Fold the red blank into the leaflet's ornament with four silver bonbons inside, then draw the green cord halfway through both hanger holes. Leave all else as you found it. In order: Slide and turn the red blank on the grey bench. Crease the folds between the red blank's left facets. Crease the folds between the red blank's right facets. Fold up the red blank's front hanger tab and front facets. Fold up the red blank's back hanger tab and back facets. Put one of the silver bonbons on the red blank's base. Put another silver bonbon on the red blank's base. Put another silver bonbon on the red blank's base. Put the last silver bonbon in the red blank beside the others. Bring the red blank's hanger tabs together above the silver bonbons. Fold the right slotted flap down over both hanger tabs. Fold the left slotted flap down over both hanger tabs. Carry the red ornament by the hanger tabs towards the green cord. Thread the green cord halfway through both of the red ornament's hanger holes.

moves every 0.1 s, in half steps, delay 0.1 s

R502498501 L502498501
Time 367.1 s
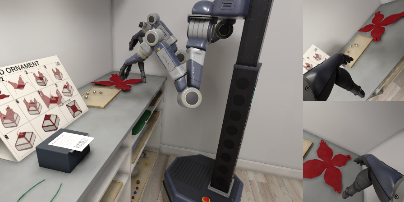C522 R477550611500600500414500551096t515488623i521606624m504606625r487607622l472604602e552555587 L483569493500600500586500449096t515512623i521394624m504394625r487393622l472396602e547578456

B500505500
B500517500
R502500496 L502500496 B499530500
B499535501
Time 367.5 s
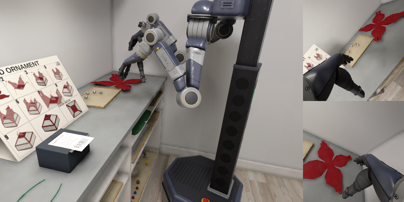C522 R474551607500600499414500551096t515488623i521606624m504606625r487607622l472604602e548555581 L480569489500600499586500449096t515512623i521394624m504394625r487393622l472396602e543577450

B499530501
B500517500
hold
R512500518
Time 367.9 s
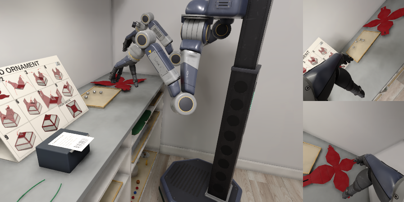C522 R468550596501600501414500551096t515488623i521606624m504606625r487607622l472604602e544555573 L475569479501600501586500449096t515512623i521394624m504394625r487393622l472396602e539577442

hold
hold
hold
hold
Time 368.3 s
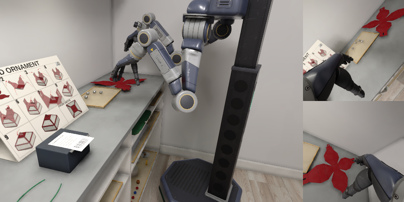C522 R469550598500600500414500551096t515488623i521606624m504606625r487607622l472604602e544555574 L476569480500600500586500449096t515512623i521394624m504394625r487393622l472396602e539577443

hold
hold
hold
hold
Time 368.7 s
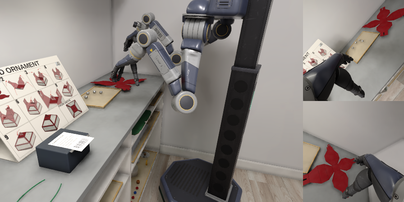C522 R469550598500600500414500551096t515488623i521606624m504606625r487607622l472604602e544555574 L476569480500600500586500449096t515512623i521394624m504394625r487393622l472396602e539577443

R500500500500498500500
R489504504500494500500e499496513
R478510516500488500500e500492530
R468518529497484501500e503488547
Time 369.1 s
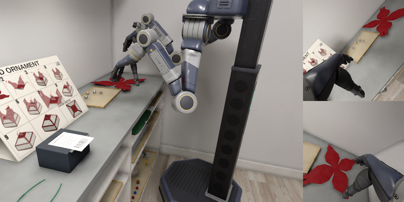C522 R466552599501600500412500547096t515488623i521606624m504606625r487607622l472604602e544554577 L476569480500600500586500449096t515512623i521394624m504394625r487393622l472396602e539578443

R461530540495482502500e508484562
R463540554491480500500e512480573
R471548570487484501500e519478580
R485554585483492504500e528480582
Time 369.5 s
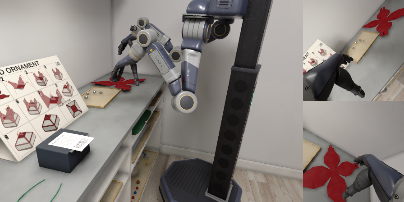C522 R458560611502600494406504534096t515488623i521606624m504606625r487607622l472604602e547549592 L476569480500600500586500449096t515512623i521394624m504394625r487393622l472396602e539578443

R499554593483498504500e534480576
R510550596482504505500e536480568
R519542591484510506500e534484556
R520530574489510506500e528490541
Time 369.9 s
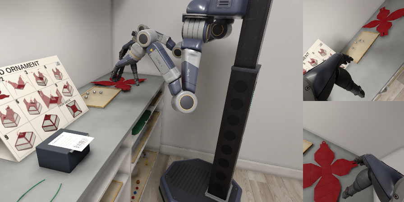C522 R459572630499598482407506536096t515488623i521606624m504606625r487607622l472604602e554545607 L476569480500600500586500449096t515512623i521394624m504394625r487393622l472396602e539577443

R515518546494506504500e516494524
R509508519497504501500e507496509
hold
hold
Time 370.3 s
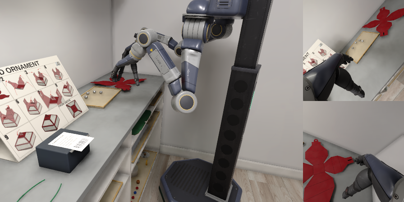C522 R461574637497598478408506539096t515488623i521606624m504606625r487607622l472604602e556544610 L476569480500600500586500449096t515512623i521394624m504394625r487393622l472396602e539577443

hold
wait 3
R503496497
hold
hold
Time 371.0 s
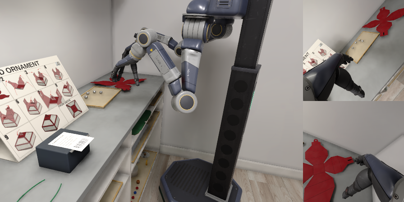C522 R461574636497598479408505539096t515488623i521606624m504606625r487607622l472604602e556545610 L476569480500600500586500449096t515512623i521394624m504394625r487393622l472396602e539577443

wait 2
Li499500500m500513500r500505501
Li496500500m500539491r500528499l501515506
Li495500500m501556468r501560477l505546502
Li496500500m502545454r502558452l507563477
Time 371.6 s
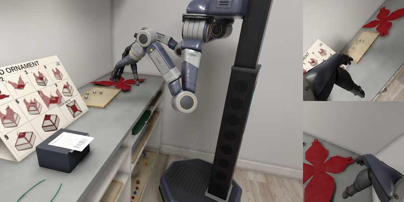C522 R461574636497598479408506539096t515488623i521606624m504606625r487607622l472604602e556545610 L476569480500600500586500449088t515512623i519395624m504423621r487413622l473405607e539577443

Lm502522461r505532448l506546454
Lr503507469l504517460
Lr500501493l501501482
Lm500500498r500500498l500499494
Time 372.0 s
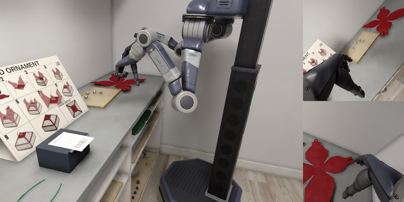C522 R461574636497598479408506539096t515488623i521606624m504606625r487607622l472604602e556544610 L476569480500600500586500449071t515512623i516395624m506457576r491460568l478462564e539577443

Lr499500498l500499496
Ri498500500m500487500r500495501
Ri496500500m500461491r500472499l501485506
Ri495500500m501444468r501440477l505454502
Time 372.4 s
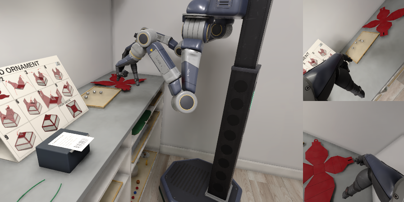C522 R461574636497598479408506539096t515488623i520606624m504598625r488603622l472604603e556544610 L476569480500600500586500449072t515512623i516395624m506456575r490460567l478461560e539577443

Rm502455454r502442452l507437477
Ri498500500m502478461r505468448l506454454
Rr502493472l504483460
Rl501499482
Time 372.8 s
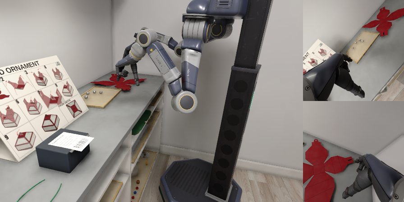C522 R461574636497598479408506539071t515488623i516605624m506544578r490540572l478537572e556545610 L476569480500600500586500449072t515512623i516395624m506456574r490460567l478461560e539577443

Rm500500498r500500498l500501494
R503502499t500506502i500494502r500500496l500501496 L495502511t500494501i499511501
R503508499t500512501i500489501 L482512540503498499500t500488501i499517501
R501514498t500511501i500488501 L472518564503496497500t500487501i500515501
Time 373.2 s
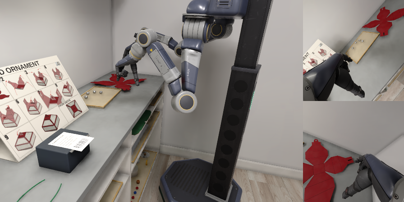C522 R461574636497598479408505539067t515491624i515602625m506544575r490540567l478539560e557545610 L475570483500600500586500449064t515509624i515402625m506456574r490460567l478461560e537577443

R501518498t500511500i500489500 L468520573503496497500t500487500i500513500
R502518496t500510500i500488500 L465520574503496497500t500488500i500513500
R502516496t500512500i500488500 L465522574505496498500t500487500i500511500
R502514496t500511500i500489500 L466520573505496498500t500488500i500505500e453488508
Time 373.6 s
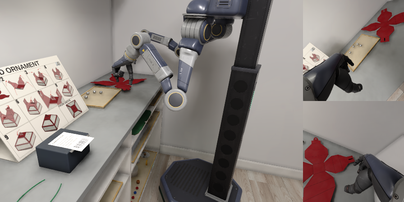C522 R461579636497598479408506539044t515506625i515585626m506544575r490540566l478539560e557546609 L467574499504600503587498452038t515492624i515421625m506456574r490460567l478461560e527576446

R503516497t500510500i500495500 L468520573505498498500t500498500i500503500r500500499e450486511
R503516499t500503500i500495500 L466520573505498498500t500490499i501513498m500500498r500499498l501500498e451486518
R501516498t500502500 L466520573505496498500t500497500i500501500m500500499r500499500l501500500e451486522
R502516496t500502500 L466520573504496500500i500501500
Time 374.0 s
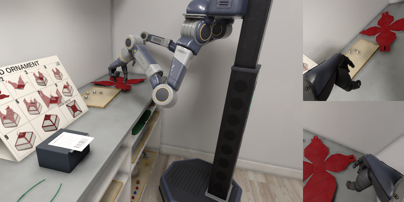C522 R461582636497598479408506539030t515516625i516577626m506544575r490540566l478539560e557548608 L460579515506600506588497453023t515482624i516430624m506456573r490460565l479460559e516572449

R503518497t500505499i500495499m500500499 L466520573505496498500i500494501m500500501r500500501
R501516498t500501500i499500500m500499500 L466520573505496498500i500497500
R501516498t500501500m500499500 L466520573505496498500
R502516496m500500501 L466520573505496498500
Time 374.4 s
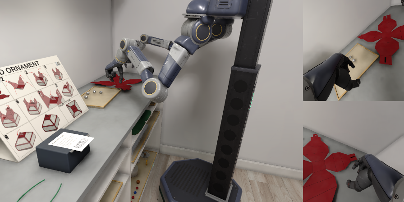C522 R461586635497598479408506539025t515518624i515574625m506543574r490540566l478539560e558549607 L452584532508599509589496456025t515481624i516425625m506456574r490460566l479461560e506569457

R503516497m500501500 L466520573505496498500
R503516497 L467520571505496498500e460474541
R501516498 L465520570505496498500
R502516496 L464520572505496498500
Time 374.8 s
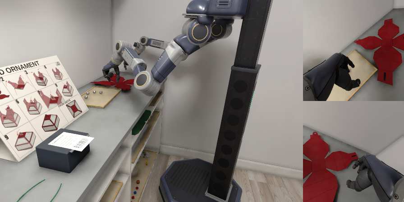C522 R461590635497598479408506539026t515518624i515575626m506544574r490540566l478539560e558550606 L445589549511599512590495458026t515481624i515425625m506456574r490460566l479461560e497563467

R502514496 L466520573505496498500
R502516496501498503500 L466520573505496498500
R502516496 L464520572505496498500
R503514497500500500500 L470516559504496500500
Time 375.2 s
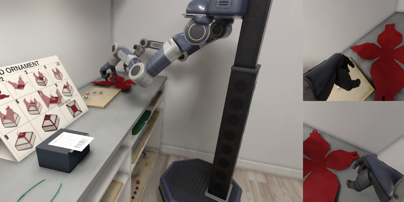C522 R460594634496598479408505538026t515518624i515576626m506544574r490540566l478539560e558552605 L437594565513598515591494460026t515481624i515425625m506456574r490460566l479461560e492557480

L485506529
L498500505502498501500
hold
hold
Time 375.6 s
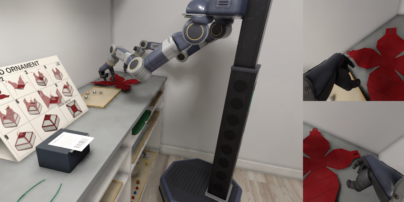C522 R460596634496598479408505538026t515518624i515576626m506544574r490540566l478539560e558552605 L434595572513598517592494461026t515481624i515425625m506456574r490460566l479461560e491555484

hold
hold
L502498496
R501498498
L502498496
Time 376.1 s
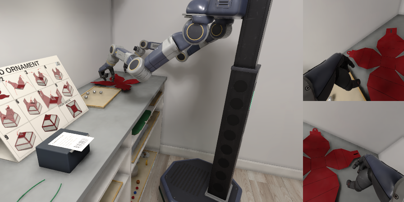C522 R460596634497598479408505538026t515518624i515576626m506544574r490540566l478539560e558552605 L434595571513598517592494461026t515481624i515425625m506456574r490460566l479461560e491555484

hold
hold
R502516496t499503500i500497500 L502518501t500497500i500502500
R501534494t499505500i500494500 L504536502t500495500i500510500
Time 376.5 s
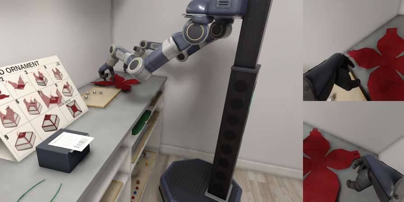C522 R460597634497598479408505538025t515519624i515575626m506544574r490540566l478539560e558552605 L434597571513598517592494461025t515481624i515425625m506456574r490460566l479461560e491556484

R500542491t500505500 L505542504t500495500
R501538494t500505500i500494500 L503538503t500495500i500504500e502502505
R502526495t500504500i500495500 L505524502t500496500i500502500
R502512495t500501500i500498500 L504510502t500499500i500499500
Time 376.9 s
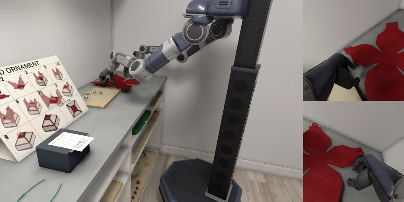C522 R460605633497598479408505538016t515525625i515568626m506544574r490540566l478539560e558553603 L435605572513598517592494461015t515475624i516433625m506456574r490460566l479461560e493557485

R502506495t501508498i501491498m500500499r500500499l501500499 L504506502t500493498i500508498m500500499r500500499l500500499
R502506496t500502500i500499500m500499500r500501500l501500500 L502506501t500498500i500501500m500500501r500500499l500501500
R500504496t501506499i501494499m500500499r500500499l500500499 L502506501t501492498i501507498m500500499r500500499l500500499
R500504496t500498501i500503501m500500501r500500501l500499500 L504504502t501485496i502513496m500500497r500500497l500500497
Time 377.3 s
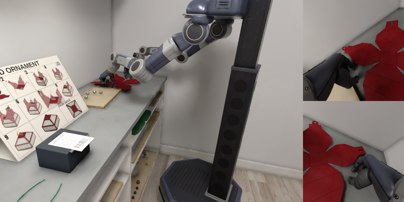C522 R459607632496598479408505538009t515530624i516563625m506543574r490540566l479539559e557554603 L435607573513598517592494461008t515470624i516437624m506457574r490460565l479461559e493557485

Lt500498500i500501500m499500500r500500501l501500500
Ri499505501 L503500499t499507502i498492502m500500502l500500501
Ri499505501 Lm500500502r500500502
Ri499506501 Lm500500501
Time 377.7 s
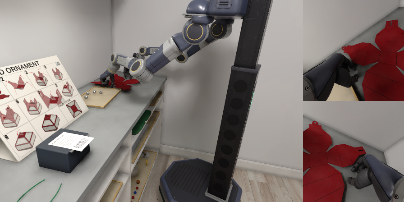C522 R459607632496598479408505538010t515528625i516563625m506544575r490540567l479539559e557554603 L435607573513598517592495461008t515470624i516438624m506456574r490460566l479461559e493558485

Ri499506501 L500500500i499496501
R499502493 L502500505i499496501
R497500486i499506501 L506498511i499496502
R497500481i499505501 L508498517i500496501
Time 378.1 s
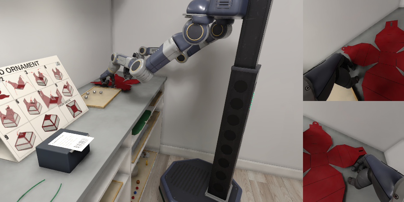C522 R459607631496598479408504538012t515528625i515567626m506544575r490540567l479539559e557554602 L435607574513598517592495461011t515472624i515435625m506456575r490460566l478461559e493557486

R502500481i499503500 L511498514i500497501
R526500481 L528498501
R552500481500502500500 L543498491
R565500480500506500500i500499500 L550498485500504500500
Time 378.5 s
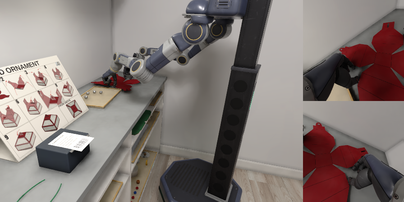C522 R463607627496598479408504539014t515528625i514570626m506544575r490540567l479539559e563560601 L441607575513598517592495461013t515472624i515432626m506456575r490460566l478461559e495560485

R566500479498508499500i500498500e559546491 L549498487500508500500i500501500
R564500478498514499500i500497500 L540500489500514500500
R562500479499518497500 L533500495500520500500i500502499
R561500476499520497500i501497500 L528498497500522500500
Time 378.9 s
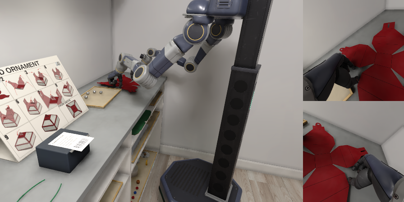C522 R477607622494598480412504548013t515528625i515568626m506544575r490540567l479539559e576571596 L450607573514598516588495452012t515472624i515433626m506456575r490460566l478461559e498564480

R561500474500522500500 L522498499500522500500
R561500474500524500500 L522498501501524498500
R561500474499524497500 L523498501501524498500e493494491
R558500471499524497500 L522500501500524500500
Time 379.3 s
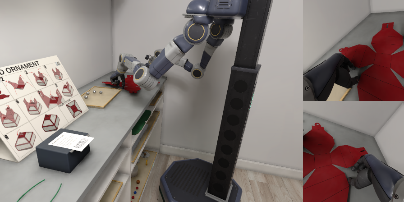C522 R490607617490598481422505563012t515528625i516565626m506544575r490540567l479539559e587579587 L455607573517598513578495438011t515472624i515434625m506456575r490460566l478461559e498564478

R556500468500524500500 L519500497500524500500
R550500461500522500500 L516498494500524500500
R546500455499522497500 L513498490500522500500
R539500450499524497500 L510498487500522500500
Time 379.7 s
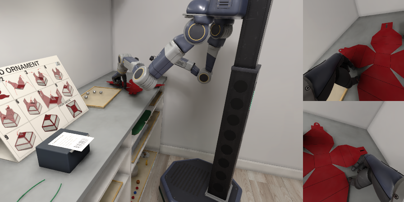C522 R501607609487598483435505576012t515528625i516565626m506544575r490540567l479539559e596583575 L458607572519598509566495425011t515472624i515434625m506456575r490460566l478461559e497564476

R536500448500524500500 L509498484500524500500
R536502444500522500500 L508498482500524500500
R534500443500522500500i499500500 L508500482500524500500
R533500445501522498500i499500499 L510500482501524498500
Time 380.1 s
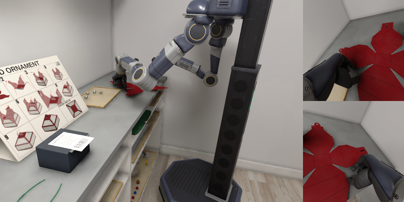C522 R508607597484598485450504586012t515528625i515566626m506544575r490540567l479539559e603584567 L460607568520598506550495414011t515472624i515434625m506456575r490460566l478461559e497563473

R531502444499522497500 L510498482501522498500
R529502443498522499500 L509498484500522500500
R530500441500522500500 L511498485500524500500
R530500441500524500500i500501501 L513498484500524500500
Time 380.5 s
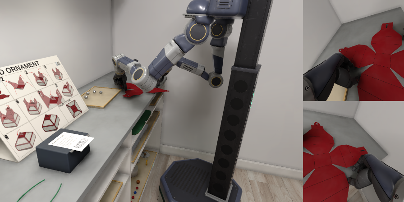C522 R515607584482598488465505594012t515528625i515565625m506544575r490540567l479539559e608584563 L462607565521598502534495406011t515472624i515434625m506456575r490460566l478461559e497563472

R526500446500522500500 L513500486500522500500
R517500466498512499500 L508500492500514500500
R507502490498504499500 L503498497
hold
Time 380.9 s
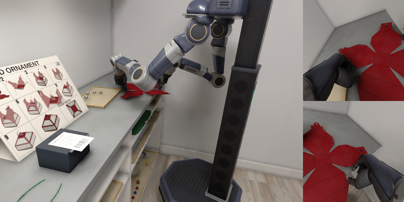C522 R518607577480598490476505597012t515528625i515566626m506544575r490540567l479539559e608584563 L463607562522598500524495403011t515472624i515434625m506456575r490460566l478461559e496563471

Ri500499500
R501500498
hold
Ri500499499 Le495494498
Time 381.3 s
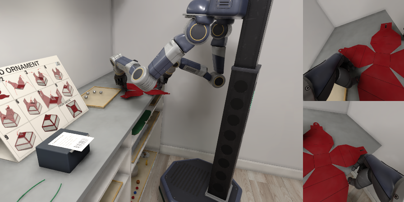C522 R518607577480598490476505597012t515528625i515566626m506544575r490540567l479539559e608584563 L463607563522598500524495403011t515472624i515434625m506456575r490460566l478461559e496563471

L504498502
hold
R502500501i500501500
hold
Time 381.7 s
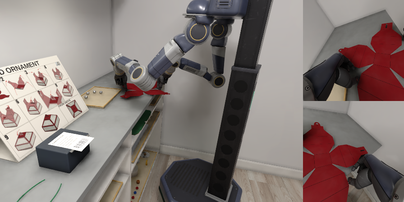C522 R518607577481598490475505597011t515528625i515565625m506544575r490540567l479539559e608584563 L463606563522598500524495403011t515472624i515434625m506456575r490460566l478461559e496562471

hold
R508484506t500491500i500511501 L487486499t500495499i500504499
R518470510t500486500i500519500 L474474500t501482495i502516495m500500497r500500498l500500498
R516462507i500514500 L477460499t500497500i500502500m500500499r500499500l501500500
R512462507500498500500i500506500 L486458496t501489497i501510497m500500498r500500498l501500499
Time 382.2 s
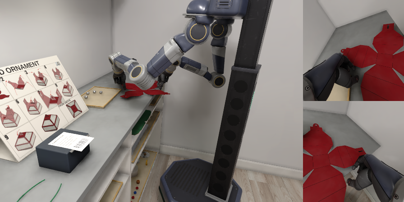C522 R520603578481598490475505597028t515518625i515579625m506544575r490540567l479539559e608584562 L460603563522598500524495403000t515462622i516444623m506456573r490460565l478461558e493559472

R508472521493488506500 L495470498t500508503i499493503m500500502r500500501l500500501
R506488537484480512500i500499500 Lt500497499i500503499m501500500r500500499l500500499
R505494544482476516500 Lt499508502i499493502m500500502r500500501l500500501
R505494544484474517500 L504500500500498500500
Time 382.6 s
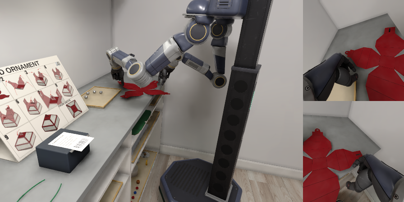C522 R521598583476595480465511593033t515514625i515581625m506544575r490540567l479539559e613583557 L458598562522598500524495403000t515463623i516443624m507456573r490460565l479461558e492558472

R503494543484474517500 L519500502503486497500
R503494543482474516500 L534502506507474494500
R503494543482474516500 L544502508508468492500
R503494543482474516500 L545500507508468492500
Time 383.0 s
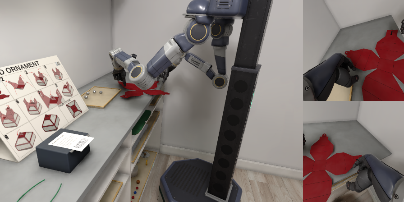C522 R521597592471588463446517582033t515514625i515580625m506544575r490540567l479539559e611583555 L463598564524597506537497407006t515469624i516438625m506456575r490460566l479461559e497564469

R503494543482474516500 L545500507508468492500
R502494545484474517500 L544500508509468493500e542532488
R501494542484474517500 L544502508509468495500e543530491
R501496542482476516500 L545502507508468492500
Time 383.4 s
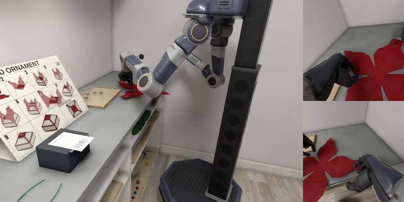C522 R522595602470578446428519567033t515514625i515580625m506544575r490540567l479539559e604584562 L473598566526595519558500419006t515469624i516438625m506456575r490460566l479461559e507571466

R505500544483476514500 L545500507508468492500
R509506545485478513500 L545502507508468492500
R515524550489484510500 L546502509508468492500
R520538550493492506500 L544506508507470494500
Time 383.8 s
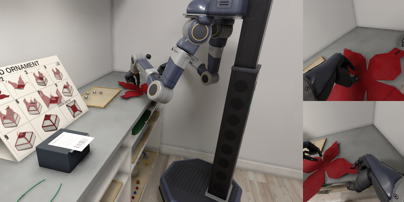C522 R523596611472568432416517551033t515514625i515580625m506544575r490540567l479539559e599583573 L482599568525592531577501436006t515469624i516438625m506456575r490460566l479461559e520578466

R514540528 L535522504507476494500
R503534503 L525536502504482495500
R497526488500500500500 L515532500503490499500
R494520484 L505520498
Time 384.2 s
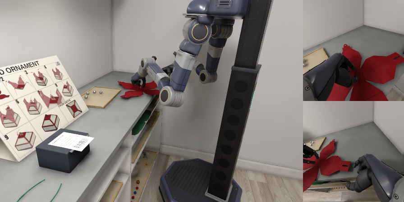C522 R525604616473566429415517549033t515514625i515580625m506544575r490540567l479539559e598583574 L489604570523589539586500450006t515469624i516438625m506456575r490460566l479461559e532582467

R491514481 L499516497500500500500
R487506475 L501514498
R487504470i499501500
R486504472
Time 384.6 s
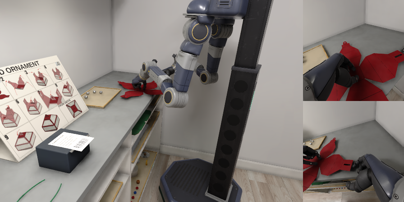C522 R523606612473566430414517549033t515514625i516579625m506544575r490540567l479539559e599584571 L489607569523589540587500450006t515468624i516438625m506456575r490460566l479461559e534582467

R491502481 L500506500
Lt499502501
hold
hold
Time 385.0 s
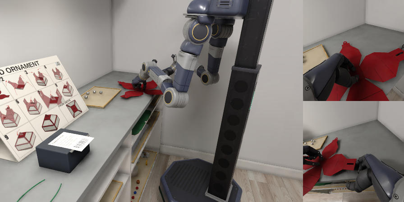C522 R521606609472566430414516549033t515514625i515579625m506544575r490540567l479539559e600584570 L489607569523589540587500450006t516469624i516438625m506456575r490460566l479461559e533582467

R495466487i499502501
R489428476 Lt498501500
R484412467
R480414461i501499500
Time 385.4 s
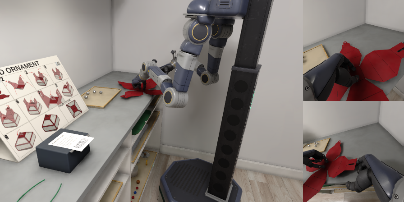C522 R519594605473566430415517549034t515514625i514581626m506544575r490540567l479539559e599584571 L489607569523589540587500450006t516469624i516438625m506456575r490460566l479461559e533582467

R476422455e496498518
R471430446i500499499
R467440440 Lt497501500
R464448432
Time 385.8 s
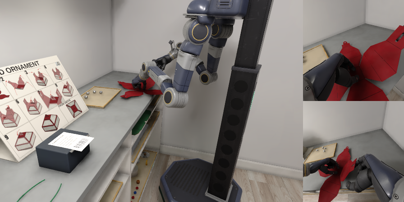C522 R512579593473566430415517549033t515514625i515580625m506544575r490540567l479539559e598583574 L489607569523589540587500450006t516469624i516438625m506456575r490460566l479461559e533582467

R460458426
R463470434
R495494487
R528520547
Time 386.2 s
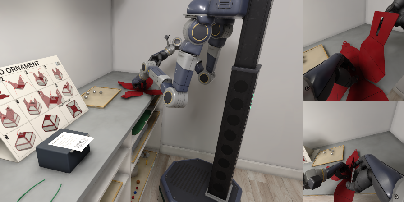C522 R506573583473566430415517549033t515514625i515580625m506544575r490540567l479539559e596583575 L489607569523589540587500450006t516469624i516438625m506456575r490460566l479461559e533582467

R540538572
R541548570
R536558562 L503506499t497501500
R531566553 L503504499
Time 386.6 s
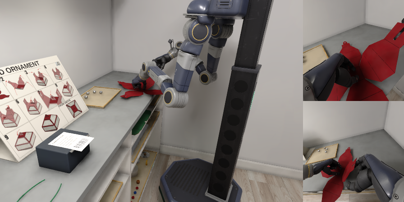C522 R515583598473565429414517549033t515514625i515580625m506544575r490540567l479539559e598583573 L489607569523589540587500450006t515469624i516438625m506456575r490460566l479461559e533582467

R526572544 L507492505
R523578538 L510478513t497502501
R518584530 L514474523t500501500
R513580521 L521482531t502499500
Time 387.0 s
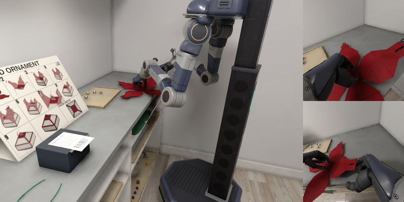C522 R519600606473565429414517549033t515514625i515580625m506544575r490540567l479539559e600584570 L491603572523589539587500450008t513470625i516438625m506456575r490460566l479461559e529582468

R507550509 L525490537
L523496538e463488519
R503504499 L514508523
L506520507
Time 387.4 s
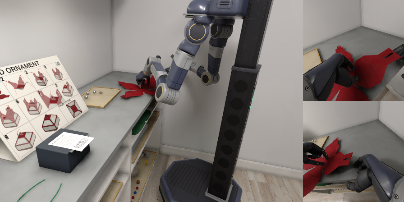C522 R520606608472565429414516549033t515514625i516579625m506544575r490540567l479539559e600584570 L495603580522589539587500450006t515469624i516438625m506456575r490460566l479461559e523580472

L503524499
R502496496i498502501 L501522498
R497468488i498503501 L500512500
R490436478501500498500i498502500
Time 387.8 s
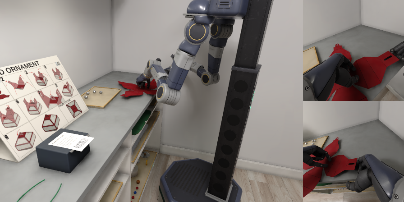C522 R520604607473565430414517549034t515514625i515581626m506544575r490540567l479539559e600584570 L495607580523589540587500450007t515469624i516438625m506456575r490460566l479461559e525580471

R483424469i500500499
R477428457i501499500
R472438449i501499500
R468448443
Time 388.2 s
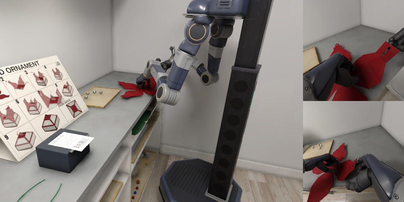C522 R515589598473566430415517549033t515514625i515581626m506544575r490540567l479539559e599584571 L495607580523589540587500450007t516469624i516438625m506456575r490460566l479461559e525580471

R465460435
R467472435
R481484459 L503506499t499499500
R495494487
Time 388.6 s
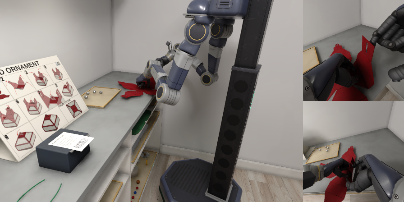C522 R508582586473566430415517549033t515514625i515580625m506544575r490540567l479539559e599584570 L495607580523589540587500450007t516469624i516438625m506456575r490460566l479461559e525580471

hold
Lt498499500
hold
hold
R500500500
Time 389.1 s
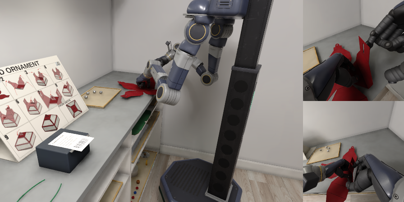C522 R508582586473566430414517549033t515514625i515580625m506544575r490540567l479539559e599584570 L495607580523589540587500450006t515469625i516438625m506456575r490460566l479461559e525580471

hold
R500500500
R500500500
hold
Ri500501500
R508504512 Lt498500499
R522512536
R530520552
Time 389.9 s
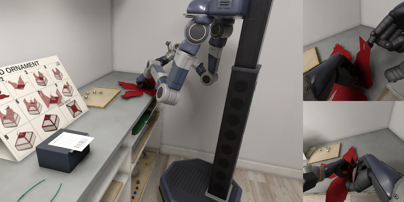C522 R509583589473566430414517549033t515514625i515580625m506544575r490540567l479539559e599584570 L495607580523589540587500450007t516469624i516438625m506456575r490460566l479461559e525580471

R529526554 Lt497499500
R520532544498500504500 L505496504
R506538535498500510500 L508478512
R490540524495502517500 L514468523
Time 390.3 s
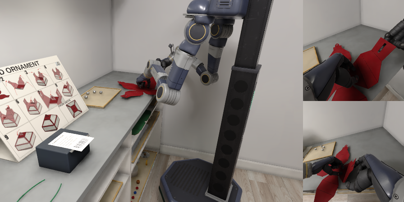C522 R514589599472565429414516549033t515514625i515581625m506544575r490540567l479539559e599584571 L496606581523589539587500450006t513469624i516438625m506456575r490460566l479461559e523580473

R476538511494502524500 L522472536t502500500
R467536495495502522500 L521484531
R467532477495502515500 L511494514
R476526474499502508500 L503500503
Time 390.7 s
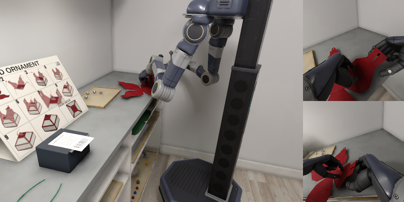C522 R508598601462556427413504549033t515514625i515581625m506544575r490540567l479539559e600584568 L500601587523589539587500450006t514468624i516438625m506456575r490460566l479461559e519578478

R491518490 L503506503
R502512501504500500500 L506510507
R504512506508500497500 L506512507
R505512504509500495500 L505514504
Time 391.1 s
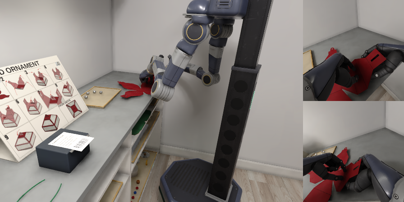C522 R506602599461557428413502549033t515514625i515581625m506544575r490540567l479539559e601584567 L500603588523589539587500450006t515468624i516438625m506456575r490460566l479461559e519578478

R504512502509500495500 L505514502
R502512501508500497500 L504516502
R501514498508500497500 L503518499i499499501
R501510498506500496500 L503514499t500501501
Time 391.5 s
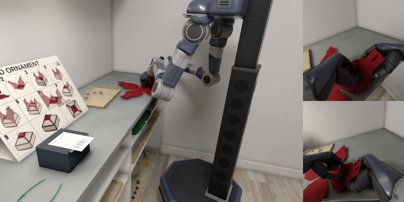C522 R507605600462562432413502549033t514514625i515581625m506544575r490540567l479539559e601584567 L501606589523589539587500450006t515468624i516438625m506456575r490460566l479461559e520578479

R501504498t501499500 Li500499500
L501506498
Lt499502501i500499500
hold
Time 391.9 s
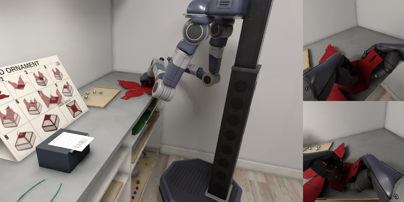C522 R507606600463564433413502549034t514513625i515581625m506544575r490540567l479539559e601584567 L501607589523589540587500450006t516468624i516438625m506456575r490460566l479461559e520578478

Rt502500500 L501500498
L503500499t499503500
hold
Lt499503500
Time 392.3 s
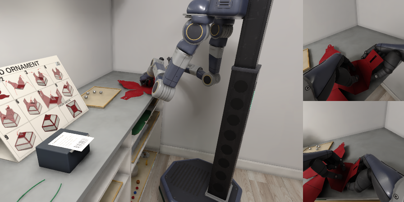C522 R506606600463564433413502549034t515513624i515581625m506544575r490540567l479539559e601584567 L501607589523589539587500450006t515468625i515437626m506456575r490460566l479461559e520578479

R501498498
L501498498
hold
Rt501500499 Lt499502500
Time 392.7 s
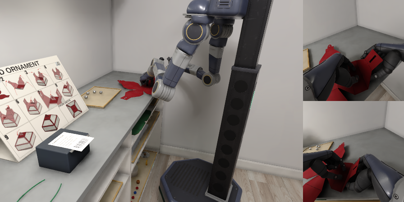C522 R506606600463564433413502549034t515513624i515581625m506544575r490540567l479539559e601584567 L501606589523589539587500450007t515469624i515437626m506456575r490460566l479461559e520578479

hold
R502498501t501503500i500497500 Lt499505500i500497500
R513494521t500512501i500488500 Lt499515500i500488500
R526490544497500501500i500488500 Lt499523499i500483500
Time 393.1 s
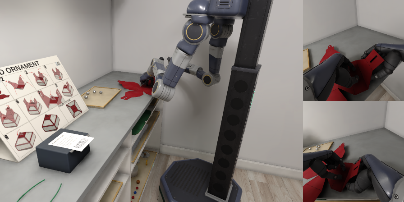C522 R507606601463564433413502549032t515514624i515579625m506544575r490540567l479539559e601584568 L501606589523589539587500450010t515471624i516436626m506456575r490460566l479461559e520578479

R531480553t499511500i500488500 L499490493t499522499
R530470550t500509500i500495500 L497478488t499516499
R525460542501500498500t500504500i500494500 L493468482t500501500
R521452533501500494500t500504500 L490466478t501493501
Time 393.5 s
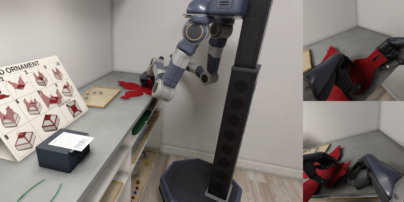C522 R513601612463563432413502550011t515528625i515566626m506544575r490540567l479539559e598583573 L500603588523589539587500450042t514496623i515420626m506456575r490460566l479461559e520578477

R512442516503500488500t500506498i501492498m500500499r500500499l500501500 L487466475
R502436501503498484500t500502500i500499500m499500500 L487466475t501495501
R494432489503498479500 L487466475
R494434484503498477500 L486468472t500499500
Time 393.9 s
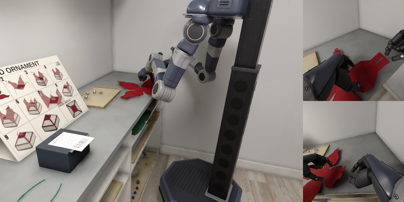C522 R515589615470568433414510549005t515532624i516561625m506544574r490540566l479539559e595582580 L497596583523589539587500450034t515488625i515420626m506456575r490460566l479461559e520578475

R496456489 L479480449504500495500
R498484490502498496500m501500500 L470494424507498488500
R485500465509498500500 L465500410511498485500e565520456
R466506433518498499500 L463500410511500485500e565514467
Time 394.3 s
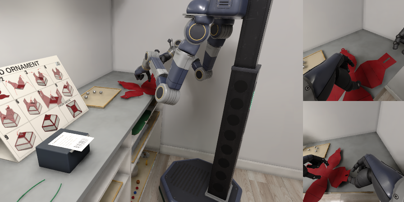C522 R514581613476572434414516549007t515531625i515562626m506544574r490540566l479539559e593581583 L491593570527586543587497451033t515487624i515420626m506456575r490460566l479461559e530582467

R455508417522498501500 L463502410508500486500e561510485
R454508415523500501500 L465502410508498486500e550508496
R454508415523500501500 L465502410509498484500
R455508417523498501500 L465502410510500487500
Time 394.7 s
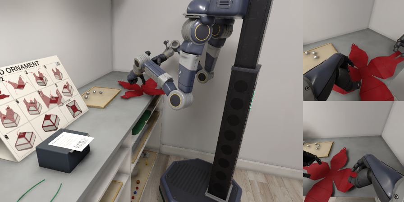C522 R504584595477582447414508550007t515531625i515562626m507544574r490540566l479539559e595583575 L483593551536579550587491452033t515487624i515420626m506456575r490460566l479461559e542584465

R458514421521498503500 L465502410510500487500
R462522427517500501500 L465504410509500484500
R468540438511500500500 L464506412508500486500
R473560451506500501500 L464512417507498488500
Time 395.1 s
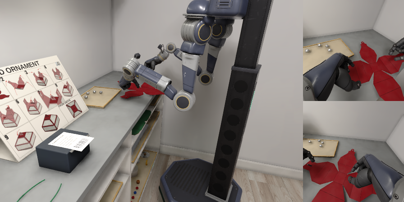C522 R495588579477588459413501550007t515531625i515562626m507544574r490540566l479539559e595583572 L475593531544570556586486451033t515487624i515420626m506456575r490460566l479461559e542584464

R480576461 L466526424506500492500
R484578467 L470540434502500495500
R492556479 L482542462
R499528493 L498534490
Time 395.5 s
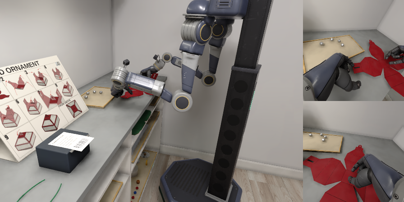C522 R490604571478589460413500550007t515531625i515562626m507544574r490540566l479539559e599584569 L468600516547566559585482451033t515487624i515420626m506456575r490460566l479461559e540583462

R504516502 L508526508
R503514503 L509522515
R502512501 L512514518
L514508523
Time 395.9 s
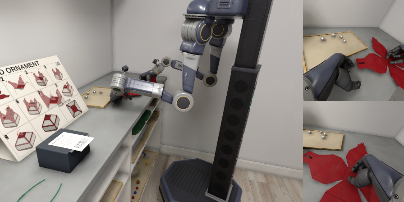C522 R490607571477589460413499550007t517531625i515562626m507544574r490540566l479539559e599584568 L469606518547566559585482451033t515487624i515420626m506456575r490460566l479461559e542583464

Rt498500500 L515504526
L515500526
Rt497501499 L512500518i499499500
hold
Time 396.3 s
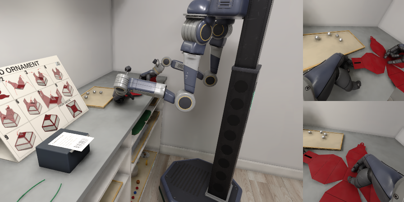C522 R490607571477589460413500550007t517530625i515562626m507544574r490540566l479539559e599584568 L472606523547566559585483451033t515487624i516420625m506456575r490460566l479461559e544584465

hold
Rt496502500
Ri500502500 L501496503
L506466511i499498500
L512430523i499499500e488496488
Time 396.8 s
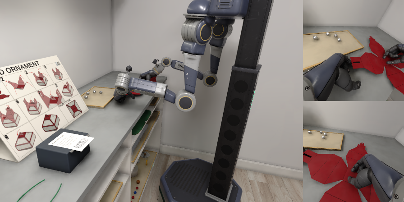C522 R490607571477589460413500550008t516530625i515563625m507544574r490540566l479539559e599584568 L472605524547566559585482451034t515487624i515420625m506456575r490460566l479461559e544584465

Rt495502499i499500500 L517416531i501500500e481496483
Ri500499500 L522416536i500501500
L526422544
L530430552
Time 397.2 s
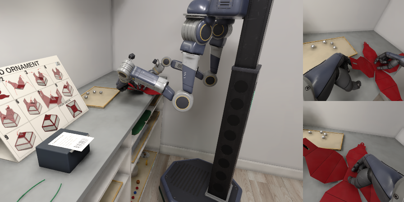C522 R490607571477589460413500550008t516530624i515563625m507544574r490540566l479539559e599584568 L476587531547566558586482451034t515487624i515420625m506456575r490460566l479461559e539583462

L535438561
Rt495503499 L538446567
L542458573
L540468568
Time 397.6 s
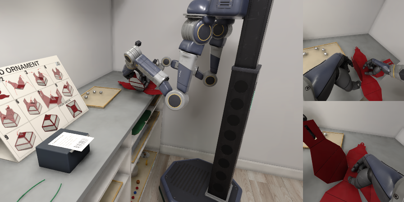C522 R490607571477589460413500550008t516530624i516563625m507544574r490540566l479539559e599584568 L484574545547566558585482451033t515487624i514420625m506456575r490460566l479461559e532582462

Rt494503500 L512492518
Ri499500500 L477518457
L460536428
L461546429
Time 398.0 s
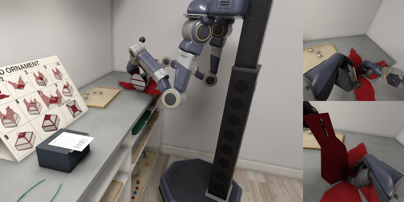C522 R490607571477589460413500550007t516531625i515563625m507544574r490540566l479539559e599584568 L484575544547566559585482451033t515487624i514420625m506456575r490460566l479461559e534582463

L465558439
R502510501 L469566445
R501498498 L474572454
R498484490t494502499 L478578460
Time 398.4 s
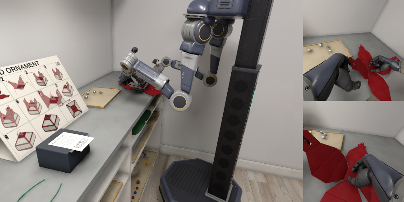C522 R490607571477589460413500550007t515532625i515563625m507544574r490540566l479539559e599584568 L476588531547566559585482451033t515487624i514420625m506456575r490460566l479461559e541583464

R490478478t496501499 L485584469
R484482467t503499500 L491582476
R482490462t505498500 L497552488
R480494461 L500518496499500502500
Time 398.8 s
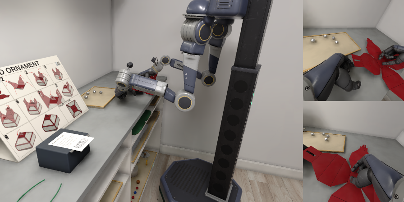C522 R486603565477589460413500550005t512533624i515563625m507544574r490540566l479539559e595584570 L473606525548565559585482451033t515487624i514420625m506456575r490460566l479461559e545584466

R487506475 L501502498i500499500
R497518492
R501524498
R502522501 L502496501
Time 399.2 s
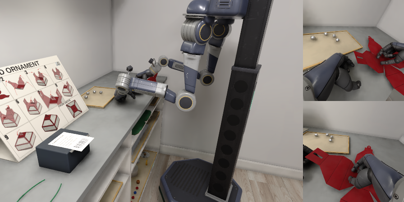C522 R484606561477589461413500550007t515531624i515563625m507544574r490540566l479539559e594583570 L473606525547566559585483450033t515487624i516421625m506456575r490460566l479461559e545584466

R502514501 L507470509i499498500e494498489
Rt500500501 L513438521
L518426530i500499500
L524428541i500501500
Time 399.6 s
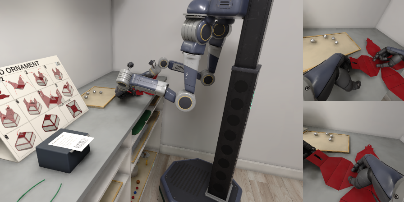C522 R484607561477589460413500550007t516531624i515562625m507544574r490540566l479539559e595583570 L475597528547566559585483451034t515487624i515419625m506456575r490460566l479461559e543583464

L527438549
Rt498499500 L532448556
L538458562
L537468564
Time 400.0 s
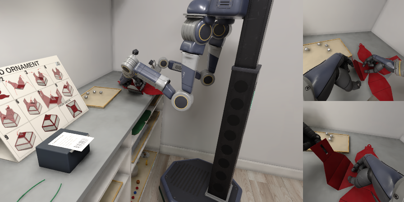C522 R484607561477589460413500550007t516531625i515562625m507544574r490540566l479539559e595583570 L481585539547566558585483451034t515487624i515420625m506456575r490460566l479461559e540583464

Ri500501500 L525482542
Rt497500500 L509494515
hold
hold
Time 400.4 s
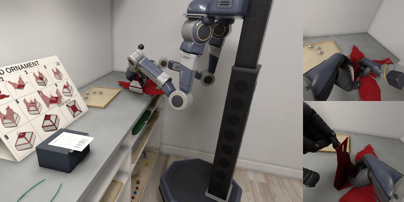C522 R484607561477589460413500550007t516531624i515563625m507544574r490540566l479539559e595583570 L485582546547566558585483451033t515487624i515420625m506456575r490460566l479461559e539583464

Rt497500500 L501500498
hold
Rt496500500 L494504489
L479512467
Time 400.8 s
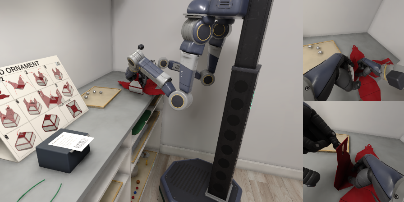C522 R484607561477589460413500550007t516531624i515563625m507544574r490540566l479539559e594583570 L485582546547566558585483451033t515487624i515420625m506456575r490460566l479461559e539583464

L471522450
L470528448
R500502496 L471532457504500500500
R495486487t496499500 L472538475510500502500
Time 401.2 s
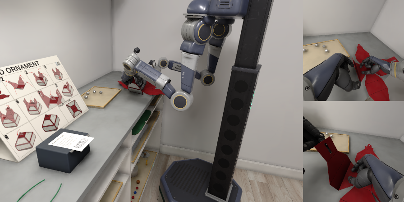C522 R484607561477589460413500550007t515531624i515563625m507544574r490540566l479539559e594583570 L479587536547566559585483451033t515487624i515420625m506456575r490460566l479461559e541583464

R489472476 L474540495515500505500
R483472464t501500500 L477538514521498507500
R483482464t503500500 L488536527521498507500
L502532540517498505500
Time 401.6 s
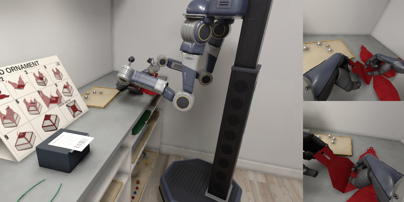C522 R481602555477589460413500550007t513531624i515563625m507544574r490540566l479539559e589582572 L473595537545559567586492449033t515487624i515420625m506456575r490460566l479461559e544584466

R498500495 L508526536510498502500
R498506495 L506520516501498503500
R498510490 L501514498497498503500
R498512490 L497512492494500504500
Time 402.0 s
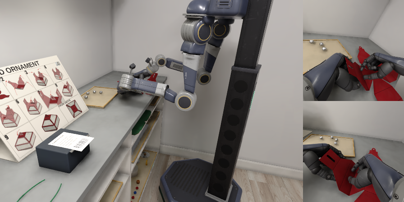C522 R479603553477589461413500550007t515531624i515563625m507544574r490540566l479539559e588582572 L473601542543556571586497450033t515487624i515420625m506456575r490460566l479461559e546584467

R499514493 L498512495493500506500
R500514496i500499500 L499512497493500506500
R502516496 L503512499492500503500
R501518498 L502514501492500503500
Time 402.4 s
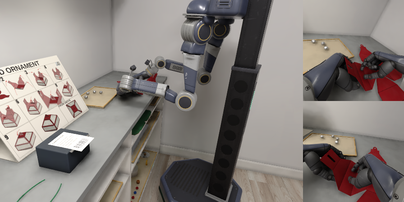C522 R479605552477589460413500550007t515531624i515563625m507544574r490540566l479539559e588582572 L472604541541561568587497450034t514487624i515420625m506456575r490460566l479461559e546584467

R501518498 L502510501494500504500
L502504501t502499500
Ri500501500
R503510499
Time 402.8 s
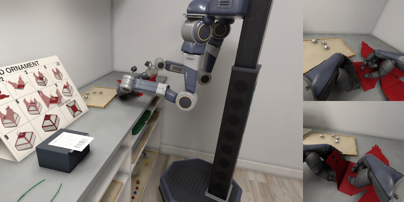C522 R478607551477589460413500550007t516531624i515562625m507544574r490540566l479539559e588582572 L473606541540564566587497450033t514487624i515420625m506456575r490460566l479461559e546584467

hold
Rt498500500
Rt498500501 L499500497
L488496477
R502508501t497499501 L476490455
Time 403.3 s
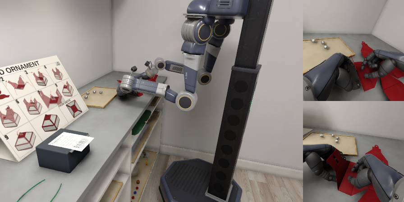C522 R478607551477589460413500550007t516531624i516563625m507544574r490540566l479539559e588582572 L472606540540564566586497450033t515487624i515420625m506456575r490460566l479461559e546584467

R505496504t497499500 L471480446503500499500t501500500e475496478
R509482510 L471470446501500498500
R512468516 L477460453498500499500t499500500
R515462520t501500500 L484450467495502498500
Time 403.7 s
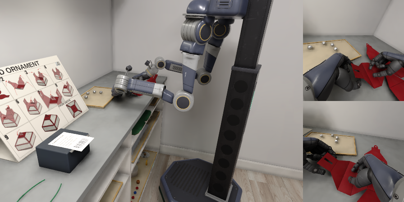C522 R479604553477589460413500550007t514531625i516563625m507544574r490540566l479539559e589582572 L465601529540563566587497450033t516486624i515420625m506456575r490460566l479461559e540583462

R516464522 L492444483489502495500
R516466524e500500511 L501438498485500494500
R515466526 L507432509482502492500
R514468523 L510432513479502493500
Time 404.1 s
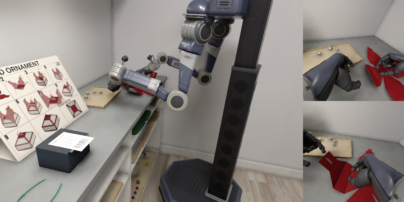C522 R482597558477589461413500550007t515531625i516563625m507544574r490540566l479539559e590582573 L464588526543567560586489450033t515486624i515420625m506456575r490460566l479461559e530581457

R509480515 L507456509486500496500
R505492504 L505484504496500498500
hold
hold
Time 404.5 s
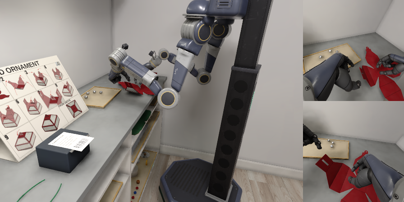C522 R484593560477589460413500550007t515531625i516563625m507544574r490540566l479539559e589582574 L465581527545571554585483451033t515486624i515420625m506456575r490460566l479461559e525579456

hold
Lt500503500i500497500
Lt500510501i500489501
Lt500519500i500480500
Lt500521499i500480499
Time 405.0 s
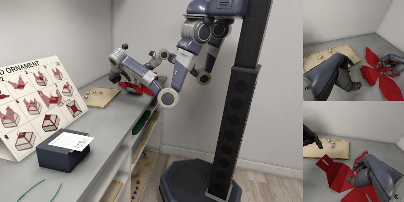C522 R484593560477589461413500550007t515531625i516563625m507544574r490540566l479539559e589582574 L465581527545571554585483451049t515497625i514408626m506456575r490460566l479461559e525579456

Lt501516498i501487497
hold
Lt500503499
hold
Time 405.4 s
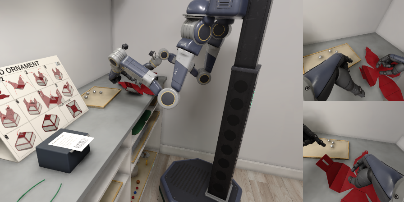C522 R484593560477589461413500550007t515531625i516563625m507544574r490540566l479539559e589582574 L465581527545571554585483451069t515512623i515399625m506456575r490460566l479461559e525579456

Lt500497501i499500500
R502502505500502500500t500491499i499509500 L500500526496502500500t500486501i500508500
R503504512499506502500t500483499i499517500 L495502566491502500500t500484500i500511500
R505508519498510504500t501476500i500524500 L493502591488502503500i500510497
R505508519498512504500t500474500i500526500 L493502597488502503500t500492494i500510488
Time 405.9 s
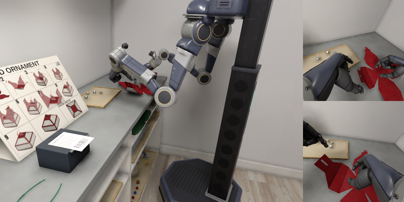C522 R484594562475589461415500553025t515519624i515575625m507544574r490540566l479539559e591583573 L464582536546573550585481451050t515498624i515409625m506456575r490460566l479461559e517576458

R503506519499510502500t500479500i500519500 L493502595488500503500t501489487i501511483e433466529
R504506517499510502500t500486500i500512500 L493502595488500503500t501488490i500507495m500500499e434462537
R505508518497512503500t500493500i500506500 L493502595488502503500t500488496i501509499m500500497r500500498l500500498e435462548
R505508518497510503500 L493502597488502503500t500498494i500501496m500500499r500500501l500501500e441460559
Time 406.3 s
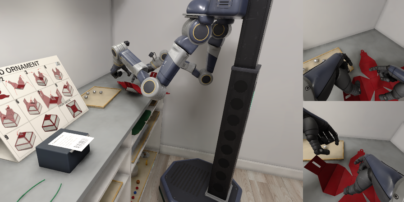C522 R484596566471588462420499559063t515493625i515600625m507544574r490540566l479539559e594583571 L462583557545579542584477451031t516485613i516421614m506456574r490460566l479461559e502568466

R504508517499510502500 L493502597489500504500t500494493i501507491r500500499l500500499e446456568
R504508517499510502500 L493502597489500504500t501488491i502511491m500500498r500499498l500499498
R504508517499510502500 L489508589489500504500t500496498i501503498m500500499r500500499l500499500
R504506517498512504500 L484516581489500504500t500508501i499492502m500500502r500500502
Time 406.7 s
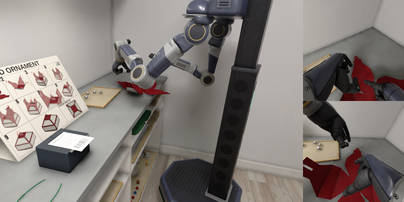C522 R484598570466587463425499566064t515492624i515599626m507544574r490540566l479539559e596584570 L460584578544583534584475452015t516474605i518432605m506456572r490459564l478460557e493558482

R504508517498512504500 L474532565r500500502
R505508518497510501500 L464552548497500501500m500500502
R504508517497510501500 L455568533499500502500l501501501
R502508516499510502500 L452574525
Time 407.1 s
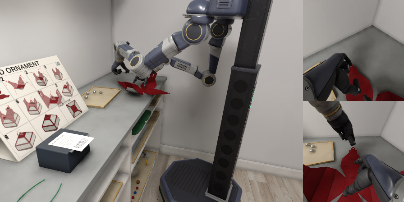C522 R485600574462586465430499572064t515492624i515599626m507544574r490540566l479539559e597584569 L454593592544585529584473452030t516484607i516422608m506457575r490459566l478460559e491551496

R504508517499510502500 L467562516
R505506518498510504500 L488540503
R504506515498510504500 L502528496
R504508515499512502500 L507524494
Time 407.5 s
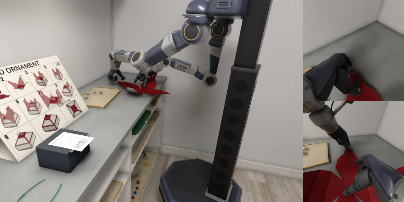C522 R485602578458584467436498577064t515492624i515599626m507544574r490540566l479539559e599584568 L448605595543585530584474453030t516485607i516422608m506457575r490459566l479461560e493550502

R501506512 L510518491
L515512491
R502506501500502500500 L518506488
R503516499 L523502486
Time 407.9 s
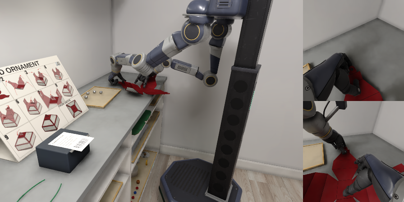C522 R485603580456584469440498580064t515492624i515599626m507544574r490540566l479539559e600584567 L450609593543585530584474453030t516485607i516422608m506457575r490459566l479461560e494554499

R503522499 L518500488e499508482
R503522499 L511498496
R503518499 L503498499
hold
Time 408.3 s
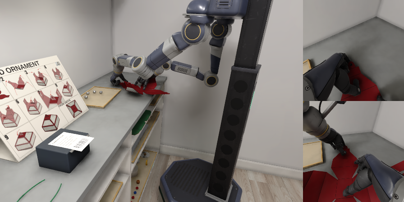C522 R485607580456584469440498580065t516492624i515599626m507544574r490540566l479539559e601584567 L453609592543585530584474453030t516485607i516422608m506457575r490459566l479461560e494555496

R501506498i500503499
hold
Rt498501500i500504499 Li500501500
L501496498t500496499i500505500
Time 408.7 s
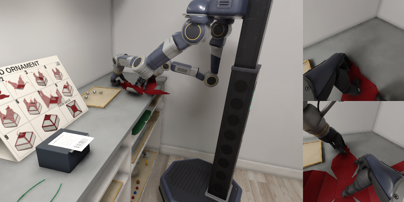C522 R485607581456584468440499580066t517491624i515599626m507544574r490540566l479539559e600584567 L453609592543585530584474453030t516485607i516422608m506457575r490459566l479461560e494555496

Rt497502500 L500492500502500505500
Ri500502499 L498490499503500508500t500496499i501505500
Rt497503501 L501492498504500506500t501495500i501505500
L501492498504500506500i501505500
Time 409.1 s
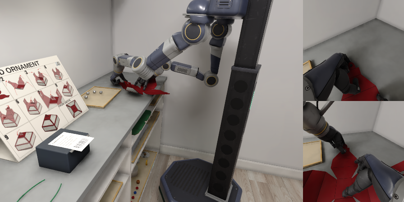C522 R485607581456584468440499580067t516491624i515602625m507544574r490540566l479539559e600584567 L453608592540586531585478452023t516481606i517427608m506457575r490459566l479461560e495556494

Rt496503501 L501492498504500506500t500497500i500505500
L501490498504500506500i500505500
Rt496504501 L503490499504500506500t500497500i500501500
L503492497504500506500i500499500
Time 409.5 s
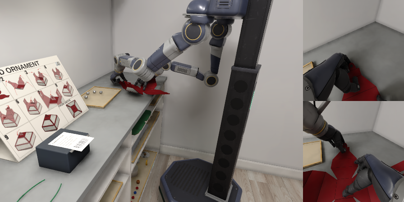C522 R485607581456584468440499580066t516491624i515601625m507544574r490540566l479539559e600584567 L452606592536587534586483452017t517477606i517433608m506457575r490459566l479461560e495558492

L503492497504500506500t501496500
L503492497504500506500t501496500
Ri499504498 L503492497502500505500t500496500
Rt496504501 L503492497501500507500t500497500
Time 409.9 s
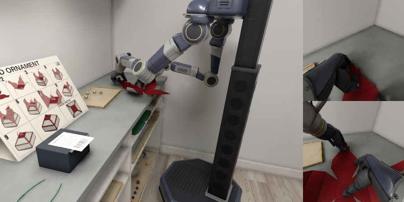C522 R485607581456584468440499580066t516491624i515601625m507544574r490540566l479539559e600584567 L453605591532587536587488451013t518472607i517431608m506457575r490459566l479461560e496560490

Ri499504498 L503492497504500506500t500498500
Ri499505497 L505492498504500506500t500498500
Ri499506497 L505492498504500506500
Ri499506497 L506494496504500506500t500498500
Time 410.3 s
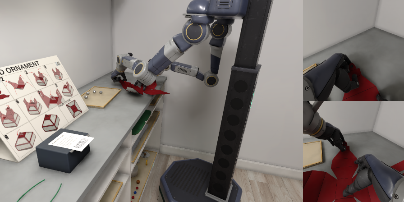C522 R485607580456584468440499580066t515492624i515601625m507544574r490540566l479539559e600584567 L453603591528588538587494451010t517469607i517431608m506457575r490459566l479461560e497561487

Ri500507497 L506494496504500506500t500501499i500503499m500500499
Ri500507497 L505494498504500506500t500499498i501506498m500500497r500500498l500499498
Rt496504500 L503496499502500505500t500497497i501508497r500500497l500500497
Ri500506497 Lt501496498m500500497l501500497
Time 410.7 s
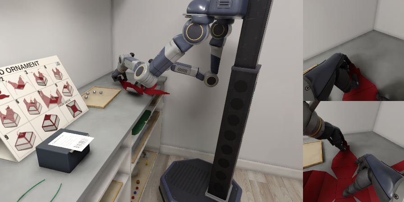C522 R485607580456584468440499580067t515492624i515604624m507544574r490540566l479539559e600584567 L454602591524588541587499451008t517468605i518435607m506457572r490459565l479461558e499563486

Rt499505501i500497501 L500500500t501495498i501506498m500500497r500500497l501500497
R503506499502500501500t499510503i500490503m500500497r500501498l500500498 L497500501t501496499m500500497r500500497
Rt500512503i500488503r500500497 Lt500496499i500504499m500500497l500500498
Rt499509502i500493502m500500497l501500497 Lt500497500i500504500m500500497r500500497l500500498
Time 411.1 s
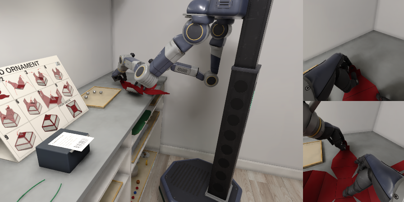C522 R485607580456584468440499580064t516492624i515599626m507544573r490540565l479540558e601584567 L453602591523588541587500451000t518463603i519441605m506457569r491460561l479461555e499563486

R501506498t499505501i500498500m500500497r500500497 Lt500497500m500500497l500500498
Rt498502500i500501500m500500497r500500497l500500498 Lt500497500i500504500m500500497r499499497l500499498
Rt498501500i500502499m500500497r499501498l500501498 Lt500496499i501504499
Rt498500500i500503499m500500499l500501499 Li501504499m500499498l500499499
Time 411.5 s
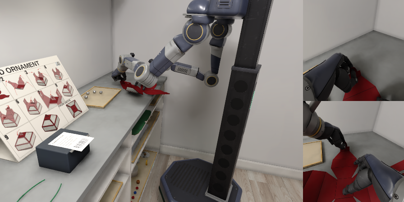C522 R485607581456584468440499580060t517495625i515596626m507544569r491540561l479540555e600584567 L453602591523588541587500451000t518459603i519445605m506457565r490459558l479460553e499563486

Rt498500500m500500501r500501501l500500501 Lt500497500r500499499l500499499
Rt498499500i499503500m500500502r500500502 Lm500499499r500499499
Rm500500502r500500502l500499502 Lt500498500i500501500m500499499r500499499l500499499
Rm500500502r500500502 Lt500499500m500499500r500499499
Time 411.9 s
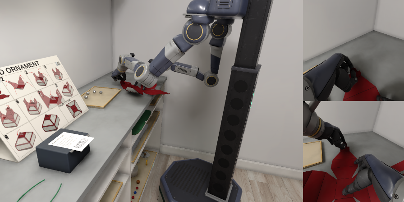C522 R485607581456584468440499580063t517494625i515600626m507544570r490541562l478540556e600584567 L453602591523588541587500451000t518458604i519445606m506455563r490458557l478459551e498563486

Rt498500500l501500502 Lm500500501r500499500l500500501
Rt498502500i500499500l501500500 Lr500500501
Ri500498500m500500499r500500499 Lm500501502
Rt498504501m500500498r500500498l500500498 Lt500497499i500503499
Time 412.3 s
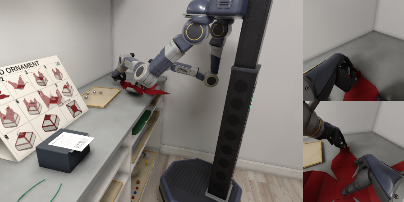C522 R485607581456584468440499580061t517494625i515596627m507544571r490541563l479540557e600584567 L453602591523588541587500451000t518458605i519445606m506455564r490458557l478459552e499563486

Rt498503501 Lt500496498i500504498m500500499
Rt498501500i500504499 Lr500499499l501500499
Rt498502500i500504499 Li501505498
Rt498504501i500501500m500500499
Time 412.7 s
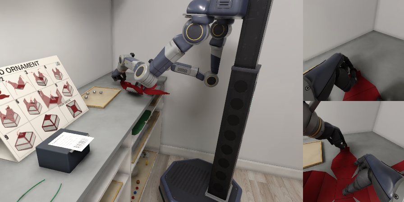C522 R485607581456584468440499580060t517494625i515595627m507544569r490541562l479540556e601584567 L453602591523588541587500451000t518458605i519445607m506455563r490457557l479459551e499563486

Rt498503501i500502500r500501499l500501499 Lt501495498
Rt498502500i500502499
Rt498502500
Rt498504501i499500500 L508492497
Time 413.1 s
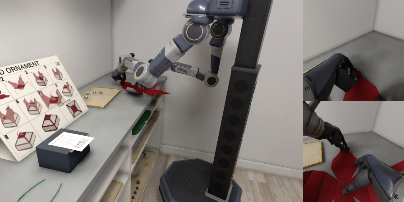C522 R485607581455584468440498580059t517495625i516595627m507544568r490542561l478541555e601584567 L453602591523588541587500451000t518458605i519446607m506456563r490457557l479459551e499563486

Rm500500499r500500499 L517484492
Rm500500498r500500498l501500499 L523480488
Ri500499500 L523482488
Rl500500499 L525486487
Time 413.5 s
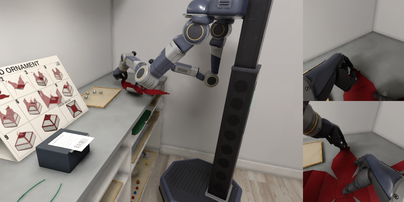C522 R485607580455584468440498580059t517495625i515596627m507544567r490541559l479541554e601584567 L457598589523588541587500451000t518458605i519446607m506456563r490457557l479459551e500565483

L525486487
Rt498502500i500501500 L525488487
Rt498501500r499500500 L525490487e506508485
Rt498500500i500502500m500500501r499500501l501500501 L528492486e507508484
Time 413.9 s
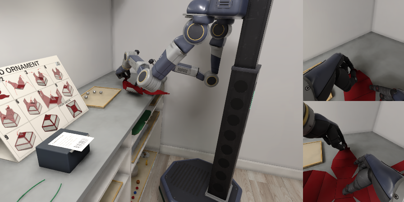C522 R485607581455584468440499580060t517495625i515597626m507544567r490541559l478541554e601584567 L462596586523588541587500451000t518458605i519446607m506456563r490457557l479459551e502567480

Ri500502499m500500502r500500502l501499502 L528496486
Rt498500500i500503499m500500503r500499503 L528500486
Rt498502500i500501499l500499502 L526502485
Rt498504501i500499500m500500501l500500501 L505498498495500491500
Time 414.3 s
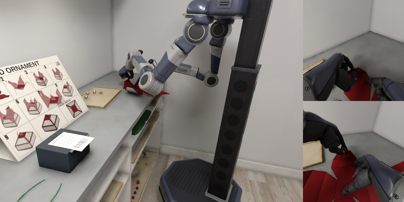C522 R485607581456584468440499580060t518494625i515596627m507544569r490541562l479539556e600584567 L468596583523588541587500451000t518458605i519446607m506456563r490457557l479459551e506570477

Rm500500499r500501499l500501499 L480494511489500480500
Rt498503500i500502499m500500498r500501498 L463492521485500474500
L460496522486500472500t501494496i501505497r500500499
Rl500500499 L461500520485500474500t501492495i501507496
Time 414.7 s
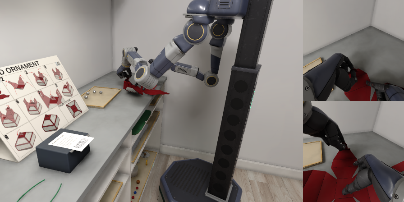C522 R485607581456584468440499580059t518494625i516592627m507544568r490541560l478540555e600584567 L462595586539586532585479452000t518458605i519446607m506456563r490457556l479459551e496561486

Rt497503501i499505499 L463504519485500474500t502491494i502508495
R502498496t497502501i499506499 L475502513492500483500t502489494i502509495
R502490496t497501500i499506498m500500501r500500501l501500501 L491500505498500495500t502488493i502511494
R501490498m500500502 Lt501487492i500512493
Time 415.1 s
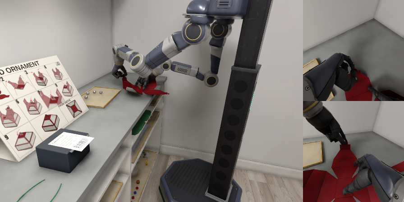C522 R485607580456584468440499580059t515495625i515595627m507544568r490541560l478540555e600584567 L457596589550583526582465454000t519457606i520446608m506456563r490457556l479459551e492553495

Rt500503501i501500500m500500501 Lt502488492i501511493m500499499l500499500
R503496499t500496499i500507498m499500506r500500502l500499502 Lt502492494i502508495
R503498499t500496499 Lt502495496i501505497
Rm500500504r500500502
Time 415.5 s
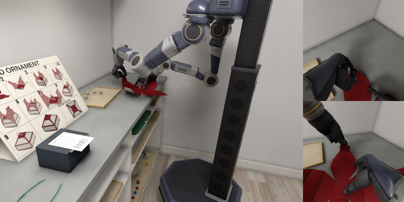C522 R485606580456584469440498580062t515493625i515597626m506543573r490541562l478539557e600584567 L457595589550583526582465454000t518458606i519445608m506455562r490457556l478458551e492553495

Rr500500502l500500502
Rr500500502
Rr500500502
Rt500503500i500500499r500499502l501500501
R502498495500504500500t500511500i500492499
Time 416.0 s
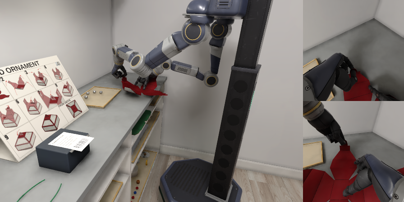C522 R485606580456584469440498580063t515492624i515598626m506543574r490541565l478539559e600584567 L457596589550583526582465454000t518458605i519445608m506455562r490457556l478458551e492553495

R502498490500506500500t500511500
R503498488500508500500t500510500i500494499
R503498488500508500500t500500499i500501500
R503498488500508500500t500507500i500493500m500500499r500500499
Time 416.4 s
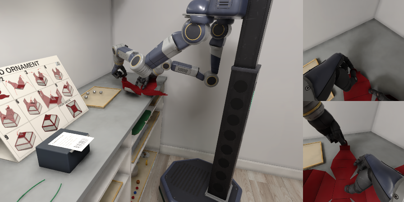C522 R485606579454584471444499583047t515505625i515590625m506543574r490540566l479539559e601584567 L457596589550583526582465454000t518458605i519445608m506455562r490457556l478458551e492553495

R503498488499508502500t500502500i500498500m499500500r500501500
R506498487498506504500t500504500i500497499r500500501
R507498488498504504500t500505500i500496500m500500501r499500500
R507498490498502505500t501515499i501485499m501500497r500500497l500500498
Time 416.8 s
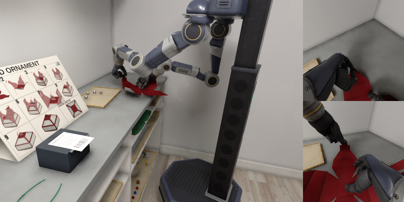C522 R486606576452583472448498586042t515508624i515586625m506543574r490540566l479539559e602584566 L457596589550583526582465454000t518458605i519445608m506455562r490457556l478458551e492553495

R508500491497500507500t500503500i500496500m501500500r500500499l500499500
R508500491497500507500t500496500i500504500m500500501r500500501l500500501
R508498492497500507500
R504502495
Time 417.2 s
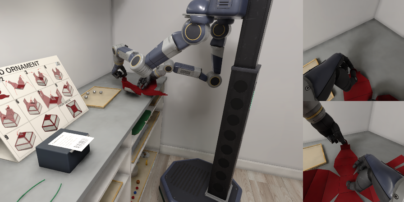C522 R487605574447580471449498586036t515512624i515582625m506543574r490540566l479539559e605584564 L457596589550583526582465454000t518458605i519445608m506455562r490457556l478458551e492553495

R503506499 L503496497
R503510499 L517486490506500511500
R503510499 L532476481513500525500
L542472475516500529500t501494496i501506497
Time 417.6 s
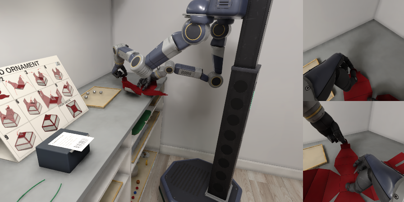C522 R487607574446579470449498586039t516509624i515584625m506543575r490540566l479539560e606584563 L459594588544585529584472453000t518458605i519445608m506455562r490457556l478458551e494558488

L544472474516500529500t501492495i501507496
R501506498t498499500 L542478473515500526500t502491494i502508495
L545482472511500520500t502490493i502510494
L545484472508500512500t502488492i502511493
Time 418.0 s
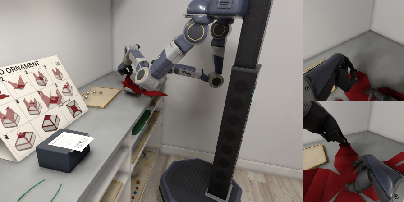C522 R488607574446579470449497586039t517510624i515585625m506543575r490540566l479539560e606584563 L468589582526588539587496452000t519458605i519446608m506455562r490457556l478458551e504569477

Rt497498500i499500500 L543490471t501487491i501512492e529522473
L545498472e526518476
Rt496498500 L545504472t501488492i500511493
L543510471500502500500
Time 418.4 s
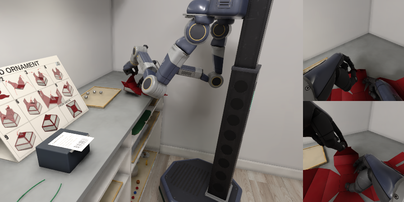C522 R487607574446579470449497586039t516510624i515585625m506543575r490540566l479539560e606584563 L477587576523588542588500452000t519458605i520446608m506455562r490457556l478458551e511574471

L542516473499502502500t502487491i501512492
Rt496498500 L539524476501500503500
L533528479502500505500
Ri500499500 L505506498
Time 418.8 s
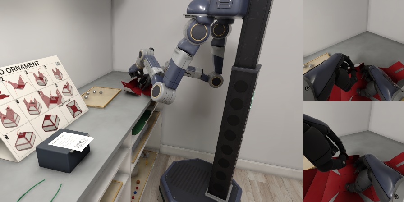C522 R487607574446579470449498586039t516510624i514585625m506543575r490540566l479539560e606584563 L485591570521588542588502452000t518458605i520446608m506455562r490457556l478458551e525580467

Rt495498499 L474476519
L454468530t503488493i502511493
Ri501500500 L450474535t502492495i501508495
Rt495498500 L449480537t502493496i501506496e437464525
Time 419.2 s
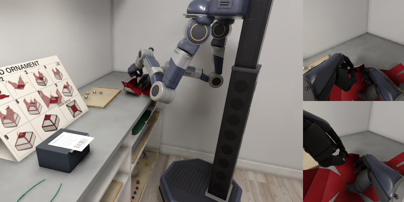C522 R487607574446579470449498586040t516509624i515584625m506543575r490540566l479539560e606584563 L479588574520588542587503451000t518458606i519446608m506455562r490457556l478458551e513575472

R503504497 L450486535t502492495i501507495e447466522
R503498497 L469492521t502491494i502509494e469480515
R503490497 L491496507t502489493i502510493
R503490499 Lt502490494i502510494
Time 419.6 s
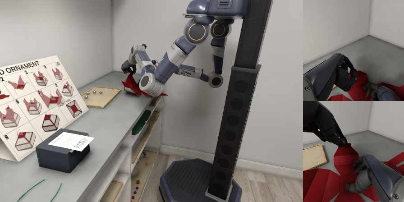C522 R487606574446579470449498586041t513508624i515584625m506543575r490540566l479539560e606584563 L471585580521588542587503451000t518458606i519446608m506455562r490457556l478458551e505570475

Rt500500501 Lt501494497i500506497
Rt503501500
Rt504502500 Li497506496
hold
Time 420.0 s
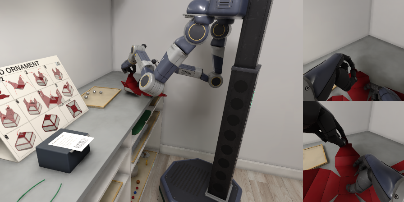C522 R488605574447579470449498586041t513508624i515584625m506543575r490540566l479539560e606584563 L471585580520588543587503452000t518457606i520446608m506455562r490457556l478458551e505570475

hold
R502498496502496501500t500501500i499498500
R502498495501494503500t500509500i499490500
R502498495499494502500t500512500i500488500
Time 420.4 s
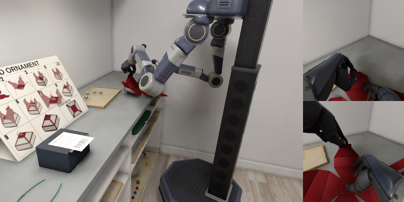C522 R487605573447579470447497585038t515510624i515583625m506543575r490540566l479539560e606584563 L471585580520588543587503452000t518458606i519445608m506455562r490457556l478458551e505570475

R502498496500494500500t500511500i500488500
R500498496500492500500t500509500i500488500
R500500496500492500500t500509500i500489500
R502500495500494500500t500509500i500494500
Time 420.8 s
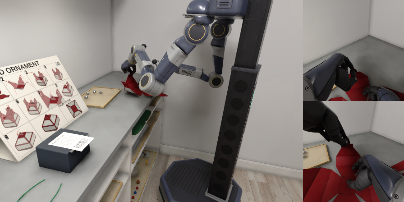C522 R487605572448579467443497582017t515523624i515567626m506543574r490540566l479539560e606584563 L471585580520588542587503452000t518458606i519445608m506455562r490457556l478458551e505570475

R502500495500494500500t500501499i500497499
R502498495499492502500t501508498i502489497m500500498r500500498l500500498
R502498496499494502500t500501500i500498500m500500499r500500499l500499500
R502500495499496502500t501510498i501492498m500500498r500500498l500500499
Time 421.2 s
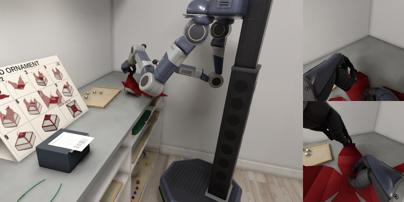C522 R488605571450578464439497579004t515531623i516558624m506543573r490540565l478539559e607584563 L471585580520588542587503452000t518458606i519445608m506455562r490457556l478458551e505570475

R505500493497496501500t501517495i502486495m500500497r500500497l501500497
R508500491497498503500t500499500i500501500m500500501r500500501l501500500
R511498490498498505500t500502500i500499500m500500501r501500500l501500500
R511500490499498506500t499493503i498510503m500500502r500500502l500500502
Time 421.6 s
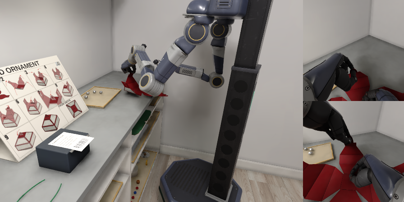C522 R488605569449577462437497578000t516537622i517553623m506543573r490540564l479539558e609584561 L471585580520588542587503452000t518458606i519445608m506455562r490457556l478458551e505570475

R510498491499500506500m500500501
R512498488499500506500i499507502
R513500486498500505500r500500501
R508506491
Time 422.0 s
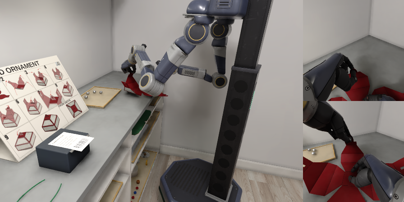C522 R491605567446574461437495577004t515533625i516561625m506544574r490540565l479539559e613584559 L471585580520588542587503451000t518458606i519445608m506455562r490457556l478458551e505570475

R503508497 L503498497
R503510499 L519492486
R502508501 L536484477499500497500
R503506499 L543480471
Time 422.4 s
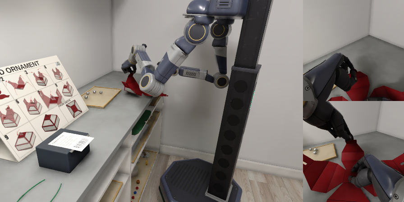C522 R491607566445574460437495577005t516532625i516561626m506544574r490540566l479539559e614583558 L473584578520588542587503452000t518458606i519445608m506455562r490457556l478458551e507572474

L542482468499500497500t502494496
L542486468t503492495i502508495
Rt498499500 L542488468499500497500t503491494i502509494
L542488468t503489493i502510493e522510484
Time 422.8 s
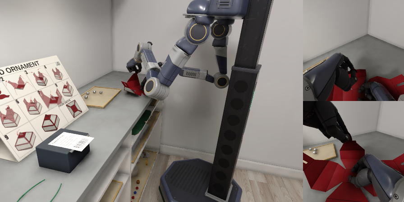C522 R491607566445574460437495577004t517533624i516561626m506544574r490540566l479539559e614583558 L482581571522588542588501452000t518458606i519446608m506455562r490457556l478458551e514576470

Rt497498500 L543488466498502499500t503488492i502512492
L543490466t503487491i502513491
L545492467
Rt496497500 L545498467t503489493i502511492
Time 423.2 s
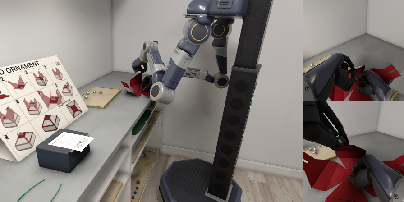C522 R491607566445574460437495577004t516533624i516561626m506544574r490540566l479539559e614583558 L492578564522588542587501451000t518457606i519445608m506455562r490457556l478458551e522579467

L539500471t503490494i502510494
L509496495t503492494i502509494
L474490519499500502500t502495496i501506496
Rt496498500 L458490532501500503500
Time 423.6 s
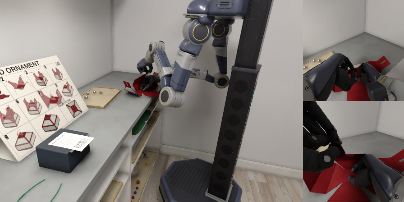C522 R491607566445573460437495577005t516532624i516561626m506544574r490540566l479539559e614583558 L496578561522588541587501451000t518458606i519446608m506455562r490457556l478458551e524580467

Rt496498500 L457494534t502494497
L460498533503500503500e452478510
R503502499t496499501 L459502534
R503492499t495499501 L460508533503500503500
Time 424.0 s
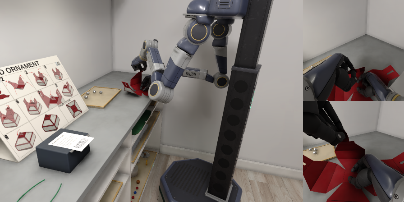C522 R491607566445573460437495577005t516532624i516561626m506544574r490540566l479539559e614583558 L486577568520588542587503451000t518458605i519446608m506455562r490457556l478458551e513575469

R503480499 L465512530503500503500
R501482498t498500500 L479508517t503492495i502508495
Rt503501500 Lt503491494i502509494
L501498498t502492495i501508495
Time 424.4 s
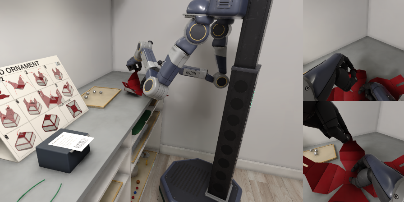C522 R491604566445574460437495577006t511531625i516561626m506544574r490540566l479539559e613583559 L480579574520588543587505451000t519458605i519446608m506455562r490457556l478458551e510573471

Lt501494497i500506496
R502498501 Lt502494497
R504490506501498503500t501496500i499505500
R515464520501494507500
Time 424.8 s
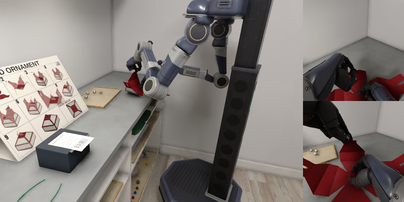C522 R491604566445574460437494577006t514531625i516561626m506544574r490540566l479539559e613583558 L480579574519588543587505451000t518458605i519446608m506455562r490457556l478458551e510573471

R521444533500488511500
R511442544498482514500
R498446554498478519500
R488450562499478522500
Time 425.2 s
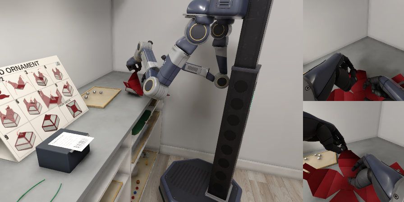C522 R494593574443568454430489570012t515527625i515565626m506544574r490540566l479539559e613583557 L480579573519588543587505451000t518458605i519446608m506455562r490457556l478458551e510573471

R478458560500478520500
R465472555500482515500
R462488542500488511500
R470500513
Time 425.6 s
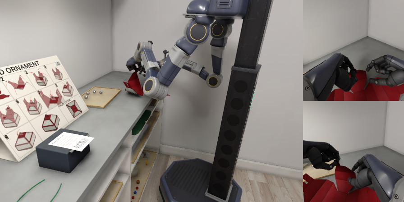C522 R487585587442561446422479559012t515527625i515566626m506544574r490540566l479539559e601584565 L480579574519588543587505451000t518458605i519446608m506455562r490457556l478458551e510573471

R481506488 L503498499
R487506475
R489506476
R488506477
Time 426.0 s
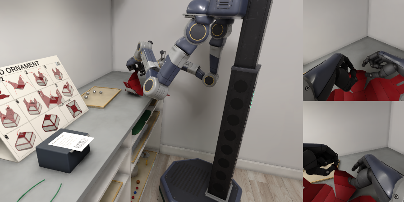C522 R483586585442560445422478558012t515527625i515566626m506544574r490540566l479539559e600584565 L480579574519588543587505451000t518458605i519446608m506455562r490457556l478458551e510573471

R488506482
R493504491
hold
R503498499
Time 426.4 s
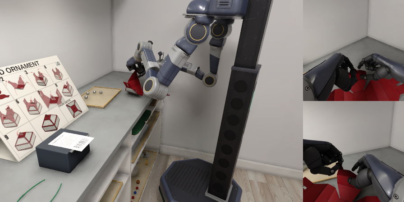C522 R481587582442560445422478559012t515527625i515566626m506544574r490540566l479539559e600584566 L480579574519588543587505451000t518458605i519446608m506455562r490457556l478458551e510573471

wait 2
Rt500505500i500498500
Rt500508500i501494500 Lt502495498i501505497
hold
Rt500507500i501494500 Lt502496498
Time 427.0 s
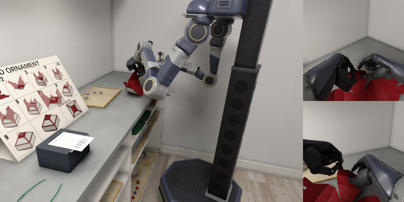C522 R481587582442560445422478559003t515534625i516561626m506543574r490540566l479539559e600584566 L480579574519588543587505451000t518458606i519446608m506455562r490457556l478458551e510573471

Rt500506499i500494500 Li501504497
Rt500506499i500494500
Rt500506500i501494500 Lt501496498
Rt500503500i501495499 Lm500500501
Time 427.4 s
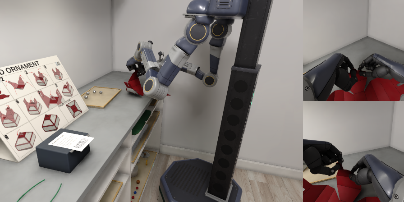C522 R481587582442560445422478559000t515540625i516555626m506543574r490540566l479539559e600584566 L480579574519588543587505451000t519458606i519446608m506455562r490457556l478458551e510573471

Rt500505498i501493497r500500499
Rt501511495i502487495m500500497r500500497l500500498 Ll500501500
Rt502516493i503483493l501500497 Lr499500500
Ri503484493m500500497r500500497
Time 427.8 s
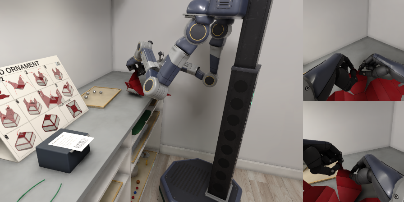C522 R481587582442560445422478559000t515542624i516553625m506544572r490540564l479539558e600584566 L480579574519588543587505451000t519458606i519446608m506455563r490457556l478458551e510573471

Rt502516494i503483493m500500497r500500497l501501497
Rm500500497r500500497
Rm500500497r500500497l500500498
Rm500500497r500500497l500500498 L503500499505500509500
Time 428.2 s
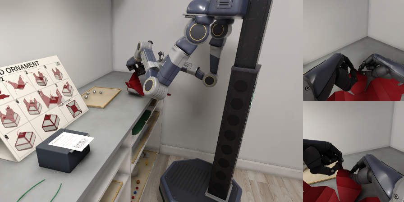C522 R481587582442560445422478559000t515542624i517553626m506544568r490540560l479540554e600584566 L480579574519588543587505451000t519458606i519446608m506455563r489457556l478459551e510573471

R500498500497500497500 L508500497509500519500
R500498500495500496500m500500497r500501498l500501498 L511502496508500517500
R500498500497500497500 L508504497
R499498502498500495500 L503508499497500492500
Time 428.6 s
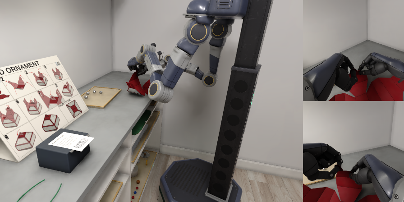C522 R480587582443560444421481559000t515542624i517553626m506544565r490541558l479541552e599584566 L481579573511587548586516452000t519458606i519446608m506455563r489457556l478459551e517577469

R499498502496500494500m500501498r499501499l500501499 L503514499491500481500
R500498500498500499500 L500514500487500475500
R503498497502500505500 L499516502485500474500
R506500496506500507500r500501499 L497516503483500473500
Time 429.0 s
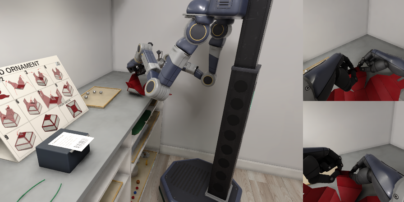C522 R480587583444560443421483559000t515543624i517553626m506545563r490541557l478542551e599584567 L481583573525588540587497451000t519458606i519446608m506455563r489457556l478459551e510573472

R504498495506500507500 L496514505484500471500t501495498i501505497e455470522
R504498495504500506500 L498500504491500481500t501494497i501506496e465476515
L502484501t501493496i501507495
L503476499t502492495i502508495
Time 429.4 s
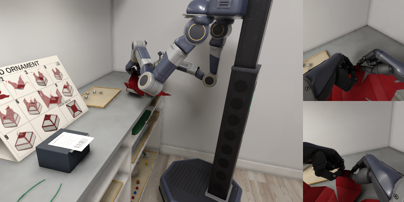C522 R480587583441560446423478559000t516543624i517553626m506545563r490542556l478542551e600584565 L481583573538586533586481452000t518458606i519446608m506455563r489457556l478459551e503569475

L500472500501500503500t502491495
L499480502
Lt500492495i500508495
Lt500494497i499506496m500500499
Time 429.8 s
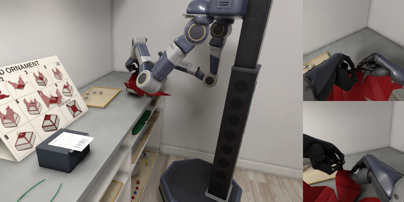C522 R481587582441560445422478559000t516542624i517553626m506545563r490542556l478542551e600584565 L480579573537587533586482452000t520458606i521446608m506455563r489457556l478459551e502568476

hold
Lt501497498i500504497
Lm500500501
Li501504498
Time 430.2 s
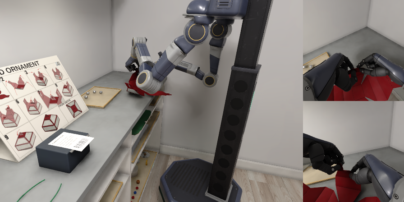C522 R481587582442560445422478559000t516542624i517553626m506545563r490542556l478542551e600584565 L480579574537587533586482452000t519458606i519446608m506455562r489457556l478459551e502568476

R503498499
hold
hold
R501498498t503514494i502485493r500501499 Lt500496498i500503498m500501500
Rt501506498i501493498 Lt500498499i500501499
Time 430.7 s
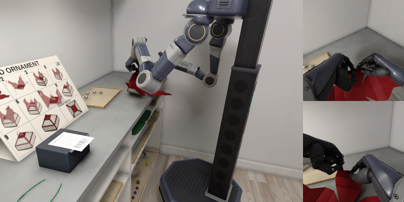C522 R481587582441560445422478559000t516542624i517553626m506545563r490542556l478542551e600584565 L480579573537587533586482452000t519458606i519446608m506455563r489457556l478459551e502568476

Rt500499500i500501500r500499500 Lt500501500i500499500m500499500
Rt500498500i500502500r500499500 Lt500502500i500498500m500499500
Rt500497500i500503500 Lt500504500i500497500
Rt500497500i500504500 Lt500508500i499493500m500501503r500501502l500501501
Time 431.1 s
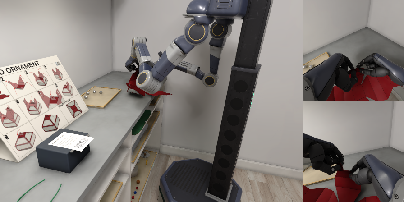C522 R481587582442560445422478559000t516540624i517555626m506545563r490542556l478542551e600584565 L480579574537587533586482452000t519460606i519445608m506454563r489457556l478459551e502568476

Rt500491500i499509500m500500502r500500503l500499502 Lt499515501i498486500m500501505r501503503l501503503
Rt499489500i498509499m500499507r500499503l501497503 Lt498521502i498480500m500500506r500502506l501502505
Rm500500505r500499507l501498505 Lt497515502i498484500m500500506r500501504
Ri499503500m500500503l500499503 Lt497510501m500501505
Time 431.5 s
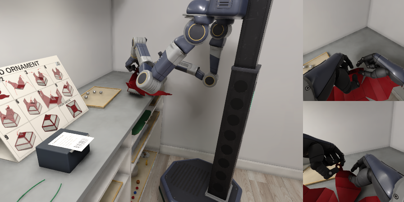C522 R481587582442560445422478559008t515531624i516564625m506544567r490541559l479539554e600584565 L480579574537587533586482452022t517478607i517427608m506455569r490460561l478461555e502568476

Rm500499504r500500503l500500502 Lt498504500m500501504r500500502l500500502
Rm500499505r500500502l500500502
Rm500500505r500500502 Lr500500502l501500502
Rm500500502 Lt501500499r500500502l501500502
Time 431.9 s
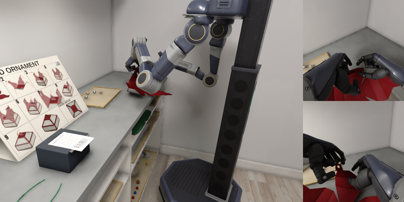C522 R481587582442560445422478559011t515528624i515566626m506543572r490541564l478539557e600584565 L480579574537587533586482452030t515484608i516422608m506456574r490460563l478461557e502568476

R503498499m500500501r500500502l501500502 Lr500500502
R514490517 L491482485r500500502
R533478540 L478462466l500500501
R540466553 L467456451
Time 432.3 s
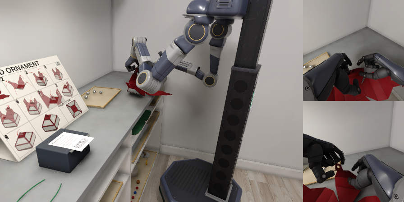C522 R483586585441560446422478559011t515528624i515566626m507543574r490540566l479539559e601584565 L479577571537587534586482452030t516484607i516422608m506456574r490460566l479461559e501567475

R541456551 L461464444
R537450549 L458472440
R535448546500498500500 L458476440e491490466
R535446546 L471484457
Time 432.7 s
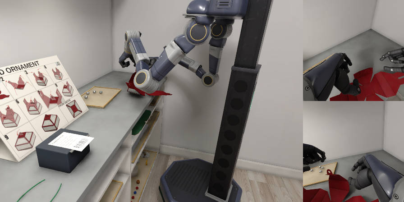C522 R491576596441560445422478559011t515528624i515566626m507543574r490541566l479539559e599584567 L470570559537587534586482452030t516484607i516422608m506456574r490460566l479461560e499565468

R535446546 L490492483
R526462531 L501498498
R512484512
R504496502
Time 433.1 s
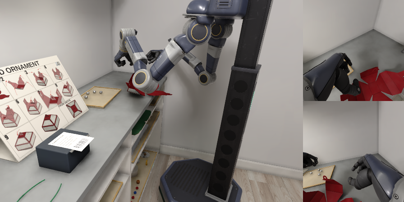C522 R497567604442560445422478559011t515528624i516566626m507543574r490541566l479539559e595584571 L467568555537587533586482452030t516484607i516422608m506456574r490460566l479461560e498564467

hold
hold
B494500500
B481501501
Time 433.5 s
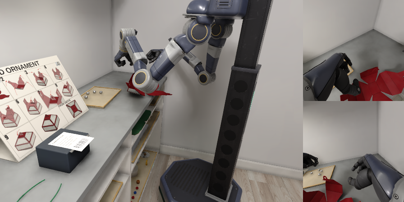C522 R497567604442560445422478558011t515528624i516566626m507543574r490541566l479539559e596584571 L467568555537587533586482452030t516484607i516422608m506456574r490460566l479461560e499564467

B465502503
B454502504
B451502503
B455503503
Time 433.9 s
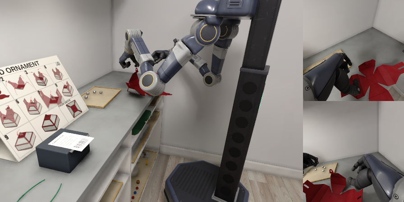C522 R510567594442560445421478558011t515528624i516566626m507543574r490541566l479539559e611584560 L480568545536587534586482453030t516484607i516422608m506456574r490460566l479461560e515564456

B466502503
B482501501
L493504506500500500500
hold
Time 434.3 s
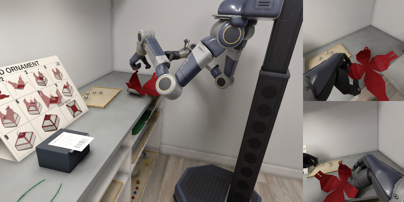C522 R521567586442560445421477557011t515528624i516566626m507543574r490541566l479539559e618583555 L491568537536587534587482453030t516484607i516422608m506456574r490460566l479461560e523564450

L497502501
hold
hold
hold
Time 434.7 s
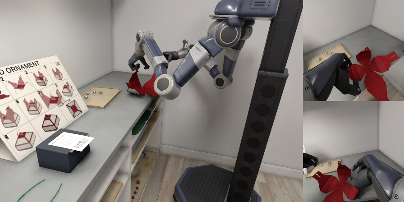C522 R519567587443560444421478557011t515528624i516566626m507543574r490541566l479539559e618584555 L490568538536587534587482453030t516484607i516422608m506456574r490460566l479461560e522564450

hold
hold
hold
R501502498501498498500t500499501i499501500 L506500501501500503500
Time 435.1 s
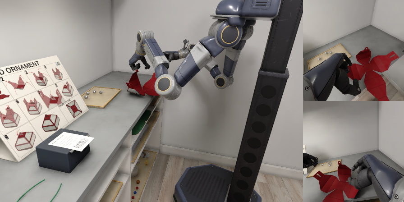C522 R519567587443560444421478557011t515528624i516566626m507543574r490541566l479539559e618584555 L490568538536587534587482453030t516484607i516422608m506456574r490460566l479461560e523564450

R495516491505492493500t500490501i499509500 L530510507505500509500
R488534484507486488500t501482500i500517500 L553522514508502517500
R483542479509482484500t500476500i500524500 L563528516511502520500
R480542480512480483500t500478499i500522499 L564528517511502520500
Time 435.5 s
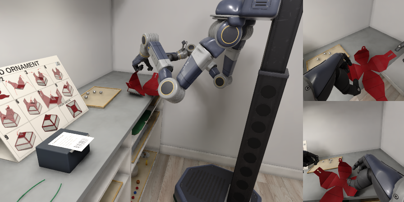C522 R518573585451566443416481551030t515515625i515579626m507543574r490541566l479539559e616583558 L497572540529588538587492452030t516484607i516422608m506456574r490460566l479461560e532572449

R480542480512480483500 L564528517511502520500
R482544481509482484500 L563528516511502520500
R483542479509482484500i500501500 L563528516511502520500
R483542479511480485500 L563528516511502520500
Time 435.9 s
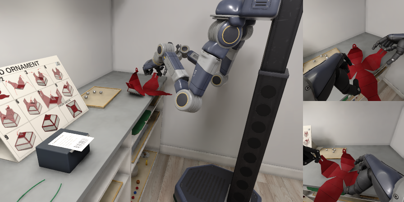C522 R514583581469575442407489536057t515498624i515596625m507543574r490541566l479539559e611581562 L510578544516588545587509451030t516484607i516422608m506456574r490460566l479461560e554581449

R482542481511482485500 L559528515510502517500
R482540481509484484500 L556528511509502515500
R481540474508486486500 L549536502506502511500e667484538
R478540466507488490500 L544546493504500506500e641470522
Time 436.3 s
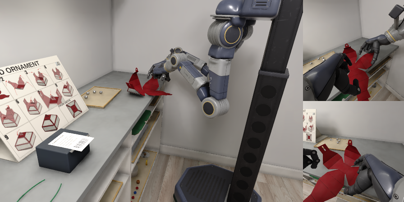C522 R510593577486582444403499523057t515497624i515596625m507543574r490541566l479539559e606579566 L522584548506586551584524451030t516484607i516422608m506456574r490460566l479461560e589583455

R475542458504494495500 L542554483
R471542450503498499500 L537556479
R481528463 L536554478
R494510484 L536554478
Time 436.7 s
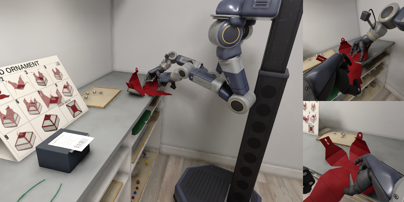C522 R504602567492584446402502518057t515497624i515596625m507543574r490541566l479539559e604579564 L530596544504585552583526451030t516484607i516422608m506456574r490460566l479461560e609575454

L523546486
L507534494
L497528501
L495526502
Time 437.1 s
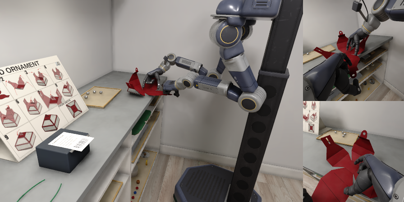C522 R504602567491584446402502518057t515497624i515596625m507543574r490541566l479539559e604579564 L534605542504585552583526451030t516484607i516422608m506456574r490460566l479461560e612573451

L492520503
L489514506
R503506499 L483506510
R502518501 L480502511
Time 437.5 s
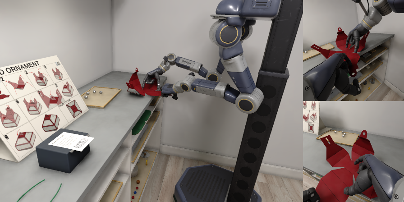C522 R504603567491584446402502518057t515497624i515596625m507543574r490541566l479539559e604579564 L532610543505585552583525451030t516484607i516422608m506456574r490460566l479461560e608576452

R500524500 L486500507
R501522498 L495500502
R502514496
hold
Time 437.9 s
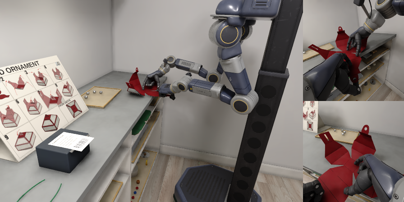C522 R504607567491584446402501518057t515497624i515596625m507543574r490541566l479539559e605580563 L529610545505585552583525451030t516484607i516422608m506456574r490460566l479461560e606577453

hold
hold
Rt500500501
Lt500498500i500503500
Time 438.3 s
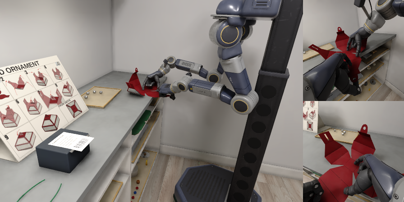C522 R504607567491584446402501518058t515497624i515596625m507543574r490541566l479539559e605580563 L529610545505585552583525451030t516484607i516422608m506456574r490460566l479461560e606577453

L501496498498500499500t500495500i500505500
Ri499501500 L503492497497500497500
L503490497498500495500t501495500i501505500
L502490496496500494500i501505500
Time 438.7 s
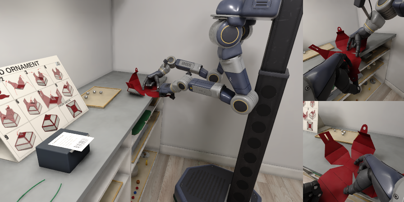C522 R504607567491584446402501518057t515497625i515596625m507543574r490541566l479539559e605580563 L529609545506586551584523451023t516480607i516426608m506456574r490460566l479461560e606577453

Rt499500499i499501500 L502490496496500494500i501505500
Rt499500500i500498501 L501490498496500494500i500505500
Rt500505501i500493501m500500499r500500498l500500499 L501490498496500494500t500497499i500505500
Rt500509501i500490501m500500497r500500497l500500497 L501490498496500494500i500505500
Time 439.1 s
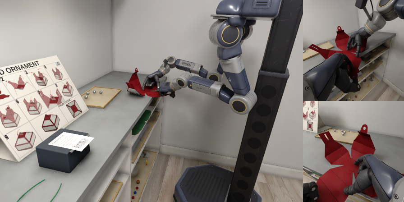C522 R504607567490584446402501518057t515497625i515596626m507543574r490541566l479539559e605580563 L530607544510587548585518450017t517477607i517433608m506456574r490460566l479461560e604578454

Rt500513501i500487501 L498490499496500494500t501496500i501505500
R503506497t499512501i500487501m500500497r500500497l501501497 L498490499499500493500t501496500i501505500
Rt499506500i500493500m500500497r500500497 L498492499499500493500t501498500i501505500
Rt498500500i499499500m500500497r500500497l501501498 L499492502496500494500t499502500i500505500
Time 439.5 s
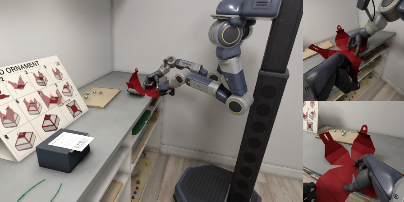C522 R504607567490584446402501518043t517507626i516587627m507543570r490540562l479540556e605580563 L530605544514587547586513450010t517473607i518439608m506456574r490460566l479461560e600579455

Rt498497500i499503500m500500497r500500497l500500498 L497490501496500494500t499503500i500505500
Rt498495499i499505499m500500497l500500498 L497492501496500494500t500502500i501505500
Rt498494499i499506499m500501499r499501499l500501500 L495492502496500494500i500505500
Rt498493499i499506499m500501501r500501501l500500501 L495492502496500494500i500505500
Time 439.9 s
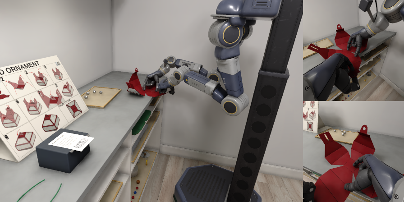C522 R504607567491584446402501518044t517506626i516588626m507543566r490540559l479540553e605580563 L529604545518588544586507450009t517475607i519445608m506456574r490460566l479461560e594581455

Ri499505499m500500503r500500502l500500502 L497492503496500494500t500496499i500502499l500500499
Rt498494499m500500503r500500503l500499503 L497494501496500494500t501492498i501504497m500500498r500500497l500499498
Ri499504499m500500503 L497496501498500495500t501488496i502507495m500500497l501500497
Ri499504500r500500502 L498496499t501490496i502507495m500500497r500500497l501499497
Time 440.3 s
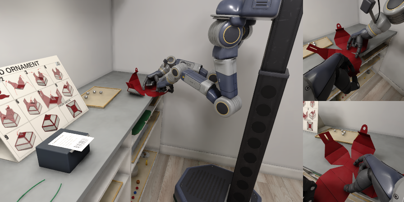C522 R504607567491584446402501518051t517502625i516592626m507544569r490541562l479540556e605580563 L528602545522588541586502450002t518470606i520449606m506456573r490460564l478461558e587583454

Rm500500502l500500501 L501498498499502497500t501491497i501507497m500500497r500500497
Rr500500501l500500501 L503498497t501492498i500507497m500500497r500500497l501499498
Rt498498500m500500502r500500501 Li500509496m500500497r500500497l500500498
Rl501500501 L503500497t501491496i502510493m500500497r500500497l500500498
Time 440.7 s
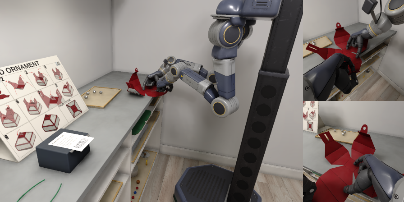C522 R504607567491584446402501518053t517500625i516593626m507544572r490541564l478540557e605580563 L528602545524588541586500449000t518464605i520452606m507456569r490460561l479460555e587583454

Lm500500497l500500498
Rr500500501 L503498499t501490495m500500497r500499497l500499498
Rl500500501
Lm500499498l500499498
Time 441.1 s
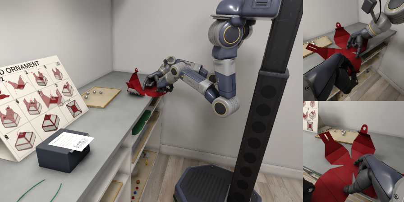C522 R504607567491584446402501518054t517500625i516593626m507544573r490541565l479539558e605580563 L529602545524588541586500449000t518464606i520452607m507456565r490459558l478459552e587583454

hold
L494492504i502510492m500499498r500499499l500499499
L484486511
L477484512
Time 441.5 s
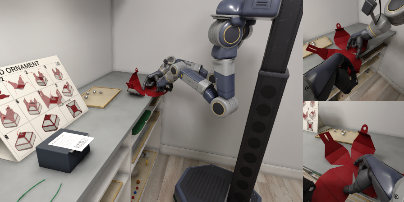C522 R504607567491584446402501518054t517500625i516593626m507544573r490541565l479539559e605580563 L527600546524588541586500449000t518464606i520452607m507455563r490458556l478458551e582584453

L477484512r499498499
L479484513
L478484515e421494487
L477484514
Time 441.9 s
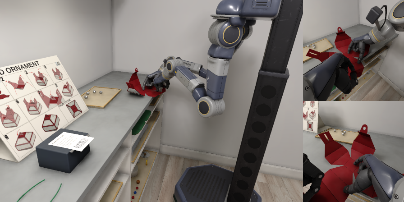C522 R504607567491584446402501518054t516500625i516594626m507544573r490541565l479539559e605580563 L522597549524588540586500449000t518465606i520452607m507455562r489457555l478458551e565584450

Rt499499500 L475488513
Rt499500500i499501500m500500499r500500499l500500499 L474492515
L474496515
Rt499502500i499499500 L474498515
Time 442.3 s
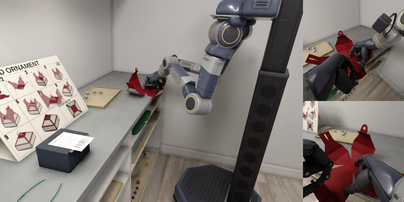C522 R504607567491584446402501518054t516499625i516594626m507544572r490541564l479539558e605580563 L516595552524588540586500449000t518465606i520452607m507455562r489457555l478458551e553581450

Rt499504500i499496500m500500498r500500498l500500498 L477500514
Rt499505500i499495500m500500497r500500497 L497500501505500509500
Rt499503500i499497500m500500497l501501498 L523494486511500520500
Rt499500500i499499500m500500497r500500497l501501498 L536494478514500523500
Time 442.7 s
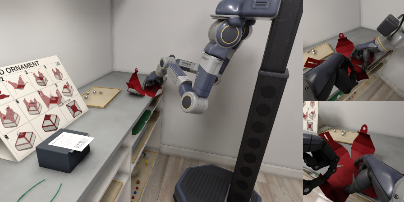C522 R503607567490584446402501518051t516502625i516592626m507544569r490541562l479540556e605580563 L515595553518588544586508449000t518465606i520452607m507455562r489457555l478458551e558583450

Rt499498500i499501500r500501499 L533492484515500522500
Rm500500501 L530494487513500521500e667492547
Rt498497500i499501500r500500502l500499501 L533500484514500523500
R503504499m500500503l500499502 L535506480514498523500
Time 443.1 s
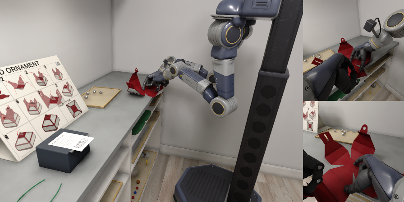C522 R504607567491584446402501518052t517502625i516593626m507544569r491541561l479540555e605580563 L521594550504584554583528451000t518464606i520452607m507455562r489457555l478458551e595581458

R503498497t498497499r500499502l500499502 L525510483506498516500
R502490496i499502499m500500502r499500502l500500502
R499490497t499500500i500499500
Rt500498500i500502500m500500503r500500502l500500502 Lt500491496
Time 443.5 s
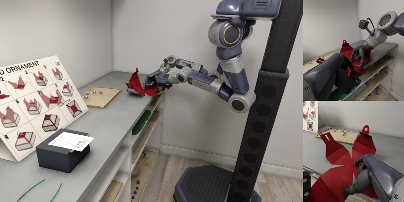C522 R504606567491584446402502518055t515499624i515594626m507544571r490541564l479540557e605579564 L524595548497583556581535453000t518464606i520452607m507455562r489457555l478458551e605577457

Ri500502500r500500502 L503500499t500492497
Lt499496498i501507494
Rr500500501l500500501 Lt499497499i501506495
hold
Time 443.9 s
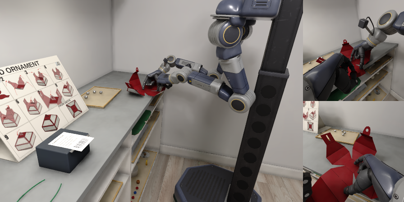C522 R504606567491584446402502518057t515498625i515596626m507544574r490541565l478539559e605579564 L524595548497583556581534453000t517465606i520453606m507455562r489457555l478458551e605577457

Lt500496499
Rt500506500i500494500l501500500
R500498500t500511500i500489500
R500498500500502500500t500511500i500490500
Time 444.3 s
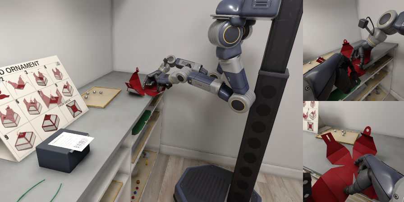C522 R504606567491584446402502518049t515503625i515590626m507544574r490541566l479539559e605579564 L524595548497583556581534453000t517465606i520453606m507455562r489457555l478458551e605577457

R500498500500504500500t500510500i500490500
R500498500t500502500i500498500
R499498502497502501500t500499500
R497498501t500502500i500497500
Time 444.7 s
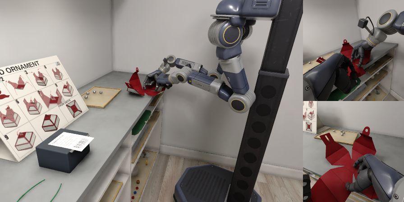C522 R503605567490583445402502520039t515510625i515584626m507544574r490541566l479539559e605579563 L524595548497583556581534453000t517465606i520453606m507455562r489457555l478458551e605577457

R496498500i500496500
R494498499497500501500
R496498500t500503499i500496499
R495498502497500501500t500511499i501489499m500500498r500500498l500500498
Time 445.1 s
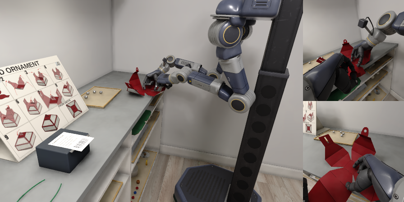C522 R502605568490582444402502521033t515513625i515579626m507544574r490541566l479539559e604579564 L524595548497583556581534453000t517465606i520453606m507455562r489457555l478458551e605577457

R493498501497500501500t500501500i500501500m500500501r500499500l500499500
R494498499497500501500l500500501
R496498500r500500501l500500501
R496500500498502499500
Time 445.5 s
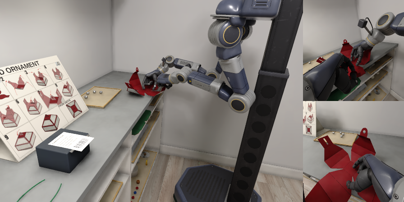C522 R501605568489581442402502520032t515515625i515579626m507544575r490540566l479539560e603578565 L524595548497583556581534453000t517465606i520453606m507455562r489457555l478458551e605577457

R498504499
R500508500 L497494503500502496500
R503510499 L484480512495502487500
R501508498 L472474514487500479500
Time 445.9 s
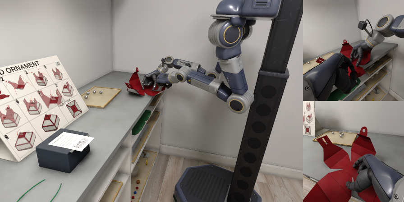C522 R500606568489581442402502521032t515514625i515580626m507544575r490540566l479539559e602578565 L523593549502584555582530451000t517465607i520453606m507455562r489457555l478458551e599580458

R501506498 L475494502484500478500t501495498m500500501e342534457
L477496503486500481500t501494497i501506495e323516445
Rt499500500 L476480516492500483500t501493496i501507495e338496471
L475478517492500483500t501492496i502508494
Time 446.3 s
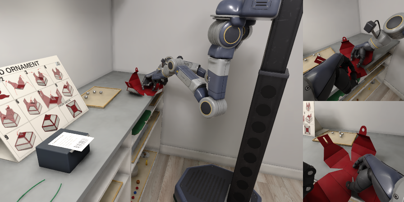C522 R500607568489581442402502521032t516514625i515579625m507544575r490540566l479539559e602579565 L517591551514588546585512449000t517465607i520453606m507455563r489457555l478458551e564584450

Ri499501500 L469480521492500483500t501493496i502507495m500500499
L461482524491500485500t500495498i501505497
Rt498499500 L458486525495500491500
L458490525i501505496
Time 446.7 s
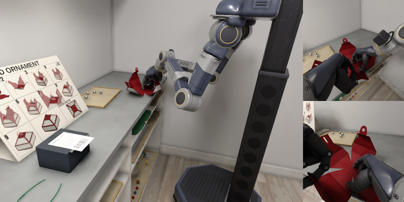C522 R500607568489581442402502521033t516514625i515579625m507544575r490540566l479539559e602578565 L509587556523588540586500449000t517465607i520453607m507455562r489457555l478458551e541577454

L458496525
L458502525500500500500m500500501
R503504499 L458510525
L459516524501500498500
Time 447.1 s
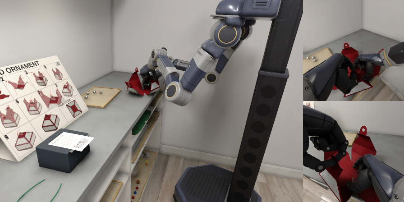C522 R500607568489581442402502521033t515514625i515579625m507544575r490540566l479539559e602578565 L500588562524588540586500449000t517465607i520453606m507455563r489457555l478458551e533573458

L463524521499498497500t501494497
Rt498500499 L474522515497498497500t501493496i501506495
L504500495t501492496i501507495e493494497
L534474478t501491495i501508494
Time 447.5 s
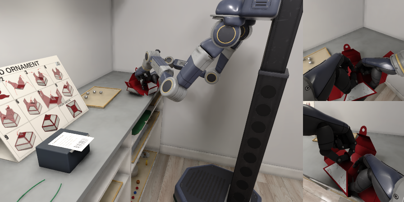C522 R500607568489581442402502521033t515514624i515579625m507544575r490540566l479539560e602578565 L496591565526588539586497449000t517465607i520453606m507455563r489457555l478458551e530570460

L551468468500500500500t501492496i501507495m500500499
Rt499500500 L555474465t501493496i501506495
Ri499501500 L556484466t501492496i501507495
R503502499 L553492469t501491495i501508494
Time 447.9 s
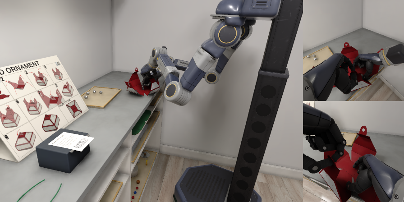C522 R500607568489581442402501521033t514514624i515580625m507544575r490540566l479539559e602578565 L507586558526588539586497450000t517465607i520453606m507455562r489457555l478458551e536575456

R503494499t500500501 L532496481t501490495
R503488499 Li502509493
Rt501500501 Lt501491495i501508494
Rt501500500 Lt501494497i501505496
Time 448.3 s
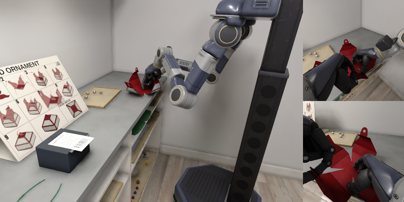C522 R500605568489581442402502521033t514514625i514580625m507544575r490540566l479539559e602578565 L510585555526588539586497450000t517465607i520453606m507455562r489457555l478458551e539576455

R503496499i501499500 Lt501495498i501504497
hold
hold
L503500499m500500501
R500500500t501508500i500492500
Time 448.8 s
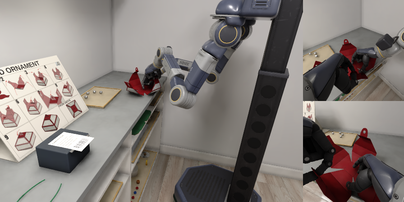C522 R500605568489581442402502521033t515514624i515580625m507544575r490540566l479539559e602578565 L510585555526588539586497449000t517465607i520453607m507455562r489457555l478458551e540576455

R499500502500502500500t501512500i500488500
R499498502500504500500t500512500i500488500
R500498500498504499500t500511500i501487500
R497498501497504501500t500510500i500494500
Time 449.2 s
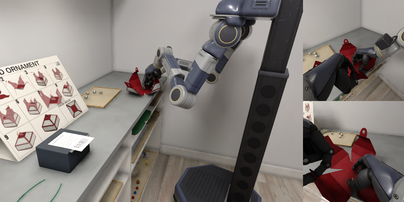C522 R500605569488581442403502523015t515525625i515567626m507544575r490540566l479539559e602578565 L511585555526588539586497449000t517465607i520453607m507455563r489457555l478458551e540576455

R495498502497504501500t500504500i500494500
R495500502498502499500t500504500
R492500503497500497500t500502499i501495499m500500499
R492500503497500497500t501509497i502490497m500500497r500500498l500500498
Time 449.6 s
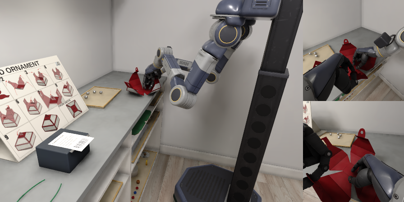C522 R498605569488579441403503525004t515533625i516560626m507544575r490540566l479539559e601578565 L511585555526588539586497449000t517465607i520453607m507455563r489457555l478458551e540576455

R493498501497500497500t500501500i500501500m499500500r500500501l501500500
R496498500497500497500i499503501m500500501r500500501l500500501
R496498500497500497500
R496500500497500497500
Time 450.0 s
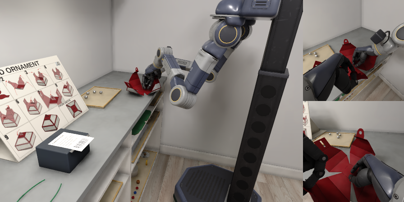C522 R497605570490578439403507525001t515535624i516558625m506544574r490540566l479539560e598576567 L511585555526588539586497449000t517465607i520453607m507455563r489457555l478458551e540576455

R496500500497500497500i500501500
R496498500497500497500
R495498502499500497500
R497500501499500497500
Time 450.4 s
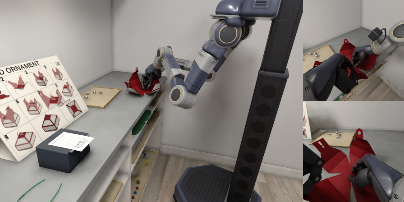C522 R495605570492577437404510524002t515534624i516559625m507544574r490540566l478539560e596575568 L511585555526588539586497449000t517465607i520453607m507455563r489457555l478458551e540576455

R500506500
R503508499 L491492507
R503508499 L470482518501500503500
R501508498 L456478526503500503500
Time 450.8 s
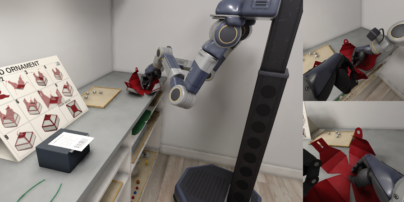C522 R495607570493577436404511524003t515534624i516559625m507544574r490540566l478539560e596575568 L509584557526588539586497449000t517465607i520453607m507455563r489457555l478458551e536574456

L451480531e450468520
R503504499501500498500 L451482533501500503500e451466522
L451482533e458470525
Ri499503501 L451484533501500503500t501495497e465470526
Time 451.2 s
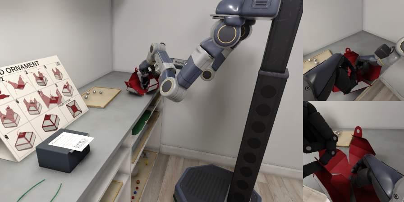C522 R495607570493577437404511525002t515534624i516558625m507544574r490540566l478539560e596575568 L498580564524588540586499449000t517465607i520453607m507455563r489457555l478458551e526567461

L451486533t501494496i501505496e466468527
Ri499504501 L451490533t501494497i501505497e470468528
L451498533e476470529
L472498518
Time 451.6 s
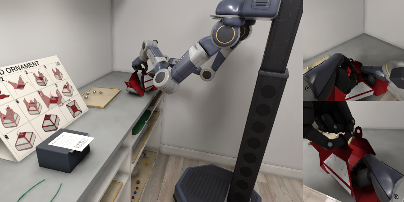C522 R495607570493577437404511525002t515534624i516558625m507544574r490540566l478539560e596575568 L486578572524588540586500449000t517465606i520453606m507455563r489457555l478458551e519560468

Ri499505501 L510492491500500500500t501493496i501506496
Ri498505501 L538486473501498498500t501494497i501505497
L547490468499498497500t501495497i501504497
Ri498505502 L549498469497500497500t501494497i501505497
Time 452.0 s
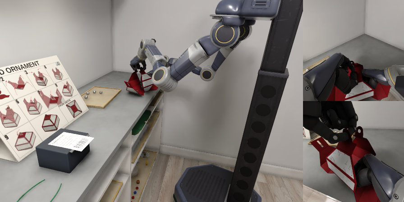C522 R495607570493577437404511524002t515534624i516559625m507544574r490540566l478539560e596575568 L489576570525588540586499450000t517465607i520453607m507455563r489457555l478458551e522563465

L546504470t501493496i502506495
R503498499i498505501 L546508470499500497500t501492496i502507495e519520476
R503484499i498506501 L546512470497500497500t501491495i502508494
R503480499 L536510478t501490495
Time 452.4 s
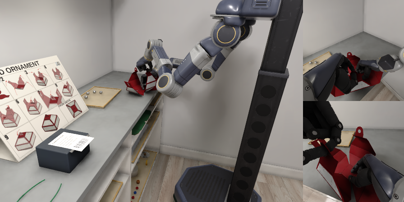C522 R495606570493577437404511525003t515534624i515561626m507544574r490540566l478539560e596575568 L499578563526588539586497450000t517465606i520453607m507455563r489457555l478458551e527568460

R503486499i500499500 L517504490499502497500t501491495
Ri501496499 L506500496t501492496i502507495m500500499
Lt501495497i501505497
hold
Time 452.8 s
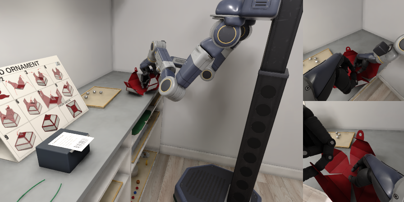C522 R495604570493577437404511525003t515534624i516561626m507544574r490540566l478539560e596575568 L503579561528588538586495449000t517465606i520453607m507455563r489457555l478458551e528569459

R502496501t500497500i500502500
R510474511496508500500t500494500i499506500
R522450525491516500500
R531446524488520501500
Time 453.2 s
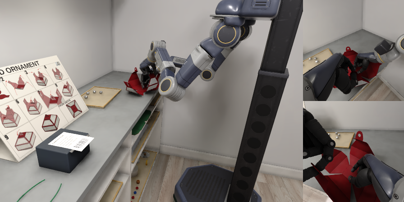C522 R496600572490576435405512528008t515530624i515563626m507544574r490540566l478539560e597575568 L502579561528588538586495449000t517465606i520453607m507455562r489457555l478458551e528569459

R537452516487522501500
R541462505485522500500
R545468498483524499500
R547472492483526499500
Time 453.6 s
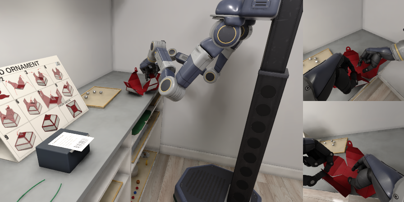C522 R504590575478569430411515543011t515528624i515565626m507544574r490540566l478539560e605579564 L503579561528588538586495449000t517465606i520453607m507455562r489457555l478458551e528569459

R548474490485524500500
R549484482487518501500
R547496472491512500500
R525504472
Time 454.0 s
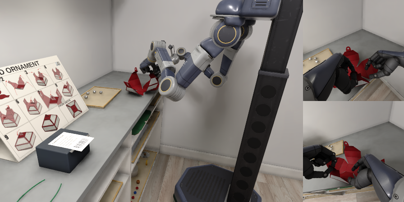C522 R514586571466561428419520555011t515528624i515565626m507544574r490540566l478539560e615583556 L503579561528588538586495449000t517465606i520453607m507455562r489457555l478458551e528569459

R500506474
R488508477
R485508478
R488506477
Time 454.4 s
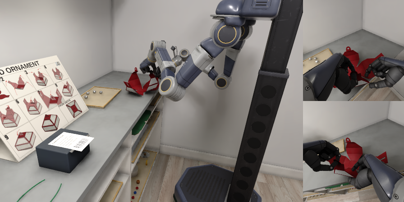C522 R514587566465560428420521556011t515528624i515565626m507544574r490540566l478539560e617583554 L502579561528588538586495449000t517465606i520453607m507455562r489457555l478458551e528569459

R488506477
R493504486
hold
hold
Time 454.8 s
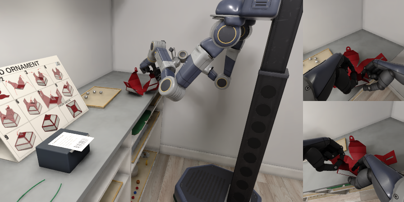C522 R512589563466560428420521556011t515528624i515565626m507544574r490540566l478539560e616583554 L503579561528588538586495449000t517465606i520453607m507455562r489457555l478458551e528569459

hold
Rt500506500i501494500
hold
Ri501493500
Rt500505500i501494500 Lt500495498m500500501r500500501
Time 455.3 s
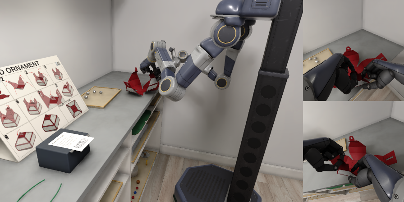C522 R512588563466560428420521556003t515534624i516560626m507544574r490540566l478539560e616583554 L503579561528588538586495449000t517465606i520453607m507455562r489457555l478458551e528569459

Rt500504500i501494500
Rt500504500i501493500
Rt500505500
Rt500505500i500496499
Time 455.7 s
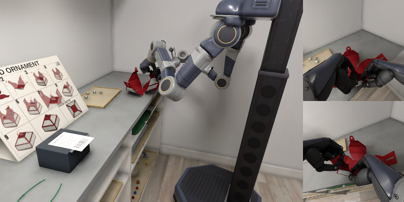C522 R512588563466560428420521556000t515538625i517553626m507544574r490540566l478539560e616583554 L503579561528588538586495449000t517465606i520453607m507455563r490457556l478458551e528569459

Rt500501499i500498499
Rt500506497i501492497m500500499r500500499l501500499
Rt501512495i502486495m500500497r500500497l501500497
Rt502517494i503482493
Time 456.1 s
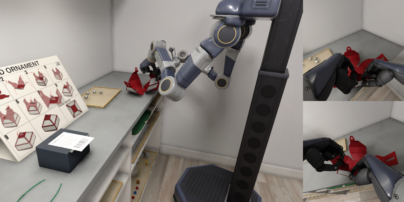C522 R512589563466560428420521556000t515540624i517551625m507544573r490540565l479539559e616583554 L503579561528588538586495449000t517465607i520453607m507455563r490457556l478458551e528569459

Ri503483493m500500497r500500497l501500497
Rm500500497r500500497l501500497
Rm500500497r500500497
Rm500500497r500500497l500500498
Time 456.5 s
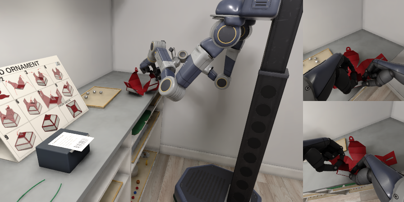C522 R512588563466560428420521556000t516540624i517550625m507544569r490540561l479539555e616583554 L503579561528588538586495449000t517465607i520453607m507455563r490457556l478458551e528569459

Rm500500497r500500497l500500498 L501502498
R503500497501500503500 L502510501
R503500497504500506500m500500497r500501498l500501498 L502518501502500505500
R503498497504500506500 L503522499510500517500
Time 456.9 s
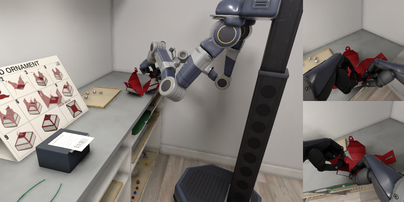C522 R512589563464561429419519556000t515540624i517550625m507544566r491540558l479540553e618584553 L502581561526588539586496449000t517465607i520453607m507455563r490457556l478458551e529570459

R502496496504500506500t502517493m500500497r499501498 L506522496515500526500i501505495
R503496497504500506500 L511522496518500530500t500494497i501506495
R503498499501500503500m500501498r499501499l500501499 L510512498516500524500t501493496i502507494
R500498500497500497500 L504494500508500512500t501492496i502508494r500500499
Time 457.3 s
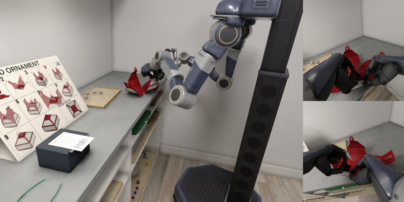C522 R512589562463561430419515557000t515540624i517550625m507544563r490541557l479541552e619584552 L502585560510587549585518450000t517465606i520453607m507455563r490457556l478458551e542578453

R497498501496500494500 L502482501t501491495i502509493
R497500501494500493500r500502499 L504476500
R498500499496500494500 L505478498498500499500
R500498500 L505488498
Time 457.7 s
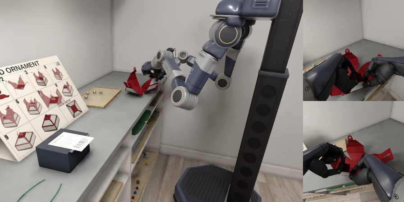C522 R512589563465560428420520556000t515540624i517550625m507545562r490543556l478541551e617583554 L503581560509587549585519450000t517465606i520453607m507455563r490457556l478458551e541577454

hold
hold
hold
Rt501509497i501491497 Lt500495497i501505496
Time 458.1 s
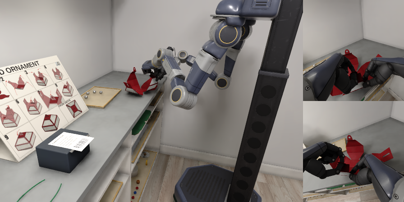C522 R512589563465560428420521556000t515540624i517550625m507545562r490543556l478541551e617583554 L503580560509587549585519450000t517465606i520453607m507455563r490457556l478458551e540577454

Rt500501500i500499500 Lt500499500i500501500
Rt500499500i500501500 Lt500502500i500499500
Rt500498500i500503500 Lt500503500i499497501
Rt500497499i499507501 Lt500505501i499496501
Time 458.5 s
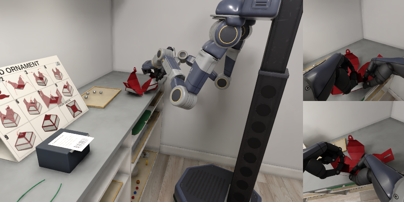C522 R512589563465560428420521556000t514537625i517550625m507545562r490543556l478541551e617583554 L503580560509587549585519450000t517466606i520452607m507455563r490457556l478458551e540577454

Rt501494499i499513501m500499502r500499502l500499502 Lt500507500i499490501m500500502r500501502l500501501
Rt501488500i498518500m500499507r500498504l500499503 Lt499512501i498484500m500502504r500502504l500502504
Rt500492500i498514499m500498507r500497505 Lt498515504i497475500m500501507r500503505l501503504
Rt500497500i499505499m500500503r500499506l501499505 Lt498512505m499501507r500501506l501501505
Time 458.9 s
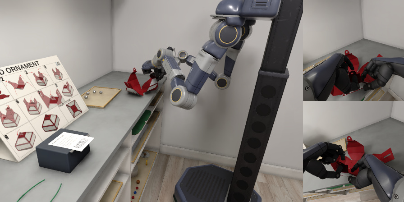C522 R512589563465560428420521556013t515527624i515566626m507544568r490541559l478540554e617583554 L503580560509587549585519450019t516479608i517434608m507456567r490459560l478460554e540577454

Rt500501500m500500502 Lt499507501i498488500m499500506
Rm500500502r500500504l500500503 Lt500501497r500500504l500500503
Rl500500502 Lm500500502
Rm499500502r500500502 Lt501499498r500500502l500500502
Rm499500502 Lr500500501
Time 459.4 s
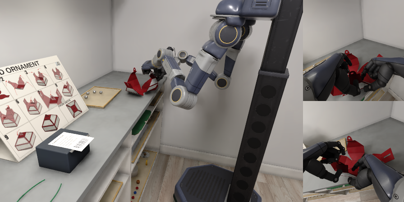C522 R512589563465560428420521556012t515528624i515566625m507543571r490540565l478539559e617583554 L503580560509587549585519450030t515485607i516422608m506456574r490460565l478461558e540577454

R510490511m500500502l501500501 L494486489l501500501
R529474539m500500502 L479458469e478488486
R541456557m500500502 L469438451e469482480
R540442554 L464438443e470482478
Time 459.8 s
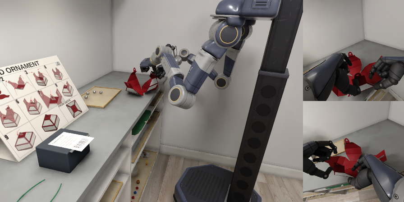C522 R517584570465560428420521556012t515528624i515566625m506543573r490541566l479539559e616583555 L499573555509587549585519450030t516484607i516422608m506456574r490460566l479461559e537575452

R536432548 L462442442e473482477
R533426545 L460442441e471480476
R533424545 L469452451e474482480
R533424545 L487476475
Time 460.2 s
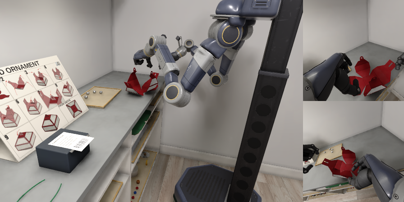C522 R524568580465560428420520556012t515528624i515566625m506543574r490541566l479539559e610581563 L490561543509587549585519450030t516484607i516422608m506456574r490460566l479461559e531571447

R525438537
R514468517
hold
R501498498
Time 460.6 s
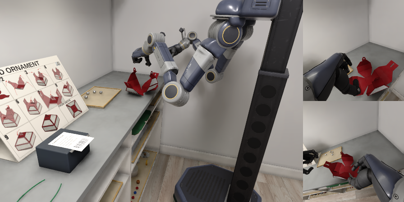C522 R528560585465560428420521556012t515528624i515566625m506543574r490541566l479539559e606579568 L490560542509587549585519450030t516484607i516422608m506456574r490460566l479461559e531571447

hold
B503501500
B513502498
B526504496
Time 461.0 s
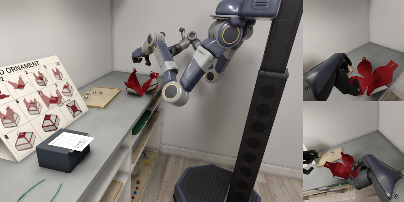C522 R527559586465560428420520556012t515528624i515566625m506543574r490541566l479539559e604579569 L489560543509587549584520450030t516484607i516422608m506456574r490460566l479461559e528571448

L492504503501500498500 B535507495
B538507495
B533506496
B522504497
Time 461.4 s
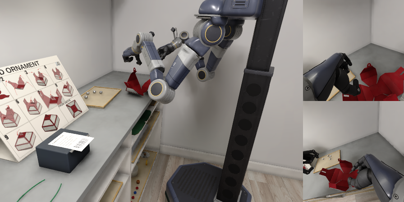C522 R511561593465560429421521557012t515528624i515566625m506543574r490541566l479539559e590579574 L472561551511587549584518449030t516484607i516422608m506456574r490460566l479461559e513571454

hold
hold
hold
hold
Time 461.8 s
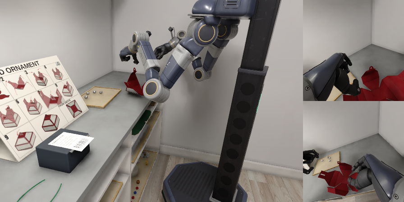C522 R512559593464560429421520558012t515528624i515566625m506543574r490541566l479539559e589579575 L473560551510587549584519449030t516484607i516422608m506456574r490460566l479461559e512571455

hold
hold
hold
hold
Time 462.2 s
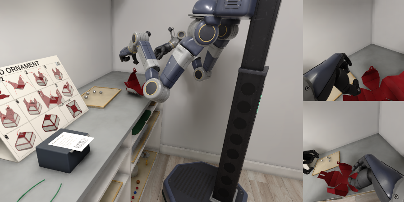C522 R510560594464560429421521557012t515528624i515566625m506543574r490541566l479539559e589579575 L472561551510587549584519449030t516484607i516422608m506456574r490460566l479461559e511571455

hold
L503498499
L500500500
Lt501503505i500496507m500500507
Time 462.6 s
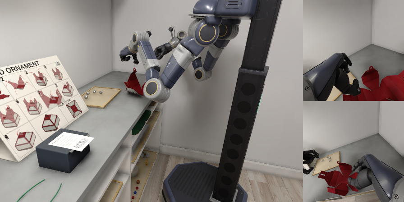C522 R511560594464560429421521558012t515528624i515566625m506543574r490541566l479539559e589579575 L472560551510587549584519449030t516484607i516422608m506456574r490460566l479461559e511571455

Lt502510513i502486515m499494526
Lt500519516i503477515m499469545
Lt498523510i507480508m500444542
Lt499517503i506492502m501450523
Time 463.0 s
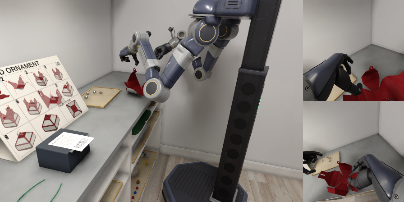C522 R511560594464560429421521558012t515528624i515566625m506543574r490541566l479539559e589579575 L472560551510587549584519449076t516504624i519397625m505428621r490460566l479461559e511571455

Lt499508499i505497499m501467504
Lt499503499m501486499
hold
Li500499500
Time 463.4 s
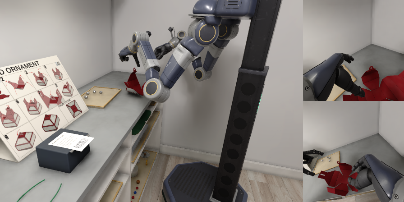C522 R511560594464560429421521558012t515528624i515566625m506543574r490541566l479539559e589579575 L472560551510587549584519449096t515512623i524394624m506394625r490460566l479461559e511571455

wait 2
L465518491489500500500t500487501i500514501m500509500
L427538483480498502500t500483501i500516501m500513500
L412546481477498503500t500485501i500513500m500512500
L415548480476498500500t500487500i500512500m500512500
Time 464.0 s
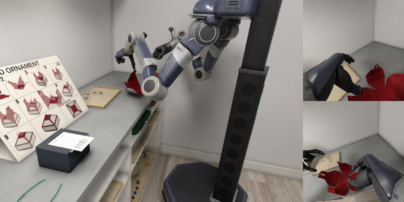C522 R511560594464560429421521558012t515528624i515566625m506543574r490541566l479539559e589579575 L462566549509591540584514448077t515499624i524409625m506404625r490460566l479461559e506566455

L415546480476498500500t500486500i500513500m500512500
L415544480477498503500t500487500i500513500m500512500
L415546480477498503500t500489500i500512500m500512500e462462512
L417548479479496504500t500491500i500507500m500512500e465462515
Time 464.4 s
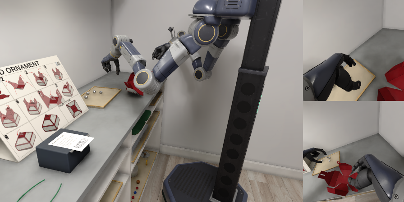C522 R511560594464560429421521558012t515528624i515566625m506543574r490541566l479539559e589579575 L442577544509597523584505447047t515483624i524424625m506419625r490460566l479461559e497559458

L421550472484498502500t500493500i500505500m500511500
L425554467490500502500t500498500i500504500m500505500
L428558460495498502500t500501500i500501500m500501500
L436556461t501493498i500504499m500503499r500500499l500500499
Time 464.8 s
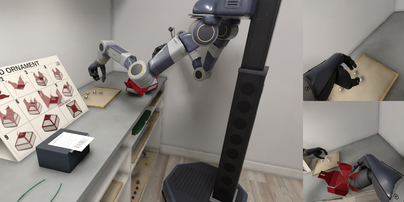C522 R511560594464560429421521558012t515528624i515566625m506543574r490541566l479539559e589579575 L424589538508599512585500447031t515476624i524431625m506430625r490460566l479461559e493554460

L463534475t500498500i500501500m500502500r500500501l500500501
L491510492t500494499i500503500m500503499r500500499l500500499
Lt500503501i500498501m500499501r500500501l500500501
Lt500502500i500499500m500499500
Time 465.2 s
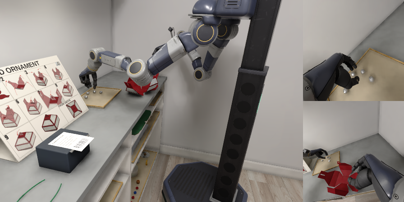C522 R511560594464560429421521558012t515528624i515566625m506543574r490541566l479539559e589579575 L417595534508599512585499448024t515472624i524433625m506432625r490460566l479461559e493553461

Lt500503501
hold
L504506506
L506514516
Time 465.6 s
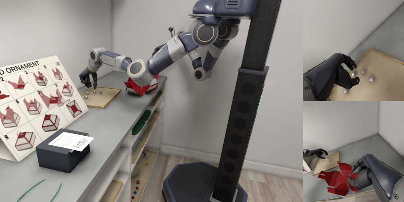C522 R511560594464560429421521558012t515528624i515566625m506543574r490541566l479539559e589579575 L417595534507599512585500448028t515475625i524432625m506431625r490460567l478461560e493553461

L508520521
L508524521
L506528516
L505530509
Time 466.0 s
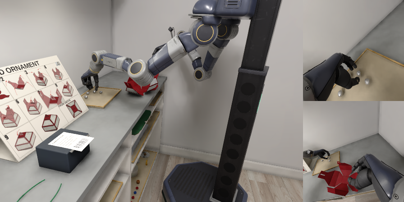C522 R511560594464560429421521558012t515528624i515566625m506543574r490541566l479539559e589579575 L418601538508599512585500448028t515475625i524432625m506431625r490460567l478461560e494554465

L504524502
hold
Lm500500501
hold
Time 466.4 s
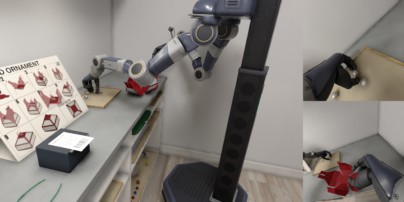C522 R511560594464560429421521558012t515528624i515566625m506543574r490541566l479539559e589579575 L418604539507599512585500448028t515475625i524432625m506432625r490460567l478461560e494555465

hold
Lt500494499i500504500m500505500
Lt500494500
Li500504500m500505500
L503502499t500496500i500504500m500505500
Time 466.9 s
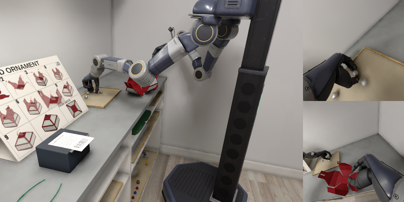C522 R511560594464560429421521558012t515528624i515566625m506543574r490541566l479539559e589579575 L418604539507599512585500448020t515470625i524436625m506435625r490460567l478461560e494555465

Lt500495500i500504500m500505500
Lt500495500i500504500m500506500
Lt500495500i500505500m500506500
Lt500499499i500501500m500502499
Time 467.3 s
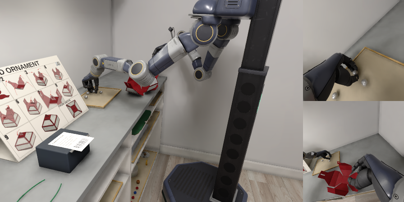C522 R511560594464560429421521558012t515528624i515566625m506543574r490541566l479539559e589579575 L418604539507599512585501448013t515467625i524439626m507437626r490460567l478461560e494555465

Lt500494498i499501499m500503498r500500499l501500499
Lt501490496i499503498m499505497r500500497l501500497
Lt501490497
Lt501492498r500500497l501500497
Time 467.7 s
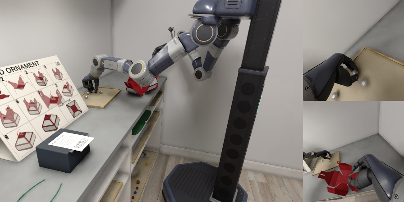C522 R511560594464560429421521558012t515528624i515566625m506543574r490541566l479539559e589579575 L418604539507599512585500448011t515465624i524439625m506438625r490460564l479461558e494555465

Li499505499r500500497l501500497
Lr500500497
Lr500500497l500500498
L503492499r500500497l500500498
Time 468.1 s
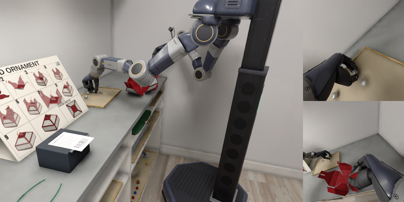C522 R511560594464560429421521558012t515528624i515566625m506543574r490541566l479539559e589579575 L418605539507599512585500448011t515465624i524439625m506438625r490460561l479461555e494555465

L503478499
L504452500r500499497l500499498e489486491
L509424500502500501500e485480485
L525418498505500498500
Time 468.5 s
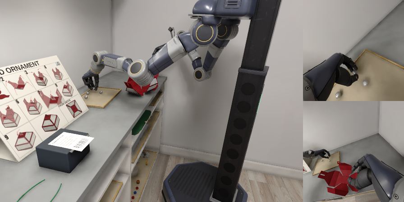C522 R511560594464560429421521557012t515528624i515566625m506543574r490541566l479539559e589579575 L419595539507599512585500448011t515465624i524440625m506438625r490459557l479460552e493553463

L550434496509500493500
L572454494513502490500r500499499l500499499
L590470494518502488500
L601478494519500486500
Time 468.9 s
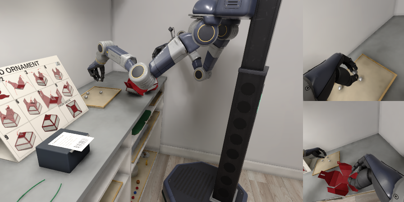C522 R511560594464560429421521557012t515528624i515566625m506543574r490541566l479539559e589579575 L434584538513597522585501448011t515465624i524440625m506438625r490459557l478459551e498559456

L603480495519500486500r499498499l500499500e552546470
L603482495519502486500e555544474
L603482495519502486500e560544483
L601484498518502488500m501503500e565544491
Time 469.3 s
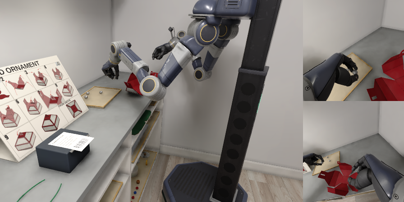C522 R511560594464560429421521557012t515528624i515566625m506543574r490541566l479539559e589579575 L456579537522591536585500448011t515465624i524440625m506438625r490457556l478458551e511569450

L596490505518502488500e566540498
L586504522513500490500
L572520545508500492500
L561536561t500494498
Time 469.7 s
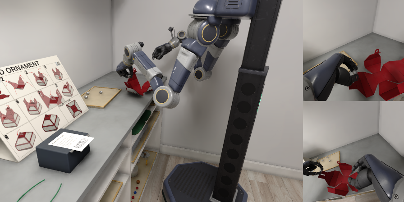C522 R511560594464560429421521557012t515528624i515566625m506543574r490541566l479539559e589579575 L475580542527585545585500448011t515465624i524440625m507438626r490457556l478458551e524577452

L552546571t500495499i499503499m500502499r500500501l501501501
L549552574r500501502
L547556573
L544560569502500501500t501493498i499504499m500503499e506504520
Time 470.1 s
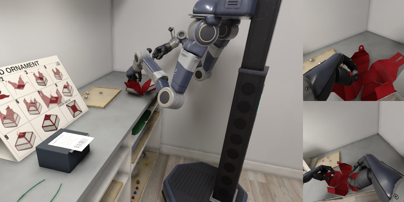C522 R511560594464560429421521558012t515528624i515566625m506543574r490541566l479539559e589579575 L486591558528585544585499447012t514466625i524440625m507438626r490458558l479459552e528579458

L544564565t501492498e503502519
L532556547t502492497m500504498r500499499
L515538522l500499499
L503524503i499505498r500499498
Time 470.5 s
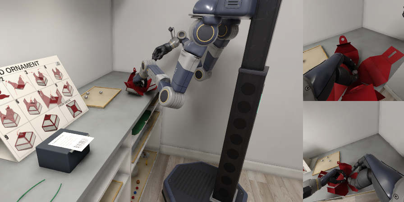C522 R511560594464560429421521558012t515528624i515566625m506543574r490541566l479539559e589579575 L492603569528585545585500447011t515465624i524440625m507438625r490457557l478459552e529580461

L501518498t501495499i499504499m500502500r500500499
L502514496r500500501l500501501
Li499503499m500502499
Lt501493498r500501501
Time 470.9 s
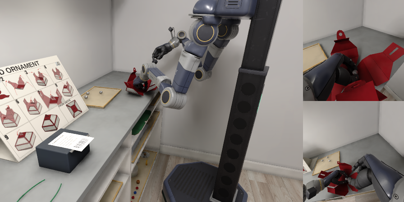C522 R511560594464560429421521558012t515528624i515566625m506543574r490541566l479539559e589579575 L492606569528585545585500447012t515466624i524440625m507438626r490457557l478459552e530581460

Li499504499
Lt501492498m499503499
Lt500496499i500502499m500502500r500499500
Lt500501500i500500499m501500500
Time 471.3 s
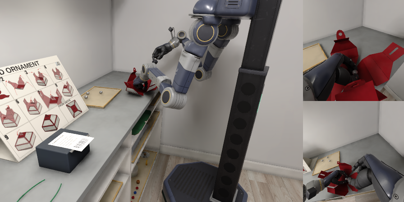C522 R511560594464560429421521558012t515528624i515566625m506543574r490541566l479539559e589579575 L492606569528585545585500447012t515466624i524440625m506438625r490458558l478459552e530581460

L499502497t500502500i500498500m500498500
Lt500503500i500497500m500497500
Lt500503500i500496500m500495500
Lt500507500i500494500m500492501r500501502l500500502
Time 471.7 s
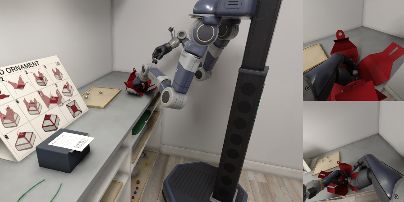C522 R511560594464560429421521557012t515528624i515566625m506543574r490541566l479539559e589579575 L492606569528585545585500447017t515469624i524436625m507437624r490457558l478459552e530581460

L501500498m500491501r500502504l500500503
Lm499492501r500500504l500500503
Lm499494501r500499503l501502503
Lm499495501r500500502l501502503
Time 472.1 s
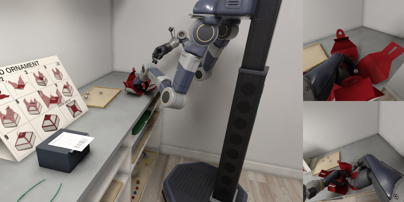C522 R511560594464560429421521557012t515528624i515566625m506543574r490541566l479539559e589579575 L492606569528585545585500447029t514475624i524432625m506430624r490458562l478460556e530581460

L501492498r500500502l501501503
L501474498m500497502
L493454486m500501501r500500502l500500502
L476438459m500505500r500501501
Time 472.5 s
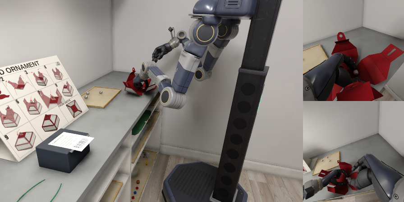C522 R511560594464560429421521557012t515528624i515566625m506543574r490541566l479539559e589579575 L492601568528585545585500447031t514475624i524432625m506427626r490458564l479461559e529580460

L464432438
L461436430r500501501e484492476
L460442428e482490472
L456446426r500501501
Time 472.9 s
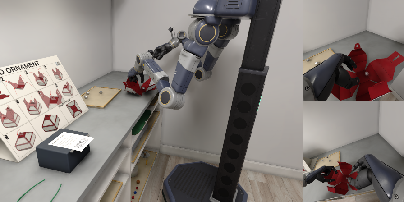C522 R511560594464560429421521557012t515528624i515566625m506543574r490541566l479539559e589579575 L483587553528585545585500447029t514475624i524432625m506431626r490459566l478461560e527579455

L453452427
L452456435497500501500
L442470453491500505500
L430488476483500510500
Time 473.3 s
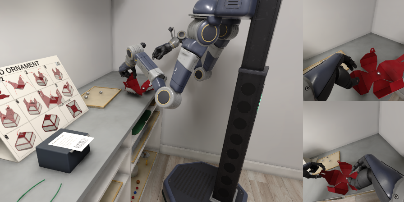C522 R511560594464560429421521558012t515528624i515566625m506543574r490541566l479539559e589579575 L471578540526587543585500448029t514475624i524432625m506431626r490460566l478461560e521576451

L419502500477500514500
L413512514470500518500e417446514
L411518518470500518500e425444522
L412520516472500518500e439450530
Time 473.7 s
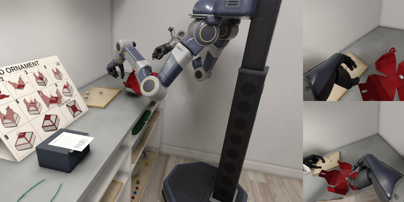C522 R511560594464560429421521558012t515528624i515566625m506543574r490541566l479539559e589579575 L451581541516596524585499447029t514475624i524432625m506431626r490460566l478461560e504564454

L418528503478498516500e457464525
L426538485486498511500e477478512
L432548466492500508500
L437556450
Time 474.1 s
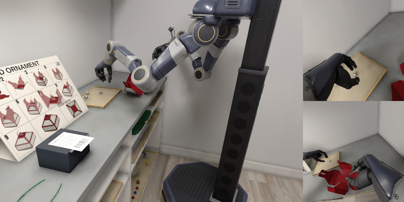C522 R511560594464560429421521558012t515528624i515566625m506543574r490541566l479539559e589579575 L434589538508599512585500447029t514475624i524432625m506431626r490460566l478461560e498559457

L454548456
L481522479
hold
hold
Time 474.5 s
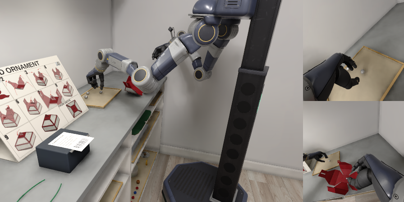C522 R511560593464560429421521558012t515528624i515566625m506543574r490541566l479539559e589579575 L427595532507599512585500447029t514475624i524432625m506431626r490460566l478461560e498559456

hold
hold
L504510511
L506520520
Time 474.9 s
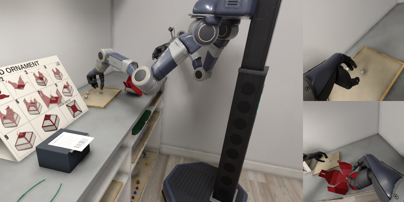C522 R511560594464560429421521558012t515528624i515566625m506543574r490541566l479539559e589579575 L428596533507599512585500448029t514475624i524432625m506431626r490460566l478461560e498559456

L507524523
L507524518
L506528511
L504528506
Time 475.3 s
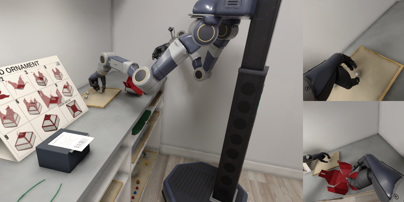C522 R511560594464560429421521558012t515528624i515566625m506543574r490541566l479539559e589579575 L429602538507599512585500447029t514475624i524432625m506431626r490460566l478461560e499561459

L502518501
hold
hold
Lt501495500i500504500m500504500
Li500505500m500505500
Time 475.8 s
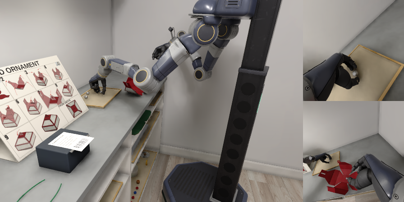C522 R511560594464560429421521558012t515528624i515566625m506543574r490541566l479539559e589579575 L429604538507599512585500448028t514475624i524432625m506432625r490460566l478461560e500561459

Lt500495500i500505500
Lt500495500i500505500m500506500
Lt500496500i500505500m500506500
Lt500495500i500505500m500506500
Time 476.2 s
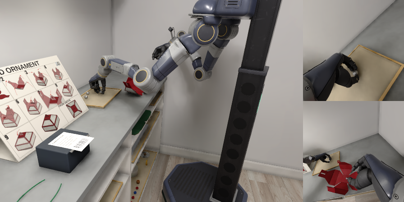C522 R511560594464560429421521558012t515528624i515566625m506543574r490541566l479539559e589579575 L428604538507599512585501448016t515468625i524438625m506435626r490460566l478461560e500561459

Lt500495500i500505500m500507499
Lt500499500i500501500m500502499
Lt500495498i499502499m500504498r500500499l501500499
Lt501490496i499504498m500505497r500500497l501500497
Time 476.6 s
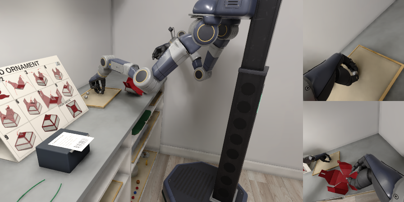C522 R511560594464560429421521558012t515528624i515566625m506543574r490541566l479539559e589579575 L428604538507599512585501447013t515467625i524441626m506438626r490460566l478461560e500561459

Lm500505498
Lm500506498r500500497l501500497
Lt501492498i499505499r500500497l501500497
Lr500500497
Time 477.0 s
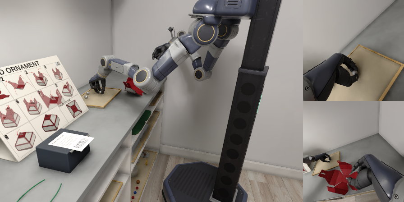C522 R511560594464560429421521558012t515528624i515566625m506543574r490541566l479539559e589579575 L429604538507599512585501448011t515466624i524441625m507438625r490460563l479461556e500561459

hold
L503498499r500500497l500500498
L503486499
L503468499
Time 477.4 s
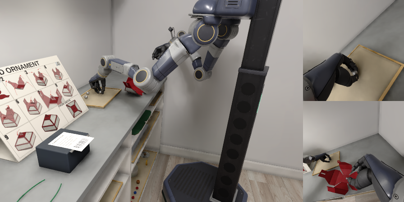C522 R511560594464560429421521558012t515528624i515566625m506543574r490541566l479539559e589579575 L429604538507599512585500447011t515466624i524442626m507439625r491460559l479461554e500561459

L504438500t501492498i499503499m500504499r500499498l500499499e484482493
L514418497503500499500t501493498m500503499r499498499e481478488
L535422496507500494500l500499500
L559440495510500491500r499498500l500499500
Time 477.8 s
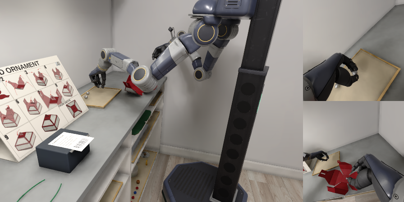C522 R511560594464560429421521557012t515528624i515566625m506543574r490541566l479539559e589579575 L431590538508599514585501448011t515467624i524441626m507438626r490459557l479460552e498559456

L578458491515500491500t501492498m499504498r500499500
L592468490518502488500i499504498m499505498
L598472490519502486500t501491497r500499499l500499499
L599476493519502486500e553538479
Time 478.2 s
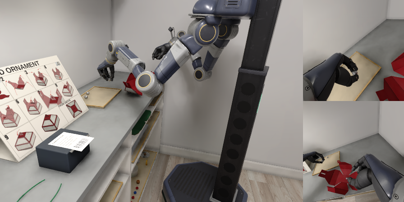C522 R511560594464560429421521557012t515528624i515566625m506543574r490541566l479539559e589579575 L449581536515596525585500447011t515466624i524441625m506439626r490458558l478459552e507567451

L594484500516502488500e552536486
L587492510515502491500i499505499r500500499e549534497
L575510533509502493500e541528511
L562528553504502495500t500493498i499504499m500503499e530520522
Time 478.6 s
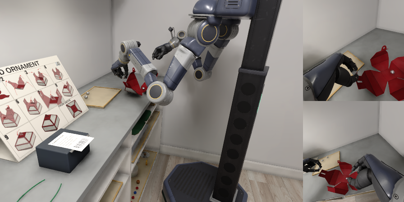C522 R511560594464560429421521557012t515528624i515566625m506543574r490541566l479539559e589579575 L468578537522591536585501447011t515466624i524441625m506439626r490457556l478458551e518574450

L554540567t500494499e521514527
L551548573501500498500r500500501l501501501e514512528
L548554571e512510527
L545558568r500500502e510508526
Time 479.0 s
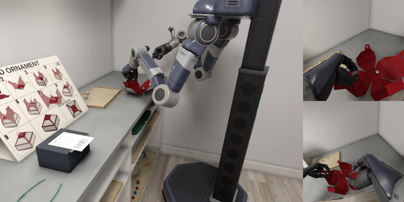C522 R511560594464560429421521557012t515528624i515566625m506543574r490541566l479539559e589579575 L480588552524590537584499446011t515467624i523442625m506439626r490457557l478459552e522577456

L543562567t501492498r500500501
L540562559t501491498m500504499r500500499
L524546535t501491497i499505498l500499499
L509528510
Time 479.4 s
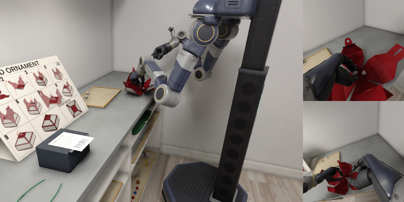C522 R511560594464560429421521558012t515528624i515566625m506543574r490541566l479539559e589579575 L489601566524590537584499446011t515466625i523441625m506438626r490458557l479459552e524578461

L501520498t500493498i500504499
L502518496
L501510498
Lt500494498i499503499m500503499r500500501l500501501
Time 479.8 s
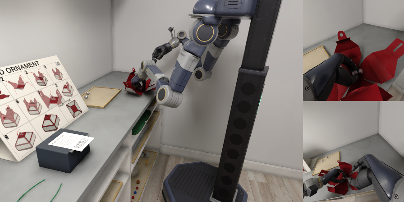C522 R511560594464560429421521558012t515528624i515566625m506543574r490541566l479539559e589579575 L489606566524590537584500446011t515466624i524442626m506439626r490458557l478458551e526579461

Lt501493498i499504499
Lt501492498
Lt501493498i499503499
Lt500498500i500501500m500501500
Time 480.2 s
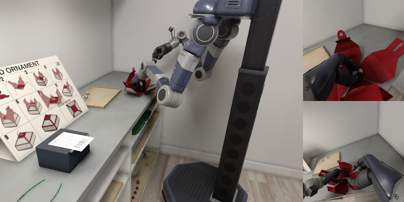C522 R511560594464560429421521558012t515528624i515566625m506543574r490541566l479539559e589579575 L489606566524590537584500446011t515466624i524442626m506439625r490458558l478459552e526579461

Lt500501500i500499500m500499500
Lt500502500i500498500m500497500
Lt500503500i500496500m500496500
Lt500504500i500495500m500495501
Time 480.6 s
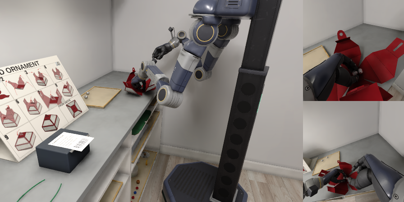C522 R511560594464560429421521557012t515528624i515566625m506543574r490541566l479539559e589579575 L489606566524590537584500446014t515469625i524440626m506439625r490458558l478459552e526579461

Lt500506500i500492500m500491501r500502503l500500502
Lm500490501r500502504
Lm500490501r500502504l501501505
Lr500502503
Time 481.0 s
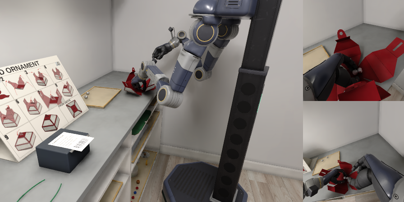C522 R511560594464560429421521558012t515528624i515566625m506543574r490541566l479539559e589579575 L489606566524590537584500446027t515475625i524432626m506432625r490460561l478459554e526579461

L501498498m501495501r500500502l500500503
L501482498r500500502l500500502
L498464495r500500502
L484446471m500503500r500500502
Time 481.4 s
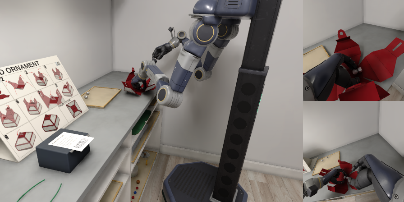C522 R511560594464560429421521557012t515528624i515566625m506543574r490541566l479539559e589579575 L489603566524590537584500446031t515475625i524431626m507427625r490460564l478460558e525579461

L469434447m500505500e484492478
L460432432r500499501l500501501e482490472
L458438427e482490470
L456442426
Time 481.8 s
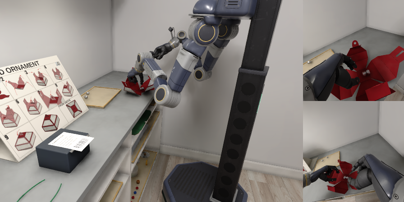C522 R511560594464560429421521557012t515528624i515566625m506543574r490541566l479539559e589579575 L482590555524590537585500447029t515475625i524431626m507431625r490460566l478461559e522577456

L454448425
L449454427497500501500l501500500
L445462432497500503500
L432478446493500506500e460472476
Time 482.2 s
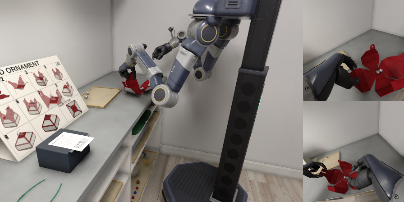C522 R511560594464560429421521557012t515528624i515566625m506543574r490541566l479539559e589579575 L470579539523590536585500447029t515475625i524431626m507431625r490460566l479461560e518574450

L420496458489500506500
L411506468485500509500
L409512473483498510500
L406514474482498512500
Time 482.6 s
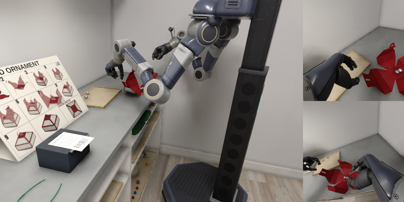C522 R511560594464560429421521558012t515528624i515566625m506543574r490541566l479539559e589579575 L452579530518594528584500446029t515475625i524431626m507431625r490460566l479461560e507566448

L406514474484498512500
L407514473484498511500
L411520468487498510500e463462506
L421530461490500509500
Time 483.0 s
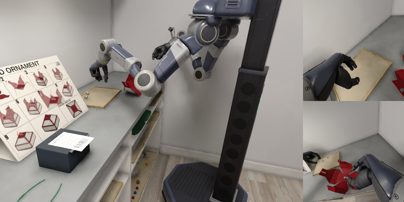C522 R511560594464560429421521558012t515528624i515566625m506543574r490541566l479539559e589579575 L430583524511598516585499447029t515475625i524431626m507431625r490460566l479461560e498558449

L431542453493500506500
L439552445
L448552445
L470532463
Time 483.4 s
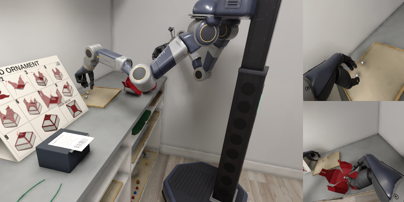C522 R511560594464560429421521558012t515528624i515566625m506543574r490541566l479539559e589579575 L415593513508599512585499447029t515475625i524431626m507431625r490460566l479461560e496555450

L492510488
hold
hold
hold
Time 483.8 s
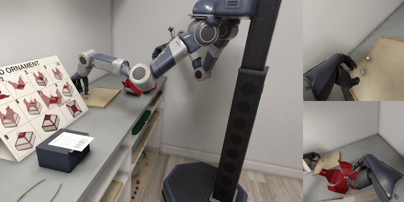C522 R511560594464560429421521558012t515528624i515566625m506543574r490541566l479539559e589579575 L412595510508599512585500448029t515475625i524431626m507431625r490460566l479461560e496555450

hold
L504510511
L506520520
L507524523
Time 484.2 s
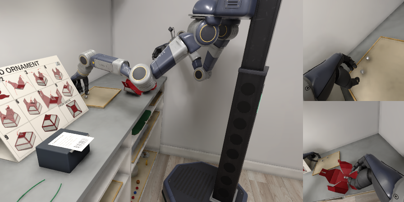C522 R511560593464560429421521558012t515528624i515566625m506543574r490541566l479539559e589579575 L412597512508599512585500448029t515475625i524431626m507431625r490460566l479461560e496556451

L507524518
L506528511
L505528504
L504518502
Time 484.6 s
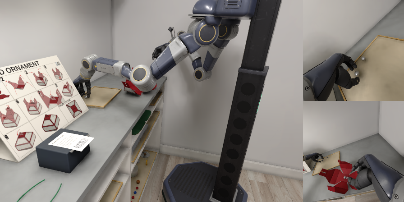C522 R511560594464560429421521558012t515528624i515566625m506543574r490541566l479539559e589579575 L413603515508599512585500448029t515475625i524431626m507431625r490460566l479461560e497558453

hold
hold
Lt500495500i500506500m499504501
Lt500494500
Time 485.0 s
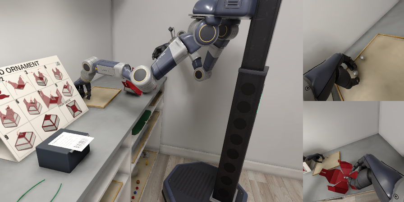C522 R511560594464560429421521558012t515528624i515566625m506543574r490541566l479539559e589579575 L413604515507599512585500448026t515474625i524433626m507433625r490460566l479461560e497558453

Lt500494500i500507500m500505500
Lt500495500i500507500m500506500
Lt500495500i500507500m500507500
Lt500495500i499507500
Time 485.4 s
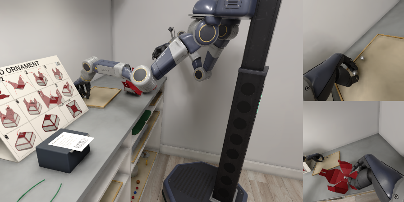C522 R511560594464560429421521558012t515528624i515566625m506543574r490541566l479539559e589579575 L413604515507599513585501448014t515468625i524442626m506436626r490460566l479461560e497558453

Lt500499500i499504500m500508499
Lt501497499i499503499m500504498
Lt501492498i499505498m500504498r500500499l500500499
Lt502487496i499506497m499505497r500500497l500500497
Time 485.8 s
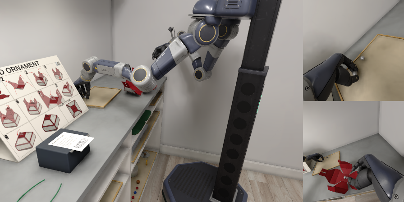C522 R511560594464560429421521558012t515528624i515566625m506543574r490541566l479539559e589579575 L413604515507599512585501448012t515468625i524444626m507438626r490460566l479461560e497558453

Li499506498
Lr500500497l501500497
Lt501490497r500500497l501499497
Lt501490497
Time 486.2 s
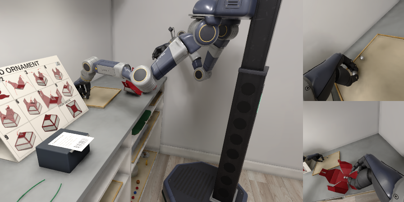C522 R511560594464560429421521558012t515528624i515566625m506543574r490541566l479539559e589579575 L413604515507599512585500448010t515466624i524444626m506438626r490460562l479461556e497558453

Lr500500497l500500498
L503500497r500500497l500500498
L503488497
L503468497e492488492
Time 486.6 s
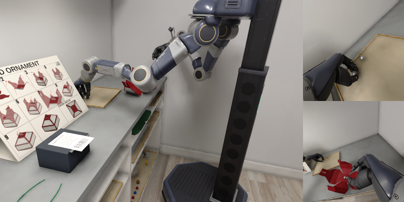C522 R511560594464560429421521558012t515528624i515566625m506543574r490541566l479539559e589579575 L413604515508599512585500448010t515466624i524444626m506438625r491460558l479460553e497558453

L506436501r499499498l500499499e489480486
L515418505e489480486
L535424511505500498500
L557444519509502493500t500491497i499502499m500506498r500498499l500499499
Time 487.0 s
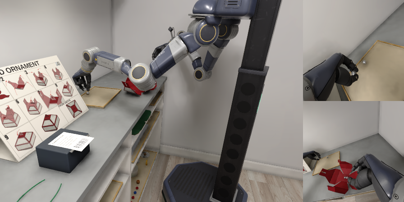C522 R511560593464560429421521557012t515528624i515566625m506543574r490541566l479539559e589579575 L417589516508599514585501448008t515465624i524447625m506438626r490459557l479459552e496555450

L579462524513502490500
L592474529513502490500
L596478531513502490500
L597478532516502489500e536532492
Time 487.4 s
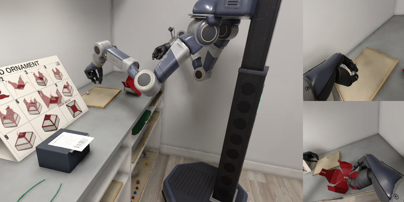C522 R511560594464560429421521557012t515528624i515566625m506543574r490541566l479539559e589579575 L436582522514596523585500447008t515465624i523446625m506438626r490458556l478458551e503562447

L597480532516504489500
L596480531515504491500
L594486535513502490500
L588494538511502490500t499492498
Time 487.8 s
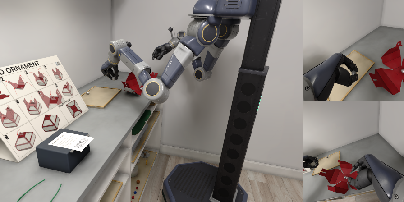C522 R511560594464560429421521557012t515528624i515566625m506543574r490541566l479539559e589579575 L457578530521592533584501445008t515465624i523446625m506438626r490458556l478458551e513570447

L576510551508502492500
L564528563
L557540570503502499500e520516524
L553548573e516514524
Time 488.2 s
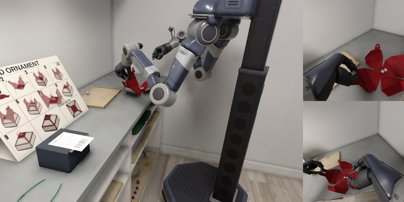C522 R511560594464560429421521558012t515528624i515566625m506543574r490541566l479539559e589579575 L472583543525590536583500444008t514465624i523446625m506438626r490458556l478458551e519575452

L549554572e517512527
L548558569e516512529
L546562566e515510526
L540564559e512508523
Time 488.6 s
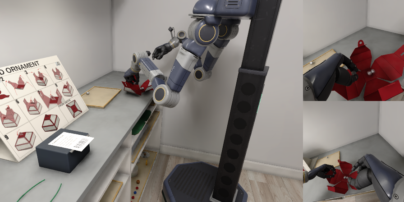C522 R511560594464560429421521558012t515528624i515566625m506543574r490541566l479539559e589579575 L482596559525590536583500444008t514465624i523446625m506437626r490458556l478458551e523577458

L524548535
L509528510
L503518499
L502516496
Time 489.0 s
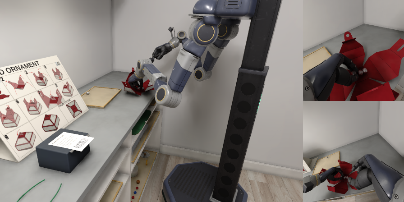C522 R511560594464560429421521558012t515528624i515566625m506543574r490541566l479539559e589579575 L485604563525590536583500444008t514465624i523446625m506437626r490458556l478458551e525578459

L501510498
L501504498
hold
hold
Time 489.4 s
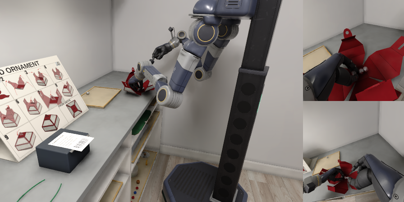C522 R511560594464560429421521558012t515528624i515566625m506543574r490541566l479539559e589579575 L485606563525590537583500444008t514465624i523446625m506438626r490458556l478458551e526579459

Lt499495499i500501500m500503499
Lt500499500i500499500m500501500
Lt500501500i500498500m500498500
Lt500502500i500497500m500497500
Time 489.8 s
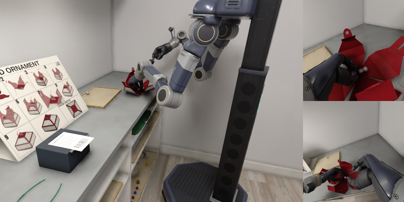C522 R511560594464560429421521558012t515528624i515566625m506543574r490541566l479539559e589579575 L485606563524590537583500444010t514467625i523446625m506437626r490458556l478458551e526579459

Lt500503499i500496500m500495500
Lt500508499i500488500m500491500r500501502l500501501
Lt501507500i500487500m500490500r500503503l500501504
Li500491500m500491500r500502506l500501503
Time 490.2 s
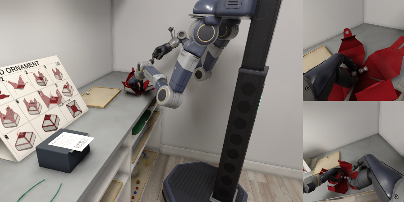C522 R511560594464560429421521557012t515528624i515566625m506543574r490541566l479539559e589579575 L485606563525590537583500444025t514473624i523435625m506430625r490459558l478459553e526579459

Lm501493500r500501504l501501505
Lm501496501r500500503l500500503
L500490500r500500502l500500503
L501472498r500500502
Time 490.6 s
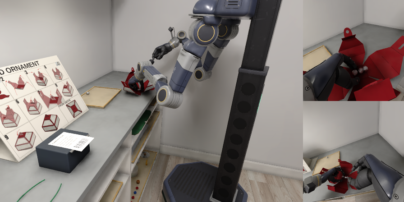C522 R511560594464560429421521557012t515528624i515566625m506543574r490541566l479539559e589579575 L485605563525590537583500444032t515475624i523432625m507424625r490460563l478460557e525579459

L493454486m500504500r500500502
L476440461m500507500r500500502l501500501
L463436440r500500502
L459436434e479488473
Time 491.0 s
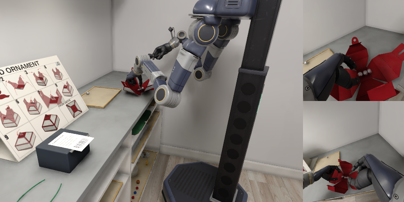C522 R511560594464560429421521557012t515528624i515566625m506543574r490541566l479539559e589579575 L480593556524590537583500444029t515475625i523432625m507430625r490460565l479460559e523578457

L458442431l500501501e475484472
L457448429e478484471
L454452430
L450456435497500501500
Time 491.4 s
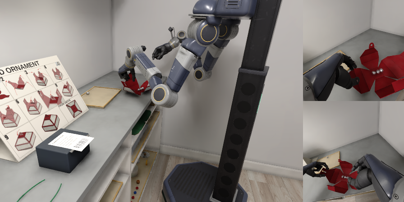C522 R511560594464560429421521557012t515528624i515566625m506543574r490541566l479539559e589579575 L470582541524590537583500444029t515475625i523432625m507431625r490460566l479461560e519574451

L442466448495500502500
L431482468491498505500
L421498487488498508500
L411510503484498511500
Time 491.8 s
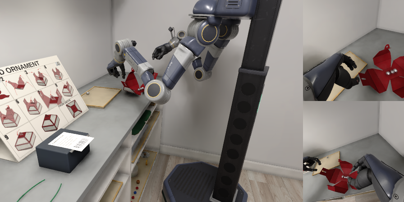C522 R511560594464560429421521558012t515528624i515566625m506543574r490541566l479539559e589579575 L455578533521593531584499445029t515475625i523432625m507431625r490460566l479461560e509568449

L408514510482498512500e440452517
L407514512482496512500e442450523
L409516508484496512500e450454530
L411520505484498512500e459456534
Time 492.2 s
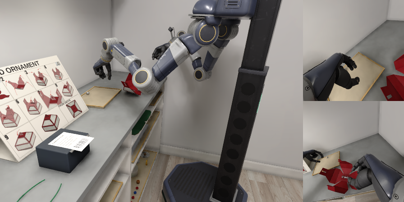C522 R511560594464560429421521558012t515528624i515566625m506543574r490541566l479539559e589579575 L433581535513597519585499447029t515475625i523432625m507431625r490460566l479461560e497557454

L417526494486498511500e469464530
L424536480492498508500e480476522
L430548465496498505500e487484514
L437556455
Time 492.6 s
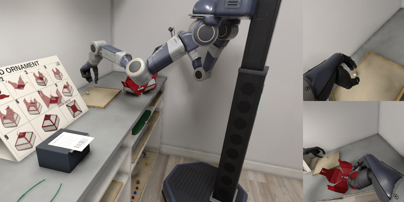C522 R511560594464560429421521558012t515528624i515566625m506543574r490541566l479539559e589579575 L416589531508599512585499447029t515475625i523432625m507431625r490460566l479461560e491551459

L456544461
L482522481
hold
hold
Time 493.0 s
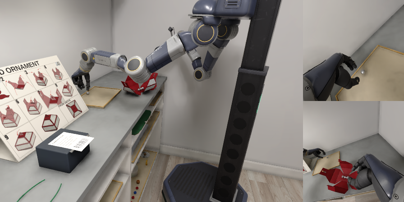C522 R511560594464560429421521558012t515528624i515566625m506543574r490541566l479539559e589579575 L409595526508599512585500447029t515475625i523432625m507431625r490460566l479461560e491550460

L503500499
hold
hold
L506508511
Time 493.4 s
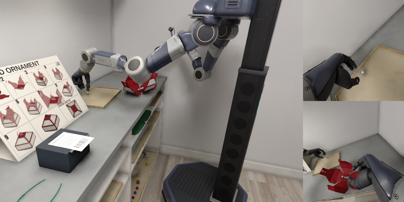C522 R511560594464560429421521558012t515528624i515566625m506543574r490541566l479539559e589579575 L409595526508599512585500448029t515475625i523432625m507431625r490460566l479461560e491550460

L508516521
L510522522
L508524517
L506526511
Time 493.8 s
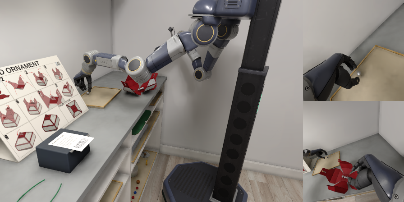C522 R511560594464560429421521558012t515528624i515566625m506543574r490541566l479539559e589579575 L411600530508599512585500448029t515475625i523432625m507431625r490460566l479461560e491551463

L503526503
L502516501
L503504499
Lm499499501
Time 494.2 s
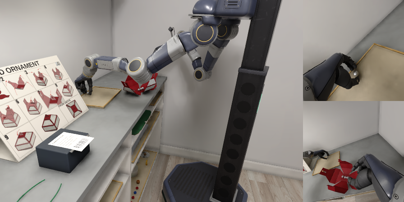C522 R511560594464560429421521558012t515528624i515566625m506543574r490541566l479539559e589579575 L411604531507599512585500448028t515475625i523432625m507432625r490460566l479461560e492552464

hold
Lt500495500i500503500m500503501
Li500504500m500504500
Lt500495500i500504500m500505500
Lt500495500i500504500m500505500
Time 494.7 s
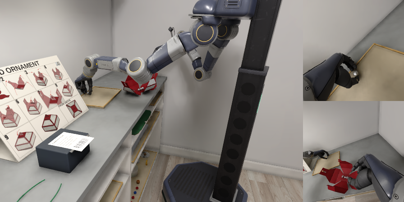C522 R511560594464560429421521558012t515528624i515566625m506543574r490541566l479539559e589579575 L411604531507599512585500448020t515471625i523435625m506436625r490460566l479461560e492552464

Lt500495500i500504500m500504500
Lt500495500i500504500m500504500
Lt500500499i500505500m500505500
Lt500497499i500501500m500501500
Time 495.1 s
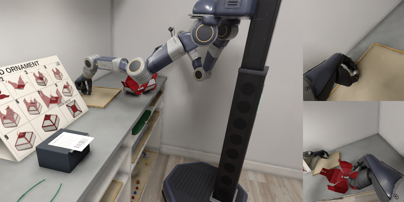C522 R511560594464560429421521558012t515528624i515566625m506543574r490541566l479539559e589579575 L411604531508599512585500448013t515468625i524438626m506440625r490460566l479461560e492552464

Lt501491498i500502499m500501499r500499498l500500498
Lt501488497i499502499m500501498r500500497l501500497
Lt501490497m500503498r500500497
Li499506498m500505498r500500497l501499497
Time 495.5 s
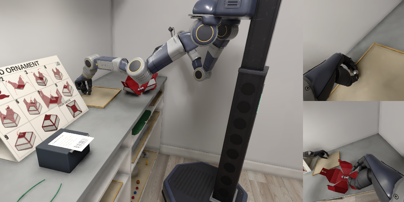C522 R511560594464560429421521558012t515528624i515566625m506543574r490541566l479539559e589579575 L411604531508599512585500448011t515466624i524438626m506440625r490460564l479461557e492552464

Lr500500497
Lr500500497l500500498
Lr500500497l500500498
L503496499
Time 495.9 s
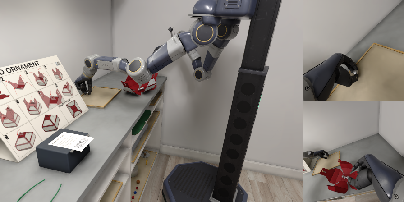C522 R511560594464560429421521558012t515528624i515566625m506543574r490541566l479539559e589579575 L411604531508599512585500448011t515466624i524439625m507441625r490460560l479460555e492552464

L503484499r500499497l500499498
L503466499
L506438501502500501500
L513418499503500499500r499499499l500499499
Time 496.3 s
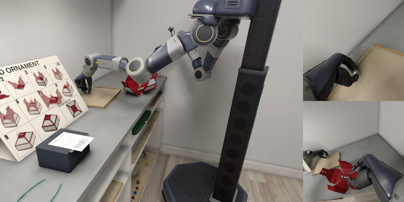C522 R511560594464560429421521558012t515528624i515566625m506543574r490541566l479539559e589579575 L411599531507599512585500448011t515466624i524439625m507441625r490459557l479459552e491551463

L535424496504502495500e498492471
L558444497509502495500
L579464495512502492500r500498499
L592474494514504489500
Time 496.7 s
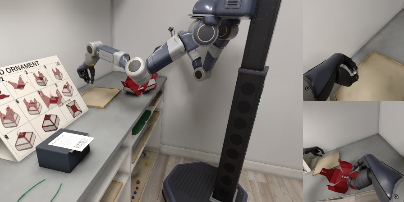C522 R511560594464560429421521557012t515528624i515566625m506543574r490541566l479539559e589579575 L420585531510598517585501447011t515466624i524439625m507441625r490458557l478458552e494554455

L596478494516504489500
L598480495516504489500
L599480493514504489500e548538475
L598482495514504489500e549536478
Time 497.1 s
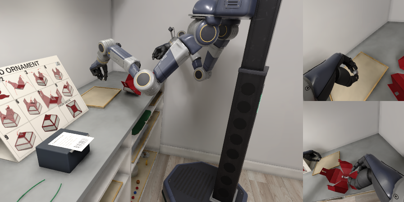C522 R511560594464560429421521557012t515528624i515566625m506543574r490541566l479539559e589579575 L441579529517595527584501445011t515466624i524439625m507441625r490457556l478458551e505564448

L594488504514504489500e549536489
L588498519511504490500e546534500
L575516537507504494500e538530512
L562532553503502497500e531524520
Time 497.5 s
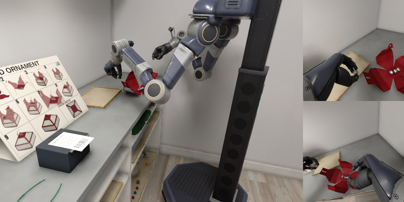C522 R511560593464560429421521557012t515528624i515566625m506543574r490541566l479539559e589579575 L461578532524590535582500443011t515466624i524439625m507441625r490457556l478458551e515572448

L554542565e524520526
L552548571e520518528
L550554570e520516528
L547556566e519514526
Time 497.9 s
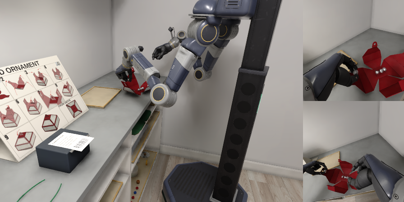C522 R511560594464560429421521558012t515528624i515566625m506543574r490541566l479539559e589579575 L472588546525590536582500443011t515466624i524439625m507441625r490457556l478458551e520576454

L545560561e520512524
L541560555e517510521
L525546533
L509528510
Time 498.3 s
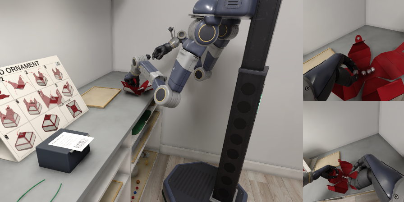C522 R511560594464560429421521558012t515528624i515566625m506543574r490541566l479539559e589579575 L482601559525590535582499442011t515466624i524439625m507441625r490457556l478458551e524578458

L501520498
L502518496
hold
L501502498
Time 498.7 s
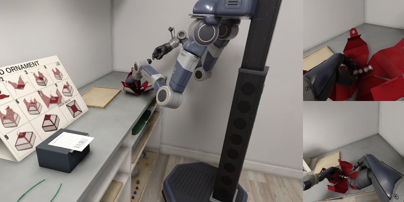C522 R511560594464560429421521558012t515528624i515566625m506543574r490541566l479539559e589579575 L482605559525590536582500443011t515466624i524439625m507441625r490457556l478458551e526579458

hold
hold
R499502502497500501500t500495500i500504500 Lt501493499i499504499m499503499
R497504503495500502500t500487500i500513500 L503496499t500498500i500501500m500501500
R496506505495502502500t500479500i500521500 L502480501t500501500i500499500m500499500
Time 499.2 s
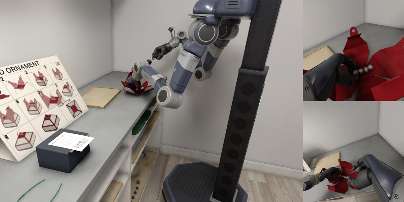C522 R510560594464559428421521557015t515525624i515568625m506543574r490541566l479539559e589579575 L482606559525590536582500443012t515467625i524438625m506441625r490457556l478458551e526579458

R496506505495502502500t500475500i500525500 L498462495t500502500i500498500m501498500
R496504505495500502500t501477500i500525499 L482446472t500503500i500497500m500496500
R496504505495500502500t501483499i500518498 L464434447t500504500i500496500m500495500
R494506504495502502500t500488498 L457432433t500506500i500496500m500493500r500502503l500501502
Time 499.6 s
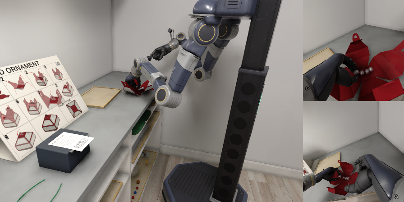C522 R509562595463556426421522557060t515496625i515600625m506543574r490541566l479539559e589579575 L479596556525590536582500443017t515469625i524436625m507438625r490457556l478458551e523577456

R494506504497502503500 L455438428i500497500m500495500r500503504l501502505e474484469
R496506505497500503500 L453444427r500502507l500501504e471480468
R496506505495500502500t500499500 L451448426e474480469
R496504505494502504500 L456454431503500497500r500501503l500500502e479482473
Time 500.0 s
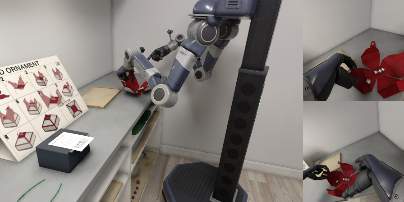C522 R507563596461552424421523556071t515488623i515605624m506543574r490541566l479539559e589579574 L468583540525590536582500443027t515474625i524432625m507432625r490460562l478460556e518574449

R496504505494502504500 L461460439507500494500r500500502
R496506505495500502500 L470474454513500490500r500500502
R496506505495500502500 L481488470520500485500r500500502l500500502
R497506507495502502500 L490498483526500481500
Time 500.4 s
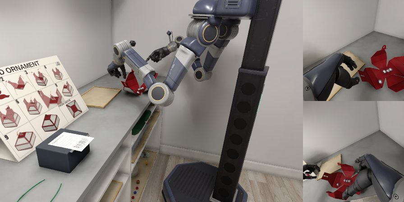C522 R506564598460548422421524556071t515488623i515605624m506543574r490541566l479539559e589579574 L460576528530585543582500443027t515475625i524432625m507432625r490460565l478460557e517572446

R497506507495502502500 L494502489528498480500r500500501
R496506505495500502500 L494504489530498481500l501500501
R496504505495500502500 L494504489530498481500
R496504505495502502500 L494504489528498480500l501501501
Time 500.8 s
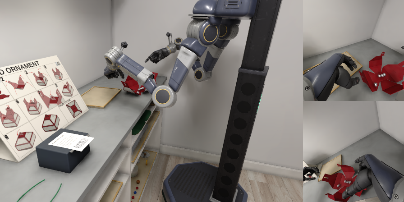C522 R505566599459544420420525555071t515488623i515605624m506543574r490541566l479539559e589579574 L459576526541568560583500444028t515475625i524432625m507432625r490460566l478460559e521575447

R496506505495502502500 L496504489528498482500
L499502493518500488500
hold
hold
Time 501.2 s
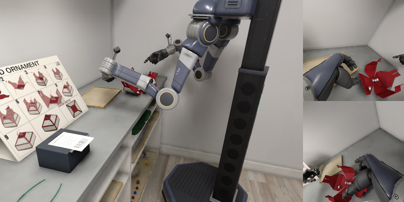C522 R504566600457541419421526555071t515488623i515605624m506543574r490541566l479539559e589579574 L458576525548553570583499444028t515475625i524432625m507432625r490460566l479461560e523576447

hold
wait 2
Lt500504500i499494501m499503498
Lt500515502i497482503m498516486
Lt500528501i495473501m499525467
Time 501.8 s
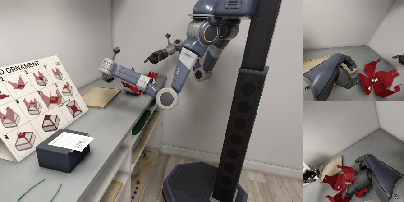C522 R504566600457541420421526555071t515488623i515605624m506543574r490541566l479539559e589579574 L458576525548553570583499444033t515480625i523424627m505438621r490460566l479461560e523576447

Lt501529499i496471497m500518462
Lt500522496i494480495m501507467
Lt500512497m501502484
Li497497499m501501494
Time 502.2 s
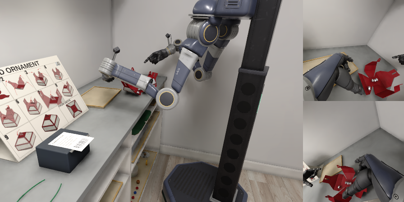C522 R504566600457541420421526555071t515488623i515605624m506543574r490541566l479539559e589579574 L458576525548553570583499444069t515510624i516395624m506457578r490460566l479461560e523576447

Lm500500496
Lm500499497
hold
Li501500500m500500505
Li504500500m499496523
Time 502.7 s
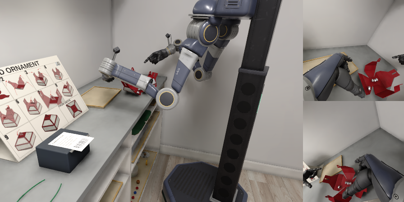C522 R504566600457541420421526555071t515488623i515605624m506543574r490541566l479539559e589579574 L458576525548553570583499444072t515513623i515395624m506457574r490460566l479461560e523576447

Li507499500m499472543
Li507499500m500449543
Lm501443525
Lm501467506
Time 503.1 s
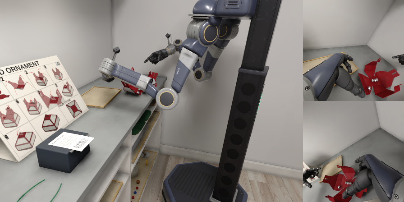C522 R504566600457541420421526555071t515488623i515605624m506543574r490541566l479539559e589579574 L458576525548553570583499444090t515513623i523394624m505420624r490460566l479461560e523576447

Lm501484499
hold
L504498502497500501500t500495501i500509501m500506500
L512496507490504509500t500488501i500516501m500513500
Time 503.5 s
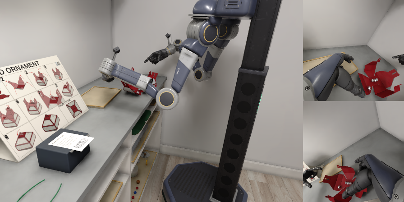C522 R504566600457541420421526555071t515488623i515605624m506543574r490541566l479539559e589579574 L458576525548553570583499444096t515512623i524394624m506395625r490460566l479461560e523576447

L520494513484508517500t500487501i500515501m500513500
L523492517480510520500t500487500i500513500m500513500e486490492
L521490516480512520500t500488500i500513500m500512500
L521490516480510520500t500487500i500512500m500512500
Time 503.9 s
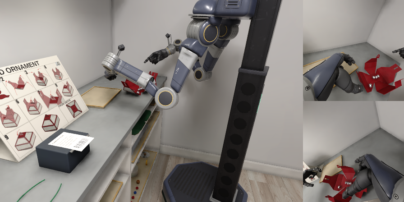C522 R504566600457541420421526555071t515488623i515605624m506543574r490541566l479539559e589579574 L462576528545567560579502439068t515496624i524414625m506412625r490460566l479461560e521574446

L523492517481510518500t500487500i500512500m500512500
L523492517481510518500t500489500i500511500m500512500
L521492516480510520500t500490500i500505500m500510500
L523494517480512520500t500492500i500504500m500505500
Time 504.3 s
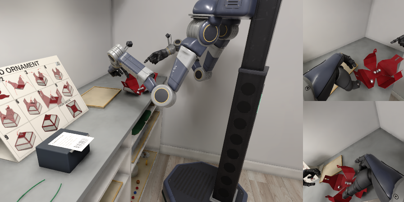C522 R504566600457541420421526555071t515488623i515605624m506543574r490541566l479539559e589579574 L466575531538580546574503433038t515481624i524429625m506428625r490460566l479461560e517573446

L523494517480512520500t500497500m500502500
L523492517480510520500t500501500i500501500
L523492517481510518500t501495499i500503499m500504499r500500499l500500499
L523494517481510518500t500499500i500501500m500499500r500499500
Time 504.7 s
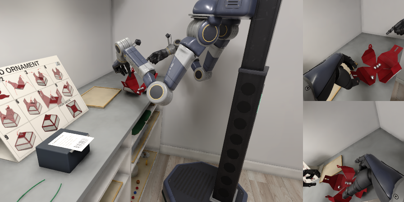C522 R504566600457541420421526555071t515488623i515605624m506543574r490541566l479539559e589579574 L470574534528591530568503426030t515477624i524432625m506431625r490460566l479461560e512570447

L523494517480510520500t500494499i500503500m500502500r500500499
L523494517480510520500t500501501i500499501m500499501r500500501e469480506
L525496517483510519500t500501500l500500501
L527504523485510515500i500498500m500499500
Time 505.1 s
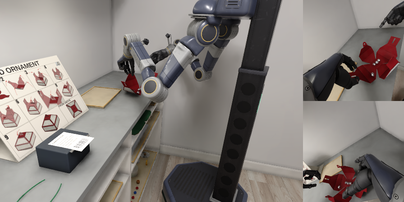C522 R504567600457541420421526555071t515488623i515605624m506543574r490541566l479539559e589579574 L475573537516598514561502421026t515474624i524433626m506433625r490460566l479461559e507566449

L530516531488508512500
L533532540492504508500
L534546543
L528560536
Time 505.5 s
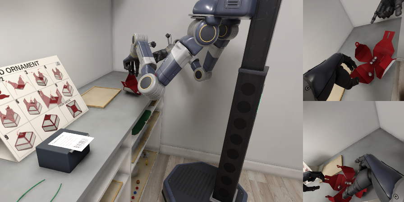C522 R504566600457541420421526555071t515488623i515605624m506543574r490541566l479539559e589579574 L481578545509599506557500418028t515475624i524432625m506432625r490460567l479461560e506567454

L520568524e531522503
L510574511e535524494
L504572502e539524491
L501544498
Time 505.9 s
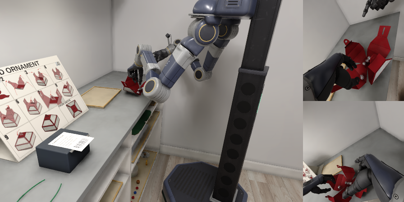C522 R504567600457541420421526555071t515488623i515605624m506543574r490541566l479539559e589579574 L484594549509599506557500418028t515475624i524432625m506432625r490460567l479461560e514572454

hold
hold
L503498499
hold
L501502498
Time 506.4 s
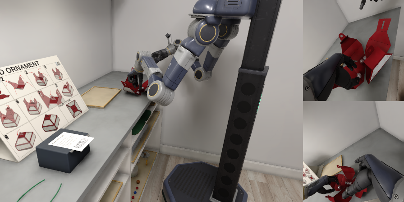C522 R504567600457541419421526555071t515488623i515605624m506543574r490541566l479539559e589579574 L484598549509599506557500418028t515475624i524432625m506432625r490460567l479461560e515573454

L501510498
L501520498
L503526499
L503526499
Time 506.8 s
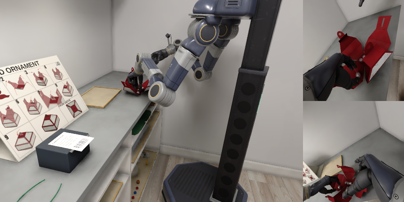C522 R504566600457541419421526555071t515488623i515605624m506543574r490541566l479539559e589579574 L484602549509599506557500418028t515475624i524432625m506432625r490460567l479461560e518574453

L501526498
L501522498
L501512498
hold
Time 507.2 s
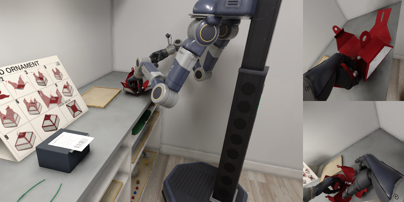C522 R504566600457541420421526555071t515488623i515605624m506543574r490541566l479539559e589579574 L484606549509599506557500418028t515475624i524432625m506432625r490460567l479461560e520575453

L502500501
hold
Lt500498500i500503500m500502500
Lt500496500i500505500m500505500
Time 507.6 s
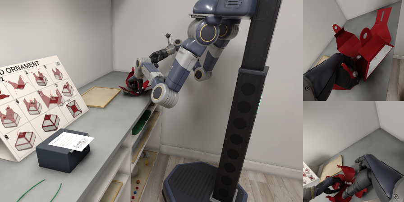C522 R504566600457541420421526555071t515488623i515605624m506543574r490541566l479539559e589579574 L484606549509599506557500418027t515475624i524432625m506432625r490460567l479461560e520575453

Li500505500
Lt500496500i500505500m500505500
Lt500497500i500505500m500505500
Lt500497500i500505500m500505500
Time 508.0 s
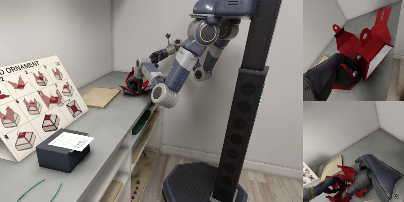C522 R504566600457541420421526555071t515488623i515605624m506543574r490541566l479539559e589579574 L484606549509599506557500418016t515470624i524439626m506438625r490460567l479461560e520575453

Lt500497500i500505500m500505500
Lt500501500i500506500m500499500
Li500506500m500499500
Lt500495499i499502499m500503499r500500499l500500499
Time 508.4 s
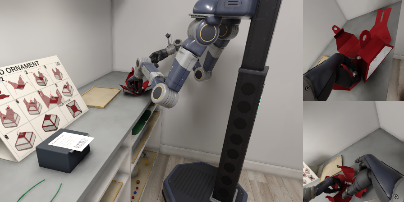C522 R504566600457541420421526555071t515488623i515605624m506543574r490541566l479539559e589579574 L484606549509599506557500418014t515471624i524445626m506439626r490460567l479461560e520575453

Lt500492498i499501498m500505498r500500497l501500497
hold
Lt500494499i500502499r500500497l501500497
Lr500500497l500500497
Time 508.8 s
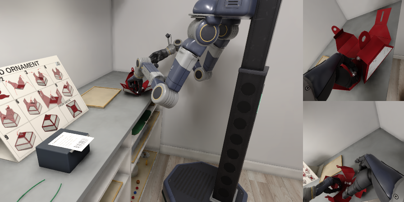C522 R504566600457541419421526555071t515488623i515605624m506543574r490541566l479539559e589579574 L484606549509599506557500418011t516469624i523445625m506440625r490460564l479461557e520575453

Lr500500497
Lm500505499r500500497l500499498
L498490505
L494478515
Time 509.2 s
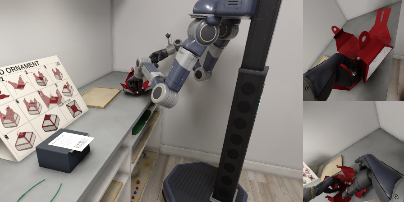C522 R504566600457541420421526555071t515488623i515605624m506543574r490541566l479539559e589579574 L484606550509599506557500418011t515469624i524446625m507440626r490460560l479460554e519575454

L486478527i499500500r500499499l500499499
L480488535
L478492541
L480494541i500501500r499499499
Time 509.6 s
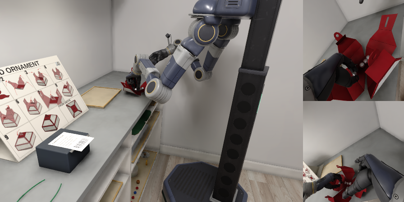C522 R504567600457541420421526555071t515488623i515605624m506543574r490541566l479539559e589579574 L480603557509599506557500418011t515469624i523445625m507440626r490459559l479459553e511571459

L491500531
L504508517
R503498499 L509514510m499505498
L509516508e498500504
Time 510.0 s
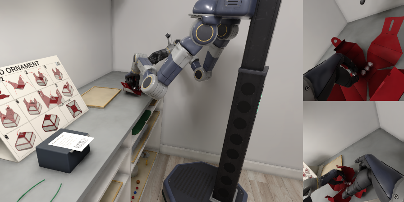C522 R504566600457541419421526555071t515488623i515605624m506543574r490541566l479539559e589579574 L479604563509599506557500418011t515469624i523445625m507440626r490459559l478459553e509569463

L507510505
hold
hold
L503498499t499494499
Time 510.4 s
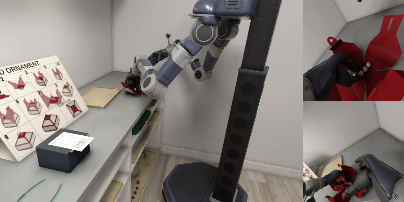C522 R504566600457541419421526555071t515488623i515605624m506543574r490541566l479539559e589579574 L480606563509599506557500418011t516469624i523445625m506441626r490459559l478459553e508569463

Lt500497499i500501500m500502499
Lt500501500i500499500m500499500
Lt500502500i500498500m500498500
Lt500503500i500497500m500497500
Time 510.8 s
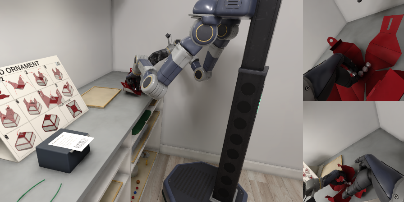C522 R504566600457541419421526555071t515488623i515605624m506543574r490541566l479539559e589579574 L480606563509599506557500418014t515471625i523444625m506439626r490459559l478459553e508569463

Lt500504500i500496500m500496500
Lt500504500i500491500m500494500r500500502l500500502
Lt500501500i500491500r500501505l500500503
hold
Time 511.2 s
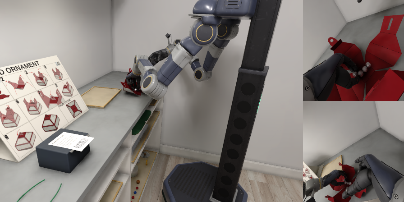C522 R504566600457541419421526555071t515488623i515605624m506543574r490541566l479539559e589579574 L480606563509599506557500418024t515474625i523436625m506434626r490459561l478459555e508569463

Lr500501504
Lr500500502l500500502
Lr500500502
hold
Lr500500501l500501501
hold
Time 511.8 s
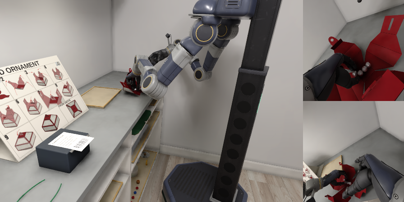C522 R504566600457541419421526555071t515488623i515605624m506543574r490541566l479539559e589579574 L480606563509599506557500418025t515474625i523433625m506433626r490460565l478459558e508569463

L501490498l501501501
L501476498
L500466500
L503464499l500501501
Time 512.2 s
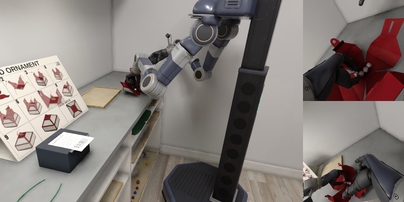C522 R504566600457541419421526555071t515488623i515605624m506543574r490541566l479539559e589579574 L480601564508599506557500418025t515474625i523433625m506433626r490460566l479460559e507568464

L492452483
L475430463
L463420445e473476471
L457426433e474474465
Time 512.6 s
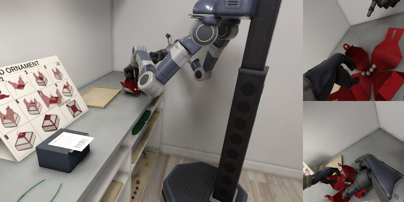C522 R504566600457541419421526555071t515488623i515605624m506543574r490541566l479539559e589579574 L475588557508599506558500418025t515474625i523433625m506433626r490460566l478461560e503565460

L455438428e482478462
L453448427501500498500e489482460
L459462434505496493500
L469474447512494488500
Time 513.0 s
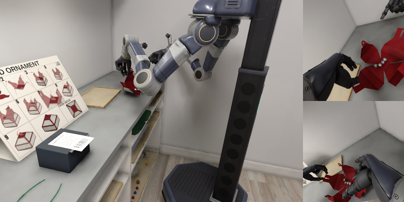C522 R504566600457541420421526555071t515488623i515605624m506543574r490541566l479539559e589579574 L465576541510599508559501419025t515474625i523433625m506433626r490460566l478461560e501561452

L479486463519492482500
L488498473520488478500
L494504480524486475500
L495504481526486476500
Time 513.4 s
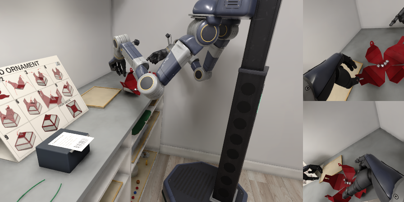C522 R504566600457541420421526555071t515488623i515605624m506543574r490541566l479539559e589579574 L462575536524594525565503424025t515474625i523433625m506433626r490460566l478461560e507566448

L495502481524486475500
L495504481525488474500
L495504481526488474500
L495504481526486476500
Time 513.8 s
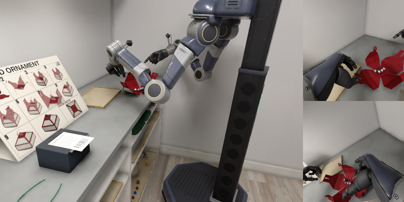C522 R504566600457541420421526555071t515488623i515605624m506543574r490541566l479539559e589579574 L461575532538581545573504432025t515474625i523433625m506433626r490460566l478461560e514571447

L497504481524486475500
L497506481524486475500
L497506481524486475500e527514499
L497506481526488476500
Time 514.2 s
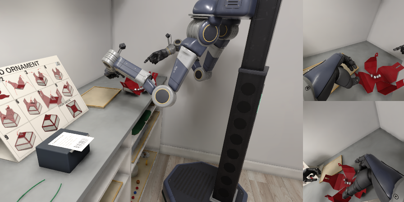C522 R504566600457541420421526555071t515488623i515605624m506543574r490541566l479539559e589579574 L460576529546563563581501441025t515474625i523433625m506433626r490460566l478461560e521575447

L497504486519490482500
hold
L503500499501500498500
hold
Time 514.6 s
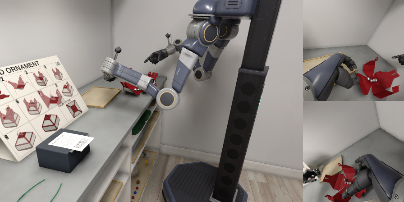C522 R504566600457541420421526555071t515488623i515605624m506543574r490541566l479539559e589579574 L459576527548553570583499444025t515474625i523433625m506433626r490460566l478461560e524576448

L503498499m500500499
Lt499501500i500497501m500501499
Lt499510502i499487503m499511492
Lt500524502i497476502m499521475
Lt500530500i494471499m500521461
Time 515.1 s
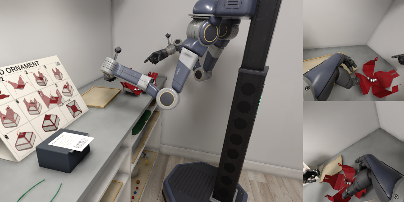C522 R504566600457541420421526555071t515488623i515605624m506543574r490541566l479539559e589579574 L459576527548553570583498444037t515484627i522420628m505446615r490460566l478461560e524576447

Lt500528496i493475496m501511465
Lm501503478
Lt500508498m501501491
Lm500500495
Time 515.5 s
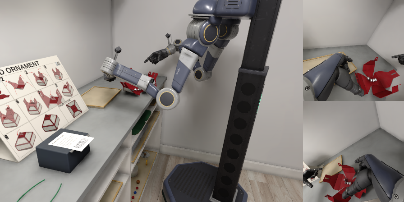C522 R504566600457541420421526555071t515488623i515605624m506543574r490541566l479539559e589579574 L459576527548553570583498444070t515511623i516395624m506457578r490460566l478461560e524576447

Lm500499496
R491506496500492500500 L521496507499500502500
R473514492498482499500 L551492518496502505500
R463520486498478499500 L571492527492504508500
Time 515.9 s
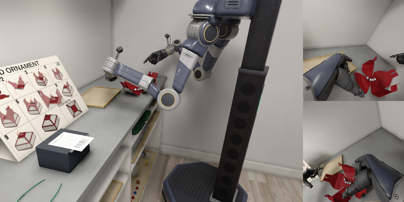C522 R501568599463541417417526550071t515488623i515605624m506543574r490541566l479539559e587578576 L464576529548555569583499444071t515512623i515395624m506456574r490460566l478461560e527578448

R461522479500482500500 L577490529492504508500
R462524466500488500500 L573492532493504506500
R464524454 L567496536494504504500
R464522447 L561504544497504503500
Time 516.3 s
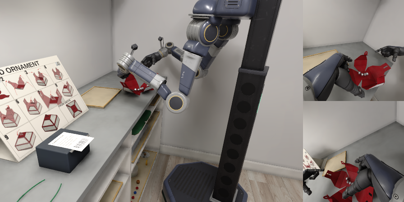C522 R492573592472540413413527541071t515488623i515605624m506543574r490541566l479539559e583576577 L480575536547561564581500442071t515512623i515395624m506456574r490460566l478461560e536581452

R465520445 L554510552
R463518445 L549514558
R461512444 L548514560e514504508
R478506455 L550514561
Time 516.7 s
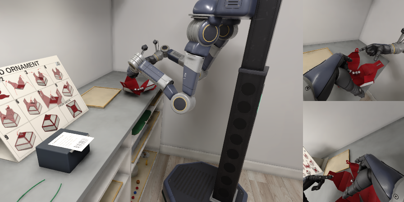C522 R483577580472541413413527541071t515488623i515605624m506543574r490541566l479539559e582577573 L491578549547561564580500441071t515512623i515395624m506456574r490460566l478461560e541583455

R504498471 L548512560
R521494483 L535508546
R524492484 L515502520
R524494484501500503500
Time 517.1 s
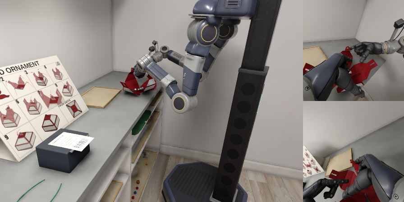C522 R486577575471541413413527541071t515488623i515605624m506543574r490541566l479539559e585579570 L498580558547561564580500441071t515512623i515395624m506456574r490460566l478461560e542583457

R522494484
R522496484501498503500
R522496484501498503500
R525498483502500505500 L503500499
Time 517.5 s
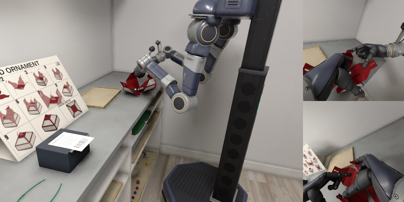C522 R490576572471541414412525541071t515488623i515605624m506543574r490541566l479539559e589581567 L498579558547561564581500441071t515512623i515395624m506456574r490460566l478461560e542583457

R525500483
R522500484502502505500
R517502486505504509500
R513508486507510514500
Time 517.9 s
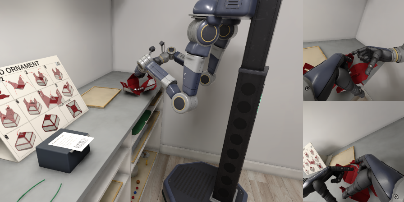C522 R495577568467542415412519544071t515488623i515605624m506543574r490541566l479539559e596583562 L498580558547561564581500441071t515512623i515395624m506456574r490460566l478461560e543583457

R506510485510516517500
R504510486511520520500
R502510486512522523500
R502508490510516517500
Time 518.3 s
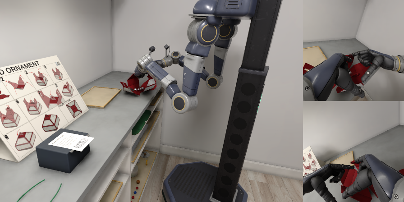C522 R495579566449542425418502557071t515488623i515605624m506543574r490541566l479539559e607584554 L498580558547561564581500441071t515512623i515395624m506456574r490460566l478461560e542583457

hold
R501500498
hold
Rt500501500i500499500
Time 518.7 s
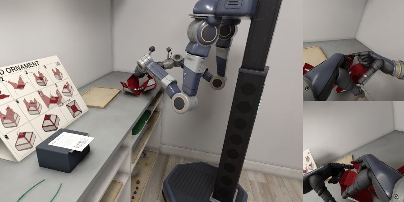C522 R494580565446542427419499559071t515488623i515605624m506543574r490541566l479539559e609584553 L498580558547561564581500441071t515512623i515395624m506456574r490460566l478461560e542583457

R500500500t500509501i500491501 L503496499
R499498502t500513501i500488501
R497498503t500514501i500488500 L502496501
R496498505i500489500 L502498501
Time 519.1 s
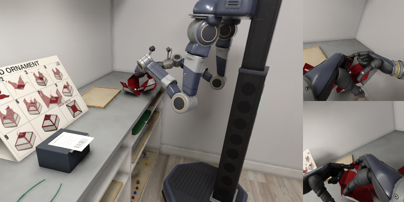C522 R494580566446542427419499559053t515500626i515592625m506543574r490541566l479539559e609584554 L498579558547561564581500441071t515512623i515395624m506456574r490460566l478461560e542583457

R497498503499500497500i500488500
R497498503t500503498i500487500
R497498503497500497500t500510500i500501500
R497498503t500512500
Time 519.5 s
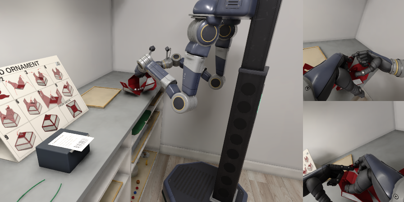C522 R493579567447542426419501559040t515507624i515581625m506543574r490541566l479539559e607584555 L498579558547561564581500441071t515512623i515396624m506456574r490460566l478461560e542583457

R497498503499500497500t500511500 Li500498499
R497496503497500497500t500510500 Li500499500
R497496503t500509500
R496498505499502497500t500509500
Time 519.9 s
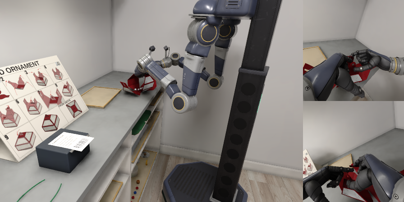C522 R492579567448542426419504559029t515521625i515586625m506543574r490541566l479539559e605584556 L498579558547561564581500441071t515512623i515395624m506456574r490460566l478461560e542583457

R497500503t500509500
R497500501499500497500t500510500
R497500503t500500499i500496500
R497500503t500504498i500489500m500500498r500500498l500500499
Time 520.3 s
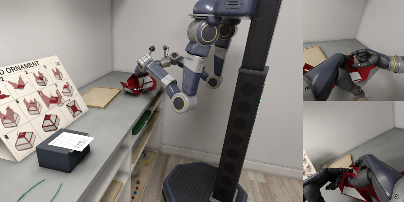C522 R490579568448543426420506559019t515530625i515586625m506543574r490541566l479539559e603584557 L498579558547561564581500441072t515512623i515394624m506456574r490460566l478461560e542583457

R497500503t500502500i500493500m500501500r500499500l500499500
R497500503498500499500t500501501i500488500
R497500503t500500501i500488500r500500501l500500501
R497502503500500500500t500503500i500488500m500500501
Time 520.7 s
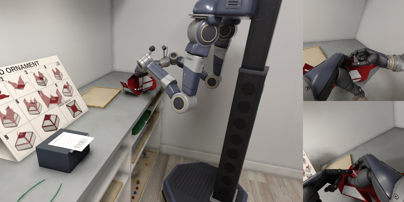C522 R489579569449542425420507559012t515530625i515572626m506544574r490540566l479539559e602584557 L498579558547561564581500441072t515512623i515394624m506456574r490460566l478461560e542583457

R497502503t500500499i500490500 L503498499
Rt500505499i500497499m500500499r500500499l500500499 Li500501500
R502500501t500507498i500497498m500500497r500500497l501500497 L503496499
R503502499t500505499i500500499 L503494499
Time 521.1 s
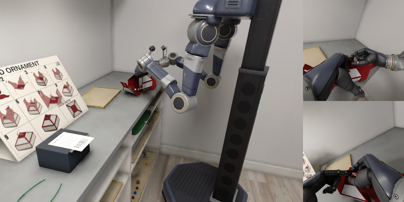C522 R489580570449542425420506559005t515533624i516563625m506544573r490540565l479539559e602584558 L498579558547561564581500441072t515512623i515394623m506456574r490460566l478461560e542583457

Rt500507498i500497499m500500497r500500497l501500497 L503494499
R501502498m500500497r500500497 L500494500
R500504500t500505499m500500497l500500498 L500492500
Rm500500497r500500497l500501498 L503494499
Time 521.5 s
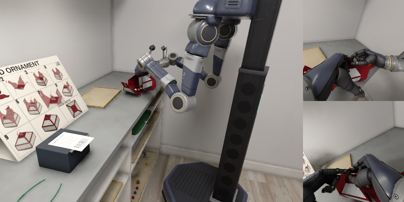C522 R489581570449542425420506559000t516538623i516561624m506544569r490540561l479539555e602584558 L498578558547561564580500441072t515512623i515394623m506456574r490460566l478461560e541583457

R503502499498500499500t500502500m500500497r500501498 L503494499
R503502499t500502500m500500497r500501498l500501499 L503492499i500502500
Rt500502500i500499500l500501499 L501492498i500504501
R502500501499500497500r500501499l500501499 Li500504501
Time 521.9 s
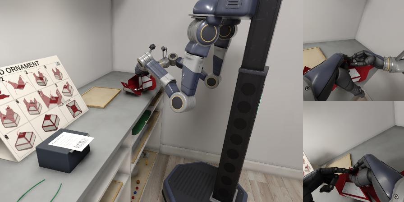C522 R489581570449542425420507559000t516539623i516560624m506544566r490541559l479540554e602584557 L498576558547561564581500441071t515512623i515396623m506456574r490460566l478461560e540583457

R500500500498500495500t500503499 L503496499i500505502
Ri500499500r500501499 L503496499i500506502
R501498498499500497500t500503499i500498500 L503492499i500506502
R503498499i500499500 L503484499i500506501
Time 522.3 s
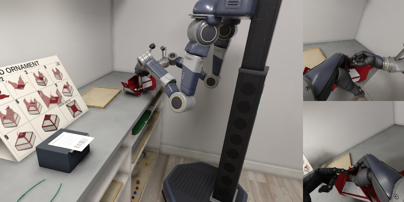C522 R489581570450542425420510559000t515540623i516560624m506544565r490542558l478541553e601584558 L498575558547561564581500441069t515512623i515401625m506456574r490460566l478461560e539583457

Ri500499500 L503480499
Rt500501500 L501480498i500500501
L489478484i500492499
Rt500499500i500499500 L474478460i500491498
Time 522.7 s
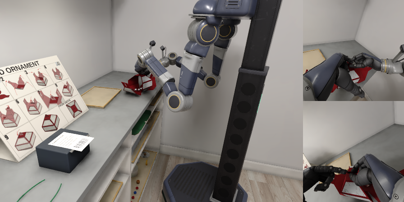C522 R489581570450542425420511559000t516541623i516559624m506544565r490542558l478541553e601584558 L497571557547561564581500441068t515512623i515401626m506456574r490460566l478461560e536582456

L461484444i500493498
L457490438e489494480
L457494438
L459498439
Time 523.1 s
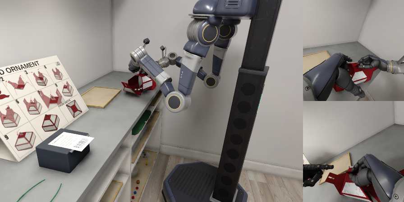C522 R489581570450542425420511559000t516540623i516559624m506544565r490542558l478541553e601584558 L488569544547561564581500441072t515512623i515394624m506456574r490460566l478461560e535581453

Rt500501500i500498499 L457498438
L457498440
Ri500499500 L469498456
L489498480
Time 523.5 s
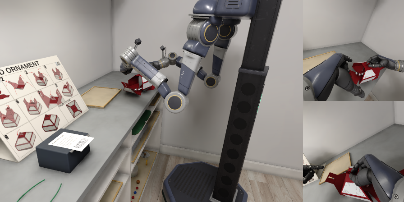C522 R489581570450543425420511559000t516541623i516558624m506544565r490542558l478541553e601584558 L479568532547561564581500441072t515512623i515394624m506456574r490460566l478461560e533580450

hold
hold
Rt500499500
Rm500500501r500500501
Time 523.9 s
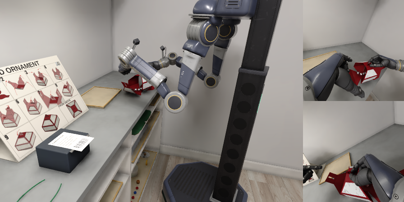C522 R489581570450542425420511559000t516541623i516558624m506544565r490542558l478541553e601584558 L479568531547561564581500441072t515512623i515394624m506456574r490460566l478461560e532580450

R500498500501500503500t500501500l500500501 L500500500t500491501i500504501
R500498500505496509500t500502500 L495504498t501484501i500511502
R502500501509492515500m500500501 L490510498t500485499i500511501
R501500503512492518500 L488512497503498499500t500489493i500513495
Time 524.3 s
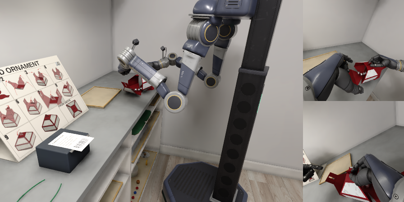C522 R489581570450542425418504557000t516541623i516558624m507544566r490542559l478541554e601584558 L477570531547561564581500441052t515498624i515405626m506456574r490460566l478461560e532580450

R501498503512494518500t500501500 L488510497t500488486i500511490
L489510495503498499500t501490485i501513483
Rl501499500 L488510497t501489489i501511487
Rt500501500 L488512497503498499500t501488495i501510493
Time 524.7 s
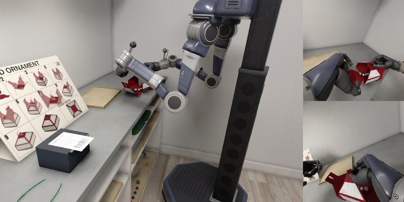C522 R488581570449542425416494554000t516542623i516558624m507544567r490542559l478541554e602584557 L474572531547559565581500442029t516484608i516422609m506456574r490460566l478461560e532580450

L488510497i501510498
L487510494503498499500t501490499i501512500
L488510497i501511500
L488512497503498499500i501505500
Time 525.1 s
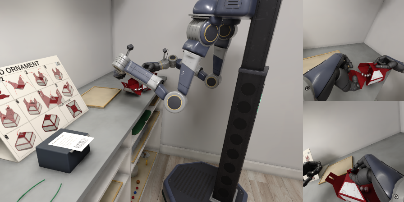C522 R488581570449542425416494555000t516542623i516558624m507544567r490542559l479540554e602584557 L471575530547558567582501443010t517471606i517436608m506456574r490460566l478461560e532580450

L488510497t500495500i500504500
L489510495501500498500t500504500i501503499l501500499
L489510495501500498500t500502500i500502500l501500500
L488512497503498499500t500499500
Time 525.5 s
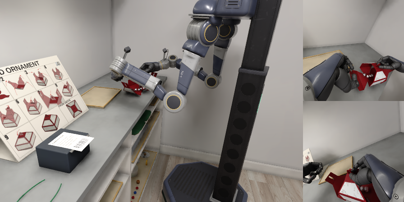C522 R488581570449542425416494555000t516542623i516558624m507544567r490542559l479540554e602584557 L468577529547556568582500443008t517471606i518439608m506456574r490460566l479461559e531579449

L488512497503498499500
L488510497503498499500t500500499i500501500
L488510497t501498499i501503499m500500499r500500499l500499499
Rt500501500 L488510497503498499500t500498500i500500499m500500501r500500501l500499500
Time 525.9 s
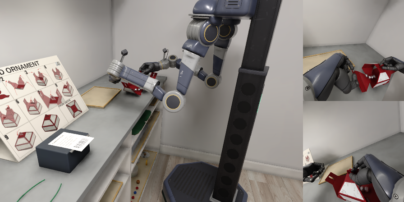C522 R488581570449542425416494555000t516542623i516558624m507544567r490542559l479540554e602584557 L465580529547555570583501444006t517469606i518440608m506456574r490460566l479461559e530579450

L488510497t500498500i500499500m500500501
Ri500499500 L488510497t500499501r500500501l500500501
L492510499503500499500
L502512510
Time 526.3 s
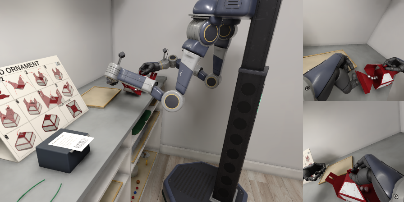C522 R488581570449542425416494555000t516542623i516559625m507544567r490542559l479540554e602584557 L462582528547553571583501445004t518467607i518439608m506456575r490460567l478461560e529579450

Rt499502499i500498499 L511518516
L505540502e511504500
L498556490e510502498
Rt500501500 L503542499
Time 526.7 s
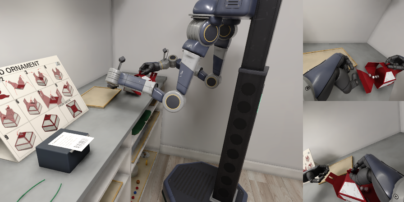C522 R488581570449542425416494554000t516543623i516558624m507544567r490542559l479540554e602584557 L463591529547553571583501445004t518467607i518439608m506456575r490460567l478461560e531580450

L512522516
R502500501 L516514524
Ri500499500 L516510522
hold
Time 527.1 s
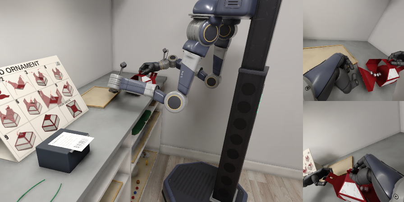C522 R488581570449542425416494554000t516543623i516558624m507544567r490542559l479540554e602584557 L465595533547553571583501445004t518467607i518439608m506456575r490460567l478461560e533580452

L505500504
hold
hold
R503498499t500502499i500498499 L511482516
R503496499499500497500i500497499 L521464531
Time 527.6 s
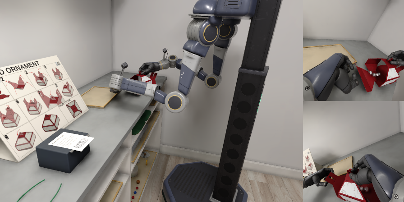C522 R488581570449542425416494555000t516543623i516559624m507544567r490542559l479540554e602584557 L466595534547553571583500445004t518467607i518439608m506456575r490460567l478461560e533581452

R503494499498500495500m500500499 L526460540
R503494499498500495500r499500499l500501499 L528464541
R503496499497500497500t500501500i500499500 L531474544
R502496501497500497500m500500501 L532486547
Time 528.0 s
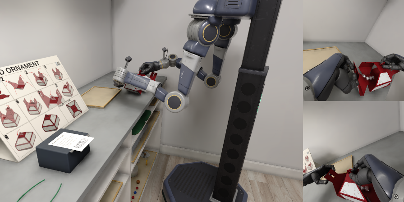C522 R488580570450543425416498555000t516543623i516558624m507544566r490542559l479541553e601584558 L471587543547553571583501445004t518467607i518439608m506456575r490460567l478461560e534581454

Rr500500501l500500501 L535498550
L531504549
L520504528
L509500508
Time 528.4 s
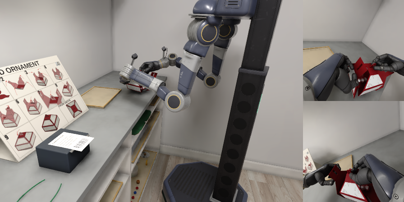C522 R489580570450543424416500555000t516543623i516558624m507544567r490542559l478541554e601584558 L478587553547553571583500444004t518467607i518439608m506456575r490460567l478461560e535581456

hold
hold
R507498494 L507496509498500499500
R510498491 L514492519
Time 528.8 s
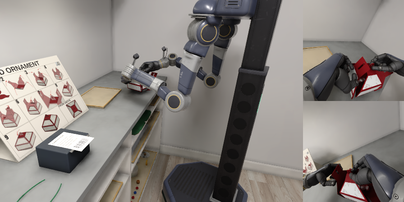C522 R489580570450543424416500555000t516543623i516558624m507544567r490542559l478541554e601584558 L478587554547553571583500445004t518467607i518439608m506456575r490460567l478461560e535581456

R509498495 L516490522
L516492522e490498498
R503500499 L516494522495498502500
L515496520491498505500
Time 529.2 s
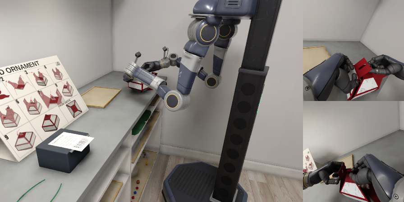C522 R490580569450543424416500555000t516543623i516558624m507544567r490542559l478541554e602584557 L481585559547554570583499445004t518467607i518439608m506456575r490460567l478461560e533581456

L511498514494500504500
hold
hold
hold
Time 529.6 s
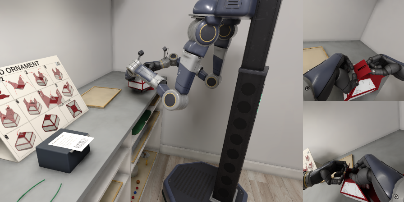C522 R490580569450543424416500555000t516543623i516558624m507544567r490542559l478541554e602584557 L483585561545557568584499445004t518467607i518439608m506456575r490460567l478461560e532581457

L505492504t500500499
L509484510499500502500
L510482511
L510482511497500503500
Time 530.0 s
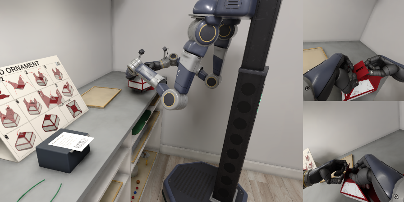C522 R490580569450543424416500555000t516543623i516558624m507544567r490542559l478541554e602584557 L484583563545558568584499445004t518467606i518439608m506456575r490460567l478461560e531581457

L510482513
L510482513495502502500
L510488511487502510500t500500501
L509492508478500515500
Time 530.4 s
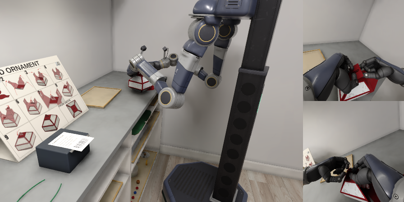C522 R490580569450543424416500555000t516543623i516558624m507544567r490542559l478541554e602584557 L486580566543564564583499444004t518467606i518439608m506456575r490460567l478461560e526579458

L509494508474500515500
L509496510473500517500
L507500509472500518500t500501500
L506502507475500517500
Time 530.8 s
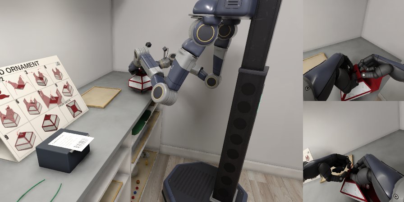C522 R490580569450543424416500555000t516543623i516558624m507544567r490542559l478541554e602584557 L487580567534580549583499445004t518467607i518439608m506456575r490460567l478461560e518575462

L505502504484500511500
hold
Li499500500
hold
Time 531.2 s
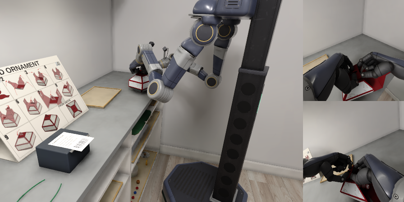C522 R490580569450543424416500555000t515543623i516558624m507544567r490542559l478541554e602584557 L487580567530585544584499445004t518467606i518439608m506456575r490460567l478461560e515574464

L503498499500498500500t500496500i500504500
L503498499500490500500t500495500
L503498499500484500500i501505500
L503498499502488501500i501505500
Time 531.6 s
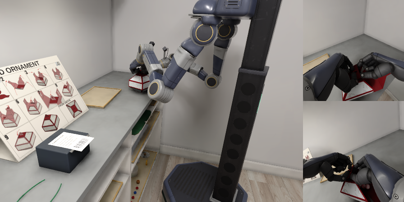C522 R490580569450542424416500555000t515543623i516558624m507544567r490542559l478541554e602584557 L487580567527585546587499451000t518463606i518443608m506456575r490460567l478461560e516574464

Li501505500
Lt500499500i500505500
Lt500501500i500503500
Lt500500499i500501499m500500499r500500499l500500499
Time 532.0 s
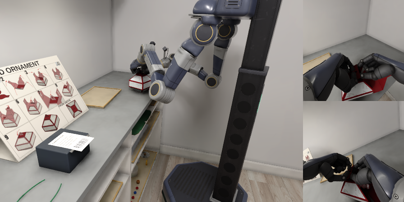C522 R490580569450543424416500555000t515543623i516558624m507544567r490542559l478541554e602584557 L487580567526584547588499452000t517463607i519448608m506456575r490460567l478461560e517575464

Lt501497497i501503497m500500497r500500497l501500498
Lt501495497i501504497l501500497
Lm500500497r500500497
Lt501495498i501505498m500500497r500500497l501500497
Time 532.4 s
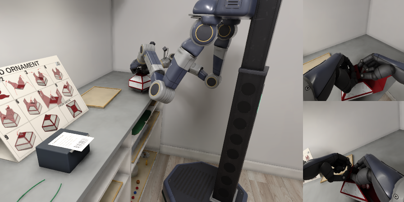C522 R490580569450542424416500555000t516543623i516558624m507544567r490542559l478541554e602584557 L487580567526584547588499452000t518462605i520449607m506456571r490460564l479461557e517575464

Lm500500497r500500497
Lt500495498m500500497r500500497l500500498
Li500505497m500500497r500500497l500500498
Rt500501500i500499500 Lt500494498m500500497l500500498
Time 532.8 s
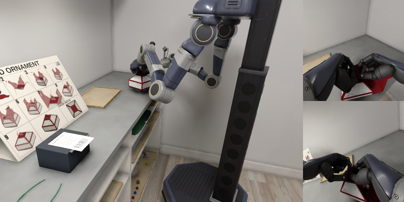C522 R490580569450543424416500555000t516543623i516558624m507544567r490542559l478541554e602584557 L487580567526584547588499452000t517462605i520449607m506456568r490460560l479460554e517575464

Rt500499500i500501500 Lm500500497r500499497l500499498
Rt500498500i500502500
Lm500499497l500499499
Rt500498500
Rt500494500m500499503r500499503l500499502 Lt501495497r500499499l500499499
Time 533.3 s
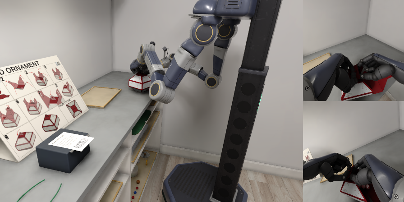C522 R490580569450543424416500555000t515541623i516560625m507544567r490542559l478541554e602584557 L487580567526584547588499452000t517461606i519449607m506455563r490459557l478459552e517575464

R505500504t500493501i500500501m500500505r500498503l500499504
R509500510m500500505r500498503
R514500519r500499503l501499503 Lr499499499
R517500525m499500502l501499502
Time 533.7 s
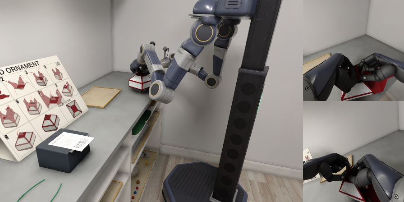C522 R491580572450542424416500555003t515534624i516560626m507543572r490540563l478540558e602584557 L487580567526584547588499452000t517461606i519449607m506455563r490458556l478458551e517575464

R516496522503498497500t500499500m499500502r500500502
R512490518507500494500
R506480511515500491500m500500501r500501501
R500474504522500485500
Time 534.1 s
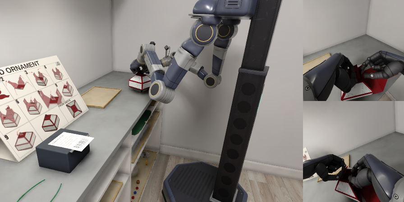C522 R494579576452549427416500555003t515533624i516560626m506543574r490540565l479539559e601584559 L487580568526584547588499452000t517461606i519449607m506455563r490458556l478458551e517575464

R495470498525500483500
R491470492525500483500
R490474487524500484500
R489478480522500485500
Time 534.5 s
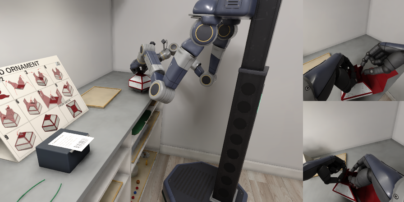C522 R492574575460567438416501555003t515533624i516560626m506543574r490540566l479539559e594582563 L487580568526584547588499452000t517461606i519449607m506455563r490458556l478458551e517575464

R487484475518500488500
R485492474517500492500
R490502483511500496500
R497508492503500497500
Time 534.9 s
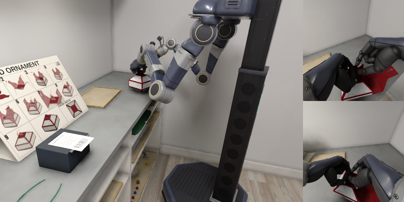C522 R489572571465577446417500555003t515533624i516560626m506543574r490540566l479539559e589581565 L487580567526584547588499452000t517461606i519449607m506455563r490458556l478458551e517575464

R501510498
R503510499
R503510499
R503510499t499500500i499501500
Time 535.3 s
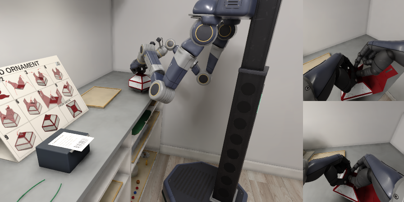C522 R489575571465577446417501555003t516533624i516560626m506543574r490540566l479539559e590581564 L487580568526584547588499452000t517461606i519449607m506455563r490458556l478458551e517575464

R502510501503500499500
R504510502
R504510502503498499500
R504510502503500497500
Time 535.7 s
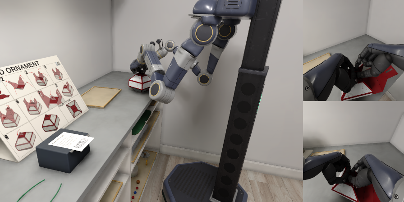C522 R490577571466578447416501555004t515533624i515561626m506543574r490540566l479539559e591582564 L487580567526584547588499452000t517461606i519449607m506455563r490458556l478458551e517575464

R504508502503500497500
R504508502505500498500
R502510501t499499500
R502510501503500499500
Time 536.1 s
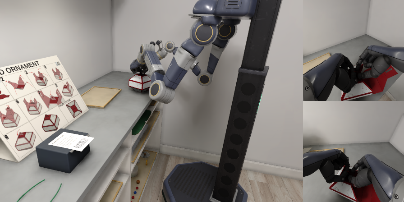C522 R490579572467580450416500555004t516533624i515561625m506543574r490540566l479539559e591582564 L487580567526585547588499452000t517461606i519449607m506455563r490458556l478458551e517575464

R503508499503500497500
hold
Rt498500500
R503506499
hold
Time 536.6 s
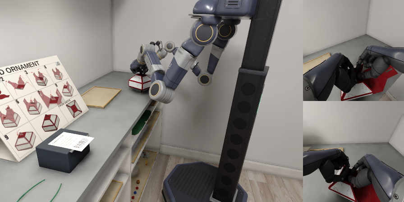C522 R490579572468581451416500555004t516533624i516561625m506543574r490540566l479539559e591582564 L487580568526584547588499452000t517461606i519449608m506455563r490458556l478458551e517575464

hold
Rt497500500
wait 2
R517490521 Lt501497498i501503498
R532474542 Lt500499500i500501500
R540470554 Lt500501500i500499500
R543478560498500504500t501500500 Lt500503500i500497500
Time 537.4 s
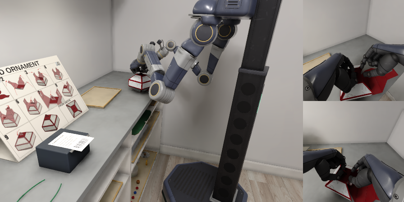C522 R494576578468581451416501555004t513533624i515561626m506543574r490540566l479539559e591582565 L487580568526584547588499452000t517462606i519448608m506455563r490458556l478458551e517575464

R548492565487500510500t502500500 Lt500504500i500496500
R550504565476504516500 L503498499t500506500i499492500m500500502r500501501l500501501
R551512568470506518500 L503494499t500503500m500501506r501503503l500500503
R550514565470504519500 L499490497t500501500m500502507r500501506l500501503e486492498
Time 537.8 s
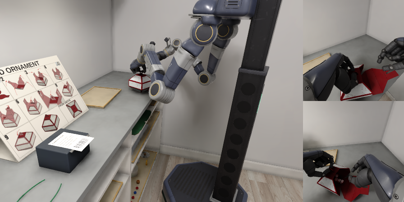C522 R504575592461571442418500557004t515533624i515561626m506543574r490540566l479539559e596583564 L487580567526584547588499452004t517467606i519442608m506455564r490459557l478459552e517575464

R545522561475504517500 L492494488m500501507r500500505l501503504
R541536555479504513500 L486498477m500500505r500500503l501502505
R534556543485502509500 L485504474504502495500m500499504r500500502
R524568530 L485508474512504492500m500500502r500500502l500499503
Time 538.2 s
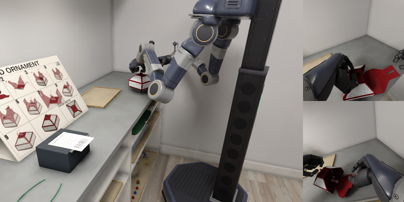C522 R514581605451555432419501559004t515533624i515561626m506543574r490540566l479539559e599583564 L485579565526584547588499452004t517467606i518439608m506457572r490460562l478461557e517575461

R508550508 L488512477521506487500r500500502l500500502
R493526486500502500500 L489514480527508483500m500500501r500500502
R486514477 L488516482529510484500r500500502
R486510477 L490516483529510484500
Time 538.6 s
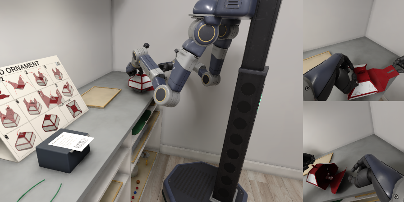C522 R514591605450553431419501559004t515533624i515561626m506543574r490540566l479539559e600584561 L482582561538572558585498447004t517467606i518439608m506457574r490460565l478461560e526579457

R491506485 L490518483528508482500
L491516485527508483500
L496512494517506490500
L505508502506502496500
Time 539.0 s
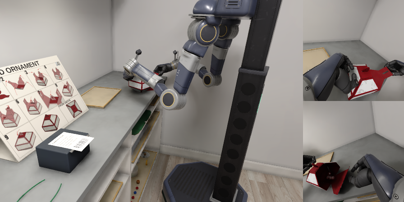C522 R512592603450553431420501559004t515533624i515561626m506543574r490540566l479539559e601584560 L480585558549554568581499442004t517467606i518439608m506457574r490460566l478461560e531580456

L508506508
L508506508
hold
hold
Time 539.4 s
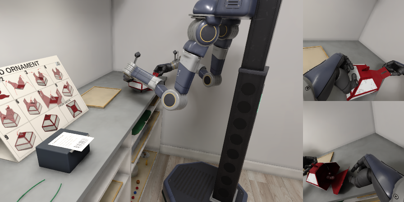C522 R512592603450553431420501559004t515533624i515561626m506543574r490540566l479539559e601584560 L482586559550553569581499441004t517467606i518439608m506457574r490460566l478461560e531581456

hold
R496482479500502500500
R489466460500504500500
R481462454502504501500
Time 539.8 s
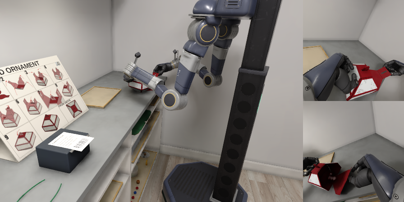C522 R511589599449553432421501561004t515533624i515561626m506543574r490540566l479539559e603584558 L482586560550553568581499441004t517467606i518439608m506457574r490460566l478461560e531581456

R474464456
R469476456
R466486453
R467496451
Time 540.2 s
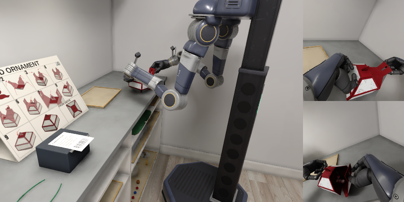C522 R504583589448553433421501561004t515533624i515561626m506543574r490540566l479539559e604584557 L481586559550553568581499441004t517467606i518439608m506457574r490460566l478461560e531581456

R468504453499502502500
R481504470
hold
hold
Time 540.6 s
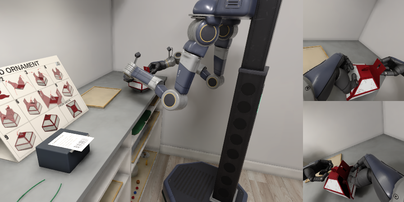C522 R499584583448553433421500562004t515533624i515561626m506543574r490540566l479539559e605584556 L481586559550553568581499441004t517467606i518439608m506457574r490460566l478461560e531581456

R502500501
hold
hold
R496494489502500501500 L503500499500502500500
R489490480 L504502502
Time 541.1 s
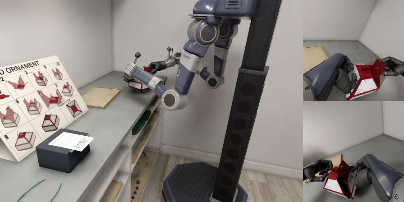C522 R499584582447553434422500562004t515533624i515561626m506543574r490540566l479539559e605584556 L482586559550553568581499441004t517467606i518439608m506457574r490460566l478461560e531581456

R486490477 L504502502500504500500
R484492476502500501500 L504502502
R484494476507500499500
R486496477509498495500
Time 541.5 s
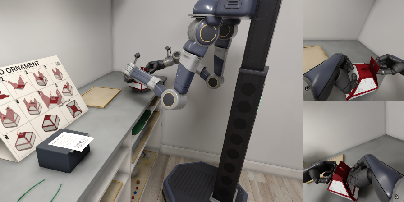C522 R495582577448555435421499562004t515533624i515561626m506543574r490540566l479539559e605584556 L482587560552553567580499439004t517467606i518439608m506457574r490460566l478461560e530580456

R488490482506498496500
R493484486 L503498499500502500500
R494482489503500499500
R492482488
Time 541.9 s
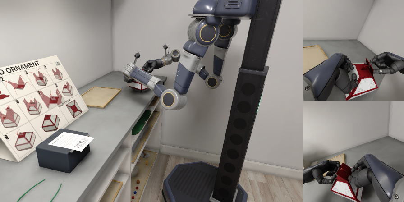C522 R493580574449558436421498561004t515533624i515561626m506543574r490540566l479539559e603584557 L482587560552553567579499439004t517467606i518439608m506457574r490460566l478461560e530580456

R492482488503500497500
R495484487506500496500
R494488489512500492500
R494496489520500485500
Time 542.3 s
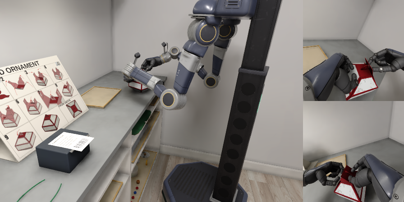C522 R491577572452563439421498561004t515533624i515561626m506543574r490540566l479539559e600584559 L482587560552553567579499439004t517467606i518439608m506457574r490460566l478461560e530580456

R496500489523500482500
R495500491525500483500
R495500491525500483500
R496500489525500483500
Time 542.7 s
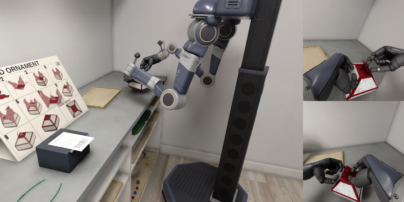C522 R490578570462579453421498561004t515533624i515561626m506543574r490540566l479539559e593583562 L482587560552553567579499439004t517467606i518439608m506457574r490460566l478461560e530580456

R496502489525500483500
R495502491523500482500
R495504491517500486500
R497506492510500491500
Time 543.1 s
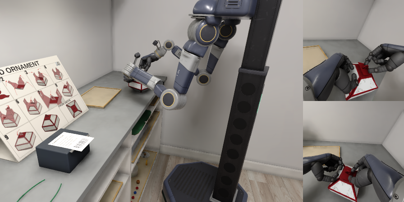C522 R489579569472590467421498561004t515533624i515561626m506543574r490540566l479539559e587581564 L482587560552553567579499439004t517467606i518439608m506457574r490460566l478461560e530580456

R498506495504500495500
R498508495501498498500
R498508495
hold
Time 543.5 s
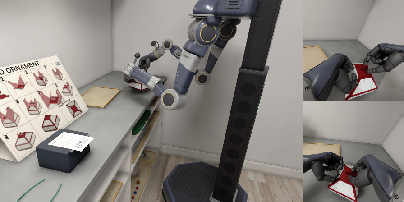C522 R489579568474591468420499560003t515534624i515561626m506543574r490540566l479539559e585580564 L482587560552553567579499439004t517467606i518439608m506457574r490460566l478461560e530580456

Rt500499501
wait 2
Rt501499500 Li499500500
L502500501
L502502501
hold
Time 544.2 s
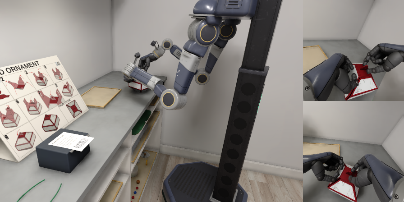C522 R488579568475591468420499560004t514533624i515561626m506543574r490540566l479539559e585580564 L482587560552553567579499439004t517467606i518439608m506457574r490460566l478461560e530580456

hold
Rt501498501 L502500501
Lt501500501
R500502496502504496500t502498501 L499498497
R499496493508512491500 L494492493
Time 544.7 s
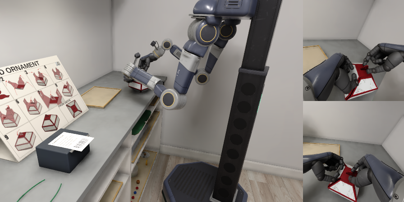C522 R488579568475592469421499561004t515533625i515561626m506543574r490540566l479539559e585580564 L482587560552553567579499439004t518467606i518439608m506457574r490460566l478461560e530580456

R499494488515518487500 L492488488
R499494488518522484500 L491486485
R500496491515518487500t499501500 L494488489t499500500
Rt499501499
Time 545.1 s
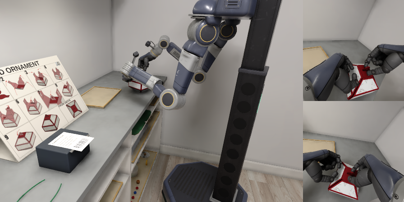C522 R488579566482597483430500572005t516532625i515561626m506543574r490540566l479539559e577577564 L480585557552553567579499439004t518467607i518439608m506457574r490460566l478461560e529580456

R502498501
hold
hold
R500500500t500504500i501495500
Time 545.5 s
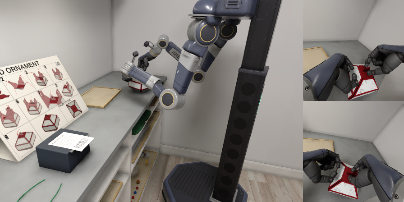C522 R488578567483597483431500572004t516533624i515561626m506543574r490540566l479539559e577577564 L480585557552553567579499439004t517467607i518439608m506457574r490460566l478461560e529580456

hold
Ri501494500
R502498501t499504500i500495500
Rt499504500i500495500
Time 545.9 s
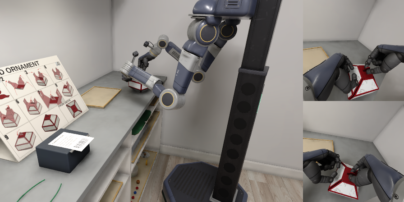C522 R487579567483597483431500572000t515537624i516555626m506543574r490540566l479539559e577577564 L480585557552553567579499439004t517467607i518439608m506457574r490460566l478461560e529580456

hold
Rt500504500i500498499
Rt501505499i501493498m500500499
Rt501509496i502489496m500500497r500500497l500500498
Rt501510496i502488496l501500497
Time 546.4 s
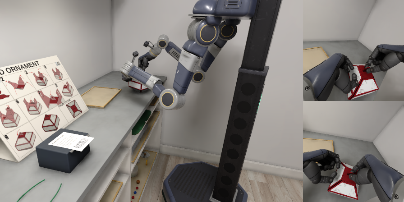C522 R487579567483597483431500572000t515540625i516553626m506543574r490540566l479539559e577577564 L480585557552553567579499439004t517467607i518439608m506457574r490460566l478461560e529580456

Rt501512496i502487495m500500497r500500497
Rt501511496i502489496m500500497r500500497l501501497
Rm500500497
Rm500500497r500500497l500500498 L498496495
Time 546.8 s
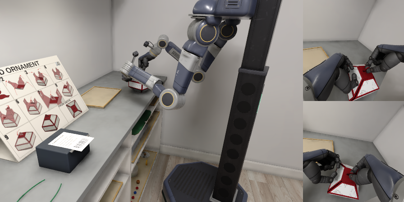C522 R487579567483597483431500572000t515540624i517551625m506544570r490540561l479540555e577577564 L480585557552553567579499439004t517467607i518439608m506457574r490460566l478461560e529580456

R502492501m500500497r500501497l500500498 L478478471e484492487
R503484499 L458458442e471486476
R501480498t502511497m500500497r500501497l500501498 L451454426497498503500e470484474
R502482496500498500500 L454462421494498504500
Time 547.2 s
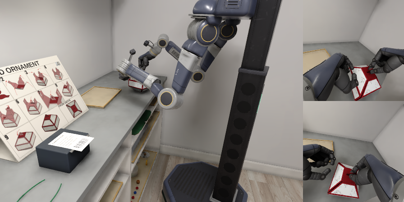C522 R487577567483597483431500572000t515540624i517551625m506544566r490541558l479540553e575576564 L473579549552553567579499439004t517467607i518439608m506457574r490460566l478461560e525578451

R500488489500486500500 L461476415489498506500
R498494480500470500500m500501498r499501499l500501499 L467486411485496509500
R499496473500464500500 L473492407482496512500
R499496473499464502500 L474494406479496513500e494486465
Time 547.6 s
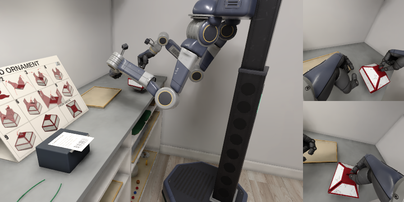C522 R487575563486597481421500561000t515540624i517551625m506544563r490542556l478541552e575576565 L464575530546562563581498442004t517467607i518439608m506457574r490460566l478461560e523576446

R499496473499462502500 L474496406477496512500
R499498473500462500500 L474498406478496510500
R497498472500464500500 L474498406480496511500
R499498473500464500500 L474496406479494513500
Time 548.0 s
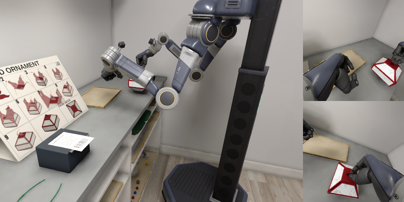C522 R486574557491597478407500536000t515540624i517551625m506545563r490542556l478541551e574575566 L457575508538575554584497445004t517467607i518439608m506457574r490460566l478461560e522573439

R499496473500462500500 L474496406479494513500e496482465
R499496473499462502500 L475496408479496513500e494478463
R499496473499464502500 L475496408478496510500
R499496473498464499500 L473496407480494511500
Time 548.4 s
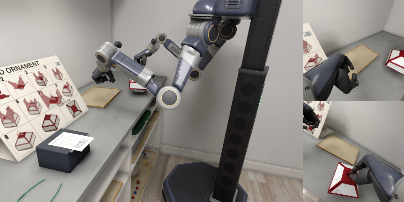C522 R485574551498597477400500508000t515540624i517551625m506545563r490542556l478541551e572574568 L450575487528586542586497449004t517467607i518439608m506457574r490460566l478461560e521569431

R499498473498464499500 L474498406479494513500
R499496473500464500500 L474498406479494513500
R498496471500462500500e479484513 L475496408479496513500e498478469
R498496471499462502500t503511496i501490496r500501499 L475496408477496512500e499476467
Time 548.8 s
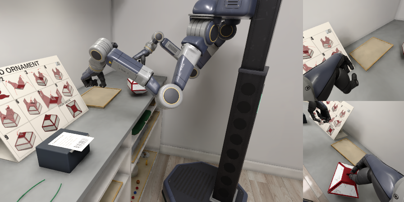C522 R485573544505597477402500480000t515540624i517551625m506545563r490542556l478541551e567570570 L443575465519594530589497454004t517467607i518439608m506457574r490460566l478461560e522565425

R499496473499464502500t503512496i501489496 L475498406477494512500e499478471
R499498473500464500500t503511496i502490496 L475498406480494511500e500480474
R499496471498464499500 L475498408480494511500
R498496471498464499500 L473498407479494513500
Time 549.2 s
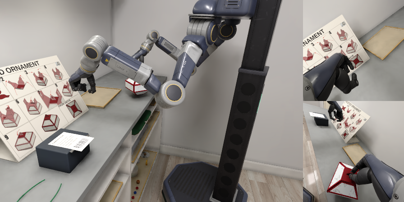C522 R484573538511597479412500453000t515539625i517550625m506545563r490543556l478541551e562566571 L436575444510598515591498458004t517467607i518439608m506457574r490460566l478461560e522560419

R497496472500464500500t503514495i501493497 L473498407479494513500
R499496473500464500500 L477498413480494511500
R499496471499462502500 L488496447488498508500
R500498474499466502500
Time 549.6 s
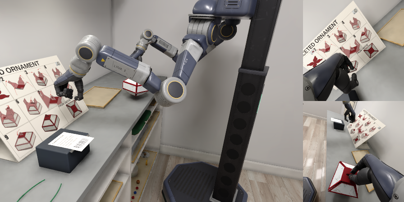C522 R483572532517597483428500430000t515538625i517548625m506545563r490543556l478541551e556561570 L430575424501600501592499462004t517467607i518439608m506457574r490460566l478461560e521557416

R502498486500480500500t503516494 L502498501
R502498495t503515495i501494498
hold
Rt503514495
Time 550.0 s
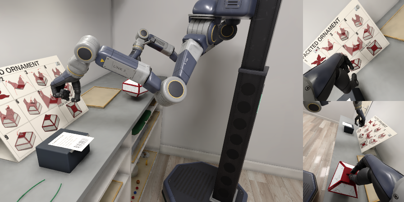C522 R483572529519597485438500422000t515539625i517549625m506545563r490543556l478541551e554559569 L430575423500600500592500461004t517467607i518439608m506457574r490460566l478461560e521557416

hold
hold
L504496502
R503500503
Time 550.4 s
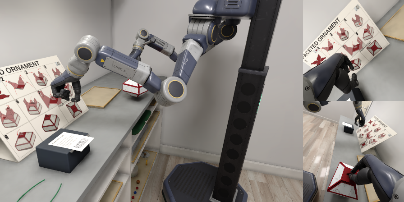C522 R483572529519597485438500422000t516540624i517550625m506545563r490543556l478541551e554559569 L430575423500600500592500461004t517467607i518439608m506457574r490460566l478461560e522557416

hold
hold
hold
B501503504
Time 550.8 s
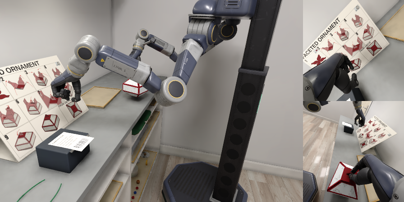C522 R483573529519597485438500422000t516540624i517550625m506545563r490543556l478541551e554559570 L430575424500600500592500461004t517467607i518439608m506457574r490460566l478461560e522557416

B502513517
B503526535
B504537550
B505544559
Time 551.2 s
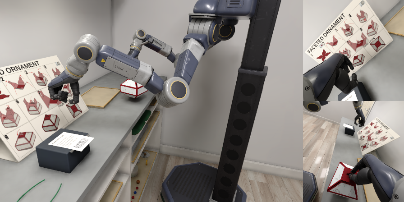C522 R476572516520597486443500418000t516540624i517550625m506545563r490543556l478541551e541559557 L432574407500600500595500468004t517467607i518439608m506457574r490460566l478461560e524557401

B505547562
B504544559
B504536549
B503525534
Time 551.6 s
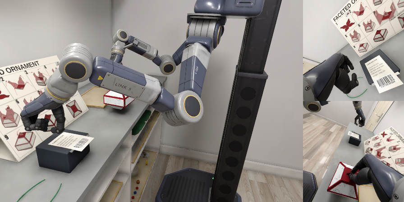C522 R463573475522597491460501409000t516540624i517550625m506545563r490543556l478541551e521559531 L439576359500600501599500486004t517467607i518439608m506457574r490460566l478461560e531557374

L504492511497500501500 B501512516
hold
hold
hold
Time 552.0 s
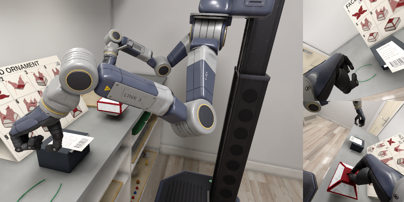C522 R462573467522597492463500407000t516540624i517550625m506545563r490543556l478541551e518559526 L443574350500600500600500490004t517467607i518439608m506457574r490460566l478461560e533557369

hold
hold
hold
hold
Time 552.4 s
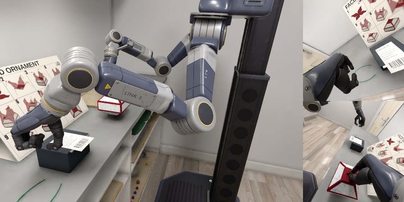C522 R462573466523597492463501407000t516540624i517550625m506545563r490543556l478541551e518559526 L443575349500600500600500490004t517467607i518439608m506457574r490460566l478461560e533557369

hold
hold
R504508502
R504518502
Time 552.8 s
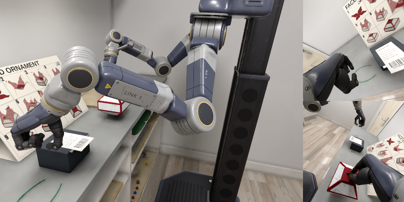C522 R462573467522597491463500407000t516540624i517550625m506545563r490543556l478541551e519559526 L443575350500600500600500490004t517467607i518439608m506457574r490460566l478461560e533557369

R503522503
R503520503500498500500
R505516504
R504512502
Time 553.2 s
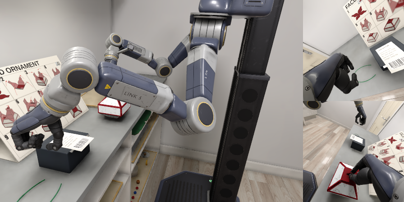C522 R462578467523597492464501407000t516540624i517550625m506545563r490543556l478541551e520561526 L443575350500600500600500490004t517467607i518439608m506457574r490460566l478461560e533557369

R502506501
hold
Rt502514495i502489496
Rt502517494i502487495
Rt502513495i502489496 L503502499t500502500i500498500
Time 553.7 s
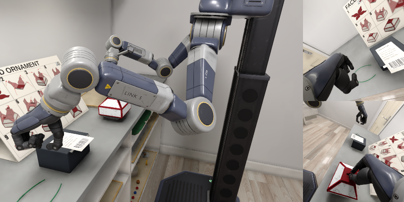C522 R462579467523597492464500407000t516540624i517550625m506545563r490543556l478541551e520561526 L443575350500600500600500490004t517467607i518439608m506457574r490460566l478461560e533557369

Rt501505499i501497499 L508524491
Rt500499500i500501500 L514550482500498500500
Rt500498500i499502501 L513574486
R502498501t500497500i499504501 L508586497
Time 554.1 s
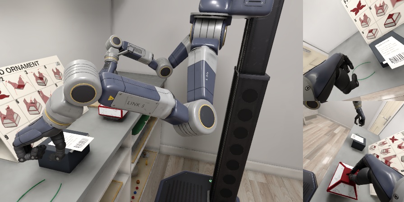C522 R462579467523597492464500407000t515538625i517550625m506545563r490543556l478541551e520561526 L444585347500600500600500491007t517469607i518437608m506456574r490460566l478461560e535561372

R501488503t500497500i499505501 L504590502
R503476503t500488499i498517500m500499505r500499504l500499502 L503584503
R504468502t500485499i499515499m500499506r500499503l501498505 L503550503e506512511
R504466506t500490500i499513499m500499504r500498507l500499504 L504514502
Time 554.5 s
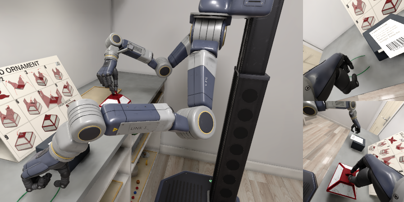C522 R462575467523597492464501407011t515528624i515564626m506544567r490542558l478540553e519560526 L445602347500600500600500491007t517469607i518437608m506456574r490460566l478461560e537566377

R511462531m500498504r500499504
R517460560m500499504l500500502
R520466579r500500502
R522476584m500500502l501500502
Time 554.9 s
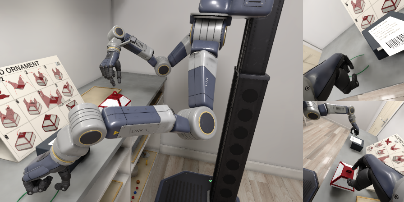C522 R465567478522597492464500407018t515523625i515570625m506542571r490541563l478540557e519560531 L445602347500600500600500491007t517469607i518437608m506456574r490460566l478461560e537566377

R523482587m500501502r500500502
R524486580r500500502l500500502e512506542
R515492550l500500501e506500531
R505496518m500501501
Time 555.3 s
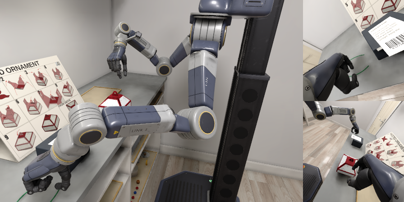C522 R469564493522597491464500407018t515523625i515570625m506543573r490540565l478540559e522562539 L445602347500600500600500491007t517469607i518437608m506456574r490460566l478461560e537566377

Rr500500501l501499501
R503498499500500500500
hold
hold
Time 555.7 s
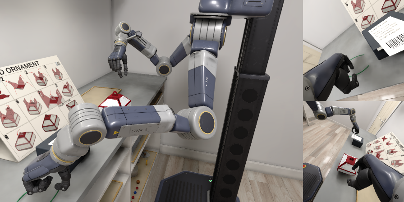C522 R469564493523597492464500407018t515523625i515570625m506543574r490540566l479539560e522562539 L445602347500600500600500491007t517469607i518437608m506456574r490460566l478461560e537566377

R501500503 L500510509500498500500
L498524514500496500500
L497528516
L498526514499498502500
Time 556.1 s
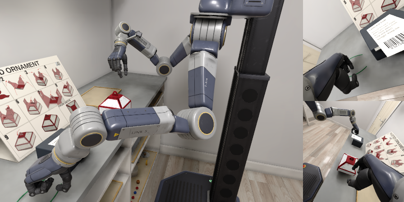C522 R469564494523597492464500407018t515523625i515570625m506543574r490540566l479539560e522562539 L444606349500600500600500493007t517469607i518437608m506456574r490460566l478461560e537568379

L502522510
R504498502 L502516505
L502514501
L502512501
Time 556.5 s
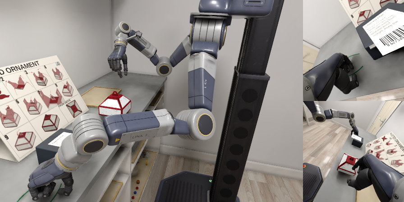C522 R469564494522597492464500407018t515523625i515570625m506543574r490540566l479539560e522562539 L444611350500600500600500493007t517469607i518437608m506456574r490460566l478461560e538570381

L502506501
hold
hold
Lt500495500i500505500
hold
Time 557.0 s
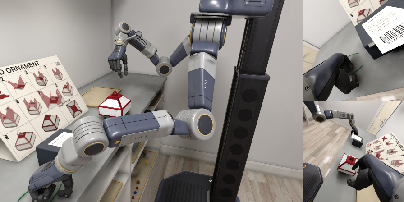C522 R469564494523597492464500407018t515523625i515570625m506543574r490540566l479539560e522562539 L444612350499600500600501493006t517468606i518438607m506456574r490460566l478461560e538570382

hold
Li500504501
Li500504501
Lt500499500i500505500
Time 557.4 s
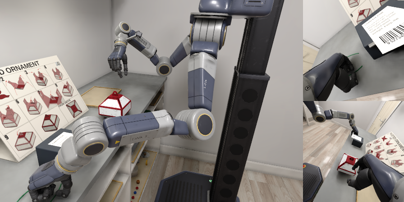C522 R469564494523597492464500407018t515523625i515570625m506543574r490540566l479539560e522562539 L444612350499600500600501493000t517464607i518443608m506456574r490460566l478461560e538570382

Lt501498500i501505500
Lt501497500i501504500
Lt500496500i500504500
Lt500496500i500504500
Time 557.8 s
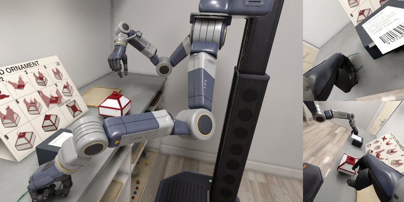C522 R469564494523597492464500407018t515523625i515570625m506543574r490540566l479539560e522562539 L444612350499600500600501493000t518461607i519449608m506457574r490460566l478461560e538570382

Lt500496500i501504499
Lt500495500
Lt500498499i500501499
Lt500496497i500504497m500500498r500500499l501500499
Lt500494496i500506496m500500497r500500497l501500497
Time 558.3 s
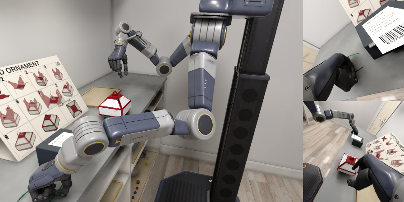C522 R469564494523597492464500407018t515523625i515570625m506543574r490540566l479539560e522562539 L444612350499600500600501493000t518460607i519448608m506456574r490460566l478461560e538570382

Li501506497m500500497
L504502502m500500497r500500497l501500497
Lm500500497r500500497l501499497
Lm500500497
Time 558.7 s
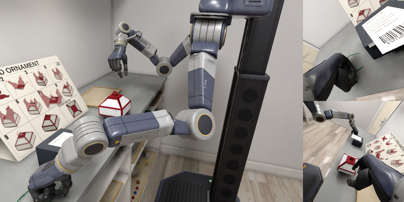C522 R469564494523597492464500407018t515523625i515570625m506543574r490540566l479539560e522562539 L444612350499600500600501493000t518460607i519449608m507456570r490460562l479461556e538570382

Lm500500497r500500497l500500498
Lm500500497l500500498
L504498502m500500497r500499497l500500498
L504490502m500500497l500499498
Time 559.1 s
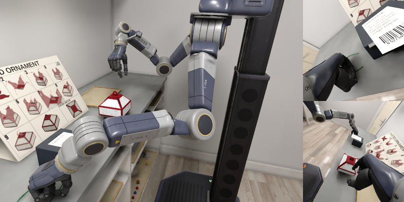C522 R469564494523597492464500407018t515523625i515570625m506543574r490540566l479539560e522562539 L444612350499600500600501493000t518460607i519449608m507456567r490460559l479460553e538570382

L502480501m500500497
L502466501m500499498r500499499l500499499
L502460501l500499499
L504462502m500499499r499499499
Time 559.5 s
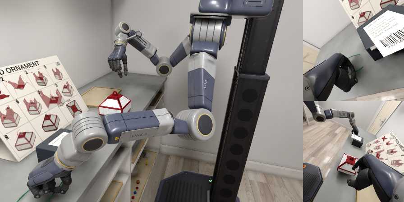C522 R469564493523597492464500407018t515523625i515570625m506543574r490540566l479539560e522562539 L444607350500600500600500493000t518460607i519449608m507456563r490459557l478459552e537569380

L502470501r499499499l500499499
hold
Lr500499499
hold
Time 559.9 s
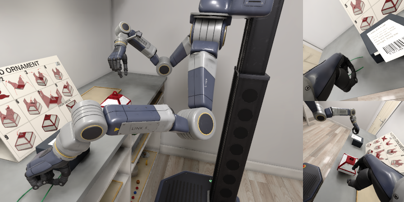C522 R469564494523597492464500407018t515523625i515570625m506543574r490540566l479539560e522562539 L444602350500600500600500493000t518460607i519449608m507455563r490458556l478458551e537568379

hold
Rt500499500i500501500
Rt499492501i499510502
Rt499479501i499522501
Rt500471499i500527499
Rt501474498i501524497
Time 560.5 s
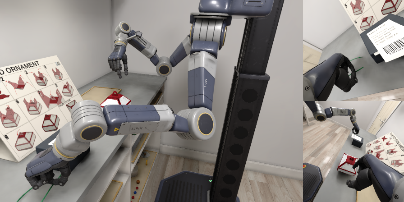C522 R469564494523597492464500407040t514510626i514587627m506544574r490540566l479539560e522562539 L444602350500600500600500493000t518460607i519449608m507455563r490457556l478458551e537568379

Rt500483497
Rt500492498
hold
Ri500501500
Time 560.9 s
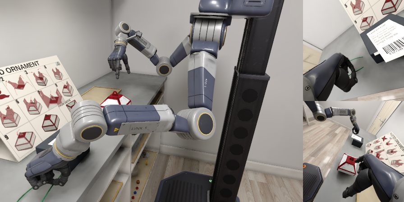C522 R469564494523597492464500407071t515488623i515605624m506544574r490540566l479539560e522562539 L444602350500600500600500493000t518460607i519449608m507455563r490457556l478458551e537568380

R502500501496504498500t500511502i500490502 L504486502
R502502501489514495500t500516501i500486501 L502452501e497484481
R502506501484524493500t500516498i500488501 L502420501500502500500e494472469
R502508501481528489500t500511493i500494498 L504410502
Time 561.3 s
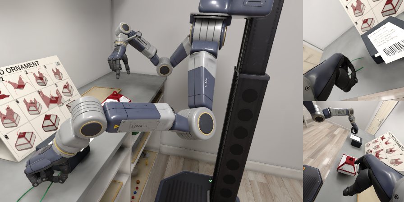C522 R469564493524596485457496410053t515500624i515592627m506544574r490540566l479539560e525564539 L444596350500600500600500493000t518460607i519449608m507455563r490457556l478458551e537565376

R500506500481530489500t501512485i500491488 L502410501500502500500
R500506500481530489500t501510486i501489483 L502410501
R500508500481528489500t501511489i501491484 L502410501501502498500
R502508501480528491500t501514495i501491492 L502410501503504499500
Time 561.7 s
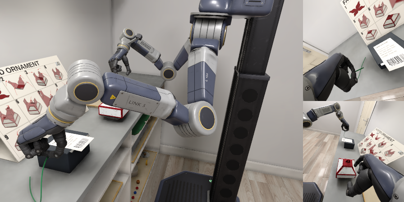C522 R469566492526590465438488423031t516515609i516579612m506544574r490540566l479539560e532570537 L444576350500600500600500492000t518460607i519449608m507455563r490457556l478458551e533558370

R502508501480528491500t501514498i501490498 L502410501e481452468
R502508501481528489500t501511500i501488500 L502410501500502500500e481450468
R503508499481528489500t501504500i501490500 L503412503500502500500e479450473
R503508499481528489500i501495500 L503414512500504500500e479454478
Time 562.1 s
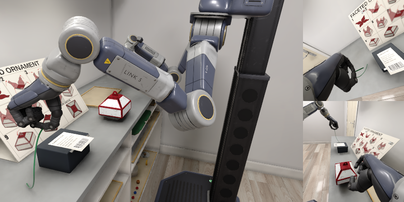C522 R468568491523581447422483440010t517530607i517567608m506544574r490540566l479539560e540575535 L444556350500600500599500489000t518460607i519449608m507455563r490457556l478458551e529548363

R503508499481528489500t500497500i500499500 L504418521
R503510499481528489500t500498499i501495499m500500499r500500499l500500499 L506422535502502501500
R503508499482528492500t500501500i500498500m500500501r500499500l500501500 L508426547502504501500
R504508500482530492500t500502499i500497499m500500501r500500499 L509430554
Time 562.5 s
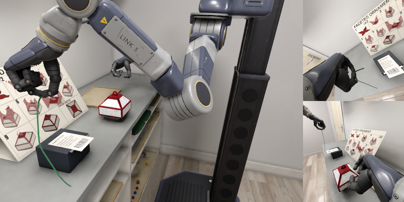C522 R468569490516571431409482461008t518529606i518562607m506544573r490540566l479539559e550580532 L445539356500600501599500487000t518460607i519449608m507455563r490457556l478458551e524539361

R504508500481530489500t500500501i500501500r500500501l500500501 L510434557501502498500
R503508497481528489500t500501499i500498499r500501500l500499500 L510444563501504498500e487462490
R503510497481528489500t500500501i500501501 L509456569e499462487
R503510497480528491500t500502499i500499500r500500499 L511474575502502501500e510472487
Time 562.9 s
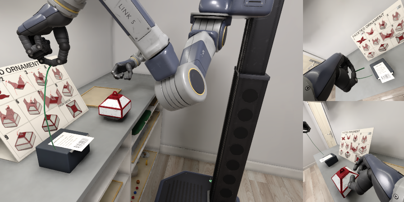C522 R468571489504559419402486485006t518531606i518561607m506543574r490540566l478539560e560583529 L446526369500600501599500485000t518460607i519449608m507455563r490457556l478458551e522531359

R503508497480528491500t500501501i500501501r500499500 L514488583502504501500e505484493
R505508498481528489500t500501500 L514496587e496488498
R504508495481528489500 L511498590503504499500e495480496
R505512489482528490500 L511498590e487484501
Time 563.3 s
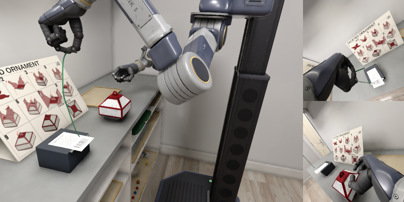C522 R468572488490546412401493508005t518532606i518562608m506543574r490540566l478539559e571584527 L449524387500600501598500483000t518460607i519449608m507455563r490457556l478458551e522527357

R506514476484524493500 L514498587500504500500e474492508
R507520455489516495500 L514498587500504500500e466492513
R509522445495508498500 L512498588502504501500e476474505
R506514466 L512498588e476462505
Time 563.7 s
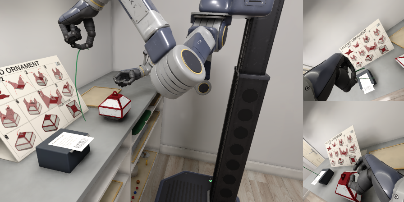C522 R468576480478538410403500523005t518532606i518562608m506544574r490540566l478539559e579584527 L451524406500600502598500480000t518460607i519449608m507455563r490457556l478458551e516524359

L513502586503502499500e466474513
L512512582e464492517
L511528570500504500500
R502498501 L509548554
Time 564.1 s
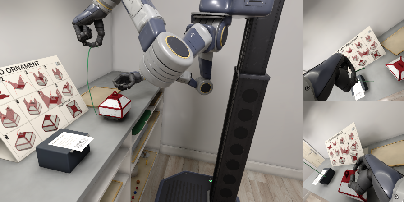C522 R468577477478538410403500524005t518532606i518562608m506544574r490540566l478539559e579584527 L454526425501600503598500478000t518460607i519449608m507455563r490457556l478458551e509521362

L507566544
L507574540
L508578536502502501500e506544511
L507578534e512546507
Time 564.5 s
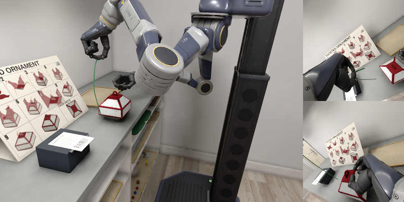C522 R468577477478538410403500524005t518532606i518562608m506544574r490540566l478539559e579584527 L455541434501600503597500477000t518460607i519449608m507455563r490457556l478458551e509530365

L505578528500504500500e513558515
L503582523500510500500e523566517
L503584514499514502500e537562510
L501584507499514502500e544554504
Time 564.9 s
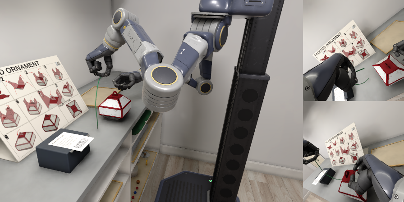C522 R468577477478538410403500524005t518532606i518562608m506544574r490540566l478539559e579584527 L455559440501600503596499472000t518460607i519449608m507455563r490457556l478458551e514543368

L501580507502516501500e543546506
L504572517502514501500e531538509
L509558534500510500500
L515542557500506500500
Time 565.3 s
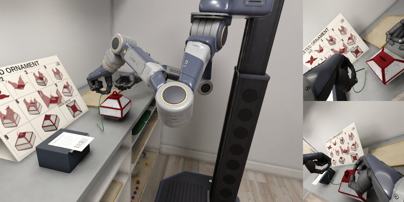C522 R468577477478538410403500524005t518532606i518562608m506544574r490540566l478539559e579584527 L456577443502600503592500461000t518460607i519449608m507455563r490457556l478458551e520552370

L516526564
L511510540499500502500
hold
hold
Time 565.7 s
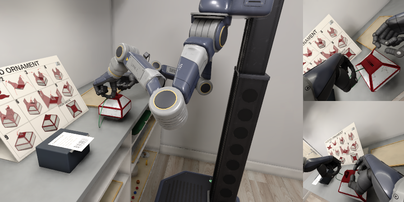C522 R468577478478538410403500524005t518532606i518562608m506544574r490540566l478539559e579584527 L458582453501600503592500460000t518460607i519449608m507455563r490457556l478458551e517555374

hold
hold
hold
hold
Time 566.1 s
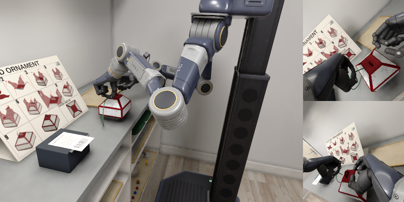C522 R468577477478538410403500524005t518532606i518562608m506544574r490540566l478539559e579584527 L458581452501600503592500460000t518460607i519449608m507455563r490457556l478458551e517555374

hold
hold
hold
L505496509500492500500
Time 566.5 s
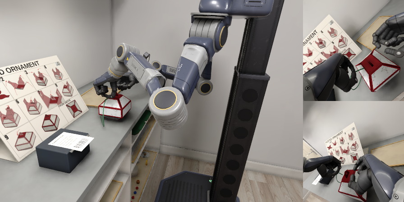C522 R468577477478538410403500524005t518532606i518562608m506544574r490540566l478539559e579584527 L458581452501600503592500460000t518460607i519449608m507455563r490457556l478458551e517555374

L509494515500482500500
L510494517500478500500
L510496517500480500500
L510498517
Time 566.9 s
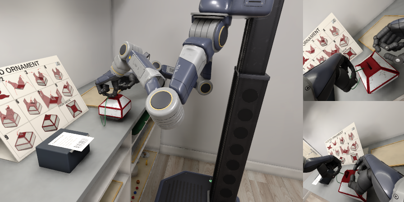C522 R468577477478538410403500524005t518532606i518562608m506544574r490540566l478539559e579584527 L459581455501600504596500472000t518460607i519449608m507455563r490457556l478458551e514557379

L506500516
L504500515
L504500515
L506500516
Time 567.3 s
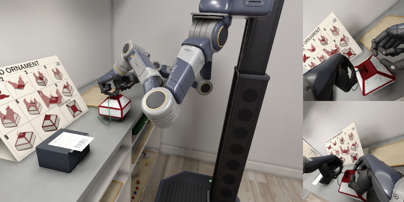C522 R468577477478538410403500524005t518532606i518562608m506544574r490540566l478539559e579584527 L460581458501600504597500474000t518460607i519449608m507455563r490457556l478458551e511557381

L506500516
L504500515e488496508
L505500513e488496508
L507500514e490498509
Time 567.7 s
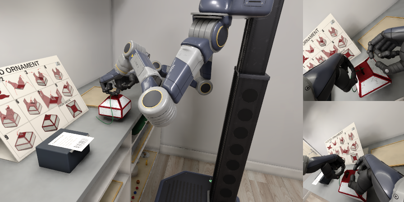C522 R468577477478538410403500524005t518532606i518562608m506544574r490540566l478539559e579584527 L461581461501600503597500474000t518460607i519449608m507455563r490457556l478458551e509557383

L507500514
hold
L503500503
hold
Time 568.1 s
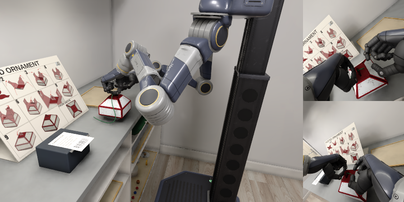C522 R468577477478538410403500524005t518532606i518562608m506544574r490540566l478539559e579584527 L462581464501600503597500474000t518460607i519449608m507455563r490457556l478458551e508557384

hold
hold
L502498501
R498502495
R492510483
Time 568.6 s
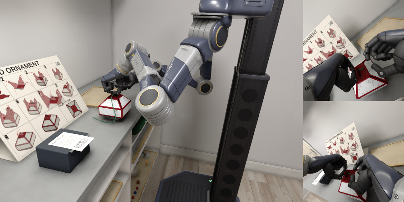C522 R468577477478538410403500524005t518532606i518562608m506544574r490540566l478539559e579584527 L462581464501600503597500474000t518460607i519449608m507455563r490457556l478458551e508557384

R487514475
R485514474
R488514477
R495508482
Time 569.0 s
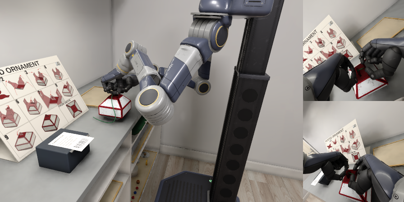C522 R464581471478538410403500524005t518532606i518562608m506544574r490540566l478539559e575585528 L461581464501600503597500474000t518460607i519449608m507455563r490457556l478458551e508557384

R497504486
R499504487
R500504491
hold
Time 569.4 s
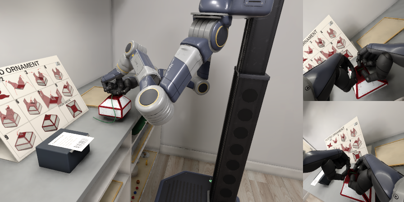C522 R464582469478538410403500524005t518532606i518562608m506544574r490540566l478539559e574585528 L461581464501600503597500474000t518460607i519449608m507455563r490457556l478458551e508557384

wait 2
Rt500505500i500495500
hold
Ri501495500
Ri501495500
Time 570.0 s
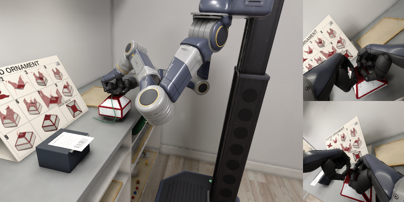C522 R464582468478538410403500524000t518536606i518558608m506544574r490540566l478539559e574585528 L461581464501600503597500474000t518460607i519449608m507455563r490457556l478458551e508557384

Rt500501500i501495500
Rt500501500i500495499
Rt500502500i500495499
R503498499t500504500i501495499
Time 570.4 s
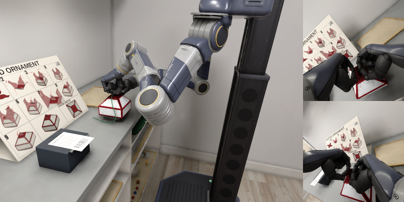C522 R464582469478538410403500524000t518537607i519553608m506543574r490540566l478539559e574585528 L461581464501600503597500474000t518460607i519449608m507455563r490457556l478458551e508557384

Ri501495498
Rt500505499
Rt500502498i500497498
Rt500505497i501495496m500500497r500501498l501501498
Rr500500497
Rm500500497r500500497l501501497
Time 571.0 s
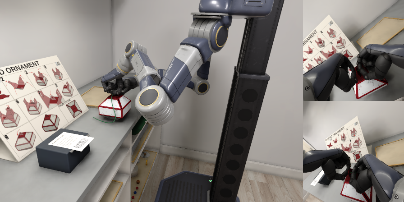C522 R464582468478538410403500524000t518539607i519551608m506544572r490540564l479539558e574585528 L461581464501600503597500474000t518460607i519449608m507455563r490457556l478458551e508557384

Rm500500497r500500497
Rm500500497r500500497l500500498
Rm500500497r500500497l500500498
Rm500500497r500500497l500500498 Lt501496497i501503497m500500501r500500501l500500501
Rm500500497l500501498 Lt500503500i500495499m500500502r500501504l501501504
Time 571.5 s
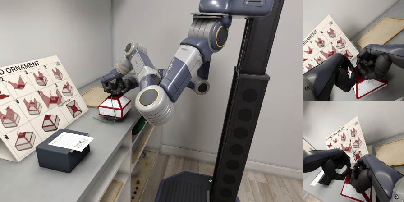C522 R464582468478538410403500524000t518539607i520551608m506544568r490540560l479540554e574585528 L461581464501600503597500474000t518460607i519449608m507455563r490457556l478458551e508557384

Rm500500497r500501498l500501498 Lt499510500i498486500m500501507r500502508l501502506
Rm500501498 Lt500513499i498484500m500503509r500501505l501502506
Rr500501499l500501499 Lt500511500m499502508l500501504
Rr500501499 Lm499500505r500500502l500501503
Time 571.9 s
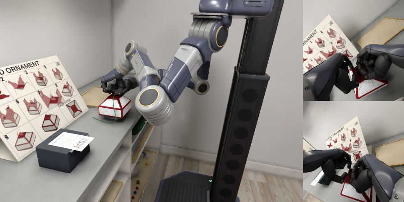C522 R464582468478538410403500524000t518539607i520551608m506544565r490541558l478541552e574585528 L461581464501600503597500474011t517472606i518433607m507458572r490459562l479460557e508557384

Lt500502500l500500502
Rr499501499 Lm500499501r500500502
Lr500500502
hold
L501494498r500501501
R503498503 L500484496
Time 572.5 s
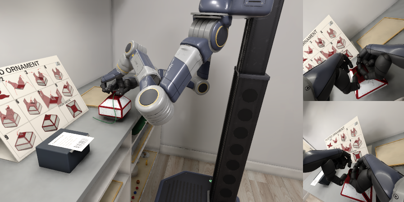C522 R464582468478538410403500524000t518539607i520551608m506545565r489542557l478542552e574585528 L461581464501600503597500474015t518474606i517432607m506456574r490459566l478460560e508557384

R504498506 L501478492
R504498506 L501476492
R502498510 L498476480
R504498515 L492476459
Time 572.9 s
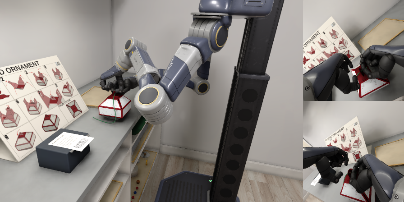C522 R464582469478538410403500524000t518539607i520551608m506545565r489542557l478542552e574585528 L461577462501600504597500474015t518474606i517432607m506456574r490460566l478460560e508555382

R506498520 L488476442
R508496521 L488476438e530484461
R508498526 L488476438e529482463
R510500533 L488476438e531486468
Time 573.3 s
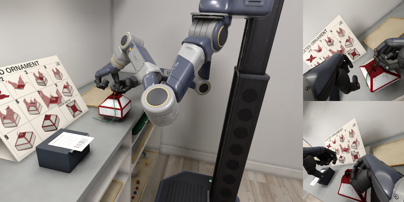C522 R465581473478538410403500524000t518539607i520551608m506545565r489542557l478542552e577584528 L458572449501600504597500474015t518474606i517432607m506456574r490460566l478460560e514552374

R511502540 L488476438e530488472
R510502542 L487476440e529486473
R508504541503500499500 L487476440
R510510537507500499500 L488476438
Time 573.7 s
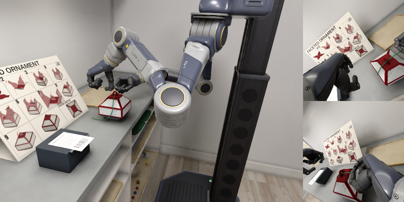C522 R467582482478538410403500524000t518539607i520551608m506545565r489542557l478542552e580584527 L455567435501600504597500474015t518474606i517432607m506456574r490460566l478460560e521550368

R511516535512500497500 L492482453
R510520533515500496500 L498490480
R509522530518500495500
R508524527519500495500
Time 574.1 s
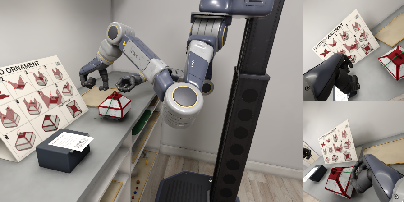C522 R469586489479547414403500524000t518539607i520551608m506545565r489542557l478542552e581584526 L453564427501600504597500474015t518474606i517432607m506456574r490460566l478460560e524549366

R506526522521500496500
R503530512524500495500
R503534503527500494500
R502536496527500494500
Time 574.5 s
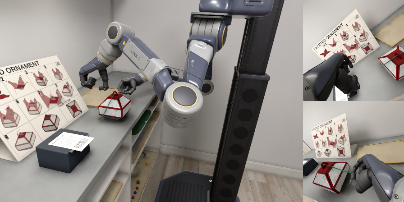C522 R470593493481562424403500524000t518539607i520551608m506545565r489542557l478542552e580584527 L453564427501600503597500474015t518474606i517432607m506456574r490460566l478460560e524549366

R501536492527500494500
R500536491527500492500
R500528496522500494500 L502498501
R501512498
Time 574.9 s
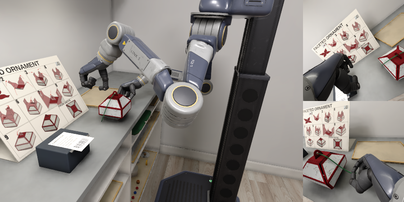C522 R469602492485577438403500524000t518539607i520551608m506545565r489542557l478542552e578584527 L453564427501600503597500474015t518474606i517432607m506456574r490460566l478460560e524549366

hold
hold
hold
hold
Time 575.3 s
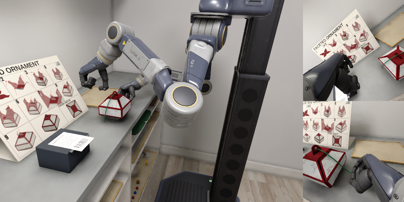C522 R469603492485578440403500524000t518539607i520551608m506545565r489542557l478542552e578584527 L453564427501600503597500474015t518474606i517432607m506456574r490460566l478460560e524549366

hold
hold
hold
hold
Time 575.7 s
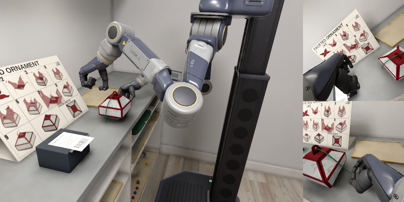C522 R469603492485578440403500524000t518539607i520551608m506545565r489542557l478542552e578584527 L453564427501600503597500474015t518474606i517432607m506456574r490460566l478460560e524549366

hold
Rt500504498
Rt500499500i500502499m500499502r500500502l501499501
Rt499488501i498515500m500499506r500499504l501498503
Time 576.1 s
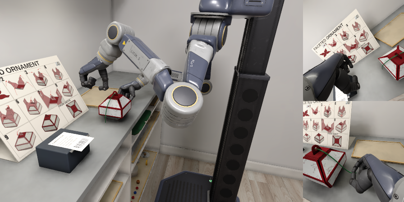C522 R469603492485578440403500524000t518539607i520551608m506545565r489542557l478542552e578584527 L453564427501600503597500474015t518474606i517432607m506456574r490460566l478460560e524549366

Rt499483499i497520499m500499508r501498508l501498506
Rt499483501i497520500m500500506l500499504
Rt499489501m500500504l500500503
Rt499495500r500500502l500500502
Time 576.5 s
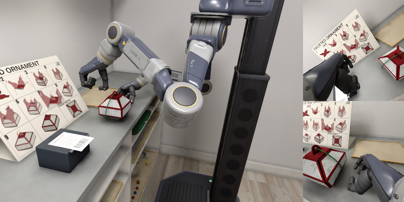C522 R469603492485578440403500524021t517522607i517573608m506543573r490540565l479539558e578584527 L453564427501600503597500474015t518474606i517432607m506456574r490460566l478460560e524549366

Rt500498499
hold
hold
R504496506
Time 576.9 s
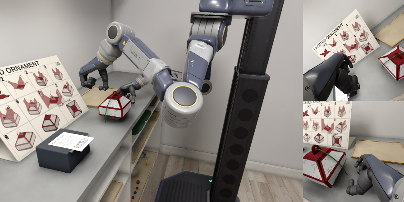C522 R469603492485578440403500524026t516519607i516575608m506543574r490540566l479539559e578584527 L453564427501600503597500474015t518474606i517432607m506456574r490460566l478460560e524549366

R508472527
R513446549
R515430557
R514426552
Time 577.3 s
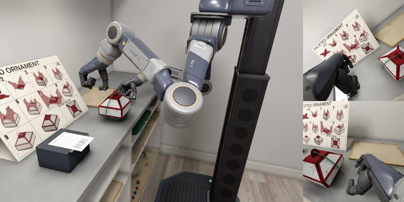C522 R471595499485578440403500524026t517519606i516575608m506543574r490540566l479539559e577584527 L453564427501600504597500474015t518474606i517432607m506456574r490460566l478460560e524549366

R512424547
R510422546
R513422545
R512428542
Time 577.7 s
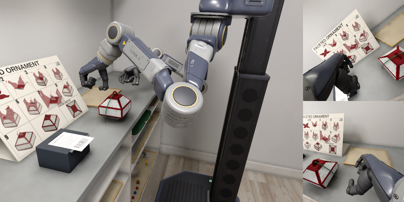C522 R474578510485578440403500525026t517519606i516575608m506543574r490540566l479539559e569584528 L453564427501600504597500474015t518474606i517432607m506456574r490460566l478460560e524549366

R508454526
hold
hold
R502500501
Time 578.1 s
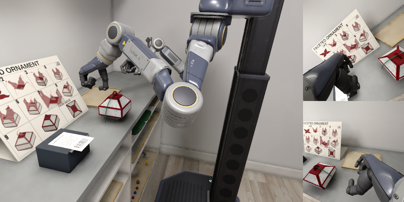C522 R475571514485578440403500524026t517519606i516575608m506543574r490540566l479539559e565584529 L453564427501600503597500474015t518474606i517432607m506456574r490460566l478460560e524549366

hold
hold
hold
hold
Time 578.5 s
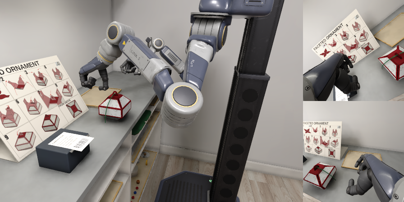C522 R475571514485578440403500524026t517519606i516575608m506543574r490540566l479539559e565584529 L453564427501600503597500474015t518474606i517432607m506456574r490460566l478460560e524549366

hold
hold
hold
hold
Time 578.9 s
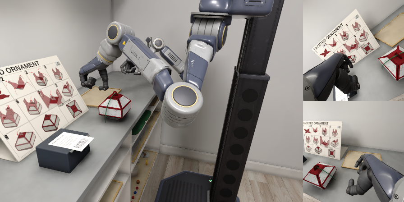C522 R475571514485578440403500524026t517519606i516575608m506543574r490540566l479539559e565584529 L453564427501600503597500474015t518474606i517432607m506456574r490460566l478460560e524549366

done
